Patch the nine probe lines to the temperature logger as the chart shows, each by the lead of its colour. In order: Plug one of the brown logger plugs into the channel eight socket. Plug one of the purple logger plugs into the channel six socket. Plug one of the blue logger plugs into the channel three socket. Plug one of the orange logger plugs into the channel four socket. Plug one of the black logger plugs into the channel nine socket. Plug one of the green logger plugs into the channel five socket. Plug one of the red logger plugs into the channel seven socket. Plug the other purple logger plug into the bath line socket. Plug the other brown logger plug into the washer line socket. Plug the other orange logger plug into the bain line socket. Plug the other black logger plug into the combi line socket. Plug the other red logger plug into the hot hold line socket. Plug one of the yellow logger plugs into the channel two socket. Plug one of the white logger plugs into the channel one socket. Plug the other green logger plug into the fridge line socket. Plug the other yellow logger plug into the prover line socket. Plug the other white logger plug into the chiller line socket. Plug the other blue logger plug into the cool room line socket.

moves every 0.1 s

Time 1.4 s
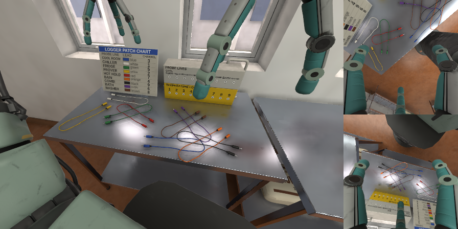C542 R528523294500600500410500543142t500418647i571541647m429541647e583485255 L457523364500600500590500457142t500582647i571459647m429459647e426487304 E525542

R501499498t500501500i499500500m501500500 L501499498
R502502500500499499500t500509500i492496500m508496500
R505506503499498498500t500512500i490494500m510494500
R510514510498495496500t500511500i491494500m509494500
R516524518498492494500t500507499i491495499m509495499
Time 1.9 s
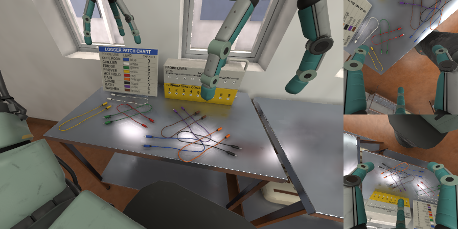C542 R529525295502600499409503541124t500430647i561535647m439535647e582486256 L457524364500600500590500457142t500582647i571459647m429459647e426487304 E525542

R522534526497489491500t500506500i491495500m509495500
R528543532497486489500t500505500i491495500m509495500
R531548536496485487500t500506500i490494500m510494500
R533550538497484486500t500507500i490494500m510494500 L500498498
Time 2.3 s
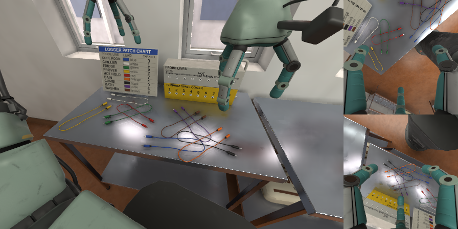C542 R538539306515599496405515526102t500437647i550529647m450529647e582491262 L458524364500600500590500457142t500582647i571459647m429459647e426487304 E525542

R533550538498483485500t500508500i490494500m510494500
R533550537499483485500t500508500i490494500m510494500
R532550537499483485500t500508500i490494500m510494500
R532551537500484486500t500508500i490494500m510494500
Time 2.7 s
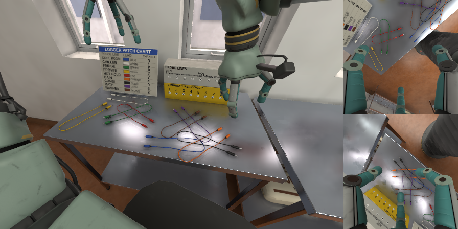C542 R550557320533594498406533505077t500448647i537521647m463521647e580498271 L457523364500600500590500457142t500582647i571459647m429459647e426487304 E525542

R532551537501484486500t500509500i495497500m505497500
R533551537502484486500t500512500i495497500m505497500
R533551537503483485500t500512500
R533550537503483485500t500503499i494496498m506496498
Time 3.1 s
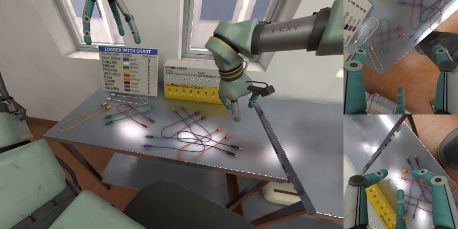C542 R562576334548587506414549488057t500461647i530517647m470517647e580508279 L457523364500600500590500457142t500582647i571459647m429459647e426487304 E525542

R530547534504484487500t500512497i482490494m518490494
R527541530504486489500t500504499i496498499m504498499
R521532523504489491500t500512498i490495497m510495497
R515522515503492494500t500497502i510506503m490506503
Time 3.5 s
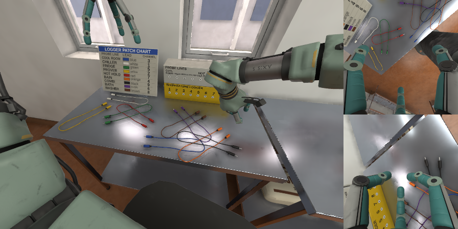C542 R572591346558579519425561475036t500470645i520512644m480512644e580518284 L457523364500600500590500457142t500582647i571459647m429459647e426487304 E525542

R508512508502496496500
hold
hold
hold
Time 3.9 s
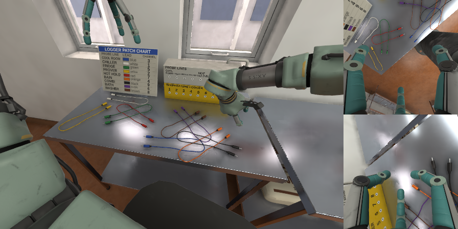C542 R574595348561577522428564473052t500466647i529517647m471517647e580520285 L457523364500600500590500457142t500582647i571459647m429459647e426487304 E525542

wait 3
R501498498
R502497497
hold
hold
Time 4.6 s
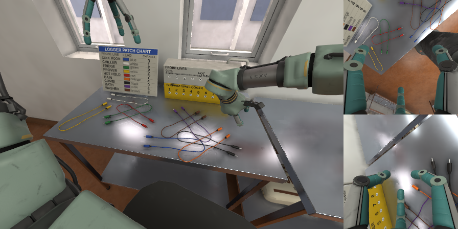C542 R575594348560577522428564474052t500466647i529517647m471517647e580520285 L457523364500600500590500457142t500582647i571459647m429459647e426487304 E525542

hold
B501501501
B506505511
B516513528
B527521545
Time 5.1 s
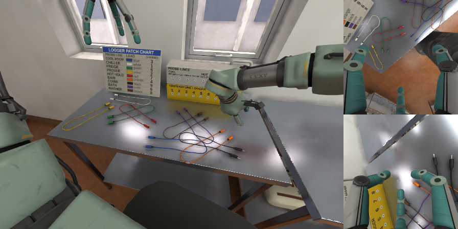C542 R574594349560577522428564474052t500466647i529517647m471517647e579520288 L457523364500600500590501457142t500582647i571459647m429459647e425487307 E525542

B534527557
B536529561
B533528556
B526521544
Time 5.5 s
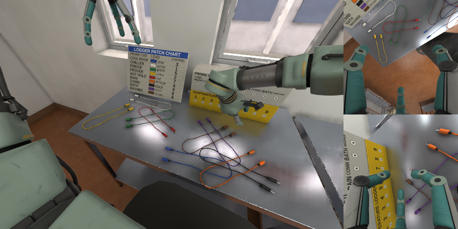C542 R574595348560577521428564473053t500466647i529517647m471517647e580520283 L457525364500600499590500457142t500582647i571459647m429459647e426487302 E525542

B515512526
hold
hold
hold
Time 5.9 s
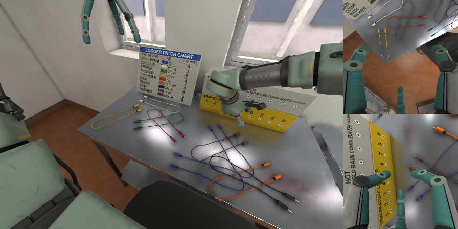C542 R575594347561576522428564474053t500466647i529517647m471517647e582519284 L458523362500600500590500457142t500582647i571459647m429459647e426486302 E525542

hold
hold
hold
hold
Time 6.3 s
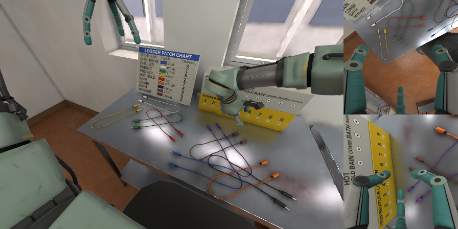C542 R575595348560577522428564473053t500466647i529517647m471517647e580520285 L457524364500600499590500457142t500582647i571459647m429459647e426487304 E525542

hold
hold
hold
hold
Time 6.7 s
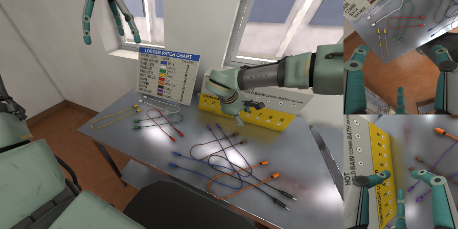C542 R575594348560577522428564474053t500466647i529517647m471517647e580520285 L457523364500600500590500457142t500582647i571459647m429459647e426486304 E525542

hold
R499505499 L500499499
R498513497
R498526496
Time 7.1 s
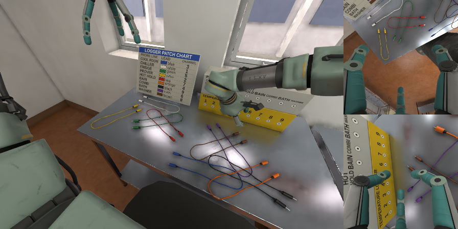C542 R574596348560577522428564474053t500466647i529517647m471517647e580521285 L457523364500600500590500457142t500582647i571459647m429459647e426486304 E525542

R498536496
R499541498
R500539499
R502529500
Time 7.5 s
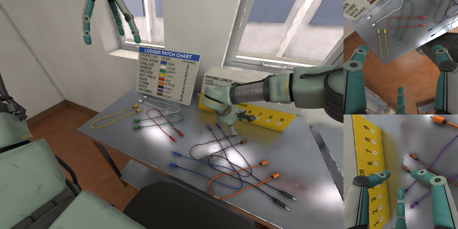C542 R574610348561577522428564474053t500466647i529517647m471517647e580530289 L457523364500600500590500457142t500582647i571459647m429459647e426486304 E525542

R503518499 L500499498
R502508498
hold
R501499498
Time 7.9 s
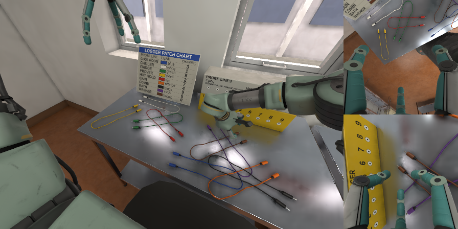C542 R574615348561577522428564474053t500466647i529517647m471517647e580534290 L457523364500600500590500457142t500582647i571459647m429459647e426486304 E525542

R501498499
hold
hold
hold
Rt500513502i490494500m510494500
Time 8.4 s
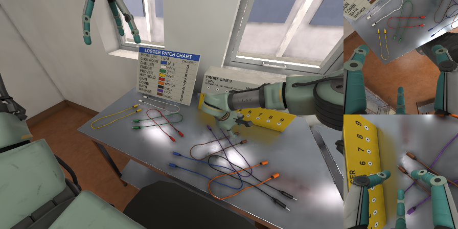C542 R574615348560577522428564474053t500466647i529517647m471517647e581534290 L457523364500600500590500457142t500582647i571459647m429459647e426486304 E525542

Rt500519497
Rt500528489i490494500m510494500
Rt500530482i495497500m505497500
Rt500526481
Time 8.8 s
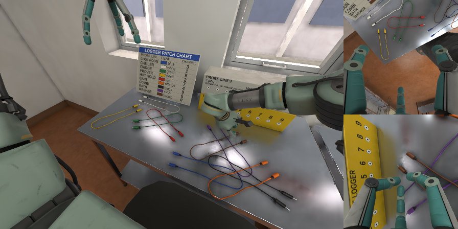C542 R574615348560577522428564474016t500496637i519511647m481511647e581534290 L457523364500600500590500457142t500582647i571459647m429459647e426486304 E525542

Rt500520483
Rt500517484
Rt500514486
Rt500511482
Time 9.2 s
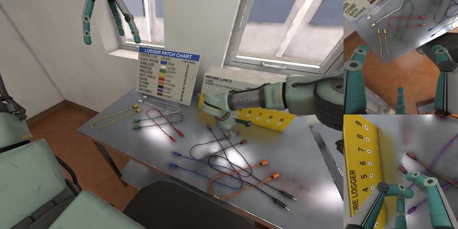C542 R574615348560577522428564474027t500522616i518511647m482511647e581534290 L457523364500600500590500457142t500582647i571459647m429459647e426486304 E525542

Rt500507489
Rt500503493
Rt500500496
Rt500499496
R501499499t500500496
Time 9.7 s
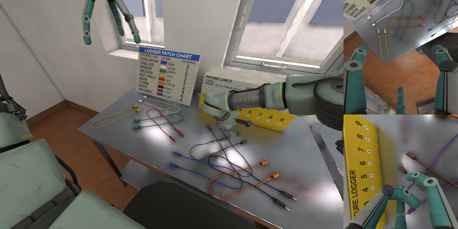C542 R574615348560577522428564474030t500527601i518511647m482511647e581534290 L457523364500600500590500457142t500582647i571459647m429459647e426486304 E525542

R504502500t500500497
R508506501
R513512503
R517516504t500500501
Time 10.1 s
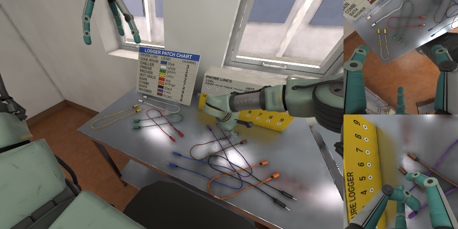C542 R577617349560577522428564474030t500528599i518511647m482511647e582535290 L457523364500600500590500457142t500582647i571459647m429459647e426486304 E525542

R519519505
R518518504t500500502
R513517503
R509514502t500501502
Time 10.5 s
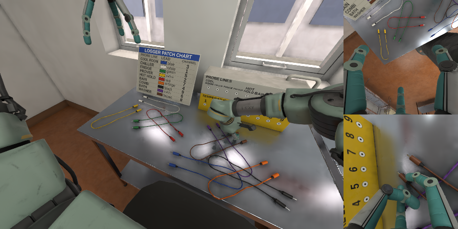C542 R583624351560577522428564474031t500528601i518511647m482511647e584541290 L457523364500600500590500457142t500582647i571459647m429459647e426486304 E525542

R505510500
R503506499
R501502499
hold
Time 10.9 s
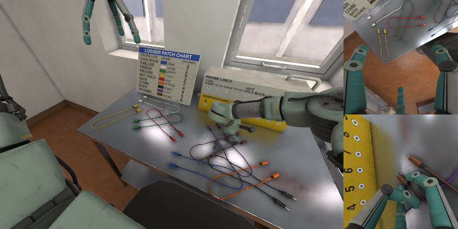C542 R584627351560577522428564474031t500529602i518510647m482510647e585544291 L457523364500600500590500457142t500582647i571459647m429459647e426486304 E525542

hold
Ri500501500m499501500
Ri500502500m499502500
Ri492497500m508496500
Ri486493495m514493495
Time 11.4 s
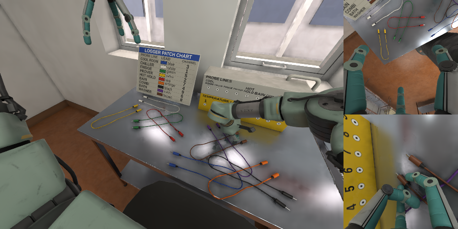C542 R584627351560577522428564474029t500529602i517509647m483509647e585544291 L457523364500600500590500457142t500582647i571459647m429459647e426487304 E525542

hold
hold
Ri493499497m507499497
hold
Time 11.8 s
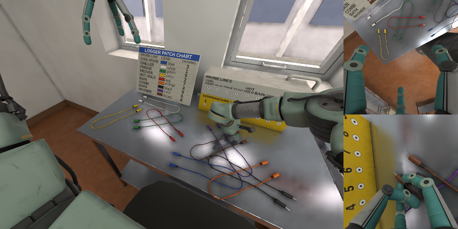C542 R584627351560577522428564474020t500529602i512505645m488504645e585544291 L457523364500600500590500457142t500582647i571459647m429459647e426486304 E525542

hold
Rt500499499
hold
Ri493500497
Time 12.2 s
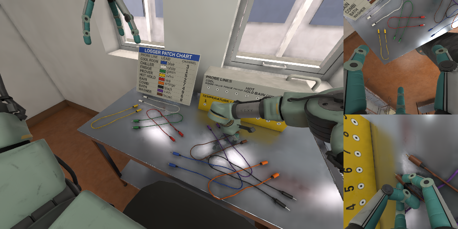C542 R584627351560577522428564474019t500528601i512505645m488505645e585544291 L457523364500600500590500457142t500582647i571459647m429459647e426486304 E525542

R501499498
hold
hold
hold
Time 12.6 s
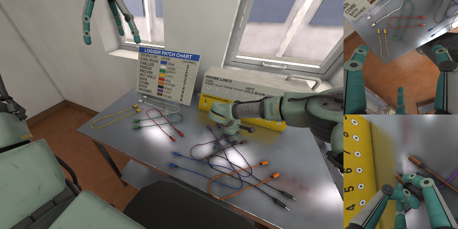C542 R584627351560577522428564474019t500528601i512505645m488505645e585544291 L457523364500600500590500457142t500582647i571459647m429459647e426486304 E525542

Rt500500499i489495496m511496496
Ri484492490m517493490
Rt500500499
Ri484496490m515496490
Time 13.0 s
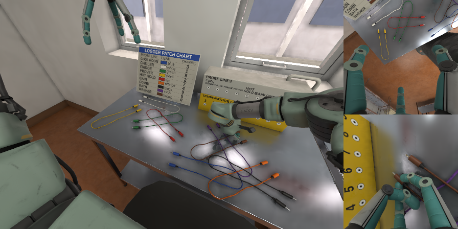C542 R584627351560577522428564474017t500528600i511500644m489500644e585544291 L457523364500600500590500457142t500582647i571459647m429459647e426486304 E525542

Ri485499492m515499492
Rt500500501i485500493
Ri486500493
hold
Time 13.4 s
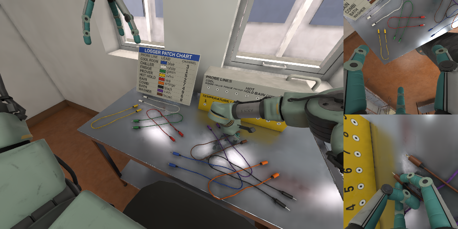C542 R584627351560577522428564474017t500528601i511500644m489500644e585544291 L457523364500600500590500457142t500582647i571459647m429459647e426486304 E525542

hold
R500496499
R500493499
R500485498
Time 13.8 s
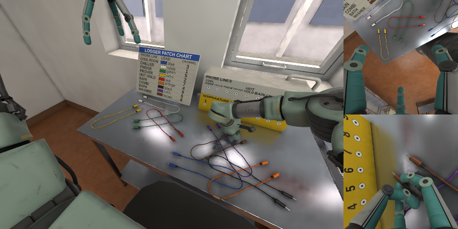C542 R584626351560577522428564473017t500528601i511501644m489501644e585543291 L457523364500600500590500457142t500582647i571459647m429459647e426486304 E525542

R501477498501499501500
R503466497501497501500
R507461496500494501500
R518461492499488501500
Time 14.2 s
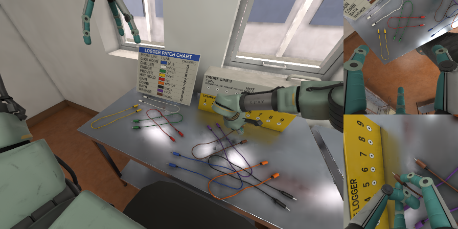C542 R585615351559577525429564470017t500528601i511501644m489501644e588536288 L457523364500600500590500457142t500582647i571459647m429459647e426486304 E525542

R530468488499481502500
R544479483498473503500
R553489479497467504500
R558497478497465504500
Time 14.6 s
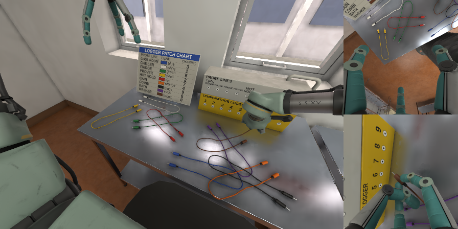C542 R600608346545580540441560447017t500528601i511501644m489501644e607528274 L457523364500600500590500457142t500582647i571459647m429459647e426486304 E525542

R558501480497465504500e564508438
R550507488498471503500
R540511497498477502500
R527516507499486501500
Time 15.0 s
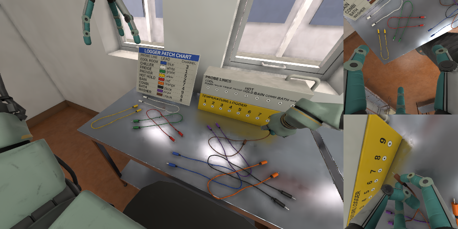C542 R616612343526583550460556428017t500528601i511501644m489501644e625532256 L457523364500600500590500457142t500582647i571459647m429459647e425487304 E525542

R518518513499492500500
R510514513
R506509510500498500500
hold
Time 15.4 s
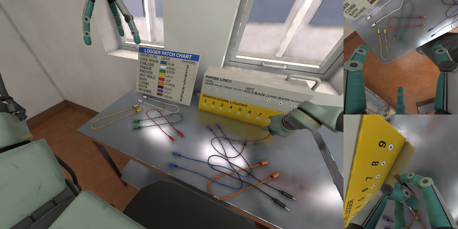C542 R620617347524583550464556425017t500528601i511501644m489501644e626537256 L457524364500600500590500457142t500582647i571459647m429459647e426487304 E525542

R501501501
hold
hold
hold
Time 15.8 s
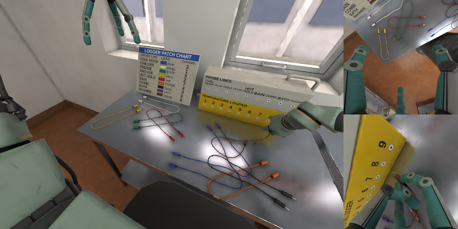C542 R620617348524583551464556425017t500528601i511501644m489501644e626538257 L457523364500600500590500457142t500582647i571459647m429459647e426487304 E525542

hold
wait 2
R499498498
hold
hold
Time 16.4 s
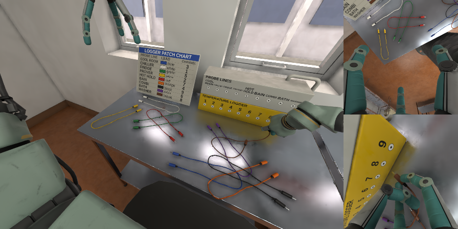C542 R620617348524583551464556425017t500528601i511501644m490501644e626538257 L457523364500600500590500457142t500582647i571459647m429459647e426487304 E525542

hold
hold
R501499502501500499500
R503500505503501499500
R505501510504501498500
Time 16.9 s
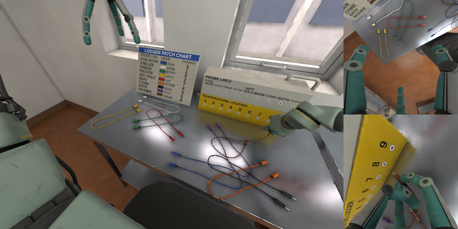C542 R620617349524582552464557426017t500528601i511501644m490501644e626538257 L457523364500600500590500457142t500582647i571459647m429459647e426487304 E525542

R506502513505501498500
R506501513505500498500
R504501510504500498500
R503500505
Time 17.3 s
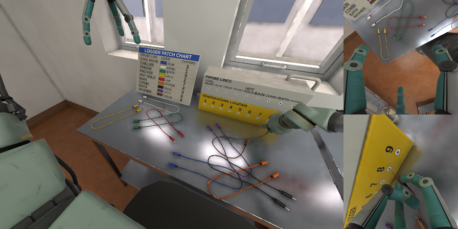C542 R622618353527579556465562429017t500528601i511501644m490501644e625541259 L457523364500600500590500457142t500582647i571459647m429459647e426487304 E525542

R501499501
R500498499501500500500
hold
hold
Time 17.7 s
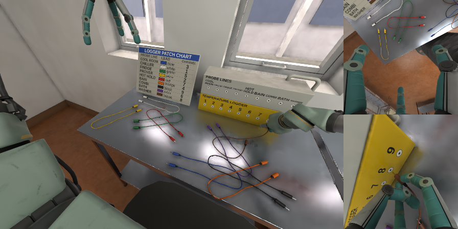C542 R623618354527578557465563430017t500528601i511501644m490501644e625542259 L457523364500600500590500457142t500582647i571459647m429459647e426487304 E525542

hold
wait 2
R501498500
R502497502499499500500
R502497503
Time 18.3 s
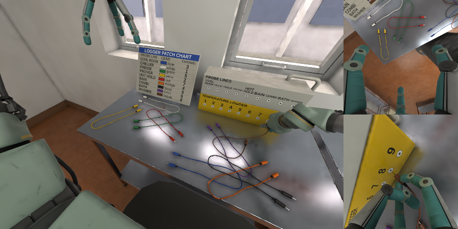C542 R623618355527578556465562430017t500528601i511501644m490501644e625542259 L457523364500600500590500457142t500582647i571459647m429459647e426487304 E525542

R502497504
R502498504
R503499504
R502499502
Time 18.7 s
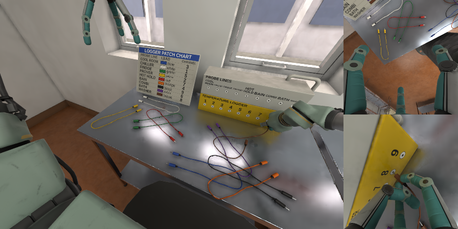C542 R624618356526578556466562429017t500528601i511501644m490501644e624542260 L457523364500600500590500457142t500582647i571459647m429459647e426487304 E525542

hold
hold
R502498502
R503498504500500501500
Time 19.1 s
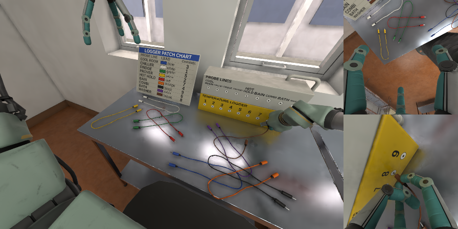C542 R624618357526579556466562429017t500528601i511502644m490501644e624542261 L457523364500600500590500457142t500582647i571459647m429459647e426487304 E525542

R503497505
R503498505
hold
R501499500
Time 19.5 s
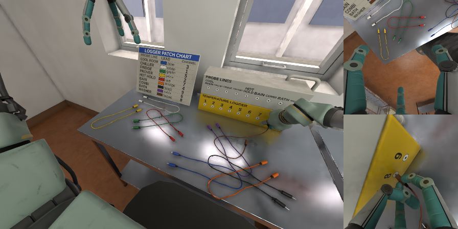C542 R625617359526579556465561429017t500528601i511503644m490503644e624543262 L457523364500600500590500457142t500582647i571459647m429459647e426487304 E525542

R500499499
Re497498503
hold
hold
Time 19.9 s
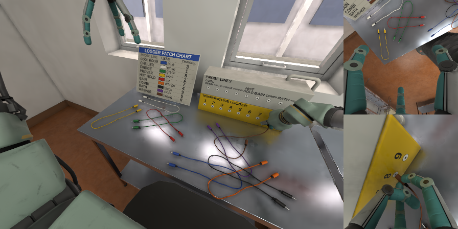C542 R625617358526579556465561429017t500528601i511503644m490503644e623542262 L457523364500600500590500457142t500582647i571459647m429459647e426487304 E525542

hold
Ri504503499m497503499
Ri508504499m492504499
Rt500501501i508504499m492504499
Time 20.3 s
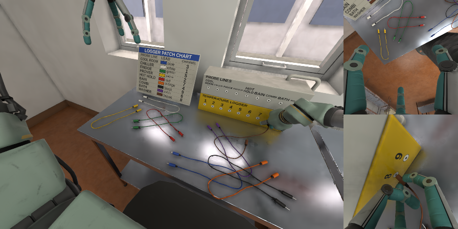C542 R625617359526579556465562429024t500528601i515506643m486505643e623541262 L457523364500600500590500457142t500582647i571459647m429459647e426487304 E525542

Ri508505499m492504499
Ri504504502m494505502
Ri500503503m498504503
Rt500499498i498501503m501502503
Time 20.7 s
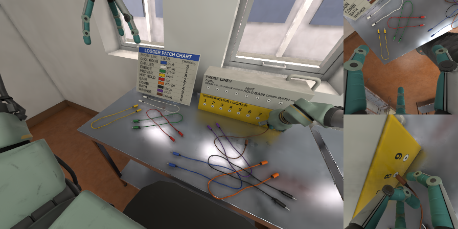C542 R625617358526579556465562429034t500529602i520510645m479511645e623541262 L457523364500600500590500457142t500582647i571459647m429459647e426487304 E525542

Ri498500502m502500502
hold
Ri499500501m501500501
Rt500500501
hold
Rt500500502
Rt500501502
R498498496498500500500
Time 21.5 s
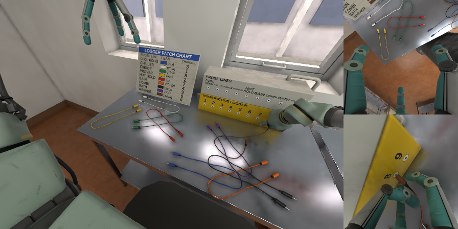C542 R625617358526579556465562429031t500528602i518510647m481510647e623541262 L457523364500600500590500457142t500582647i571459647m429459647e426487304 E525542

R497498493496500501500
R495497491495500501500
R496498491495500502500
R497498493496500501500
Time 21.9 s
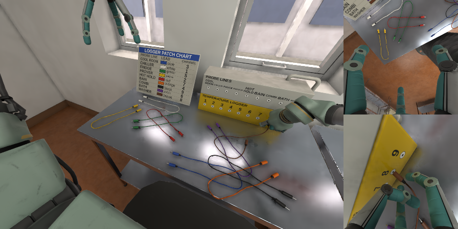C542 R624617356524582551464557426032t500529603i518510647m481510647e623540262 L457523364500600500590500457142t500582647i571459647m429459647e426487304 E525542

hold
hold
hold
Ri492496500m508495500
Ri484491491m516491491
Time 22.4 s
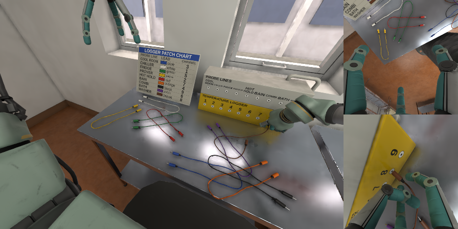C542 R623617355524583550464556425030t500529603i517509647m483510647e623539262 L457523364500600500590500457142t500582647i571459647m429459647e426487304 E525542

Ri484491491m516491491
Ri484491490m516491490
Ri485492489m515493489
Ri484494489
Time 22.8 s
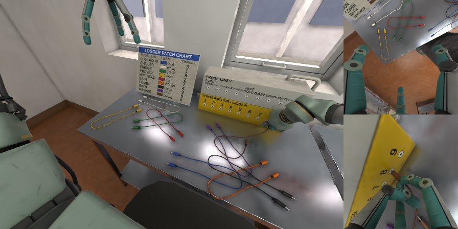C542 R623617355524583550464556425013t500529603i507502642m492502642e623539262 L457523364500600500590500457142t500582647i571459647m429459647e426487304 E525542

Rt500499499m515495489
Rt500499497
Rt500499498
hold
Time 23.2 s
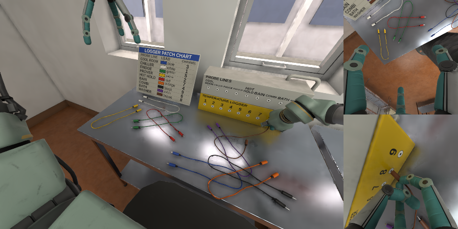C542 R623617355524583550464555425013t500528600i507501641m492501641e623539262 L457523364500600500590500457142t500582647i571459647m429459647e426487304 E525542

hold
R501498502
R502498504501499500500
R503497506
R503497507
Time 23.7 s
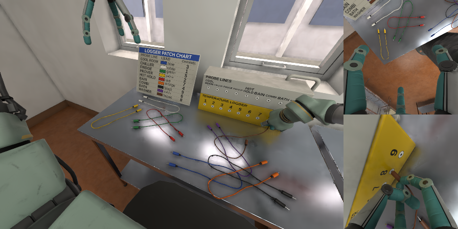C542 R624617356524583550464555425013t500528601i507503642m492503642e623540263 L457523364500600500590500457142t500582647i571459647m429459647e426487305 E525542

R503497508
R504497509
R504497510
R504496509
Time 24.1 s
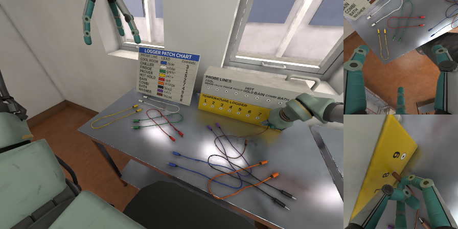C542 R625617358524584550464555424015t500528600i507505642m492505642e622541264 L457523364500600500590500457142t500582647i571459647m429459647e426487305 E525542

R504495510
R503496508
R502497506t500500501
R500498503
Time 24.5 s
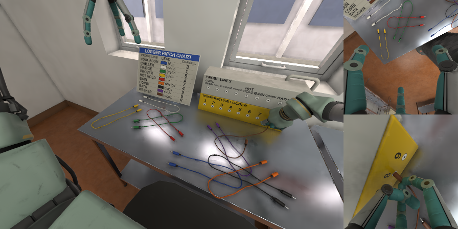C542 R625616359524584549464555424016t500528601i507507642m492507642e622541265 L457523364500600500590500457142t500582647i571459647m429459647e427487306 E525542

R499498501t500501502
R498499499
R498498498
hold
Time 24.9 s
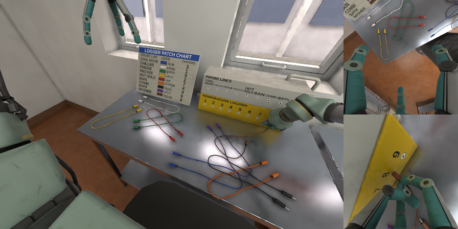C542 R624617357524583550464555425014t500529603i507504642m492503642e622540263 L457523364500600500590500457142t500582647i571459647m429459647e426487304 E525542

hold
R499496500
hold
hold
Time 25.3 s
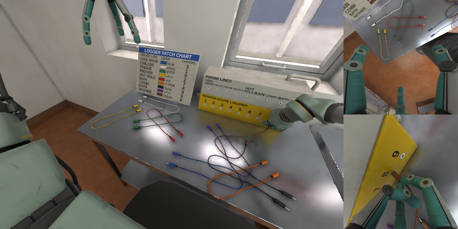C542 R624617357524583550465555425014t500529603i507503641m492502641e622540263 L457523364500600500590500457142t500582647i571459647m429459647e426487304 E525542

Rt500499499i502502499m497502499
Ri508505499m492505499
hold
Rt500500501i509505500m491505501
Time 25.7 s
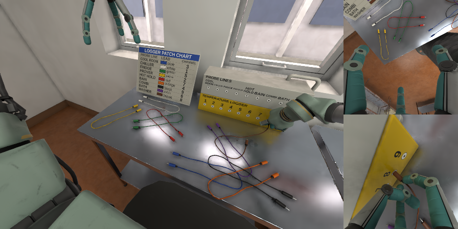C542 R624616357524583551465556425023t500528602i513507640m486507640e622540263 L457523364500600500590500457142t500582647i571459647m429459647e426487304 E525542

Ri508505504m493505504
Rt500500498i504503504m497503504
Ri500501504m500501504
Ri499500503m501500503
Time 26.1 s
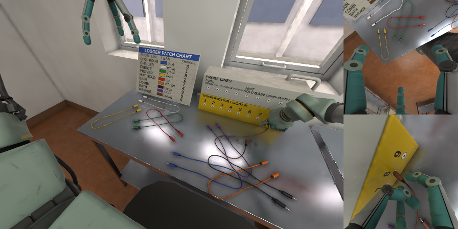C542 R624616357524583551465556425031t500528600i519510645m481510645e622540263 L457523364500600500590500457142t500582647i571459647m429459647e426487304 E525542

hold
Rt500500501
hold
Rt500500501
Rt500500501
Rt500500501
R499497497
R497494493
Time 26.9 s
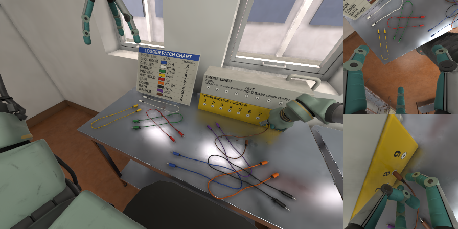C542 R624616357524583551465556425031t500528602i518510646m482510646e622540262 L457523364500600500590500457142t500582647i571459647m429459647e426487304 E525542

R494488486
R490483478
R484478471501499500500
R476478468501497500500
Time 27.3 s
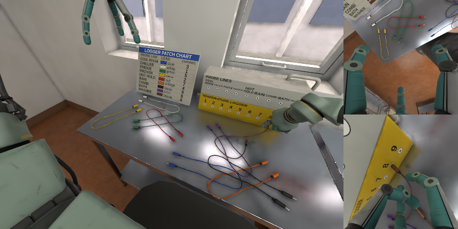C542 R620610349524582552466557425031t500528602i518510646m482510646e625535257 L457523364500600500590500457142t500582647i571459647m429459647e426487304 E525542

R464481474501492500500e508491484
R453488485501486499500
R441495500502479499500
R434502512503474499500
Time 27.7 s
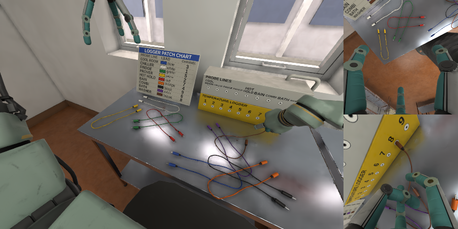C542 R603607346515581557480559421031t500528602i518510646m482510646e626532254 L457523364500600500590500457142t500582647i571459647m429459647e426487304 E525542

R428505519504471500500e485510526
R427508521505471500500e482512529
R433511519505473500500e481514529
R443515517504476500500
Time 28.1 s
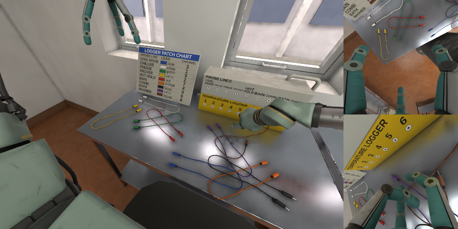C542 R578610353495578562508563422031t500528602i518510646m482510646e621536263 L457523364500600500590500457142t500582647i571459647m429459647e426487304 E525542

R459519514503482501500
R473521511502488501500
R487519507
R495514503501497501500
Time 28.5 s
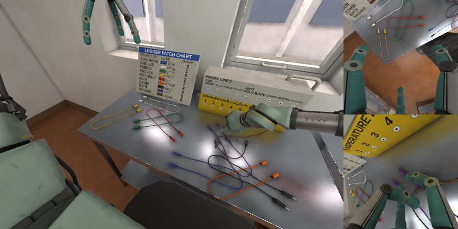C542 R568618358485577562518564425031t500528602i518510646m482510646e617543270 L457523364500600500590500457142t500582647i571459647m429459647e426487304 E525542

R499507500
hold
hold
hold
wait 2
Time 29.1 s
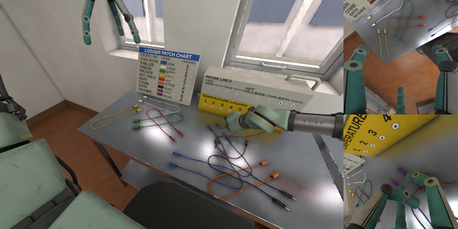C542 R568619358484576563518564426031t500528602i518510646m482510646e617545270 L457523364500600500590500457142t500582647i571459647m429459647e426487304 E525542

hold
R500502503
R498505507500499499500
R497510513500498499500
R496514515500497499500
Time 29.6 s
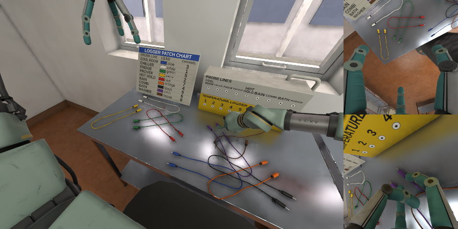C542 R567621361484577562519564426031t500528602i518510646m482510646e615546272 L457523364500600500590500457142t500582647i571459647m429459647e426487304 E525542

R497516513
R497515509e491512509
R499511504e493509507
R499507501e495506505
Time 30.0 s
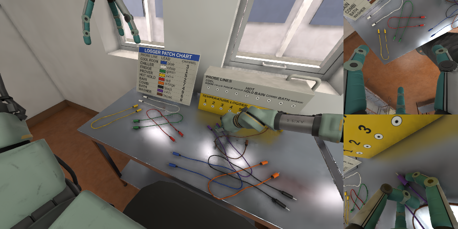C542 R566626365483577562521564426031t500528602i518510646m482510646e612550275 L457523364500600500590500457142t500582647i571459647m429459647e426487304 E525542

R500503499
Ri500501501m500502501
Ri500502501m499503501
Ri501503502m499504502
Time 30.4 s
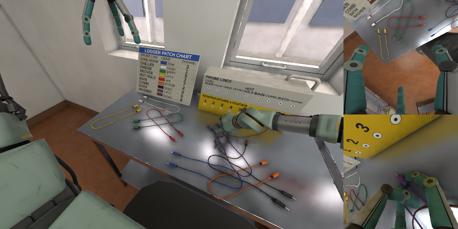C542 R566627365483577562521564426029t500528602i518509646m482509646e611550276 L457523364500600500590500457142t500582647i571459647m429459647e426487304 E525542

Ri501505502m498506502
Ri491498501m509498501
Ri483491491m517491491
Ri485492491m515492491
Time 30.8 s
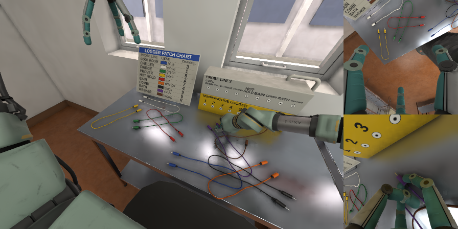C542 R566628365483577562521564426019t500528602i511505645m489505645e611551276 L457524364500600500590500457142t500582647i571459647m429459647e426487304 E525542

Ri490497493m510497493
Ri491501496m508501496
hold
Rt500500499
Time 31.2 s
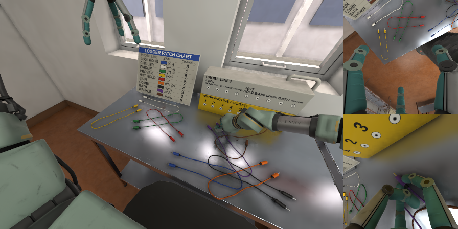C542 R566628365483577562521564426019t500528602i511505644m488505644e611551276 L457523364500600500590500457142t500582647i571459647m429459647e426487304 E525542

Rt500500498
hold
hold
hold
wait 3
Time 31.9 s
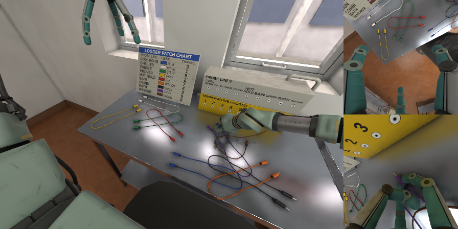C542 R566628365483577562521564426019t500528600i511505644m488505644e611551276 L457523364500600500590500457142t500582647i571459647m429459647e426487304 E525542

Rt500500502i490495497m511496498
Rt500500499i484492490m516493490
Rt500500499i484493489m516493489
Ri484496489m515496489
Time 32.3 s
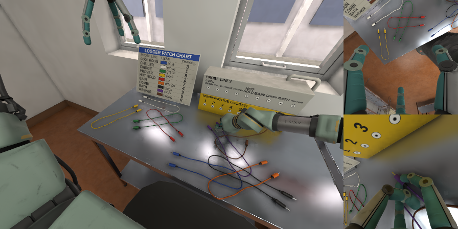C542 R566628365483577562521564426017t500528600i511500643m490500643e611551276 L457523364500600500590500457142t500582647i571459647m429459647e426487304 E525542

Ri485499491m514500492
Rt500500501i485500492
hold
hold
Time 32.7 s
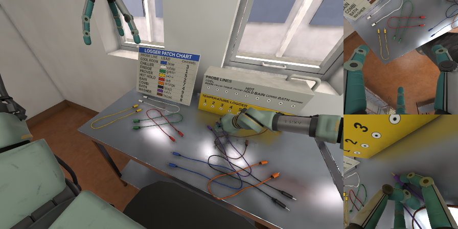C542 R566628365483577562521564426017t500528600i511501643m489500642e611551276 L457523364500600500590500457142t500582647i571459647m429459647e426487304 E525542

hold
R500497498
R500493498
R500486498
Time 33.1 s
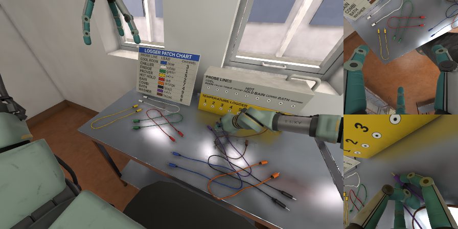C542 R566627365483577562521564426017t500528601i511501643m489501642e611550276 L457523364500600500590500457142t500582647i571459647m429459647e426487304 E525542

R501478498500501500500
R502468497500503500500
R505462496499505500500
R513461494498511500500e501472493
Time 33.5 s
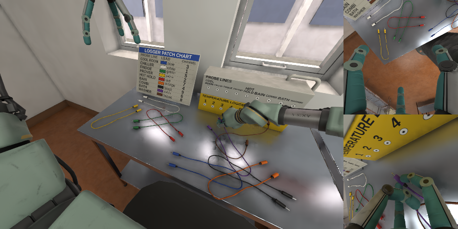C542 R567618365485577562519564425017t500528601i511501643m489501642e612544274 L457523364500600500590500457142t500582647i571459647m429459647e426487304 E525542

R524467491497517500500e501472492
R537477486497525500500e504477490
R548487484496531501500e505483490
R553495483495533501500
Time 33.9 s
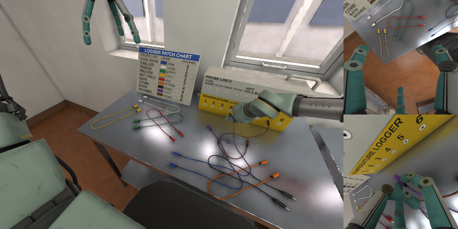C542 R579609361502579561498561421017t500528601i511501643m489501642e614535270 L457523364500600500590500457142t500582647i571459647m429459647e426487304 E525542

R552501486495533501500
R546507493496528501500
R537512501497521501500
R525517508498513500500
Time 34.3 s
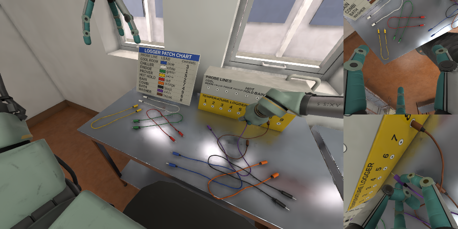C542 R596611358520582553469557424017t500528601i511501643m489501642e615534269 L457523364500600500590500457142t500582647i571459647m429459647e426487304 E525542

R516518512499507500500
R509514512
R506508509
R503503505
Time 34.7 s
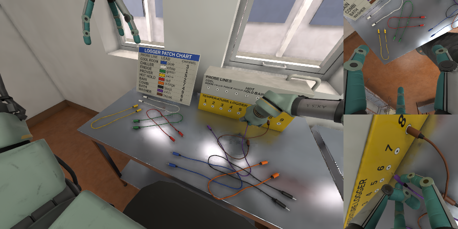C542 R600616362523583551464556425017t500528601i511501643m489501642e613539272 L457523364500600500590500457142t500582647i571459647m429459647e426487304 E525542

hold
hold
hold
hold
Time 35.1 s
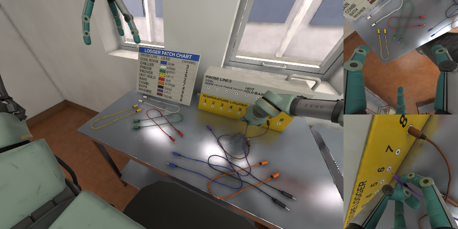C542 R601617363523583551464556425017t500528601i511501643m489501642e612540273 L457523364500600500590500457142t500582647i571459647m429459647e426487304 E525542

R501500500500501500500
R502501502499502500500
R503501504499502501500
R503501505499502501500
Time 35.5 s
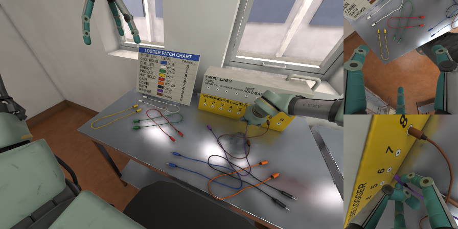C542 R601618364524583550463555425017t500528601i511501643m489501642e611541274 L457523364500600500590500457142t500582647i571459647m429459647e426487304 E525542

R502500504
R502500502
R502499501
R502499502500500500500
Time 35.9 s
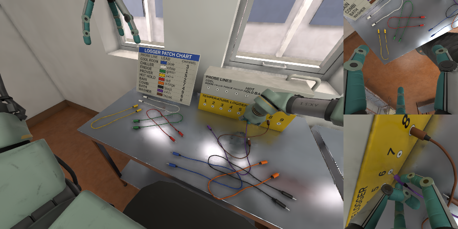C542 R602618366524584549462554425017t500528601i511501643m489501642e611542275 L457523364500600500590500457142t500582647i571459647m429459647e426487304 E525542

R502498503
R502498503
hold
hold
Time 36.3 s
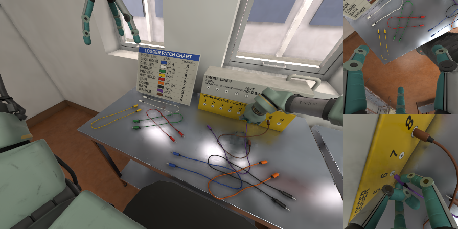C542 R603618367524584549462554425017t500528601i511501643m489501642e610542276 L457523364500600500590500457142t500582647i571459647m429459647e426487304 E525542

hold
hold
R501499499
hold
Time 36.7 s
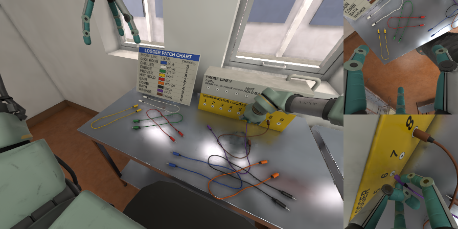C542 R603618367524584549462554425017t500528601i511502643m489501642e610542276 L457523364500600500590500457142t500582647i571459647m429459647e426487304 E525542

hold
R502498501
R503498504500499500500
R503498506
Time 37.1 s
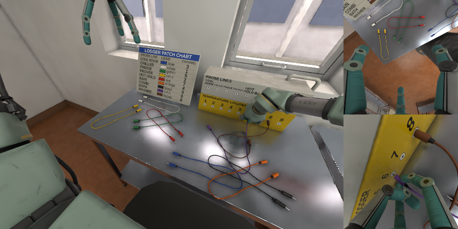C542 R603618368524584549462554425017t500528601i511502643m489502642e610543276 L457523364500600500590500457142t500582647i571459647m429459647e426487304 E525542

R503498506
R502499502
hold
R501500499
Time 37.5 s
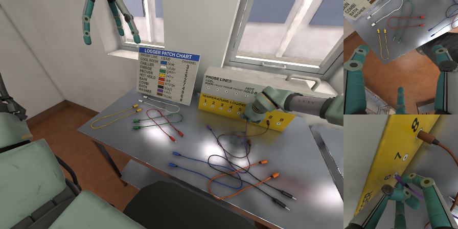C542 R603618369524584549463554425018t500528601i511504643m490503642e609543277 L457523364500600500590500457142t500582647i571459647m429459647e426487304 E525542

hold
hold
R501499499
hold
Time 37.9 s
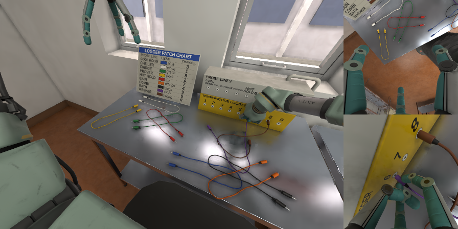C542 R603618369524584549463554425018t500528601i511504643m490503642e609543277 L457523364500600500590500457142t500582647i571459647m429459647e426487304 E525542

Rt500500502i502502499m497503499
Rt500500499i508504499m492504499
Ri508504499m492504499
Ri508504498m492504498
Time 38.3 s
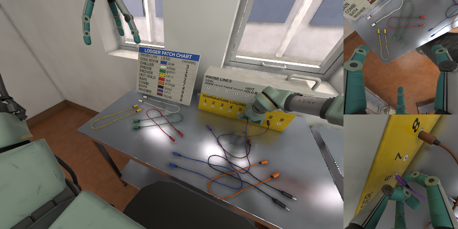C542 R603618369524584549463554425028t500528600i518507642m483507641e609543276 L457523364500600500590500457142t500582647i571459647m429459647e426487304 E525542

Ri505504502m494505502
Rt500500501i501503504m499503504
Ri497501503m503501503
R501499498t500500502i497500503m503500503
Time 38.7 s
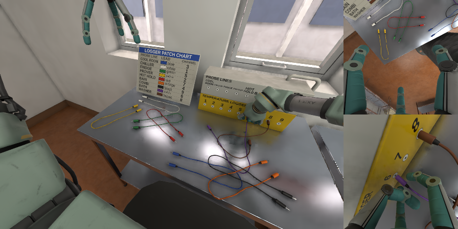C542 R603618369524584549463554425032t500528601i519510645m481510644e609543277 L457523364500600500590500457142t500582647i571459647m429459647e426487304 E525542

Rt500500502m501500502
Ri499500501m500500502
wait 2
R498498495
R497497491501499499500
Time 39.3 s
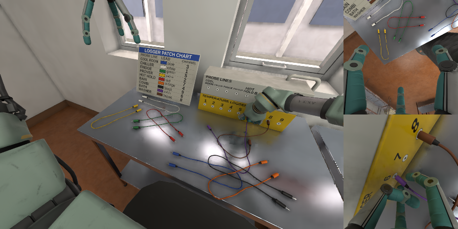C542 R603618369524584549463554425031t500528602i518510647m481510646e609543276 L457523364500600500590500457142t500582647i571459647m429459647e426487304 E525542

R495496489
R495496489501499499500
R497497492
R499498495
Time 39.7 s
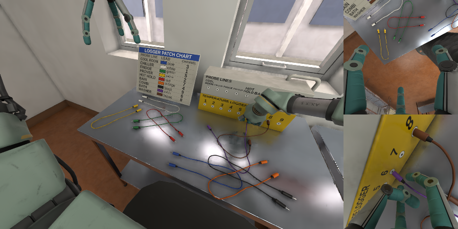C542 R602617366524583550464556425031t500528602i518510647m481510646e611541275 L457523364500600500590500457142t500582647i571459647m429459647e426487304 E525542

hold
hold
hold
Ri492495500m508496501
Ri484491491m516491491
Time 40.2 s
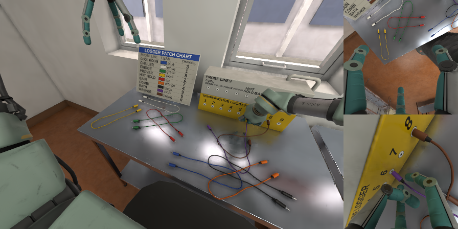C542 R602617366524583550464555425025t500528603i515508647m485508647e611541274 L457523364500600500590500457142t500582647i571459647m429459647e426487304 E525542

Ri484491491m516491491
Ri484491490m516491490
Ri485493489m515493489
Ri484494489m516494489
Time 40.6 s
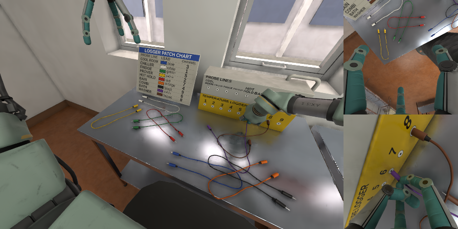C542 R602617365524583550464555425013t500528603i507501641m493501641e611541275 L457523364500600500590500457142t500582647i571459647m429459647e426487304 E525542

Rt500500498
hold
hold
R501498501501500500500i484496489m516496489
R502498503
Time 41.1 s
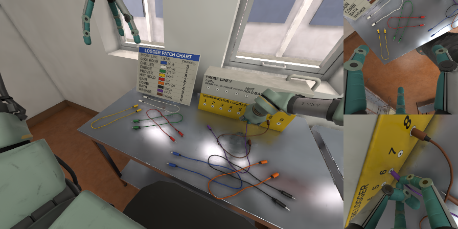C542 R602617365524583550464555425013t500528601i507501641m493501641e611541275 L457523364500600500590500457142t500582647i571459647m429459647e426487304 E525542

R504497505
R504497507
R505497508502499499500
R505497509
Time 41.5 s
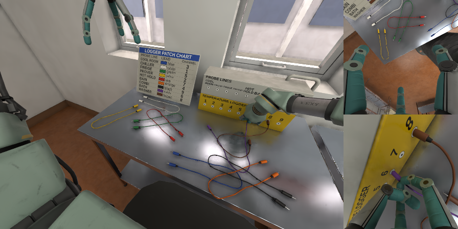C542 R602617367524583550464555425013t500528601i507503642m493503642e611542276 L457523364500600500590500457142t500582647i571459647m429459647e426487305 E525542

R505497509
R505496509501500500500
R505496509t500500499
hold
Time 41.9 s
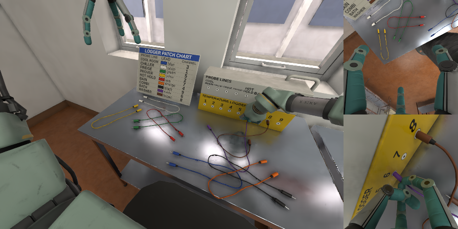C542 R603617369524583550464555425016t500528600i508507642m493507642e610543277 L457523364500600500590500457142t500582647i571459647m429459647e427487305 E525542

R503498505
R502499502t500500501
R501499500e499497500
R500499498t500500502
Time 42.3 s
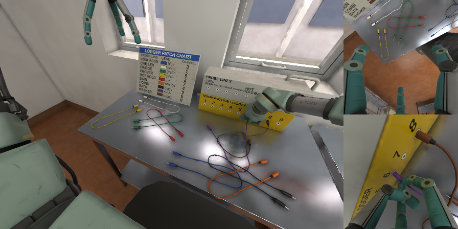C542 R603617368524583550464555425015t500528600i508506642m493506642e610542276 L457523364500600500590500457142t500582647i571459647m429459647e427487305 E525542

R499498497
hold
hold
hold
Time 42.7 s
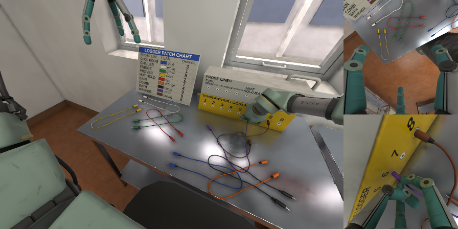C542 R602617367524583550464556425013t500528602i508503641m493503641e610541275 L457523364500600500590500457142t500582647i571459647m429459647e426486304 E525542

hold
hold
Rt500500499i504503500m495503500
Ri508505499m492505499
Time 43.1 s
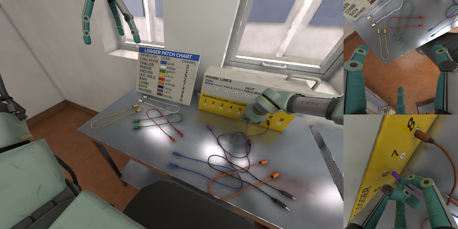C542 R602617367524583551464556425015t500528601i509504641m492504641e610541275 L457523364500600500590500457142t500582647i571459647m429459647e426486304 E525542

hold
Rt500500501i509505500m490506501
Ri507505504m493505504
Ri503502504m497503504
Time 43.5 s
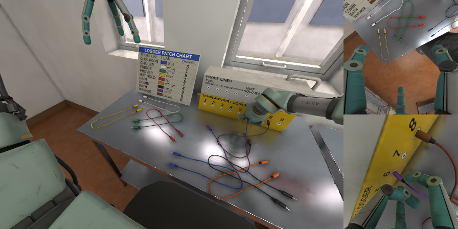C542 R602616367524583551464556425031t500528602i519510642m481510643e610541275 L457523364500600500590500457142t500582647i571459647m429459647e426486304 E525542

Ri499500503m500500503
Rt500500498i499500503m501500503
hold
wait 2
R499497496
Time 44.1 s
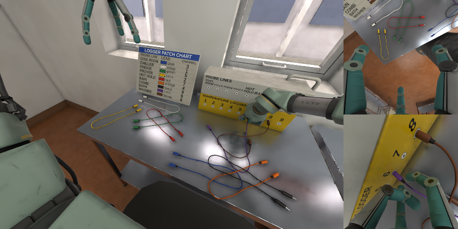C542 R602616367524583551464556425031t500528600i519510646m482511646e610541275 L457523364500600500590500457142t500582647i571459647m429459647e426486304 E525542

R498494493t500500501
R495489486t500500502
R491484479t500500502
R485479470500499500500
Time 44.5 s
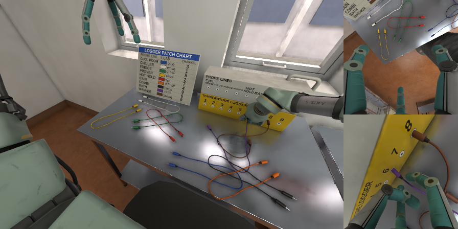C542 R601614363524583551464556425031t500528602i518510646m482511646e612537273 L457523364500600500590500457142t500582647i571459647m429459647e426486304 E525542

R478476463500496500500
R468479460501489500500
R458485460501482500500
R448493464501473499500e509490486
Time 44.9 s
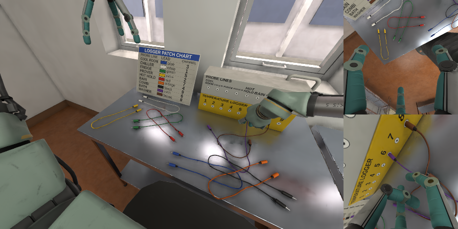C542 R590607351518582554473557423031t500528602i518510646m482511646e616530266 L457523364500600500590500457142t500582647i571459647m429459647e426486304 E525542

R442498467501467499500e506495491
R437502469502463500500e505500495
R436503470502461501500e503503498
R435503470502460501500
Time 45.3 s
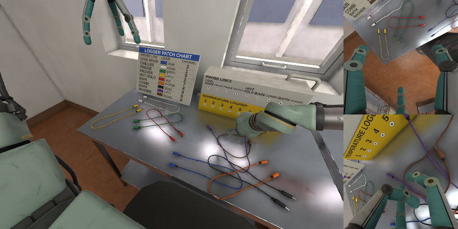C542 R568607340495581559508559420031t500528602i518510646m482511646e618528263 L457523364500600500590500457142t500582647i571459647m429459647e426487304 E525542

R435503470502460501500
R434503470502460501500e492503510
R434504471502461502500e486499515
R435504472502461502500
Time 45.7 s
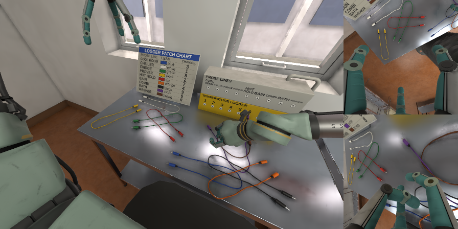C542 R544608330467579551544561434031t500528602i518510646m482511646e616529266 L457523364500600500590500457142t500582647i571459647m429459647e426487304 E525542

R436504473502461502500
R441507475501464502500
R448512479501468502500
R461518486501476502500e473504523
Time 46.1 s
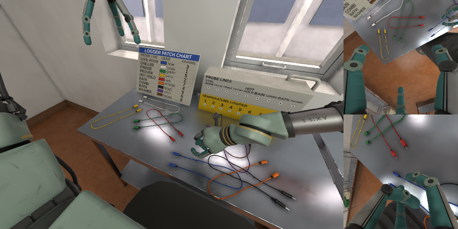C542 R522611321446578533567563460031t500528602i518510646m482511646e605526274 L457524364500600500590500457142t500582647i571459647m429459647e426487304 E525542

R474521491501483502500e483518519
R486519495500491501500e496524512
R493514497500495501500e499521508
R497507497e501513504
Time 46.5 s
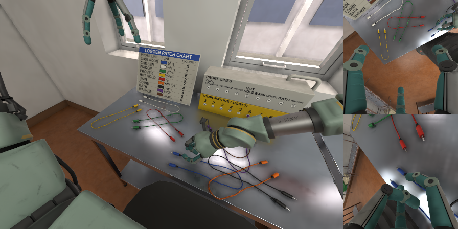C542 R515618319441577524571564471031t500528602i518510646m482511646e602532279 L457523364500600500590500457142t500582647i571459647m429459647e426486304 E525542

Re500506502
hold
R500500498
hold
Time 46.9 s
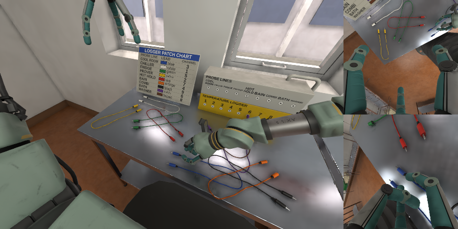C542 R515619319440577524571564471031t500528602i518510646m482511646e602534280 L457523364500600500590500457142t500582647i571459647m429459647e426487304 E525542

hold
hold
hold
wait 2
R500499496
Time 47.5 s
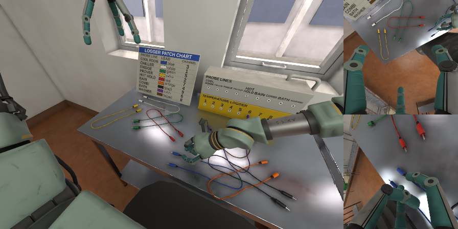C542 R515619320440577524571564471031t500528602i518510646m482511646e602534280 L457523364500600500590500457142t500582647i571459647m429459647e426487304 E525542

hold
hold
hold
R495502499
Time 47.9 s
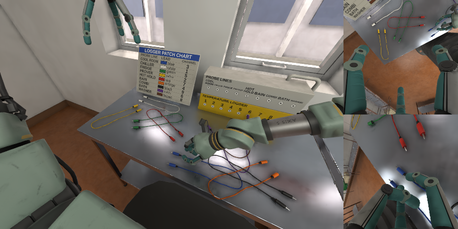C542 R515619319440576524571564471031t500528602i518510646m482511646e602534279 L457523364500600500590500457142t500582647i571459647m429459647e426487304 E525542

R490505501500499500500
R484510504500498500500
R483513505
R485516504
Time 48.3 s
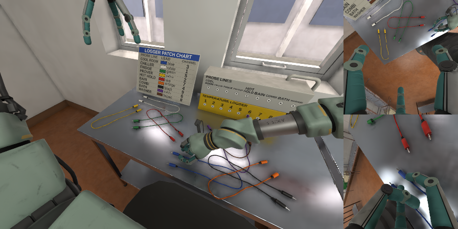C542 R510622321440577523571564473031t500528602i518510646m482511646e598537283 L457523364500600500590500457142t500582647i571459647m429459647e426487304 E525542

R490515502
R494512500
R497507498
R499503498
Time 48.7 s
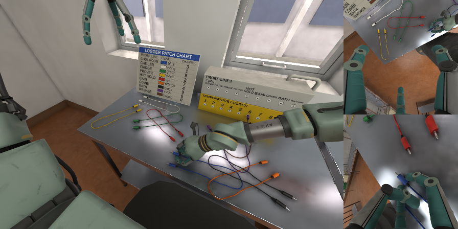C542 R508627322440577523571564473030t500528602i518510646m482510646e597542285 L457523364500600500590500457142t500582647i571459647m429459647e426487304 E525542

Ri500501501
Ri500503501m498502501
R500501498500499499500i500504502m498504502
Ri500505502m497505502
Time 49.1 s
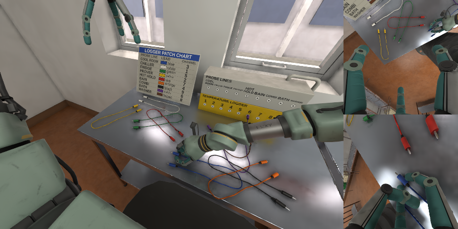C542 R508627322440577523572564473030t500528602i517509646m482509646e596542285 L457523364500600500590500457142t500582647i571459647m429459647e426487304 E525542

Ri501507502m497506503
R500501497500500500500i502507502m497507503
hold
hold
Ri492495499m508495499
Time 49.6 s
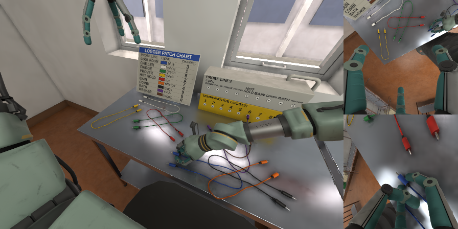C542 R508627322440577523572564473030t500528602i517511647m483511647e596541285 L457523364500600500590500457142t500582647i571459647m429459647e426487304 E525542

Ri486491494m514491494
Rm513493494
Rm509495495
Ri492499497m509498497
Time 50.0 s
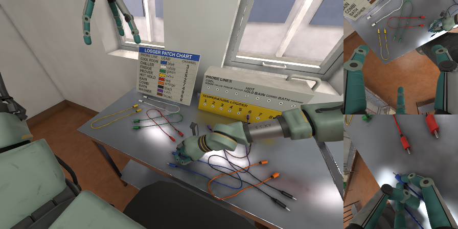C542 R508627322440577522572564473019t500528602i511503645m488504645e596542285 L457523364500600500590500457142t500582647i571459647m429459647e426487304 E525542

Ri493500498
Rm508499497
R500499498i492500497
Rt500500498m508498496
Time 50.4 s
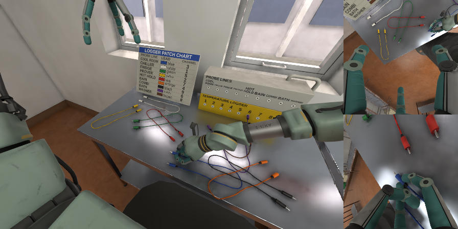C542 R508627322440577522572564473019t500528602i512504646m489504646e596542285 L457523364500600500590500457142t500582647i571459647m429459647e426487304 E525542

hold
hold
hold
Ri489496496m510497496
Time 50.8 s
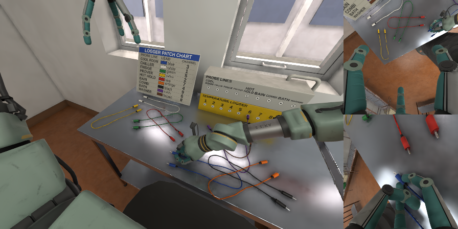C542 R508627322440577522572564473019t500528600i512504646m489503646e596542285 L457523364500600500590500457142t500582647i571459647m429459647e426487304 E525542

Rt500500501i483493490m517493490
hold
Rt500500502i484496491m516496490
Ri485499492m516498491
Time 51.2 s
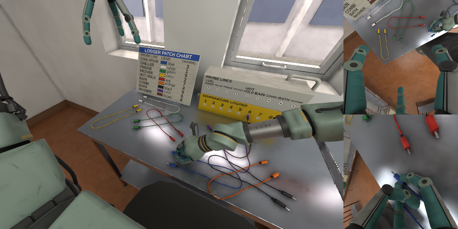C542 R508627322440577522572564473017t500528602i511500644m490500644e596542285 L457523364500600500590500457142t500582647i571459647m429459647e426487304 E525542

Rm515499492
Rt500500498
hold
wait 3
R500496498
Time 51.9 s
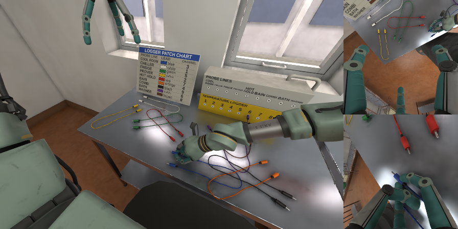C542 R508627322440577522572564473017t500528600i511500644m489500644e596542285 L457523364500600500590500457142t500582647i571459647m429459647e426487304 E525542

R500493497
R500484497500501500500
R500476497500503500500
R502465499500506500500e502474492
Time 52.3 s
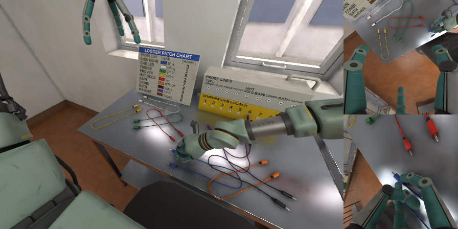C542 R508623322440577523572564472017t500528600i511500644m489500644e596539284 L457523364500600500590500457142t500582647i571459647m429459647e426486304 E525542

R506460503500510499500e505470489
R515462510500517499500e507476488
R524470518499524499500e512486488
R536482528499531499500e514498490
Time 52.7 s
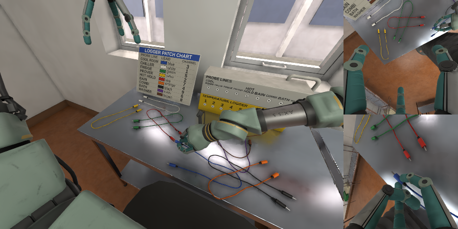C542 R512611326446578533566563459017t500528600i511500644m489500644e599530280 L457523364500600500590500457142t500582647i571459647m429459647e426487304 E525542

R544490536499536499500e512504493
R549496540499539498500
R550498541498540498500
R550498542498540499500
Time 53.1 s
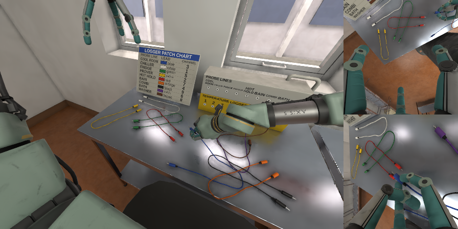C542 R529609340467579551542561433017t500528600i511500644m489500644e603531278 L457523364500600500590500457142t500582647i571459647m429459647e426487304 E525542

R549497542498540499500e490501507
R549498542498540499500e485500510
R549498543498540499500e480500513
R548499542498540499500
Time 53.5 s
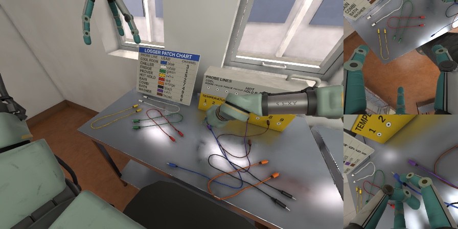C542 R547608356495581558506558419017t500528600i511500644m490500644e600531280 L457523364500600500590500457142t500582647i571459647m429459647e426487304 E525542

R547500542498538500500
R542506539498533500500
R535511536499526500500
R525516530500518500500
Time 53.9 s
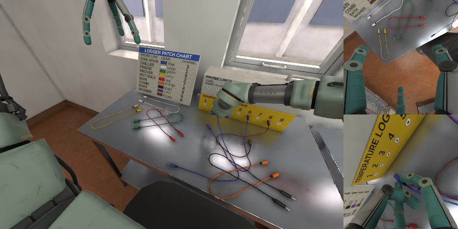C542 R563611370519583552472556422017t500528600i511500644m490500644e592536286 L457523364500600500590500457142t500582647i571459647m429459647e426487304 E525542

R517518524500511499500
R511515516
R507510510
R503504505501501500500
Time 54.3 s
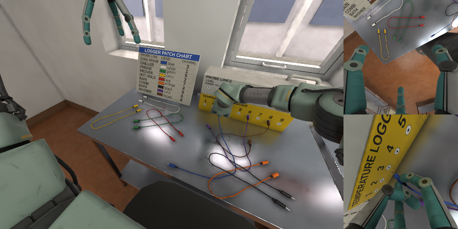C542 R568616378524583550465555425017t500528600i511500644m490500644e587543290 L457523364500600500590500457142t500582647i571459647m429459647e426486303 E525542

hold
hold
hold
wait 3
R501498499
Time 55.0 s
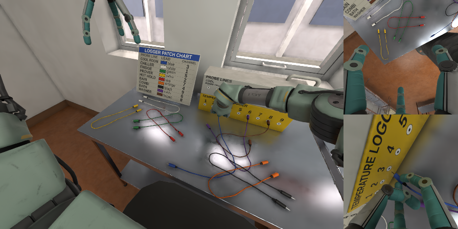C542 R568617379524583550464556425017t500528600i511500644m490500644e586544290 L457523364500600500590500457142t500582647i571459647m429459647e426487304 E525542

hold
hold
hold
hold
R502500500503500499500
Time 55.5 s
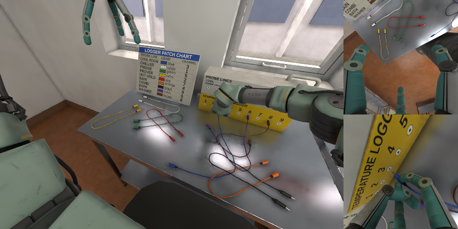C542 R568617379524583550464556425017t500528600i511500644m490500644e586544290 L457523364500600500590500457142t500582647i571459647m429459647e426487304 E525542

R503501502505501498500
R504502504
R503500504
R503499504
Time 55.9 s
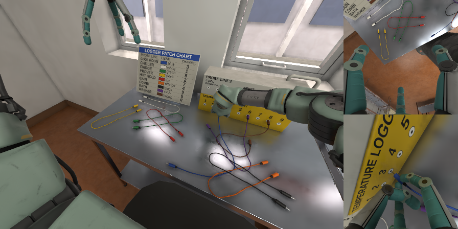C542 R570618380526580553464560428017t500528600i511500644m490500644e586545290 L457523364500600500590500457142t500582647i571459647m429459647e426487304 E525542

R502498503
R502498502
hold
hold
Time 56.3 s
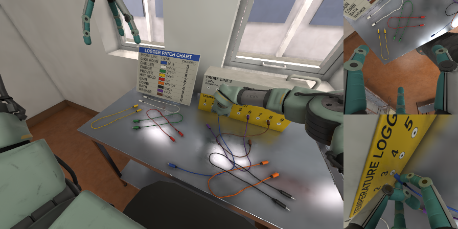C542 R570617382526580553464560428017t500528600i511500644m490500644e585546291 L457523364500600500590500457142t500582647i571459647m429459647e426487304 E525542

hold
R502499501
R503499503501500499500
R504498505
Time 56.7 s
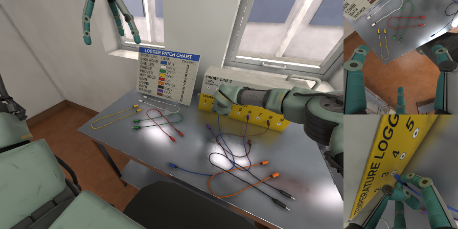C542 R570617383527580554465560428017t500528600i511501644m490501644e585546291 L457523364500600500590500457142t500582647i571459647m429459647e426487304 E525542

R504498505
hold
R502499500
R501499499
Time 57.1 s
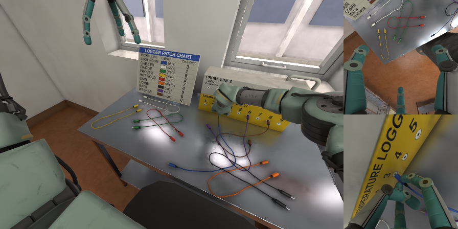C542 R571617384527580554465560428017t500528600i511502644m490502645e584547292 L457523364500600500590500457142t500582647i571459647m429459647e426487304 E525542

hold
hold
hold
Rt500500499i503503499m497503498
Ri508504499m492504499
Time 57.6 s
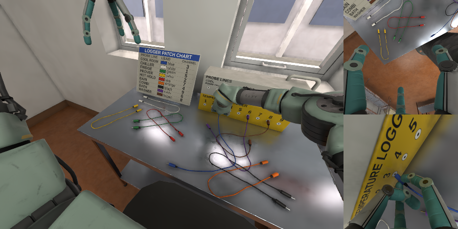C542 R571617384527580554465560428018t500528600i512503644m489503644e584547292 L457523364500600500590500457142t500582647i571459647m429459647e426487304 E525542

Ri508504499m492504499
Rt500500501i508504499m492505499
Rt500500502i505505502m494505502
R501498497t500500502i501504503m498504503
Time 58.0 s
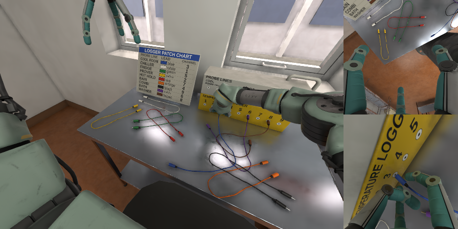C542 R571618384527580554465560428032t500528600i520508643m480508643e584547291 L457523364500600500590500457142t500582647i571459647m429459647e426486304 E525542

Rt500500502i498502503m501502503
hold
Ri498500501m502500501
hold
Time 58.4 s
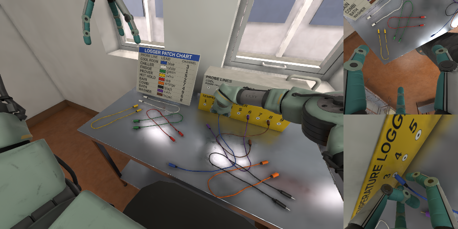C542 R571618384527580554465560428032t500528602i519510647m481510646e584546291 L457523364500600500590500457142t500582647i571459647m429459647e426486304 E525542

hold
R498497493497500502500
R495497489495499503500
R496496490495499503500
hold
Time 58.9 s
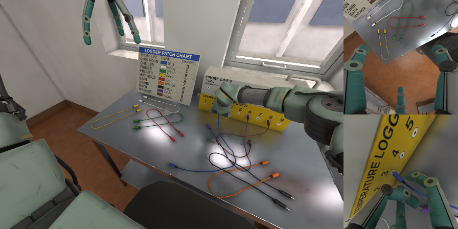C542 R570617381524583551464556426031t500528603i518510647m481510647e585545291 L457523364500600500590500457142t500582647i571459647m429459647e426486304 E525542

R500498497
hold
hold
Ri492496500m509496500
Ri484491491m516491491
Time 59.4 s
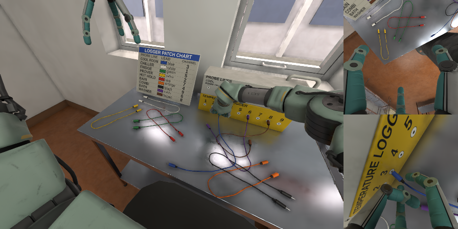C542 R570617381524583550464555425029t500528602i517510647m483510647e585545291 L457523364500600500590500457142t500582647i571459647m429459647e426486304 E525542

Ri484491491m516491491
Ri484491490m516491490
Ri485492489m515492489
Ri484494489m515494489
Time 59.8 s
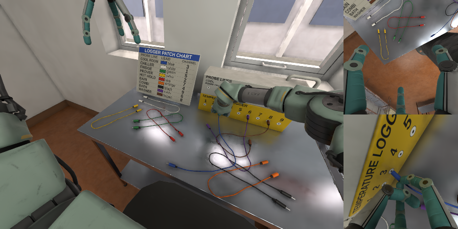C542 R569617381524583550464555425013t500528603i507502642m493502642e585545291 L457523364500600500590500457142t500582647i571459647m429459647e426487304 E525542

Rt500500498
hold
R501498500
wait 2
R502498501
R503497503501499499500
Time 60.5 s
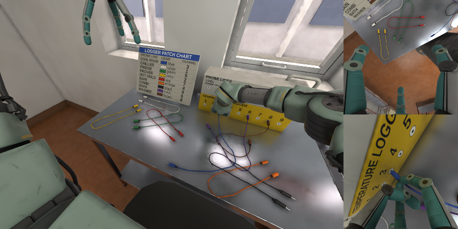C542 R569617381524583550464555425013t500528601i507501641m493501641e585545291 L457523364500600500590500457142t500582647i571459647m429459647e426487304 E525542

R504497505502499499500
R505497507
R505497508
R505497509
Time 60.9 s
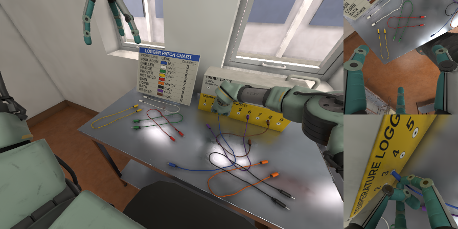C542 R570617383524583550465556425014t500528601i507503642m492503642e584546292 L457523364500600500590500457142t500582647i571459647m429459647e426487305 E525542

R505497509t500500499
R505496508
R506496509i484491489
R505496507t500500501i484491489
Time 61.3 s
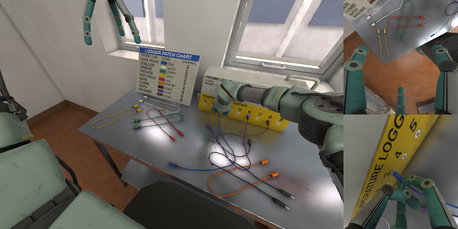C542 R571617384524583550464555425016t500528600i507507642m492506642e583547293 L457523364500600500590500457142t500582647i571459647m429459647e427487305 E525542

R504497504
R503498502t500500502
R502498500
R501498498
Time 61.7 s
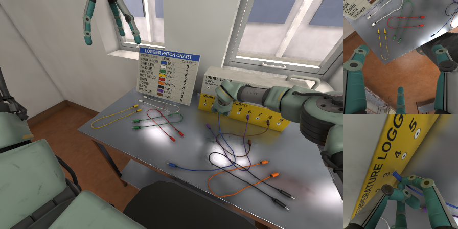C542 R570617383524583550464556425015t500528602i507505642m492505642e584547292 L457524364500600500590500457142t500582647i571459647m429459647e427487305 E525542

R500498497
hold
Rt500500498
hold
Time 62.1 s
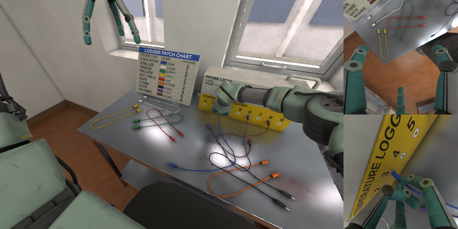C542 R570617382524583551465556425013t500528601i507503641m492502641e584546291 L457523364500600500590500457142t500582647i571459647m429459647e426487304 E525542

hold
Rt500500501i484495490
Ri504503500m494504500
Ri508504499m492504499
Rt500500501i508504499m492504499
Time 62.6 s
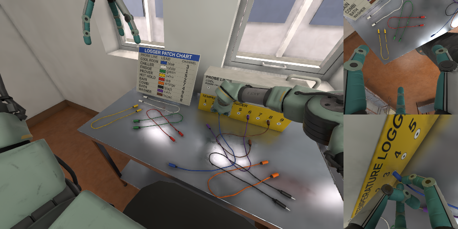C542 R570617383524582551465557425020t500528601i511505640m488505640e585546291 L457523364500600500590500457142t500582647i571459647m429459647e426487304 E525542

Rt500500501i509505500m490506501
Ri507505504m493505504
Rt500500498i503503504m498503504
Ri500501503m501501503
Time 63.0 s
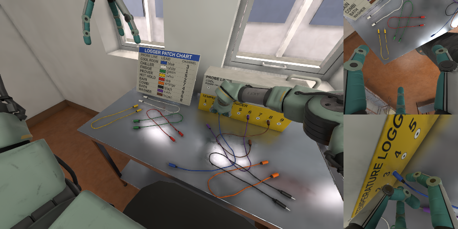C542 R570617382524582551465557425032t500528601i519510644m481510644e585546291 L457523363500600500590500457142t500582647i571459647m429459647e426486304 E525542

Ri499500503m501500503
hold
Rt500500501
hold
Rt500500502m501500500
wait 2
R499497496
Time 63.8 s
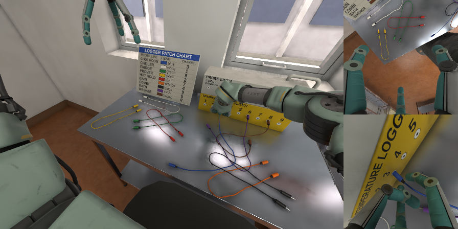C542 R570617382524582551465557425031t500528602i518510646m482510646e585546291 L457523364500600500590500457142t500582647i571459647m429459647e426487304 E525542

R498494493
R495488486
R492483478
R489478468500501500500
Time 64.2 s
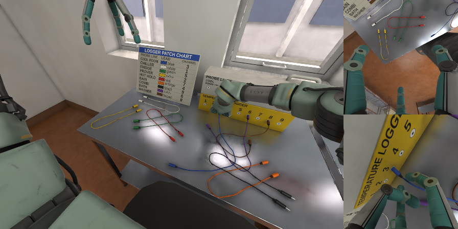C542 R568613377524582551465557426031t500528602i518510646m482510646e587542289 L457523363500600500590500457142t500582647i571459647m429459647e426486303 E525542

R489477459500503500500e510467488
R494480449501508500500
R503485442501514500500
R514493436501521499500
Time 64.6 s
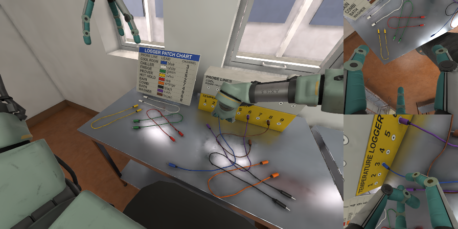C542 R567606360530582550457558431031t500528602i518510646m482510646e592529284 L457523364500600500590500457142t500582647i571459647m429459647e426486304 E525542

R524499432502527498500
R530504430502530498500
R532505429502531498500
R533506429501532498500
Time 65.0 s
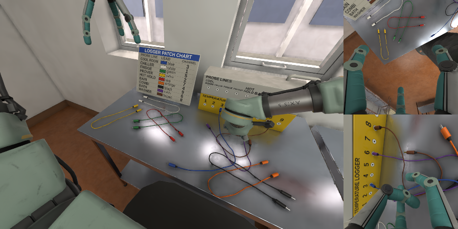C542 R577608336547579538437561451031t500528602i518510646m482510646e596523279 L457523364500600500590500457142t500582647i571459647m429459647e426487304 E525542

R532506430501532497500
R530510437500529497500e509500494
R527514446500525497500e508505497
R522519462500519498500
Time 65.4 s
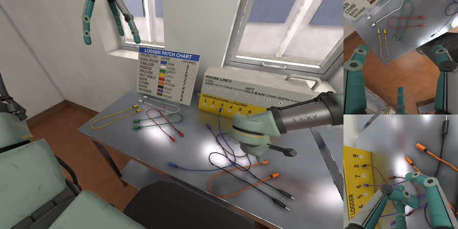C542 R587612314560577521427563475031t500528602i518510646m482510646e600522276 L457523364500600500590500457142t500582647i571459647m429459647e426487304 E525542

R516522476500513499500
R510520488500508499500
R506515495
hold
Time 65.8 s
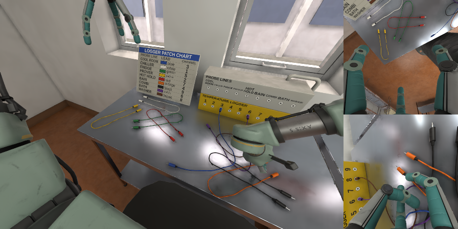C542 R591618310562577516425564482031t500528602i518510646m482510646e602527277 L457523364500600500590500457142t500582647i571459647m429459647e426487304 E525542

R501502499
hold
hold
hold
hold
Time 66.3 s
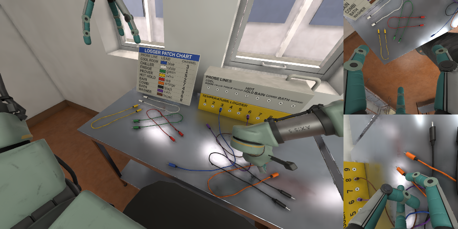C542 R591619310562577516426564482031t500528602i518510646m482510646e602528277 L457523364500600500590500457142t500582647i571459647m429459647e426487304 E525542

R505502500
R510505501
R516510502
R519513503
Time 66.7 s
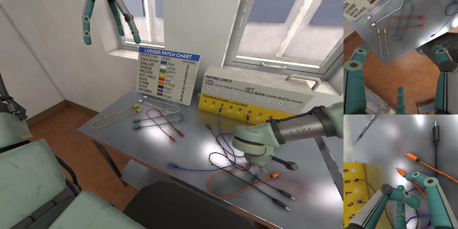C542 R594621311562577515426564482031t500528602i518510646m482510646e604529277 L457523364500600500590500457142t500582647i571459647m429459647e426487304 E525542

R517515503
R513515502
R507512500
R503508499
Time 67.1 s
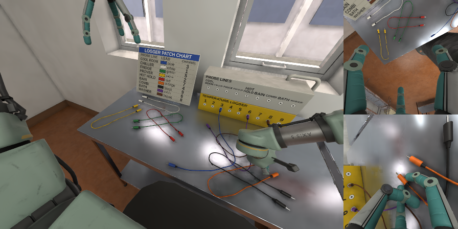C542 R598626312562577515426564482031t500528602i518510646m482510646e606533276 L457523364500600500590500457142t500582647i571459647m429459647e426487304 E525542

R501503499
Ri500501500
Ri500503501m499502501
Ri500504501m499503501
Ri501505501m498504502
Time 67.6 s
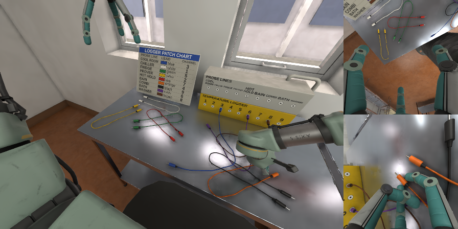C542 R599627312562577516426564482030t500528602i518509646m482509646e607534277 L457523364500600500590500457142t500582647i571459647m429459647e426487304 E525542

Ri491498501m509497501
Ri486494496m513494496
Ri488495496m511495496
Ri492497496m508497496
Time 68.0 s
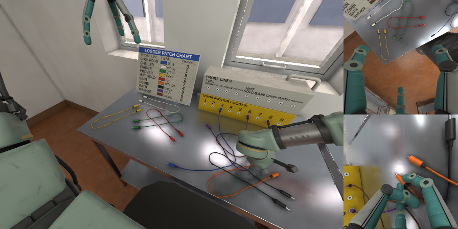C542 R599627312562577515426564482020t500528602i512506646m488505646e606534276 L457523364500600500590500457142t500582647i571459647m429459647e426487304 E525542

Ri493499497m507499497
hold
Rt500500499
hold
hold
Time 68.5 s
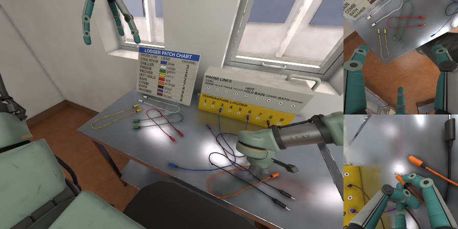C542 R599627312562577515426564482020t500528601i512506646m488505646e606534277 L457523364500600500590500457142t500582647i571459647m429459647e426487304 E525542

hold
Rt500500501i484492490m517492490
hold
Rm516494491
Ri485498492m514498492
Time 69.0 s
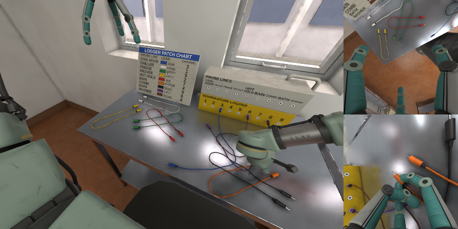C542 R599627312562577516426564482018t500528602i511501644m489500644e606534277 L457523364500600500590500457142t500582647i571459647m429459647e426487304 E525542

Rt500500498m514500493
Ri485499493
hold
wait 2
R500497499
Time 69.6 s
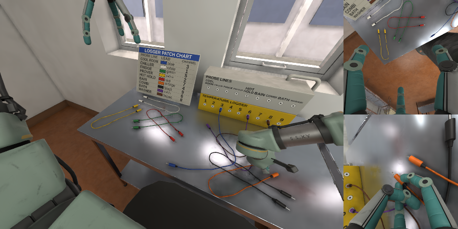C542 R599627312562577516426564482018t500528600i511501644m489501644e606534277 L457523364500600500590500457142t500582647i571459647m429459647e426487304 E525542

R500493499
R501484498
R501476499500499500500
R499466502500497500500
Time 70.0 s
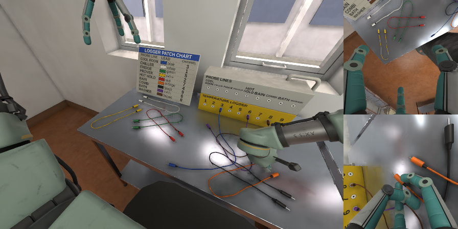C542 R599623312562577516426564481018t500528600i511501644m489501644e607531275 L457523364500600500590500457142t500582647i571459647m429459647e426487304 E525542

R496460507500493501500
R491462519499488502500
R486469533499482502500
R479481549499476502500e489492505
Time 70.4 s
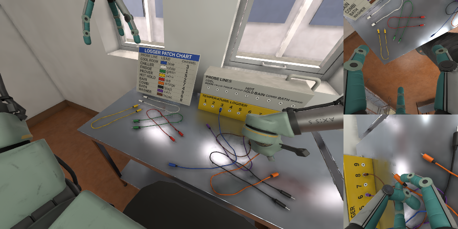C542 R596611319558578523428563471018t500528600i511501644m489501644e606522272 L457523364500600500590500457142t500582647i571459647m429459647e426487304 E525542

R474490560499472503500
R471495567498469503500
R471498569498469503500
R472499568498469503500
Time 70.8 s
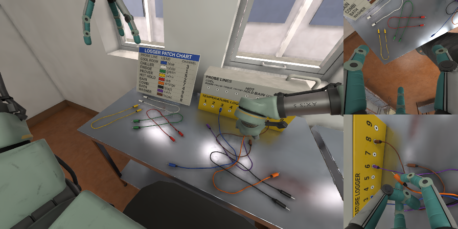C542 R586609342545581539440559446018t500528600i511501644m489501644e602524276 L457524364500600500590500457142t500582647i571459647m429459647e426487304 E525542

R474501566498470503500
R480506560499474502500
R488512552499479501500
R497517540500486501500
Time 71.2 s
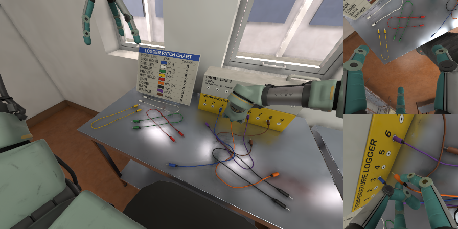C542 R578611364529583548459556428018t500528600i511501644m489501644e597533282 L457523364500600500590500457142t500582647i571459647m429459647e426487304 E525542

R504519529500492501500
R506516518
R506510510501498500500
R503504504501499500500
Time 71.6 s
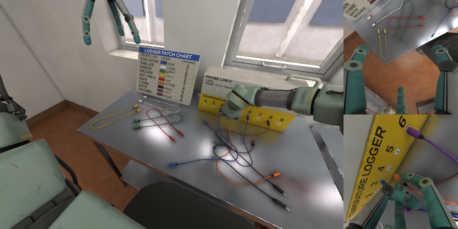C542 R579617373524583550464555425018t500528600i511501644m489501644e595541285 L457523364500600500590500457142t500582647i571459647m429459647e426487304 E525542

hold
hold
hold
hold
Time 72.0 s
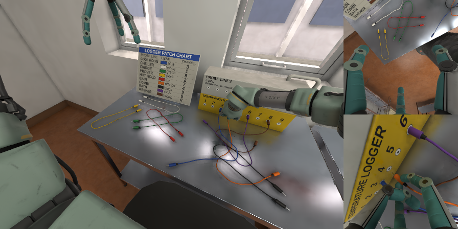C542 R579617374524583550464556425018t500528600i511501644m489501644e595542285 L457523364500600500590500457142t500582647i571459647m429459647e426487304 E525542

hold
hold
hold
hold
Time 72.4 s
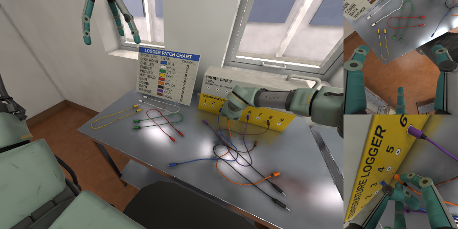C542 R579617374524583550464556425018t500528600i511501644m489501644e595542285 L457523364500600500590500457142t500582647i571459647m429459647e426487304 E525542

hold
hold
R502499502502501499500
R503500504503502499500
R504500506503502499500
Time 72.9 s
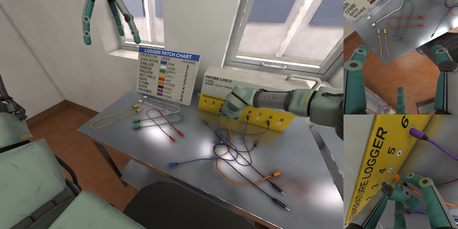C542 R580617375526582552464558427018t500528600i511501644m489501644e595542286 L457523364500600500590500457142t500582647i571459647m429459647e426487304 E525542

R504500505
R504499505
R503499504
hold
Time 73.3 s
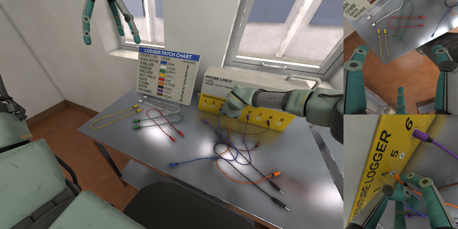C542 R581618377526581552464558427018t500528600i511502644m489502644e594543286 L457523364500600500590500457142t500582647i571459647m429459647e426487304 E525542

hold
hold
hold
hold
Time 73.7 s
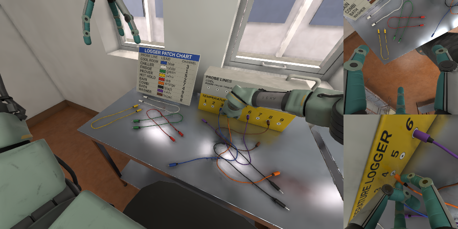C542 R581618377526581552464558427018t500528600i511502644m489502644e594544287 L457523364500600500590500457142t500582647i571459647m429459647e426487304 E525542

hold
R502498501500501500500
R503498503500501499500
R503498505
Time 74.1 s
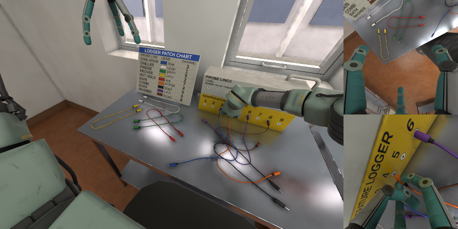C542 R581617378527581552463558428018t500528600i511502645m489502644e593544287 L457523364500600500590500457142t500582647i571459647m429459647e426487304 E525542

R503498505
R502498502
R502498499
hold
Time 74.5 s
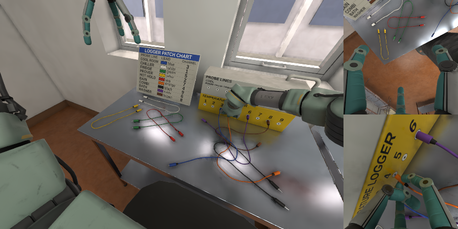C542 R582617379527581552463558428018t500528600i511503645m489503644e593544288 L457523364500600500590500457142t500582647i571459647m429459647e426487304 E525542

hold
hold
hold
hold
Rt500500502i503503499m496503499
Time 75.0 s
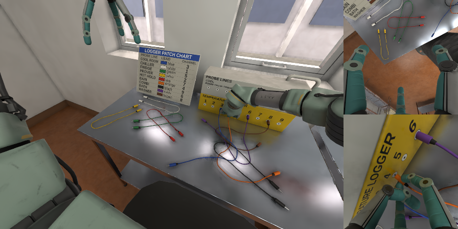C542 R582617379527581552463558428018t500528601i511503645m489503644e593544287 L457523364500600500590500457142t500582647i571459647m429459647e426487304 E525542

Rt500499500i508504499m492504499
Ri508504499m492504499
Rt500500499i508504499m492505499
Ri505504502m496504502
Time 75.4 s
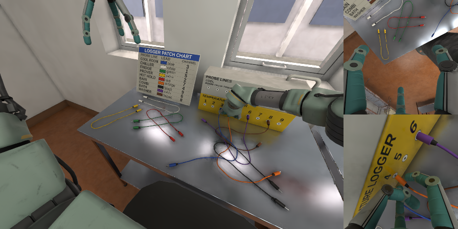C542 R582617379527581552463559428031t500528600i519508643m481508643e593544287 L457523364500600500590500457142t500582647i571459647m429459647e426487304 E525542

Ri501503503m499503503
Rt500500501i498502503m501501503
R500499498m502500501
Rt500500502m502500501
hold
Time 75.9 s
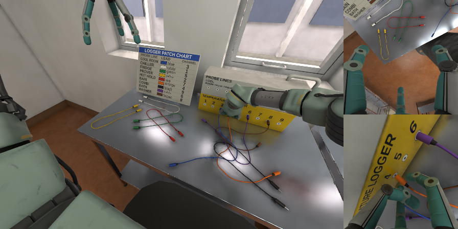C542 R582617379527581552463559428031t500528602i519510647m481510647e593544287 L457523364500600500590500457142t500582647i571459647m429459647e426487304 E525542

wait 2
R499498496499499501500
R497498493499498502500
R497497491498498502500
R497497490498498502500e503497498
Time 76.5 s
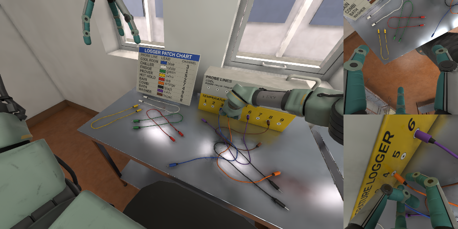C542 R581617377525582551464557426031t500528603i518510647m482510647e594544287 L457523364500600500590500457142t500582647i571459647m429459647e426487304 E525542

R498497493499498501500e501498499
Re499499500
R500499497
hold
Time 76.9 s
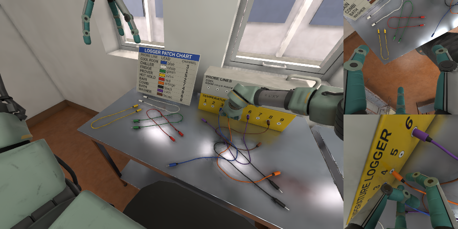C542 R580617376524583551465556425031t500528603i518510647m482510647e594542286 L457523364500600500590500457142t500582647i571459647m429459647e426486304 E525542

hold
Ri492495500m508495500
Ri484491491m516491491
Ri484491491m516491491
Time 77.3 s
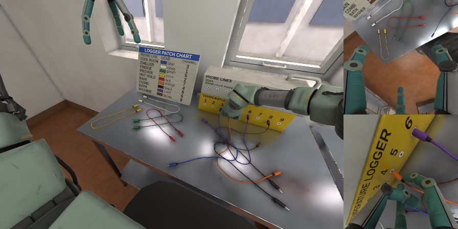C542 R580617376524583551465556425020t500528603i511506645m489506645e594542286 L457523364500600500590500457142t500582647i571459647m429459647e426486304 E525542

Ri484491490m516491490
Ri485492489m515492489
Ri485494489m516494489
Rt500500498i485495489
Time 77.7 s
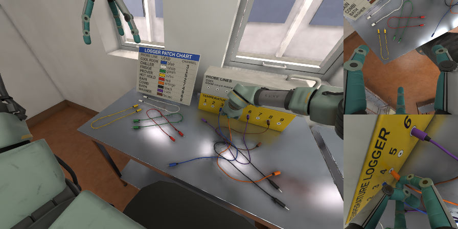C542 R580617376524583551465556425013t500528603i507501641m493501641e595542286 L457523364500600500590500457142t500582647i571459647m429459647e426486304 E525542

hold
Rt500500498
hold
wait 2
R502497502
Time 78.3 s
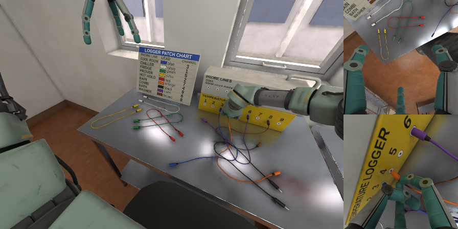C542 R580617376524583550465556425013t500528600i507501641m493501641e594542286 L457523364500600500590500457142t500582647i571459647m429459647e426486304 E525542

R503497505
R505497507
R506497508
R506497508
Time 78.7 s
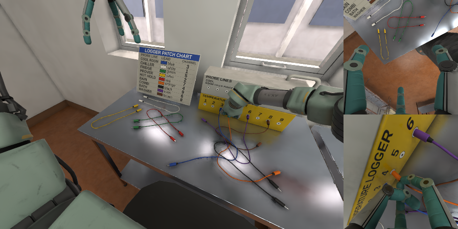C542 R581617377523583550464555425013t500528600i508503642m493503642e594542287 L457523364500600500590500457142t500582647i571459647m429459647e427487305 E525542

R506497508
R505497508
R506496509
R506497509
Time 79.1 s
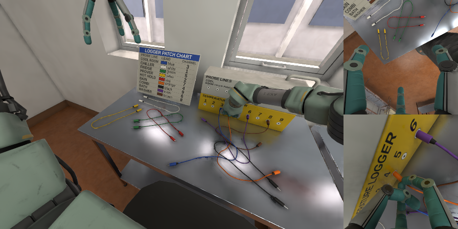C542 R581616379523584550464555424016t500528600i508507642m493507642e593543288 L457523364500600500590500457142t500582647i571459647m429459647e427487305 E525542

R505497506t500500501
R504498503t500500502
R502499501
R501499499
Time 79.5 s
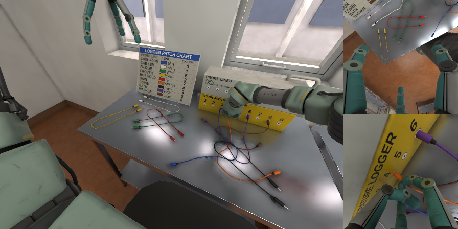C542 R581616378523584550464555425015t500528602i508506642m494506642e593543288 L457523364500600500590500457142t500582647i571459647m429459647e427487305 E525542

R501499497
R501498497
hold
hold
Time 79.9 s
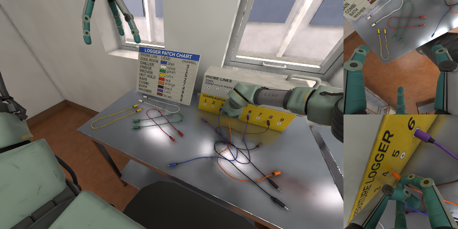C542 R581617377523583550464555425013t500528602i508503641m494502641e594543286 L457523364500600500590500457142t500582647i571459647m429459647e426486304 E525542

hold
Rt500500499i502502499m497502500
Ri508505499m492505499
Rt500500501
Ri509505500m492505500
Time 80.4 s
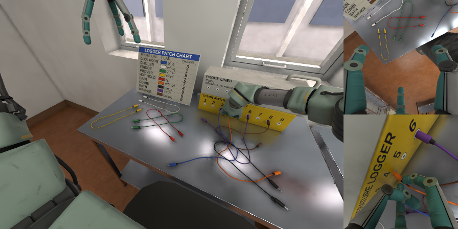C542 R581616377524583551465556425022t500528601i513506640m488506640e594542286 L457523364500600500590500457142t500582647i571459647m429459647e426486304 E525542

Ri508505504m492505504
Ri503503504m495503505
Rt500500498i499501504m499501504
Rt500500497i499500503m500501502
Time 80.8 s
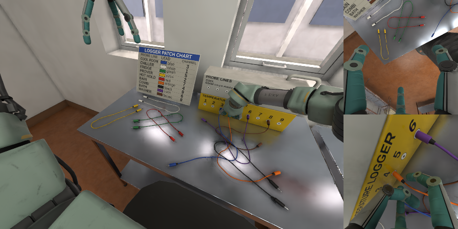C542 R581616377524583551465556425032t500528602i519510644m481510645e594542286 L457523364500600500590500457142t500582647i571459647m429459647e426486304 E525542

Ri499500502m501500501
hold
Rt500500501m500500501
hold
Rt500500502
R500498498t500500502
R499497496
R498494494
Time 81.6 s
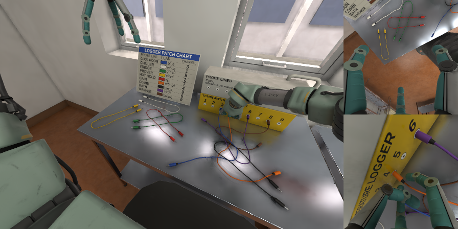C542 R581616377524583551465556425031t500528602i518510646m481510647e594542286 L457523364500600500590500457142t500582647i571459647m429459647e426486304 E525542

R495490488500501500500
R492485481
R488480471500501500500
R486477463500503500500
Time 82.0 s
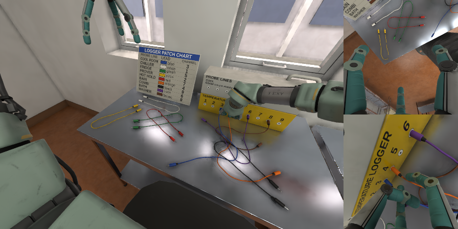C542 R578612372524583551464556425031t500528603i518510646m481510647e596537284 L457523364500600500590500457142t500582647i571459647m429459647e426486303 E525542

R487478456501508500500
R490483452501515500500
R496490450501523500500
R501496449500530499500
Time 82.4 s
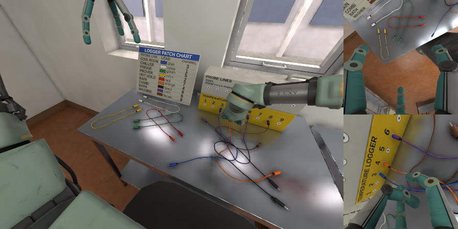C542 R575606356532582548453557433031t500528603i518510646m481510647e598526280 L457523364500600500590500457142t500582647i571459647m429459647e426486304 E525542

R504500448500535499500e484485503
R506502448500538498500e482488505
R506503448501539498500e484493506
R507503448501539498500e487497506
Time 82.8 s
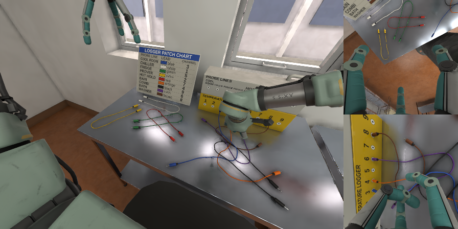C542 R577607338550581530430559459031t500528603i518510646m481510647e593521280 L457523364500600500590500457142t500582647i571459647m429459647e426486304 E525542

R507503448500539498500
R508503448499539498500
R508503449499538498500
R507503449499538498500
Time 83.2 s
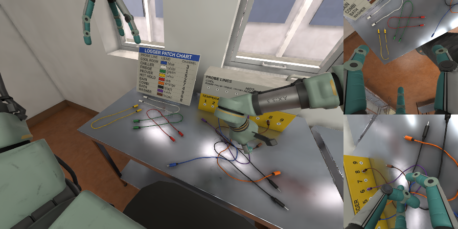C542 R580608319560580504421561495031t500528603i518510646m482510647e591522281 L457523364500600500590500457142t500582647i571459647m429459647e426487304 E525542

R508503449500538498500
R508503449499538498500
R509503449499538499500
R509504450499537499500
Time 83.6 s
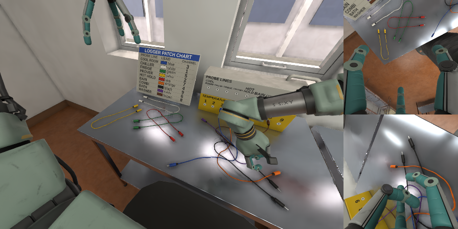C542 R582609301558578476428562531031t500528603i518510646m481510647e597525280 L457524364500600500590500457142t500582647i571459647m429459647e426487304 E525542

R509507454499534499500
R509512461498530499500
R507518471498523499500
R506520480499516499500
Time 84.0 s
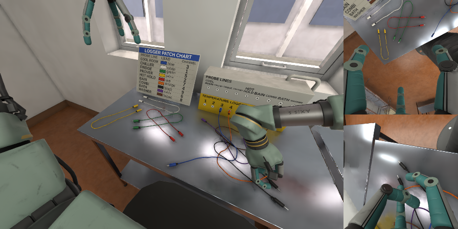C542 R585613286545577455445564554031t500528603i518510646m482510647e606532276 L457523364500600500590500457142t500582647i571459647m429459647e426487304 E525542

R504518488500509499500
R503513493500505500500
hold
hold
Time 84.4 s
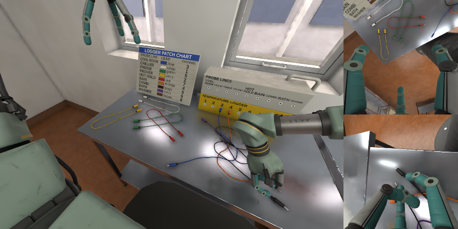C542 R586619283542577451450564558031t500528603i518510646m482510647e609537275 L457524364500600500590500457142t500582647i571459647m429459647e426487304 E525542

hold
R504502496500499500500
R508505492500498500500
R513510486e512510492
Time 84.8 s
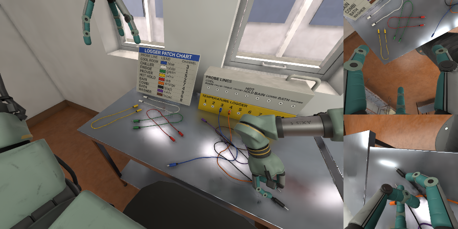C542 R587620282542577452450564558031t500528603i518510646m481510647e610538275 L457524364500600500590500457142t500582647i571459647m429459647e426487304 E525542

R515513484500498500500e517516489
R514516485e516519490
R510516489e511520494
R505513494e507519497
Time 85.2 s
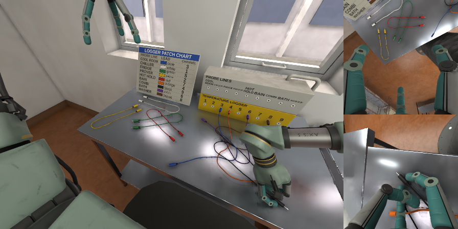C542 R592626278543576452449564557031t500528603i518510646m482510647e615544271 L457523364500600500590500457142t500582647i571459647m429459647e426487304 E525542

R502508496e506514497
hold
Ri500501501
Ri500502502m500503501
Ri501504502m500505501
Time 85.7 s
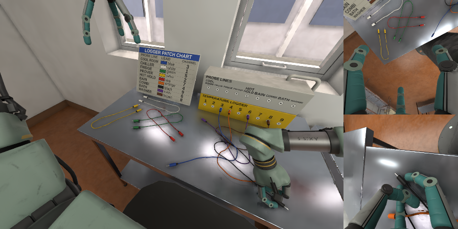C542 R592627277543577452449564557030t500528603i517509646m482509646e617547270 L457523364500600500590500457142t500582647i571459647m429459647e426487304 E525542

Ri502505502m500507501
Ri491498501m510499501
Ri485493494m514495495
Ri487494494m511495496
Ri491498496m506499498
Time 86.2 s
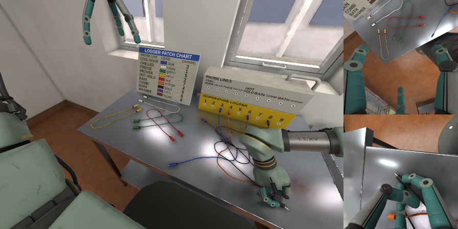C542 R592627277543577452449564557020t500528603i511505645m488506646e617547270 L457523364500600500590500457142t500582647i571459647m429459647e426487304 E525542

Ri493501498m505502499
Ri493502498m506502499
hold
hold
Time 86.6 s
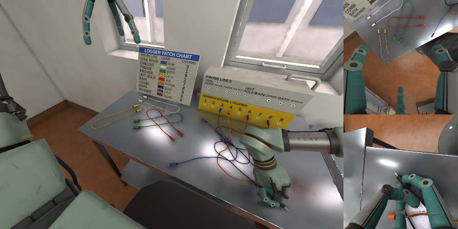C542 R592627277543577452449564557021t500528603i510506646m487507647e617547270 L457523364500600500590500457142t500582647i571459647m429459647e426487304 E525542

R500500499
hold
hold
Rt500500498i485491490m516492490
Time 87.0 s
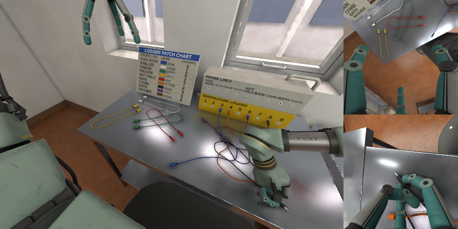C542 R592627277543576452449564557021t500528603i510506646m487506647e617547271 L457523364500600500590500457142t500582647i571459647m429459647e426487304 E525542

Rt500500499i484491490
hold
Rt500500501i486499493m515497493
Ri487501494
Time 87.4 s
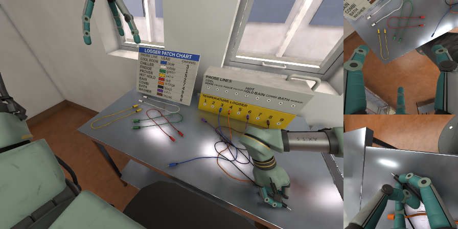C542 R592628277543576452449564557018t500528602i509499644m488502645e617547271 L457523364500600500590500457142t500582647i571459647m429459647e426487304 E525542

Ri488502495
hold
hold
hold
R500497499
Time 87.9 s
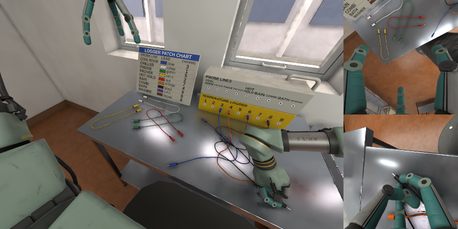C542 R592627277543576452449564557018t500528602i509500644m488503645e617547271 L457523364500600500590500457142t500582647i571459647m429459647e426487304 E525542

R500493499
R500486499501499500500
R501478499501497500500
R502469499501494500500
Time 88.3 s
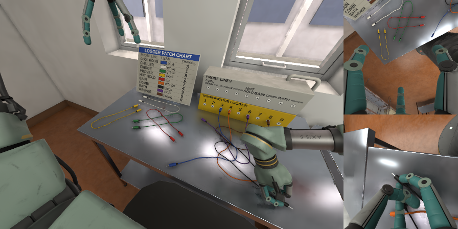C542 R592624277544577453448564556018t500529602i509500644m488503645e617544270 L457523364500600500590500457142t500582647i571459647m429459647e426487304 E525542

R504463501500491501500
R511463505500485501500
R520469510500480501500
R531480517501473501500
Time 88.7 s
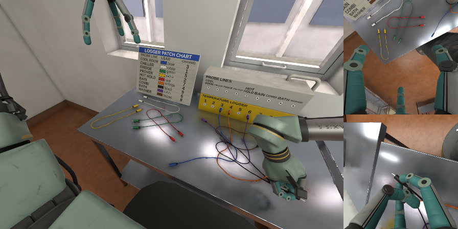C542 R595612279550577461439563548018t500528602i509500644m488503645e617532267 L457523364500600500590500457142t500582647i571459647m429459647e426487304 E525542

R539490522501468501500
R545497526501464501500
R548499528501463501500
R548500529501462501500
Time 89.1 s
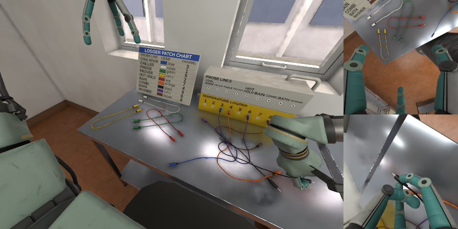C542 R610610289560579484424562520018t500529602i509500644m488503645e620525259 L457523364500600500590500457142t500582647i571459647m429459647e426487304 E525542

R545500531501462502500
R537500536500462502500
R529498541500462502500
R519497547500462501500
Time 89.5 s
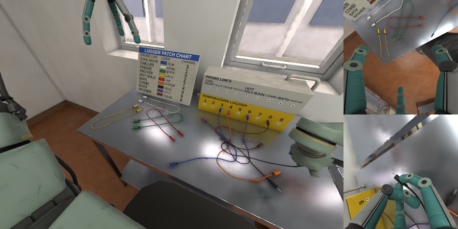C542 R624610303558581512421559483018t500528602i509500644m488503645e627525249 L457523364500600500590500457142t500582647i571459647m429459647e426487304 E525542

R512496552501462501500
R507496555500462502500e510517493
R506495556500462502500e509520496
R507497555500464502500
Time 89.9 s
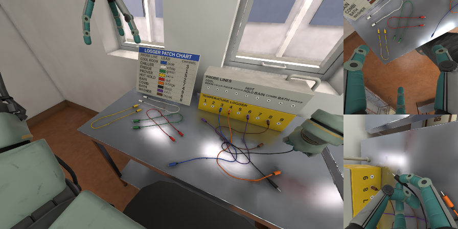C542 R628609322545582535436557449018t500528602i509500644m488503645e630529245 L457523364500600500590500457142t500582647i571459647m429459647e426487304 E525542

R507499553500466501500
R508505547500471501500
R508511541500476501500
R508516533501484501500
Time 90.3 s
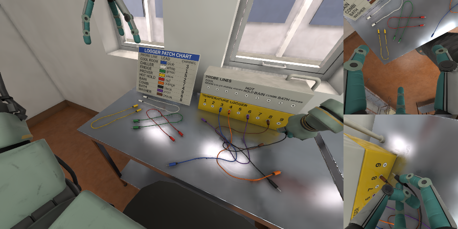C542 R630611340529583548459556428017t500529602i509500644m488503645e631535248 L457523364500600500590500457142t500582647i571459647m429459647e426486304 E525542

R508517525501490501500
R506514517
R504509510
R501504505
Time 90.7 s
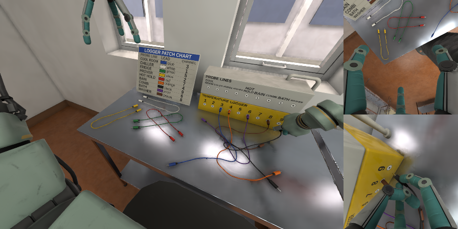C542 R633616348524583551465556425017t500528602i509500644m488503645e629541252 L457523364500600500590500457142t500582647i571459647m429459647e426486304 E525542

hold
R500499499
hold
hold
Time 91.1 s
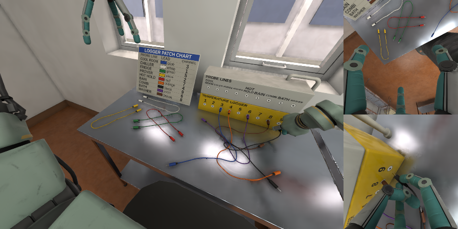C542 R633616348524583551465556425017t500529602i509500644m488503645e629542253 L457523364500600500590500457142t500582647i571459647m429459647e426486304 E525542

hold
hold
R500499500503502499500
R501500501506504497500
R502500501508506496500e499503503
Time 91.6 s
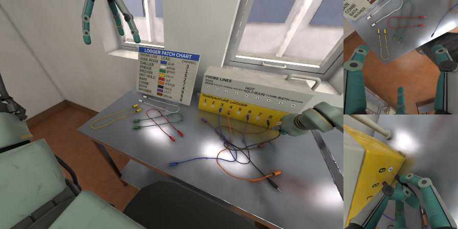C542 R633617349527580554464560429017t500528602i509500644m488503645e630542253 L457523364500600500590500457142t500582647i571459647m429459647e426486304 E525542

R503500501508507496500
R502499502
R501500502503503499500
R501499502
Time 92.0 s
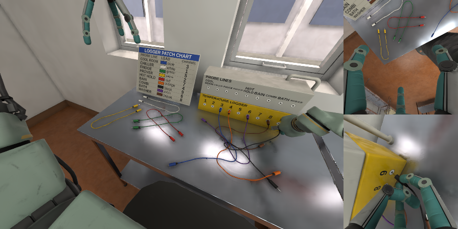C542 R634617350532576557461565435017t500529602i509500644m488503645e629543253 L457523364500600500590500457142t500582647i571459647m429459647e426487304 E525542

R501499502
R502499503
R502499503
hold
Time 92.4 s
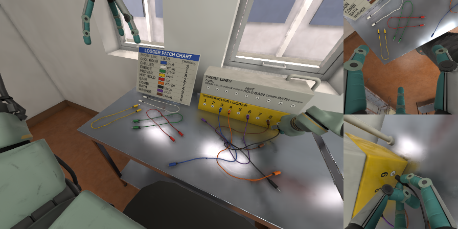C542 R635617351532576557461565435017t500529602i509502644m489504645e629544254 L457523364500600500590500457142t500582647i571459647m429459647e426487304 E525542

hold
hold
hold
hold
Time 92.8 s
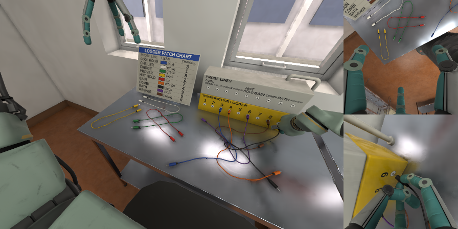C542 R635617351532576557461565435017t500528602i509502644m489504645e629544254 L457523364500600500590500457142t500582647i571459647m429459647e426487304 E525542

R499498498
R498498496
R498498494
R497499493
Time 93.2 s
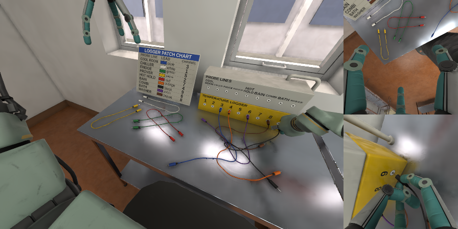C542 R634617350532576557461565435017t500529602i509502644m489503645e629543254 L457523364500600500590500457142t500582647i571459647m429459647e426487304 E525542

R498499494
hold
hold
hold
hold
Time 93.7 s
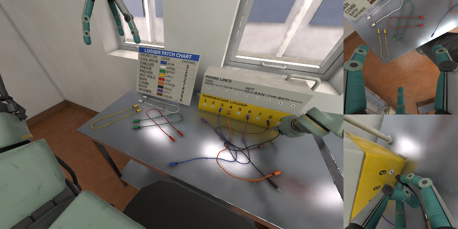C542 R634617349532576557461565435017t500528602i509502644m489503645e630543253 L457523364500600500590500457142t500582647i571459647m429459647e426487304 E525542

hold
R500498499497498501500
R501496499495496502500
R502495500493494503500
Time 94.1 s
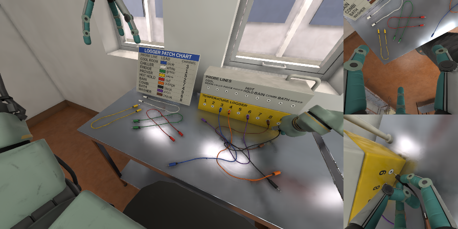C542 R634617349530578555462562431017t500529602i509502644m489503645e629543253 L457523364500600500590500457142t500582647i571459647m429459647e426487304 E525542

R502495500494494503500
R501496501496496502500
R500497501498498501500
R500498501
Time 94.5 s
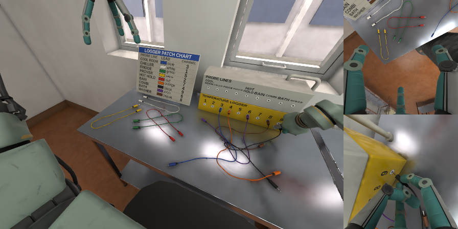C542 R635616350525582552464558427017t500528602i509502644m489503645e629541254 L457523364500600500590500457142t500582647i571459647m429459647e426487304 E525542

R501499502
R502499503
R502499503
hold
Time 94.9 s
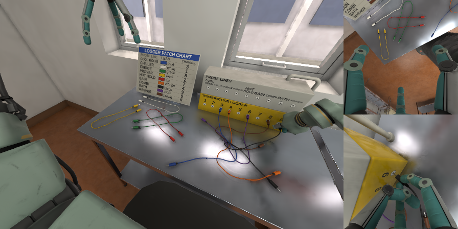C542 R635616351525582552464557427017t500529602i509502644m489503645e628542255 L457523364500600500590500457142t500582647i571459647m429459647e426487304 E525542

hold
hold
hold
R500499498
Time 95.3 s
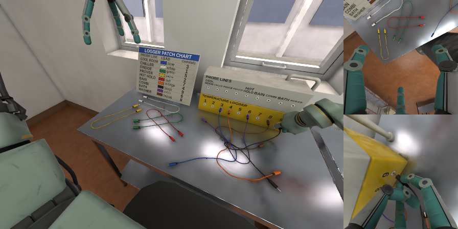C542 R635616352525582552464557427017t500529602i509503644m489503645e628542255 L457523364500600500590500457142t500582647i571459647m429459647e426487304 E525542

R499498496
R498498494
R497498492
hold
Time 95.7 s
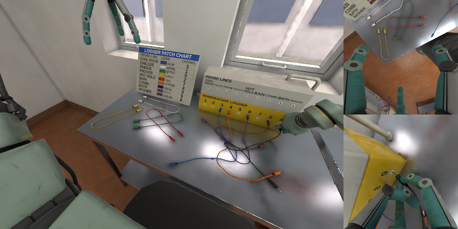C542 R635616350525582552464558427017t500528602i509502644m489503645e629542254 L457523364500600500590500457142t500582647i571459647m429459647e426487304 E525542

R498499496
R499499498
hold
hold
hold
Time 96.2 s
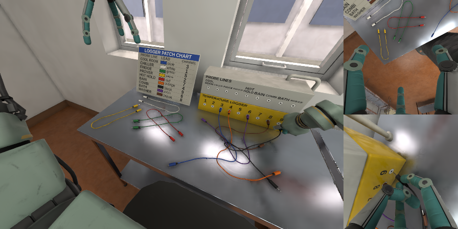C542 R634616349525582552464558427017t500529602i509502644m489503645e629541253 L457523364500600500590500457142t500582647i571459647m429459647e426487304 E525542

R499499500500498500500
R500499501500497500500
R501500503500497500500
R502499504
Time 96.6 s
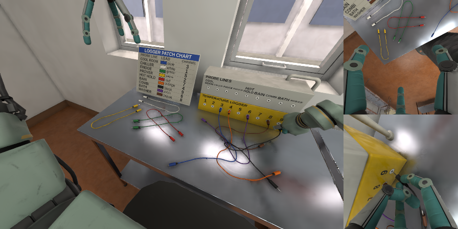C542 R635617350524582552466558426017t500528602i509502644m489503645e629542254 L457523364500600500590500457142t500582647i571459647m429459647e426487304 E525542

R502499504
R502498504
hold
R500498501
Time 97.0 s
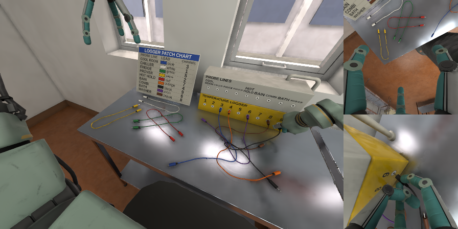C542 R635617352523582552466557425017t500529602i509502644m489503645e628543255 L457523364500600500590500457142t500582647i571459647m429459647e426487304 E525542

hold
hold
R501498501501500500500
R502498504
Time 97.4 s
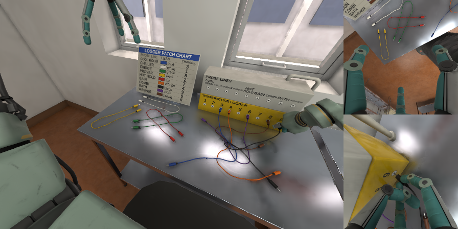C542 R635617352523582553466558426017t500529602i509503644m489503645e628543255 L457523364500600500590500457142t500582647i571459647m429459647e426487304 E525542

R503498505
R503498505
R502499502
R501499500
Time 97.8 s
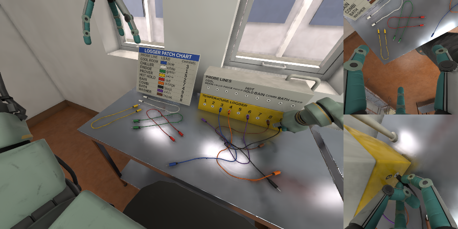C542 R636616354523582553466558426017t500528602i509504645m490504645e628543256 L457523364500600500590500457142t500582647i571459647m429459647e426487304 E525542

hold
hold
Rt500500499i505503499m496503499
R500499499i508504499m492504499
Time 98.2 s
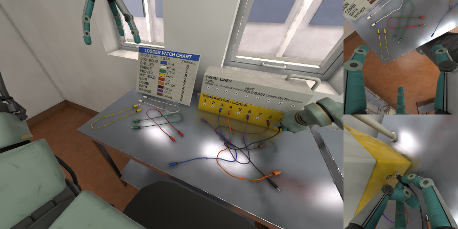C542 R636616354523581553466558426020t500529602i511505644m488505644e628543256 L457523364500600500590500457142t500582647i571459647m429459647e426487304 E525542

Rt500500501i508504499m492504499
Rt500500501i509505500m491505499
Ri505504502m495504502
Ri501502503m499503503
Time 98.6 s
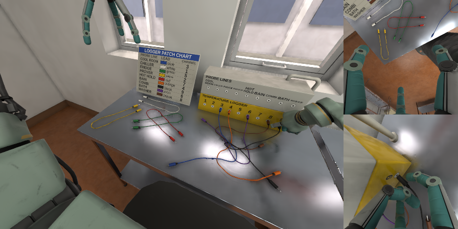C542 R636616354523581553466558426034t500528602i520511645m479510645e628543256 L457523364500600500590500457142t500582647i571459647m429459647e426487304 E525542

Rt500499498
Rm503500501
hold
hold
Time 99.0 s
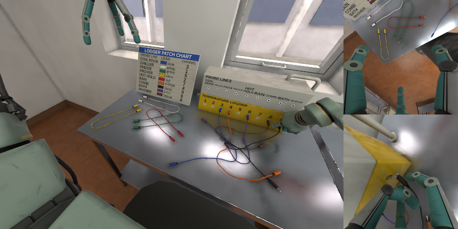C542 R636616354523581553466558426031t500528600i519511646m482511646e628543256 L457523364500600500590500457142t500582647i571459647m429459647e426487304 E525542

R498500495500501500500e498498503
R496500492499501500500t500500501
R494500490498502500500t500501501
R494500490t500501502
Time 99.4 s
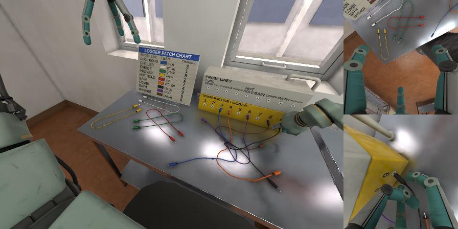C542 R635617352524582552465557426031t500528601i519510646m482510646e628542256 L457523364500600500590500457142t500582647i571459647m429459647e426487304 E525542

R496500493499501501500
hold
hold
hold
hold
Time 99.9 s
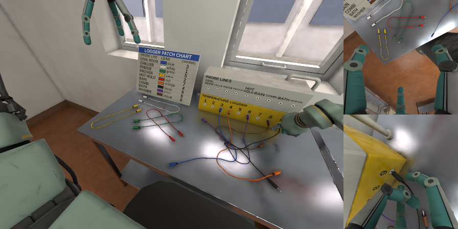C542 R634617351524583551464556425031t500529603i519510646m482510646e628541255 L457523364500600500590500457142t500582647i571459647m429459647e426487304 E525542

hold
R499499499
hold
hold
Ri489494498m512493497
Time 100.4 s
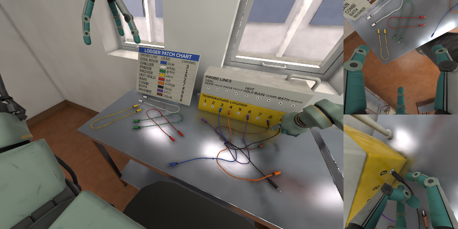C542 R634617351524583551464556425031t500529603i518510646m482510646e628542255 L457523364500600500590500457142t500582647i571459647m429459647e426487304 E525542

Ri484491491m516491491
Ri484491491m516491491
Ri485491489m515491489
Ri484493489m516493489
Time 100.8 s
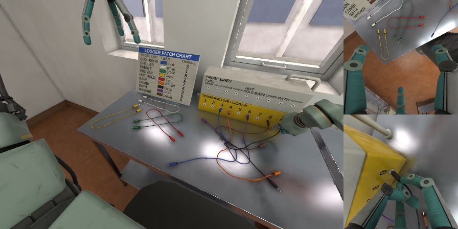C542 R634618350524583551464556425014t500529603i509502641m493501641e628542255 L457523364500600500590500457142t500582647i571459647m429459647e426487304 E525542

Ri484495489m516495489
Rm515497490
Ri485497491
Rt500499498
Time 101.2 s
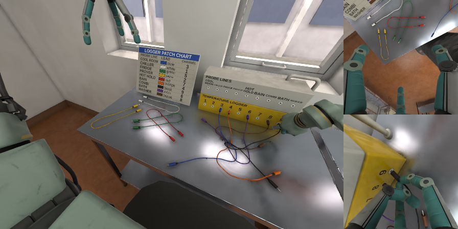C542 R634618350524583551464556425014t500528602i508501641m493501641e628542255 L457523364500600500590500457142t500582647i571459647m429459647e426487304 E525542

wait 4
R500497500
R501496502500500499500
R502495504
R503495506
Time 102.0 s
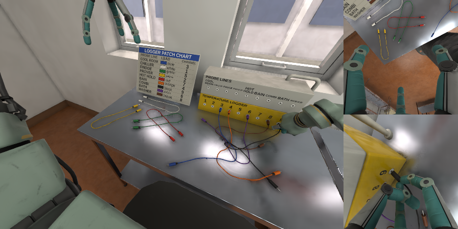C542 R634617351524583550465556425014t500528601i508503641m492502641e628541256 L457523364500600500590500457142t500582647i571459647m429459647e426487304 E525542

R504495507
R504496508
R505496509
R505497510
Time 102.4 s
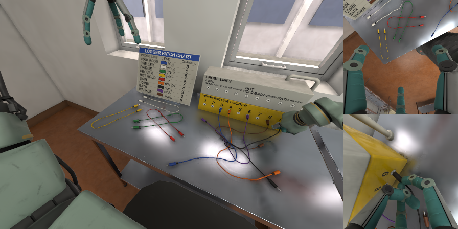C542 R635617353524583550464555425016t500528601i508506642m492506642e627542258 L457523364500600500590500457142t500582647i571459647m429459647e426487305 E525542

R505496509
R502496505
R501496501
R500497499
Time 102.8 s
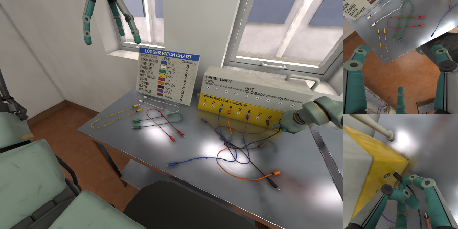C542 R635617353524583550464555425017t500528601i509507642m493507642e627542258 L457523364500600500590500457142t500582647i571459647m429459647e426487305 E525542

R499497497
R498497496
R498496496
R498496497
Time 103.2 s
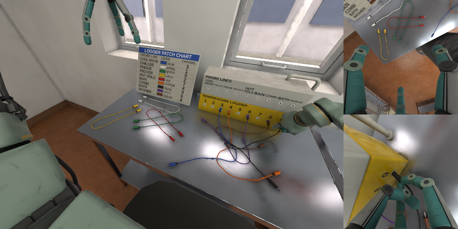C542 R635617352524583550465556425014t500527601i509503642m493503641e627542256 L457523364500600500590500457142t500582647i571459647m429459647e426487304 E525542

hold
hold
hold
Ri508504499m491505500
Rm492505499
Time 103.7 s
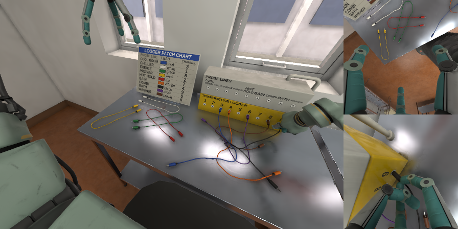C542 R635617352524583551465556425014t500528601i509503641m493503640e627541256 L457523364500600500590500457142t500582647i571459647m429459647e425487304 E525542

Rt500501501i508504499
Rt500501502i511507503m488507504
Ri505505505m493504505
Ri500502504m498502504
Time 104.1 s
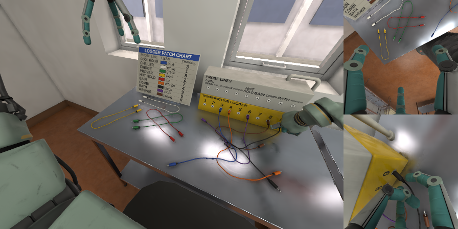C542 R635616352524583551465556425033t500528603i520510643m480510643e627541256 L457523364500600500590500457142t500582647i571459647m429459647e426487304 E525542

Rt500499498i498500503m501500503
Ri498500502m502500502
hold
hold
R499497496
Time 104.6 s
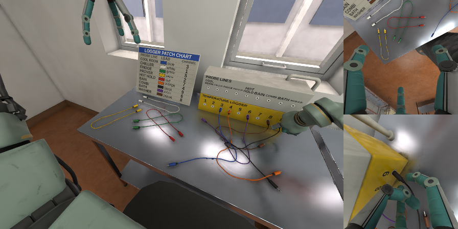C542 R635617352524583551465556425031t500528601i518511646m482511646e627541256 L457523364500600500590500457142t500582647i571459647m429459647e426487304 E525542

R497494493
R494488486t500501501
R490483479t500501502
R484478471500499500500e510487478
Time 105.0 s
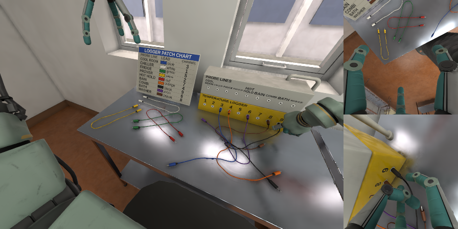C542 R633614348524583551465556425031t500528602i518511646m482511646e629539252 L457523364500600500590500457142t500582647i571459647m429459647e426487304 E525542

R478476466500496500500e512488473
R468477468500489500500
R460480474501482500500
R450486483501473500500
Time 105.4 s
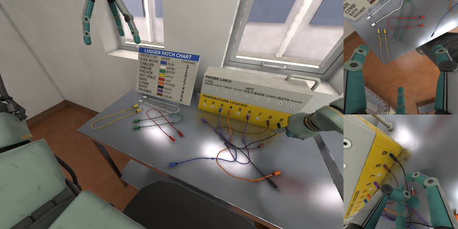C542 R623606338519582554473557422031t500529602i518511646m482511646e633534243 L457523364500600500590500457142t500582647i571459647m429459647e426487304 E525542

R443491490501466500500
R439494495501462500500
R437495496502461501500
R437494497502460501500e496501510
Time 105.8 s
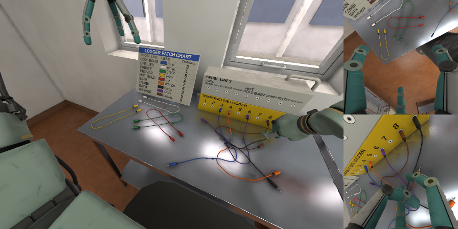C542 R601604335495581558508558419031t500529602i518511646m482511646e634534240 L457523364500600500590500457142t500582647i571459647m429459647e426487304 E525542

R437494497502460501500e494501514
R437494498502460501500
R437495498502460502500
R437495499502460502500
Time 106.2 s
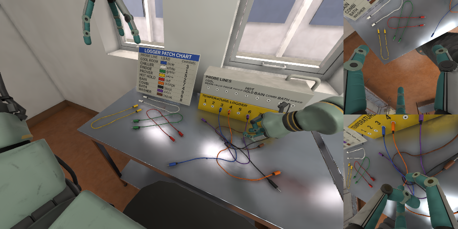C542 R579602335467580550544560433031t500529603i518511646m482511646e632535246 L457523364500600500590500457142t500582647i571459647m429459647e426487304 E525542

R437494499502460502500
R436494499501460502500
R436494498501460502500
R435495498501459502500
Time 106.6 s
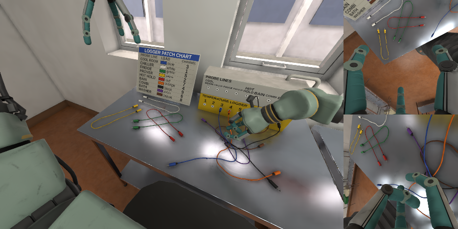C542 R555600334446579529569561462031t500529602i518511646m482511646e625540259 L457523364500600500590500457142t500582647i571459647m429459647e426487304 E525542

R436495498501460503500
R441495499501463503500
R448495499501468502500
R462496499501476502500
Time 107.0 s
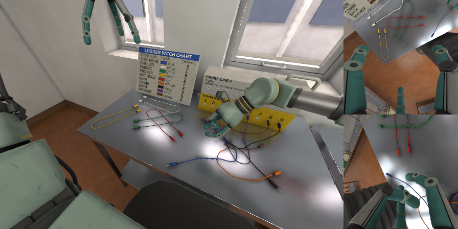C542 R534599333436577502577564496031t500529603i518511646m482511646e612545274 L457523364500600500590500457142t500582647i571459647m429459647e426487304 E525542

R474497498501484501500
R488497498500492501500
hold
R500499498500499500500
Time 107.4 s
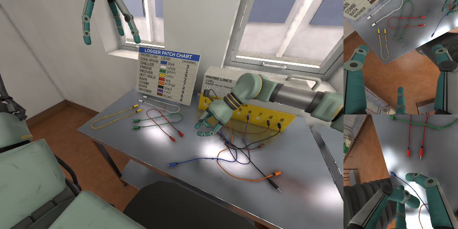C542 R527598333436576493576565507031t500529602i518511646m482511646e606546279 L457523364500600500590500457142t500582647i571459647m429459647e426486304 E525542

hold
hold
hold
hold
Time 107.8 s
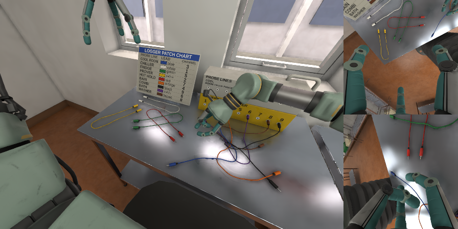C542 R527599333436576493576564508031t500529603i518511646m482511646e606546279 L457523364500600500590500457142t500582647i571459647m429459647e426486304 E525542

hold
R502499498
hold
hold
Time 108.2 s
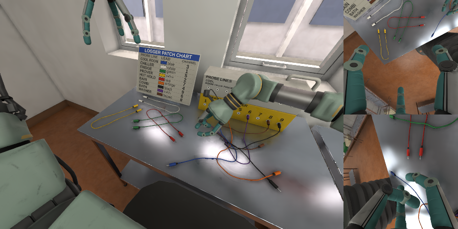C542 R528599333436576493576564508031t500529602i518511646m482511646e606546279 L457523364500600500590500457142t500582647i571459647m429459647e426487304 E525542

hold
hold
hold
B500502500
B500509500
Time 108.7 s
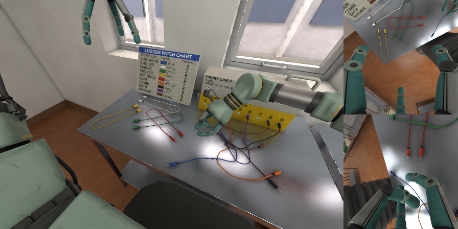C542 R528599333436576493576565508031t500529602i518511646m482511646e606546279 L457523364500600500590500457142t500582647i571459647m429459647e426487304 E525542

B500520500
B500531500
B500540500
B500548500
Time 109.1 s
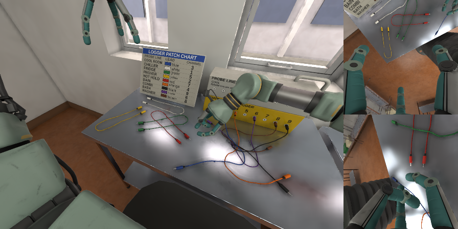C542 R527599333436576493576565508031t500529603i518511646m482511646e604546280 L457523364499600500590500457142t500582647i571459647m429459647e424487305 E525542

B500554500
B500558500
B499560500
B499561500
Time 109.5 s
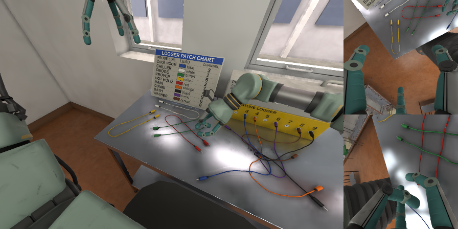C542 R528599333436576493576564508031t500529602i518511646m482511646e606546279 L457523364500600500590500457142t500582647i571459647m429459647e426487304 E525542

B500560500
B500556500
B500551500
B500544500
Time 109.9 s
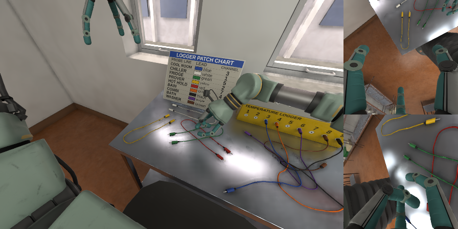C542 R528599333436577493576564508031t500529603i518511646m482511646e607546279 L457524364500600500590500457142t500582647i571459647m429459647e427486303 E525542

B500535500
B500525500
B500515500
hold
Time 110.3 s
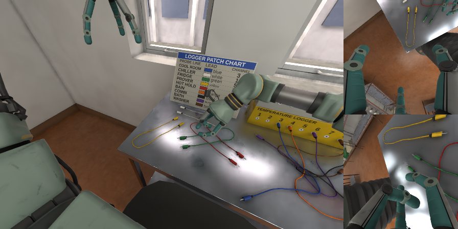C542 R529599332436577493576564507031t500529602i518511646m482511646e608546278 L458523363500600500590500457142t500582647i571459647m429459647e428486303 E525542

hold
hold
hold
hold
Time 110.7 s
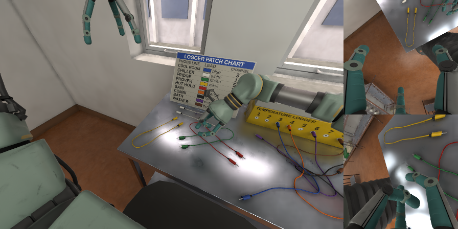C542 R528599333436576493576565508031t500529602i518511646m482511646e606546280 L457523364500600500590500457142t500582647i571459647m429459647e425486304 E525542

R498505500 L497500499
R500513500 L500499498
R500526500
R499536500
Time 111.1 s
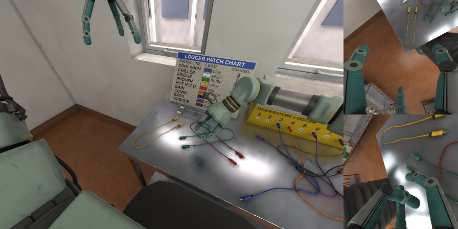C542 R528603333436576493576564507031t500529603i518511646m482511646e606549280 L457523364500600500590500457142t500582647i571459647m429459647e426486304 E525542

R497540500
R496538499
R496528499
R497518498
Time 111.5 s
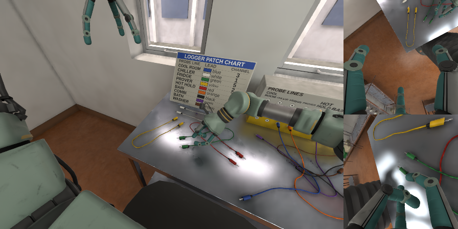C542 R526617333436576493576565507031t500529602i518511646m482511646e605558281 L457523364500600500590500457142t500582647i571459647m429459647e426486304 E525542

hold
R500502498
R500499498
hold
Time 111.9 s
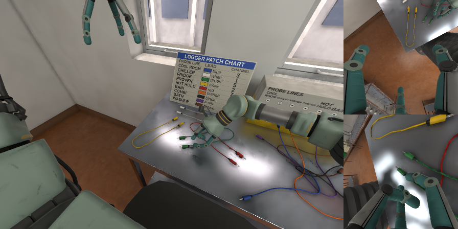C542 R526619334436576493576564508031t500529603i518511646m482511646e604559281 L457523363500600500590500457142t500582647i571459647m429459647e426486304 E525542

hold
hold
hold
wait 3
R496501498501499500500
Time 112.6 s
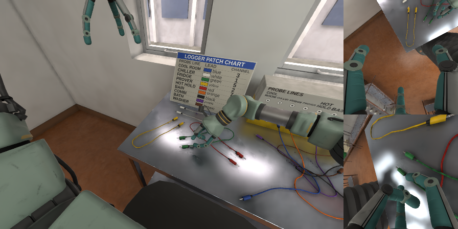C542 R526619333436576493576564508031t500529603i518511646m482511646e604559281 L457523363500600500590500457142t500582647i571459647m429459647e426486304 E525542

R491504498
R485510497501498499500
R483514497500498499500
R485516497500498500500
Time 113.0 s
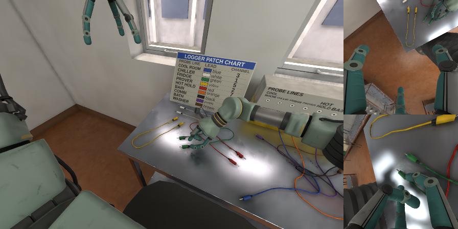C542 R521622333437577492576564510031t500529602i518511646m482511646e601561283 L457523364500600500590500457142t500582647i571459647m429459647e426486304 E525542

R489515497
R494511498
R497507498
hold
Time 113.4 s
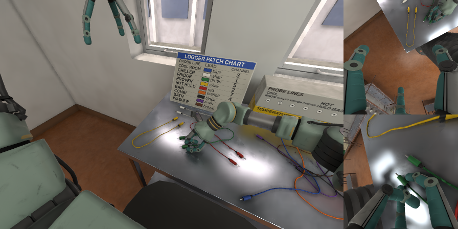C542 R518627333436577492576564510031t500529603i518510646m482510646e599564284 L457523363500600500590500457142t500582647i571459647m429459647e426486304 E525542

hold
Rm500501501
Ri501502501m499502502
Ri501503502
Ri491497501m509497501
Ri483491491m517491491
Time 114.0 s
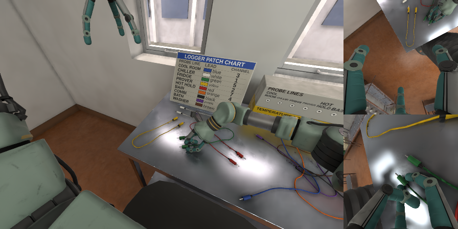C542 R518627333436577492576564510028t500529603i516509647m484509647e599564285 L457523364500600500590500457142t500582647i571459647m429459647e426486304 E525542

Ri485492491m515492491
Rm511495492
R501498498i491499495m509500495
Ri491500496m509502497
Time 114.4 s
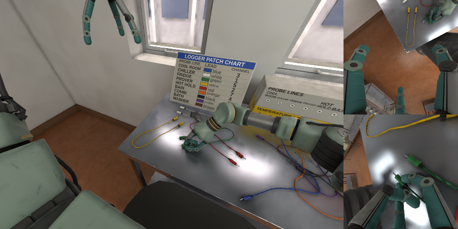C542 R518627333436577492576564510019t500528603i512503643m489502643e599564284 L457523363500600500590500457142t500582647i571459647m429459647e426486304 E525542

Rt500500498m508502497
Rt500499498m508501497
hold
hold
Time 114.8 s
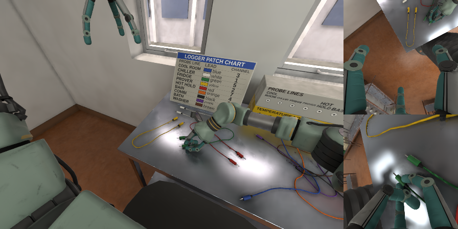C542 R519627333436577492576564510018t500528601i512504644m489504644e599564284 L457523363500600500590500457142t500582647i571459647m429459647e426486304 E525542

hold
Rt500501501i484493489m517493489
hold
Rt500501501i484494490m516495490
Rt500500501i484498492m514499493
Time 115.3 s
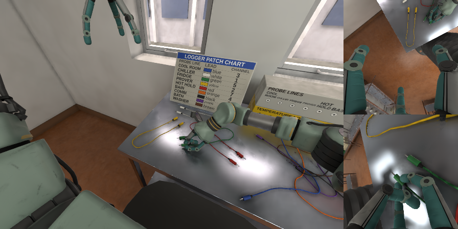C542 R519627333436577492576564510018t500529602i512500642m490499642e599564284 L457523363500600500590500457142t500582647i571459647m429459647e426486304 E525542

hold
Rt500499498m514500493
hold
hold
hold
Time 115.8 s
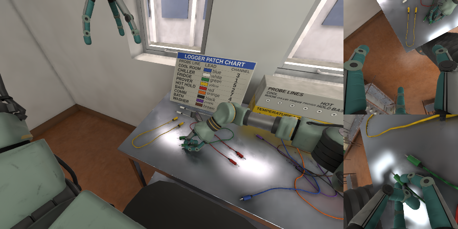C542 R519627333436577492576564510017t500528600i512501642m490500642e599564284 L457523363500600500590500457142t500582647i571459647m429459647e426486304 E525542

hold
R500497498
R500493498
R500486498500501500500
R501477498500502500500
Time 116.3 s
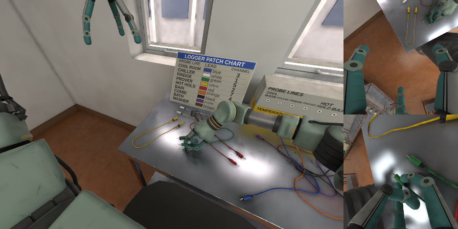C542 R518625333436577492576564510017t500528600i511501642m490500642e600563284 L457523363500600500590500457142t500582647i571459647m429459647e426486304 E525542

R503468498500505500500
R507461498500509499500
R518462497500515499500
R532467497500520499500e531472477
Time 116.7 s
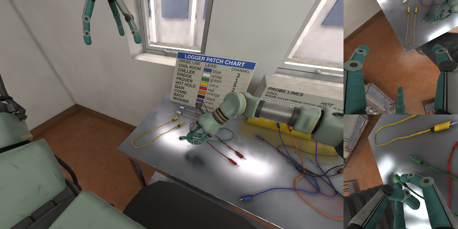C542 R522612333437577500577563500017t500528600i511501642m490500642e604555281 L457523363500600500590500457142t500582647i571459647m429459647e426486304 E525542

R550479496500525499500e540478467
R562488496500528499500e544481459
R570495495500531499500
R573497495500532499500
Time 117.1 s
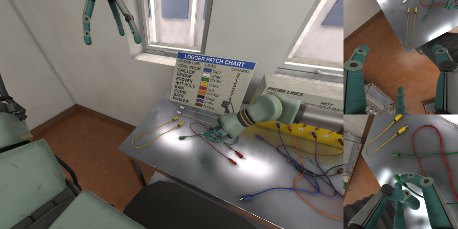C542 R544608332442578522574562473017t500528600i511501642m490500642e619547268 L457523364500600500590500457142t500582647i571459647m429459647e426486304 E525542

R574498495499532499500
R574498496499532499500
R574498496499532499500
R573498496499532499500
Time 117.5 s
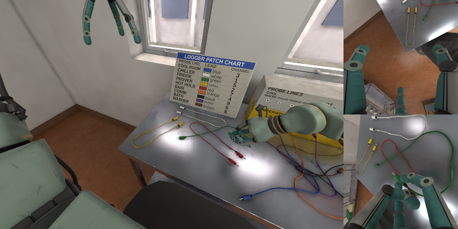C542 R570608332455579542558561446017t500528600i511501642m490500642e631543251 L457523364500600500590500457142t500582647i571459647m429459647e426487304 E525542

R573499496499533499500e516490464
R573499496499533499500e513490467
R573498497499533499500
R573498497499532499500
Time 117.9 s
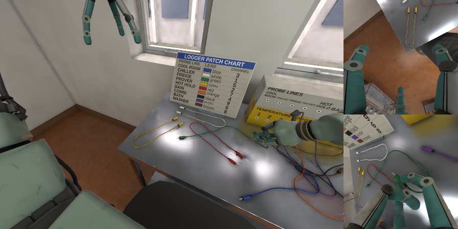C542 R597608332475580555533560427017t500528600i511501642m490500642e636540238 L457523364500600500590500457142t500582647i571459647m429459647e426487304 E525542

R573498498499532499500
R573499497498533499500
R573498498499533499500
R573498498499533499500e501498495
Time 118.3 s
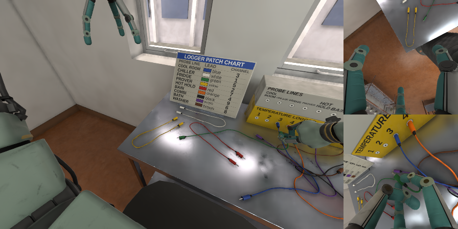C542 R624608331498581559502559419017t500528600i511501642m490499642e639540231 L457523364500600500590500457142t500582647i571459647m429459647e426487304 E525542

R570500499499531499500e499497501
R565502501499530500500
R555508506499526500500
R544512511499521500500
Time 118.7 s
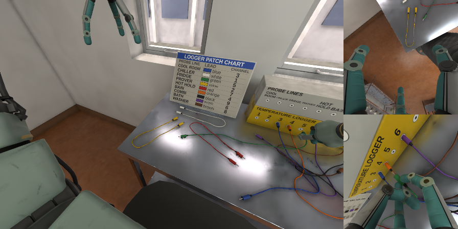C542 R647610332518582555474558423017t500528600i511501642m490499642e638540232 L457523364500600500590500457142t500582647i571459647m429459647e426487304 E525542

R529517515499515499500
R518517516500509499500 L499499499
R509513513500505499500
R505508509
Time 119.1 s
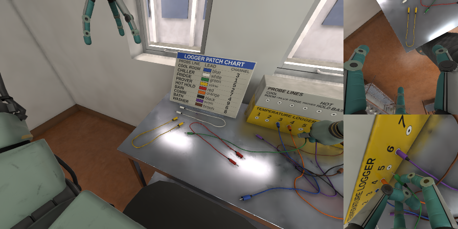C542 R654616337524582552465557425017t500528600i511501642m490499642e636544239 L457523364500600500590500457142t500582647i571459647m429459647e426487304 E525542

hold
R500501501
hold
hold
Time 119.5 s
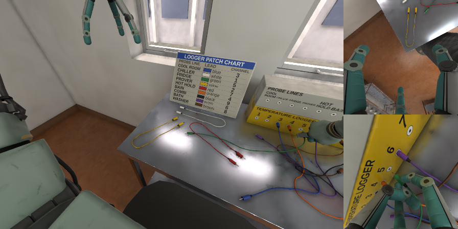C542 R654617339525582552465557426017t500527600i511501642m490499642e636545241 L457523364500600500590500457142t500582647i571459647m429459647e426487304 E525542

hold
R499498499
hold
R498498499
R498498499
hold
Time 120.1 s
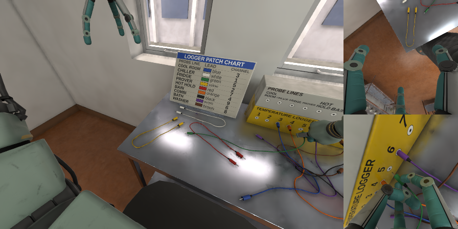C542 R654617339525582552465557426017t500528600i511501642m490499642e636545241 L457523364500600500590500457142t500582647i571459647m429459647e426487304 E525542

hold
R501500502499498501500
R503501505498495501500
R503501506498495501500
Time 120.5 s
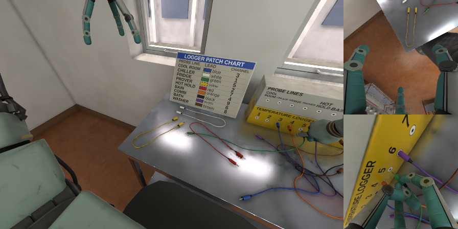C542 R655617340522583551467556424017t500528600i511501642m490499642e635546242 L457523364500600500590500457142t500582647i571459647m429459647e426487304 E525542

R502500504
R501499503
R501498502
R501498503
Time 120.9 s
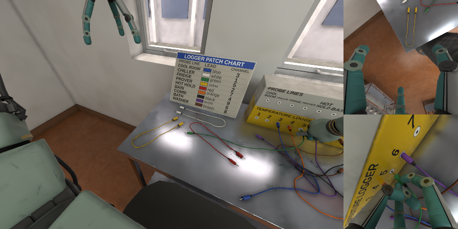C542 R655618341521583551468555423017t500528600i511501642m490499642e635546244 L457523364500600500590500457142t500582647i571459647m429459647e426486304 E525542

R501498503
hold
hold
hold
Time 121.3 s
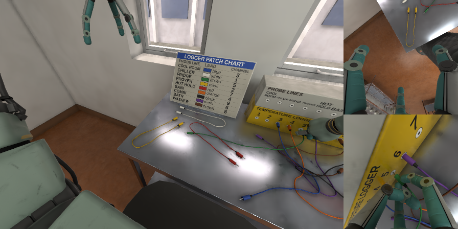C542 R656618342521583551468555423017t500528600i511501642m490500642e634547245 L457523364500600500590500457142t500582647i571459647m429459647e426486304 E525542

hold
hold
R500498501
R502498503
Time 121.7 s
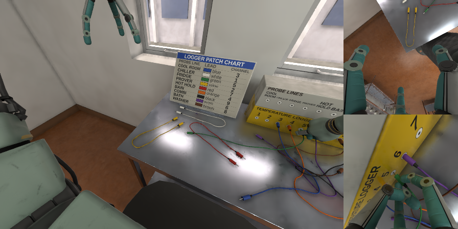C542 R656617343521583551468555423017t500528600i511502642m490500642e634547245 L457523364500600500590500457142t500582647i571459647m429459647e426487304 E525542

R502498505499500500500
R502498505
R501498503500500500500
R500499500
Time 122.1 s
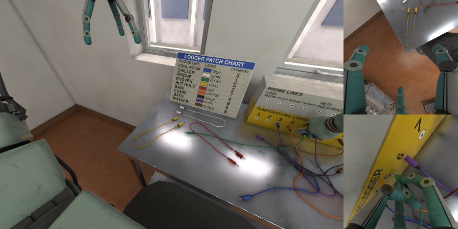C542 R657617344521584550468554422017t500528600i510503642m490501642e633547247 L457523364500600500590500457142t500582647i571459647m429459647e426487304 E525542

hold
hold
R500498499
hold
hold
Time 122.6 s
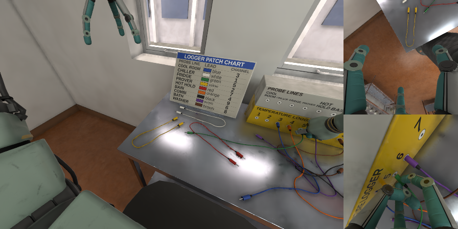C542 R656617344521584550468555422017t500528600i510503642m490501642e634547247 L457523364500600500590500457142t500582647i571459647m429459647e426487304 E525542

Ri508504499m492504499
hold
Ri508504499m492504499
R499499498t500500501i509506501m491507501
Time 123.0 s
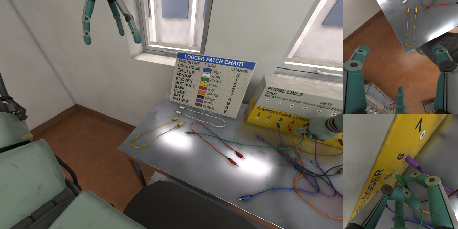C542 R656617344521584550468555422028t500528600i518507641m482505641e633547247 L457523364500600500590500457142t500582647i571459647m429459647e426487304 E525542

Ri504504503m496506503
Rt500501502i499503504m501504504
Rm504501503
Ri497500502m503500502
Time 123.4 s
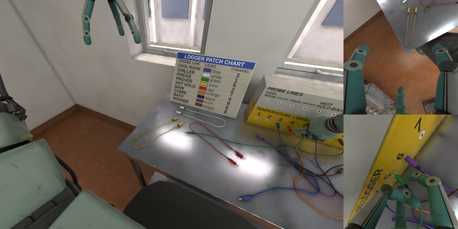C542 R656617344521584551468555423032t500529602i519511645m481510645e634547247 L457523364500600500590500457142t500582647i571459647m429459647e426487304 E525542

hold
Ri499500501m500501501
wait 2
R497498496500501500500
R495497492501503500500
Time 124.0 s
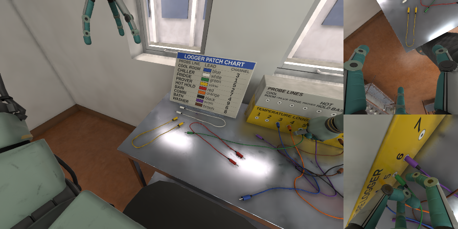C542 R656617344521584550468555423031t500529602i518510646m481511646e634547246 L457523364500600500590500457142t500582647i571459647m429459647e426487304 E525542

R494496490501504500500
R494496490501504499500
R496497493501503499500
hold
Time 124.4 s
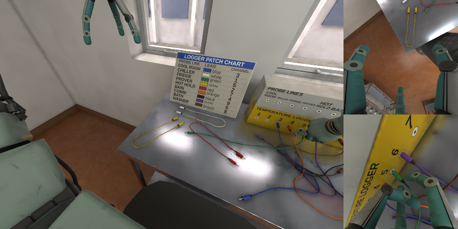C542 R655617341524583551465556425032t500529602i518510646m481511646e635545244 L457523364500600500590500457142t500582647i571459647m429459647e426487304 E525542

hold
hold
hold
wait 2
Ri488493496m511494498
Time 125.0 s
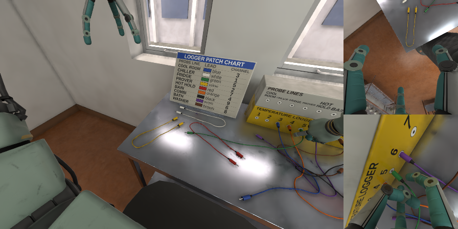C542 R655617341524583551465556425032t500529602i518510646m481511646e635545243 L457523364500600500590500457142t500582647i571459647m429459647e426486304 E525542

Ri484491491m516491491
Ri484491491m516491491
Ri485491489m515491489
Ri485492489m515492489
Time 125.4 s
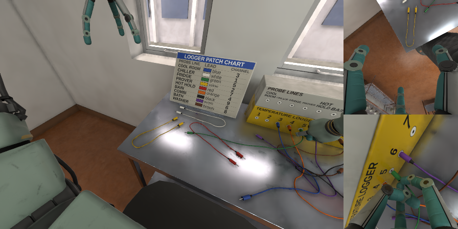C542 R655617340524583550465556425014t500529602i507503641m492503641e635545243 L457523364500600500590500457142t500582647i571459647m429459647e426487304 E525542

Ri485494489m515494489
hold
Rt500499498
hold
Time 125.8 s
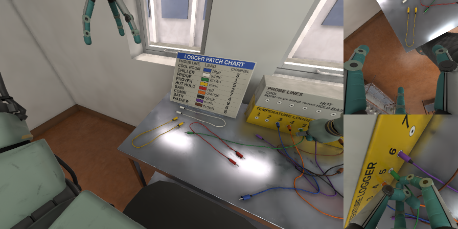C542 R655617340524583550464556425013t500528601i507501641m493501640e635545244 L457523364500600500590500457142t500582647i571459647m429459647e426487304 E525542

hold
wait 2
R500497502
R501496504
R502496506501499500500
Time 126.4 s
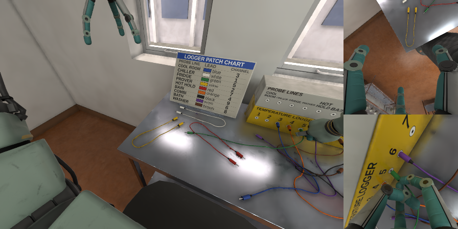C542 R655617341524583550464555425013t500528600i507502641m493502640e635545244 L457523364500600500590500457142t500582647i571459647m429459647e426487305 E525542

R503496507
R503496509
R503495510
R503495510
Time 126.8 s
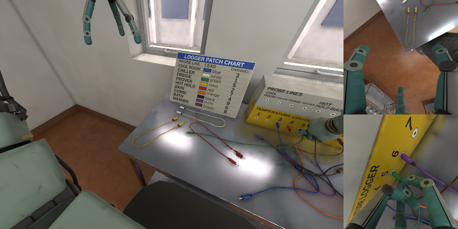C542 R656617343523583550464555425014t500528600i507505641m492504641e634546246 L457523364500600500590500457142t500582647i571459647m429459647e426487305 E525542

R503495511
R503495511
R502495508
R501496505t500500501
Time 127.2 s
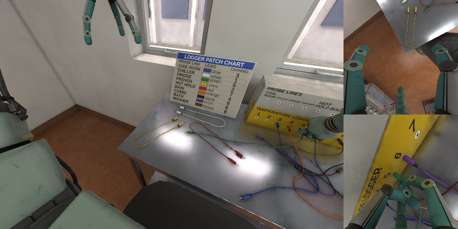C542 R657616344523584550464555424016t500528600i507507641m492507641e634547248 L458523364500600500590500457142t500582647i571459647m429459647e426487305 E525542

R499497502
R498497500t500501502
R497497498
R497496497i485492489m514493490
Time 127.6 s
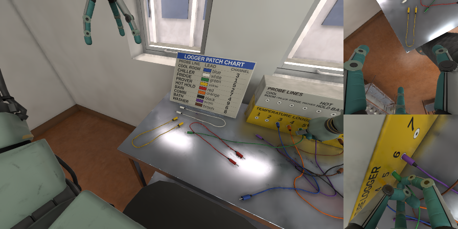C542 R656617342524583550465555425014t500528603i507504641m493503641e634546246 L457523364500600500590500457142t500582647i571459647m429459647e426487305 E525542

Rt500500498
hold
hold
hold
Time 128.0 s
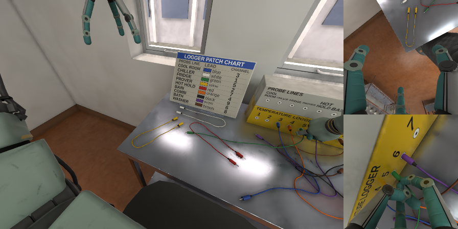C542 R655617342524583551465556425014t500528600i507503641m493503641e634546244 L457523364500600500590500457142t500582647i571459647m429459647e425486304 E525542

hold
Rt500500501i500501499m499501500
Ri508504499m492504499
Rt500500502i508504499m492504499
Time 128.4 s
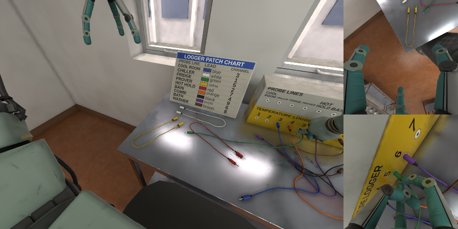C542 R655616342524583551465556425019t500529601i511505640m489505640e634546244 L457523364500600500590500457142t500582647i571459647m429459647e425486304 E525542

Ri508504499m492504499
R499501498i508505504m492505504
Rt500500498i503503504m497503504
Rt500499498i500501504m500501504
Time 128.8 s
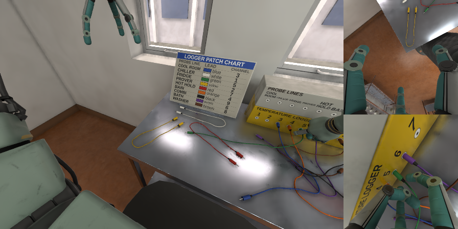C542 R655616342524583551465556425031t500528601i519510643m481510643e634546244 L457523364500600500590500457142t500582647i571459647m429459647e426487304 E525542

Ri499500503m501501503
Ri500500503m500501503
hold
Rt500501501
hold
Rt500501501
Rt500500501 E498500
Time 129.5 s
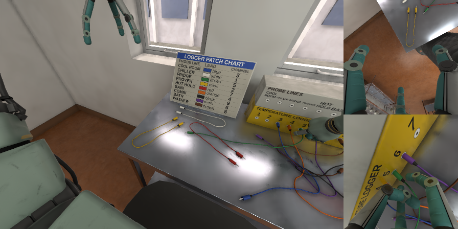C542 R655616342524583551465556425031t500529602i518510647m482511647e634546244 L457523364500600500590500457142t500582647i571459647m429459647e426486304 E525542

E481502
E452506
E423510
E410512
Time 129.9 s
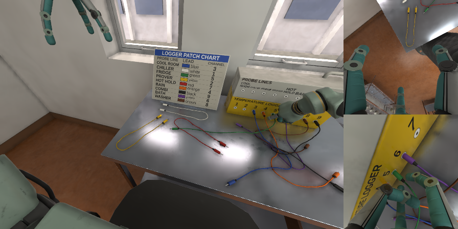C543 R629616371513583555481556420031t500528602i518510647m482511647e628545271 L431523352500600500597500476142t500582647i571459647m429459647e412486287 E514543

E419511
E447507
hold
hold
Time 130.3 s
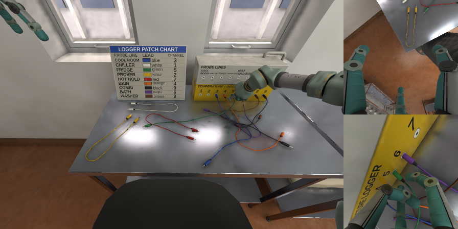C545 R593615396500583556500556417031t500528602i518510647m482511647e614544299 L404522333500600500600500499142t500582647i571459647m429459647e400485265 E500545

hold
hold
hold
hold
R500497496e497497503
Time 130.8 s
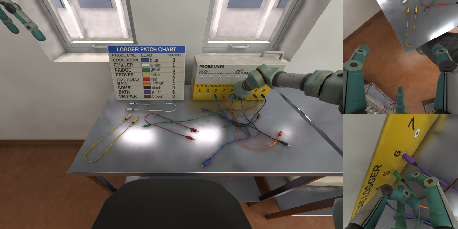C545 R592615397500583556500556417031t500528603i518510647m482511647e614544300 L403522332500600500600500500142t500582647i571459647m429459647e400485265 E500545

R500494493
R500488486
R500484478
R498479468500502500500
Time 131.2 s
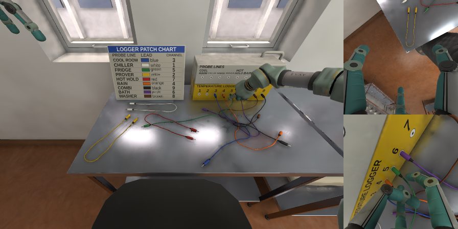C545 R592611392500583556500556417031t500528602i518510647m482511647e617541297 L403522332500600500600500500142t500582647i571459647m429459647e400485265 E500545

R494477461500504500500
R487479460500510500500e513490484
R478484463500516500500
R466491469501525500500
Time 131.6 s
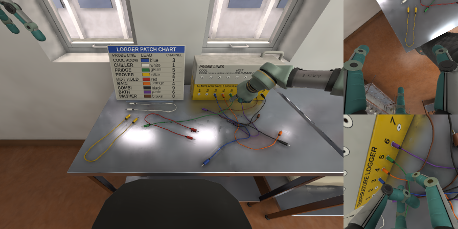C545 R587605379507582556489557418031t500528603i518510647m482511647e622536291 L403522332500600500600500500142t500582647i571459647m429459647e400485265 E500545

R457496475502532499500
R451500479502536499500
R449501480502538499500
R448502480501539499500
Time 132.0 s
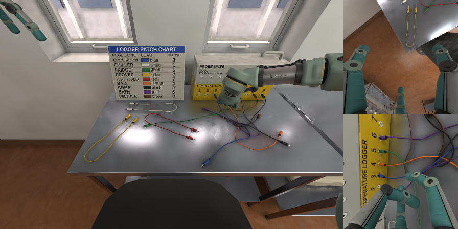C545 R571605371531581550456559432031t500528602i518510647m482511647e608531301 L403522332500600500600500500142t500582647i571459647m429459647e400485265 E500545

R449502480501539499500e424492540
R450502480501539499500
R451502481501539498500
R451503481501539498500
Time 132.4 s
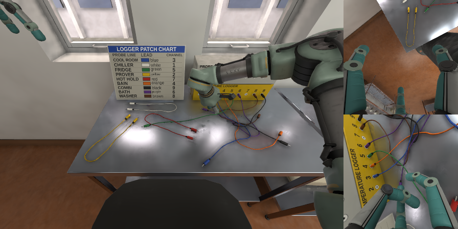C545 R554606364552580530431560460031t500528602i518510647m482511647e582529314 L403522332500600500600500500142t500582647i571459647m429459647e400485265 E500545

R451503481501539498500
R451503481501539498500
R451502481500539498500
R452503481500538499500
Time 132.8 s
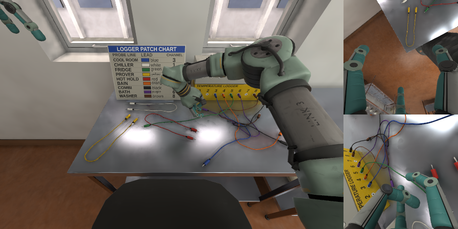C545 R537607357563578503422563497031t500528603i518510647m482511647e557533319 L403522332500600500600500500142t500582647i571459647m429459647e400485265 E500545

R454504482500538499500
R461508483500535499500
R468512485500530499500
R480517488500523499500
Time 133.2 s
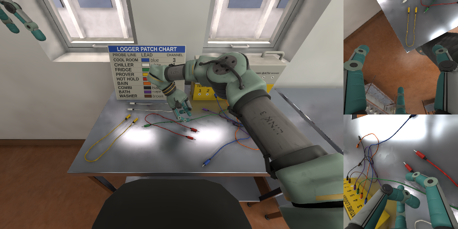C545 R523611351560577477428564528031t500528602i518510647m482511647e539542319 L403522332500600500600500500142t500582647i571459647m429459647e401485265 E500545

R490520491500516499500
R499518494500510500500
R503513496500505500500
R503506498
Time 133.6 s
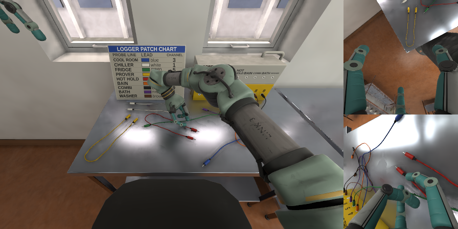C545 R521617349557576469433565536031t500528603i518510647m482511647e535549319 L404522332500600500600500500142t500582647i571459647m429459647e401485265 E500545

hold
R501500498
hold
R502499498
hold
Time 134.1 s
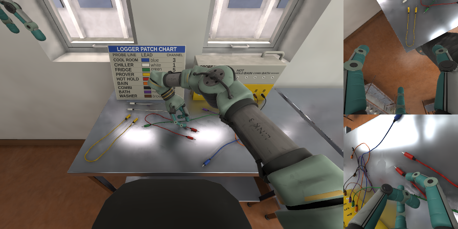C545 R521617349557576469433565536031t500528602i518510647m482511647e535550319 L403522332500600500600500500142t500582647i571459647m429459647e401485265 E500545

hold
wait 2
R502499498
R503499498
hold
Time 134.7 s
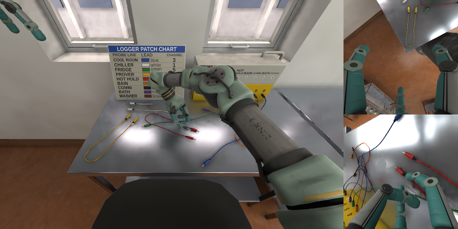C545 R521617349557576469433565536031t500528602i518510647m482511647e535550319 L403522332500600500600500500142t500582647i571459647m429459647e401485265 E500545

hold
hold
R507502496500501500500
R512505494
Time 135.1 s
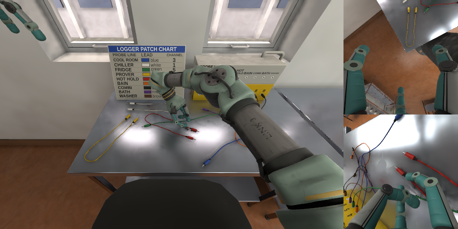C545 R523618349557576469433565537031t500528603i518510647m482511647e536550319 L403522332500600500600500500142t500582647i571459647m429459647e401485265 E500545

R519509491500502501500
R522512490
R520515490500502500500
R514516492500501500500
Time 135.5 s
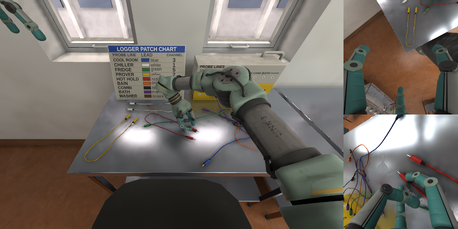C545 R529623346556577468434564538031t500528602i518510647m482511647e544551321 L403522332500600500600500500142t500582647i571459647m429459647e400485265 E500545

R507513494
R504508497
R502503498
Ri500501500
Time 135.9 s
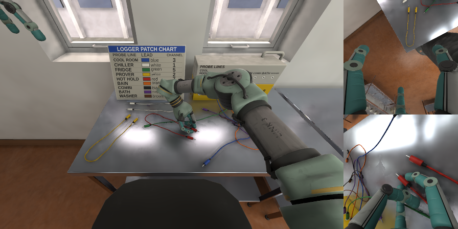C545 R530626346556577468433564538030t500528602i518509646m482509646e547553321 L403522332500600500600500500142t500582647i571459647m429459647e401485265 E500545

Ri500503501m500502501
Ri500504501m500503501
Ri500505501m499504502
Ri490498501m509498501
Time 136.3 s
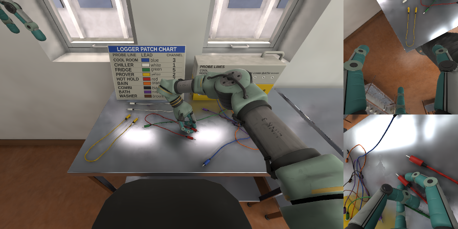C545 R530625346556577468433564538030t500528603i518509646m483509647e547553321 L403522332500600500600500500142t500582647i571459647m429459647e401485265 E500545

Ri486494496m513494496
Ri489495496
Ri494499497m507499497
Ri495502499m506502499
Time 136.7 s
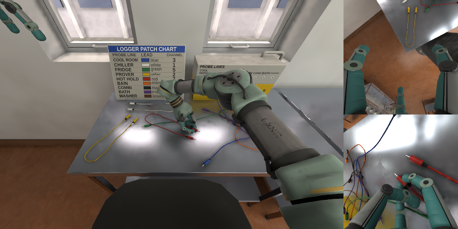C545 R530626346556577468433564538020t500528603i512506646m488506646e547553321 L403522332500600500600500500142t500582647i571459647m429459647e401485265 E500545

hold
Rt500500499
hold
hold
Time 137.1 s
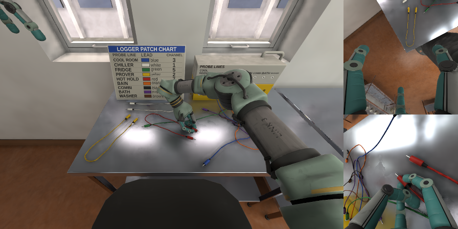C545 R530626346556577468433564538021t500528602i512507647m488507647e547553321 L403522332500600500600500500142t500582647i571459647m429459647e401485265 E500545

hold
Rt500500501i485491490m515491490
Ri484491490m516491490
hold
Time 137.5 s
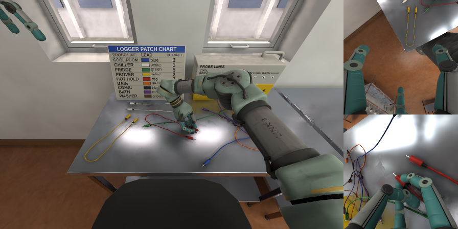C545 R530626346556577468433564538018t500528603i511501644m489501645e547553321 L403522332500600500600500500142t500582647i571459647m429459647e401485265 E500545

Ri486499493m514498493
Rt500500498i487500494m514500494
hold
hold
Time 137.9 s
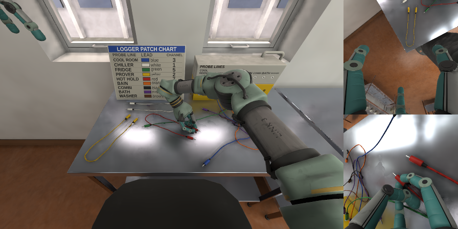C545 R530626346556577468433564538018t500528601i511501645m489501645e547553321 L403522332500600500600500500142t500582647i571459647m429459647e401485265 E500545

hold
hold
R501497499
R501493498
R501486498501499500500
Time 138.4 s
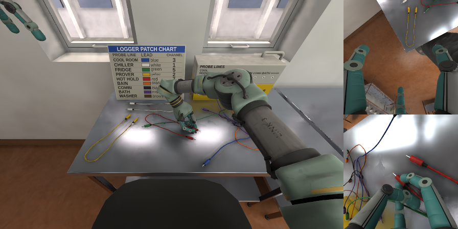C545 R530625346556577468433564538018t500528601i511501645m489502645e547553321 L403522332500600500600500500142t500582647i571459647m429459647e401485265 E500545

R501478498501498500500
R502468499500495500500
R502462499500491501500
R504461501500484501500
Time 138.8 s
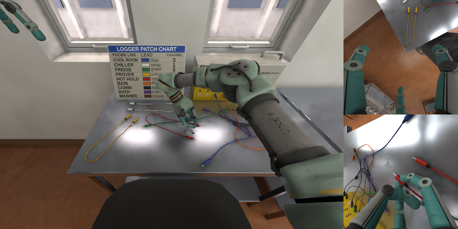C545 R530616346557577472431564535018t500528601i511501645m489502645e548545321 L403522332500600500600500500142t500582647i571459647m429459647e400485265 E500545

R505466503500478501500
R508476507500472501500
R510486509500467501500
R511493511500464502500
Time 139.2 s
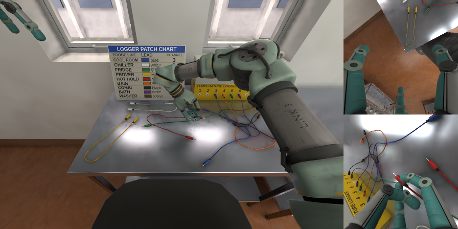C545 R532607349562578491423563511018t500528601i511501645m489502645e552534319 L403522332500600500600500500142t500582647i571459647m429459647e401485265 E500545

R512495511500463502500
R512496512500463502500
R512495512500463502500
R512496512500462502500e534494496
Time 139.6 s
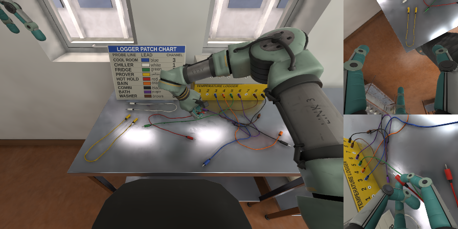C545 R536606354558579518425561476018t500528601i511501645m489502645e561529318 L403522332500600500600500500142t500582647i571459647m429459647e401485265 E500545

R513495512500462502500
R513496512499462502500
R513496512499462501500
R513496513499462501500
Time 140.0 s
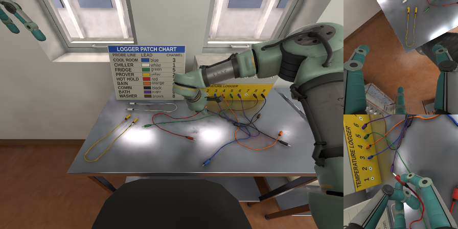C545 R540605360542581542443559443018t500528601i511501645m489502645e576527315 L403522332500600500600500500142t500582647i571459647m429459647e400485265 E500545

R514496513499463501500
R514495513499463501500
R514496513499463501500
R512496512499466501500
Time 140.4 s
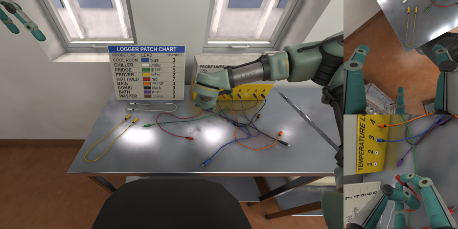C545 R543604365519582555474558423018t500528601i511501645m489502645e593528309 L403522332500600500600500500142t500582647i571459647m429459647e400485265 E500545

R511497510499470501500
R508497507499478500500
R506497505499485500500
hold
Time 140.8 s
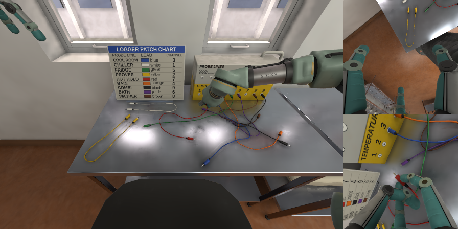C545 R546603369502582557498557418017t500528601i511501645m489502645e603530304 L403522332500600500600500500142t500582647i571459647m429459647e400485265 E500545

hold
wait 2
R501499499
hold
hold
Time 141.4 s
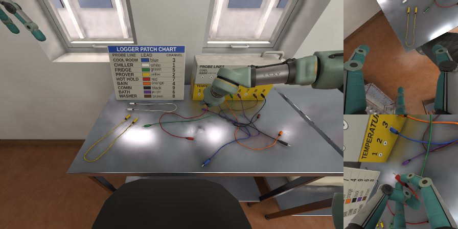C545 R546603369500583556500556417018t500528601i511501645m489502645e604531304 L403522332500600500600500500142t500582647i571459647m429459647e400485265 E500545

R500499500
hold
hold
hold
hold
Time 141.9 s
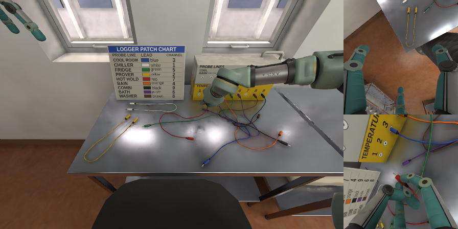C545 R546603369500583556499556417017t500528601i511501645m489502645e604531304 L403522332500600500600500500142t500582647i571459647m429459647e400485265 E500545

B500494500
B500483500
B500471500
B499461500
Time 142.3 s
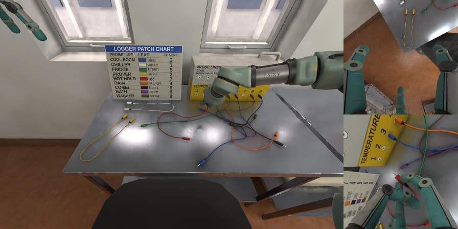C545 R547603369501583556500556417017t500528601i511501645m489502645e605531304 L404522332501600500600499500142t500582647i571459647m429459647e401485265 E500545

B499451499
B499443499
R501499498 B500438499
B500435500
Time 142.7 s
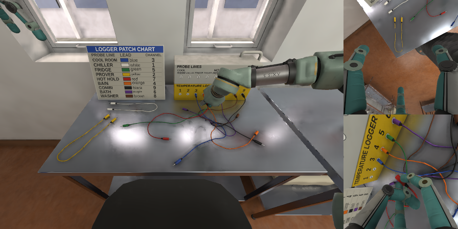C545 R546603369500583556499556417017t500528601i511501645m489502645e601531304 L404522332500600500600500500142t500582647i571459647m429459647e397485265 E500545

B499435500
B499437500
B499442499
B500448499
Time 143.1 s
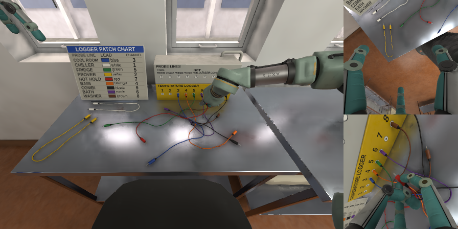C545 R546603369500583556499556417017t500528601i511501645m489502645e600531304 L403522332500600500600500500142t500582647i571459647m429459647e396485265 E500545

B500456499
B500466500
B500478500
hold
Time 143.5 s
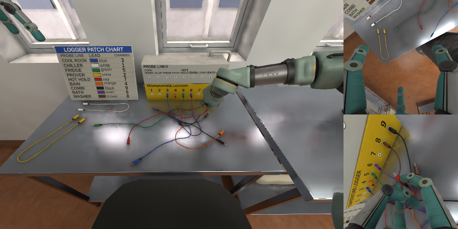C545 R545604369500583556499556417017t500528601i511501645m489502645e601531304 L402522332499600500600501500142t500582647i571459647m429459647e397485265 E500545

hold
hold
hold
hold
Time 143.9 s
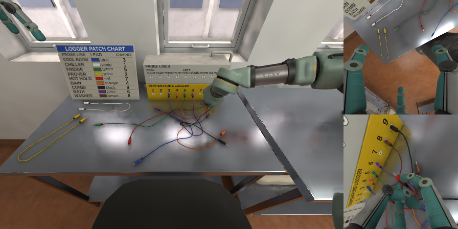C545 R546603369501583556500556417017t500528601i511501645m489502645e605531304 L403522332500600500600500500142t500582647i571459647m429459647e401485265 E500545

hold
hold
hold
hold
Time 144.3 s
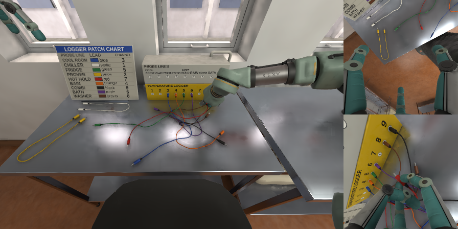C545 R546603369500583556499556417017t500528601i511501645m489502645e604531304 L403522332500600500600500500142t500582647i571459647m429459647e400485265 E500545

hold
hold
hold
R501500505
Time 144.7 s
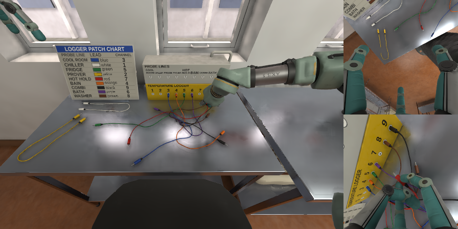C545 R546603369500583556499556417017t500528601i511501645m489502645e604531304 L403522332500600500600500500142t500582647i571459647m429459647e400485265 E500545

R500502512
R498506525
R497510536
R497516543
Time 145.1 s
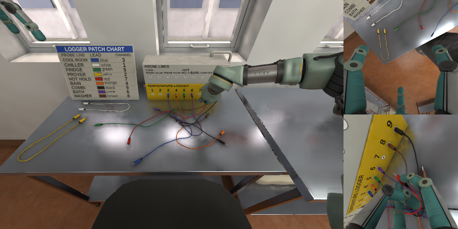C545 R545606379500583556499556417017t500528601i511501645m489502645e601534307 L403522332500600500600500500142t500582647i571459647m429459647e400485265 E500545

R497520544500499500500
R499521537
R500519529
R501514518
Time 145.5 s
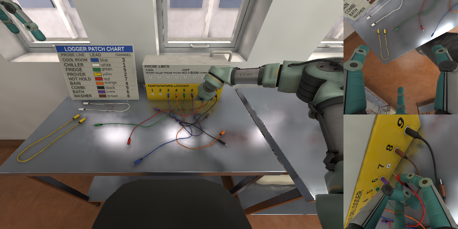C545 R545614392500583555500555417017t500528601i511501645m489502645e594541312 L403522332500600500600500500142t500582647i571459647m429459647e400485265 E500545

R500509511
hold
hold
R501499500
hold
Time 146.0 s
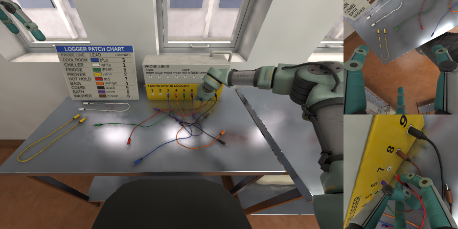C545 R545616394500583556500556417017t500528601i511501645m489502645e592544313 L403522332500600500600500500142t500582647i571459647m429459647e400485265 E500545

R501499499
hold
hold
hold
hold
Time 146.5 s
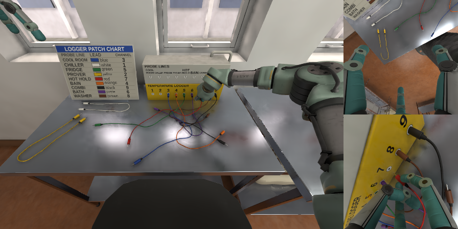C545 R545616394500583556500556417017t500528601i511501645m489502645e592544313 L403522332500600500600500500142t500582647i571459647m429459647e400485265 E500545

R500498498
hold
hold
R501498499
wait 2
R501499501501501500500
R501499504502501500500
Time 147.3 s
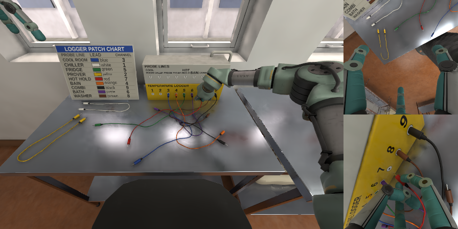C545 R545615394500583556500556417017t500528601i511501645m489502645e592544313 L403522332500600500600500500142t500582647i571459647m429459647e400485265 E500545

R501500506503502500500
R500500506503501500500
R500499506502501500500
R501499506
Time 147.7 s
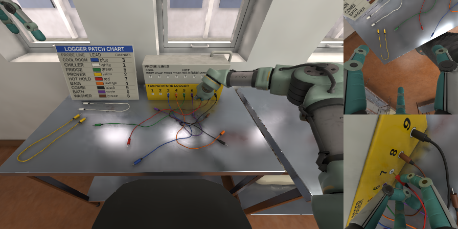C545 R545616397501581559499559419017t500528601i511501645m489502645e591545314 L403522332500600500600500500142t500582647i571459647m429459647e400485265 E500545

R501499505
R501499504
R501498502501500500500
hold
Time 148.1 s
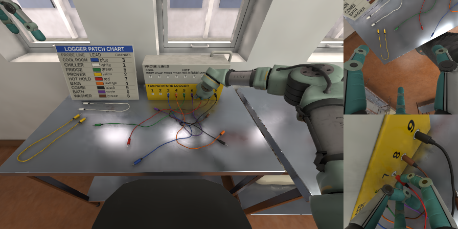C545 R545616399501581559499559419017t500528601i510502645m489502645e590546315 L403522332500600500600500500142t500582647i571459647m429459647e400485265 E500545

hold
hold
hold
R500499502
R500499504
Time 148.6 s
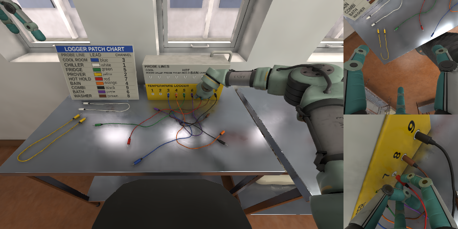C545 R545616399501581559499559419017t500528601i510502645m489503645e590546315 L403522332500600500600500500142t500582647i571459647m429459647e400485265 E500545

R500499506e491502504
R501498506e492500503
hold
R501498500
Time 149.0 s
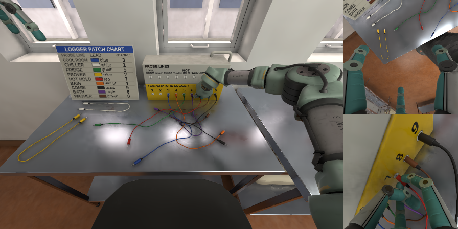C545 R545616401501581559499559419018t500528601i511503645m490504645e588546316 L403522332500600500600500500142t500582647i571459647m429459647e400485265 E500545

hold
hold
hold
hold
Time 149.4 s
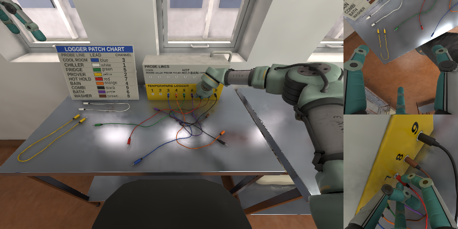C545 R545616401501581559499559419018t500528601i511503645m489504645e589546315 L403522332500600500600500500142t500582647i571459647m429459647e400485265 E500545

hold
Rt500500502i504503499m495503500
Rt500500499i508504499m492504499
Ri508504499m492504499
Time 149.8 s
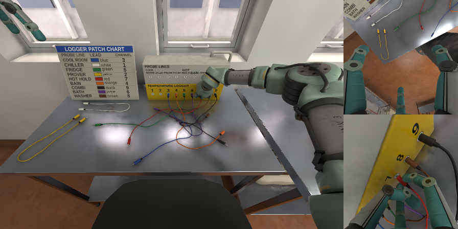C545 R545616401501580559499559420025t500528601i515506644m485506645e589546315 L403522332500600500600500500142t500582647i571459647m429459647e400485265 E500545

Ri509505499m492505499
R500499498i504504502m496503501
Rt500500501i501503503m500502502
Ri498501503
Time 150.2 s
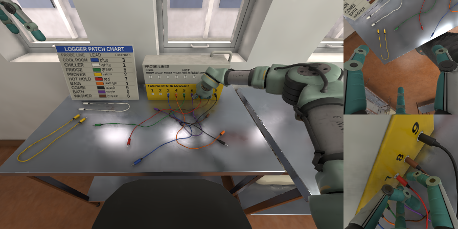C545 R545616401501580559499559420033t500528600i521510646m480510646e588546315 L403522332500600500600500500142t500582647i571459647m429459647e400485265 E500545

Rt500500502m502500501
Rt500500502
Ri499500500
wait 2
R501498495499500501500
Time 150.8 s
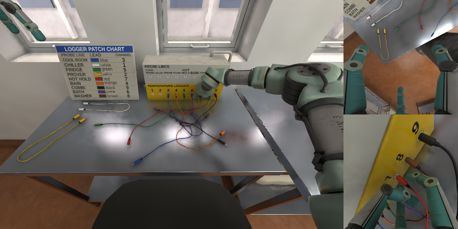C545 R545616401501581559499559419031t500528602i519510647m481510646e588546315 L403522332500600500600500500142t500582647i571459647m429459647e400485265 E500545

R501498491497499501500
R501498488
R500498487497498500500
hold
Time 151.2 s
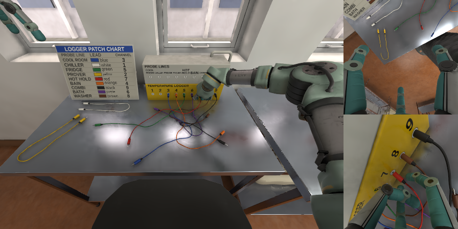C545 R545616397500583556499556417031t500528603i519510647m481510646e590545314 L403522332500600500600500500142t500582647i571459647m429459647e400485265 E500545

R501498495498499500500
R501499498
hold
hold
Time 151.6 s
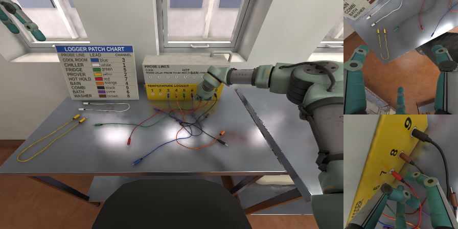C545 R545616397500583555500555417031t500528602i519510647m481510646e590544314 L403522332500600500600500500142t500582647i571459647m429459647e400485265 E500545

Ri492496500m508496501
Ri484491491m516491491
Ri484491491m516491491
Ri484491490m516491490
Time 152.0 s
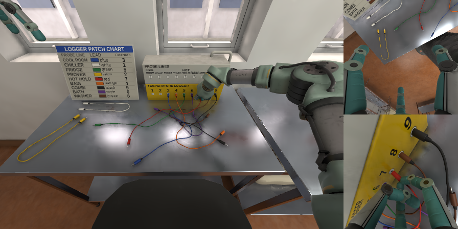C545 R545616397500583555500555417014t500528602i508503642m493503642e590544314 L403522332500600500600500500142t500582647i571459647m429459647e400485265 E500545

Ri485492489m515493489
Ri485494489
Rt500500498m515495489
Rm516496489
hold
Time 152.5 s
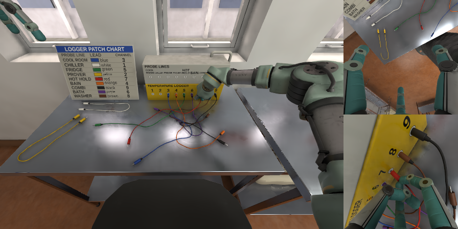C545 R545616396500584555500555416013t500528601i507501641m493501641e590544314 L403522332500600500600500500142t500582647i571459647m429459647e400485265 E500545

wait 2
R501497502501500500500
R501497504502500500500
R501496506
R501496508502500499500
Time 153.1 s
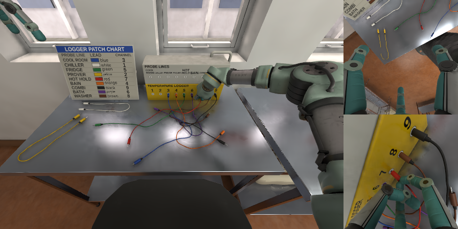C545 R545616397500583555500555417013t500528601i508502641m493502641e590545315 L403522332500600500600500500142t500582647i571459647m429459647e400485265 E500545

R501496509
R501497510
R501497511
R501496511
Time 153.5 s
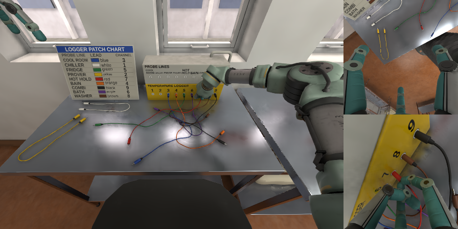C545 R545615399500583555500555417014t500528601i508505642m493505642e589545316 L403522333500600500600500500142t500582647i571459647m429459647e400485266 E500545

R501496511
R501496508
R501497505t500500501
R501498502
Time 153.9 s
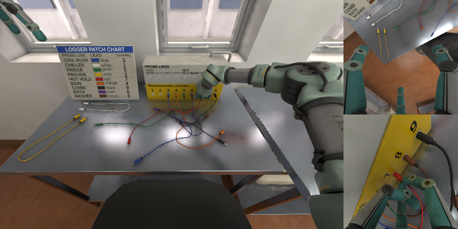C545 R545615400500583555500555417017t500528601i508507642m493507642e588545316 L403522333500600500600500500142t500582647i571459647m429459647e400485267 E500545

R501498500t500500501
R501498498t500500501
R501498497
hold
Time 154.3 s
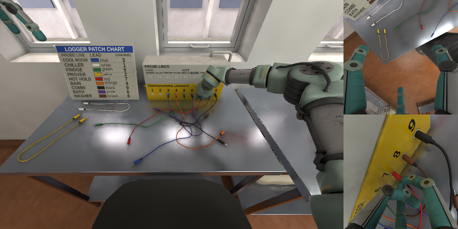C545 R545616398500583556500556417014t500528602i508504641m493504641e589545315 L403522333500600500600500500142t500582647i571459647m429459647e400485265 E500545

hold
R501496499
hold
hold
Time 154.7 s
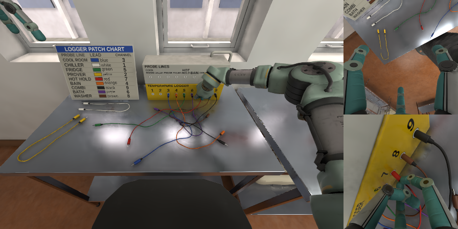C545 R545616398500583556500556417013t500528602i508502641m493502641e590545315 L403522332500600500600500500142t500582647i571459647m429459647e400485265 E500545

Ri505503500m494504501
Ri508505499m492505499
hold
Ri510506501m490506501
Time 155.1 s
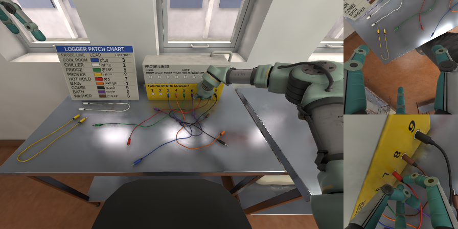C545 R545615398500583556500556417024t500528602i514507640m486507640e590544314 L403522332500600500600500500142t500582647i571459647m429459647e400485265 E500545

Ri507505504m492505505
Rt500500498i502503504m497503504
Ri499501503m500501503
Ri499500503m501500502
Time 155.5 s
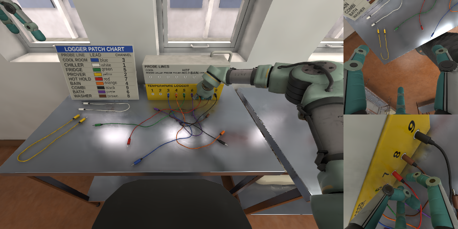C545 R545615398500583556500556417032t500528600i519510645m481511645e590544314 L403522332500600500600500500142t500582647i571459647m429459647e400485265 E500545

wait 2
Rt500500501m501500501
hold
Rt500500502
hold
R500497497
R500494494
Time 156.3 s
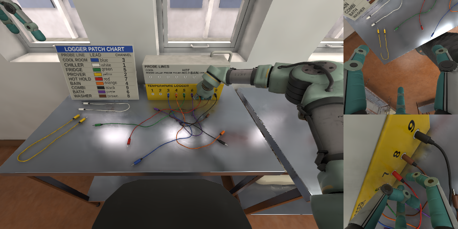C545 R545615398500583556500556417031t500529602i519511646m482511647e590544314 L403522332500600500600500500142t500582647i571459647m429459647e400485265 E500545

R501489487
R501484479
R499480469500499500500
R494478463500497501500
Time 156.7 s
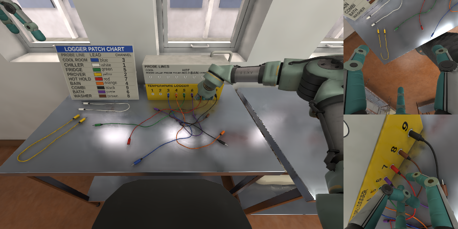C545 R544610390500582557501557418031t500528603i519511646m482511647e594540312 L403522332500600500600500500142t500582647i571459647m429459647e400485265 E500545

R485480464501491501500
R472484469502484500500
R456492478502476500500e494496502
R443498486502469501500e485503508
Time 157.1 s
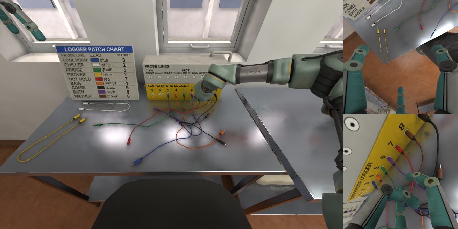C545 R533605381488581557517559421031t500529602i519511646m482511647e597536310 L403522332500600500600500500142t500582647i571459647m429459647e400485265 E500545

R434503492503465501500
R431505494503463502500
R430505495503462502500
R432506496503463503500
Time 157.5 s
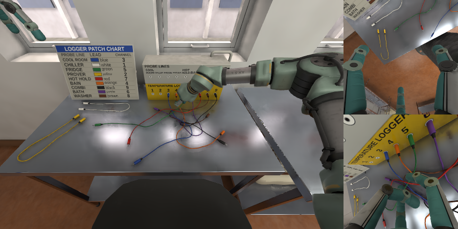C545 R508607379462579548549561438031t500528603i519510646m482511647e589539314 L403522332500600500600500500142t500582647i571459647m429459647e400485265 E500545

R438509497503466503500
R447514498502471503500
R462518500502478503500
R475520500501485502500
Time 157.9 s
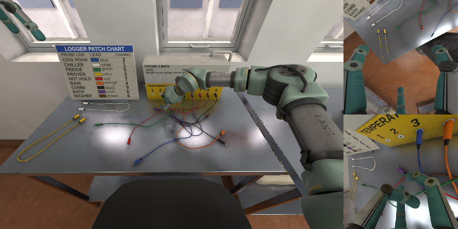C545 R489612378446577534565564458031t500529603i519510646m482511647e579548319 L403522332500600500600500500142t500582647i571459647m429459647e400485265 E500545

R488518500501492501500
R494513499
hold
hold
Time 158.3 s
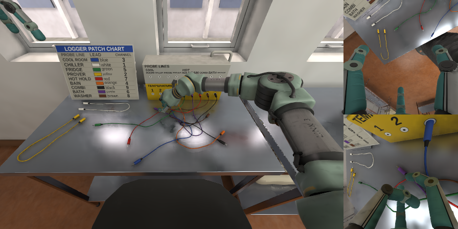C545 R487617378444576532566564462031t500529602i519510646m482511647e575554320 L403522332500600500600500500142t500582647i571459647m429459647e400485265 E500545

R501499499
hold
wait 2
R498500500500504500500
R495502501500509500500
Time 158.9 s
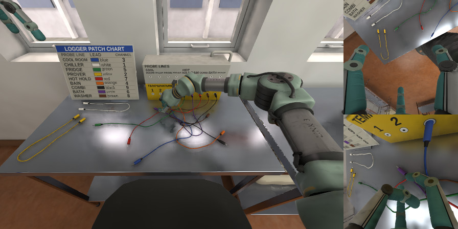C545 R487617379444577533566564461031t500528603i519510646m482511647e575554320 L403522332500600500600500500142t500582647i571459647m429459647e400485265 E500545

R490505503500517500500
R486507505500522500500
R485510506501523500500
R487511506501520500500
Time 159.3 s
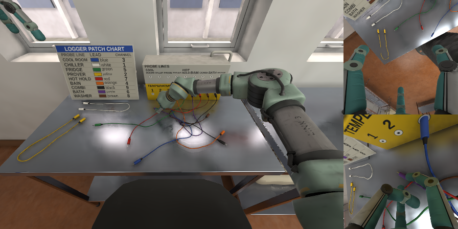C545 R482620381453577544556564447031t500529602i519510646m482511647e568552321 L403522332500600500600500500142t500582647i571459647m429459647e400485265 E500545

R491512505501513501500e477508503
R495512504500507500500
R498510502
R500506500
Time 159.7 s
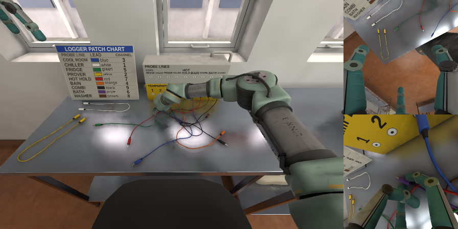C545 R480625383459577550549564441031t500528603i519510646m482511647e562554321 L403522332500600500600500500142t500582647i571459647m429459647e400485265 E500545

hold
R501501498
Ri499501501m499502500
hold
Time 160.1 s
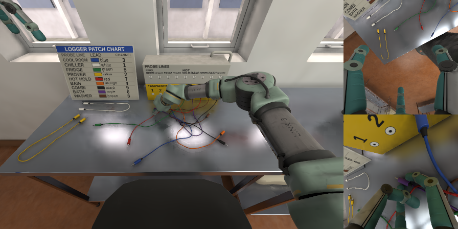C545 R480626384459576550549564441030t500528603i518509646m482509646e561555322 L403522332500600500600500500142t500582647i571459647m429459647e400485265 E500545

Ri498503501m498504500
Ri491498501m508497501
Ri483492491m514494496
Ri486492491m512494496
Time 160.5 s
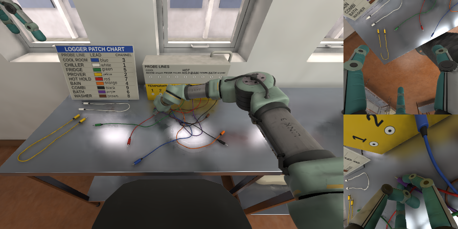C545 R480626383459577550549564441021t500529602i510505645m487506646e561555322 L403522332500600500600500500142t500582647i571459647m429459647e400485265 E500545

Ri490496493m507499497
Ri494502498m507501497
Ri496504499m507500497
Rt500500499i496503499
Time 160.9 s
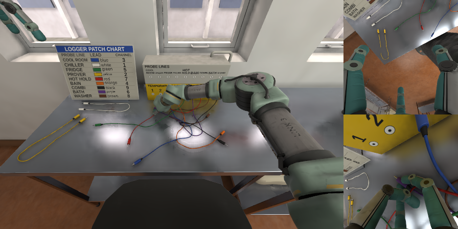C545 R480626383459577550549564441021t500528603i509505643m486506646e561555322 L403522332500600500600500500142t500582647i571459647m429459647e400485265 E500545

Rm508499497
hold
hold
Ri485491489m517492490
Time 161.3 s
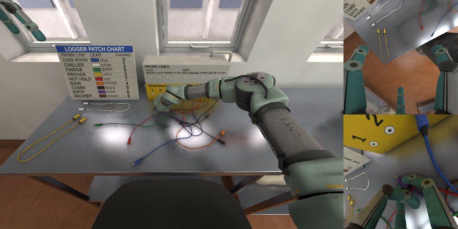C545 R480626383459577550549564441021t500528602i510506643m486506646e561555321 L403522332500600500600500500142t500582647i571459647m429459647e400485265 E500545

Rt500500501
Ri486493491m516494491
Ri487499494m515498493
Rt500500498
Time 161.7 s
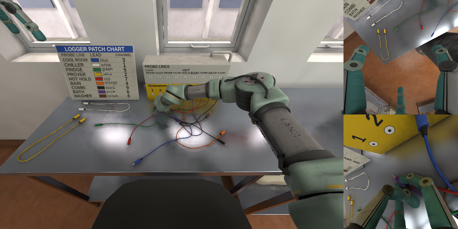C545 R480626383459577550549564441018t500528603i509500641m487502645e561555322 L403522332500600500600500500142t500582647i571459647m429459647e400485265 E500545

Ri487501494
Ri488500494
hold
hold
R501496499
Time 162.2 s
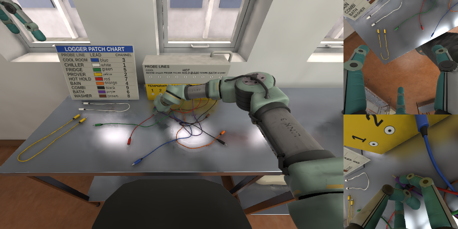C545 R480626383459577550549564441018t500528600i509501641m487502645e561555321 L403522332500600500600500500142t500582647i571459647m429459647e400485265 E500545

R501492499
R501484499
R501476498500501501500
R503466498500502500500
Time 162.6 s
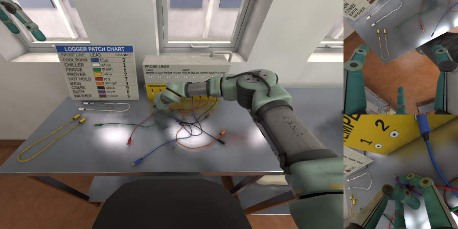C545 R480622384459577550549564441018t500528601i509501641m487502645e562552321 L403522332500600500600500500142t500582647i571459647m429459647e400485265 E500545

R508458498500504500500
R520454500499507499500
R534456500498510499500
R550462500498513499500
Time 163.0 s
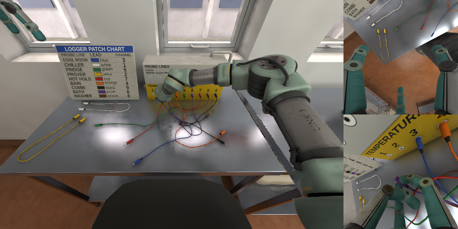C545 R485607384463577552545564437018t500528600i509501641m487502645e567542320 L403522332500600500600500500142t500582647i571459647m429459647e400485265 E500545

R562467500498515499500e538472488
R569470501498516499500e541473485
R571471501498517499500e540475483
R571471501498517499500e538478482
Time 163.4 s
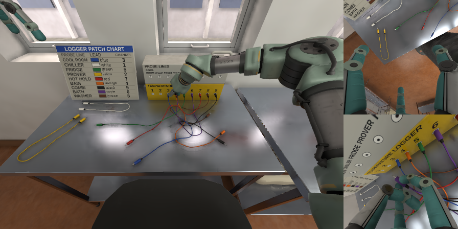C545 R508596385474579556532562428018t500528600i509501641m487502645e581531315 L403522332500600500600500500142t500582647i571459647m429459647e400485265 E500545

R571472501498517499500e538481480
R572472502497517499500e536483479
R572472502497517500500e533485479
R570474503497517500500
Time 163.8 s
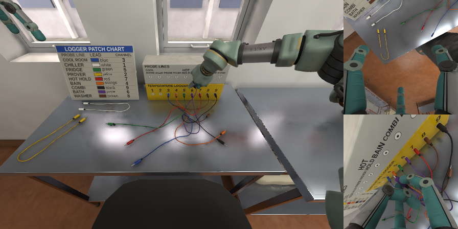C545 R534587386487580558517559421018t500528601i508501641m487502645e595525307 L403522332500600500600500500142t500582647i571459647m429459647e400485265 E500545

R565478504498516499500
R553487508498514499500
R540497513499511499500
R524509517499507500500
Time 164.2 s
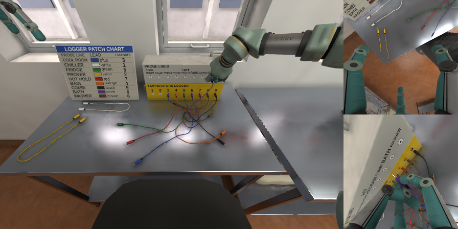C545 R553582389497582557503558418018t500528600i508502641m487502645e602522302 L403522332500600500600500500142t500582647i571459647m429459647e400485265 E500545

R512514519500504500500
R504513516500502500500
R501508511
R500503505
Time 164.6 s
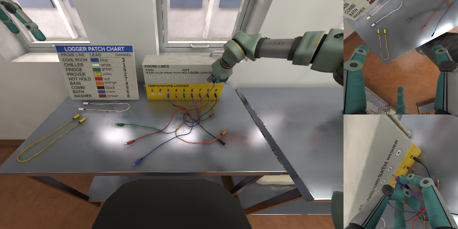C545 R557587395499582557500557418018t500528601i508502641m487502645e600526305 L403522332500600500600500500142t500582647i571459647m429459647e400485265 E500545

hold
hold
hold
hold
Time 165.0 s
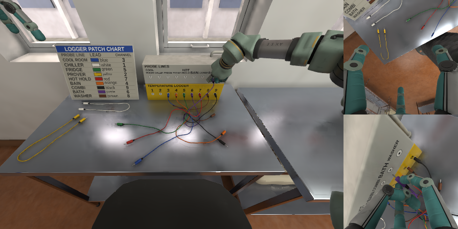C545 R557587395499582557500557418018t500528600i508502641m487502645e599527306 L403522332500600500600500500142t500582647i571459647m429459647e400485265 E500545

hold
hold
hold
hold
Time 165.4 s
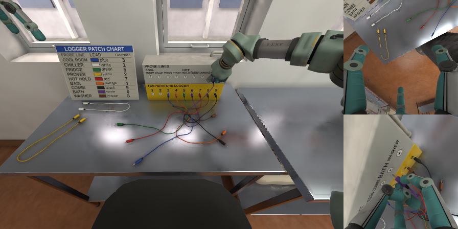C545 R557587395499582557500557418018t500528600i508502642m487502645e599527305 L403522332500600500600500500142t500582647i571459647m429459647e400485265 E500545

hold
hold
hold
R501500501499500500500
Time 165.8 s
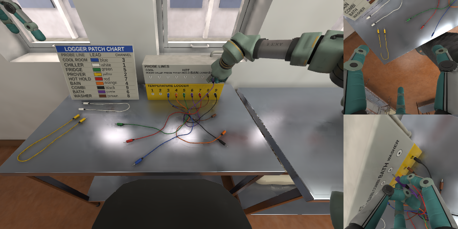C545 R557587395499582557500557418018t500528601i508502642m487502645e599527305 L403522332500600500600500500142t500582647i571459647m429459647e400485265 E500545

R502500503497499500500
R502501505496499500500
R502501505496499500500
R502500504
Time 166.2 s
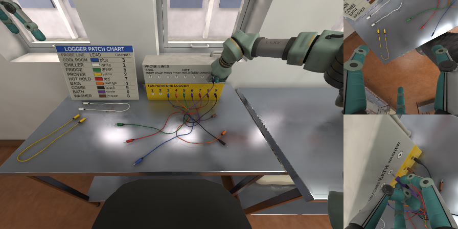C545 R557588397499584554501554416018t500528600i508502642m487502645e597528307 L403522332500600500600500500142t500582647i571459647m429459647e400485265 E500545

R501499503
R501499502
R501499502
R501499503
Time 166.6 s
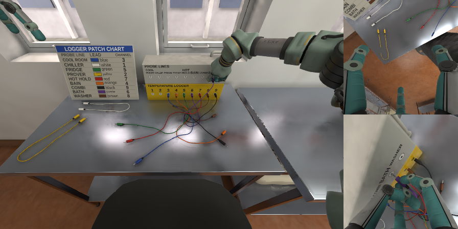C545 R557588398499585553501553415017t500528601i508502642m487502645e596528308 L403522332500600500600500500142t500582647i571459647m429459647e400485265 E500545

R500499504
hold
hold
hold
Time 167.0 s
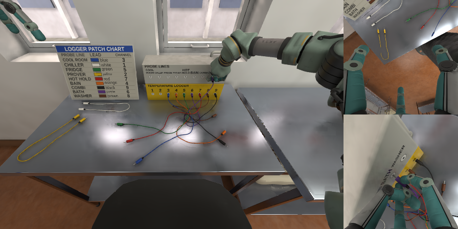C545 R557588400499585553501553415018t500528600i508502642m487502645e595529308 L403522332500600500600500500142t500582647i571459647m429459647e400485265 E500545

hold
hold
R501498499
hold
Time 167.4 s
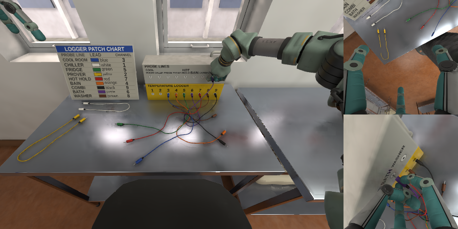C545 R557588400499585553501553415018t500528600i509502642m487502645e595529309 L403522332500600500600500500142t500582647i571459647m429459647e400485265 E500545

R501497501
R502496504
R502495506
R501496506
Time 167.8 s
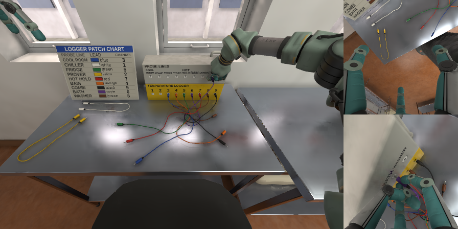C545 R557587401499585553501553415018t500528601i509504642m488504645e594529309 L403522332500600500600500500142t500582647i571459647m429459647e400485265 E500545

R501497503
R501499500
hold
hold
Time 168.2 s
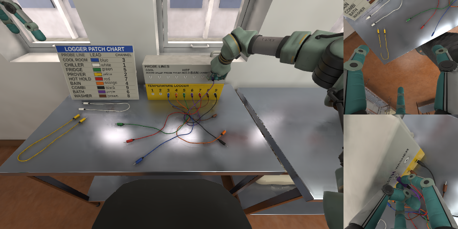C545 R557587402499585553501553415018t500528600i509504642m488504645e594529309 L403522332500600500600500500142t500582647i571459647m429459647e400485265 E500545

hold
Rt500500502i508504499m492504499
hold
R501499499i508504499m492504499
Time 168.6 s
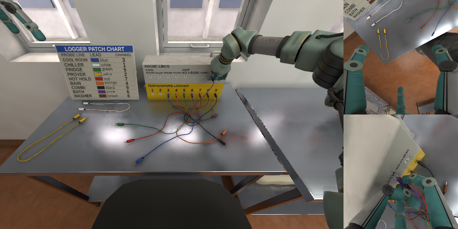C545 R558587402499585553501553415024t500528602i513506641m483506644e594529309 L403522332500600500600500500142t500582647i571459647m429459647e400485265 E500545

Rt500500499i509505500m492505500
Rt500499498i505504503m498503502
Ri501502504m502502502
Rt500500499i497500503m504500502
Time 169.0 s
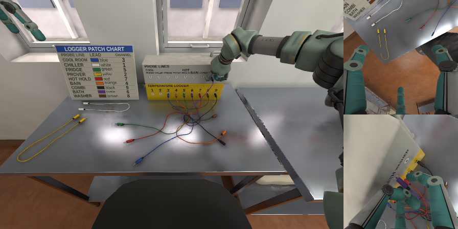C545 R557587402499585553501553415034t500528601i520511644m479511646e594529309 L403522332500600500600500500142t500582647i571459647m429459647e400485265 E500545

Ri498500503
Rt500500501
hold
Rt500500502
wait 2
R500499493501501500500
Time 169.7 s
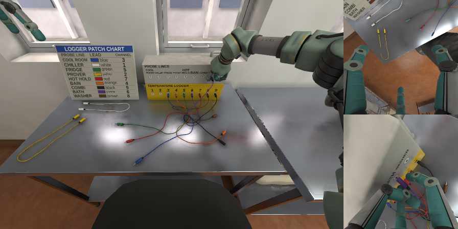C545 R557587402499585553501553415031t500528602i519511647m481510646e594529309 L403522332500600500600500500142t500582647i571459647m429459647e400485265 E500545

R499499488502501500500
R498498484
R498498484502501500500
R499499488
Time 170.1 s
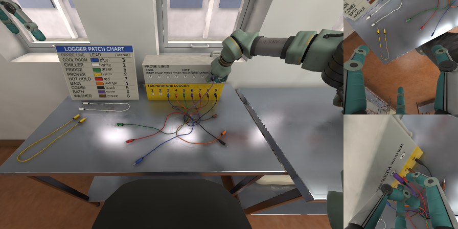C545 R557587397499584555500555416031t500528603i519511647m481510646e597527307 L403522332500600500600500500142t500582647i571459647m429459647e400485265 E500545

hold
R500499498
hold
hold
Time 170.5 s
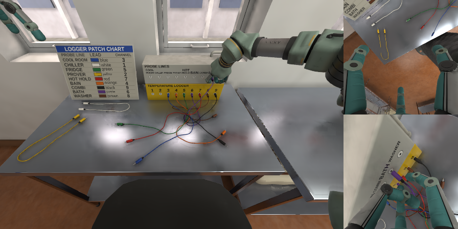C545 R557587396500583555500555417031t500528602i519511647m481510646e598527306 L403522332500600500600500500142t500582647i571459647m429459647e400485265 E500545

Ri492495500m508496500
Ri484491491m516491491
Ri484491491m516491491
Ri484491490m516491490
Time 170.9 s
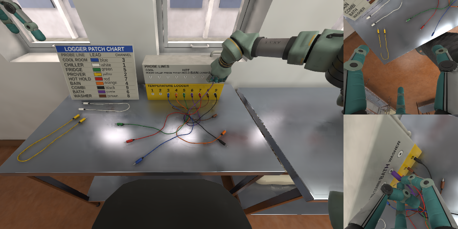C545 R556587396500583555500555417014t500528603i508504642m492504642e597527306 L403522332500600500600500500142t500582647i571459647m429459647e400485265 E500545

R501498499501500500500i485492489m515493489
Ri485494489m515494489
R501498500t500500498
Rm515496490
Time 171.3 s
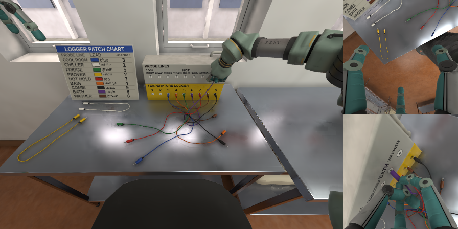C545 R556587396500583555500555417013t500528602i507501641m493501641e598527307 L403522332500600500600500500142t500582647i571459647m429459647e400485265 E500545

hold
Ri485496490
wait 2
R501498502
R501497504
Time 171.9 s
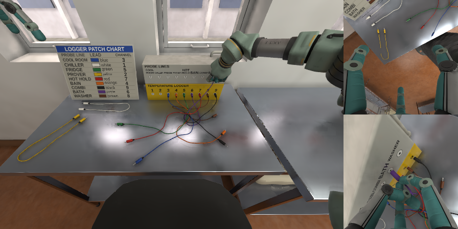C545 R556587396500583555500555417013t500528601i507501641m493501641e598527307 L403522332500600500600500500142t500582647i571459647m429459647e400485265 E500545

R501497506501500499500
R501497508
R501497509
R501497510
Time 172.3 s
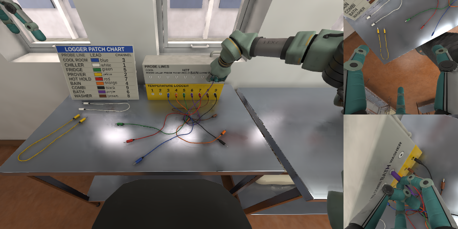C545 R557587398501583555500555417013t500528601i507503641m493503641e596527308 L403522333500600500600500500142t500582647i571459647m429459647e400485266 E500545

R501497510
R501497511
R501496511
hold
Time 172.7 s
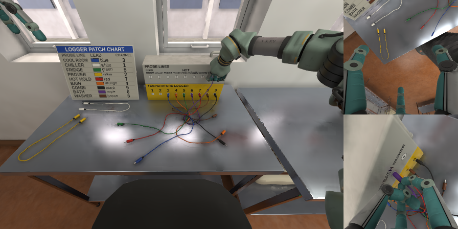C545 R557586400500584555500555416016t500528601i507507642m493507642e595528309 L403522333500600500600500500142t500582647i571459647m429459647e400485267 E500545

R501498506t500500501
R501499503t500500502
R501500500
R501500498
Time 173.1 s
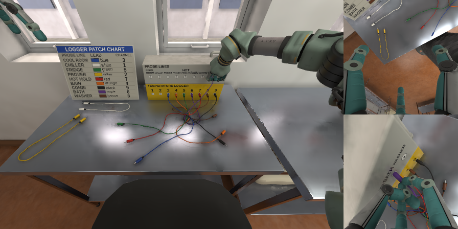C545 R557586400500584555500555416016t500528602i507507642m493507642e595528309 L403522333500600500600500500142t500582647i571459647m429459647e400485267 E500545

R501499497t500500498i485491489
Rm515493490
hold
R500497499
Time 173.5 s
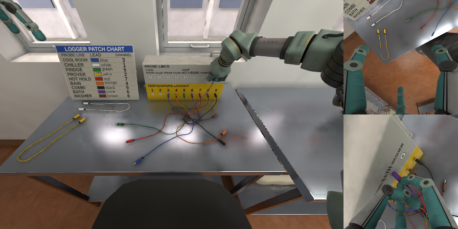C545 R557587398501583555500555417014t500528600i507504641m493504641e596527308 L403522332500600500600500500142t500582647i571459647m429459647e400485265 E500545

hold
hold
Rt500500502i497499498m503500498
Ri508505499m492505499
hold
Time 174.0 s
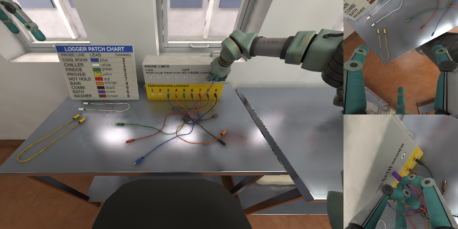C545 R557586398501583556500556417018t500528602i510505640m490505640e596527307 L403522332500600500600500500142t500582647i571459647m429459647e400485265 E500545

Ri508504499m492504499
Rt500500498i509506503m491505503
Ri505503505m495503505
Ri501501504m499501504
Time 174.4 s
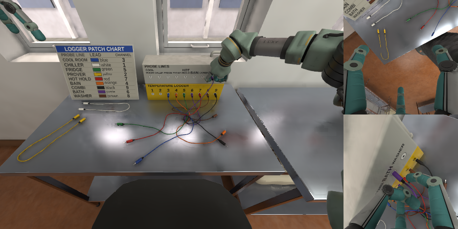C545 R557586398501583556500556417032t500528600i519511644m481510644e596527307 L403522332500600500600500500142t500582647i571459647m429459647e400485265 E500545

Ri499500503m501500503
Ri499500502m501500502
Rt500500501
Rt500500502
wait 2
R501497497
R501495494
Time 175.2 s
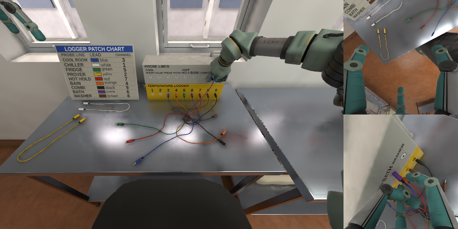C545 R557586398501583556500556417031t500528602i518511646m482510646e596527307 L403522332500600500600500500142t500582647i571459647m429459647e400485265 E500545

R501490487e504491494
R501485479
R500480469500501500500
R499477462501503500500
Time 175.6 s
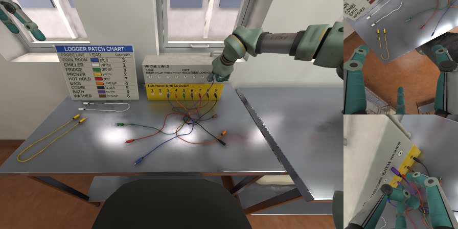C545 R557582392501583556500556417031t500528602i518511646m482510646e600522303 L403522332500600500600500500142t500582647i571459647m429459647e400485265 E500545

R497480460501508500500
R494485462501514500500
R490494467502522500500
R487500471502529500500
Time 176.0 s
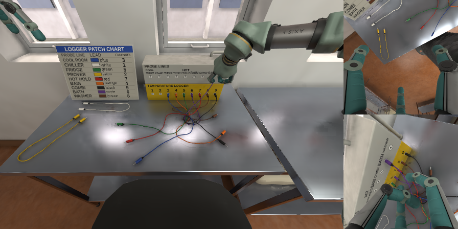C545 R555577379509582557488558419031t500528602i518511646m482510646e601515299 L403522332500600500600500500142t500582647i571459647m429459647e400485265 E500545

R485506475503534499500
R484507477503536499500
R483508478503537498500
R484508478503537498500e443493517
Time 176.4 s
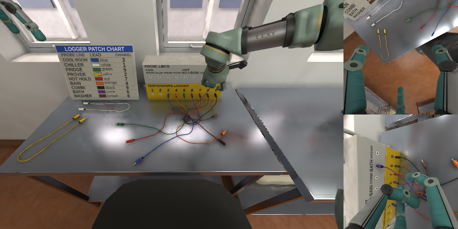C545 R550579371533579551457561434031t500528602i518511646m482510646e587510303 L403522332500600500600500500142t500582647i571459647m429459647e400485265 E500545

R486507480503534498500
R488506482502529498500
R492504487501522498500
R495503491501515499500
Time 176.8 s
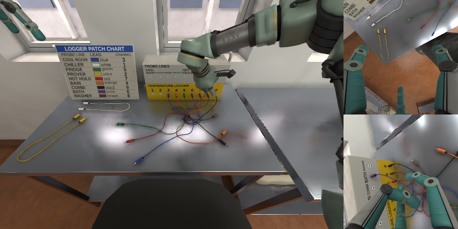C545 R546582364552577537437564455031t500528602i518511646m482510646e571509307 L403522332500600500600500500142t500582647i571459647m429459647e401485265 E500545

hold
R500500497
hold
hold
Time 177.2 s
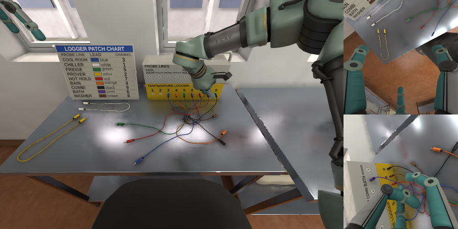C545 R546582363555576534435565460031t500528602i518511646m482510646e568509308 L403522332500600500600500500142t500582647i571459647m429459647e400485265 E500545

hold
B500499500
B501491501
B502480502
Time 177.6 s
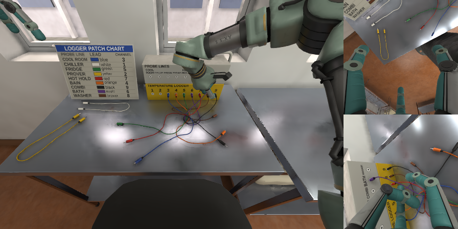C545 R546582363555576535435565460031t500528602i518511646m482510646e569509308 L403522332501600500600499500142t500582647i571459647m429459647e401485265 E500545

B503474502
B502479501
hold
hold
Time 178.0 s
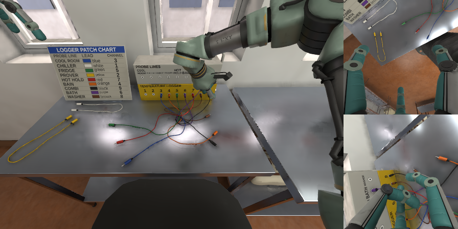C545 R545583363554577534434564460031t500528602i518511646m482510646e565509308 L403521332499600500600501500142t500582647i571459647m429459647e397485265 E500545

hold
hold
hold
hold
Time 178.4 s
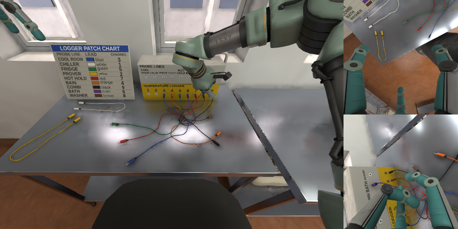C545 R546582363555576535435565460031t500528602i518511646m482510646e570509308 L403522332501600500600499500142t500582647i571459647m429459647e402485265 E500545

hold
hold
hold
hold
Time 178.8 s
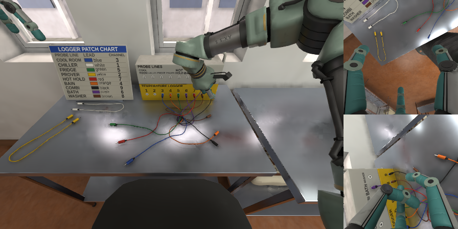C545 R545582363554577534435564460031t500528602i518511646m482510646e568509308 L403522332500600500600500500142t500582647i571459647m429459647e400485265 E500545

hold
hold
R501506498
R500514497
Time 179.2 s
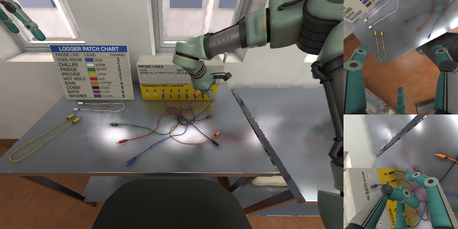C545 R545583363555576534435564460031t500528602i518511646m482510646e569509308 L403522332500600500600500500142t500582647i571459647m429459647e401485265 E500545

R498531496
R497545497
R498558498499500500500
R500562499
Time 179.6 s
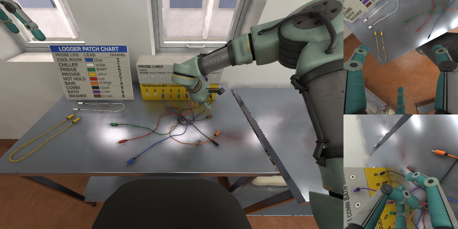C545 R544600363555577534435564460031t500528602i518511646m482510646e567518313 L403522332500600500600500500142t500582647i571459647m429459647e401485265 E500545

R503557500
R505547500
R505531501
R504518500
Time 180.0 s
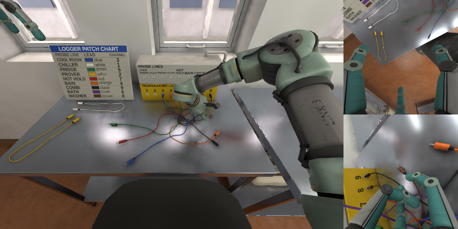C545 R545616363555577534435564459031t500528602i518511646m482510646e566531318 L403522332500600500600500500142t500582647i571459647m429459647e400485265 E500545

R502508500
hold
hold
hold
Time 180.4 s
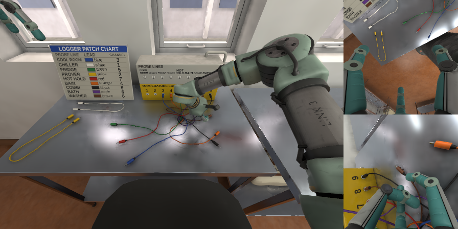C545 R545617363555577534435564459031t500528602i518511646m482510646e566532318 L403522332500600500600500500142t500582647i571459647m429459647e400485265 E500545

R506501501
R511504504
R517509508501501500500
R519512510
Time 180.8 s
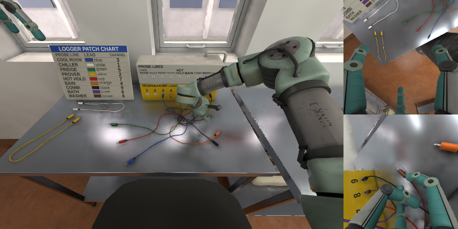C545 R549620366555577534435564460031t500528602i518511646m482510646e568534318 L403522332500600500600500500142t500582647i571459647m429459647e400485265 E500545

R517515509
R512515506
R507512503
R504508500500500500500
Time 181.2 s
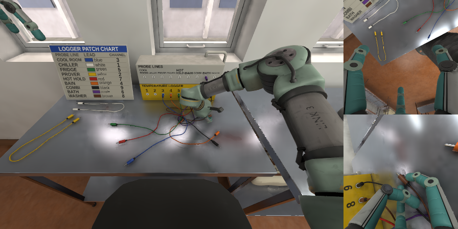C545 R553625368555576534435564460031t500528602i518511646m482510646e570538319 L403522332500600500600500500142t500582647i571459647m429459647e400485265 E500545

hold
hold
R501500499i500501501m500501501
Rm500502501
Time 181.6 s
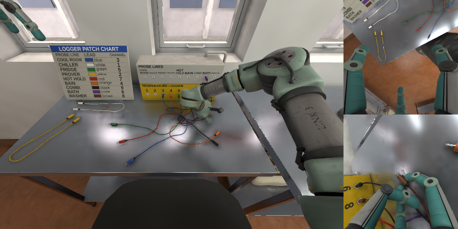C545 R553625368555576534435564460030t500528602i518510646m482510646e571539319 L403522332500600500600500500142t500582647i571459647m429459647e400485265 E500545

Ri501502502
Ri492496501m509497501
Ri483491491m515493494
Ri485492491m512494494
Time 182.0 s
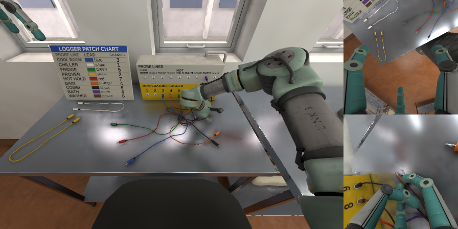C545 R553626368555577533435564460019t500528602i511504645m488506646e570539319 L403522332500600500600500500142t500582647i571459647m429459647e400485265 E500545

Rm509496495
Ri493500496m508499496
Ri494503498
Rt500500498m509499496
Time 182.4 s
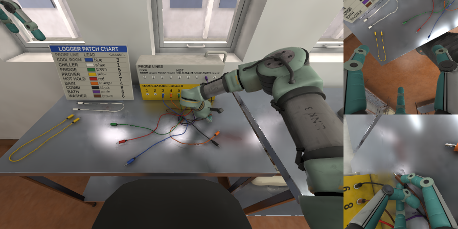C545 R553626368555576534435564460019t500528602i510503643m488505645e570539319 L403522332500600500600500500142t500582647i571459647m429459647e400485265 E500545

Ri494502498m509498496
R501499499
hold
hold
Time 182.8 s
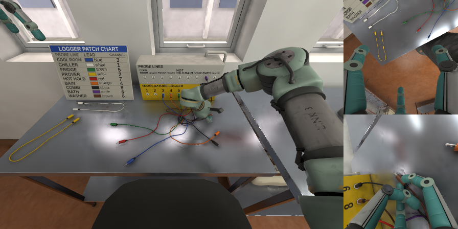C545 R553626368555576534435564460019t500528600i511504643m488505645e570539319 L403522332500600500600500500142t500582647i571459647m429459647e400485265 E500545

hold
Rt500500502i489496497m510496498
Ri484493489m516492490
hold
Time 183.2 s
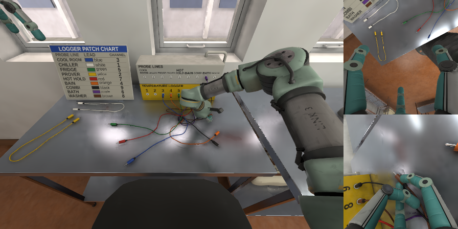C545 R553626368555576534435564460017t500528602i510500642m488502645e570539319 L403522332500600500600500500142t500582647i571459647m429459647e400485265 E500545

Ri485497490m516495489
Rt500500498i486501492m516499491
Ri486502493m515500492
hold
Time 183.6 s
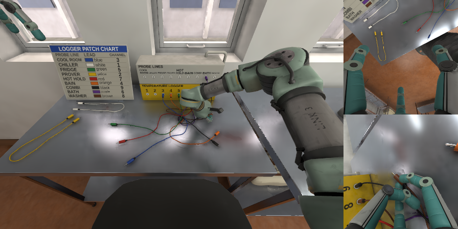C545 R553626368555576534435564460017t500528600i510499642m489501644e570539319 L403522332500600500600500500142t500582647i571459647m429459647e400485265 E500545

hold
hold
R501497499
R501493499
R501486499
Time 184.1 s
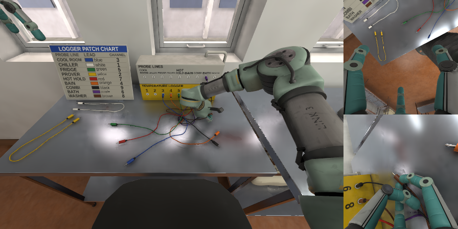C545 R553625368555576534435564460017t500528600i510500642m488502644e570539319 L403522332500600500600500500142t500582647i571459647m429459647e400485265 E500545

R501479498500499500500
R501468498500498500500
R501457498500496501500
R501446499500495501500
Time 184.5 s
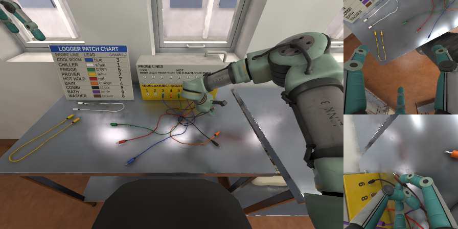C545 R553613368554577535436564458017t500528600i510500642m488502644e572531317 L403522332500600500600500500142t500582647i571459647m429459647e400485265 E500545

R502439499499494501500
R502434499499493500500
R503433500499491501500
R504441503499486501500
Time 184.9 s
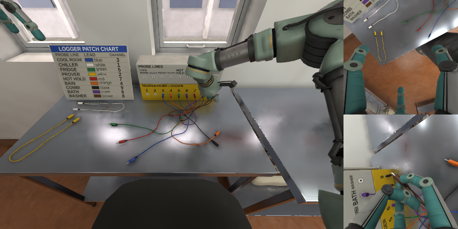C545 R553591368549577540439563452017t500528600i510500642m488502644e577517310 L403522332500600500600500500142t500582647i571459647m429459647e400485265 E500545

R506452507499481501500
R509467512498475502500
R512479518498470502500e536498484
R514489521497466502500
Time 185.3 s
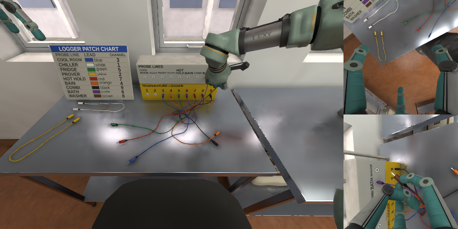C545 R556580374533580551456561434017t500528600i510500642m488502644e588510303 L403522332500600500600500500142t500582647i571459647m429459647e400485265 E500545

R514494522497465502500
R514496523497466502500
R513499523498468501500
R511506524498473501500
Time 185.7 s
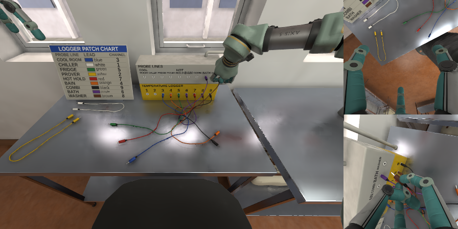C545 R559579382510582556486557419017t500528600i510500642m488502644e600515299 L403521332500600500600500500142t500582647i571459647m429459647e400485265 E500545

R508511525499479500500
R505516524499486500500
R502517521
R500514515500497500500
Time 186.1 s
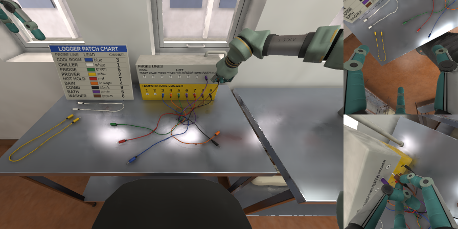C545 R561585391501583556499556417017t500528600i510501642m488502644e603523302 L403521332500600500600500500142t500582647i571459647m429459647e400485265 E500545

R500508509
R500502504
hold
hold
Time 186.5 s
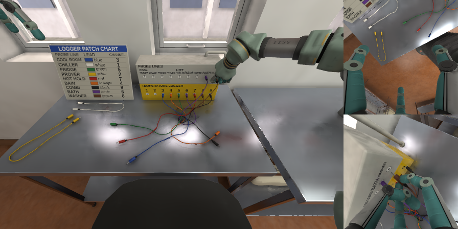C545 R561586393501583556499556417017t500528600i510501642m488502644e601525303 L403521332500600500600500500142t500582647i571459647m429459647e400485265 E500545

hold
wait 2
R501500501498498500500
R501500504495497500500
R501500506494496500500
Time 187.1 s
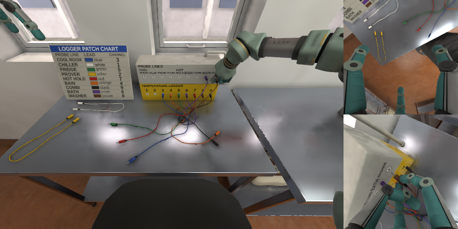C545 R561587394500584554501554416017t500528600i510501642m488502644e601526304 L403521332500600500600500500142t500582647i571459647m429459647e400485265 E500545

R500500506494497500500
R500500504496498500500
R500499503
R501498502
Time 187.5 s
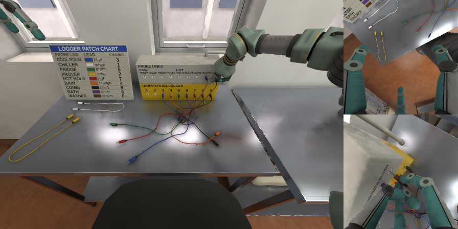C545 R561587396498587549503549413017t500528600i509501642m488502644e598527306 L403522332500600500600500500142t500582647i571459647m429459647e400485265 E500545

R501498502
R501498503
R500499504
hold
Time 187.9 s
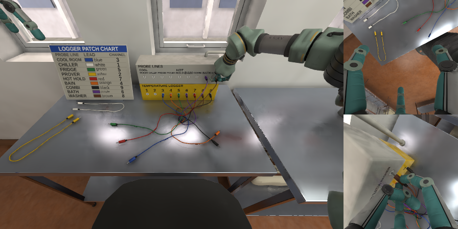C545 R561587397498587549503549413017t500528600i509501642m489502644e597527307 L403521332500600500600500500142t500582647i571459647m429459647e400485265 E500545

hold
hold
hold
R501498501
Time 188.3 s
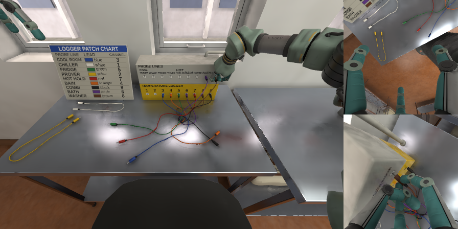C545 R560587398498587549503549413017t500528600i510502642m489502644e596527307 L403521332500600500600500500142t500582647i571459647m429459647e400485265 E500545

R502497504
R501497506
R501497506
R501498503
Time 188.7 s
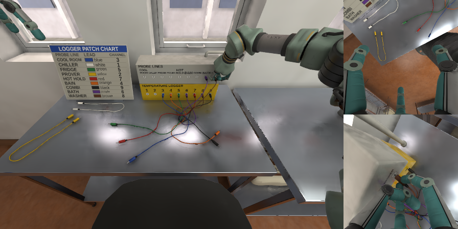C545 R561587399498587549503549413017t500528600i510504642m489503644e595528308 L403521332500600500600500500142t500582647i571459647m429459647e400485265 E500545

R501499500
hold
hold
R502499499
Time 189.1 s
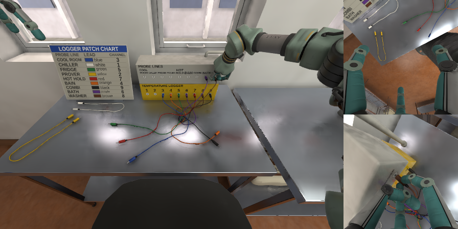C545 R560587399498587549503549413018t500528600i510504642m489504644e595528308 L403521332500600500600500500142t500582647i571459647m429459647e400485265 E500545

hold
hold
R501499499i503503499m497503499
Rt500500499i508504499m492504499
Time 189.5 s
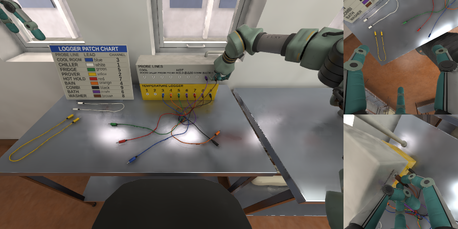C545 R561587399498587549503549413018t500528600i510504642m488504644e595528308 L403521332500600500600500500142t500582647i571459647m429459647e400485265 E500545

Ri508504499m492504499
Rt500499500i508504498m492504498
Rt500500501i506504502m495504502
Ri502503504m499503503
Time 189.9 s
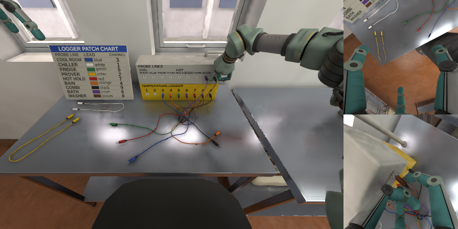C545 R561587399498587549503549413032t500528600i519509641m480509642e595528308 L403521332500600500600500500142t500582647i571459647m429459647e400485265 E500545

Rt500501502i498500503m503501503
Ri498500503m503500502
hold
Rt500500501i500501502m501500501
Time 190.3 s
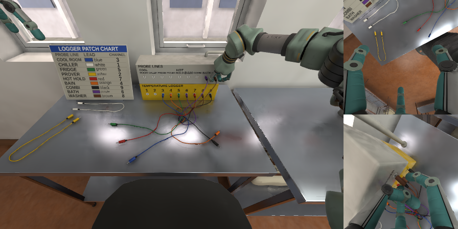C545 R561587399498587549503549413032t500529602i519511646m482511646e595528308 L403521332500600500600500500142t500582647i571459647m429459647e400485265 E500545

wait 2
R500499495502501500500
R500499491504502500500
R500498488506503500500
R499497487506503501500e510495493
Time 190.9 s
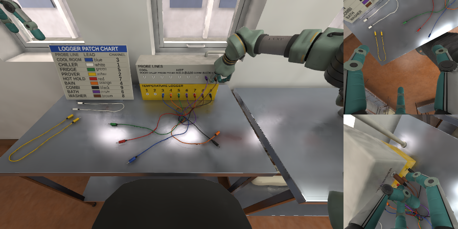C545 R561587397499585552502552415032t500528603i519511646m482511646e598527306 L403522332500600500600500500142t500582647i571459647m429459647e400485265 E500545

R499498490505502501500e505495496
Re501498499
hold
R500499499
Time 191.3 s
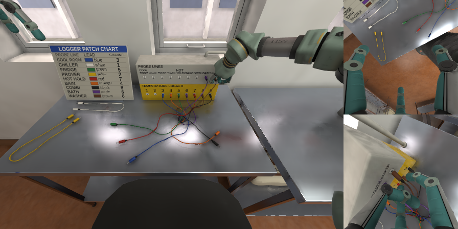C545 R560587396500583556500556417032t500529603i519511646m482511646e600525305 L403522332500600500600500500142t500582647i571459647m429459647e400485265 E500545

hold
Ri491495500m508495501
Ri484491491m516491491
Ri484491491m516491491
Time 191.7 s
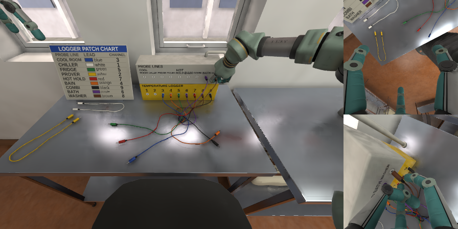C545 R560587396500583556500556417020t500529603i511506645m489506645e600525304 L403522332500600500600500500142t500582647i571459647m429459647e400485265 E500545

Ri484491490m516491490
Ri485492489m515492489
Ri485493489
Rt500500498i485495489m515495489
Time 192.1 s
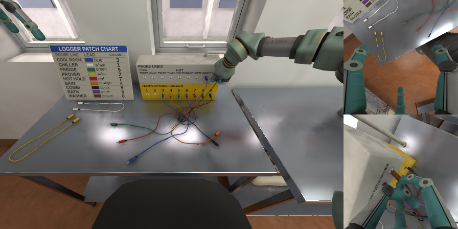C545 R560587395500583556500556417013t500528603i507501641m493501641e600525305 L403522332500600500600500500142t500582647i571459647m429459647e400485265 E500545

hold
Rt500499498
hold
hold
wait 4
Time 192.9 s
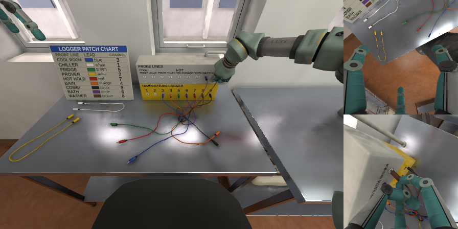C545 R560587395500583555500555417012t500528600i507501641m493501641e600525305 L403522332500600500600500500142t500582647i571459647m429459647e400485265 E500545

R501497503
R501497505501500499500
R501496507
R501496509
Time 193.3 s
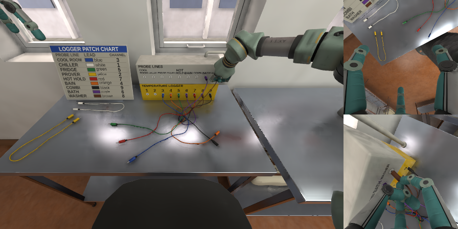C545 R560587396500583555500555417013t500528600i507503641m493502641e599525306 L403521332500600500600500500142t500582647i571459647m429459647e400485266 E500545

R501497510
R501497510
R501497510
R501496510
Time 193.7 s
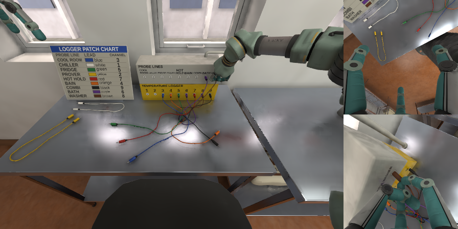C545 R560586398500584555500555416015t500528600i507506642m493505642e597526307 L403522333500600500600500500142t500582647i571459647m429459647e400485266 E500545

R501497510t500501502
R501497508
R501499504
R501499501t500500499
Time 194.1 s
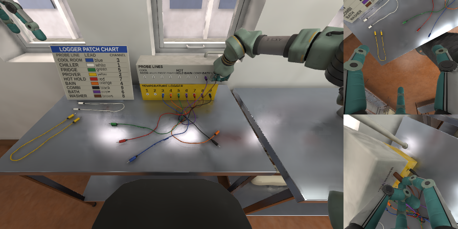C545 R560586399500584555500555416017t500528602i507508642m493507642e597526308 L403522333500600500600500500142t500582647i571459647m429459647e401485267 E500545

R501499499t500499498
R501499498m515491489
R500498497
hold
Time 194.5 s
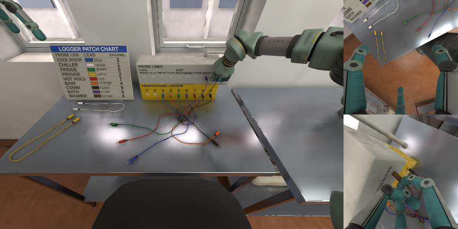C545 R560587397500583555500555417013t500528600i508504641m493503641e598526306 L403522333500600500600500500142t500582647i571459647m429459647e400485266 E500545

hold
hold
Rt500501502i508505499m492505499
hold
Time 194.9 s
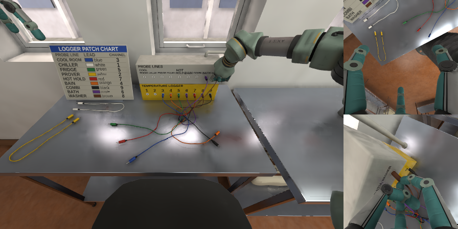C545 R560587397500583556500556417014t500528601i508503640m492503641e598525305 L403522332500600500600500500142t500582647i571459647m429459647e400485265 E500545

Ri508505499m492505499
Rt500500499i511507503m489507503
Rt500499498i506504505m494504505
Ri501501504m499501504
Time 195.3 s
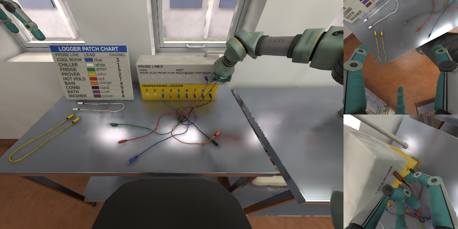C545 R560586397500583556500556417032t500528601i520511642m481510642e598525305 L403522332500600500600500500142t500582647i571459647m429459647e400485265 E500545

Ri498499503m501500503
Ri498499502m501500502
Rt500501501
Ri500500501
Rt500501502
hold
Rt500500501
R501498498
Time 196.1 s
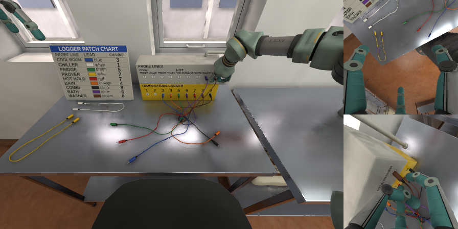C545 R560586397500583556500556417032t500529602i519510646m481510646e598525305 L403522332500600500600500500142t500582647i571459647m429459647e400485265 E500545

R501497496
R501494493
R500489486
R500484478
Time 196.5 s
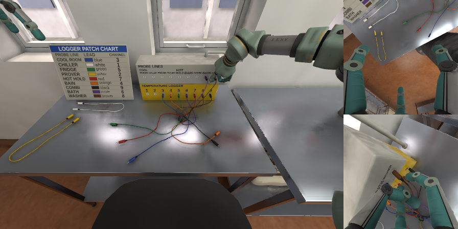C545 R560585395500583556500556417031t500528603i519510646m481510646e600524304 L403522332500600500600500500142t500582647i571459647m429459647e400485265 E500545

R499480466501501500500
R499479457501504500500
R496486448501510500500
R493497443501516500500
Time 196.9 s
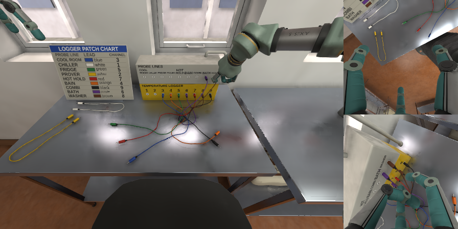C545 R560578382503582557496557418032t500529602i519510646m481510646e605517297 L403521332500600500600500500142t500582647i571459647m429459647e400485265 E500545

R489513440502522500500
R487526439503526499500
R486536439503527499500e474493514
R485542439503526499500e466499522
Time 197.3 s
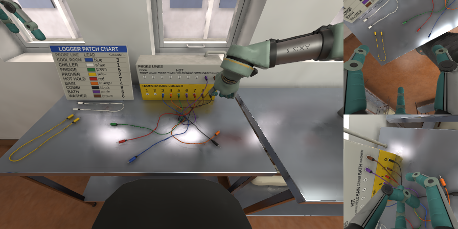C545 R556586361520580557474560424031t500528603i519510646m481510646e602513297 L403522332500600500600500500142t500582647i571459647m429459647e400485265 E500545

R486545439503525499500e459506528
R486546440503524499500e454514532
R488546447502522499500
R491545456501519499500
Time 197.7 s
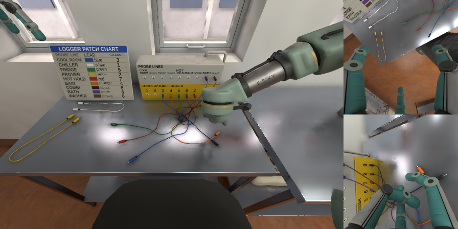C545 R552602340537577552454563437032t500529602i519510646m481510646e588516307 L403522332500600500600500500142t500582647i571459647m429459647e400485265 E500545

R496541471501515499500
R500535483501510499500
R502525493
R502516497500502500500
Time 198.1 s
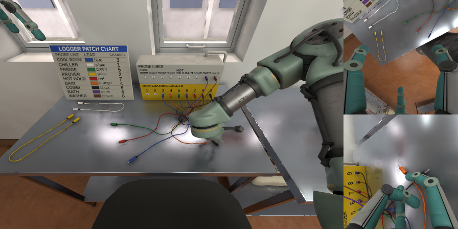C545 R551615333545576547447565445032t500529602i519510646m481510646e578526314 L403522332500600500600500500142t500582647i571459647m429459647e401485265 E500545

R502507499500501500500
hold
hold
hold
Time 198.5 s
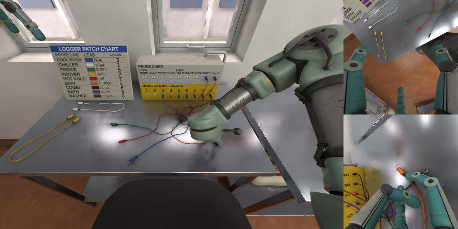C545 R551617333545576546446565446032t500529603i519510646m481510646e578528315 L403522332500600500600500500142t500582647i571459647m429459647e400485265 E500545

R504502503500501500500
R508505507500502500500
R513510511500503501500
R515513513500504501500
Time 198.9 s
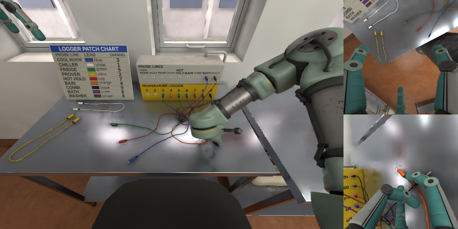C545 R553619335546576545445565447032t500529602i519510646m481510646e580529315 L403522332500600500600500500142t500582647i571459647m429459647e401485265 E500545

R514515511
R510515508
R505511504500500500500
R502508501
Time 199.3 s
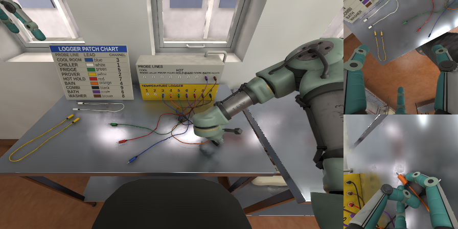C545 R557625338547577544444564448031t500528603i519510646m481510646e582534315 L403522332500600500600500500142t500582647i571459647m429459647e400485265 E500545

hold
Rm500500501
Ri499503501m500502502
R502500499i499504502m500503503
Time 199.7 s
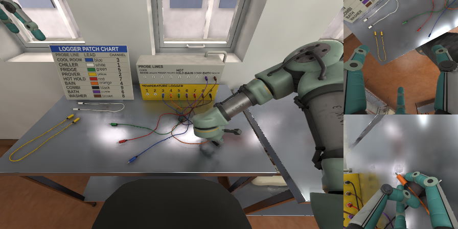C545 R557625339547577544444564448030t500529602i518509646m482509646e583535316 L403522332500600500600500500142t500582647i571459647m429459647e400485265 E500545

Ri499506502m500505503
Ri490499501m509498501
Ri483492491m517492491
Ri486492491m515493491
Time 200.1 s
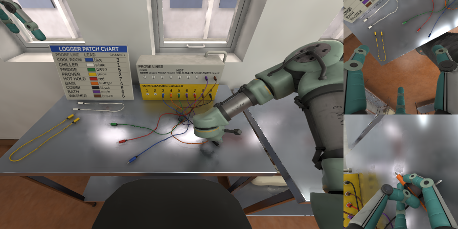C545 R557626339547577544444564448020t500529603i512505645m488505646e583535315 L403522333500600500600500500142t500582647i571459647m429459647e401485265 E500545

Ri490496494m512497493
Ri491501496m510501496
hold
Rt500500499
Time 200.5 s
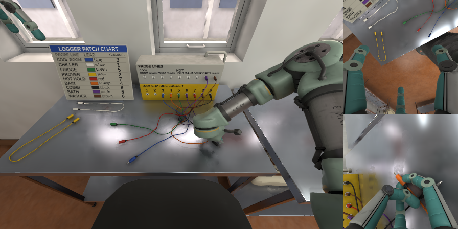C545 R557626338547577544444564448020t500528603i512505645m489504645e583535315 L403522332500600500600500500142t500582647i571459647m429459647e400485265 E500545

Rt500500498
hold
hold
hold
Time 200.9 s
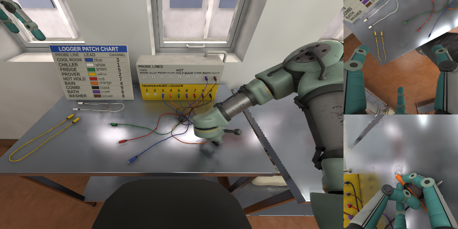C545 R557626338547577544444564448020t500529601i512506645m489505645e583535315 L403522332500600500600500500142t500582647i571459647m429459647e400485265 E500545

Rt500500502i492497500m509497498
Ri484492490m516492490
Rm517492489
Ri484495489m516495489
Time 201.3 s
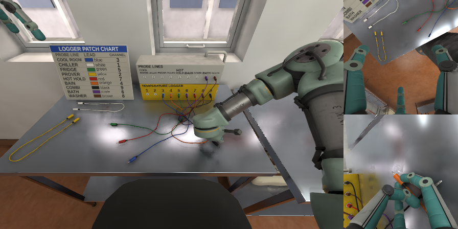C545 R557626338547577544444564448018t500528603i511500643m489499644e583535315 L403522332500600500600500500142t500582647i571459647m429459647e400485265 E500545

Rt500500498i485499492m516500492
Rt500499498i485500493
hold
hold
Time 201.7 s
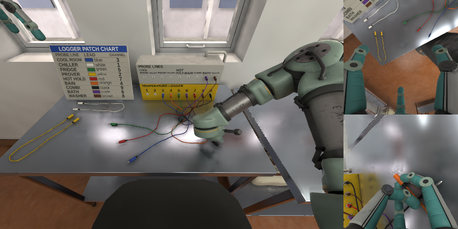C545 R557626338547577544444564448018t500528601i512501643m489500644e583535315 L403522332500600500600500500142t500582647i571459647m429459647e400485265 E500545

hold
R501497499
R501494499
R501486499
R500478499500499500500
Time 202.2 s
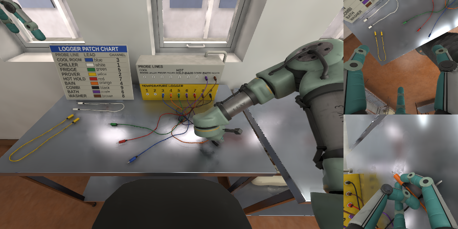C545 R557624338547577544444564448017t500527601i512501644m489500644e583533315 L403522332500600500600500500142t500582647i571459647m429459647e400485265 E500545

R499467500500498500500e505474491
R497458503499496501500e507467486
R493451511499492501500
R487449519499488501500
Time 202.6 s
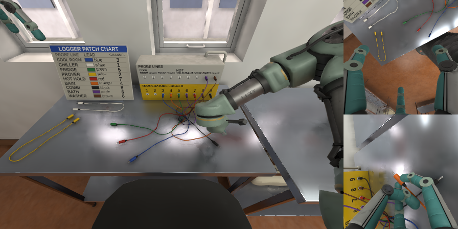C545 R556611340544577545446563445017t500528601i512501644m489500644e585523310 L403522332500600500600500500142t500582647i571459647m429459647e400485265 E500545

R479450530499484501500
R473452539498482501500
R469454545498480501500
R467455548498478502500
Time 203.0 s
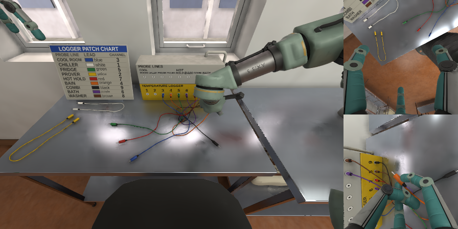C545 R547594353533579551458561433018t500528601i512501644m489500644e586513306 L403522332500600500600500500142t500582647i571459647m429459647e400485265 E500545

R466458550498477502500
R466463551498475502500
R466473552498474501500
R467483552498474501500
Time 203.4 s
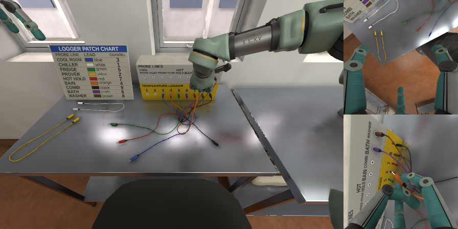C545 R534581371516581556478558422017t500527601i512501644m489500644e584512306 L403522332500600500600500500142t500582647i571459647m429459647e401485265 E500545

R473497549498477501500
R480507544498481501500
R489515535499488500500e485524515
R495517526500493500500e487521513
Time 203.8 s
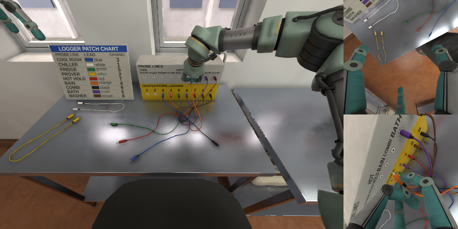C545 R525582388502583555497555417017t500528601i512501644m489500644e578520311 L403522332500600500600500500142t500582647i571459647m429459647e401485265 E500545

R499514517e491516509
R501510510
R501504505
hold
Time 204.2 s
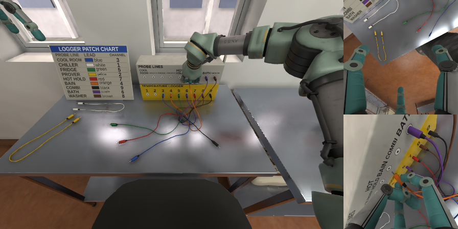C545 R524587393501583556499556417017t500527601i512501644m489500644e576524314 L403522332500600500600500500142t500582647i571459647m429459647e400485265 E500545

hold
hold
hold
R502501502504497500500
R502504505507496500500
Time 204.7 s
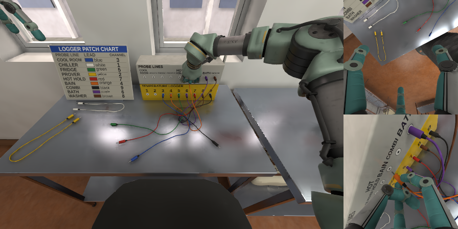C545 R524587394500582557500557418017t500528601i512501644m489500644e576524314 L403522332500600500600500500142t500582647i571459647m429459647e400485265 E500545

R503504505507496500500
R502501503
R501499502
R500499502
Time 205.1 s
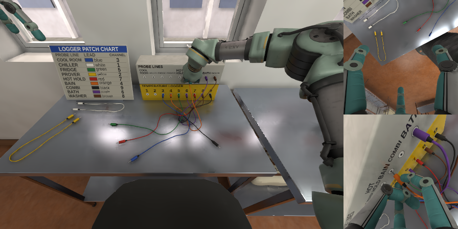C545 R525588396498579562503562421017t500528601i512501644m489500644e578526314 L403522332500600500600500500142t500582647i571459647m429459647e400485265 E500545

R500499503
R500499503
R501498502
hold
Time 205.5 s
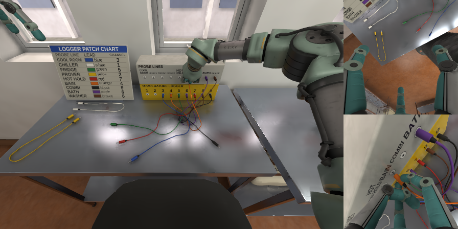C545 R524588397498579562503562421017t500527601i512502644m489500644e577527314 L403522332500600500600500500142t500582647i571459647m429459647e400485265 E500545

hold
hold
R501499503
R502498505
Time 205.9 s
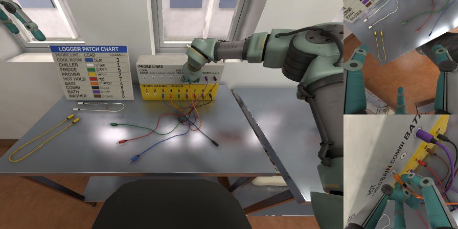C545 R524588398498579562503562421018t500528601i511502644m489501644e577527315 L403522332500600500600500500142t500582647i571459647m429459647e400485265 E500545

R502498507500501501500
R502498507
R501499504
R501499501501500500500
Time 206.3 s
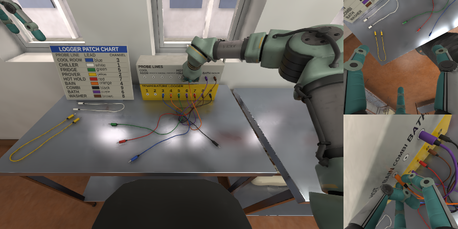C545 R524588400498579561502561421018t500527601i511504644m489503644e576528315 L403522332500600500600500500142t500582647i571459647m429459647e400485265 E500545

hold
R502500500
hold
hold
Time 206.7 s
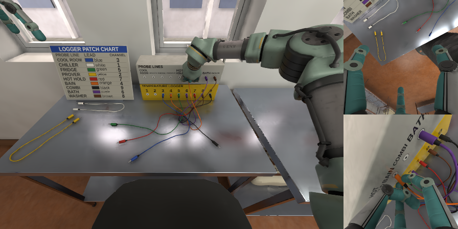C545 R524588399498579562502562421018t500528601i511504644m489502644e576527315 L403522332500600500600500500142t500582647i571459647m429459647e400485265 E500545

Ri502502499m498503499
Ri508504499m492504499
Rt500501501i508504499m492504499
Rt500501502i508504499m492504499
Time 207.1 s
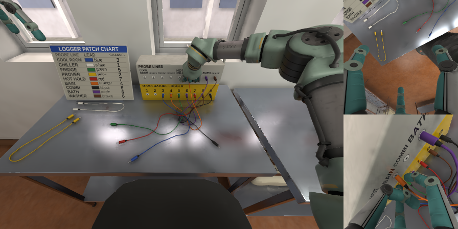C545 R525588399498579562502562421028t500528601i518507643m482506643e576528315 L403522332500600500600500500142t500582647i571459647m429459647e400485265 E500545

Ri505504501m495505501
Ri501503503m499504503
Rt500500498i498501503m501502503
Ri497500502m502501502
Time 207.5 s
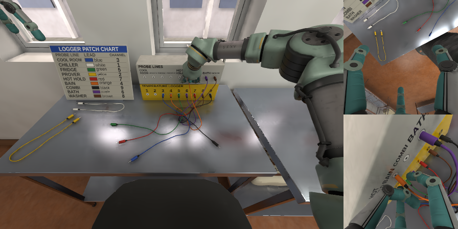C545 R525588399498578562502562422033t500528601i520510646m480510646e576528315 L403522332500600500600500500142t500582647i571459647m429459647e400485265 E500545

Rt500499498m502500501
hold
Rt500500501
Ri499500501
hold
R501498498t500500501
R501497495498501500500t500500501
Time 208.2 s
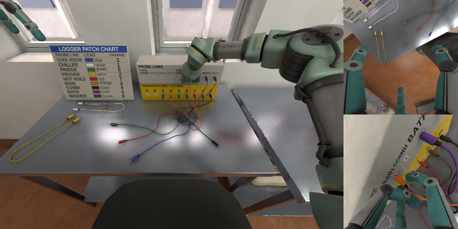C545 R525588399498579562502562421031t500528602i518510647m481510647e576528315 L403522332500600500600500500142t500582647i571459647m429459647e400485265 E500545

R501496492496502500500
R500495490494502500500
R500495490494502500500
R500495493
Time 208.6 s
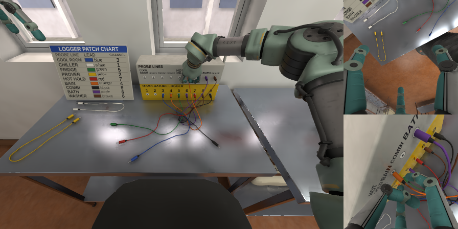C545 R525587396500582557500557418031t500528602i518510647m482510647e575526315 L403522332500600500600500500142t500582647i571459647m429459647e400485265 E500545

hold
hold
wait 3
R502500498
hold
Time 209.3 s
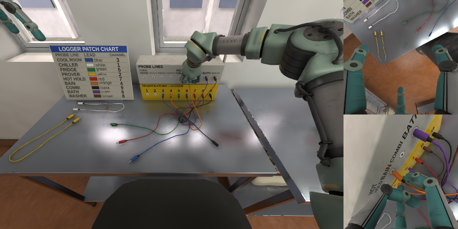C545 R524587396500583556500556417031t500528602i518510647m482510647e575525314 L403522332500600500600500500142t500582647i571459647m429459647e400485265 E500545

hold
R502499499
hold
hold
Ri487493495m511494497
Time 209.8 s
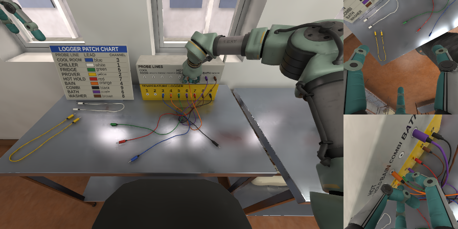C545 R525587396500583556500556417030t500528602i517510647m482510646e575526314 L403522332500600500600500500142t500582647i571459647m429459647e400485265 E500545

Ri484491491m516491491
Ri484491491m516491491
Ri485491489m515491489
Ri485492488m515493488
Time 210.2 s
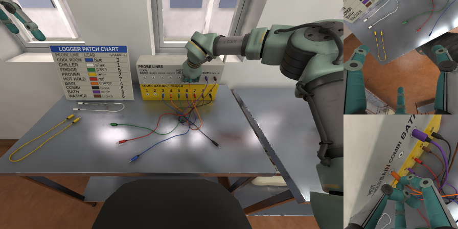C545 R525587396500583556500556417013t500528602i507502641m492502641e575526315 L403522332500600500600500500142t500582647i571459647m429459647e400485265 E500545

R501498500500500500500i485494489m516494489
Rm516496489
Ri485496490m516497490
Rt500500498
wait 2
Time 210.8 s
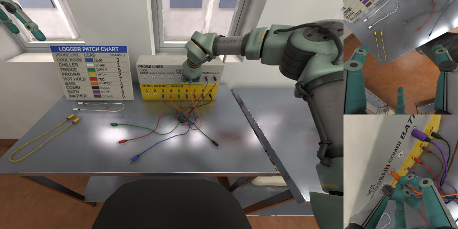C545 R525587396500583555500555417013t500528600i507501641m492501641e575526315 L403522332500600500600500500142t500582647i571459647m429459647e400485265 E500545

R501498502
R501497504501500500500
R500497506
R500497508
R501497509
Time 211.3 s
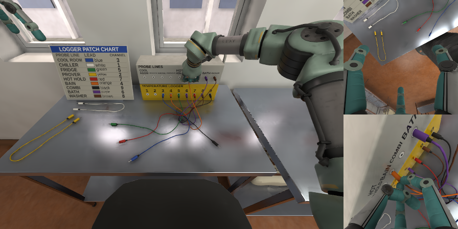C545 R524587397500583555500555417014t500528600i508503641m492503641e574526316 L403522333500600500600500500142t500582647i571459647m429459647e400485266 E500545

R501497510502500500500
R501497510
R501496510
R501496511
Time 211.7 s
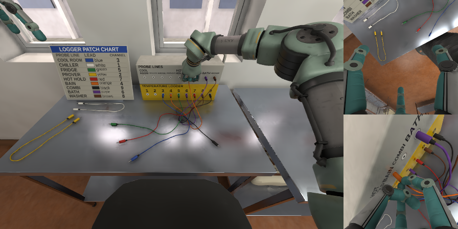C545 R524586399500583556499556417016t500528600i508506642m492506642e573527316 L403522333500600500600500500142t500582647i571459647m429459647e400485266 E500545

R501497508
R501498505
R501499502
R501499500t500500501
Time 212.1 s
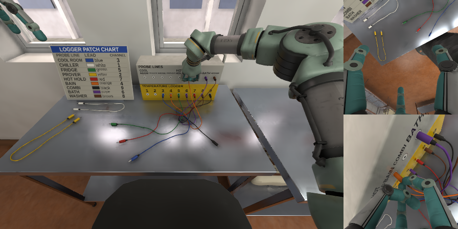C545 R524586399500583556500556417017t500528600i508507642m493507642e573527316 L403522333500600500600500500142t500582647i571459647m429459647e400485267 E500545

R501499498t500500502
R501499497501500500500
R501498498
hold
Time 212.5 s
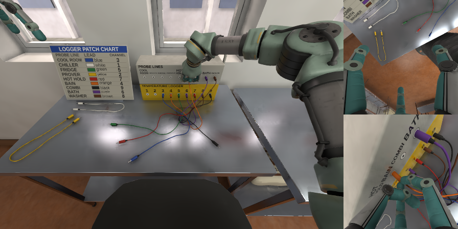C545 R524587397501583556500556417014t500528602i508503641m493503641e574526315 L403522333500600500600500500142t500582647i571459647m429459647e400485265 E500545

hold
Rt500500498i488495493m511496493
Ri508505499m492505499
hold
Ri508505499m492505499
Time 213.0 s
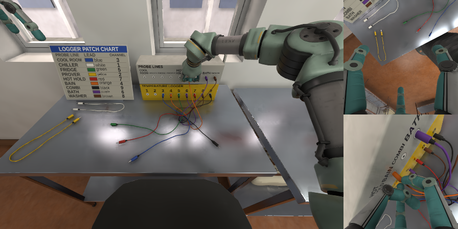C545 R525587398501583556500556417020t500528600i512505640m489506640e574526315 L403522332500600500600500500142t500582647i571459647m429459647e400485265 E500545

R501498498t500500501i511507503m490506503
Rt500500502i505504505m495504505
Ri500501504m499501504
Ri498500503m501500503
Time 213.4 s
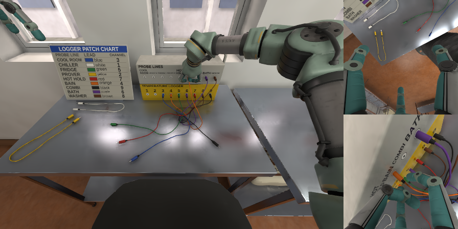C545 R525586397501583556500556417033t500528602i520511644m481511644e574526315 L403522332500600500600500500142t500582647i571459647m429459647e400485265 E500545

Ri499500502m501500502
Rm500500502
Ri500500501
hold
hold
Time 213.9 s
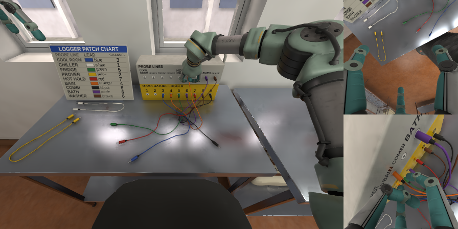C545 R525586397501583556500556417032t500528602i519511647m482511647e574526315 L403522332500600500600500500142t500582647i571459647m429459647e400485265 E500545

R501497496
R501494493
R501489487
R501485479
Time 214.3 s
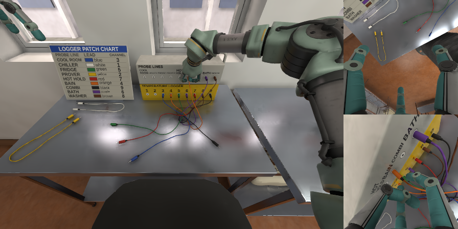C545 R525584395501583556500556417032t500528602i519511647m482511647e575524314 L403522332500600500600500500142t500582647i571459647m429459647e400485265 E500545

R501480469500501500500
R502477463500503500500
R503480461500509500500
R503486463501515500500
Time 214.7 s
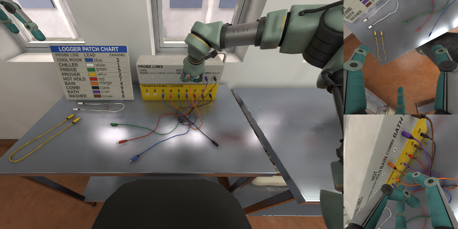C545 R525578383504582557494557418031t500528602i519511647m482511647e579516310 L403522332500600500600500500142t500582647i571459647m429459647e400485265 E500545

R505494468501523500500e485480493
R505500474501530500500
R506504478501535500500
R506507480501537499500
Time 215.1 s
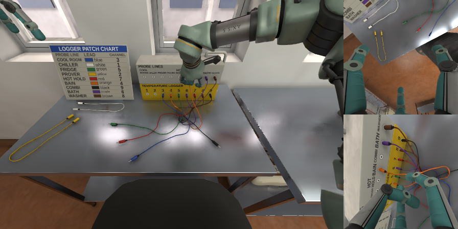C545 R527578374524582553466558426032t500528602i519511647m482511647e573510308 L403522332500600500600500500142t500582647i571459647m429459647e400485265 E500545

R508509480501538499500
R509511479501538499500
R510514477501538499500
R511517475501538499500
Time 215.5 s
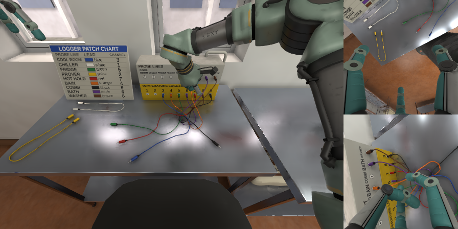C545 R531582366546580537437559450031t500528602i519511647m482511647e562510309 L403522332500600500600500500142t500582647i571459647m429459647e401485265 E500545

R512520473500538499500
R512521473500537499500
R512522472500537498500
R513522472500538498500
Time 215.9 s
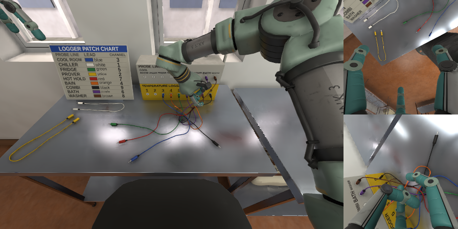C545 R535590356559579513422561483031t500528602i519511647m482511647e555515312 L403522332500600500600500500142t500582647i571459647m429459647e401485265 E500545

R513522472500538498500
R514522473500538499500
R514523473500537499500
R515522472500538499500
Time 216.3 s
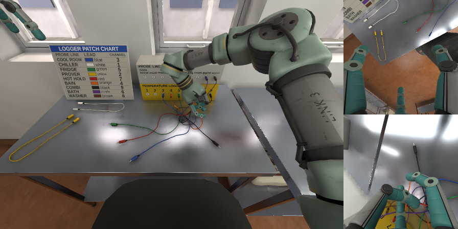C545 R540598346560578485424562520031t500528602i519511647m482511647e555522315 L403522332500600500600500500142t500582647i571459647m429459647e401485265 E500545

R515523472499538499500
R514523472499537499500
R513525475499534499500
R513527478499529499500
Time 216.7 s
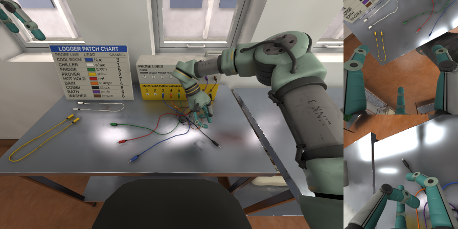C545 R543607336549577460441563550031t500528602i519511647m482511647e563531318 L403522332500600500600500500142t500582647i571459647m429459647e401485265 E500545

R511527483499523499500
R509526487499516500500
R505520492500510500500
R504514495500506500500
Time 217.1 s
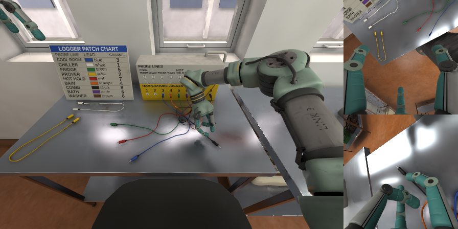C545 R546616332541577450452564559031t500528602i519511647m482511647e570540319 L403522332500600500600500500142t500582647i571459647m429459647e400485265 E500545

R502507497
hold
hold
hold
hold
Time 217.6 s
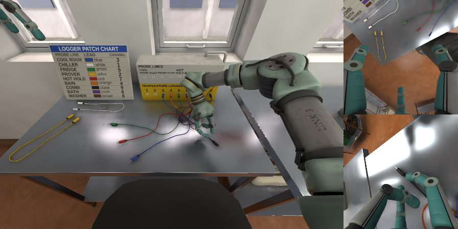C545 R546617332540577450453564560031t500528602i519511647m482511647e571542319 L403522332500600500600500500142t500582647i571459647m429459647e400485265 E500545

R504502495
R508505491
R512510487500499500500
R514513485
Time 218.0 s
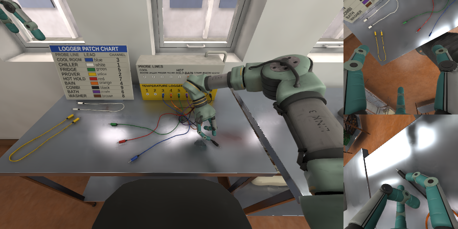C545 R549620329540577450452564560032t500528602i519511647m482511647e574543319 L403522332500600500600500500142t500582647i571459647m429459647e400485265 E500545

R513515486
R510515489
R506512494
R503508496
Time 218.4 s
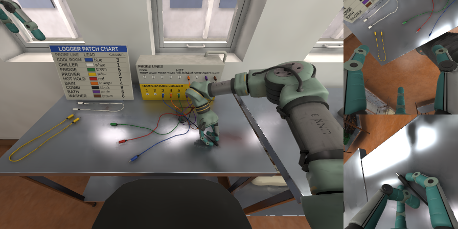C545 R551625326540577450452564560031t500528602i518510646m482510647e578547318 L403522332500600500600500500142t500582647i571459647m429459647e400485265 E500545

R501503498
hold
Ri500502501m500502501
Ri500504502m501504501
Ri501505502m501505501
Ri491498501m510499501
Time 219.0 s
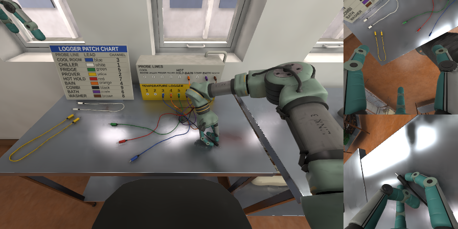C545 R552625326540577450452564560030t500528602i517509646m482509646e579547319 L403522332500600500600500500142t500582647i571459647m429459647e400485265 E500545

Ri483492491m517492491
Ri485492491m514492491
Ri489496492m509497493
Ri491501496m508501496
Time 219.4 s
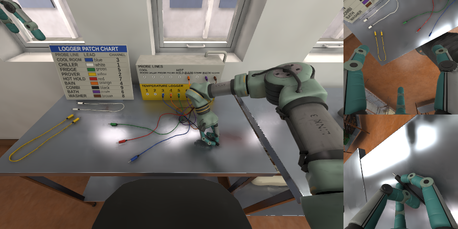C545 R552626326540577450452564560019t500528602i511503643m488504643e579547318 L403522332500600500600500500142t500582647i571459647m429459647e400485265 E500545

hold
Rt500500499i492501497
Rt500500498
hold
hold
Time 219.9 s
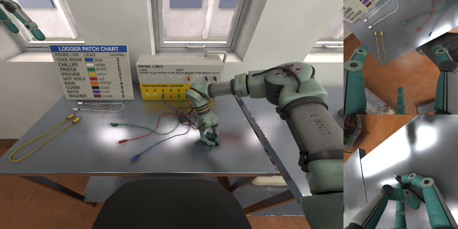C545 R552626326540577450452564560020t500528600i511504643m488506644e579547318 L403522332500600500600500500142t500582647i571459647m429459647e400485265 E500545

hold
Rt500500501i489495496m510495498
Rt500500502i484493489m516492490
hold
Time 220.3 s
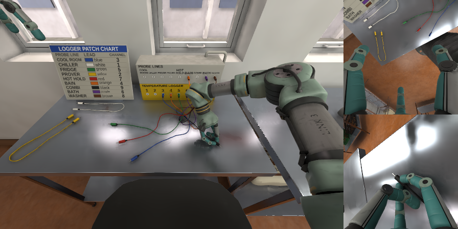C545 R552626326540577450452564560018t500528602i509500642m488502644e579547318 L403522332500600500600500500142t500582647i571459647m429459647e400485265 E500545

Ri486498491m516495489
Ri487501494m515498491
Rt500500498i487502494
Ri488502495
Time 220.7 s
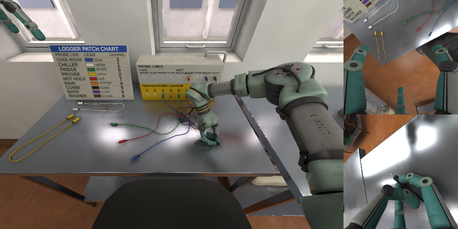C545 R552626326540577450452564560017t500528601i509499641m488502643e579547318 L403522332500600500600500500142t500582647i571459647m429459647e400485265 E500545

hold
hold
R501496499
R501493499
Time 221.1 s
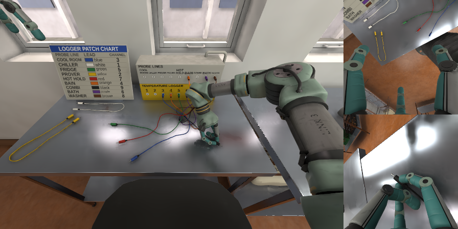C545 R552625326540577450452564560018t500528600i510499641m488502643e579547318 L403522332500600500600500500142t500582647i571459647m429459647e400485265 E500545

R501484499500499501500
R501475499500497501500
R500464500500492501500
R499457503501487500500
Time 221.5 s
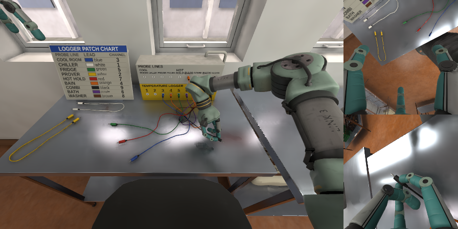C545 R551616326542577452448564557017t500528600i510499641m488502643e579541318 L403522332500600500600500500142t500582647i571459647m429459647e400485265 E500545

R497455509501480500500
R494457517501474500500
R492464525501467501500
R491469530501463501500
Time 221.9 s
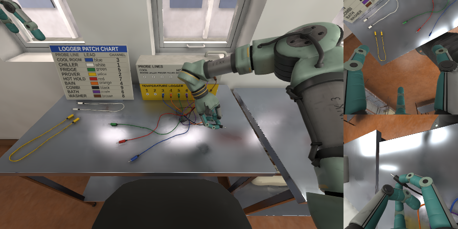C545 R550602334555578470432563538017t500528600i510499641m488502643e572527316 L403522332500600500600500500142t500582647i571459647m429459647e400485265 E500545

R490473534501461501500
R490474535500460501500
R491474536500460502500
R492474535500460502500
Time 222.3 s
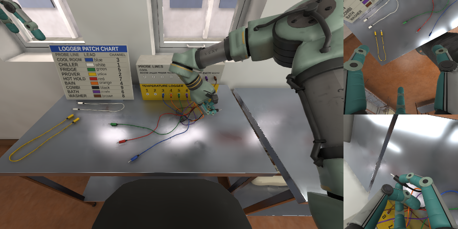C545 R546593347561579498421561501017t500528600i510499641m488502643e564517313 L403522332500600500600500500142t500582647i571459647m429459647e401485265 E500545

R492474535500460502500
R491474535500460502500
R492475535500460502500
R492477534500460502500
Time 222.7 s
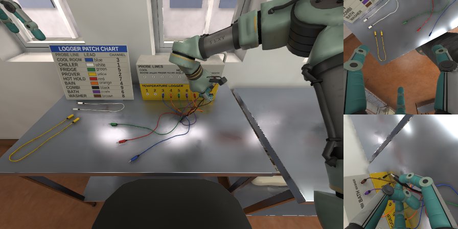C545 R543585361553581526428559463017t500528600i510499641m488502643e566511310 L403522332500600500600500500142t500582647i571459647m429459647e401485265 E500545

R494480533500460502500
R494484531500460502500
R495488529500460502500
R495491528500460501500
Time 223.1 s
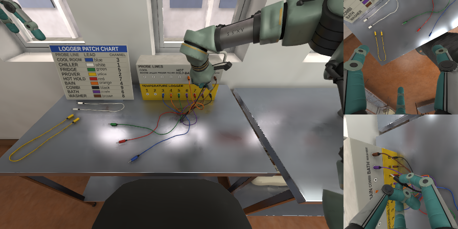C545 R540580373533582547453557433017t500528600i510499641m488502643e575510307 L403522332500600500600500500142t500582647i571459647m429459647e401485265 E500545

R496494528499460501500
R496497528499462501500
R497502528499467501500
R498508528500472501500
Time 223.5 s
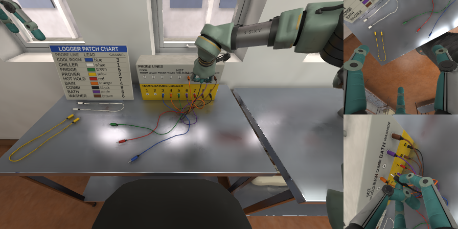C545 R537580384509583555486556418017t500528600i510499641m489502643e585515307 L403522332500600500600500500142t500582647i571459647m429459647e400485265 E500545

R500515526500480500500
R501518524500487500500
R500515518
R500510512500497500500
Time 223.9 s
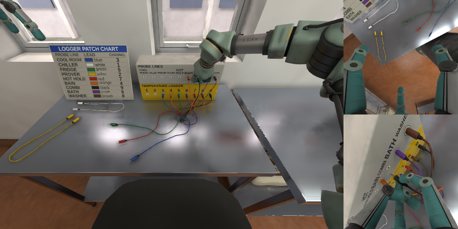C545 R537586392501583555499555417017t500528600i510499641m489502643e586523310 L403522332500600500600500500142t500582647i571459647m429459647e400485265 E500545

R500504505
R501501501501499501500
R501499499
hold
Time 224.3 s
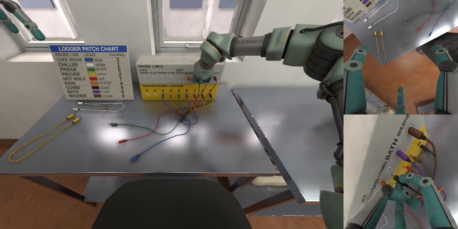C545 R537587393499583556500556417017t500528600i510499641m489502643e586524311 L403522332500600500600500500142t500582647i571459647m429459647e400485265 E500545

hold
hold
hold
hold
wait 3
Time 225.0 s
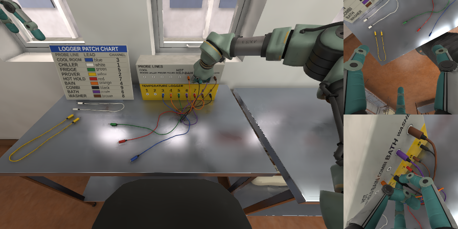C545 R537587393499583556500556417017t500528600i510499641m489502643e586524311 L403522332500600500600500500142t500582647i571459647m429459647e400485265 E500545

R501499500498503500500
R501500502496505500500
R501501503495507500500
R501501503495507500500
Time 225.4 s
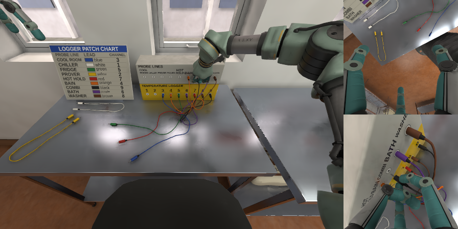C545 R537587394503585552494552415017t500528600i510499641m489502643e583525312 L403522332500600500600500500142t500582647i571459647m429459647e400485265 E500545

R501500502
R501499500498503500500
hold
hold
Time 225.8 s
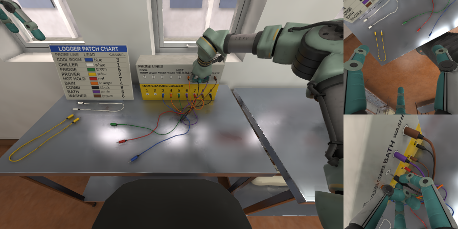C545 R537588395505587550491550414017t500528600i510499641m489502643e581525313 L403522332500600500600500500142t500582647i571459647m429459647e400485265 E500545

R501498499
hold
hold
hold
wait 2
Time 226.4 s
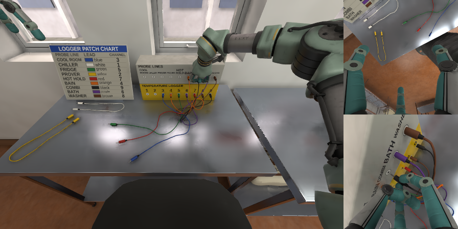C545 R537587395505587550491550414017t500528600i510499642m489502643e581525313 L403522332500600500600500500142t500582647i571459647m429459647e400485265 E500545

R501498500500499500500
R501498502
R501499504
R501499505
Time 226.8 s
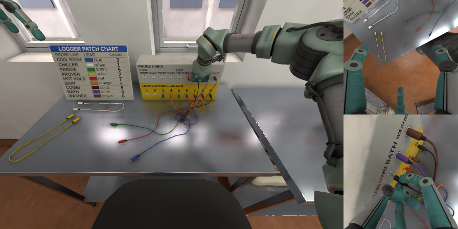C545 R537587396504587550492550414017t500528600i510499642m489502643e580525313 L403522332500600500600500500142t500582647i571459647m429459647e400485265 E500545

R501499505
R501498504
R501499502
hold
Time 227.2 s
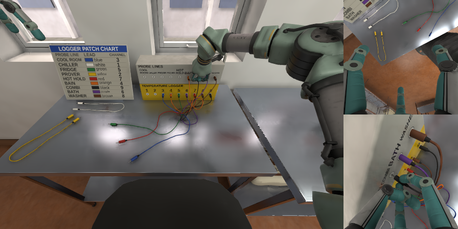C545 R537587398504587550492550414017t500528600i510500642m489503643e579526314 L403522332500600500600500500142t500582647i571459647m429459647e400485265 E500545

hold
hold
R501498502
R501498504
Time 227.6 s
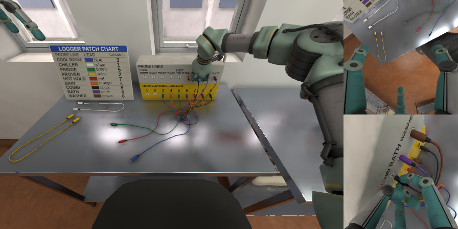C545 R537587398504587550492550414017t500528600i510500642m489503643e579526314 L403522332500600500600500500142t500582647i571459647m429459647e400485265 E500545

R500498506
R500498506
hold
R501499500
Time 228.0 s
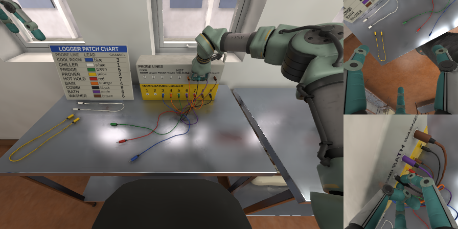C545 R537587400504587549492549413017t500528600i510502642m490504643e577527315 L403522332500600500600500500142t500582647i571459647m429459647e400485265 E500545

R502499499
hold
hold
hold
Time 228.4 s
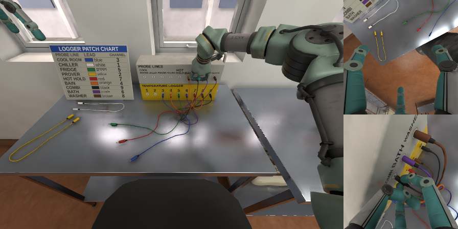C545 R537587400504587549492550414017t500528600i510502642m490504642e577527315 L403522332500600500600500500142t500582647i571459647m429459647e400485265 E500545

Rt500500502i504503499m497502498
Rt500499500i508504499m492504499
Ri508504499m492504499
Ri507505498m493505498
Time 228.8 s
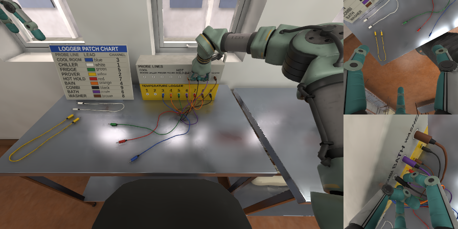C545 R537587400504587550492550414027t500527600i517506641m483507641e577527314 L403522332500600500600500500142t500582647i571459647m429459647e400485265 E500545

Ri505505503m495505503
Rt500501500i501504504m499502504
Rt500501501i497501503m503500503
Ri498501503m502500503
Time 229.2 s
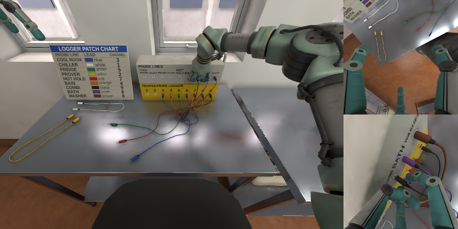C545 R537587400504587550492550414031t500528601i519510644m482510644e577527314 L403522332500600500600500500142t500582647i571459647m429459647e400485265 E500545

Rt500500501
Rt500500501m500500502
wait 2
R501498494502498499500i499500500
R500498490504496499500
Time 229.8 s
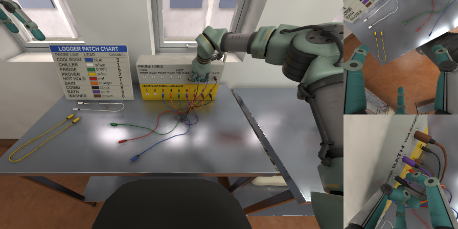C545 R537587399504586550493550414031t500528602i519511646m482510647e578527314 L403522332500600500600500500142t500582647i571459647m429459647e400485265 E500545

R501497487506494499500
R501497487506493500500
R501498490
hold
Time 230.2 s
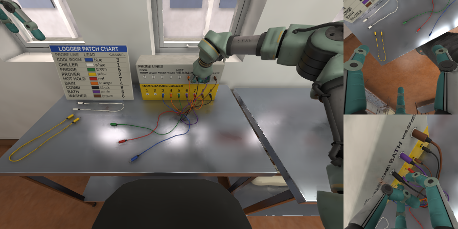C545 R537587396501583556499556417031t500528602i518511646m482510647e584525312 L403522332500600500600500500142t500582647i571459647m429459647e400485265 E500545

hold
hold
hold
Ri492495501m508495501
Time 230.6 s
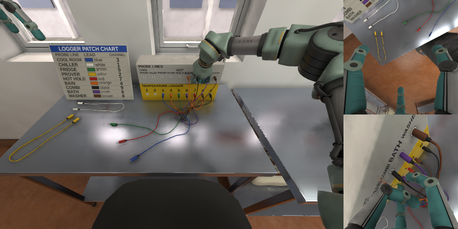C545 R536587396501583556499556417031t500528602i518511646m482510647e584525312 L403522332500600500600500500142t500582647i571459647m429459647e400485265 E500545

Ri484491491m516491491
Ri484491491m516491491
Ri484491490m516491490
Ri485492488m515492488
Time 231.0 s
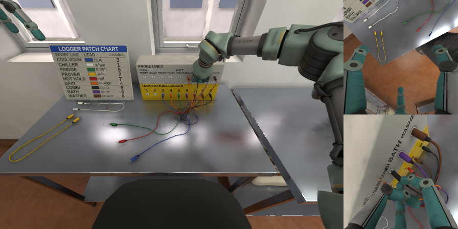C545 R536587395501583556499556417013t500528602i507503642m493503642e584525312 L403522332500600500600500500142t500582647i571459647m429459647e400485265 E500545

Rm515494488
Rt500500499i485495489m515495489
Rt500500498m516497490
hold
hold
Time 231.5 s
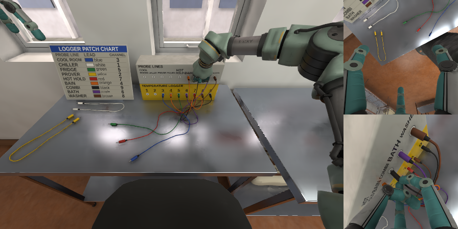C545 R536587395501583555499555417013t500528600i507501641m493501641e584525312 L403522332500600500600500500142t500582647i571459647m429459647e400485265 E500545

hold
R501497501
R501497503
R501496505
R501496507501499500500
R501496509
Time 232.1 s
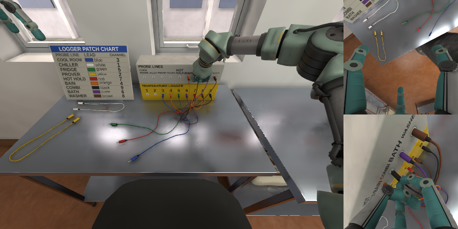C545 R536586396501583555500555417013t500528600i508503641m493503642e583525313 L403522332500600500600500500142t500582647i571459647m429459647e400485266 E500545

R501497510
R501497510
R501497511
R501497511502500500500
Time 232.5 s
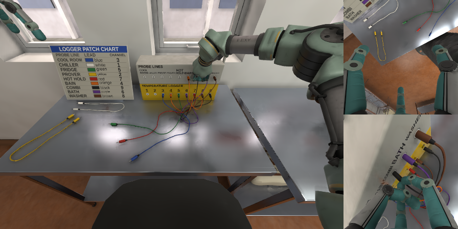C545 R536586398500584555500555416015t500528600i508506642m494505642e582526314 L403522333500600500600500500142t500582647i571459647m429459647e400485266 E500545

R501497511m515492489
R502498508t500500501
R502498505t500500502
R502499502
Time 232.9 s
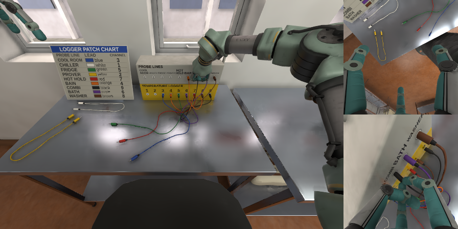C545 R536586399500583555500555417017t500528601i508508642m493508642e582526314 L403522333500600500600500500142t500582647i571459647m429459647e401485267 E500545

R501499500
R501499498
R501498497
hold
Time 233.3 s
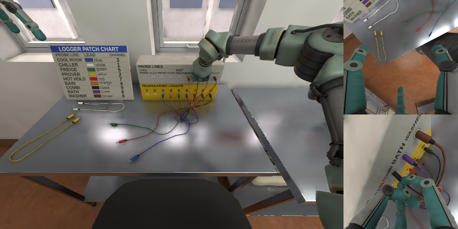C545 R536586397500583556500556417014t500528602i508504642m493504642e583526313 L403522333500600500600500500142t500582647i571459647m429459647e400485266 E500545

hold
hold
Rt500500499i507504499m493504499
hold
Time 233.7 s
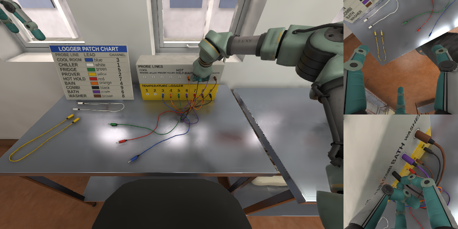C545 R536586397500583556500556417016t500528602i509505640m492504640e583526312 L403522332500600500600500500142t500582647i571459647m429459647e400485265 E500545

Rt500500501i508505499m492505499
Rt500500501i511507502m489507502
Ri507504505m493505505
Ri501501504m498502504
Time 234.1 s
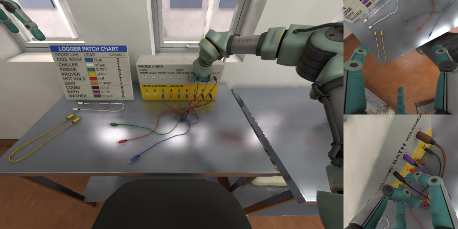C545 R536586397500583556500556417033t500528602i520511644m481511644e583525312 L403522332500600500600500500142t500582647i571459647m429459647e400485265 E500545

Rt500500498i498499503m501500503
Ri498500502m501499502
hold
Ri500500501
hold
Rt500500501
hold
Rt500500502
R501497496
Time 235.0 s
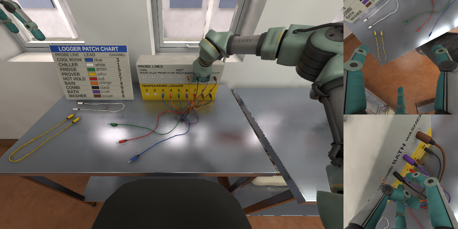C545 R536586397500583556500556417031t500529602i518510646m482510646e583525312 L403522332500600500600500500142t500582647i571459647m429459647e400485265 E500545

R501495493
R501489486e503489495
R501484477
R499479467500499500500
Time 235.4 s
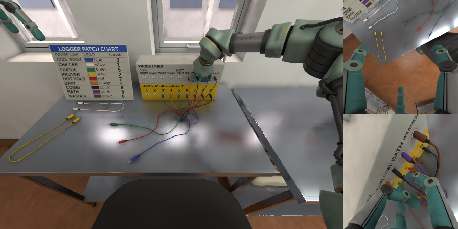C545 R536583393500582557500557418031t500529603i518510646m482510646e585522310 L403522332500600500600500500142t500582647i571459647m429459647e400485265 E500545

R495479459500496500500
R485485455500489500500
R474494455500482500500
R461507457501474501500
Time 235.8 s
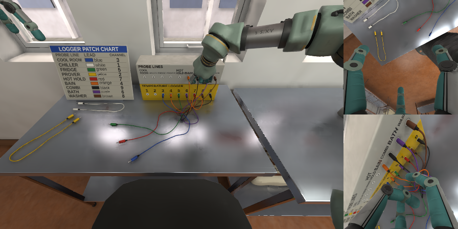C545 R531578379494582557509557418031t500529603i518510646m482510646e591516305 L403522332500600500600500500142t500582647i571459647m429459647e400485265 E500545

R451515460501467501500
R445522462501463501500
R442523463502461501500e494521512
R441524463502460502500e490522514
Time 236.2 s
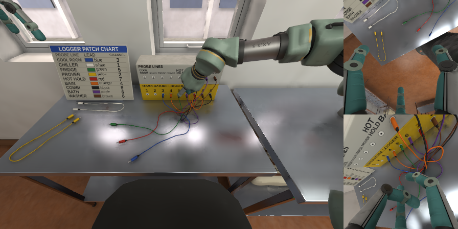C545 R512585366471581551541558430031t500529603i518510646m482510646e592521307 L403522332500600500600500500142t500582647i571459647m429459647e400485265 E500545

R441524462501460502500
R441524463501460502500
R441524463501461503500
R440524464501461503500
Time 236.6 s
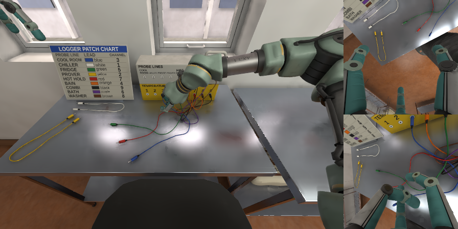C545 R490594352449580532568560458031t500529603i518510646m482510646e586529313 L403522332500600500600500500142t500582647i571459647m429459647e400485265 E500545

R441524464501461503500
R441524465501460503500
R441524465500461503500
R445526468500464502500
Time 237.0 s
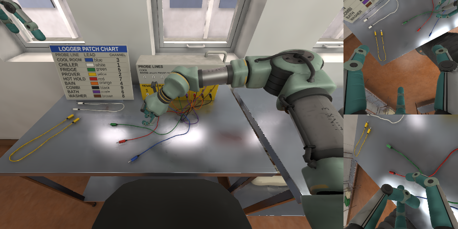C545 R469603340438578505578563494031t500528603i518510646m482510646e572541319 L403522332500600500600500500142t500582647i571459647m429459647e400485265 E500545

R452528471500468502500
R465529478500475502500
R477527485500482502500
R488521492501490501500
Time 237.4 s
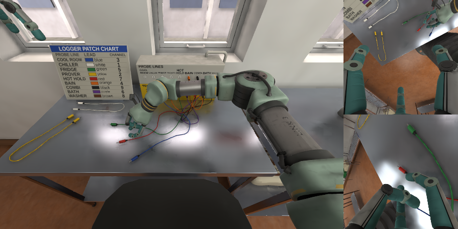C545 R455613331438577483574564519031t500529603i518510646m482510646e558555322 L403522332500600500600500500142t500582647i571459647m429459647e401485265 E500545

R495514496501495501500
R499507498
hold
hold
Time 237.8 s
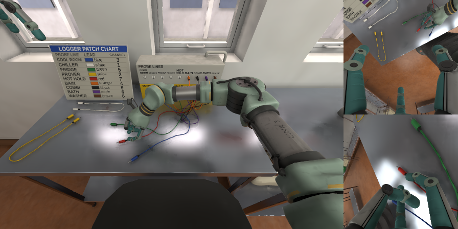C545 R453617330438576481573565523031t500528603i518510646m482510646e556558322 L403522332500600500600500500142t500582647i571459647m429459647e401485265 E500545

hold
R496502498
R492505497500499500500
R486510495
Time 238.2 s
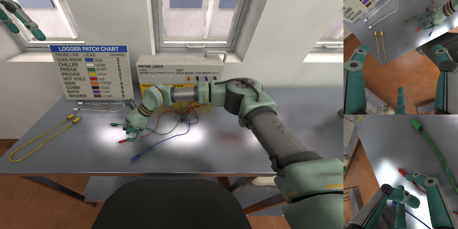C545 R451618330439576480573564523031t500529603i518510646m482510646e554559322 L403522332500600500600500500142t500582647i571459647m429459647e401485265 E500545

R483513494
R485515494
R490515496
R496512497
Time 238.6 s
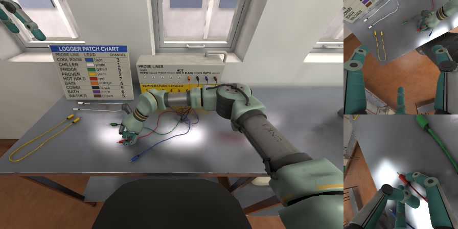C545 R446624328439577480573564523031t500529603i518510646m482510646e549563321 L403522332500600500600500500142t500582647i571459647m429459647e401485265 E500545

R499507498
hold
R501500499
Ri500502501m500502501
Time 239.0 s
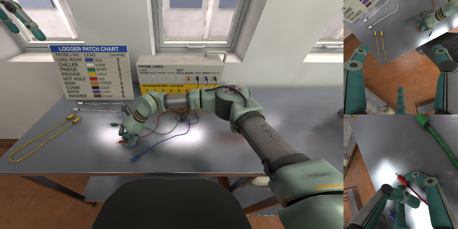C545 R445625329439576480573564523030t500528603i518509646m482509646e548564321 L403522332500600500600500500142t500582647i571459647m429459647e401485265 E500545

Ri500503501
Ri500504502m500504502
Ri491497501m509498501
Ri487494495m517492491
R501501498i489494495m515492491
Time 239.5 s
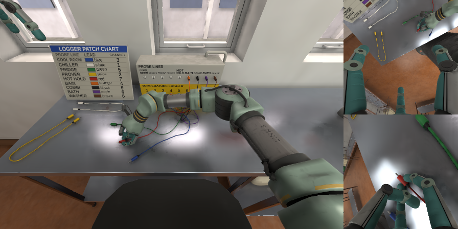C545 R445626329439577480573564523022t500529603i512507647m488507646e548564321 L403522332500600500600500500142t500582647i571459647m429459647e401485265 E500545

Ri492497496m511494492
Rm507499497
Rm506502498
Rt500500499i490498496m505503499
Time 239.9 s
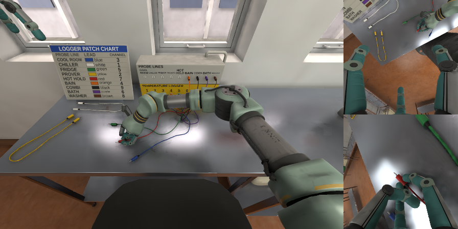C545 R445626328439576480573564523019t500528603i513506646m490503643e548565321 L403522332500600500600500500142t500582647i571459647m429459647e401485265 E500545

Rt500500498m505503499
hold
hold
Rt500500501i484492490m516492489
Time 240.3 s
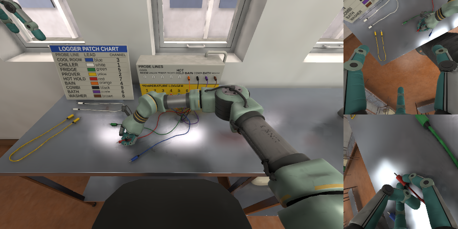C545 R445626328439576480573564523020t500528601i512506646m489504644e548565321 L403522332500600500600500500142t500582647i571459647m429459647e401485265 E500545

hold
Rm515494490
Rt500500501i484497492m514500493
Rm513502494
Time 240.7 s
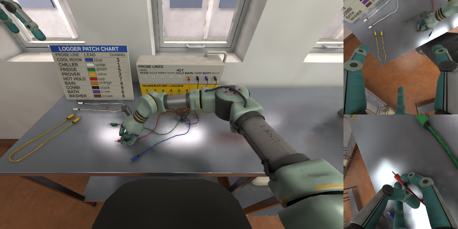C545 R445626328439576480573564523018t500528602i512502645m491499641e548564321 L403522332500600500600500500142t500582647i571459647m429459647e401485265 E500545

Rt500499498
Ri484497492
hold
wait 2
R501496499
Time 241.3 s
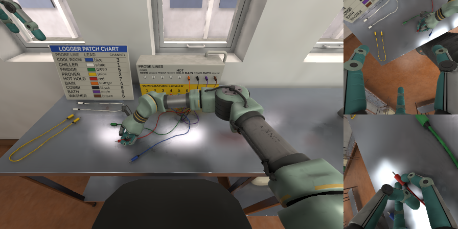C545 R445626328439576480573564523017t500528600i512502645m490499641e548565321 L403522332500600500600500500142t500582647i571459647m429459647e401485265 E500545

R501492499
R501483499500501500500
R501474499500503499500
R504463500501506499500
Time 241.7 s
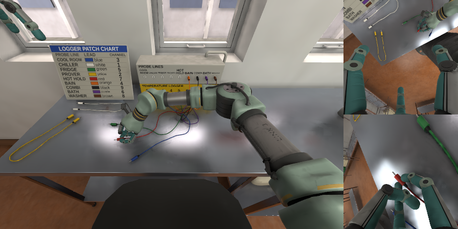C545 R445621328439577481573564522017t500527600i512502645m490499642e548561321 L403522332500600500600500500142t500582647i571459647m429459647e401485265 E500545

R508456503501511499500
R518452512501517499500
R529454521500524499500
R542458531500530499500
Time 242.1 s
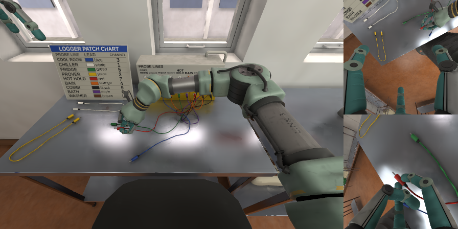C545 R450606333438578493577563509017t500527600i512502645m490499641e555547321 L403522332500600500600500500142t500582647i571459647m429459647e401485265 E500545

R550463537500535499500
R555465541500538498500e537452487
R556466542499538498500e531455485
R556466543499539498500
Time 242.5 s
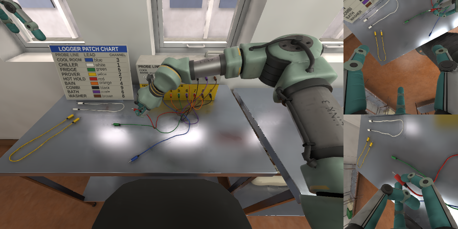C545 R468594348442579520575561475017t500528600i512502645m490499642e569530317 L403522332500600500600500500142t500582647i571459647m429459647e400485265 E500545

R555467544499539498500
R554469543499539498500
R553472542499539499500
R551478541498539499500
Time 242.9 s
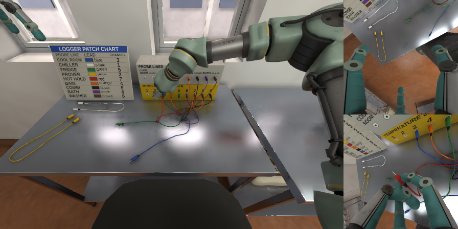C545 R488583364459580543556560442017t500527600i512502645m490499642e575518312 L403522332500600500600500500142t500582647i571459647m429459647e400485265 E500545

R548484539498540499500
R544489537498539499500
R541493536499538498500
R534501534499533499500
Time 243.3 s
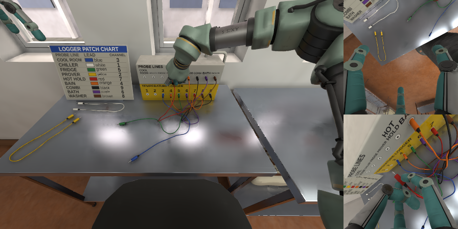C545 R505579379483582555523557421017t500528600i512502645m490499642e573514310 L403522332500600500600500500142t500582647i571459647m429459647e400485265 E500545

R527508533499527499500
R517515529499519500500
R509518525500512499500
R504515518
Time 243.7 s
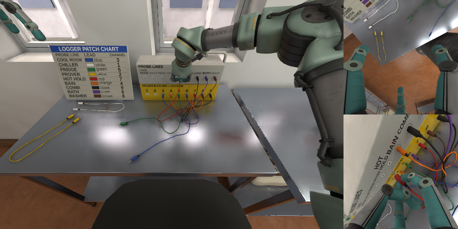C545 R512583390499583556502556417017t500527600i512502645m490499642e566518313 L403522332500600500600500500142t500582647i571459647m429459647e400485265 E500545

R501510512
R501504506500501500500
R501501501
hold
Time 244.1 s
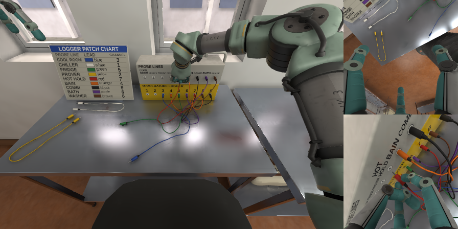C545 R512587393501583556500556417017t500528600i512502645m490499642e564521314 L403522332500600500600500500142t500582647i571459647m429459647e400485265 E500545

R501498498501500500500
hold
hold
hold
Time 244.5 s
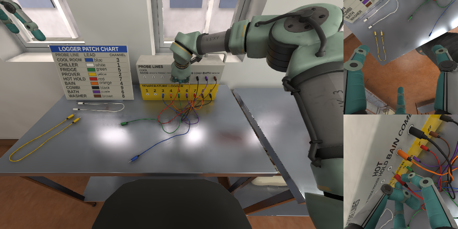C545 R512586393501583556500556417017t500528600i512502645m490499642e564520314 L403522332500600500600500500142t500582647i571459647m429459647e400485265 E500545

R502500501499498501500
R502500503498496501500
R503501505498495500500
R503500505498495500500
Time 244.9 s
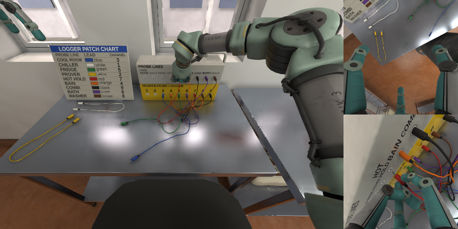C545 R513587395498584555504555416017t500527600i512502645m490499642e564522315 L403522332500600500600500500142t500582647i571459647m429459647e400485265 E500545

R502500504
R501499503
R501499502
R501499502
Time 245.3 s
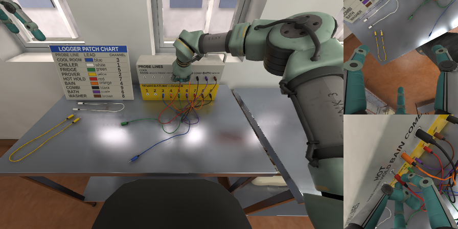C545 R513587396497584554505554416017t500528600i512502645m490499642e564523315 L403522332500600500600500500142t500582647i571459647m429459647e400485265 E500545

R501499502
R501499503
hold
hold
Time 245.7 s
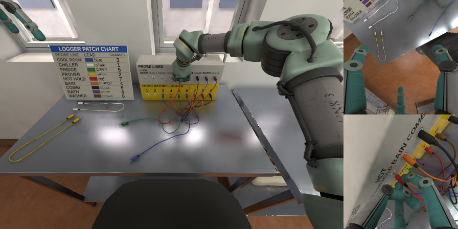C545 R513587397497584554505554416017t500527600i512503645m490500642e563524316 L403522332500600500600500500142t500582647i571459647m429459647e400485265 E500545

hold
hold
R501498502
R501497504
R501497506501500499500
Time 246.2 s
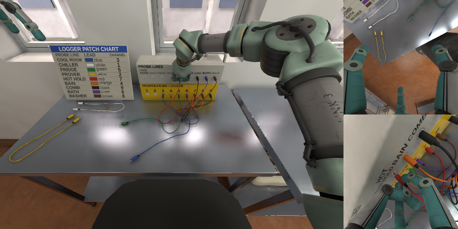C545 R513587398497584554505554416017t500528600i512503645m490501642e563524316 L403522332500600500600500500142t500582647i571459647m429459647e400485265 E500545

R502497506
R502499503
R502499500
hold
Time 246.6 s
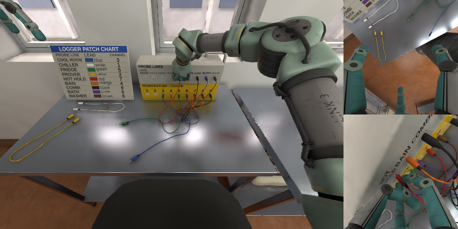C545 R513587400498584554506554416017t500527600i511505645m490502642e562525317 L403522332500600500600500500142t500582647i571459647m429459647e400485265 E500545

hold
hold
hold
Ri508504499m492504499
hold
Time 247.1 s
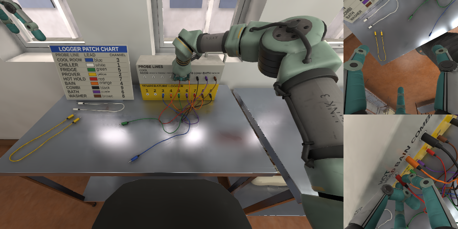C545 R513587399498584554506554416019t500528600i512505645m489502642e562525316 L403522332500600500600500500142t500582647i571459647m429459647e400485265 E500545

Ri508504499m492504499
Rt500501501i507505501m491507501
Ri502503502m496505504
Rt500501502i499501502m501503504
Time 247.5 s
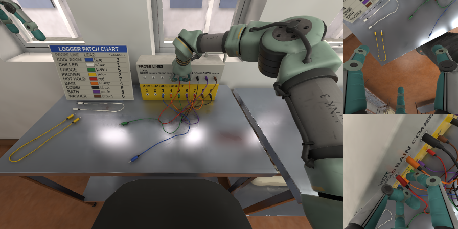C545 R513587399498584554506554416034t500528601i521511645m479509642e562525316 L403522332500600500600500500142t500582647i571459647m429459647e400485265 E500545

hold
Rt500500501m502500502
hold
Rm501500501
hold
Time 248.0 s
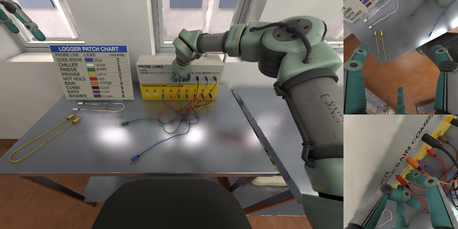C545 R513587400498584554506554416031t500529603i519510646m481510646e562525316 L403522332500600500600500500142t500582647i571459647m429459647e400485265 E500545

hold
R501498494500501501500
R501498490501503501500
R501497487501505501500
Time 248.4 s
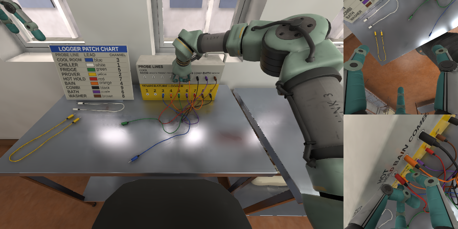C545 R513587398498584555503555416031t500529603i519510646m482510646e563524316 L403522332500600500600500500142t500582647i571459647m429459647e400485265 E500545

R501497487501505501500e498492497
hold
hold
R501499498
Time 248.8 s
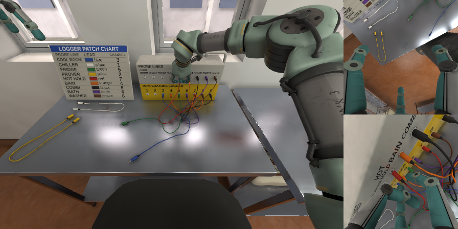C545 R513586396500583555500555417031t500528603i519510646m482510646e563521315 L403522332500600500600500500142t500582647i571459647m429459647e401485265 E500545

hold
hold
Ri492496501m508496501
Ri484491491m516491491
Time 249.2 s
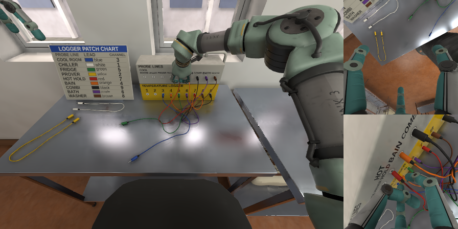C545 R513586395500583555500555417026t500529603i515508647m486508647e563521315 L403522332500600500600500500142t500582647i571459647m429459647e401485265 E500545

Ri484491491m516491491
Ri484491490m516491490
R501498499501500500500i485493489m515493489
Ri484494489m516494489
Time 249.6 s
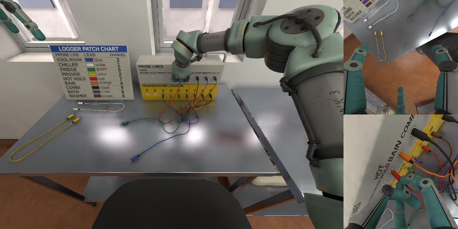C545 R513586395500583555500555417013t500528603i508502641m493501642e563521315 L403522332500600500600500500142t500582647i571459647m429459647e401485265 E500545

Rt500500499
Rt500499498m516496489
hold
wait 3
R502498503501501500500
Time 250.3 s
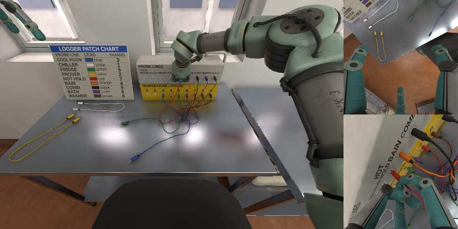C545 R513586395500583555500555417012t500528601i507502641m493501642e563521315 L403522332500600500600500500142t500582647i571459647m429459647e401485265 E500545

R502497505
R502497507
R502497509
R502497510
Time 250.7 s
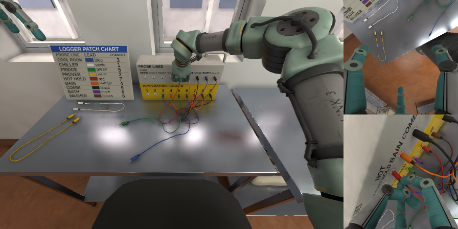C545 R513586397500583555499555417013t500527601i507504642m493504642e562522316 L403522333500600500600500500142t500582647i571459647m429459647e401485266 E500545

R502497511
R502497511
R502497511
R502497510
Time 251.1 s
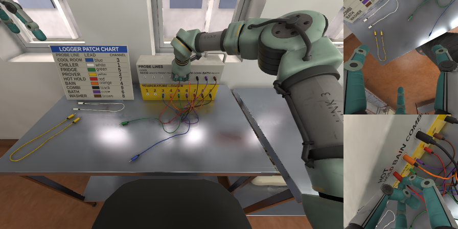C545 R512586399500584555499555416016t500528601i508507642m493507642e560523316 L403522333500600500600500500142t500582647i571459647m429459647e401485266 E500545

R502497507
R502498503t500501501
R502499501t500501502
R502499498
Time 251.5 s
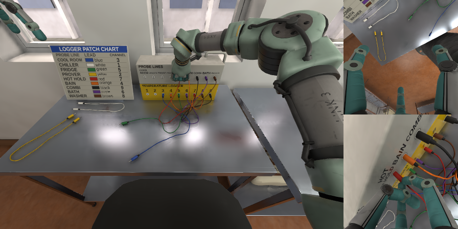C545 R512586398500584555499555416016t500528602i508506642m493506642e560523316 L403522333500600500600500500142t500582647i571459647m429459647e401485266 E500545

R502499497
R502498497t500500498i484492489m516493489
hold
hold
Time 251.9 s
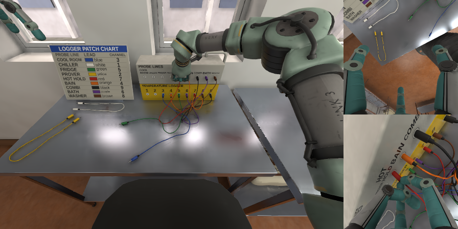C545 R513586397500583555499555417014t500528601i508503642m493503642e562522315 L403522332500600500600500500142t500582647i571459647m429459647e401485265 E500545

hold
Ri502502499m498502499
Rt500500501i508505499m492505499
hold
Rt500500502i509505500m491504500
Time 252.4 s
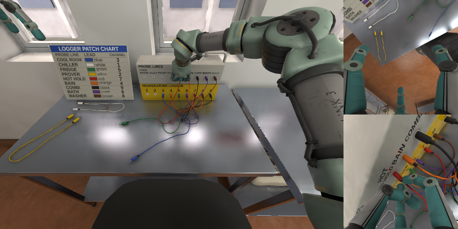C545 R513586397500583556499556417022t500529601i513507640m488507641e562522315 L403522332500600500600500500142t500582647i571459647m429459647e401485265 E500545

Ri508505504m492505504
Ri503502504m496503504
R501499498t500500498i500500503
Ri499500503m501500503
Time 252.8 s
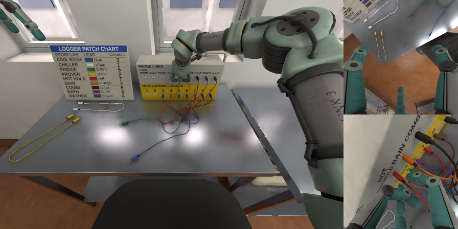C545 R513586397500583556499556417032t500528602i519510644m481511644e562522315 L403522332500600500600500500142t500582647i571459647m429459647e401485265 E500545

Rt500499498
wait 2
Rt500500501
Rt500501502
hold
L501498498
L498497496501499500500
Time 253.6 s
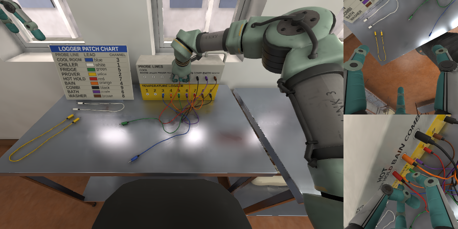C545 R513586397500583556499556417031t500529602i519511647m482511647e562522315 L403522332500600500600500500142t500582647i571459647m429459647e401485265 E500545

L495496494501497500500
L490495491502495500500
L487494488502494500500
L483493485503493499500
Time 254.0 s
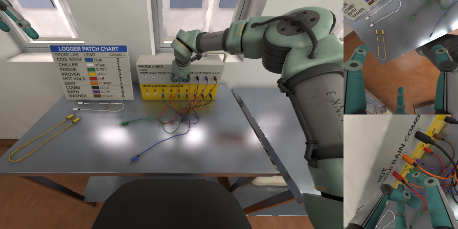C545 R513586397500583556499556417031t500529602i519511647m482511647e562522315 L400521330500600502600500504142t500582647i571459647m429459647e398485262 E500545

L480492482504491499500
L476491479505489498500
L473492476505488498500
L471493474505487497500e485503475
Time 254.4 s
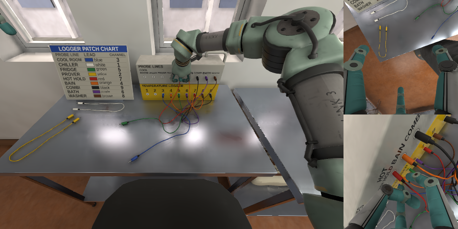C545 R513586397500583556499556417031t500529602i519511647m482511647e562522315 L392518324502600507599497517142t500582647i571459647m429459647e393486254 E500545

L469495472505486497500e484505472
L467497470505485496500e482508470
L467501468505484495500e480512468
L466504466505484494500e478516467
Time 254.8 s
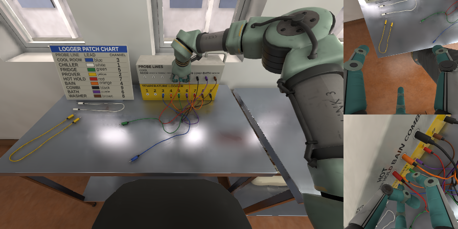C545 R513586397500583556499556417031t500529602i519511647m482511647e562522315 L380518314505599514594490534142t500582647i571459647m429459647e386489242 E500545

L467508466506483493500e477520466
L468512467506484492500e476524467
L470516468505484490500e476528468
L473520471505484489500e476531471
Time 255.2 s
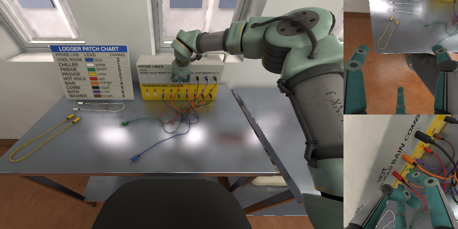C545 R513586397500583556499556417031t500529602i519511647m482511647e562522315 L368522303511597523584478550142t500582647i571459647m429459647e378497229 E500545

L476525474505485488500e476535473
L481529479504486488500
L485531483504487487500
L490533489503488487500
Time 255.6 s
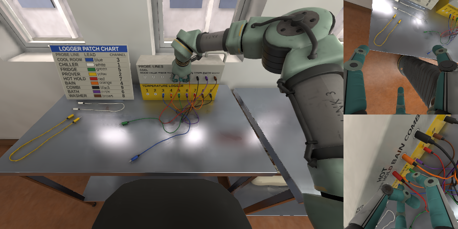C545 R513586398500583556499556417031t500529602i519511647m482511647e562522315 L360532296521593531569463563142t500582647i571459647m429459647e369510219 E500545

L495534495503490486500
L501534501502492486500
L509533507502493485500e482547503
L517532513500494484500e483548512
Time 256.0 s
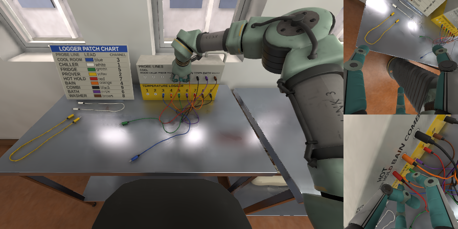C545 R513586398500583556499556417031t500529602i519511647m482511647e562522315 L360544296533587538553450568142t500582647i571459647m429459647e363527216 E500545

L526530517497494481500e484549521
L535527521492495479500e487546531
L543522523489496479500e490541537
L547517524487497481500e492536544
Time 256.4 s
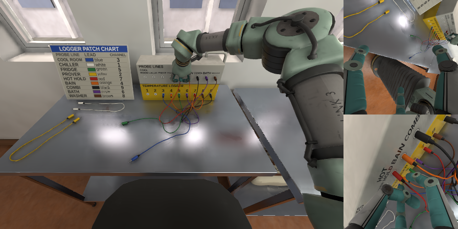C545 R513586398500583556499556417031t500529602i519511647m482511647e563522316 L371554303551579535535444575142t500582647i571459647m429459647e358543224 E500545

L545513524486498485500
L538512523486498491500
Re497502501 L529513522486497497500e502515542
L521514521487496503500e504508538
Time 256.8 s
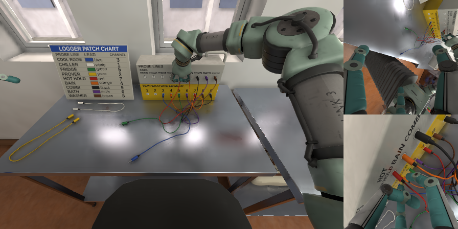C545 R513586397500583556499556417031t500529602i519511647m482511647e562522315 L385559311561576523526454585142t500582647i571459647m429459647e357552239 E500545

Re497501501 L515513521488495507500e505500535
L513512521489495509500e507496535
L510508519490494510500e507493531
L509504518491494511500e508490530
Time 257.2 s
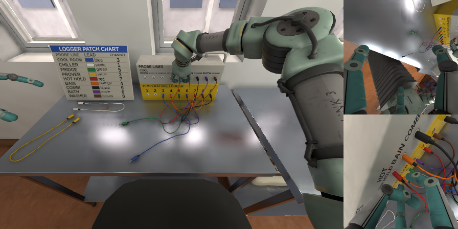C545 R513586397500583556499556417031t500529602i519511647m482511647e562522315 L389564319552584515524469592142t500582647i571459647m429459647e359552250 E500545

L507501517492494512500e508487527
R501498498 L506498515494493513500e508484524
L504495513495493513500e508482521
L503494511496493513500e508481519
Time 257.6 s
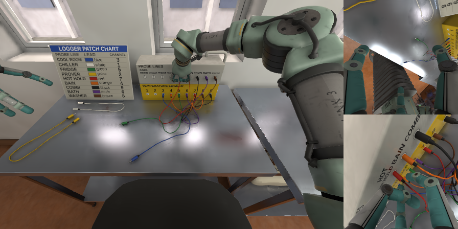C545 R513586397500583556499556417031t500529602i519511647m482511647e562521315 L390565325538592511520480596142t500582647i571459647m429459647e361546258 E500545

L501492510496493513500e509480519
L500490509497492513500e509480517
L499488508498492512500e509479514
L498488506498492511500e508480511
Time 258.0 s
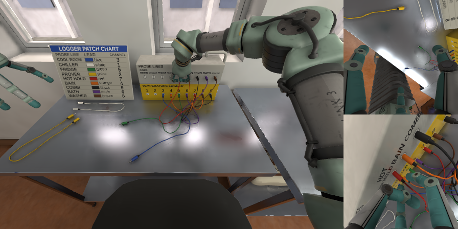C545 R513586397500583556499556417031t500529602i519511647m482511647e562521315 L389562328522597510513487598142t500582647i571459647m429459647e364539262 E500545

L498488504499493511500e508480510
L497488503499493510500
L497488502500494509500
L497489501500494508500
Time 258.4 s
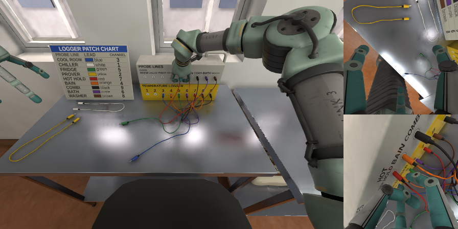C545 R513586397500583556499556417031t500529602i519511647m482511647e562521315 L388559330509599510506490599142t500582647i571459647m429459647e366533264 E500545

L498490501500495507500
L498491500500496506500
L498492500500497504500e504490502
L499494499501498503500
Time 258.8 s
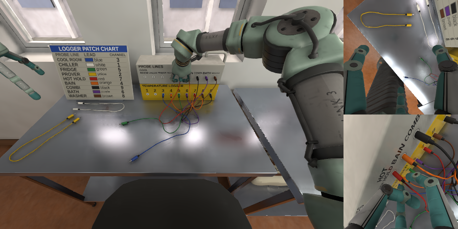C545 R513586397500583556499556417031t500529602i519511647m482511647e562521315 L386556331502599510502490599142t500582647i571459647m429459647e367530265 E500545

hold
hold
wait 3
L502498498
L503497498
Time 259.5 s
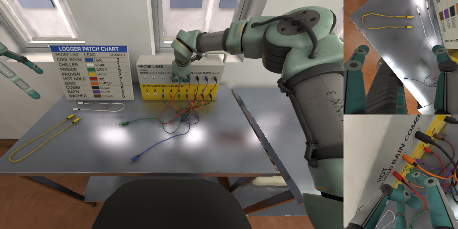C545 R513586397500583556499556417031t500529602i519511647m482511647e562521315 L386556331500599511501489599142t500582647i571459647m429459647e367529265 E500545

hold
L502497498
hold
hold
hold
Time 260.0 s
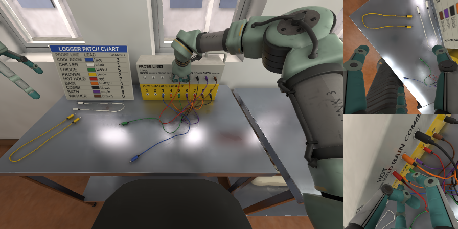C545 R513586397500583556499556417031t500529602i519511647m482511647e562521315 L386555331500599511501489599142t500582647i571459647m429459647e367529265 E500545

R501497496 L500503500501501500500t500492500i493504500m507504500
R501494493 L497510503503503500500t500488500i489506500m511506500
R501489485 L493523507507506500500t500489500i490506500m510506500
R501483477 L488535512512510499500t500492500i491505500m509505500
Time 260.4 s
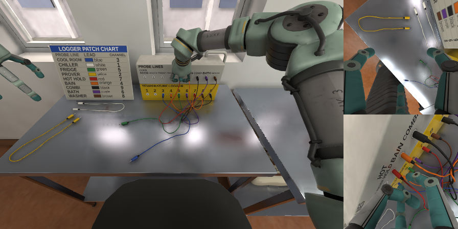C545 R513584394500583556499556417031t500529602i519511647m482511647e563520314 L384560333501599516505484599122t500570647i560465647m440465647e366532264 E500545

R504478467 L483549516516513498500t500494500i490506500m510506500
R508475460499500500500 L479557519518516497500t500495500i490506500m510506500
R520477456497500500500 L477562521519517496500t500494500i491505500m509505500
R533481457495500500500 L477563522520517495500t500493500i490506500m510506500
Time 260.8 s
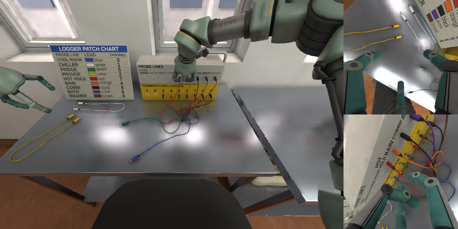C545 R517576381500584555500555416031t500529602i519511647m482511647e571510309 L377581341509593534523464591099t500562647i548472647m452472647e361547256 E500545

R550487460493501500500 L478563522520517494500t500492500i490506500m510506500
R562492464492500500500 L479562522520516493500t500492500i490506500m510506500
R570495466491500500500 L481560520518515493500t500491500i490506500m510506500
R572496466490500500500 L484557518515512494500t500491500i489506500m511506500
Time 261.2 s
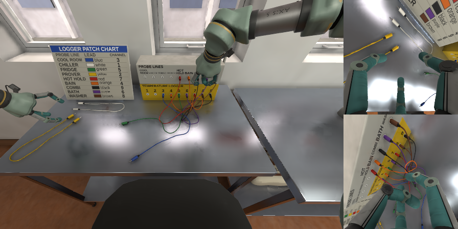C545 R538574368500588547499547412031t500529602i519511647m482511647e590506300 L371603349525583550535444575073t500551647i536479647m464479647e358555249 E500545

R572496466490500500500 L489548514511509496500t500492500i495503500m505503500
R572496466490500500500 L494538510507505497500t500489500i495503500m505503500
R572496467490500500500 L498525506504503498500t500488500
R572496467490500499500e548514464 L501515503t500497499i494503498m506503498
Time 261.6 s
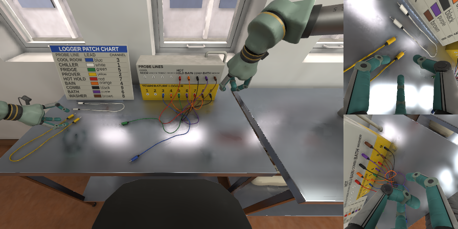C545 R563573356500593537499537407031t500529602i519511647m482511647e610507286 L368616353532577555538436567055t500538647i530483647m470483647e359559251 E500545

R572496467490500500500e547522465 Lt500489497i483509494m517509494
R572496467491500499500e544525465 L502502499501500500500t500496499i496502499m504502499
R572496467491501500500e540527465 Lt500489498i492505498m508505498
R572495467491501499500e534527467 Lt500502501i509495503m491495503
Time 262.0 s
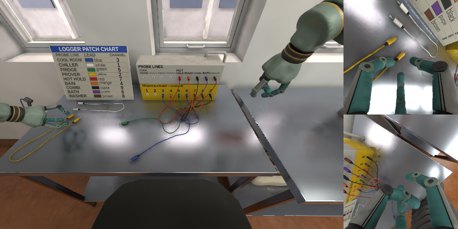C545 R587572345500596526499526404031t500529602i519511647m482511647e626515273 L368617353532577556538436567035t500530645i520488644m480488644e358559252 E500545

R572496467490501499500e529526468
R571495467490500499500e525526471
R565496470491500500500e520523475
R558496474492500500500e515519480
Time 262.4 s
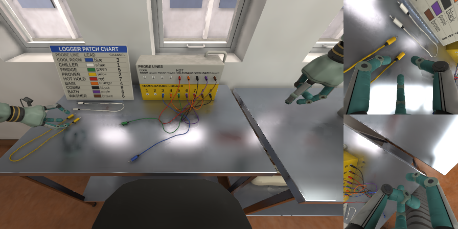C545 R611570334499599516499516401031t500529602i519511647m482511647e637525261 L368617353532577556538436567051t500534646i529483647m471483647e358560252 E500545

R543497480494500499500
R529497486
R515498493
R506498497499501499500
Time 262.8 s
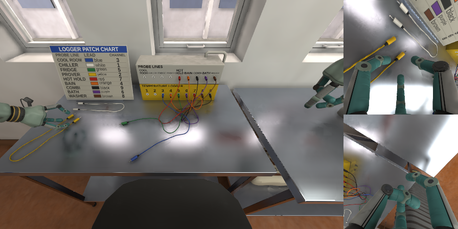C545 R621570329500599512500512401031t500529602i519511647m482511647e639529256 L368617354532577556538436567051t500534646i529483647m471483647e358560252 E500545

hold
hold
R501499499
Lt500491500i491505500m509505500
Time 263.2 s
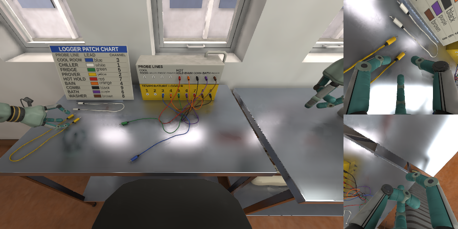C545 R621570329500599511499511401031t500529602i519511647m482511647e639528256 L368617353532577555538436567051t500534646i529483647m471483647e358560252 E500545

Lt500489503i490506500m510506500
Lt500479495i491505500m509505500
Lt500471485i495503500m505503500
Lt500471482
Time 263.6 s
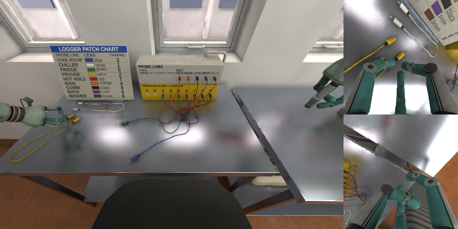C545 R621570329500599511499511401031t500529602i519511647m482511647e639528256 L368617353532577556538436567016t500505637i519489647m481489647e358560252 E500545

Lt500477482
Lt500482484
Lt500484485
Lt500486487
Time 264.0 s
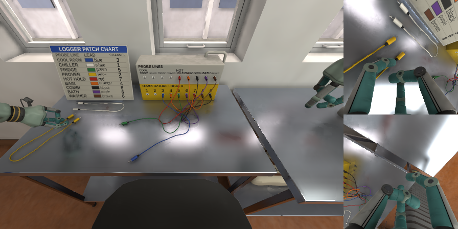C545 R621570329500599511499511401031t500529602i519511647m482511647e639528256 L368617353532577556538436567026t500479617i518489647m482489647e358560252 E500545

Lt500490483
Lt500494490
Lt500498494
Lt500500496
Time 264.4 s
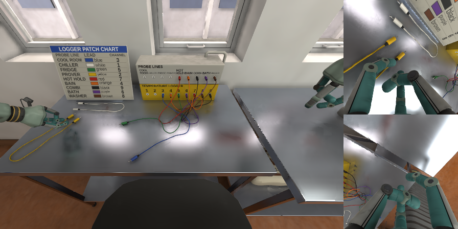C545 R621570329500599511499511401031t500529602i519511647m482511647e639528256 L368617353532577556538436567030t500472604i518489647m482489647e358560252 E500545

hold
Lt500501496
hold
L500499499t500500498
L499499500
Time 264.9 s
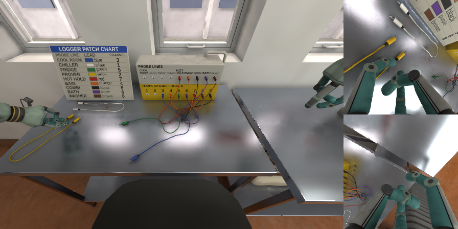C545 R621570329500599511499511401031t500529602i519511647m482511647e639528256 L368617353532577556538436567030t500473599i518489647m482489647e358560252 E500545

hold
Lt500500501
L501498499t500500502
hold
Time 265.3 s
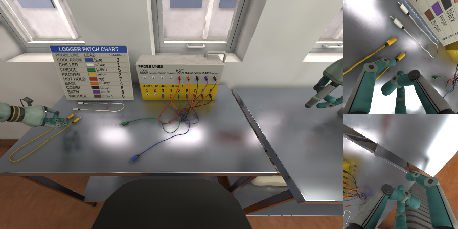C545 R621570329500599511499511401031t500529602i519511647m482511647e639528256 L368617354532577555538436567030t500472600i518489647m482489647e358560252 E500545

Lt500499502
L502500501t500499502
L504503505500501500500
L507507511
L510511516500502501500e506502521
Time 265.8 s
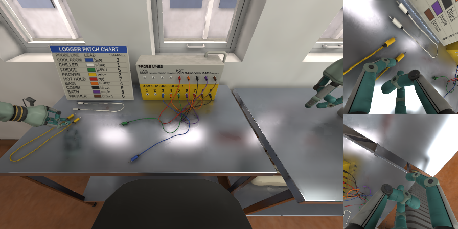C545 R621570329500599511499511401031t500529602i519511647m482511647e639529257 L369618356533577555538436566031t500471602i518489647m482489647e359560254 E500545

L510514516
L508514513
L504513507
L502509502
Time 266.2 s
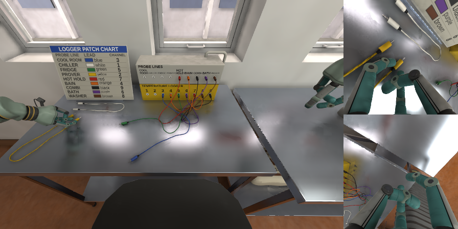C545 R621570329500599511499511401031t500529602i519511647m482511647e639529256 L372624360533577555540436566031t500471603i518489647m482489647e361561260 E500545

L501505500
hold
hold
hold
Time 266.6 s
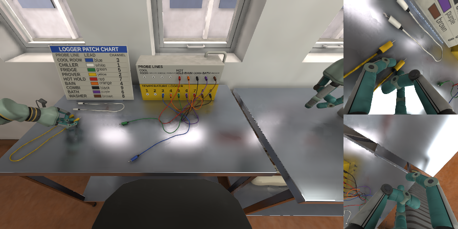C545 R621570329500599511499511401031t500529602i519511647m482511647e639529257 L372625361533577555540436566030t500471602i518490647m482490647e361562261 E500545

Li501499500m499499500
Lm499498500
Li487507496m513507496
Li486508495m514508495
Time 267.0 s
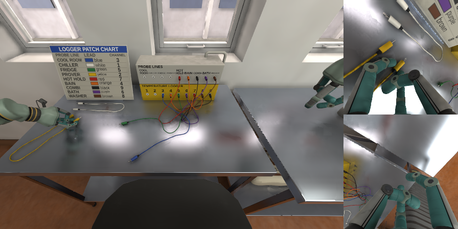C545 R621570329500599511499511401031t500529602i519511647m482511647e639529256 L372626361533577555540436566027t500471603i516491646m484491646e361562261 E500545

Lm512507495
Li494502497m506502497
Li494499498m506499498
hold
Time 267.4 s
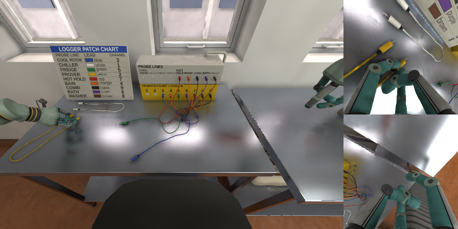C545 R621570329500599511499511401031t500529602i519511647m482511647e639529256 L372626361533577555540436566018t500471603i510496644m490496644e361562261 E500545

Lt500501499
Lt500501498
hold
hold
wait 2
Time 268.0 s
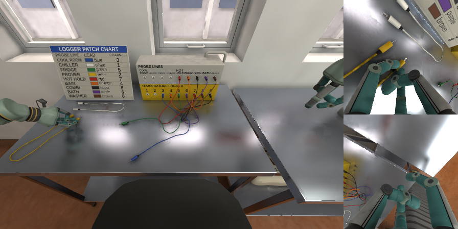C545 R621570329500599511499511401031t500529602i519511647m482511647e639529256 L372626361533577555540436566017t500472601i510495645m490495645e361562261 E500545

Lt500499501i489505495m511505495
Lt500499502i484508489m516508489
hold
Li484504490m516504490
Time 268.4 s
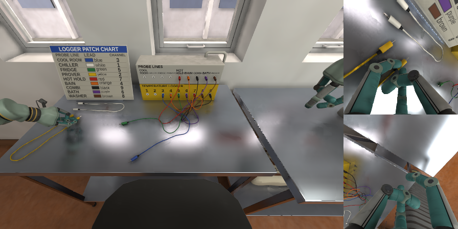C545 R621570329500599511499511401031t500529602i519511647m482511647e639529256 L372626361533577555540436566016t500472602i510500643m490500643e361562261 E500545

Lt500501498i484501492m515501492
hold
hold
hold
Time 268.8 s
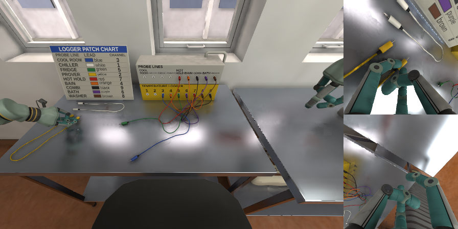C545 R621570329500599511499511401031t500529602i519511647m482511647e639529256 L372626361533577555540436566016t500472600i510500644m490500643e361562261 E500545

hold
L501496499
L501493499
L500485499
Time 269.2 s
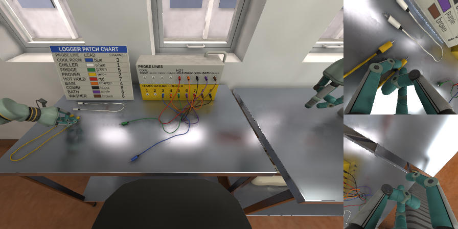C545 R621570329500599511499511401031t500529602i519511647m482511647e639529256 L372625361533577555540436566016t500472600i510499644m490500643e361562260 E500545

L500477499500499500500
L503466499500498500500
L508460500500498500500
L519457503500496500500
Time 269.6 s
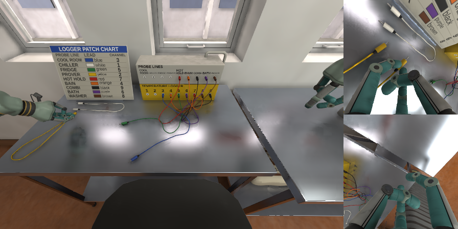C545 R621570329500599511499511401031t500529602i519511647m482511647e639529256 L373615361532577555539436567016t500473600i510499644m490500643e360559259 E500545

L532460506499495500500
L549467510499493500500
L562474514498493501500
L570479515498492501500
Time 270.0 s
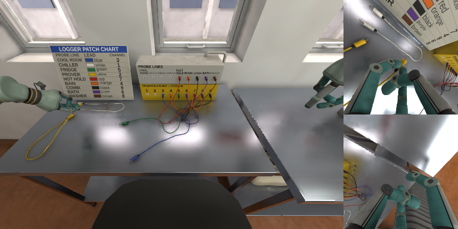C545 R621570329500599511499511401031t500529602i519511647m482511647e639529257 L387603365527578557534437570016t500472600i510499644m490500643e361555261 E500545

L573480516498492501500e515487535
L573481516499491500500
L573480516499491500500
L573481515499491500500
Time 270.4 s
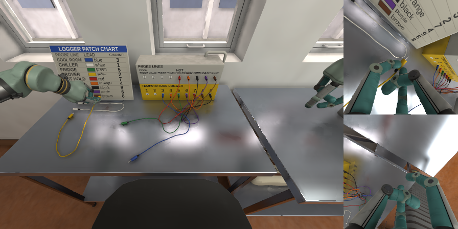C545 R621570329500599511499511401031t500529602i519511647m482511647e639528256 L413597370521579557527439574016t500473601i510498644m490501643e367551274 E500545

L573481515499491500500
L573481516499491500500
L573481516498491500500e548479553
L573481516498492500500
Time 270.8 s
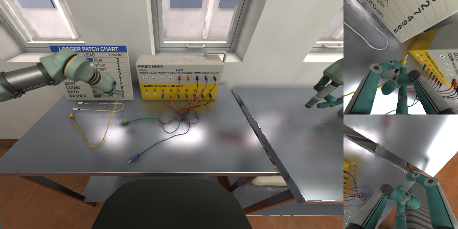C545 R621570329500599511499511401031t500529602i519511647m482511647e639528256 L438591376514580558519440578016t500472600i509497644m489501643e380545292 E500545

L572481515498492500500
L570483514499492500500
L567487514499491500500
L556502512499492500500
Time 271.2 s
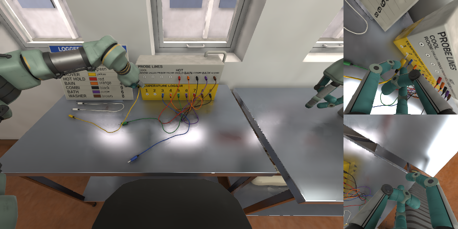C545 R621570329500599511499511401031t500529602i519511647m482511647e639528256 L463585382508581557511442581016t500472600i509497644m489501643e400538307 E500545

L544518509499492500500
L526538506499493500500
L513551505499494500500
L504556508500495500500
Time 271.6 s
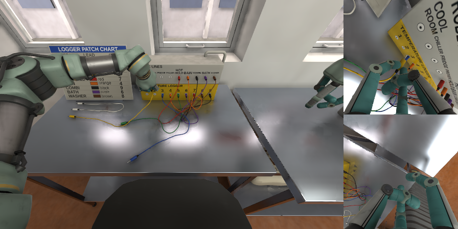C545 R621570329500599511499511401031t500529602i519511647m482511647e638528256 L475596385503583556504444582016t500473600i509497644m489501643e413543315 E500545

L501552512500496500500
L500541516
L499530517
L499518514500499500500
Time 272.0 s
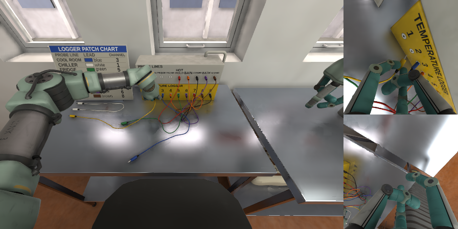C545 R621570329500599511499511401031t500529602i519511647m482511647e639528256 L476612391500583556501444583016t500472600i509497644m489501643e418553317 E500545

L499510510
L499503505
hold
hold
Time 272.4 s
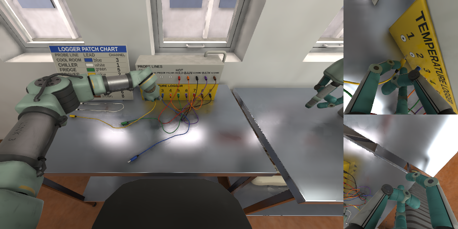C545 R621570329500599511499511401031t500529602i519511647m482511647e639528256 L476615394500583556500444583015t500473600i509497644m489501643e420556318 E500545

hold
hold
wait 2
L498499499
hold
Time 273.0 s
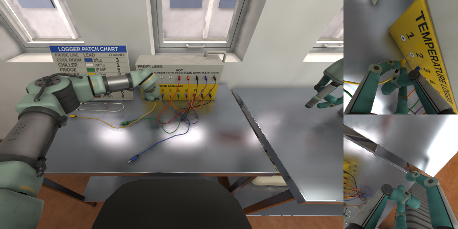C545 R621570329500599511499511401031t500529602i519511647m482511647e639528256 L476615394500583556500444583016t500472600i509497644m489501643e420556318 E500545

hold
hold
hold
L501498500499503499500
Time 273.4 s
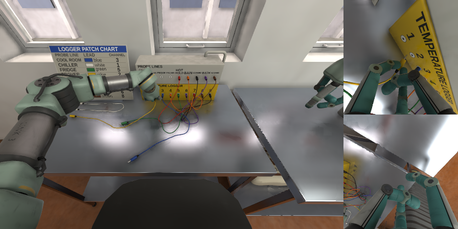C545 R621570329500599511499511401031t500529602i519511647m482511647e639528256 L475615394500583556501444583015t500473600i509497644m489501643e420556318 E500545

L502498501497505499500
L503498502496507499500
L503498503496506499500
L503498502498505499500
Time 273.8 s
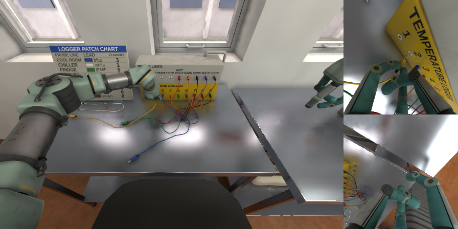C545 R621570329500599511499511401031t500529602i519511647m482511647e639528256 L477615395505585552506448585016t500472600i509497644m489501643e420556318 E500545

L501498500
L500498498500501500500
hold
hold
L499499499
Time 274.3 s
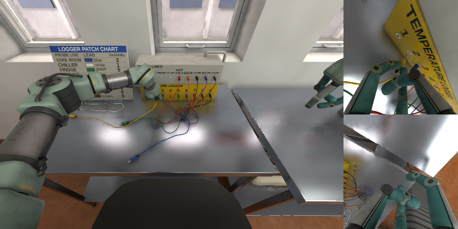C545 R621570329500599511499511401031t500529602i519511647m482511647e639528256 L477615395506585552507448585016t500472600i509497644m489501643e421556318 E500545

hold
hold
hold
L499499500
L499499502
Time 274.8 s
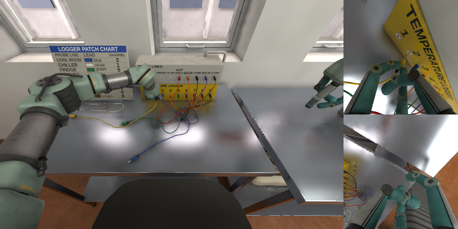C545 R621570329500599511499511401031t500529602i519511647m482511647e639528256 L477615395506585552507448585016t500472600i509497644m489501643e421556318 E500545

L499499504
L499498505
L499498505
L499498505
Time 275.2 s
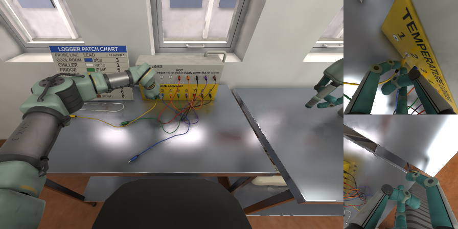C545 R621570329500599511499511401031t500529602i519511647m482511647e639528256 L477615397506585552507448585016t500472600i509497644m489501643e422556319 E500545

hold
hold
hold
hold
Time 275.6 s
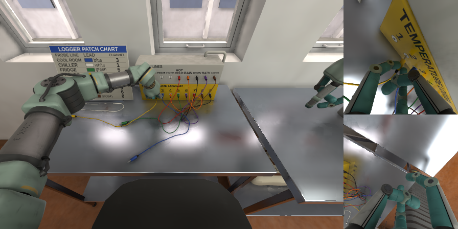C545 R621570329500599511499511401031t500529602i519511647m482511647e639528256 L477615398506586551507448585016t500473600i509496644m489501643e423557319 E500545

hold
L496499502
L494498502
L492498503501499500500
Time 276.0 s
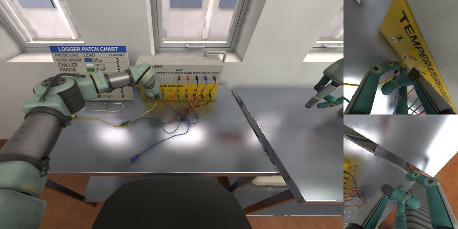C545 R621570329500599511499511401031t500529602i519511647m482511647e639528256 L477615398506586551508448585016t500472600i507494644m489502643e423557319 E500545

L491498503
L493498503
L495499503
L496499504
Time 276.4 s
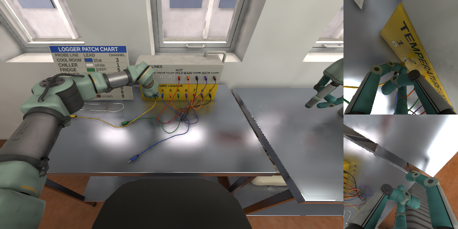C545 R621570329500599511499511401031t500529602i519511647m482511647e639528256 L475615400506585552507448585009t500473601i504495642m496503639e422557319 E500545

L499499503
L500498500t500500499
L500498497
hold
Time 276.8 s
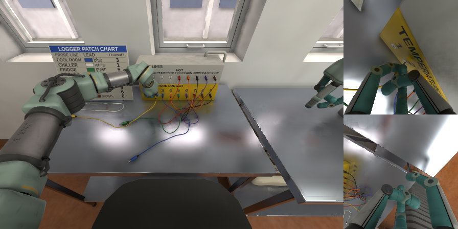C545 R621570329500599511499511401031t500529602i519511647m482511647e639528256 L475615400505585552507448585011t500472600i503494642m502506635e423557319 E500545

Lt500500501
hold
Lt500499502
L499498499t500499502
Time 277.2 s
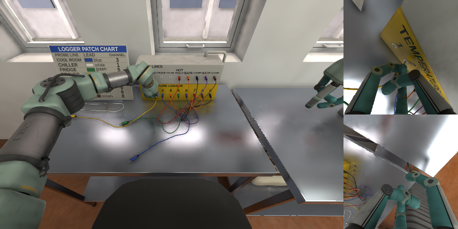C545 R621570329500599511499511401031t500529602i519511647m482511647e639528256 L475615400505585552507448585011t500472601i502494642m503506634e422557319 E500545

L499495499
L499493498
L500492495502497500500t500501498
L501493492503495500500
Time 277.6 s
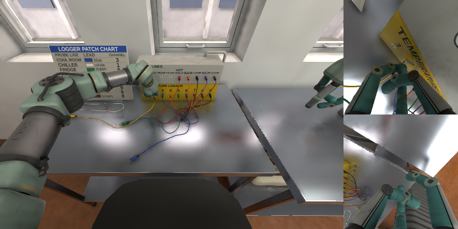C545 R621570329500599511499511401031t500529602i519511647m482511647e639528256 L475613400505585553506447585012t500472602i501494641m504506634e422556319 E500545

L501494491504493501500
L501495492503494501500
L500497494502496500500
L500498496t500499501
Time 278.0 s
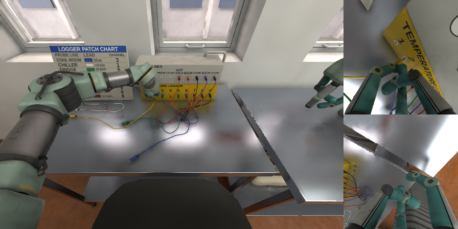C545 R621570329500599511499511401031t500529602i519511647m482511647e639528256 L476612397501583556501444583011t500472600i501494641m504507633e422554319 E500545

hold
Lt500499502
hold
hold
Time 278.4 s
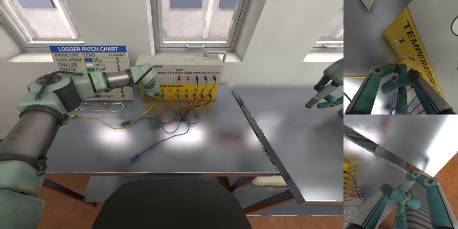C545 R621570329500599511499511401031t500529602i519511647m482511647e639528256 L476612397501583556500444583012t500471602i501494641m504507633e421554318 E500545

Lt500501498
hold
L498499499
hold
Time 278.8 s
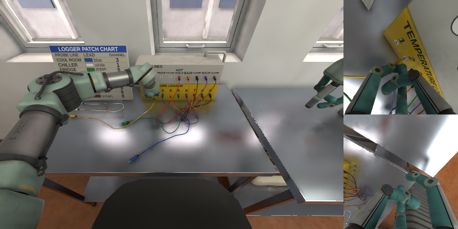C545 R621570329500599511499511401031t500529602i519511647m482511647e639528256 L475612397501583556500444583011t500472600i501494641m504507633e421554318 E500545

hold
Lt500500501
hold
Lt500499502i500504501m498495505
Li515497505m486488511
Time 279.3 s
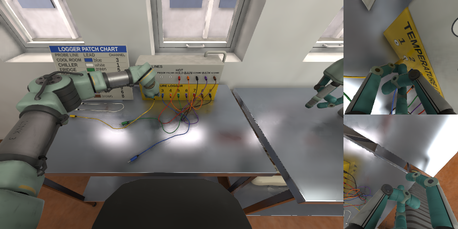C545 R621570329500599511499511401031t500529602i519511647m482511647e639528256 L475612397501583556500444583011t500472602i501494642m504507634e421555318 E500545

Li514497504m487488510
Lt500500498i513497502m488489508
Lt500501498i507497501m488491505
Lm490494503
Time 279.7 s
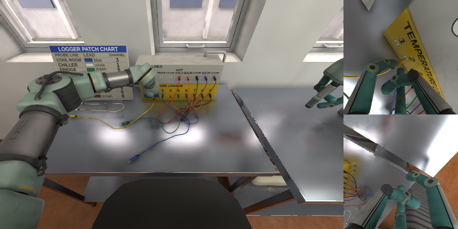C545 R621570329500599511499511401031t500529602i519511647m482511647e639528256 L475612397501583556500444583023t500472601i516490646m489494645e421555318 E500545

hold
hold
hold
Lt500499501
Lt500499502
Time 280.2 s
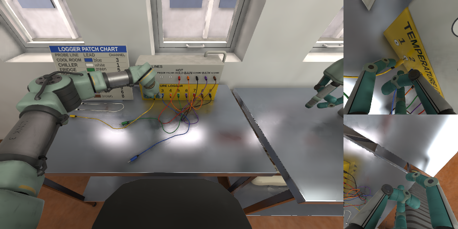C545 R621570329500599511499511401031t500529602i519511647m482511647e639528256 L475612397501583556500444583030t500472602i518489646m482490646e421555318 E500545

hold
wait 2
L499502497
L499505495500500501500
L499508494
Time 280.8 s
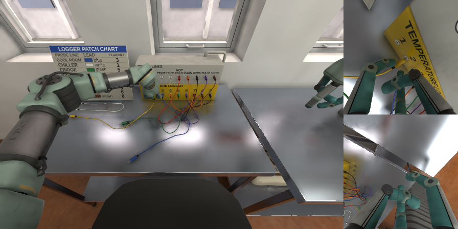C545 R621570329500599511499511401031t500529602i519511647m482511647e639528256 L475613397500583556500444583030t500471603i518489646m482490646e421555318 E500545

L500508494
L500509494
L499508495
L499506496
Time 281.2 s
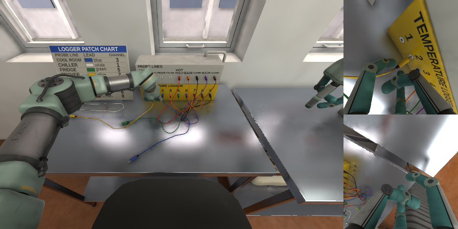C545 R621570329500599511499511401031t500529602i519511647m482511647e639528256 L475616395500583556501444583030t500471603i518489646m482490646e421557318 E500545

hold
hold
hold
Li492505501m508505501
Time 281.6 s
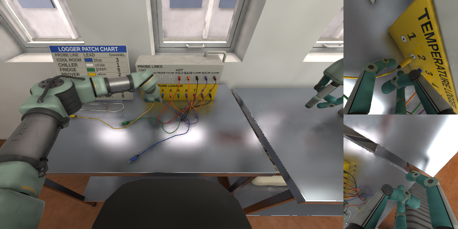C545 R621570329500599511499511401031t500529602i519511647m482511647e639528256 L475617395500583556501444583030t500471603i518489646m482490646e421557318 E500545

Li484510491m516509491
Li484510491m516509491
Li484509490m516509490
Li484507489m516507489
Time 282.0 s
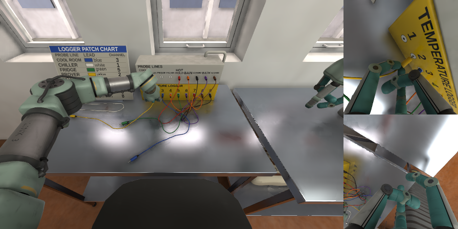C545 R621570329500599511499511401031t500529602i519511647m482511647e639528256 L476617395500583556501444583015t500471603i508498642m492498642e421557318 E500545

Li483505489m516505489
Lt500501498i484503489
Li484502490m515502490
L499498500500500500500
hold
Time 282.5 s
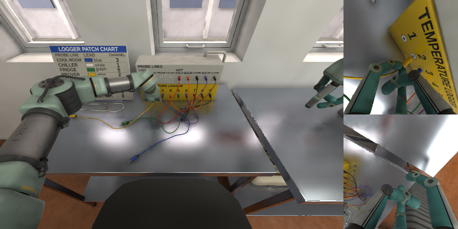C545 R621570329500599511499511401031t500529602i519511647m482511647e639528256 L476617395500583556501444583013t500472601i508499641m492499641e421557318 E500545

hold
hold
hold
hold
L499498502
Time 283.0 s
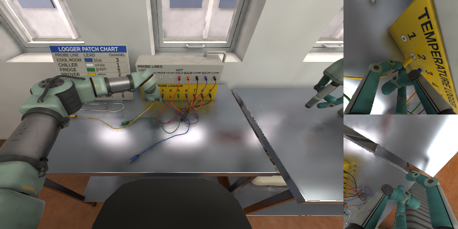C545 R621570329500599511499511401031t500529602i519511647m482511647e639528256 L476617395500583556501444583013t500472601i508499641m492499641e421557318 E500545

L499497504
L499497506
L498497506
L498498507
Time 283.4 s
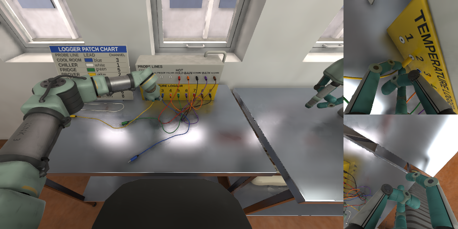C545 R621570329500599511499511401031t500529602i519511647m482511647e639528256 L476617396500583556501444583013t500472601i508498641m492498641e422557319 E500545

L498497507
L499497508501500499500
L499497509
L499498510
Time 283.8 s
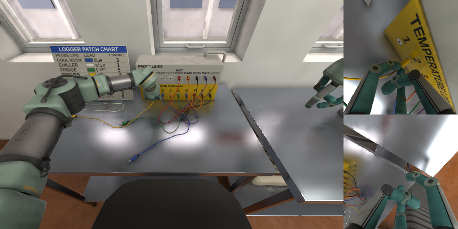C545 R621570329500599511499511401031t500529602i519511647m482511647e639528257 L476616399500583556500444583014t500472601i508496642m492496642e423557319 E500545

L498498509
L498498505
L498499502
L498500500
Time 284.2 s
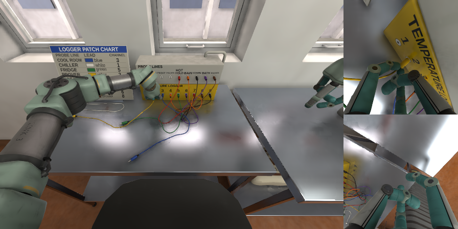C545 R621570329500599511499511401031t500529602i519511647m482511647e639528257 L476616399501583556500444583015t500472601i508495642m492495642e423558320 E500545

L498500497
L498500496
L498500495
hold
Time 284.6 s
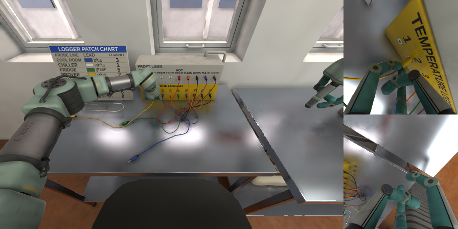C545 R621570329500599511499511401031t500529602i519511647m482511647e639528256 L476617397501583556500444583013t500472601i507499641m492499641e422558319 E500545

hold
L499498498
hold
hold
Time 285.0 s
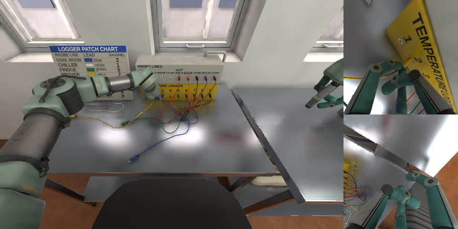C545 R621570329500599511499511401031t500529602i519511647m482511647e639528256 L475617397500583556500444583013t500472601i507499641m492499641e422557318 E500545

Lt500499502i509495501m492496499
Lt500500499i508495499
Lm492495499
Li511493503m489492503
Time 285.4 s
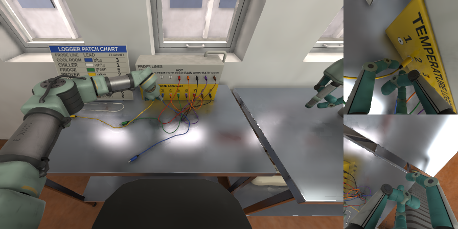C545 R621570329500599511499511401031t500529602i519511647m482511647e639528256 L476617397500583556500444583024t500472600i515495640m484495640e422557319 E500545

Li507494505m495494505
Lt500500501i502497504m500497504
Li499499503m503499503
Lt500499501i498500502m502500502
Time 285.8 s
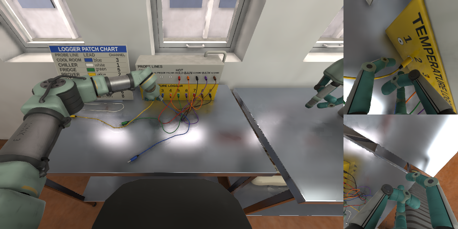C545 R621570329500599511499511401031t500529602i519511647m482511647e639528256 L476617397500583556500444583031t500472601i519490645m482490645e422557319 E500545

Lt500499502m501500502
hold
Lt500500501
hold
hold
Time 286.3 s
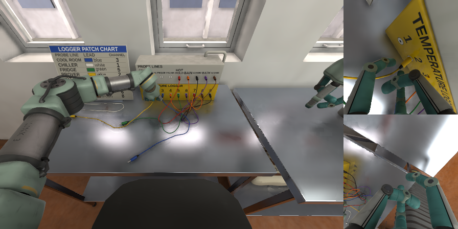C545 R621570329500599511499511401031t500529602i519511647m482511647e639528256 L476617397500583556500444583031t500471602i518490646m482490646e422557319 E500545

L499497496
L499495493
L499489486
L499484479
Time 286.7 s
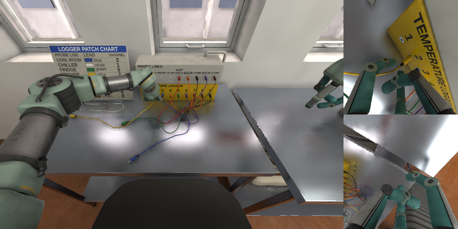C545 R621570329500599511499511401031t500529602i519511647m482511647e639528256 L475615394500583556500444583031t500472603i518490646m482490646e420556318 E500545

L499477470500499500500
L499471464
L499460465500497500500
L499451471500494500500
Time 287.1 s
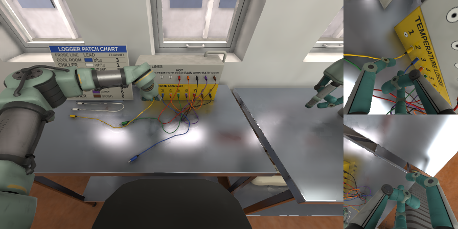C545 R621570329500599511499511401031t500529602i519511647m482511647e639528256 L475604383499582557498443582031t500471602i518490646m482490646e415549316 E500545

L496444481500490500500
L490442491501486500500
L477450499501483501500
L462463504501480501500
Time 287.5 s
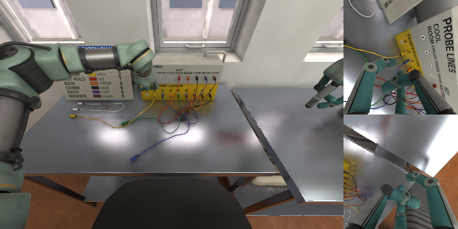C545 R621570329500599511499511401031t500529602i519511647m482511647e639528256 L470585380489582557485442580031t500471602i518490646m482490646e414536314 E500545

L446479508501477501500
L434490510502475501500
L427497511503474501500
L426499511503474501500
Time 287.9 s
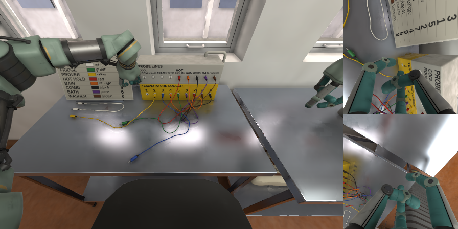C545 R621570329500599511499511401031t500529602i519511647m482511647e639528256 L448582384472580553462440571031t500472603i518490646m482490646e409532310 E500545

L426499511502474501500
L426499511502475502500
L425499511502475502500
L426500511502475502500
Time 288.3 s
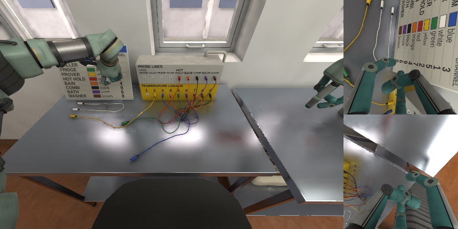C545 R621570329500599511499511401031t500529602i519511647m482511647e639528256 L421582388456579543444438555031t500471602i518490646m482490646e403532308 E500545

L432500510502476502500
L441500509501479502500
L457499506501485502500e509501506
L471499503501490502500e509497504
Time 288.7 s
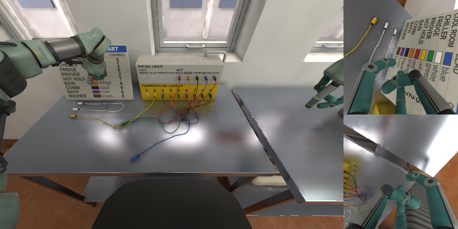C545 R621570329500599511499511401031t500529602i519511647m482511647e639528256 L402582391445577532434436539030t500472603i518490646m482490646e404534308 E500545

L485498501
hold
hold
hold
hold
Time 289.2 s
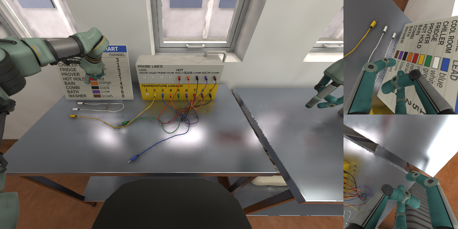C545 R621570329500599511499511401031t500529602i519511647m482511647e639528256 L399582392443576531433435537031t500471602i518490646m482490646e404533308 E500545

hold
hold
B500504500
B500516500
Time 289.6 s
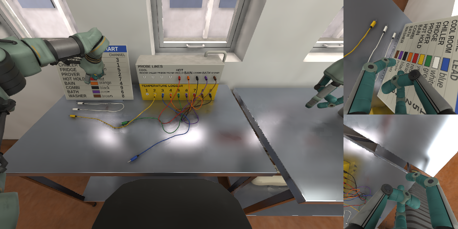C545 R621570329500599511499511401031t500529602i519511647m482511647e638528256 L399582392443576531433435537031t500472603i518490646m482490646e404533308 E500545

B500532500
B500545500
B500553501
B501553501
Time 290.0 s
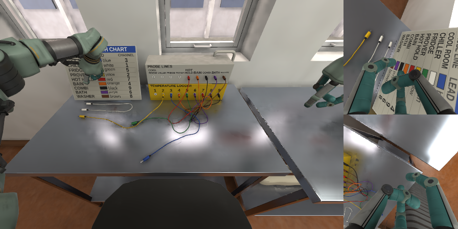C545 R619570329500599511499511401031t500529602i519511647m482511647e637528256 L397582392443576531433435537031t500472603i518490646m482490646e402533308 E500545

B501546500
B500533500
B500517500
hold
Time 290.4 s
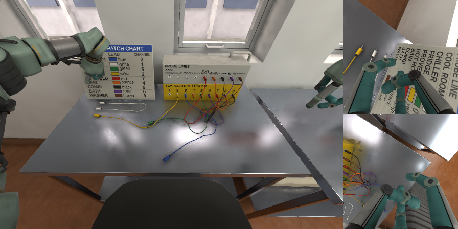C545 R622569328501599511499511401031t500529602i519511647m482511647e642529255 L401583392444577531433436537031t500471602i518490646m482490646e408532308 E500545

hold
hold
hold
hold
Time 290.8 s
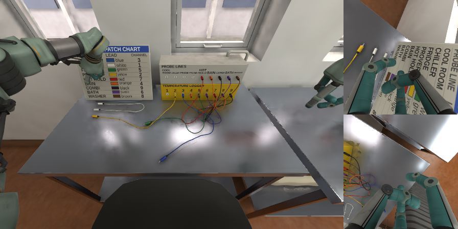C545 R621570329500599511499511401031t500529602i519511647m482511647e638528256 L399582392443576531433435537030t500472603i518490646m482490646e403533308 E500545

hold
hold
L502498499500500500500
hold
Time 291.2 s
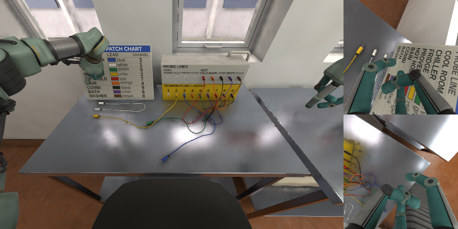C545 R621570329500599511499511401031t500529602i519511647m482511647e639528256 L399582392443576531433435537031t500471602i518490646m482490646e405533308 E500545

hold
L499499498
L498500498
L499505499
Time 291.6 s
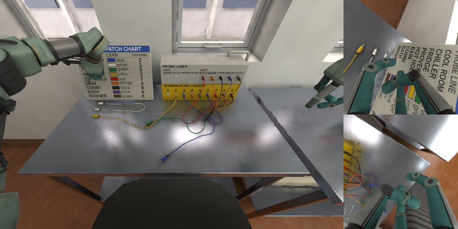C545 R621570329500599511499511401031t500529602i519511647m482511647e639528256 L399582392443576531433436537030t500472603i518490646m482490646e404533308 E500545

L500512499
L501527499
L502542499
L501556500
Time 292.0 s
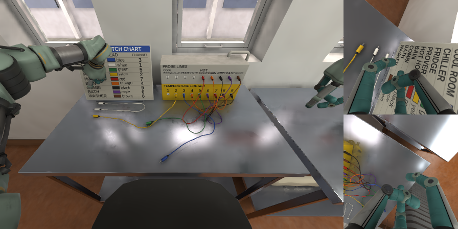C545 R621570329500599511499511401031t500529602i519511647m482511647e639528256 L400590392443576531433436537031t500471602i518490646m482490646e404537309 E500545

L500563501
L498559501
L497549501
L496533501
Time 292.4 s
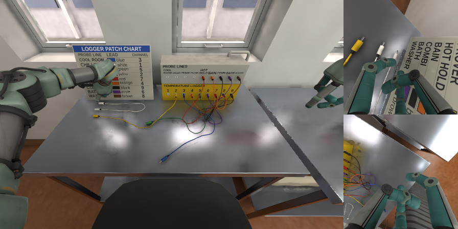C545 R621570329500599511499511401031t500529602i519511647m482511647e639528256 L400611393443576531433436537031t500472603i518490646m482490646e405550311 E500545

L497521500
L498510499
hold
hold
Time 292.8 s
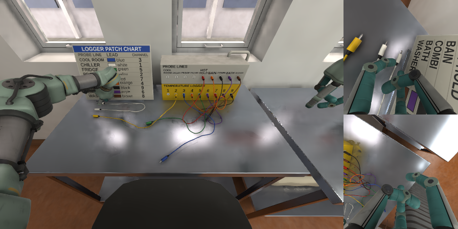C545 R621570329500599511499511401031t500529602i519511647m482511647e639528256 L399617393443576531433436537031t500472603i518490646m482490646e405554312 E500545

hold
hold
hold
hold
L495501501
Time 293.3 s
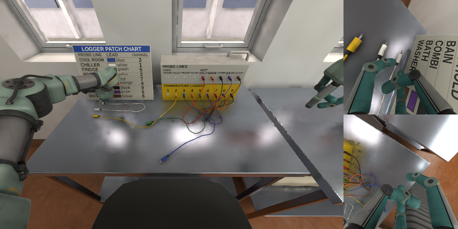C545 R621570329500599511499511401031t500529602i519511647m482511647e639528256 L399617393443576531433436537031t500471602i518490646m482490646e405554312 E500545

L491504503
L486510505500499499500
L484513507
L485516506
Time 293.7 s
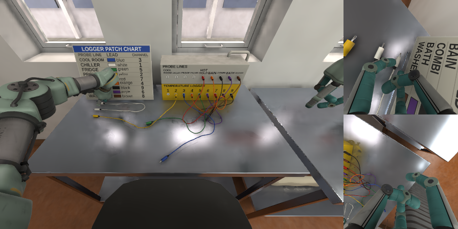C545 R621570329500599511499511401031t500529602i519511647m482511647e639528256 L395620395444577530432436537030t500472603i518490646m482490646e406557312 E500545

L489514504
L494511501
L497506500
L499503499
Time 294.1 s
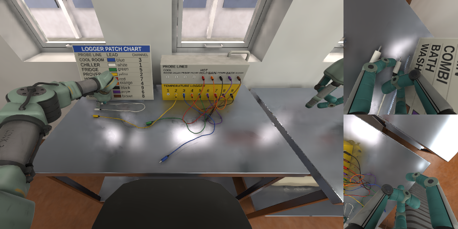C545 R621570329500599511499511401031t500529602i519511647m482511647e639528256 L392625397444577530432436536031t500471602i518490646m482490646e407560313 E500545

hold
Li499499501m499499501
Li499497501m499497501
hold
Li491502501m509503501
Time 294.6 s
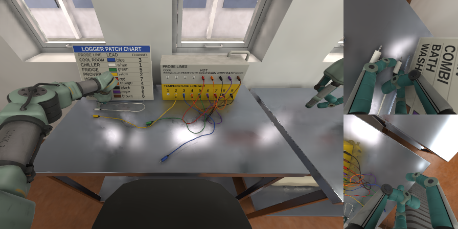C545 R621570329500599511499511401031t500529602i519511647m482511647e639528256 L392625397444577530432436536030t500471602i518490647m482490646e407561313 E500545

Li484508492m514507495
Li486507492m512506495
Li492503495m507501497
Li495498498m506498498
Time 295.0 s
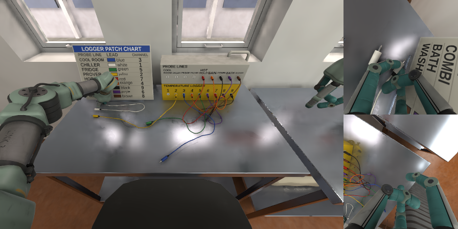C545 R621570329500599511499511401031t500529602i519511647m482511647e639528256 L392626397444577530432436537019t500472603i510497643m487494646e407561313 E500545

Li496497500m507499498
hold
hold
hold
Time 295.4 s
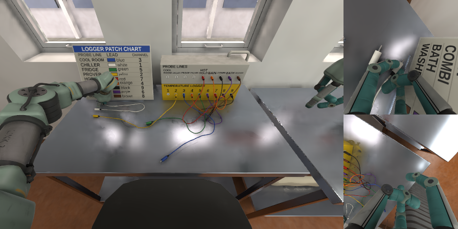C545 R621570329500599511499511401031t500529602i519511647m482511647e639528256 L392625397444577530432436536021t500472603i512495645m488492646e407561313 E500545

hold
Lt500501498i489505496m508506498
Li484508489m516510490
Lt500500499i484507490
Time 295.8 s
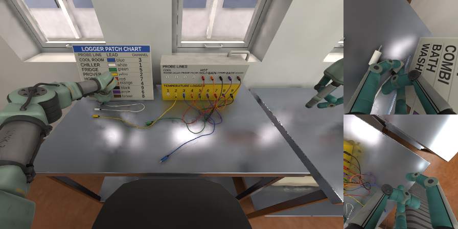C545 R621570329500599511499511401031t500529602i519511647m482511647e639528256 L392625397444577530432436536018t500472601i510499644m488495647e407561313 E500545

Li487502492m516506490
Lt500500501i487497494m515502492
Lt500500502
Lm514503492
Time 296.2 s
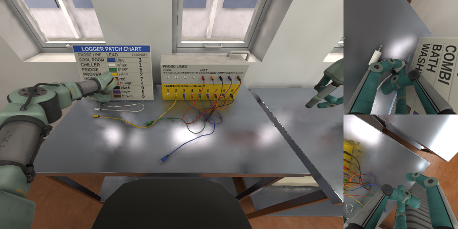C545 R621570329500599511499511401031t500529602i519511647m482511647e639528256 L392625397444577530432436536017t500472602i511501643m489497645e407561313 E500545

hold
hold
hold
L499497498
L499494496
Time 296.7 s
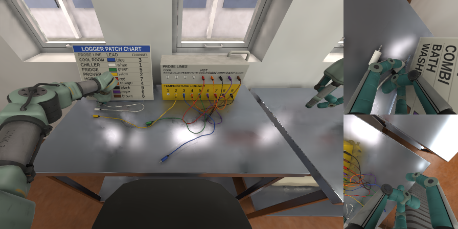C545 R621570329500599511499511401031t500529602i519511647m482511647e639528256 L392625397444577530432436536017t500472603i511500643m489496645e407561313 E500545

L499488493
L500482489500501500500
L500474483500502500500
L501467478500503500500
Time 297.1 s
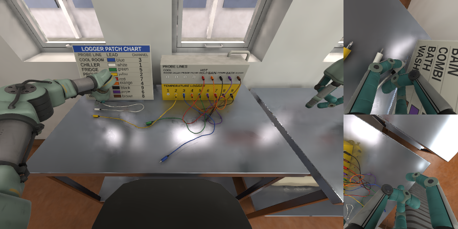C545 R621570329500599511499511401031t500529602i519511647m482511647e639528256 L393620394444577531433436537017t500472603i510500643m489496645e403556310 E500545

L508465476500505499500
L519467477499508499500
L536473483499511499500
L551479489499514499500
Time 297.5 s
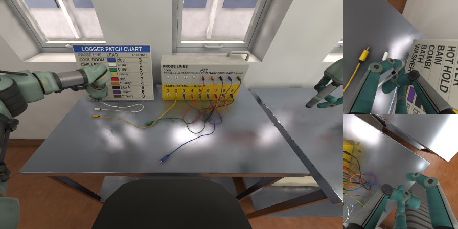C545 R621570329500599511499511401031t500529602i519511647m482511647e639528256 L399609387448577536436436543017t500472603i510500643m489496645e395547306 E500545

L563485494499516499500
L570488497498517499500
L573490498498518499500
L574490499499518498500
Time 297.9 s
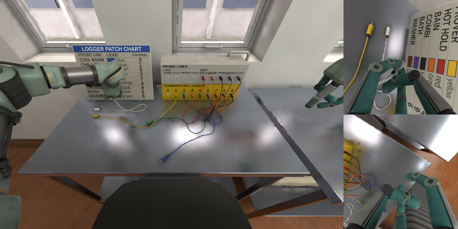C545 R621570329500599511499511401031t500529602i519511647m482511647e639528256 L423604386456578544446438556017t500472603i510500643m489496645e401543309 E500545

L573491498499518498500
L573490499499518498500
L573490499498518499500
L574490499498518499500
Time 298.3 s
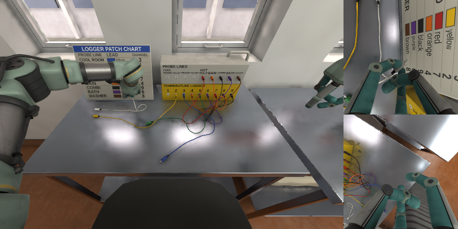C545 R621570329500599511499511401031t500529602i519511647m482511647e639528256 L449602386468580551458440568017t500472603i510500643m489496645e412541314 E500545

L574490499498518499500
L573490499499518499500
L571492499499519499500
L568495499499519499500
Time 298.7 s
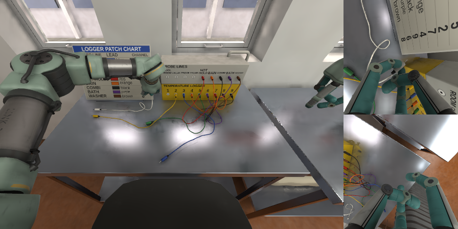C545 R621570329500599511499511401031t500529602i519511647m482511647e639528256 L476599386481581555474441577017t500472603i510500643m489496645e426540318 E500545

L558505500498519499500
L545516502498519499500
L527529507499517499500
L514535512499515499500
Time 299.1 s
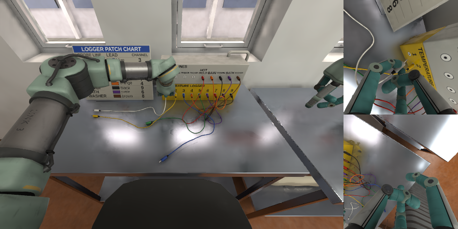C545 R621570329500599511499511401031t500529602i519511647m482511647e638528256 L494603387494583556492444582017t500472603i510500643m489496645e435545321 E500545

L504534516500510499500
L500527518500507500500
L499517515
L499509510
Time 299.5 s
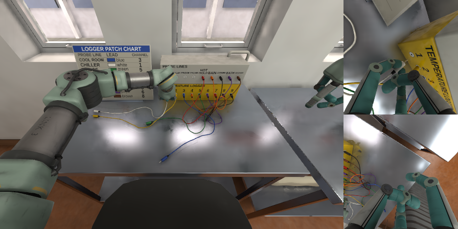C545 R621570329500599511499511401031t500529602i519511647m482511647e639528256 L495614393500583556500444583017t500472603i510500643m489496645e437554321 E500545

L500504505
L499501501
hold
hold
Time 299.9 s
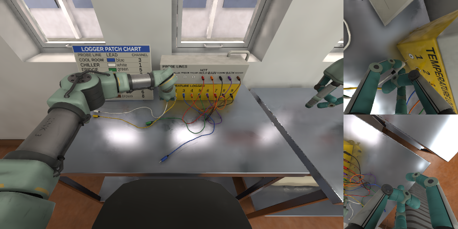C545 R621570329500599511499511401031t500529602i519511647m482511647e639528256 L496616395500583556501444583017t500472603i510500643m489496645e438555322 E500545

L498498499
hold
hold
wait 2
L499498500501499500500
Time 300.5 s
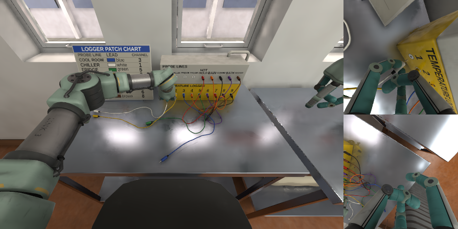C545 R621570329500599511499511401031t500529602i519511647m482511647e639528256 L495616395500583556501444583017t500472603i510500643m489496645e438555322 E500545

L500499502502499500500
L500499504502499500500
L500499504502499499500
L500499505
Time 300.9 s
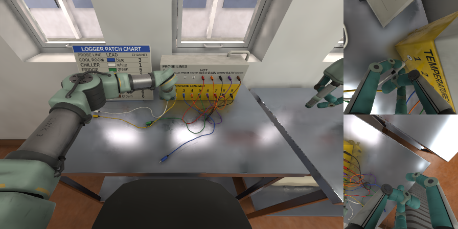C545 R621570329500599511499511401031t500529602i519511647m482511647e639528256 L496616396499582558500442582017t500472603i510500643m489496645e439555322 E500545

L500499505501499500500
L499499505
L499498504
hold
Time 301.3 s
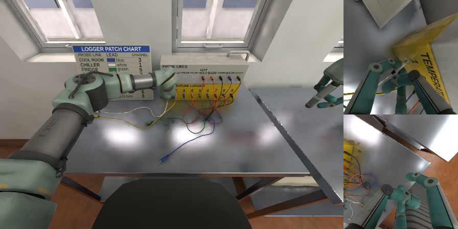C545 R621570329500599511499511401031t500529602i519511647m482511647e639528256 L496616399498581558499442581017t500472603i510500643m489496645e441556322 E500545

hold
hold
hold
L499499500
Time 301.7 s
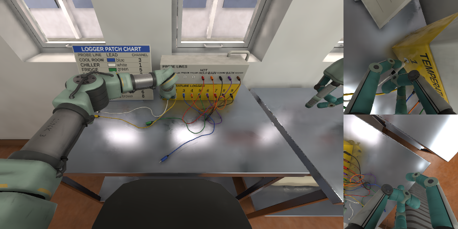C545 R621570329500599511499511401031t500529602i519511647m482511647e639528256 L496615399499581558499442581017t500472603i510500643m489496645e441556322 E500545

hold
L499499501
L499499503
L499499505
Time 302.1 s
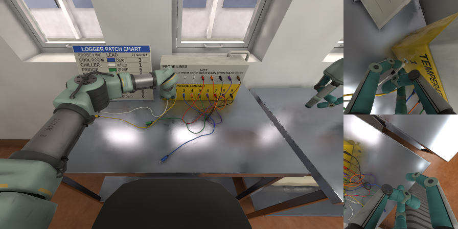C545 R621570329500599511499511401031t500529602i519511647m482511647e639528256 L496616400498581558499442581017t500472603i510499643m489496645e442556322 E500545

L499498507
hold
L499498501
hold
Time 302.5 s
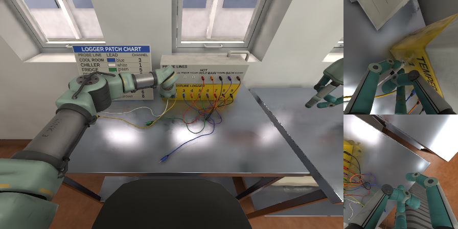C545 R621570329500599511499511401031t500529602i519511647m482511647e638528256 L496615401498581558499442581018t500472603i510498643m489494645e443557322 E500545

hold
hold
hold
Lt500500499i508496499m492496499
hold
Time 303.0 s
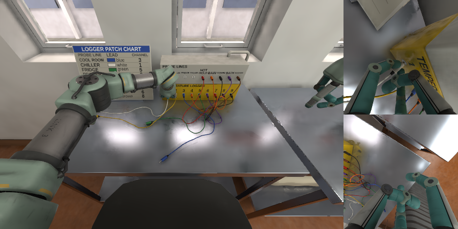C545 R621570329500599511499511401031t500529602i519511647m482511647e638528256 L496615401498581558499442581019t500472603i511498643m488494645e442556322 E500545

L499499499i508496499m492496499
Li509494500m493495500
Li504495503m498498502
Lt500500498i500497504m501500502
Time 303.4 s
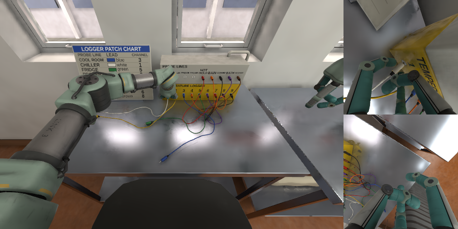C545 R621570329500599511499511401031t500529602i519511647m482511647e639528256 L496616401498581558499442581033t500472602i521491643m479489645e442556322 E500545

Li497499503m502501502
Li497500502
L499499499
Lt500500501
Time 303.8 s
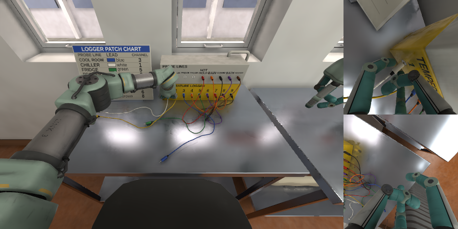C545 R621570329500599511499511401031t500529602i519511647m482511647e639528256 L496615401498581558499442581031t500472600i519490646m481489646e442556322 E500545

hold
Lt500500502
hold
L499499497
L498498493499500499500
L498498488499501499500
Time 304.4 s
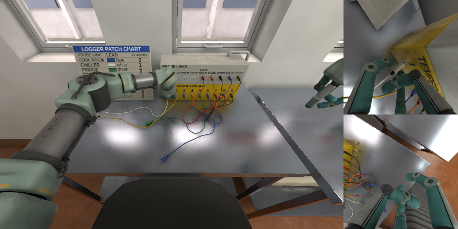C545 R621570329500599511499511401031t500529602i519511647m482511647e638528256 L496616400499581558499442581031t500472602i518490646m481490646e442556322 E500545

L497497485498502499500
L497497485498502500500
L498497489
hold
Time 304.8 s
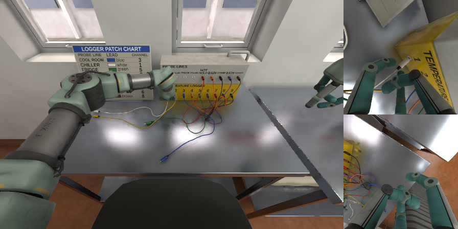C545 R621570329500599511499511401031t500529602i519511647m482511647e639528256 L495615396500583556500444583031t500472602i518490646m481490646e438555322 E500545

hold
hold
hold
Li492504501m509505500
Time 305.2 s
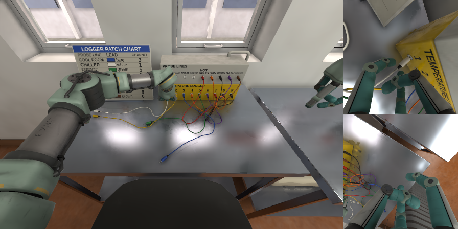C545 R621570329500599511499511401031t500529602i519511647m482511647e638528256 L495615396500583556500444583031t500472602i518490646m481490646e438555322 E500545

Li484509491m516509491
Li484509491m516509491
Li484509489m516509489
Li485507488m515507488
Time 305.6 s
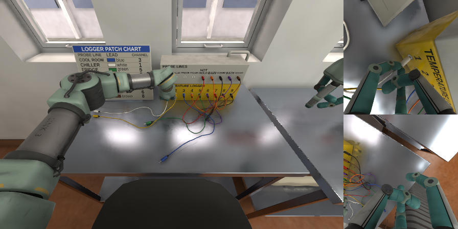C545 R621570329500599511499511401031t500529602i519511647m482511647e639528256 L496615395500583556500444583013t500472602i507498642m492497641e438555322 E500545

Li484506489
Lm515505489
Lt500500498
Lm515504490
hold
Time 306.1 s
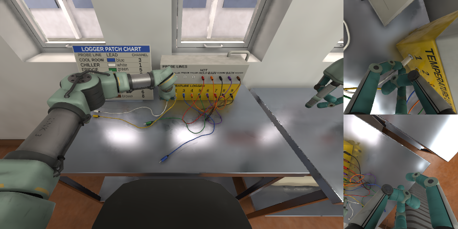C545 R621570329500599511499511401031t500529602i519511647m482511647e639528256 L496615395500583556500444583013t500472600i507499641m493499641e438555322 E500545

hold
hold
L498497503
L498497505
L498496508
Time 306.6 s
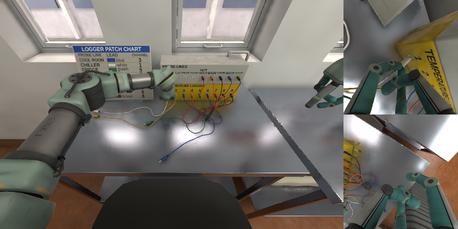C545 R621570329500599511499511401031t500529602i519511647m482511647e639528256 L495615396500583556500444583013t500472600i507498641m492498641e439555322 E500545

L499496509
L499496510501501499500
L499497511
L498497511t500500499
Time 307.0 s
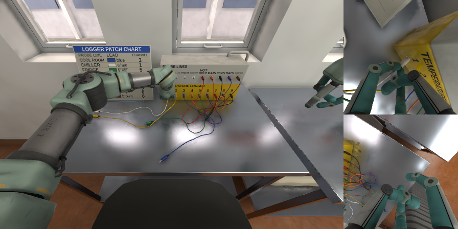C545 R621570329500599511499511401031t500529602i519511647m482511647e638528257 L496615398501584555500445584014t500472600i507495642m492495642e440556323 E500545

L498497511501500500500
L498496510
L498497507t500500501
L498498504t500500502
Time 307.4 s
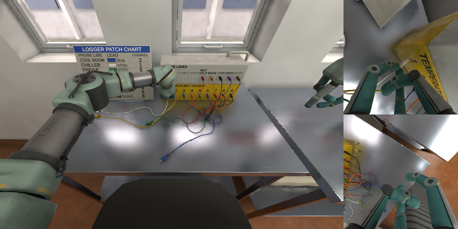C545 R621570329500599511499511401031t500529602i519511647m482511647e638528257 L496615399501584555500445584017t500472600i507493642m492493642e441556323 E500545

L498499501
L498499499
L498498498
L498498498
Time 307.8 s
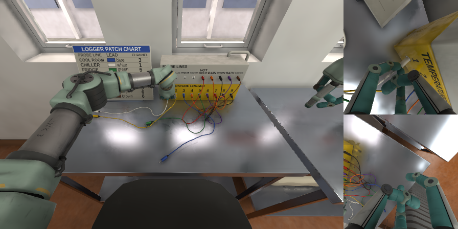C545 R621570329500599511499511401031t500529602i519511647m482511647e638528256 L496615398501583555500445583014t500472601i507496642m492496641e440555322 E500545

hold
L499497499
hold
L499496500
hold
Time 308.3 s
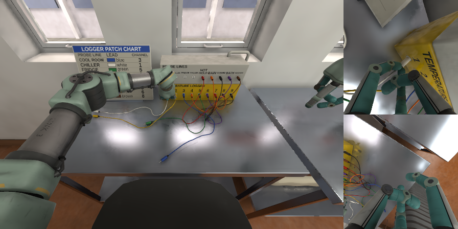C545 R621570329500599511499511401031t500529602i519511647m482511647e639528256 L496615397501583555500445583013t500472601i507497641m492497641e439555322 E500545

Li508496499m492495499
Lt500500501
Li508496499m492496499
Li512493503m489493503
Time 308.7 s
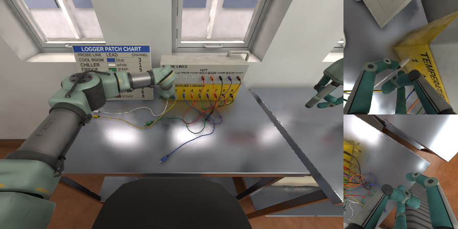C545 R621570329500599511499511401031t500529602i519511647m482511647e639528256 L495615397501583556500444583024t500472602i514494640m485493640e439555322 E500545

Li507495505m494496505
Lt500500498i502498504m499498504
Li498500503m502500503
Li498500502m502500502
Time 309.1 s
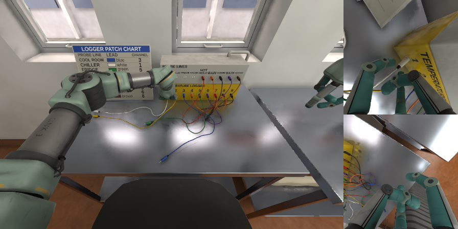C545 R621570329500599511499511401031t500529602i519511647m482511647e639528256 L495615397501583556500444583031t500472600i519490645m481489645e439555322 E500545

hold
hold
Lt500500501
Lt500500502
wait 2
L499497497
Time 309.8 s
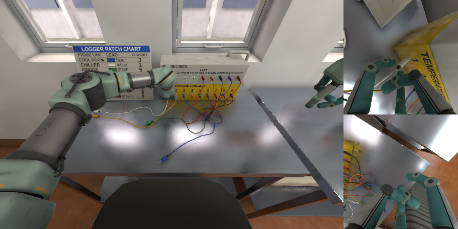C545 R621570329500599511499511401031t500529602i519511647m482511647e639528256 L495615397501583556500444583031t500472602i518490646m482489646e439555322 E500545

L499495494
L498490487
L498484479
L499478470500499500500e489479498
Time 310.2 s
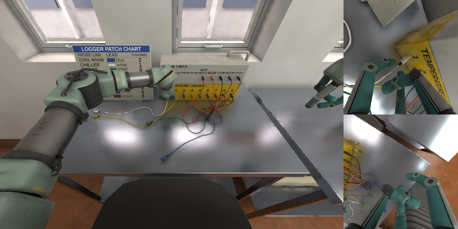C545 R621570329500599511499511401031t500529602i519511647m482511647e638528256 L495612394501583556500444583031t500472602i518490646m482489646e436553321 E500545

L499474464500497500500
L499470465501492500500
L497469469501486500500
L493469476501477500500
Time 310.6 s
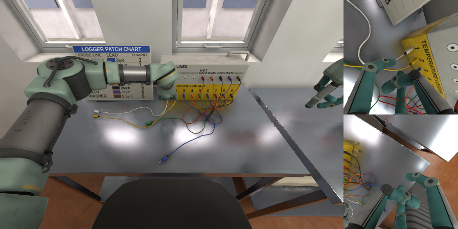C545 R621570329500599511499511401031t500529602i519511647m482511647e639528256 L495603383496582557493443582031t500472602i518490646m482489646e433543320 E500545

L487472482501470500500
L478477484501466501500
L469481484501463501500
L462484482502463502500
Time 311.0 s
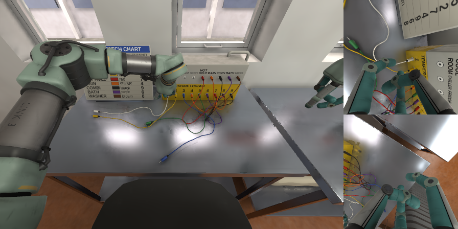C545 R621570329500599511499511401031t500529602i519511647m482511647e638528256 L488594376475581552463442573031t500472602i518490646m482489646e438534319 E500545

L459485481502462502500
L458486480501462502500
L458486481501462502500
L458487481501462502500
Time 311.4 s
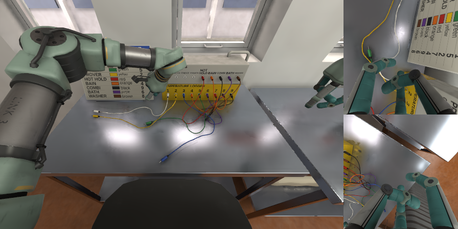C545 R621570329500599511499511401031t500529602i519511647m482511647e639528256 L473590370452580537436439548031t500472602i518490646m482489646e439528318 E500545

L458487481501462502500
L457487481500463502500
L457487482500463502500
L461487484500466502500
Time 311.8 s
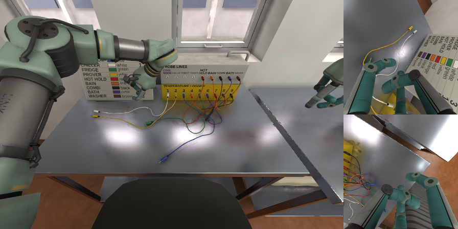C545 R621570329500599511499511401031t500529602i519511647m482511647e638528256 L458585363439578512423438514031t500472602i518490646m482489646e437524316 E500545

L466489485500471502500
L475492489500479502500
L483494492500486501500
L491497495500492501500
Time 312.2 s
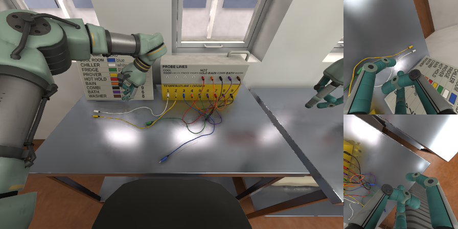C545 R621570329500599511499511401031t500529602i519511647m482511647e639528256 L448583358436577494424436491031t500472602i518490646m482489646e435522315 E500545

hold
hold
hold
B500497500
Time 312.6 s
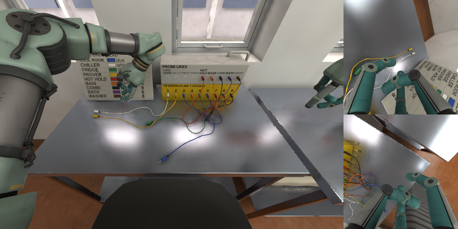C545 R621570329500599511499511401031t500529602i519511647m482511647e639528256 L447582358436576491424436489031t500472602i518490646m482489646e435522315 E500545

B500487500
B500473500
B499460500
B499453499
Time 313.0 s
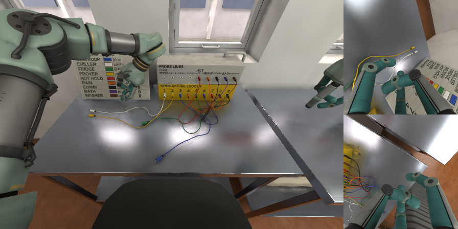C545 R622569329501599511499511401031t500529602i519511647m482511647e642529256 L449583358437577491424436489031t500472602i518490646m482489646e438522315 E500545

B499451499
B500455500
L494500499500500499500 B500465500
B500479500
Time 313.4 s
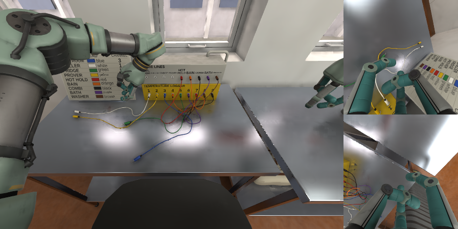C545 R620571329499599511499511401031t500529602i519511647m482511647e636528256 L446582358436576492425435489031t500472602i518490646m482489646e431522315 E500545

hold
hold
hold
hold
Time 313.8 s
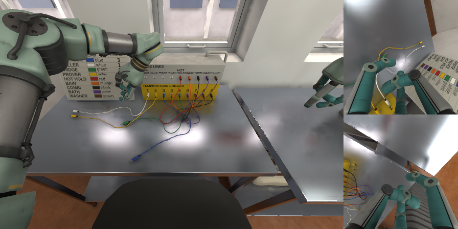C545 R620569329501599511499511401031t500529602i519511647m482511647e639528256 L447583358437577491424436489031t500472602i518490646m482489646e434522315 E500545

hold
hold
hold
hold
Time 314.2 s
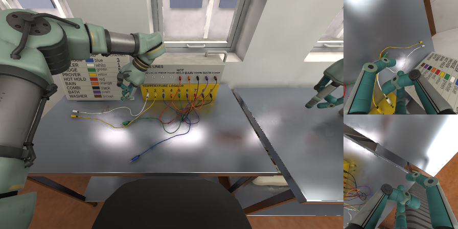C545 R621570329500599511499511401031t500529602i519511647m482511647e638529256 L447582358436577492424436489031t500472602i518490646m482489646e434522315 E500545

hold
hold
hold
hold
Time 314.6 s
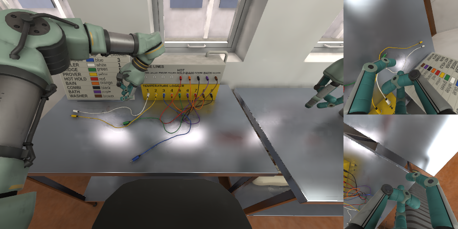C545 R621570329500599511499511401031t500529602i519511647m482511647e639528256 L447582358437577491424436489031t500472602i518490646m482489646e435522315 E500545

L500505499
L500515499
L502532499
L503546500
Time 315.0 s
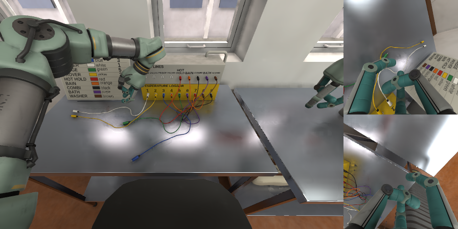C545 R621570329500599511499511401031t500529602i519511647m482511647e639528256 L448587358436577491424436489031t500472602i518490646m482489646e434526316 E500545

R498498499 L504557500
L504561500
L501556499500501500500
L498546498
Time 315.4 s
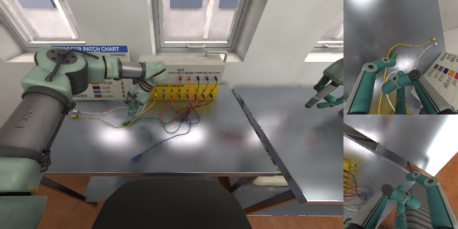C545 R621570329500599511499511401031t500529602i519511647m482511647e639528256 L449608358436576491424436489031t500472602i518490646m482489646e435541320 E500545

L496531498
L496518498
L497508498
hold
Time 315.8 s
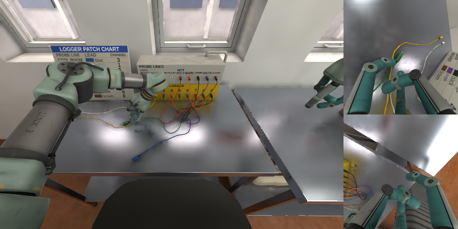C545 R621570329500599511499511401031t500529602i519511647m482511647e639528256 L448617358436576492424435490031t500472602i518490646m482489646e435547321 E500545

hold
L499499499
hold
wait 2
L494501498500502500500
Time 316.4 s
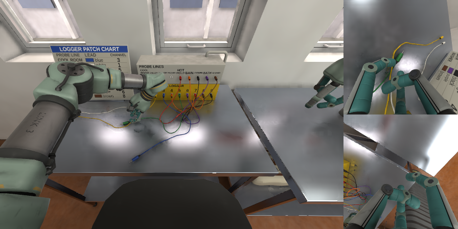C545 R621570329500599511499511401031t500529602i519511647m482511647e639528256 L448617358436577492424436490031t500472602i518490646m482489646e434547321 E500545

L489505497500505500500
L482510495500508500500
L479513495500509500500
L481515496500507500500
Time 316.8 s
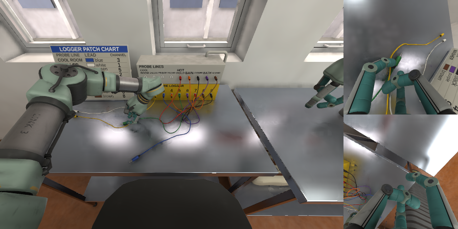C545 R621570329500599511499511401031t500529602i519511647m482511647e639528256 L443620357436576497424436496031t500472602i518490646m482489646e429548320 E500545

L486515497
L492512498
L496508499
L498504499
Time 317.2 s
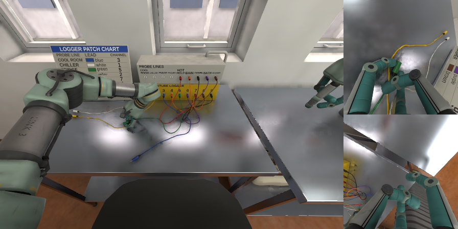C545 R621570329500599511499511401031t500529602i519511647m482511647e639528256 L440625357435576499424435498030t500472602i518491646m482489646e426551320 E500545

hold
L498501499m500500501
hold
Lm501499502
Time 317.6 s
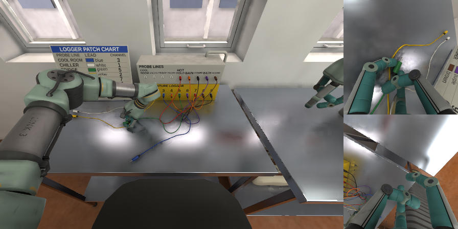C545 R621570329500599511499511401031t500529602i519511647m482511647e638528256 L440625357436576499424436498029t500472602i518492645m482491646e426552320 E500545

Li496500501m505501501
Lm509503500
Lm509502500
Lm509502499
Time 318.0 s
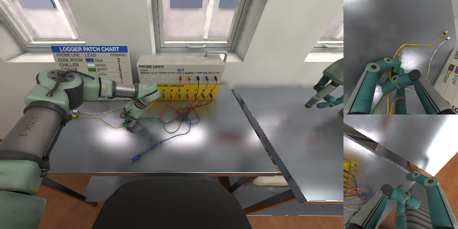C545 R621570329500599511499511401031t500529602i519511647m482511647e639528256 L440625357436576499424436498022t500472602i515494646m489493648e426552320 E500545

Li497497501
Li495496501m503500497
Li494494501m497497498
Li492493500m493495499
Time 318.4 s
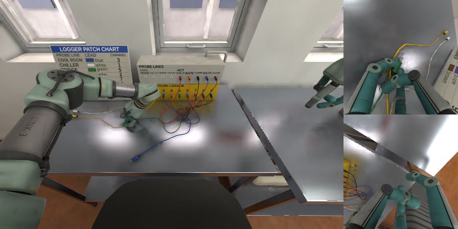C545 R621570329500599511499511401031t500529602i519511647m482511647e638528256 L440625357436576498424435498022t500472602i513494647m488492646e426552320 E500545

Li492491500m492495499
Lt500500499i494491499m493496499
hold
hold
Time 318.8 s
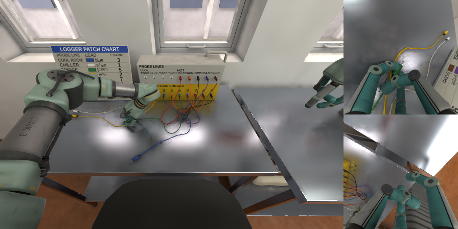C545 R621570329500599511499511401031t500529602i519511647m482511647e639528256 L440625357435576498424435498025t500472601i507492645m480489645e426552320 E500545

Lt500500501i510501501m508505501
Li516502502m508504501
Li514501502m508504501
L499502499500500499500i503498501m508504500
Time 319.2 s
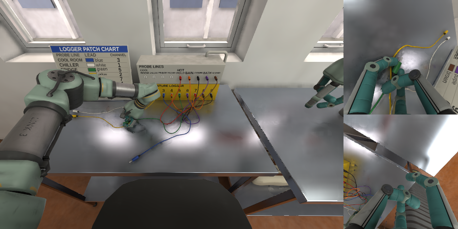C545 R621570329500599511499511401031t500529602i519511647m482511647e639528256 L440626357435576499424435498025t500472602i518495646m488493647e426552319 E500545

L499503498500501499500i496497501m507503500
L499503498m503500500
L499503499i493494501m498497500
Li491490501m494493499
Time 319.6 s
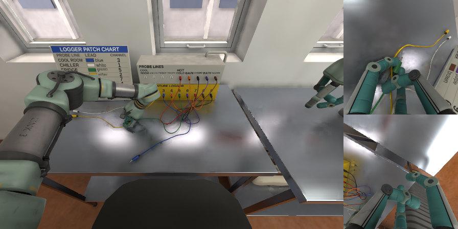C545 R621570329500599511499511401031t500529602i519511647m482511647e638528256 L440626357436577499423436499021t500472603i515497646m489495647e425552320 E500545

Li490489501m494492499
Li492488501m495491499
Lt500500498i486494498m504498500
Li482505490m517508491
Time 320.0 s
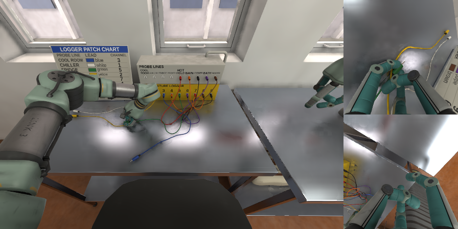C545 R621570329500599511499511401031t500529602i519511647m482511647e638528257 L440626358436577499423436499020t500472601i509497646m486492645e425552320 E500545

Li482506489
hold
Li483500492m514503493
Lt500500501i483498493
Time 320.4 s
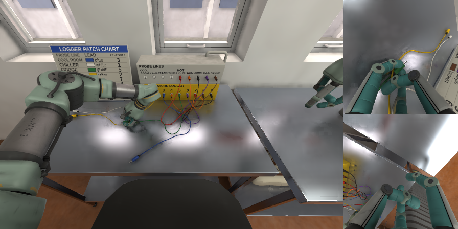C545 R621570329500599511499511401031t500529602i519511647m482511647e639528256 L440627357436577499423436499017t500472601i508501644m487496643e425553319 E500545

Lt500500502
hold
Li484498493m514502493
hold
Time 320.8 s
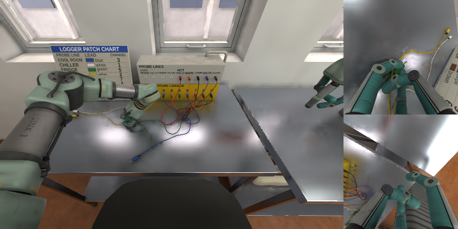C545 R621570329500599511499511401031t500529602i519511647m482511647e639528256 L440627357436577499423436499017t500472603i508501645m487496643e425553320 E500545

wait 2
L498498499
L496495498
L492491498
L488486497
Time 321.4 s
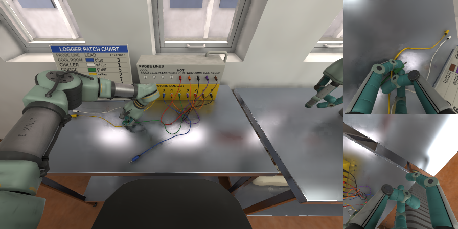C545 R621570329500599511499511401031t500529602i519511647m482511647e639528256 L439626357436577499423436499017t500472602i508501645m487494644e424552319 E500545

L484481497
L482475496500501500500
L486467497500504500500
L493459498500507500500
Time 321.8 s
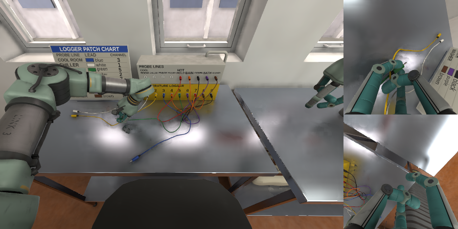C545 R621570329500599511499511401031t500529602i519511647m482511647e639528256 L434618356436577500423436500017t500472603i508501645m487494644e419545317 E500545

L506455503500513500500
L518455508500519500500
L532460515500527500500
L541466521500533499500e515482500
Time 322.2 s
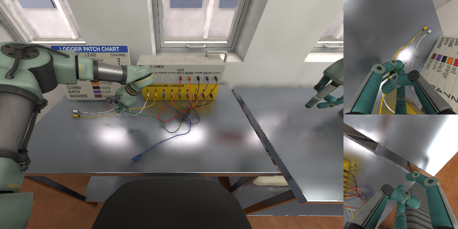C545 R621570329500599511499511401031t500529602i519511647m482511647e639528256 L439603360438577514425436517017t500472602i507501645m488493644e420534315 E500545

L547471524500538499500
L549473526500540499500
L550474526500540499500
L550474527500540499500
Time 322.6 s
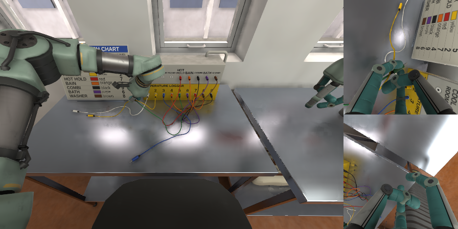C545 R621570329500599511499511401031t500529602i519511647m482511647e639528256 L457593370451578540440437550017t500472602i507501645m488493644e425529315 E500545

L550474527500540499500
L550474527500540500500
L548475527500540500500
L545478528500538499500
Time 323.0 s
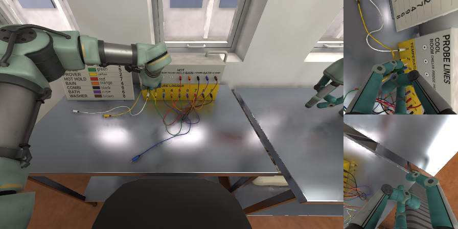C545 R621570329500599511499511401031t500529602i519511647m482511647e639528256 L476585380475578557471438573017t500472603i506501645m488493644e427527316 E500545

L538487528500533499500
L529497528500526499500
L517508526500518499500
L507514524500511499500
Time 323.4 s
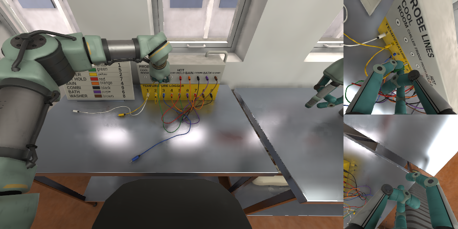C545 R621570329500599511499511401031t500529602i519511647m482511647e639528256 L488583390497579561497439579017t500472602i506501644m488492644e430532317 E500545

L501514518
L499510512500503500500
hold
L499501501
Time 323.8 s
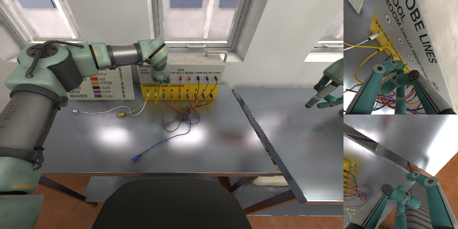C545 R621570329500599511499511401031t500529602i519511647m482511647e639528256 L489587396500579561501439579016t500472603i506501644m488492644e431536319 E500545

L499499499501500499500
L499499499
hold
hold
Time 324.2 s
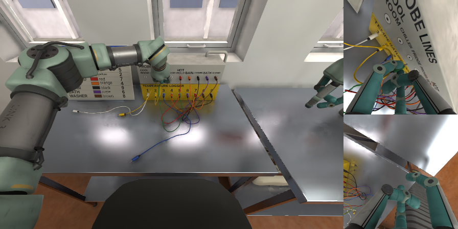C545 R621570329500599511499511401031t500529602i519511647m482511647e639528256 L489587396501579562500438579017t500472602i506501644m488492644e431537319 E500545

hold
hold
L497498500500497500500
L495498501500495500500
L494497502500493501500
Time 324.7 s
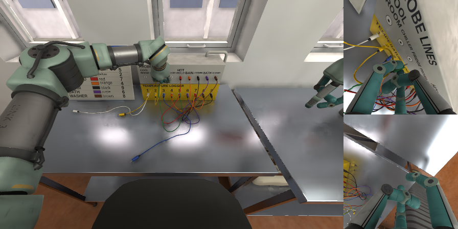C545 R621570329500599511499511401031t500529602i519511647m482511647e639528256 L488587397498579562498438579016t500472603i506501644m488492644e431537319 E500545

L494497503500493501500
hold
L497498500
hold
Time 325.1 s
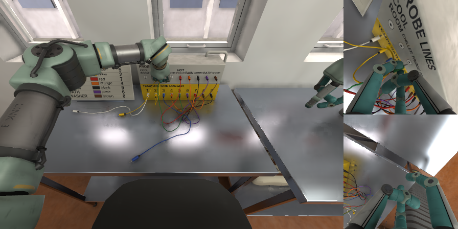C545 R621570329500599511499511401031t500529602i519511647m482511647e638528256 L487587398495579561494438579016t500472602i506502644m488492644e433536319 E500545

hold
hold
hold
hold
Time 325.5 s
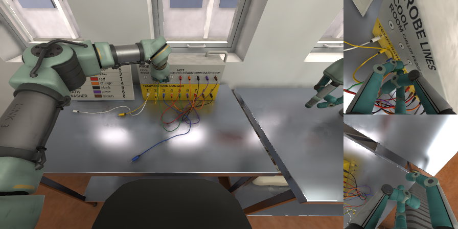C545 R621570329500599511499511401031t500529602i519511647m482511647e639528256 L487587398494579561494438579016t500472602i506502644m488492644e433536319 E500545

hold
hold
hold
hold
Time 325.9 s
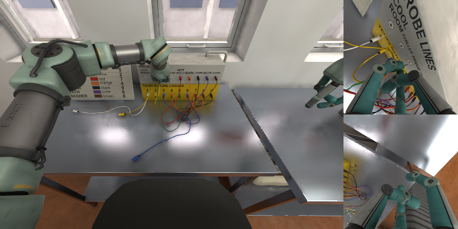C545 R621570329500599511499511401031t500529602i519511647m482511647e639528256 L487587398494579561494438579016t500472603i506502644m488492644e433536319 E500545

L498498500
L498498502
L498499504
L499499505
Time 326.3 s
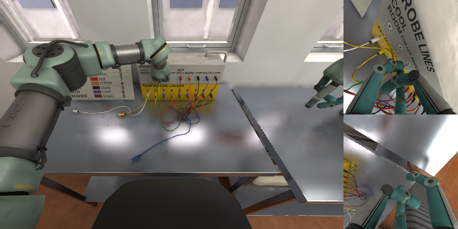C545 R621570329500599511499511401031t500529602i519511647m482511647e639528256 L487587399494579561494438579016t500472602i506502644m488492644e434536319 E500545

L499499505
L499498504
L499499502
hold
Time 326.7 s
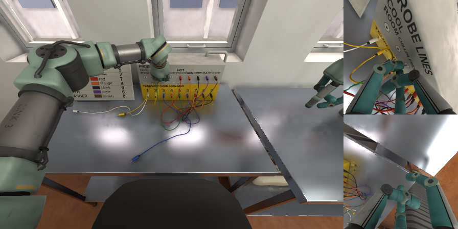C545 R621570329500599511499511401031t500529602i519511647m482511647e639528256 L487587400494579561494438579016t500472603i506502644m489491644e435537319 E500545

hold
hold
hold
hold
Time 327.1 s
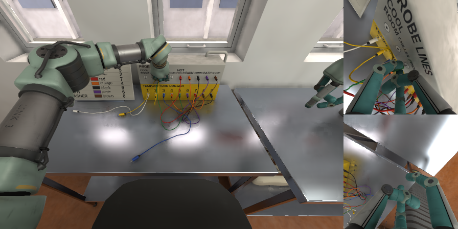C545 R621570329500599511499511401031t500529602i519511647m482511647e639528256 L487587401494579561494438579016t500472602i506502644m489491644e435537320 E500545

hold
hold
hold
L500498499499494500500
L502498499498489500500
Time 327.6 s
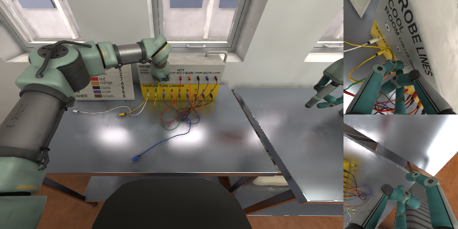C545 R621570329500599511499511401031t500529602i519511647m482511647e639528256 L487587401492579561491439579016t500472602i506502644m489491644e436537320 E500545

L503498499498486500500
L504498499498485500500
L503498499499485501500
L503498499498485501500
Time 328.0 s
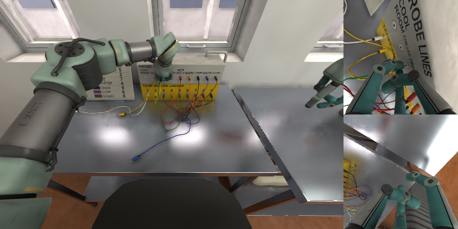C545 R621570329500599511499511401031t500529602i519511647m482511647e639528256 L488587400481581556478441578016t500472602i506502644m489491643e445536320 E500545

L503498499498485501500
L503498499498486500500
L502498499499490500500
hold
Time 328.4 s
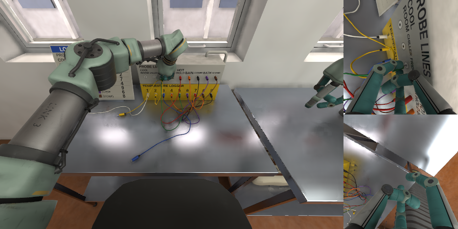C545 R621570329500599511499511401031t500529602i519511647m482511647e638528256 L489586400473582551466443575016t500472602i506502644m489491643e454536320 E500545

hold
hold
hold
L499498498
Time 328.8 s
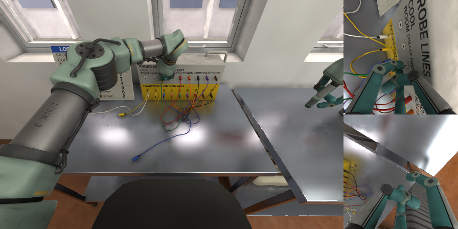C545 R621570329500599511499511401031t500529602i519511647m482511647e639528256 L489586400473582551466443574016t500472603i506502644m489491643e455536320 E500545

hold
hold
L499499500
L499499501
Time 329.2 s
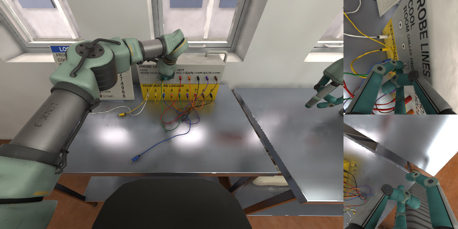C545 R621570329500599511499511401031t500529602i519511647m482511647e639528256 L489586400473582551466443575016t500472602i506501644m489491643e455535319 E500545

L499498503
L499498504
hold
L500500500
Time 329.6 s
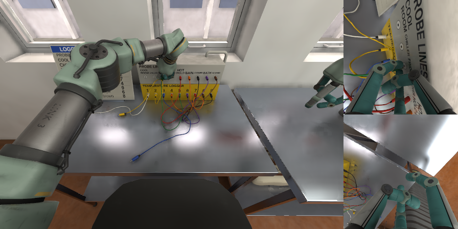C545 R621570329500599511499511401031t500529602i519511647m482511647e638528256 L489586402473582551466443575016t500472602i506501645m490490643e457536320 E500545

hold
L499499498
hold
hold
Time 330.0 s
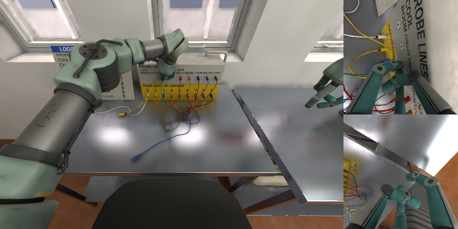C545 R621570329500599511499511401031t500529602i519511647m482511647e638528256 L489586402473582551466442575016t500472602i506502645m490491643e457536319 E500545

Lt500500498i508495500m492496499
hold
Lt500500499m492496498
Li509495501m493496500
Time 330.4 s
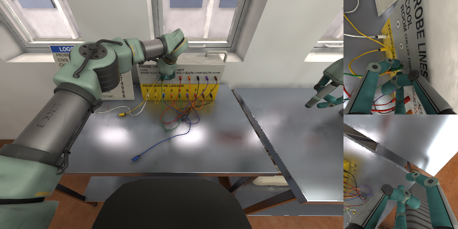C545 R621570329500599511499511401031t500529602i519511647m482511647e638528256 L489586402473582551466442575026t500472601i513497644m483487641e456536319 E500545

Lt500500502i508494502m498500503
Li505494502m501503503
Li501496502m503504503
Li499497501m501502502
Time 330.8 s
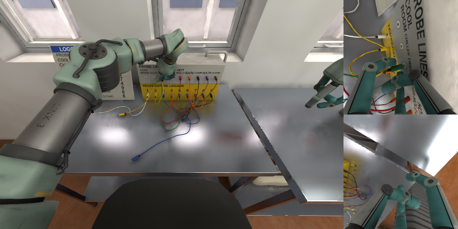C545 R621570329500599511499511401031t500529602i519511647m482511647e638528256 L489586402473582551466442575031t500472603i519491646m482489645e456536319 E500545

Lm500501502
hold
hold
hold
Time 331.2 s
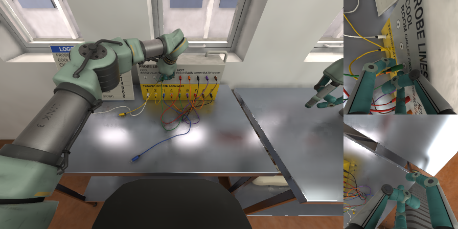C545 R621570329500599511499511401031t500529602i519511647m482511647e638528256 L489586402473582551466442575031t500472603i518490647m482489647e456536319 E500545

hold
L499499496500505500500
L498499493500510499500
L497499491500514499500
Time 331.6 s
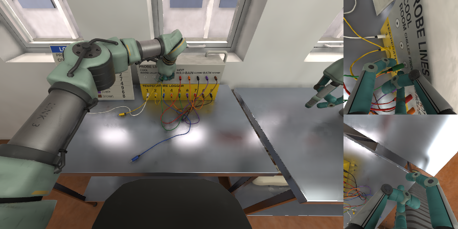C545 R621570329500599511499511401031t500529602i519511647m482511647e638528256 L489586401477582552471443577031t500472603i518490647m482489647e453536320 E500545

L497498491500514499500
L497499492500515499500
L498499492499515499500
L498499492499515498500
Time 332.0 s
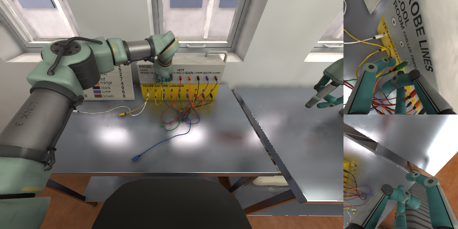C545 R621570329500599511499511401031t500529602i519511647m482511647e639528256 L489586398487582555485443581031t500472603i518490647m482489647e443535320 E500545

L498499492499515498500
L498499492500515498500
L498499492500514499500
L498499494
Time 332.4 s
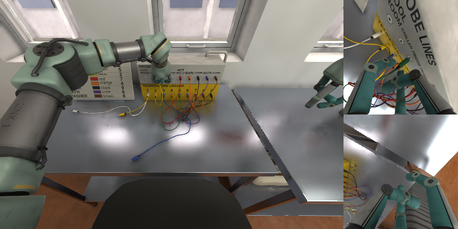C545 R621570329500599511499511401031t500529602i519511647m482511647e639528256 L489587396498583556499444583031t500472603i518490647m482489647e435535319 E500545

hold
hold
L499498499500501500500
hold
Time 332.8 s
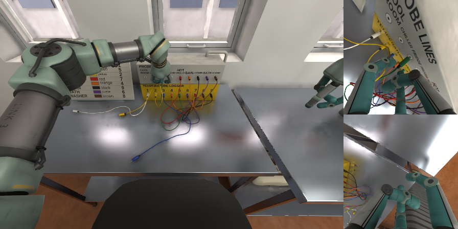C545 R621570329500599511499511401031t500529602i519511647m482511647e639528256 L489586396500583556501444583031t500472603i518490647m482489647e433536319 E500545

hold
Li492505501m508505500
Li484509491m516510491
Li484509491m516510491
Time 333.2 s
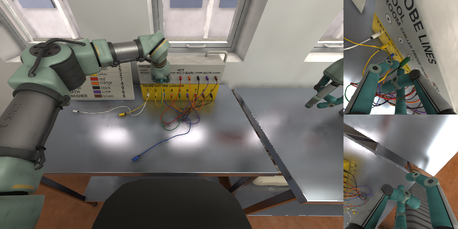C545 R621570329500599511499511401031t500529602i519511647m482511647e639528256 L489586396500583556501444583015t500472603i508496643m492496643e433536319 E500545

Li484509490m516509490
Li485508489m515507489
Li484506489m516506489
hold
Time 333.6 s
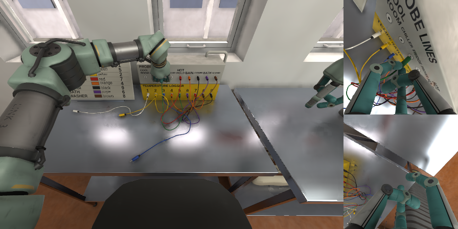C545 R621570329500599511499511401031t500529602i519511647m482511647e639528256 L489586396500583556501444583012t500472603i507499642m492499642e433536319 E500545

hold
Lt500500498
hold
hold
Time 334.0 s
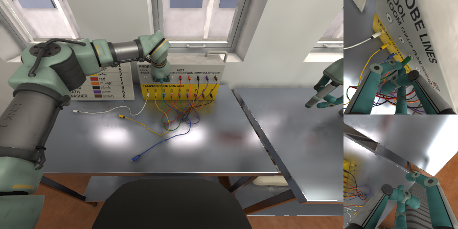C545 R621570329500599511499511401031t500529602i519511647m482511647e639528256 L489587396500583556501444583013t500472601i507499642m492499642e433536319 E500545

hold
hold
L498498502
L498498505500499499500
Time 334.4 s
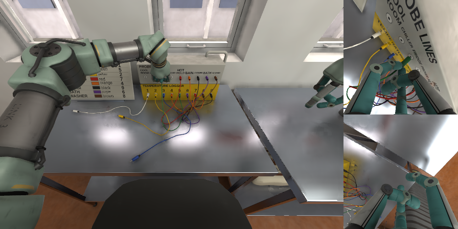C545 R621570329500599511499511401031t500529602i519511647m482511647e639528256 L489587396500583556501444583013t500472601i507499642m492499642e433536319 E500545

L498498507
L498498509501500499500
L498498510
L498498510
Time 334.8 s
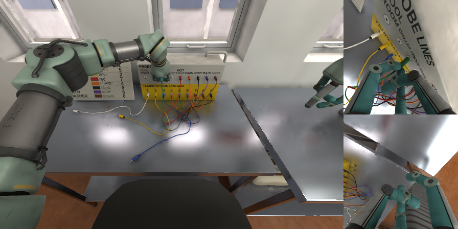C545 R621570329500599511499511401031t500529602i519511647m482511647e638528257 L489586398501583555500445583014t500472601i507496642m492496642e434536320 E500545

L498498510
L498497510
L498497510
L498498508
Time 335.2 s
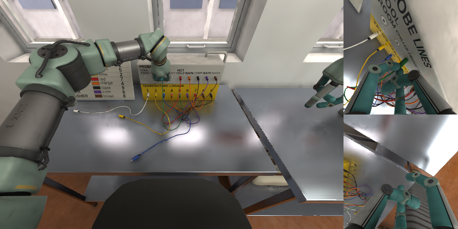C545 R621570329500599511499511401031t500529602i519511647m482511647e638528258 L489586400501584555500445584017t500472601i507493643m492492643e436537321 E500545

L498499504t500500501
L497500501
L497500499t500500501
L497499497t500500501
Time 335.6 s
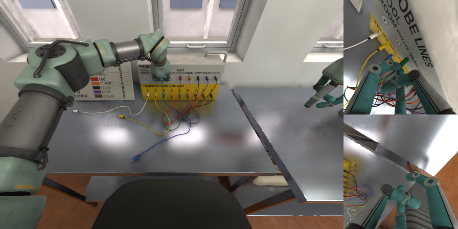C545 R621570329500599511499511401031t500529602i519511647m482511647e638528257 L489586398501583555500445583015t500472602i507495642m492495642e435537320 E500545

L498499497i484508489m516508489
L498498498
hold
hold
hold
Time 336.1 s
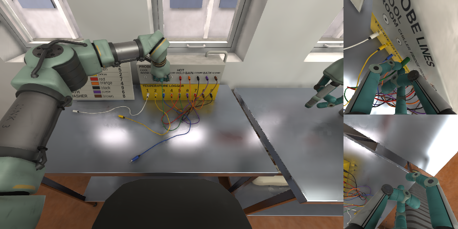C545 R621570329500599511499511401031t500529602i519511647m482511647e639528256 L489587397501583556500444583013t500471602i507497642m492497642e434536319 E500545

Lt500500499i499499499m502500498
Li508495499m492495499
Lt500500501
Lt500500501i508496499m492496499
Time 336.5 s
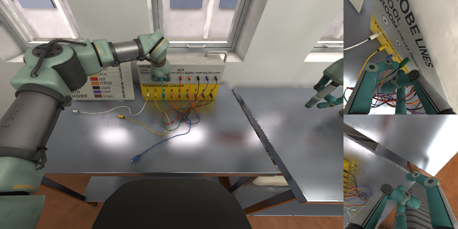C545 R621570329500599511499511401031t500529602i519511647m482511647e639528256 L489586398501583556500444583023t500471602i513493641m486493641e434536319 E500545

Li509495503m491495503
Li506496505m495497505
Lt500501498i502498504m500499504
Li500500503m501500503
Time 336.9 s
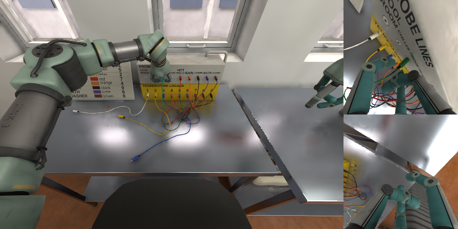C545 R621570329500599511499511401031t500529602i519511647m482511647e639528256 L489586398501583556500444583032t500472601i519489645m481490645e434536319 E500545

hold
hold
hold
Lm501500500
Lt500499501
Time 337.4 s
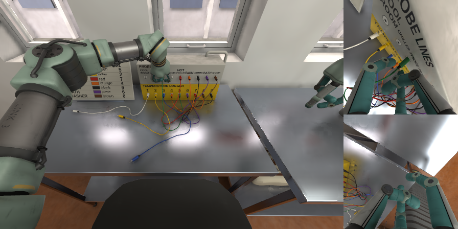C545 R621570329500599511499511401031t500529602i519511647m482511647e639528256 L489586398501583556500444583031t500472601i519490646m482490646e434536319 E500545

L499498498t500499502
L499497496
L499494493
L498489487
L498484479
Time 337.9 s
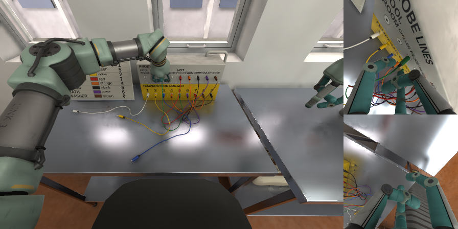C545 R621570329500599511499511401031t500529602i519511647m482511647e639528256 L489585396501583556500444583031t500471603i519490646m482490646e433535319 E500545

L497479469500498500500
L495478462500496500500
L488481461501491500500
L479487464501484500500
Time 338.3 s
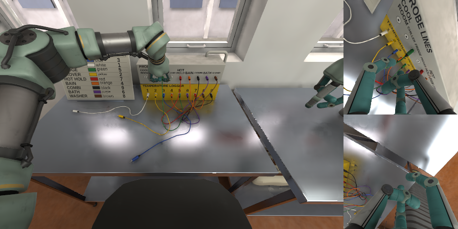C545 R621570329500599511499511401031t500529602i519511647m482511647e639528256 L487578384498582557497443582031t500471603i519490646m482490646e427528316 E500545

L468496471501476500500
L460504477501469501500
L454513482502465501500
L452520483502463502500
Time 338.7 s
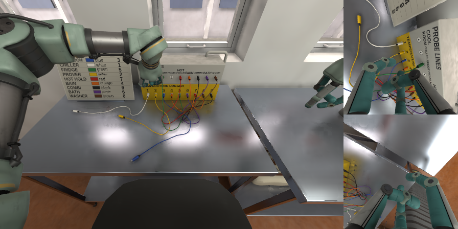C545 R621570329500599511499511401031t500529602i519511647m482511647e639528256 L474579376479581555470441575031t500471603i519490646m482490646e423523313 E500545

L452530484502463502500
L451539484502464502500
L451547484502464502500
L451551484502466503500
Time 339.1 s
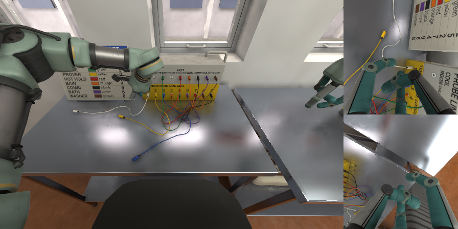C545 R621570329500599511499511401031t500529602i519511647m482511647e639528256 L457592370455579542442439554031t500471603i519490646m482490646e422528314 E500545

L455551486501469503500
L461550489501473502500
L471544493501480501500
L479537496500486501500
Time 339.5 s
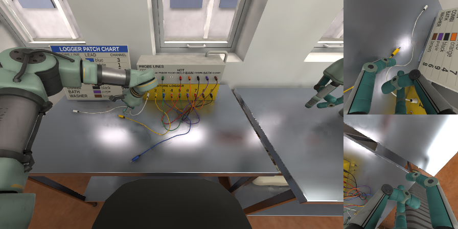C545 R621570329500599511499511401031t500529602i519511647m482511647e639528256 L442610366442577525429436530031t500471603i519490646m482490646e420539317 E500545

L488525498500493501500
L494515499500496501500
L497507499
hold
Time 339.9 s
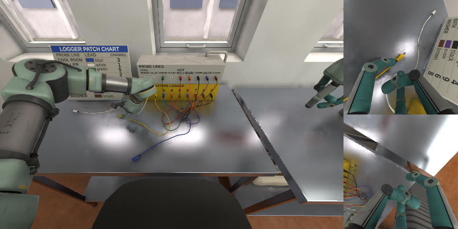C545 R621570329500599511499511401031t500529602i519511647m482511647e639528256 L439617365439576521428436525031t500471603i519490646m482490646e420544317 E500545

hold
L499499499
hold
hold
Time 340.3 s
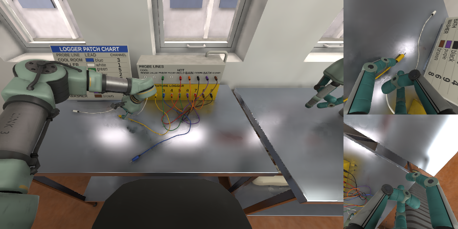C545 R621570329500599511499511401031t500529602i519511647m482511647e639528256 L439617365439576521428436525031t500471603i519490646m482490646e420545318 E500545

hold
L495502500
L491505502
L485510504
L483514506501500499500
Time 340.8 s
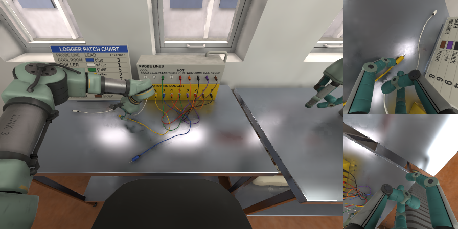C545 R621570329500599511499511401031t500529602i519511647m482511647e639528256 L436620367439577520428436525031t500471603i519490646m482490646e419546317 E500545

L484516505
L488515503
L494511501
L497507500500500500500
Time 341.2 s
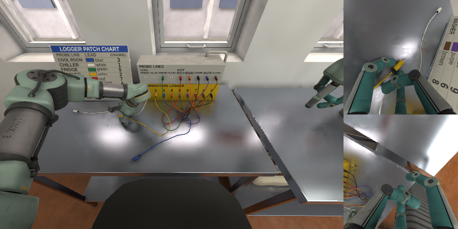C545 R621570329500599511499511401031t500529602i519511647m482511647e639528256 L433625368439577521427436524031t500471603i519490646m482490646e417550317 E500545

hold
Li499499501
Li499497501m499498501
Li499496502m499497502
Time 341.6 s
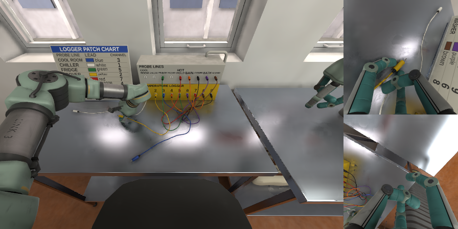C545 R621570329500599511499511401031t500529602i519511647m482511647e639528256 L432625368439577521427436524030t500471603i518491646m482491646e417551317 E500545

Li500494502m499496503
Li490501501m509503501
Li483508491m517509491
Li486508491m515508491
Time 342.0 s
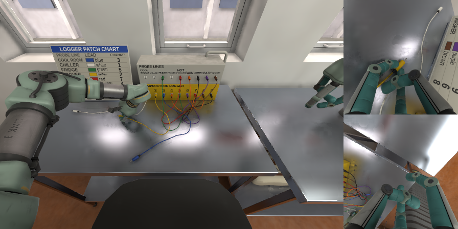C545 R621570329500599511499511401031t500529602i519511647m482511647e639528256 L432626368439577521427436525019t500471603i511495645m489495645e417551317 E500545

Li489505492m511505492
Li490500496m509500496
Lm508499497
Lt500500499i491499496
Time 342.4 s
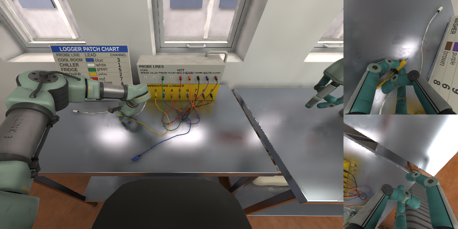C545 R621570329500599511499511401031t500529602i519511647m482511647e639528256 L432626368439577521427436525019t500471603i511495644m489496644e417551317 E500545

Lt500501498i490501495
hold
hold
hold
hold
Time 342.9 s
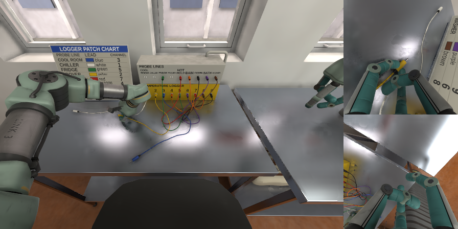C545 R621570329500599511499511401031t500529602i519511647m482511647e639528256 L432626368439577521427436525018t500472601i511495644m488496644e417551317 E500545

hold
hold
Lt500499502i488505496m511503497
Lt500500499i484508489m517507489
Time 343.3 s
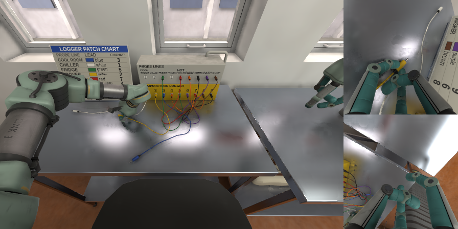C545 R621570329500599511499511401031t500529602i519511647m482511647e639528256 L432626368439577521427436525018t500472601i511496644m488496645e417551317 E500545

Li484507489
Li485504490m516504490
Li485500492m515500492
Lt500500501
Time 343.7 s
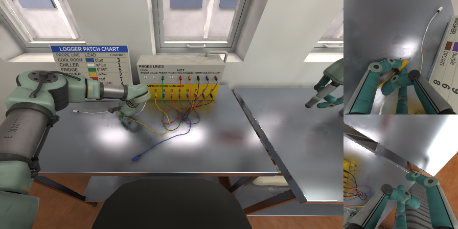C545 R621570329500599511499511401031t500529602i519511647m482511647e639528256 L432626368439577521427436525017t500472600i511500643m489501643e417551317 E500545

hold
hold
hold
L499497499
L499493498
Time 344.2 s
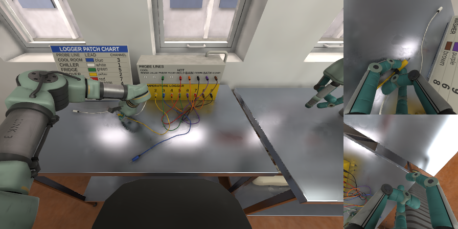C545 R621570329500599511499511401031t500529602i519511647m482511647e639528256 L432625368439577521427436525017t500473601i510499643m489500643e417551317 E500545

L499486498
L499477498500501500500
L501467499500503500500
L504457500500506499500
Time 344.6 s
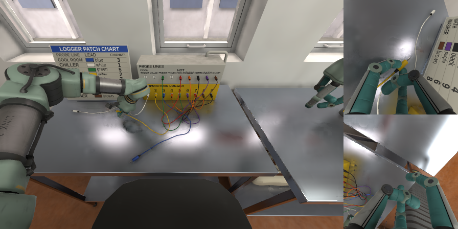C545 R621570329500599511499511401031t500529602i519511647m482511647e639528256 L433617368440577522428436526017t500472601i510499643m489500643e416546316 E500545

L513451502500511499500
L524448504499516499500
L537449507499520499500
L547450510499524498500
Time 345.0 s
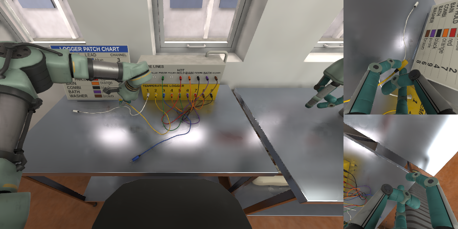C545 R621570329500599511499511401031t500529602i519511647m482511647e639528256 L443600371447578533433437541017t500472601i510499643m489500643e417534314 E500545

L553452511499526498500
L556454512498528498500
L558459512498529499500
L560465513498530498500
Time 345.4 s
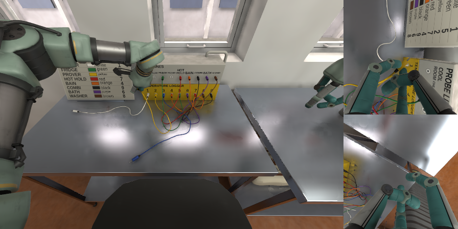C545 R621570329500599511499511401031t500529602i519511647m482511647e639528256 L463584376462580547450440562017t500472601i510499643m489500643e424525314 E500545

L564475514498532498500
L566483515498534498500
L565491516498534499500
L561497517498533499500
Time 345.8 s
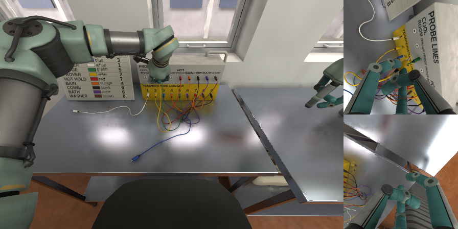C545 R621570329500599511499511401031t500529602i519511647m482511647e639528256 L487579382484582555478443579017t500472601i510499643m489500643e433525316 E500545

L550504519499528499500
L538511521499522499500
L522516522499514499500
L509518521500508499500
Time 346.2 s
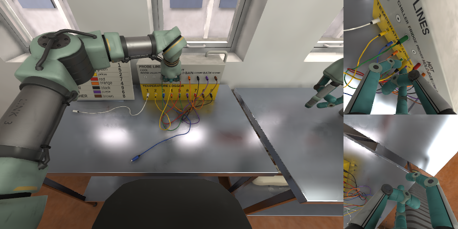C545 R621570329500599511499511401031t500529602i519511647m482511647e638528256 L501583389498583555499445583016t500473601i510499643m489500643e441531319 E500545

L501514516500504499500
L499508511
L499503505
hold
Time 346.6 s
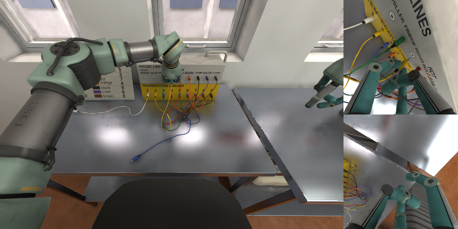C545 R621570329500599511499511401031t500529602i519511647m482511647e639528256 L501587394500583555500445583017t500472601i510499643m489500643e443535320 E500545

L499499499501500500500
hold
hold
hold
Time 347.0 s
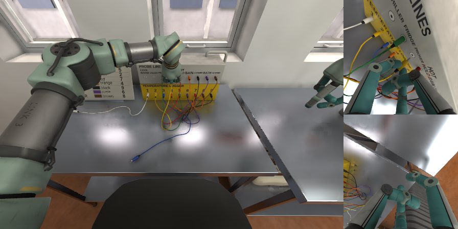C545 R621570329500599511499511401031t500529602i519511647m482511647e638528256 L501587394500583556500444583017t500472601i510499643m489500643e443535320 E500545

hold
L498500502498502500500
L498501505496503499500
L498501505
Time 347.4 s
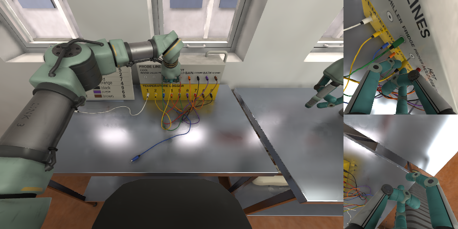C545 R621570329500599511499511401031t500529602i519511647m482511647e638528256 L501587395502584554502446584017t500472601i510499643m489500643e443536320 E500545

L498500503498502500500
L498499502
L499498502
L499498503
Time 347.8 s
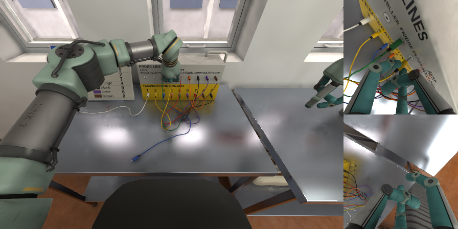C545 R621570329500599511499511401031t500529602i519511647m482511647e639528256 L501587396502585553503447585017t500472601i510499643m489500643e445537320 E500545

L499499503
L499499502
hold
hold
hold
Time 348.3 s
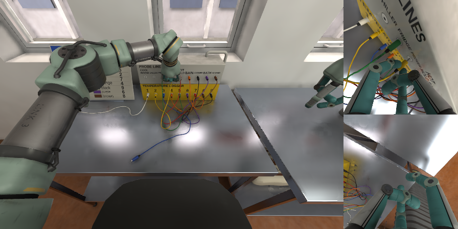C545 R621570329500599511499511401031t500529602i519511647m482511647e638528256 L501588397502585553503447585016t500472601i510499643m489500643e446537320 E500545

hold
L498498502
L498498505501499500500
L499497506
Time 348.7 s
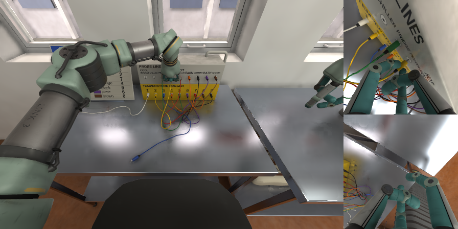C545 R621570329500599511499511401031t500529602i519511647m482511647e639528256 L501587399502585553503447585017t500472601i510498643m489498643e446537320 E500545

L499498506
hold
L498499500
hold
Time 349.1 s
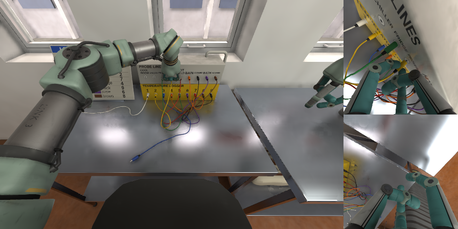C545 R621570329500599511499511401031t500529602i519511647m482511647e638528256 L501587400501585553503447585017t500472601i510497643m489498643e448538321 E500545

hold
hold
hold
Lt500500499i503497498m498497498
Li508496499m492496499
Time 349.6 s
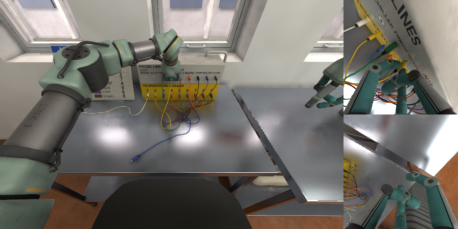C545 R621570329500599511499511401031t500529602i519511647m482511647e638528256 L501587400501585553503447585018t500472600i511497643m488497643e447537320 E500545

Li508496499m492496499
Lt500500501i508496498m492496498
Lt500499502i506495502m495495502
Li502497504m499496504
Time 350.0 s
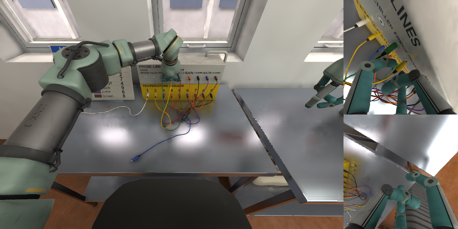C545 R621570329500599511499511401031t500529602i519511647m482511647e638528256 L501587400501585553503447585031t500472601i520491641m480492641e447537320 E500545

Li497499503m503498503
Lt500500501i497500503m503499503
Lm502500502
hold
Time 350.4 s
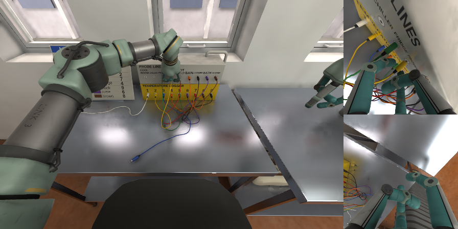C545 R621570329500599511499511401031t500529602i519511647m482511647e638528256 L501587400501585553503447585031t500471603i519490646m481489646e447537320 E500545

hold
hold
L499498495
L499497491502499499500
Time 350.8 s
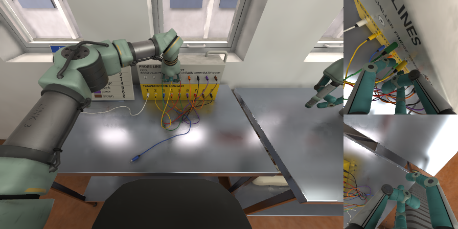C545 R621570329500599511499511401031t500529602i519511647m482511647e638528256 L501587399501585553503447584031t500472603i518490646m482490647e447537320 E500545

L498497488502498499500
L498497488503498499500
hold
L499498495
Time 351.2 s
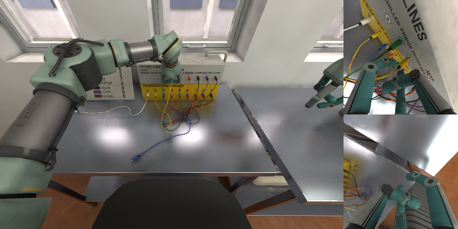C545 R621570329500599511499511401031t500529602i519511647m482511647e639528256 L501586396501583556500444583031t500472603i518490646m482490647e444536320 E500545

hold
hold
hold
Li492504501m508505500
Li484509491m516509491
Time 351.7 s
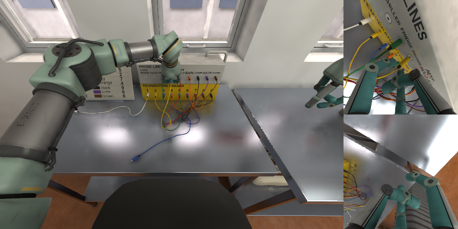C545 R621570329500599511499511401031t500529602i519511647m482511647e638528256 L501586396501583556500444583025t500472603i515492647m485492647e443536320 E500545

Li484509491m516509491
Li484509490m516509490
Li485508489m515508489
Li484506489m516506489
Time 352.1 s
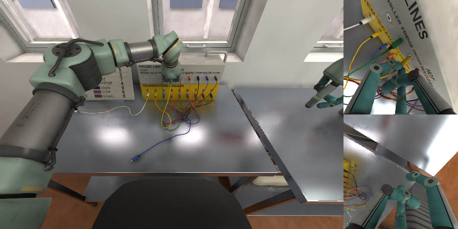C545 R621570329500599511499511401031t500529602i519511647m482511647e638528256 L501587396501583556500444583012t500472603i507499642m493499642e443536320 E500545

Lt500500499
Lt500500498
hold
hold
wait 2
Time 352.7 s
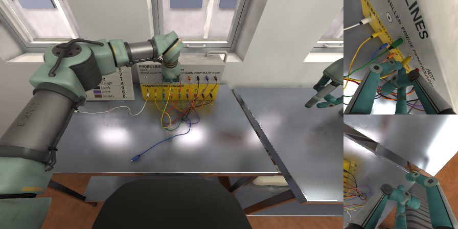C545 R621570329500599511499511401031t500529602i519511647m482511647e638528256 L501587396501583556500444583012t500472601i507499642m493499641e443536320 E500545

L498498501
L498498503
L498497506501499501500
L498497508
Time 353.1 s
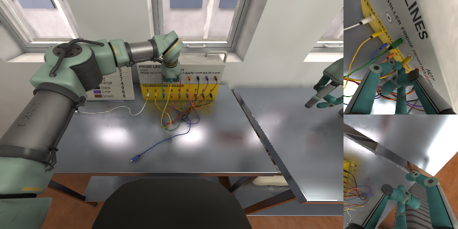C545 R621570329500599511499511401031t500529602i519511647m482511647e638528256 L501587396501583555500445583012t500472601i507498642m493498642e444536320 E500545

L498497509
L498497510
L497497511
L497497511
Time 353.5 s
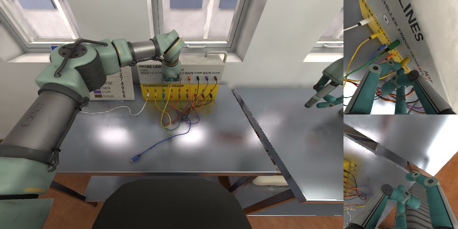C545 R621570329500599511499511401031t500529602i519511647m482511647e638528257 L501586398500583555500445583014t500472601i507496642m493496642e446537321 E500545

L497497511
L497497511t500500501
L497498508
L497498505t500500501
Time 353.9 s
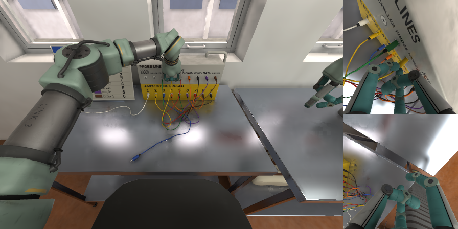C545 R621570330500599511499511401031t500529602i519511647m482511647e638528258 L501586400500584555500445584017t500472601i507492643m493492643e448537322 E500545

L496499502t500500501
L496499500
L497499498
L497498498
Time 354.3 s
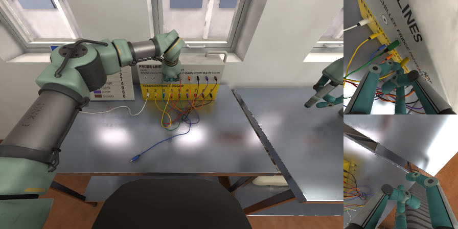C545 R621570329500599511499511401031t500529602i519511647m482511647e638528257 L501586398500583555500445583014t500472602i507495642m493495642e446537321 E500545

hold
hold
hold
hold
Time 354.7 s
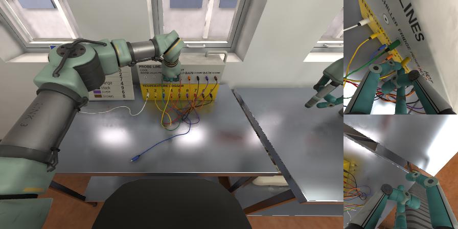C545 R621570329500599511499511401031t500529602i519511647m482511647e638528256 L501587397500583556500444583013t500471602i507497642m493497642e445536320 E500545

hold
Li508496499m492496499
hold
Li508496499m492496499
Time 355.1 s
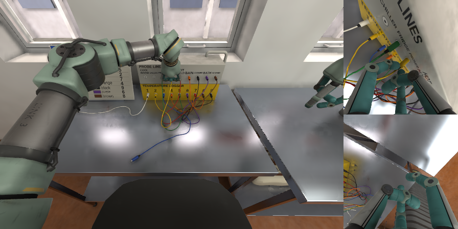C545 R621570329500599511499511401031t500529602i519511647m482511647e638528256 L501586398500583556500444583021t500472603i512494640m487494640e445536320 E500545

Lt500500498i511493502m490494501
Li507495504m494495504
Lt500501498i502498504m498498504
Li499500503m502500503
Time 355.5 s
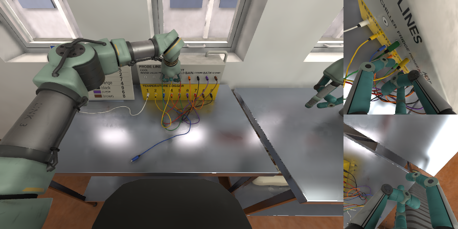C545 R621570329500599511499511401031t500529602i519511647m482511647e638528256 L501586398500583556500444583032t500472600i519489644m481489644e445536320 E500545

L499499498t500500501i499500503m501500503
Lm501500502
hold
Lt500500501
Lt500500501
hold
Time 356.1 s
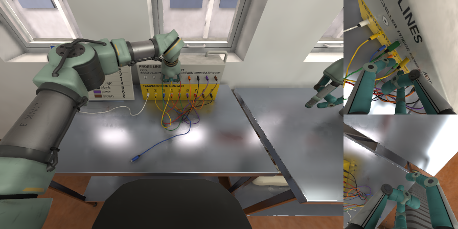C545 R621570329500599511499511401031t500529602i519511647m482511647e638528256 L501586398500583556500444583031t500472602i519489647m482489647e445536320 E500545

hold
L499497496
L499494493
L499488485
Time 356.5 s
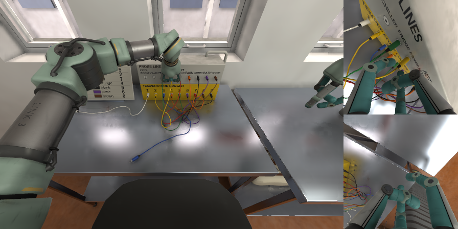C545 R621570329500599511499511401031t500529602i519511647m482511647e638528256 L501585396500583556500444583031t500472602i519489647m482490647e445536320 E500545

L498483477
L495478468500499500500
L490477463500497500500
L477480464500493500500
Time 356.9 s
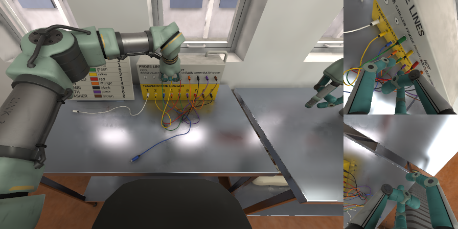C545 R621570329500599511499511401031t500529602i519511647m482511647e638528256 L499578386499582557499443582031t500472602i519489647m482489647e439529318 E500545

L463487470500488500500
L446496481501482500500
L434503490501477500500
L425507495501475501500
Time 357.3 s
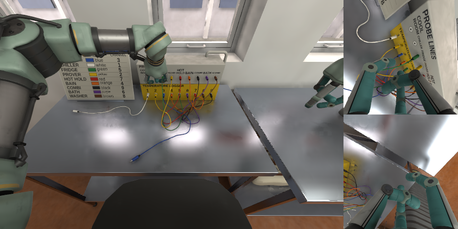C545 R621570329500599511499511401031t500529602i519511647m482511647e639528256 L480577380486582556480442579031t500472602i519489647m482489647e427524314 E500545

L423508496501474501500
L423511496502475501500
L424514497502476501500
L424518497501477501500
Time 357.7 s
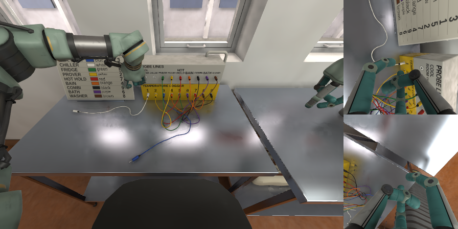C545 R621570329500599511499511401031t500529602i519511647m482511647e639528256 L453582379469580551458440569031t500472602i519489647m482489647e414525310 E500545

L425521497501478501500
L425523497501479501500
L425524497501480501500
L425524498501480501500
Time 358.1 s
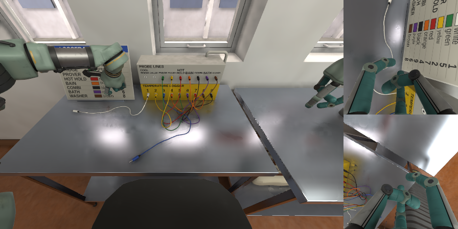C545 R621570329500599511499511401031t500529602i519511647m482511647e639528256 L426590378457580542443439555031t500472602i519489647m482489647e402530306 E500545

L425524498501480502500
L425525497501480502500
L426525497501480502500
L426525497501480501500
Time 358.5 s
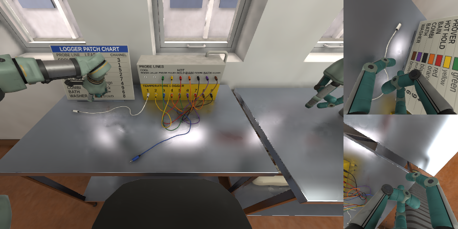C545 R621570329500599511499511401031t500529602i519511647m482511647e639528256 L400599378446578531432438539031t500472602i519489647m482489647e393537302 E500545

L427525498501481501500
L432526498501482502500
L441528498501484502500
L456529499501488502500
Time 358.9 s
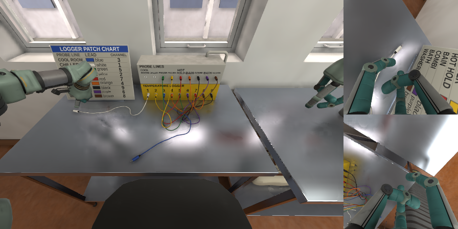C545 R621570329500599511499511401031t500529602i519511647m482511647e639528256 L377609377439577519427436524031t500472602i519489647m482489647e390545301 E500545

L470528499501491501500
L484522500500494501500
L493515500
hold
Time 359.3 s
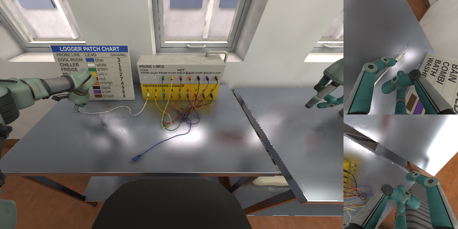C545 R621570329500599511499511401031t500529602i519511647m482511647e639528256 L371617377437577515426436518031t500472602i519489647m482489647e391551302 E500545

L499502498
hold
L499499498
hold
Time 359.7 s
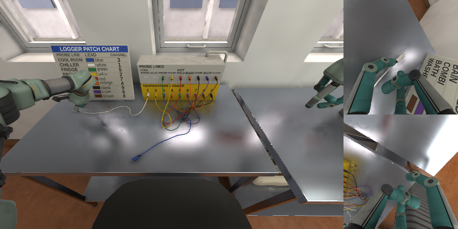C545 R621570329500599511499511401031t500529602i519511647m482511647e639528256 L370617377437576515426436518031t500472602i519489647m482489647e391552302 E500545

hold
hold
hold
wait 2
L500498499
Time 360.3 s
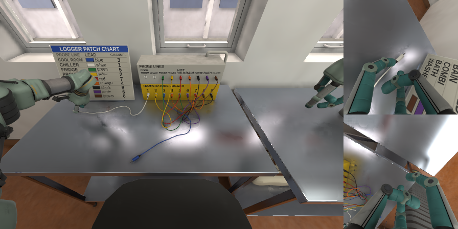C545 R621570329500599511499511401031t500529602i519511647m482511647e639528256 L370617377437576515426436518031t500472602i519489647m482489647e391552303 E500545

hold
hold
L500499499
hold
hold
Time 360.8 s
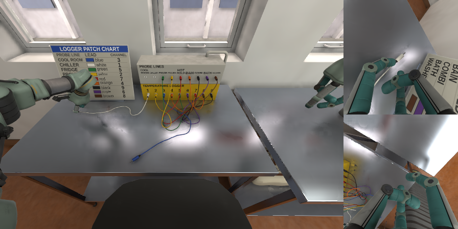C545 R621570329500599511499511401031t500529602i519511647m482511647e639528256 L371617377437576515426436518031t500472602i519489647m482489647e391552303 E500545

L496502499501499499500
L491506500
L486511501
L484514503501499500500
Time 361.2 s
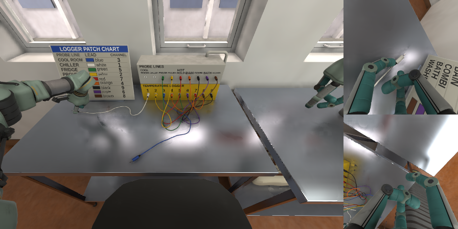C545 R621570329500599511499511401031t500529602i519511647m482511647e639528256 L368619378438577515425436517031t500472602i519489647m482489647e391554303 E500545

L486516502
L490515501
L494511500
L497506499500500500500
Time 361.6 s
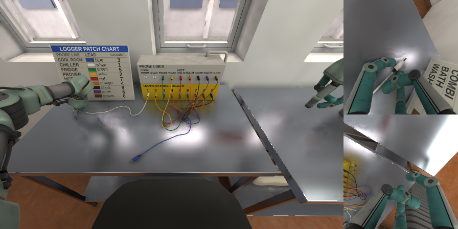C545 R621570329500599511499511401031t500529602i519511647m482511647e639528256 L364625379438577514425436516031t500472602i519490647m482489647e392558303 E500545

L499503499i499500500
Li500499500
Li500497501m499498501
Li500495501m499497501
Li500494502m498495502
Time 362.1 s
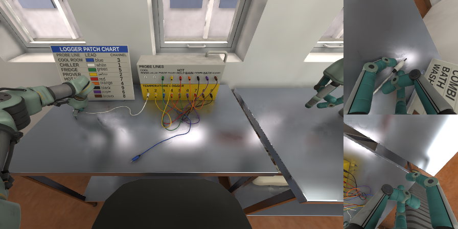C545 R621570329500599511499511401031t500529602i519511647m482511647e639528256 L364625379437577514425436516029t500472602i518491646m482491646e392558304 E500545

Li490501501m509502501
Li486505496m514507495
Li489505496m513506494
Li496500498m507501497
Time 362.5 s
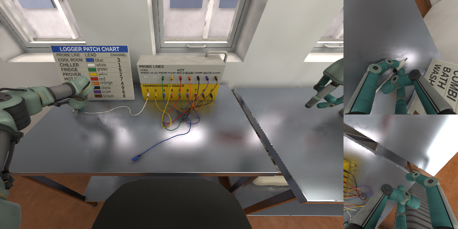C545 R621570329500599511499511401031t500529602i519511647m482511647e639528256 L364626379437577514425436516020t500472602i511495646m488495645e392559304 E500545

Li496497499m506498498
L500498498i496496500m505498499
Lt500500499
Li496497500
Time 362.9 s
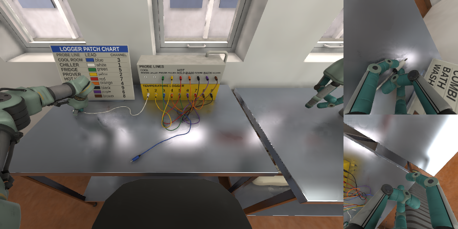C545 R621570329500599511499511401031t500529602i519511647m482511647e639528256 L364626379437577514425436516021t500472602i512494646m488494646e392558304 E500545

Lt500500499i497497500
Li498497500
hold
hold
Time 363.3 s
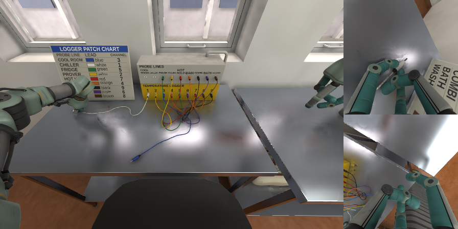C545 R621570329500599511499511401031t500529602i519511647m482511647e639528256 L364626379437577514425436516021t500472601i512494646m488494646e392558304 E500545

hold
hold
Lt500500502i491504498m509505497
Lt500500499i484509490m516509490
Li484508490
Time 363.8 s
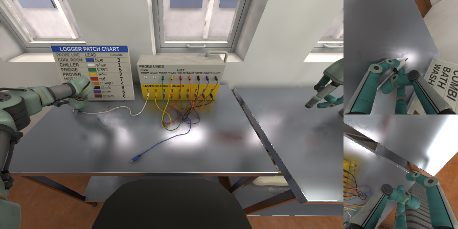C545 R621570329500599511499511401031t500529602i519511647m482511647e639528256 L364626379437577514425436516018t500472602i512496647m489497645e392559304 E500545

Li485505490m514504491
Li486501493m513499494
Li486500493
Lt500500501
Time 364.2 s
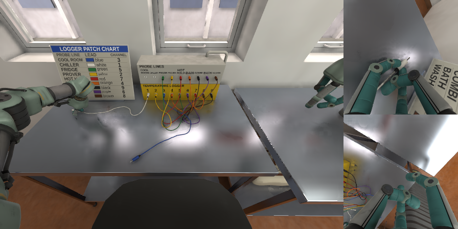C545 R621570329500599511499511401031t500529602i519511647m482511647e639528256 L364626379438577514425436516017t500472600i511499645m490499644e392559303 E500545

hold
hold
L500496499
L500493499
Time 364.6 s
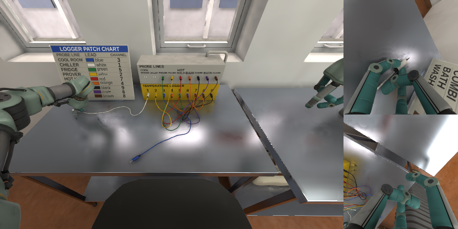C545 R621570329500599511499511401031t500529602i519511647m482511647e639528256 L364626379438577514425436516017t500472601i512498645m490499644e392558303 E500545

L500486498
L500478498500501500500
L501468498500503500500
L505460498500506499500
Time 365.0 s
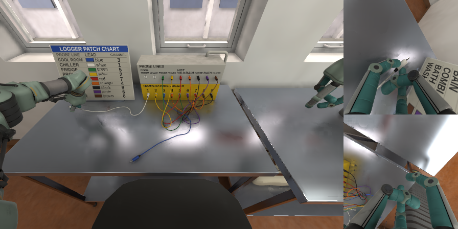C545 R621570329500599511499511401031t500529602i519511647m482511647e639528256 L364618379438577516425436518017t500472601i512498645m490499644e390554302 E500545

L516457499500509499500
L529458500500512499500
L545464501499516499500
L558470501499518499500
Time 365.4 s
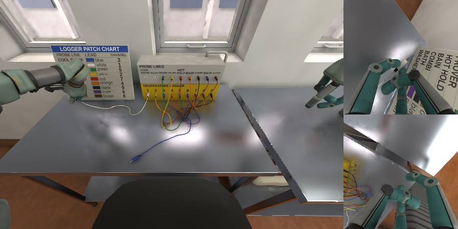C545 R621570329500599511499511401031t500529602i519511647m482511647e639528256 L376604380442578525428437530017t500472601i512498645m490499644e387545299 E500545

L566475501499520499500
L569476502499520499500
L570477502499520498500
L571477502499520498500
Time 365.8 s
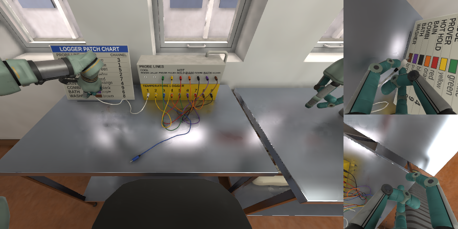C545 R621570329500599511499511401031t500529602i519511647m482511647e639528256 L400596381451579537437438547017t500472601i512498645m490499644e390538300 E500545

L571477502499520498500
L570477502499520499500e524484513
L570477502499521499500e526483513
L569477502499521499500
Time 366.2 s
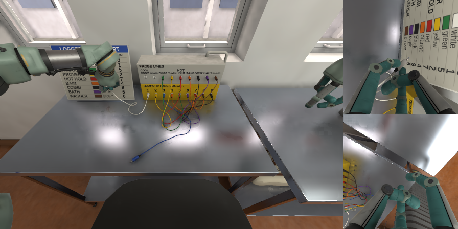C545 R621570329500599511499511401031t500529602i519511647m482511647e639528256 L426589382462580547450440562017t500472601i512498645m490499644e398532304 E500545

L570478502499521498500
L570478502498521498500
L570480502498523499500
L569482503498525499500
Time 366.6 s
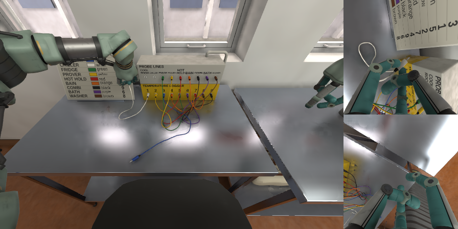C545 R621570329500599511499511401031t500529602i519511647m482511647e639528256 L452581384477581554468442575017t500472601i512498645m490499644e408528309 E500545

L567487503498527499500
L562493505498527499500
L550501509499524499500
L537509514499519499500
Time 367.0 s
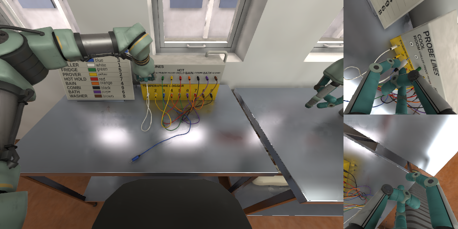C545 R621570329500599511499511401031t500529602i519511647m482511647e639528256 L473580386494583556492444582017t500472601i512498645m490499644e417528313 E500545

L521515518500513499500
L509517518500508500500
L501514515
L499509510500502500500
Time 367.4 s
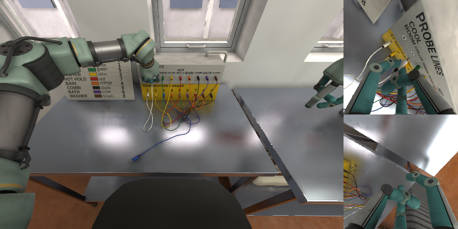C545 R621570329500599511499511401031t500529602i519511647m482511647e639528256 L477586393500583556500444583017t500472601i512498645m490499644e421534316 E500545

L499503505
hold
hold
hold
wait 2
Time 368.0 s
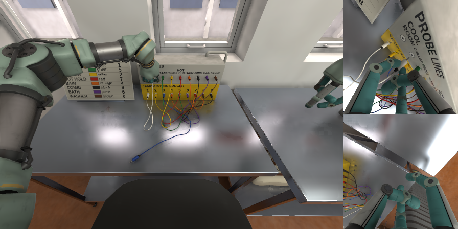C545 R621570329500599511499511401031t500529602i519511647m482511647e639528256 L477586394500583556501444583017t500472601i512498645m490499644e422535316 E500545

hold
L498499498
hold
hold
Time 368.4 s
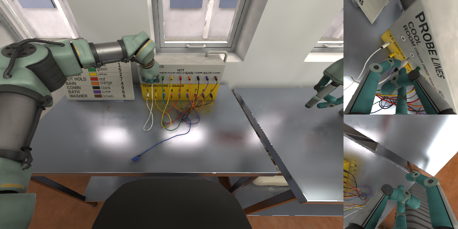C545 R621570329500599511499511401031t500529602i519511647m482511647e639528256 L477586394500583556500444583017t500472601i512498645m490499644e422535316 E500545

hold
L498499502501501500500
L498500504
L498500506
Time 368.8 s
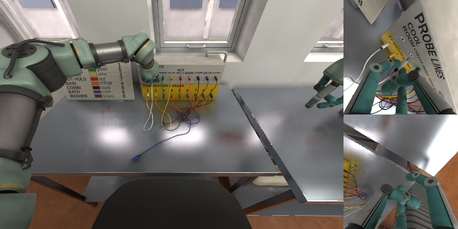C545 R621570329500599511499511401031t500529602i519511647m482511647e639528256 L477587395501583556501444583017t500472601i512498645m490499644e422536316 E500545

L499499506
L500498506501500500500
L500498504
L500499502
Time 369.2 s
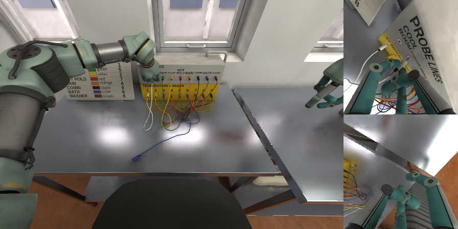C545 R621570329500599511499511401031t500529602i519511647m482511647e639528256 L477587397501582557501443582017t500472601i512498645m490499644e423536317 E500545

hold
hold
hold
L498499501500500499500
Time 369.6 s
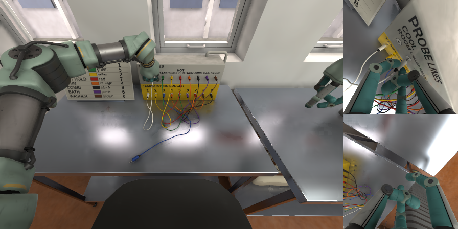C545 R621570329500599511499511401031t500529602i519511647m482511647e639528256 L477587397501582557501443582017t500472601i512498645m490498644e423536317 E500545

L498499504
L498498506
L499498506
L499498503
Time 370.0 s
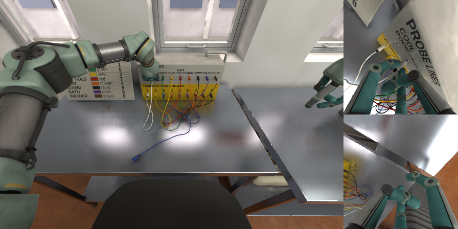C545 R621570329500599511499511401031t500529602i519511647m482511647e639528256 L477587399501582557501443582018t500472601i512496645m490497644e424537318 E500545

L498499500
L498499499
hold
hold
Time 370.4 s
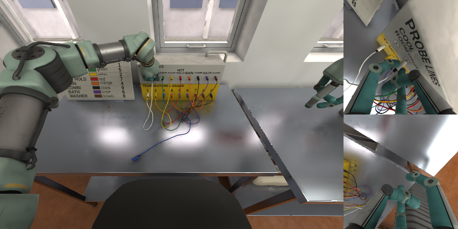C545 R621570329500599511499511401031t500529602i519511647m482511647e639528256 L477587399501582557501443582018t500472601i512496645m490497644e424537317 E500545

hold
Lt500500501i504497499m495497499
Lt500500499i508496499m492496499
Li508496499m492495499
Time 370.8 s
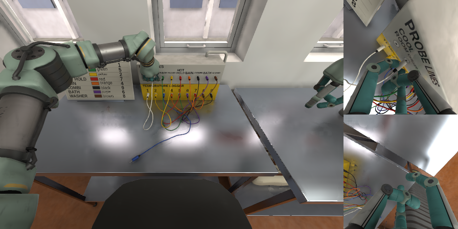C545 R621570329500599511499511401031t500529602i519511647m482511647e639528256 L477587399501582557501443582023t500472601i514494644m487495643e424537317 E500545

Li509495500m492495499
Li503497502m496496502
Lt500500501i499498502m499498503
Lm501499503
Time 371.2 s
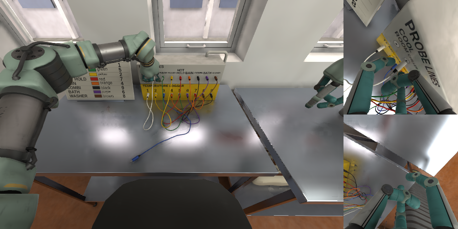C545 R621570329500599511499511401031t500529602i519511647m482511647e639528256 L477587399501582557501443582033t500472600i521490646m480490645e424537317 E500545

Lt500500502m502500502
hold
hold
hold
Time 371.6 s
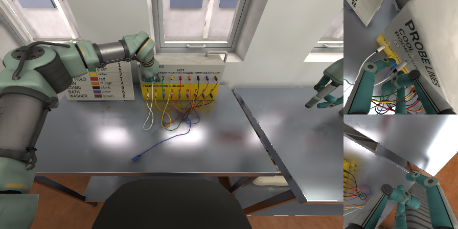C545 R621570329500599511499511401031t500529602i519511647m482511647e639528256 L477587399501582557501443582031t500472602i519490646m481490647e424537317 E500545

L499499495
L499498492499499500500
L499498489
L499498489
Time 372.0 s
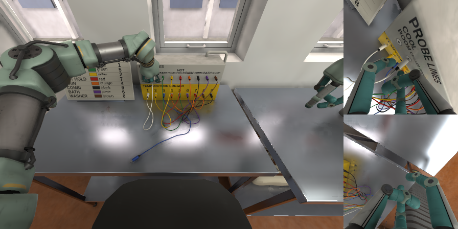C545 R621570329500599511499511401031t500529602i519511647m482511647e639528256 L477587397501583556500444583031t500472602i519490646m482490647e424536317 E500545

hold
hold
L499498498
hold
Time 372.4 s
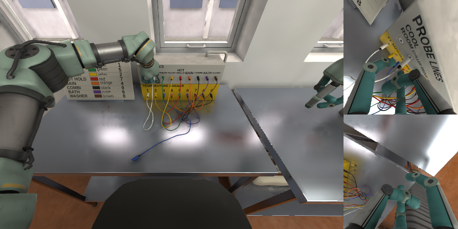C545 R621570329500599511499511401031t500529602i519511647m482511647e639528256 L477587396501583556500444583031t500472602i519490646m482490647e423536317 E500545

hold
Li492504500m508504500
Li484509491m516509491
Li484509491m516509491
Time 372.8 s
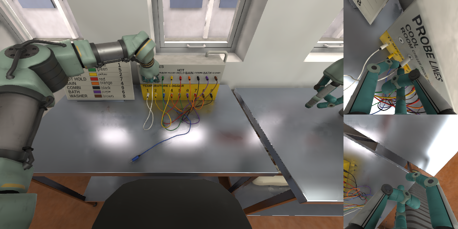C545 R621570329500599511499511401031t500529602i519511647m482511647e639528256 L477586396501583556500444583015t500472602i508496642m492496643e423536317 E500545

Li484509490m516509490
Li485507489m515508489
Lm516506489
Lt500500498i485505489
hold
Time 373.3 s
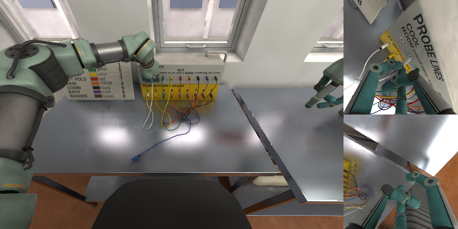C545 R621570329500599511499511401031t500529602i519511647m482511647e639528256 L477587395501583556500444583013t500472601i507499641m493499641e423536317 E500545

Li485504489
hold
hold
hold
hold
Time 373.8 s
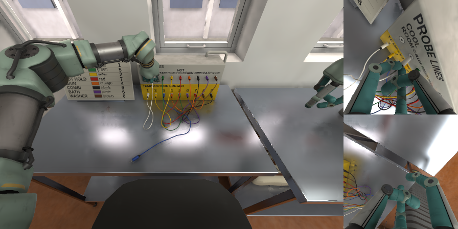C545 R621570329500599511499511401031t500529602i519511647m482511647e639528256 L477587395501583556500444583013t500472600i507499641m493499641e423536317 E500545

L498498503
L498497505
L498497507501500501500
L498497509
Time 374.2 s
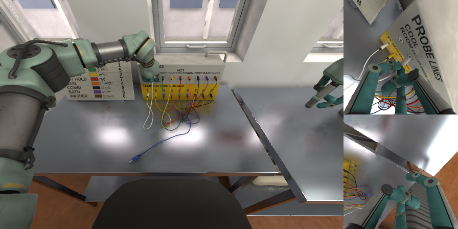C545 R621570329500599511499511401031t500529602i519511647m482511647e639528257 L477586397500583555501445583013t500472601i508497641m493497641e423536318 E500545

L498497510
L497497511
L497497512
L497497512
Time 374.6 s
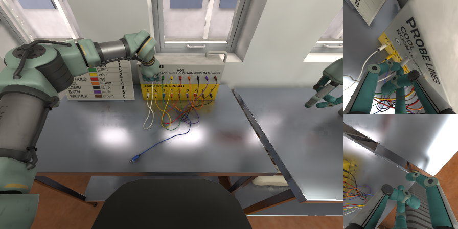C545 R621570329500599511499511401031t500529602i519511647m482511647e638528257 L477586399500584555501445584015t500472600i508494641m493494642e425536318 E500545

L497497510t500500501m515509489
L496498506m515510489
L496499503t500500502
L496499501
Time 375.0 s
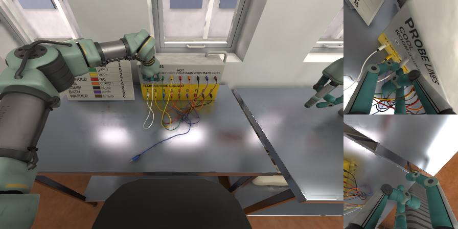C545 R621570329500599511499511401031t500529602i519511647m482511647e638528257 L477586399500583555501445583016t500472602i508493641m493494642e426536319 E500545

L496499499
L497498497
L497498497
hold
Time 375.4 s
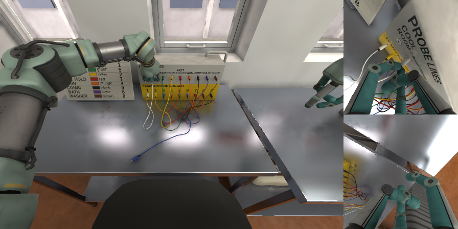C545 R621570329500599511499511401031t500529602i519511647m482511647e638528256 L477587397500583555501445583013t500472603i507497641m493497641e424536317 E500545

hold
hold
hold
hold
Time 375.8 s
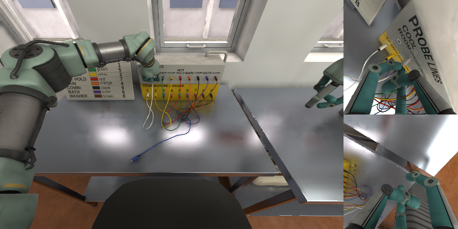C545 R621570329500599511499511401031t500529602i519511647m482511647e639528256 L477587397500583556501444583013t500472603i507498641m493498641e424536317 E500545

Li508496499m492496499
hold
Li508496499m492495499
Lt500500498i511493503m489493502
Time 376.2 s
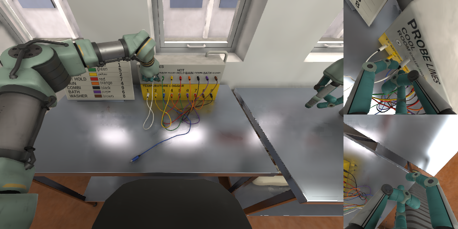C545 R621570329500599511499511401031t500529602i519511647m482511647e639528256 L477586397500583556501444583024t500472603i515494639m485494640e424536317 E500545

Li506495505m494495504
Li501498504m499498504
Li498500503m502500503
Li499500503m501500503
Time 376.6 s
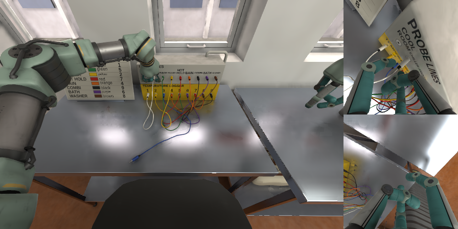C545 R621570329500599511499511401031t500529602i519511647m482511647e639528256 L477586397500583556501444583030t500472601i518490645m482490645e424536317 E500545

hold
Lt500500501
Lt500500502
Lm501500500
hold
L499498498
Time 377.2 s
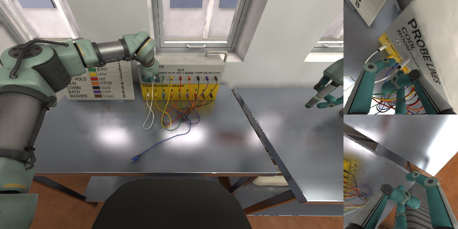C545 R621570329500599511499511401031t500529602i519511647m482511647e639528256 L477586397500583556501444583031t500472603i519490646m482490646e424536317 E500545

L499497496
L498494493
L498489487
L499484479
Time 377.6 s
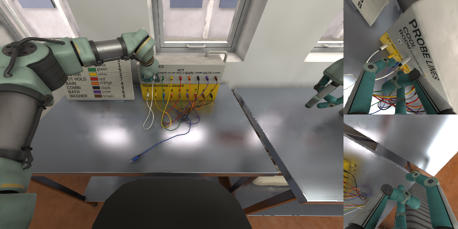C545 R621570329500599511499511401031t500529602i519511647m482511647e639528256 L477584395500583556501444583031t500472603i519490646m482490646e423535316 E500545

L499480468500499500500
L499479460500497500500
L498483455500491500500
L498490454500484500500
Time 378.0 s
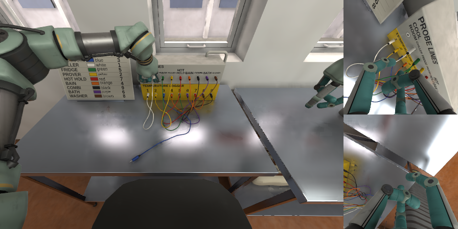C545 R621570329500599511499511401031t500529602i519511647m482511647e639528256 L477578382496582557496443582031t500472603i519490646m482490646e418528313 E500545

L498502456500476500500
L499510458501469500500
L499516459501465500500
L499518460501462501500
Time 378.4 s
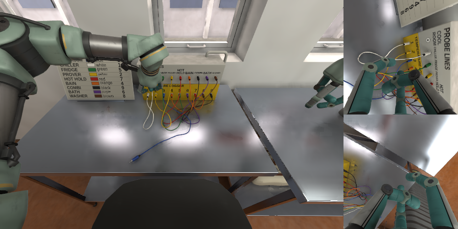C545 R621570329500599511499511401031t500529602i519511647m482511647e639528256 L476582367476582553466442574031t500472603i519490646m482490646e422523313 E500545

L498519460501462501500
L498519460501461501500
L497520460501461501500
L497519461501461501500
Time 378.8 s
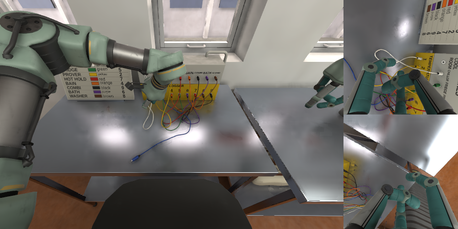C545 R621570329500599511499511401031t500529602i519511647m482511647e638528256 L474589353454581537437441550031t500472603i519490646m482490646e434523315 E500545

L497519461500462502500
L497519461500462502500
L497520461500462502500
L497520462500462502500e513517506
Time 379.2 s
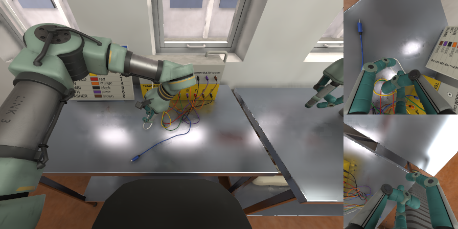C545 R621570329500599511499511401031t500529602i519511647m482511647e638528256 L473596338440579512422439516031t500472603i519490646m482490646e442527318 E500545

L496520462500462501500e508519506
L496519462500462501500
L495519461499462502500e493526506
L495520462499462502500
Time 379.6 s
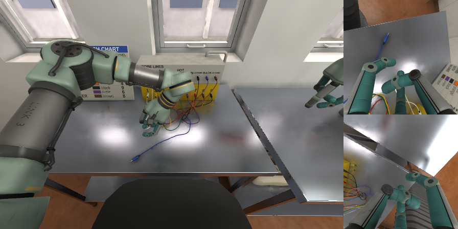C545 R621570329500599511499511401031t500529602i519511647m482511647e638528256 L472603324440578484425437480031t500472603i519490646m482490646e442535320 E500545

L495522466499465501500
L494524470499469501500
L494526478499477501500
L494525484499484501500
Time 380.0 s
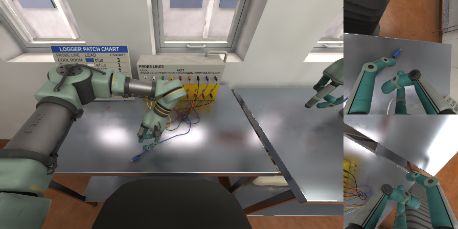C545 R621570329500599511499511401031t500529602i519511647m482511647e639528256 L471612314448577463437436456031t500472603i519490646m482490646e435549321 E500545

L495521491500490500500
L496514495
L498507497
L498502498500499500500
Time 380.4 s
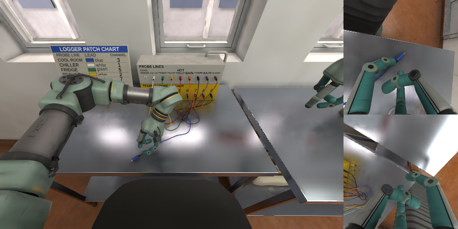C545 R621570329500599511499511401031t500529602i519511647m482511647e639528256 L470617313450577459440436452031t500472603i519490646m482490646e432556321 E500545

L499500499
hold
hold
hold
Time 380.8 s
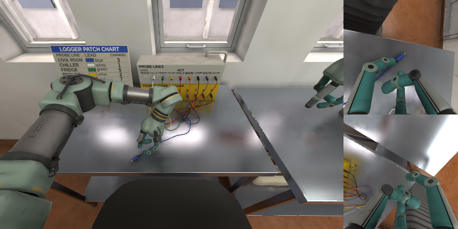C545 R621570329500599511499511401031t500529602i519511647m482511647e639528256 L470617313450577459441436451031t500472603i519490646m482490646e432556321 E500545

hold
L495502496
L491505493500499500500
L487510490
L485513488500498500500
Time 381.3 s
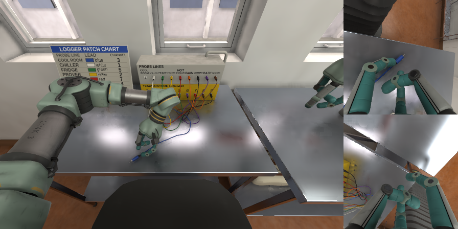C545 R621570329500599511499511401031t500529602i519511647m482511647e638528256 L468619311451576459441436451031t500472603i519490646m482490646e430558321 E500545

L486515489
L490515492
L494512495
L497508497
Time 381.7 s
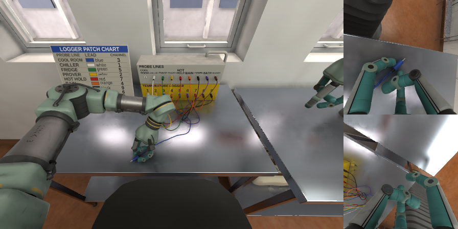C545 R621570329500599511499511401031t500529602i519511647m482511647e639528256 L464625308451576458442436450031t500472603i519490646m482490646e426563320 E500545

hold
L499501499
Li500498501m500498501
Li500497502m499497502
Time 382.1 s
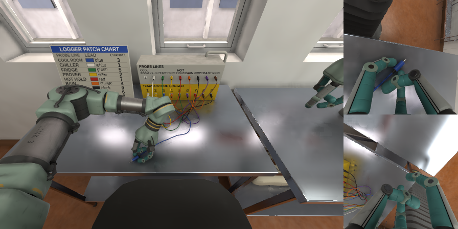C545 R621570329500599511499511401031t500529602i519511647m482511647e638528256 L464625308451576458442436450030t500472603i518491646m482491646e426563319 E500545

Li499495502m499495502
Li491502501m509502501
Li483508491m517508491
Li485507491m515508491
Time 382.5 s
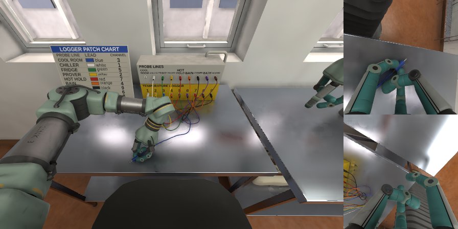C545 R621570329500599511499511401031t500529602i519511647m482511647e639528256 L464626308451576458442436450019t500472603i511495645m489495645e426563319 E500545

Li488505492m511505492
Li490501495m510500495
Li490500496m509499497
Lt500500498
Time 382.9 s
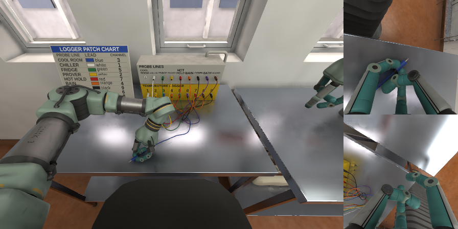C545 R621570329500599511499511401031t500529602i519511647m482511647e639528256 L464626308451576458442435450019t500472603i511496644m488496644e426564319 E500545

hold
hold
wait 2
Lt500500501i484507489m517507489
Lt500500502
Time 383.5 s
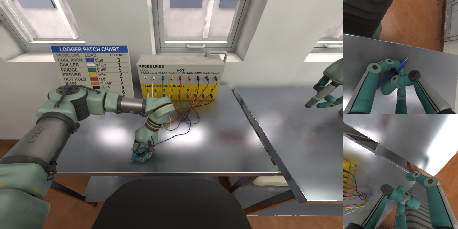C545 R621570329500599511499511401031t500529602i519511647m482511647e639528256 L464626308451576458442436450018t500472601i511496644m489497644e426564319 E500545

Li484506490m516505490
Li484503492m514501493
Lt500500498i484502492
hold
hold
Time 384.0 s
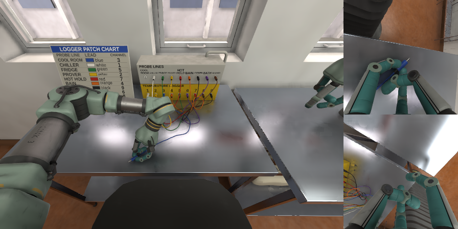C545 R621570329500599511499511401031t500529602i519511647m482511647e639528256 L464626308451576458442436450017t500472601i511499643m489500642e426564319 E500545

hold
hold
L499497499
L499493499
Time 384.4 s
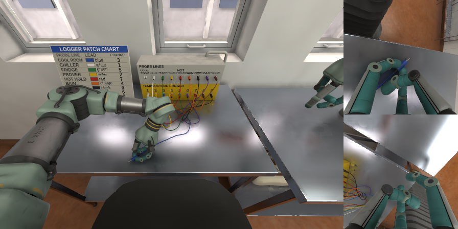C545 R621570329500599511499511401031t500529602i519511647m482511647e639528256 L464625308451576458442435450017t500472601i511499643m489500642e426563319 E500545

L499485499501501500500
L499477499501502500500
L499467500500506500500
L499460503500510499500
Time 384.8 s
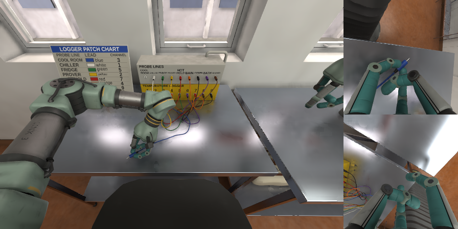C545 R621570329500599511499511401031t500529602i519511647m482511647e639528256 L464617309449577461440436453017t500472601i511499643m489500642e426558320 E500545

L500457511500517499500
L500458520501523499500
L500463532501529499500
L500468541501534499500
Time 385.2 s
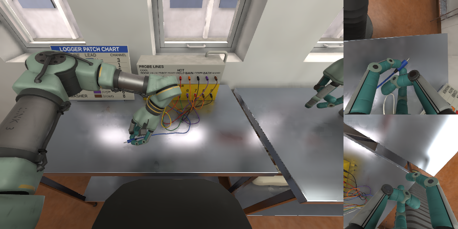C545 R621570329500599511499511401031t500529602i519511647m482511647e639528256 L464603317442578477428437471017t500472601i511499643m489500642e431540319 E500545

L500473547501537499500
L500474550501538499500
L499475551500539499500
L499474551500539499500
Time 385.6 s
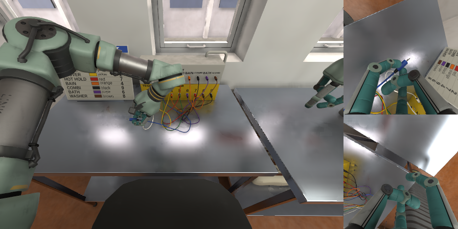C545 R621570329500599511499511401031t500529602i519511647m482511647e638528256 L464595336439579505422438507017t500472601i511499643m489500642e436525316 E500545

L499474550500539498500
L499474550500538498500
L498475550500538498500
L497476550500538499500
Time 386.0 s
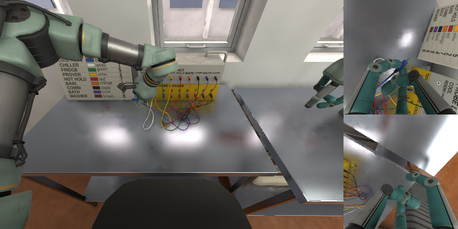C545 R621570329500599511499511401031t500529602i519511647m482511647e638528256 L464586355449580531432440542017t500472601i511499643m489500642e432517313 E500545

L497477549500539499500
L497480546500539499500
L498484542499539498500
L498488538499538499500
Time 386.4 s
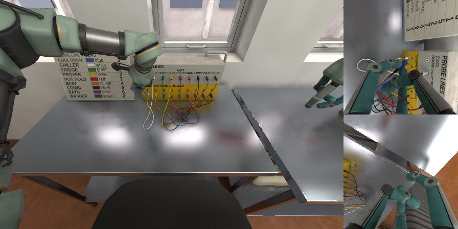C545 R621570329500599511499511401031t500529602i519511647m482511647e639528256 L465580372470582549458442570017t500472601i511499643m489500642e423517310 E500545

L497493534499537499500
L497497532499535499500
L497504531499531499500
L498510530500525499500
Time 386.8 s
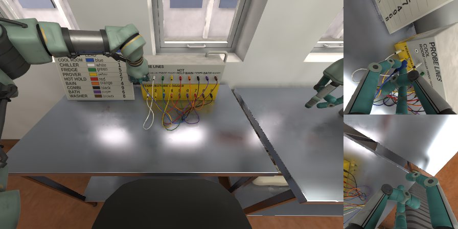C545 R621570329500599511499511401031t500529602i519511647m482511647e639528256 L465580384492583556490444582017t500472601i511499643m489500642e413523309 E500545

L498516527500517499500
L498517523500511500500
L499514516
L499509511
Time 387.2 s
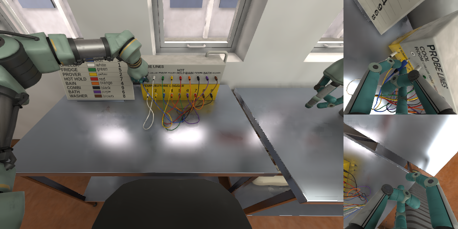C545 R621570329500599511499511401031t500529602i519511647m482511647e639528256 L465586392500583556500444583017t500472601i511499643m489500642e413530311 E500545

hold
L499501501501500499500
L499499499
hold
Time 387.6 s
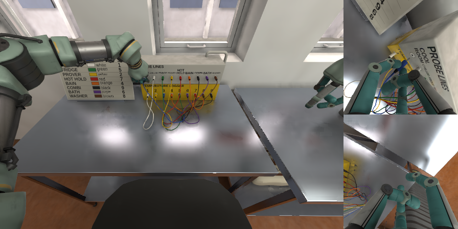C545 R621570329500599511499511401031t500529602i519511647m482511647e639528256 L465586394500583556500444583017t500472601i511499643m489500642e413531312 E500545

hold
hold
hold
L499499500498502500500
L500500501496503500500
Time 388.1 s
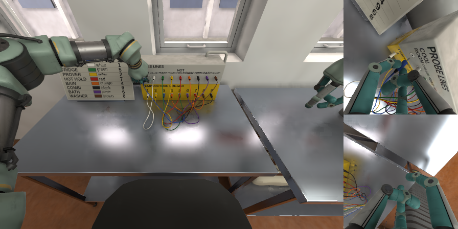C545 R621570329500599511499511401031t500529602i519511647m482511647e639528256 L465587394501583556500444583017t500472601i511499643m489500642e413531312 E500545

L500501503495504500500
L500501503495504500500
L500500502497503500500
hold
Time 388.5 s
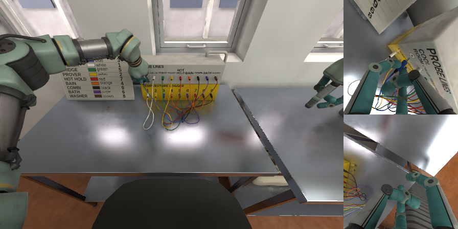C545 R621570329500599511499511401031t500529602i519511647m482511647e639528256 L465587395503586551504449586017t500472601i511499643m489500642e415532313 E500545

hold
hold
hold
L498499500
L497499502499501500500
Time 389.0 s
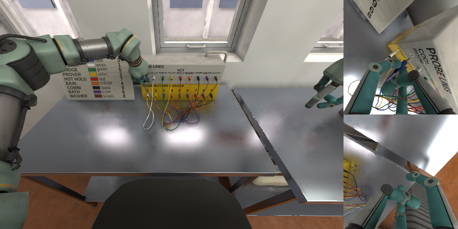C545 R621570329500599511499511401031t500529602i519511647m482511647e639528256 L465587395503586551505449586017t500472601i511499643m489500642e415532313 E500545

L497499504
L498498505
L499499505
L499499504
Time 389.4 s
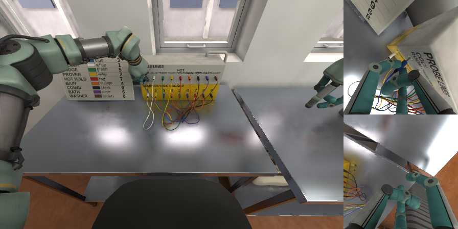C545 R621570329500599511499511401031t500529602i519511647m482511647e639528256 L465587397503587550506450586017t500472601i511499643m489500642e417533314 E500545

L499499502
hold
hold
hold
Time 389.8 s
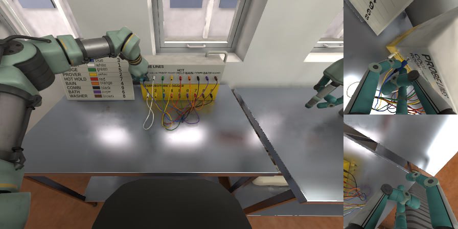C545 R621570329500599511499511401031t500529602i519511647m482511647e639528256 L465587398504587550506450586017t500472601i511499643m490500642e417533314 E500545

L500499502501499500500
L500498504
L500498506
L499498506
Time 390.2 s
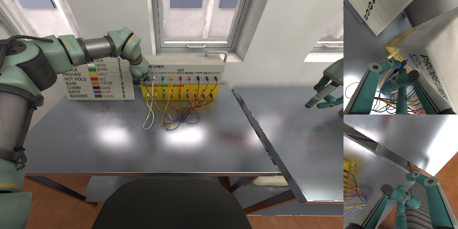C545 R621570329500599511499511401031t500529602i519511647m482511647e639528256 L465587399503586550505449586017t500472601i510498643m489499642e418533315 E500545

L499499503
L498499500
hold
hold
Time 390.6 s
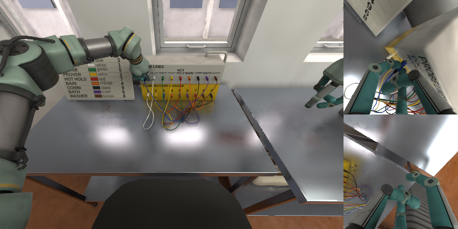C545 R621570329500599511499511401031t500529602i519511647m482511647e639528256 L465587400503586550505450586017t500472601i510498643m489499642e419533315 E500545

hold
hold
Lt500501499i502498498m497497498
Li508496499m492496499
Li508496499m492496499
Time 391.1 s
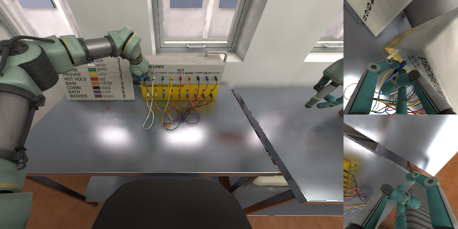C545 R621570329500599511499511401031t500529602i519511647m482511647e639528256 L465587400503586551505449586020t500472600i512496642m486497641e419533315 E500545

L499498498i508496498m492496498
Lt500499501i506495502m495494502
Lt500499502i502496504m499496504
Lt500499502i498499503m504498503
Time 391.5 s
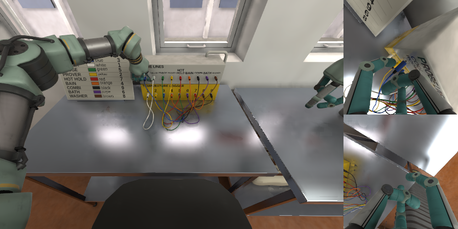C545 R621570329500599511499511401031t500529602i519511647m482511647e639528256 L465587400503586551505449586033t500472601i521490643m479491643e419533315 E500545

Li498499503m503499503
Lt500500501m502499502
Lm500499502
hold
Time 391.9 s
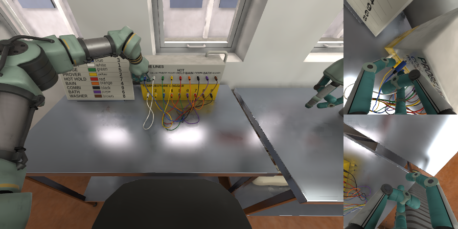C545 R621570329500599511499511401031t500529602i519511647m482511647e639528256 L465587400503586551505449586031t500472602i519489646m482490646e419533315 E500545

hold
hold
L499498495502498500500
L499498491504496500500
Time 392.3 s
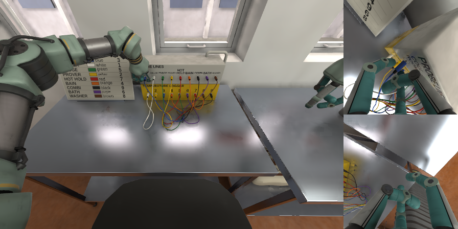C545 R621570329500599511499511401031t500529602i519511647m482511647e639528256 L465587400503586551504449586031t500472603i519489646m481489646e419533315 E500545

L500498488505496500500
L500498488505496499500
L500498491
hold
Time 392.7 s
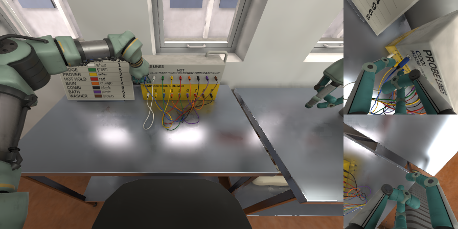C545 R621570329500599511499511401031t500529602i519511647m482511647e639528256 L466587396501583556500444583031t500472602i519489646m481489646e415532313 E500545

hold
hold
hold
Li492505501m508505500
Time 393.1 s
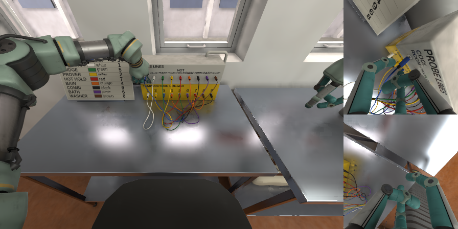C545 R621570329500599511499511401031t500529602i519511647m482511647e639528256 L466587396501583556500444583031t500472602i519489646m482490646e415532313 E500545

Li484509491m516509491
Li484509491m516509491
Li484509490m516509490
Li485508489m515508489
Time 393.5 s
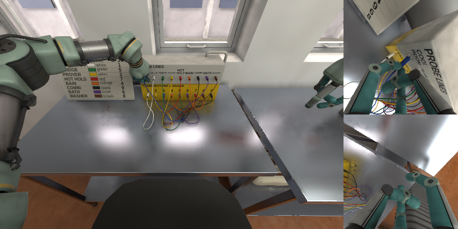C545 R621570329500599511499511401031t500529602i519511647m482511647e639528256 L466587396501583556500444583013t500472603i507498641m493498642e415532313 E500545

Li484506489m515506489
Lt500500499
Lt500500498
hold
hold
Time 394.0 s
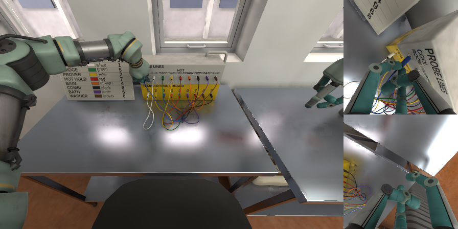C545 R621570329500599511499511401031t500529602i519511647m482511647e639528256 L466587396501583556500444583013t500472601i507499641m492499641e415532313 E500545

hold
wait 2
L498497503501500501500
L497497505
L497496507
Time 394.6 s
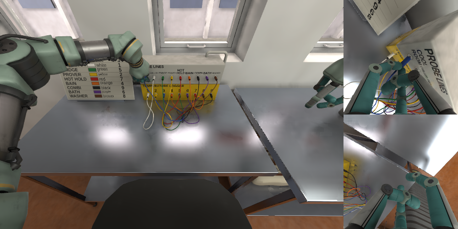C545 R621570329500599511499511401031t500529602i519511647m482511647e639528256 L466587396500583556500444583013t500472601i507498641m492498641e416532314 E500545

L497496508
L498497510
L498497511
L498497512
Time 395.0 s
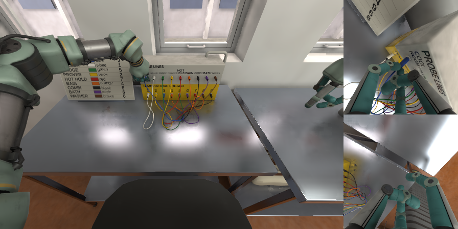C545 R621570329500599511499511401031t500529602i519511647m482511647e639528257 L465586398500583555500445583015t500472601i507495642m492495642e417532315 E500545

L498497511
L498497510t500500501
L497498506
L497499503t500500501
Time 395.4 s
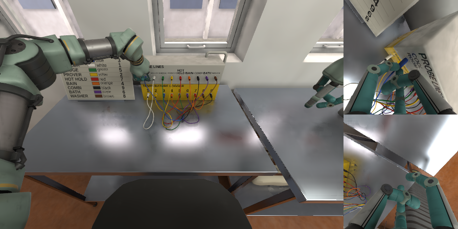C545 R621570329500599511499511401031t500529602i519511647m482511647e639528258 L466586400500584555500445584017t500472601i507492642m492492642e418533316 E500545

L497499501t500500501
L497499499
L498499497
L498498497
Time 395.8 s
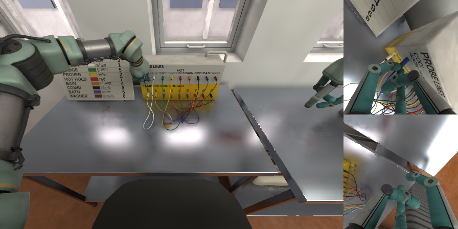C545 R621570329500599511499511401031t500529602i519511647m482511647e639528257 L465586398500583555500445583014t500472602i507496641m492495642e417532314 E500545

hold
hold
hold
Li504497501m498498499
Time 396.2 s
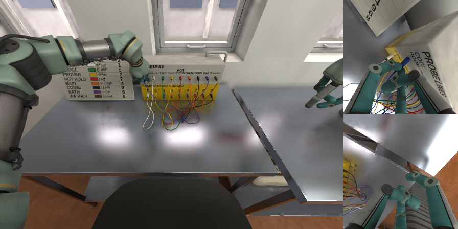C545 R621570329500599511499511401031t500529602i519511647m482511647e639528256 L465587397500583556501444583013t500472602i507497641m492497641e416532314 E500545

L498496500501500500500i508495499m492495499
hold
Li509495500m491495500
L499499498i509495505m493495504
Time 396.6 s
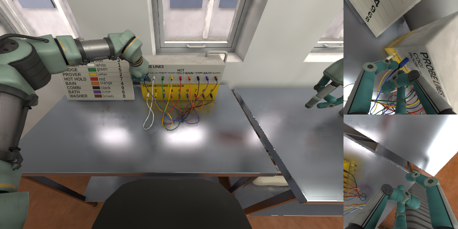C545 R621570329500599511499511401031t500529602i519511647m482511647e639528256 L465586398500583556501444583025t500472602i514492640m484492640e416532313 E500545

Lt500500498i504497504m498498504
Li500499504
Li499500502m501500503
Li499500502
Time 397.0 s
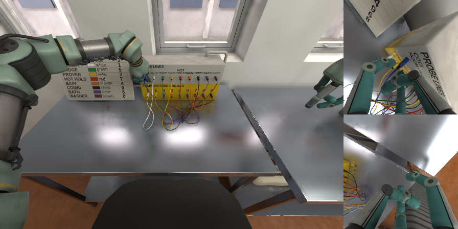C545 R621570329500599511499511401031t500529602i519511647m482511647e639528256 L465586398500583556501444583031t500472600i518489646m481490645e416532313 E500545

Li500500501
Lt500500501
hold
Lt500500502
hold
L499497496
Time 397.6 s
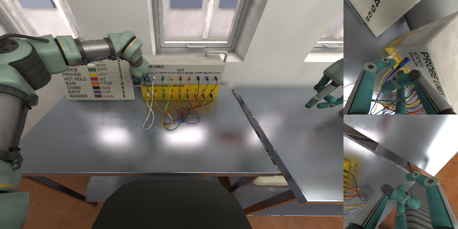C545 R621570329500599511499511401031t500529602i519511647m482511647e639528256 L465586398500583556501444583031t500471602i518489646m481490646e416532313 E500545

L499494493
L498488484
L498483476
L499477464
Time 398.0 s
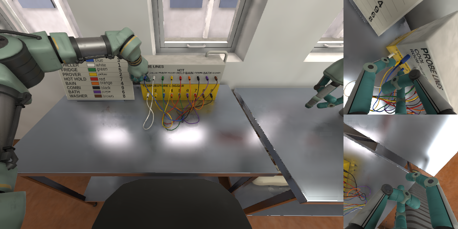C545 R621570329500599511499511401031t500529602i519511647m482511647e639528256 L465583393500583556501444583031t500471603i518489646m481490646e413529311 E500545

L499473456
L499473453
L499475456
L499481466
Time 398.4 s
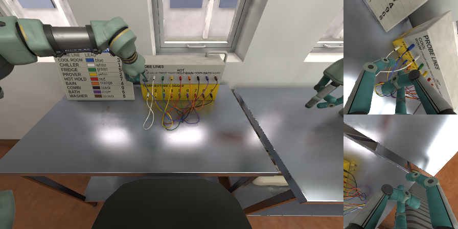C545 R621570329500599511499511401031t500529602i519511647m482511647e639528256 L465574379500582557501443582031t500471602i518489646m482490646e406522305 E500545

L499487477
L499493488
hold
L499498498
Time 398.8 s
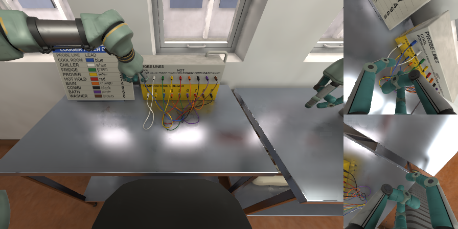C545 R621570329500599511499511401031t500529602i519511647m482511647e639528256 L465571373500583556500444583031t500472603i518489646m482490646e405519303 E500545

hold
hold
Rt500488521i498499500m502499500 L496499494500501500500t500512520i498501500m502501500
Rt500453542i505503500m494503500 L492499489500504500500t500547541i505497500m495497500
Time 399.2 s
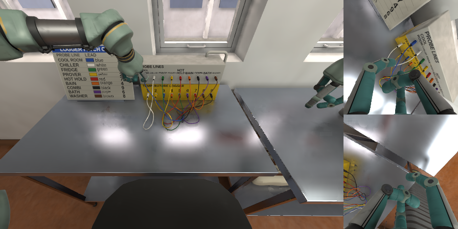C545 R621570329500599511499511401029t500526608i518510647m482510647e639528256 L465571372500583556501444583029t500474608i518489646m482490646e404519303 E500545

Rt500441539i513507500m487507500 L484499480500507500500t500558538i513493500m487492500
Rt500449521i519511500m480511500 L476499471500511500500t500555521i520489500m480488500
Rt500461505i523513500m477513500 L468499461500515500500t500539506i523487500m477487500
Rt500468501i524514500m476514500 L463499455500518500500t500533501i524486500m476486500
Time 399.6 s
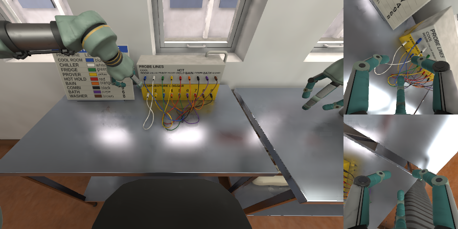C545 R621570329500599511499511401065t500462647i536521647m464521647e639528256 L458571364506583556511444582066t500540647i536479647m464479647e393520296 E500545

Rt500469500i524514500m476514500 L464499456500518500500t500529500i524486500m476486500
Rt500473499i524514499m476514499 L468499461500515500500t500527500i524486500m476486500
Rt500479500i520512499m480512499 L477500471499511500500t500520500i520488499m480489499e472509470
Ri512507499m488507499 L485499481499507500500i512493499
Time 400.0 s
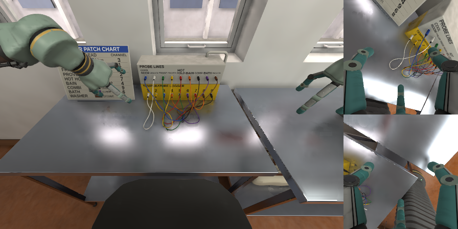C545 R621570329500599511499511401136t500425647i566538647m434538647e639528256 L447571350517582554526443578137t500576647i566462647m434462647e377526282 E500545

Rt500494500 L493499490499504500500t500506500
Rt500496499 Lt500504499m499499500
Rt500498499 Lt500502499
hold
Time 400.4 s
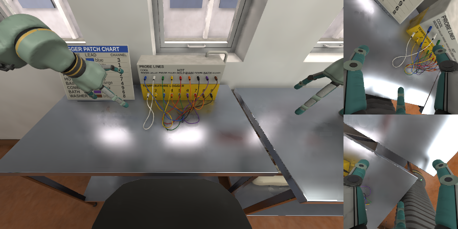C545 R621570329500599511499511401142t500418646i571541646m429541646e639528256 L446571348519583553529444578142t500582646i571459646m429459646e375526279 E500545

hold
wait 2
R498498499
R497498499
hold
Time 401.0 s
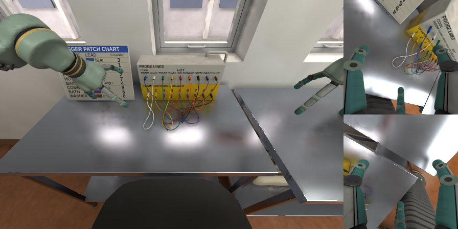C545 R621570329500599511499511401142t500418646i571541646m429541646e639528256 L446571348519583553529444578142t500582646i571459646m429459646e375526279 E500545

hold
R499498498
hold
hold
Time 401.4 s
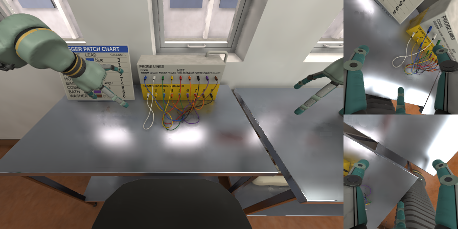C545 R620570329500599511499511401142t500418646i571541646m429541646e639528256 L446571348519583553529444578142t500582646i571459646m429459646e375526279 E500545

hold
hold
hold
hold
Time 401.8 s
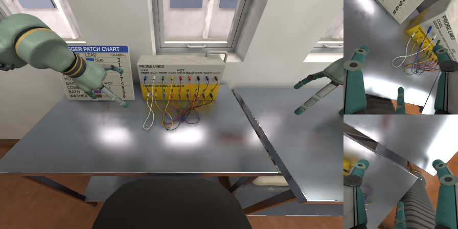C545 R620570329500599511499511401142t500418646i571541646m429541646e639528256 L446571348519583553529444578142t500582646i571459646m429459646e375526279 E500545

done
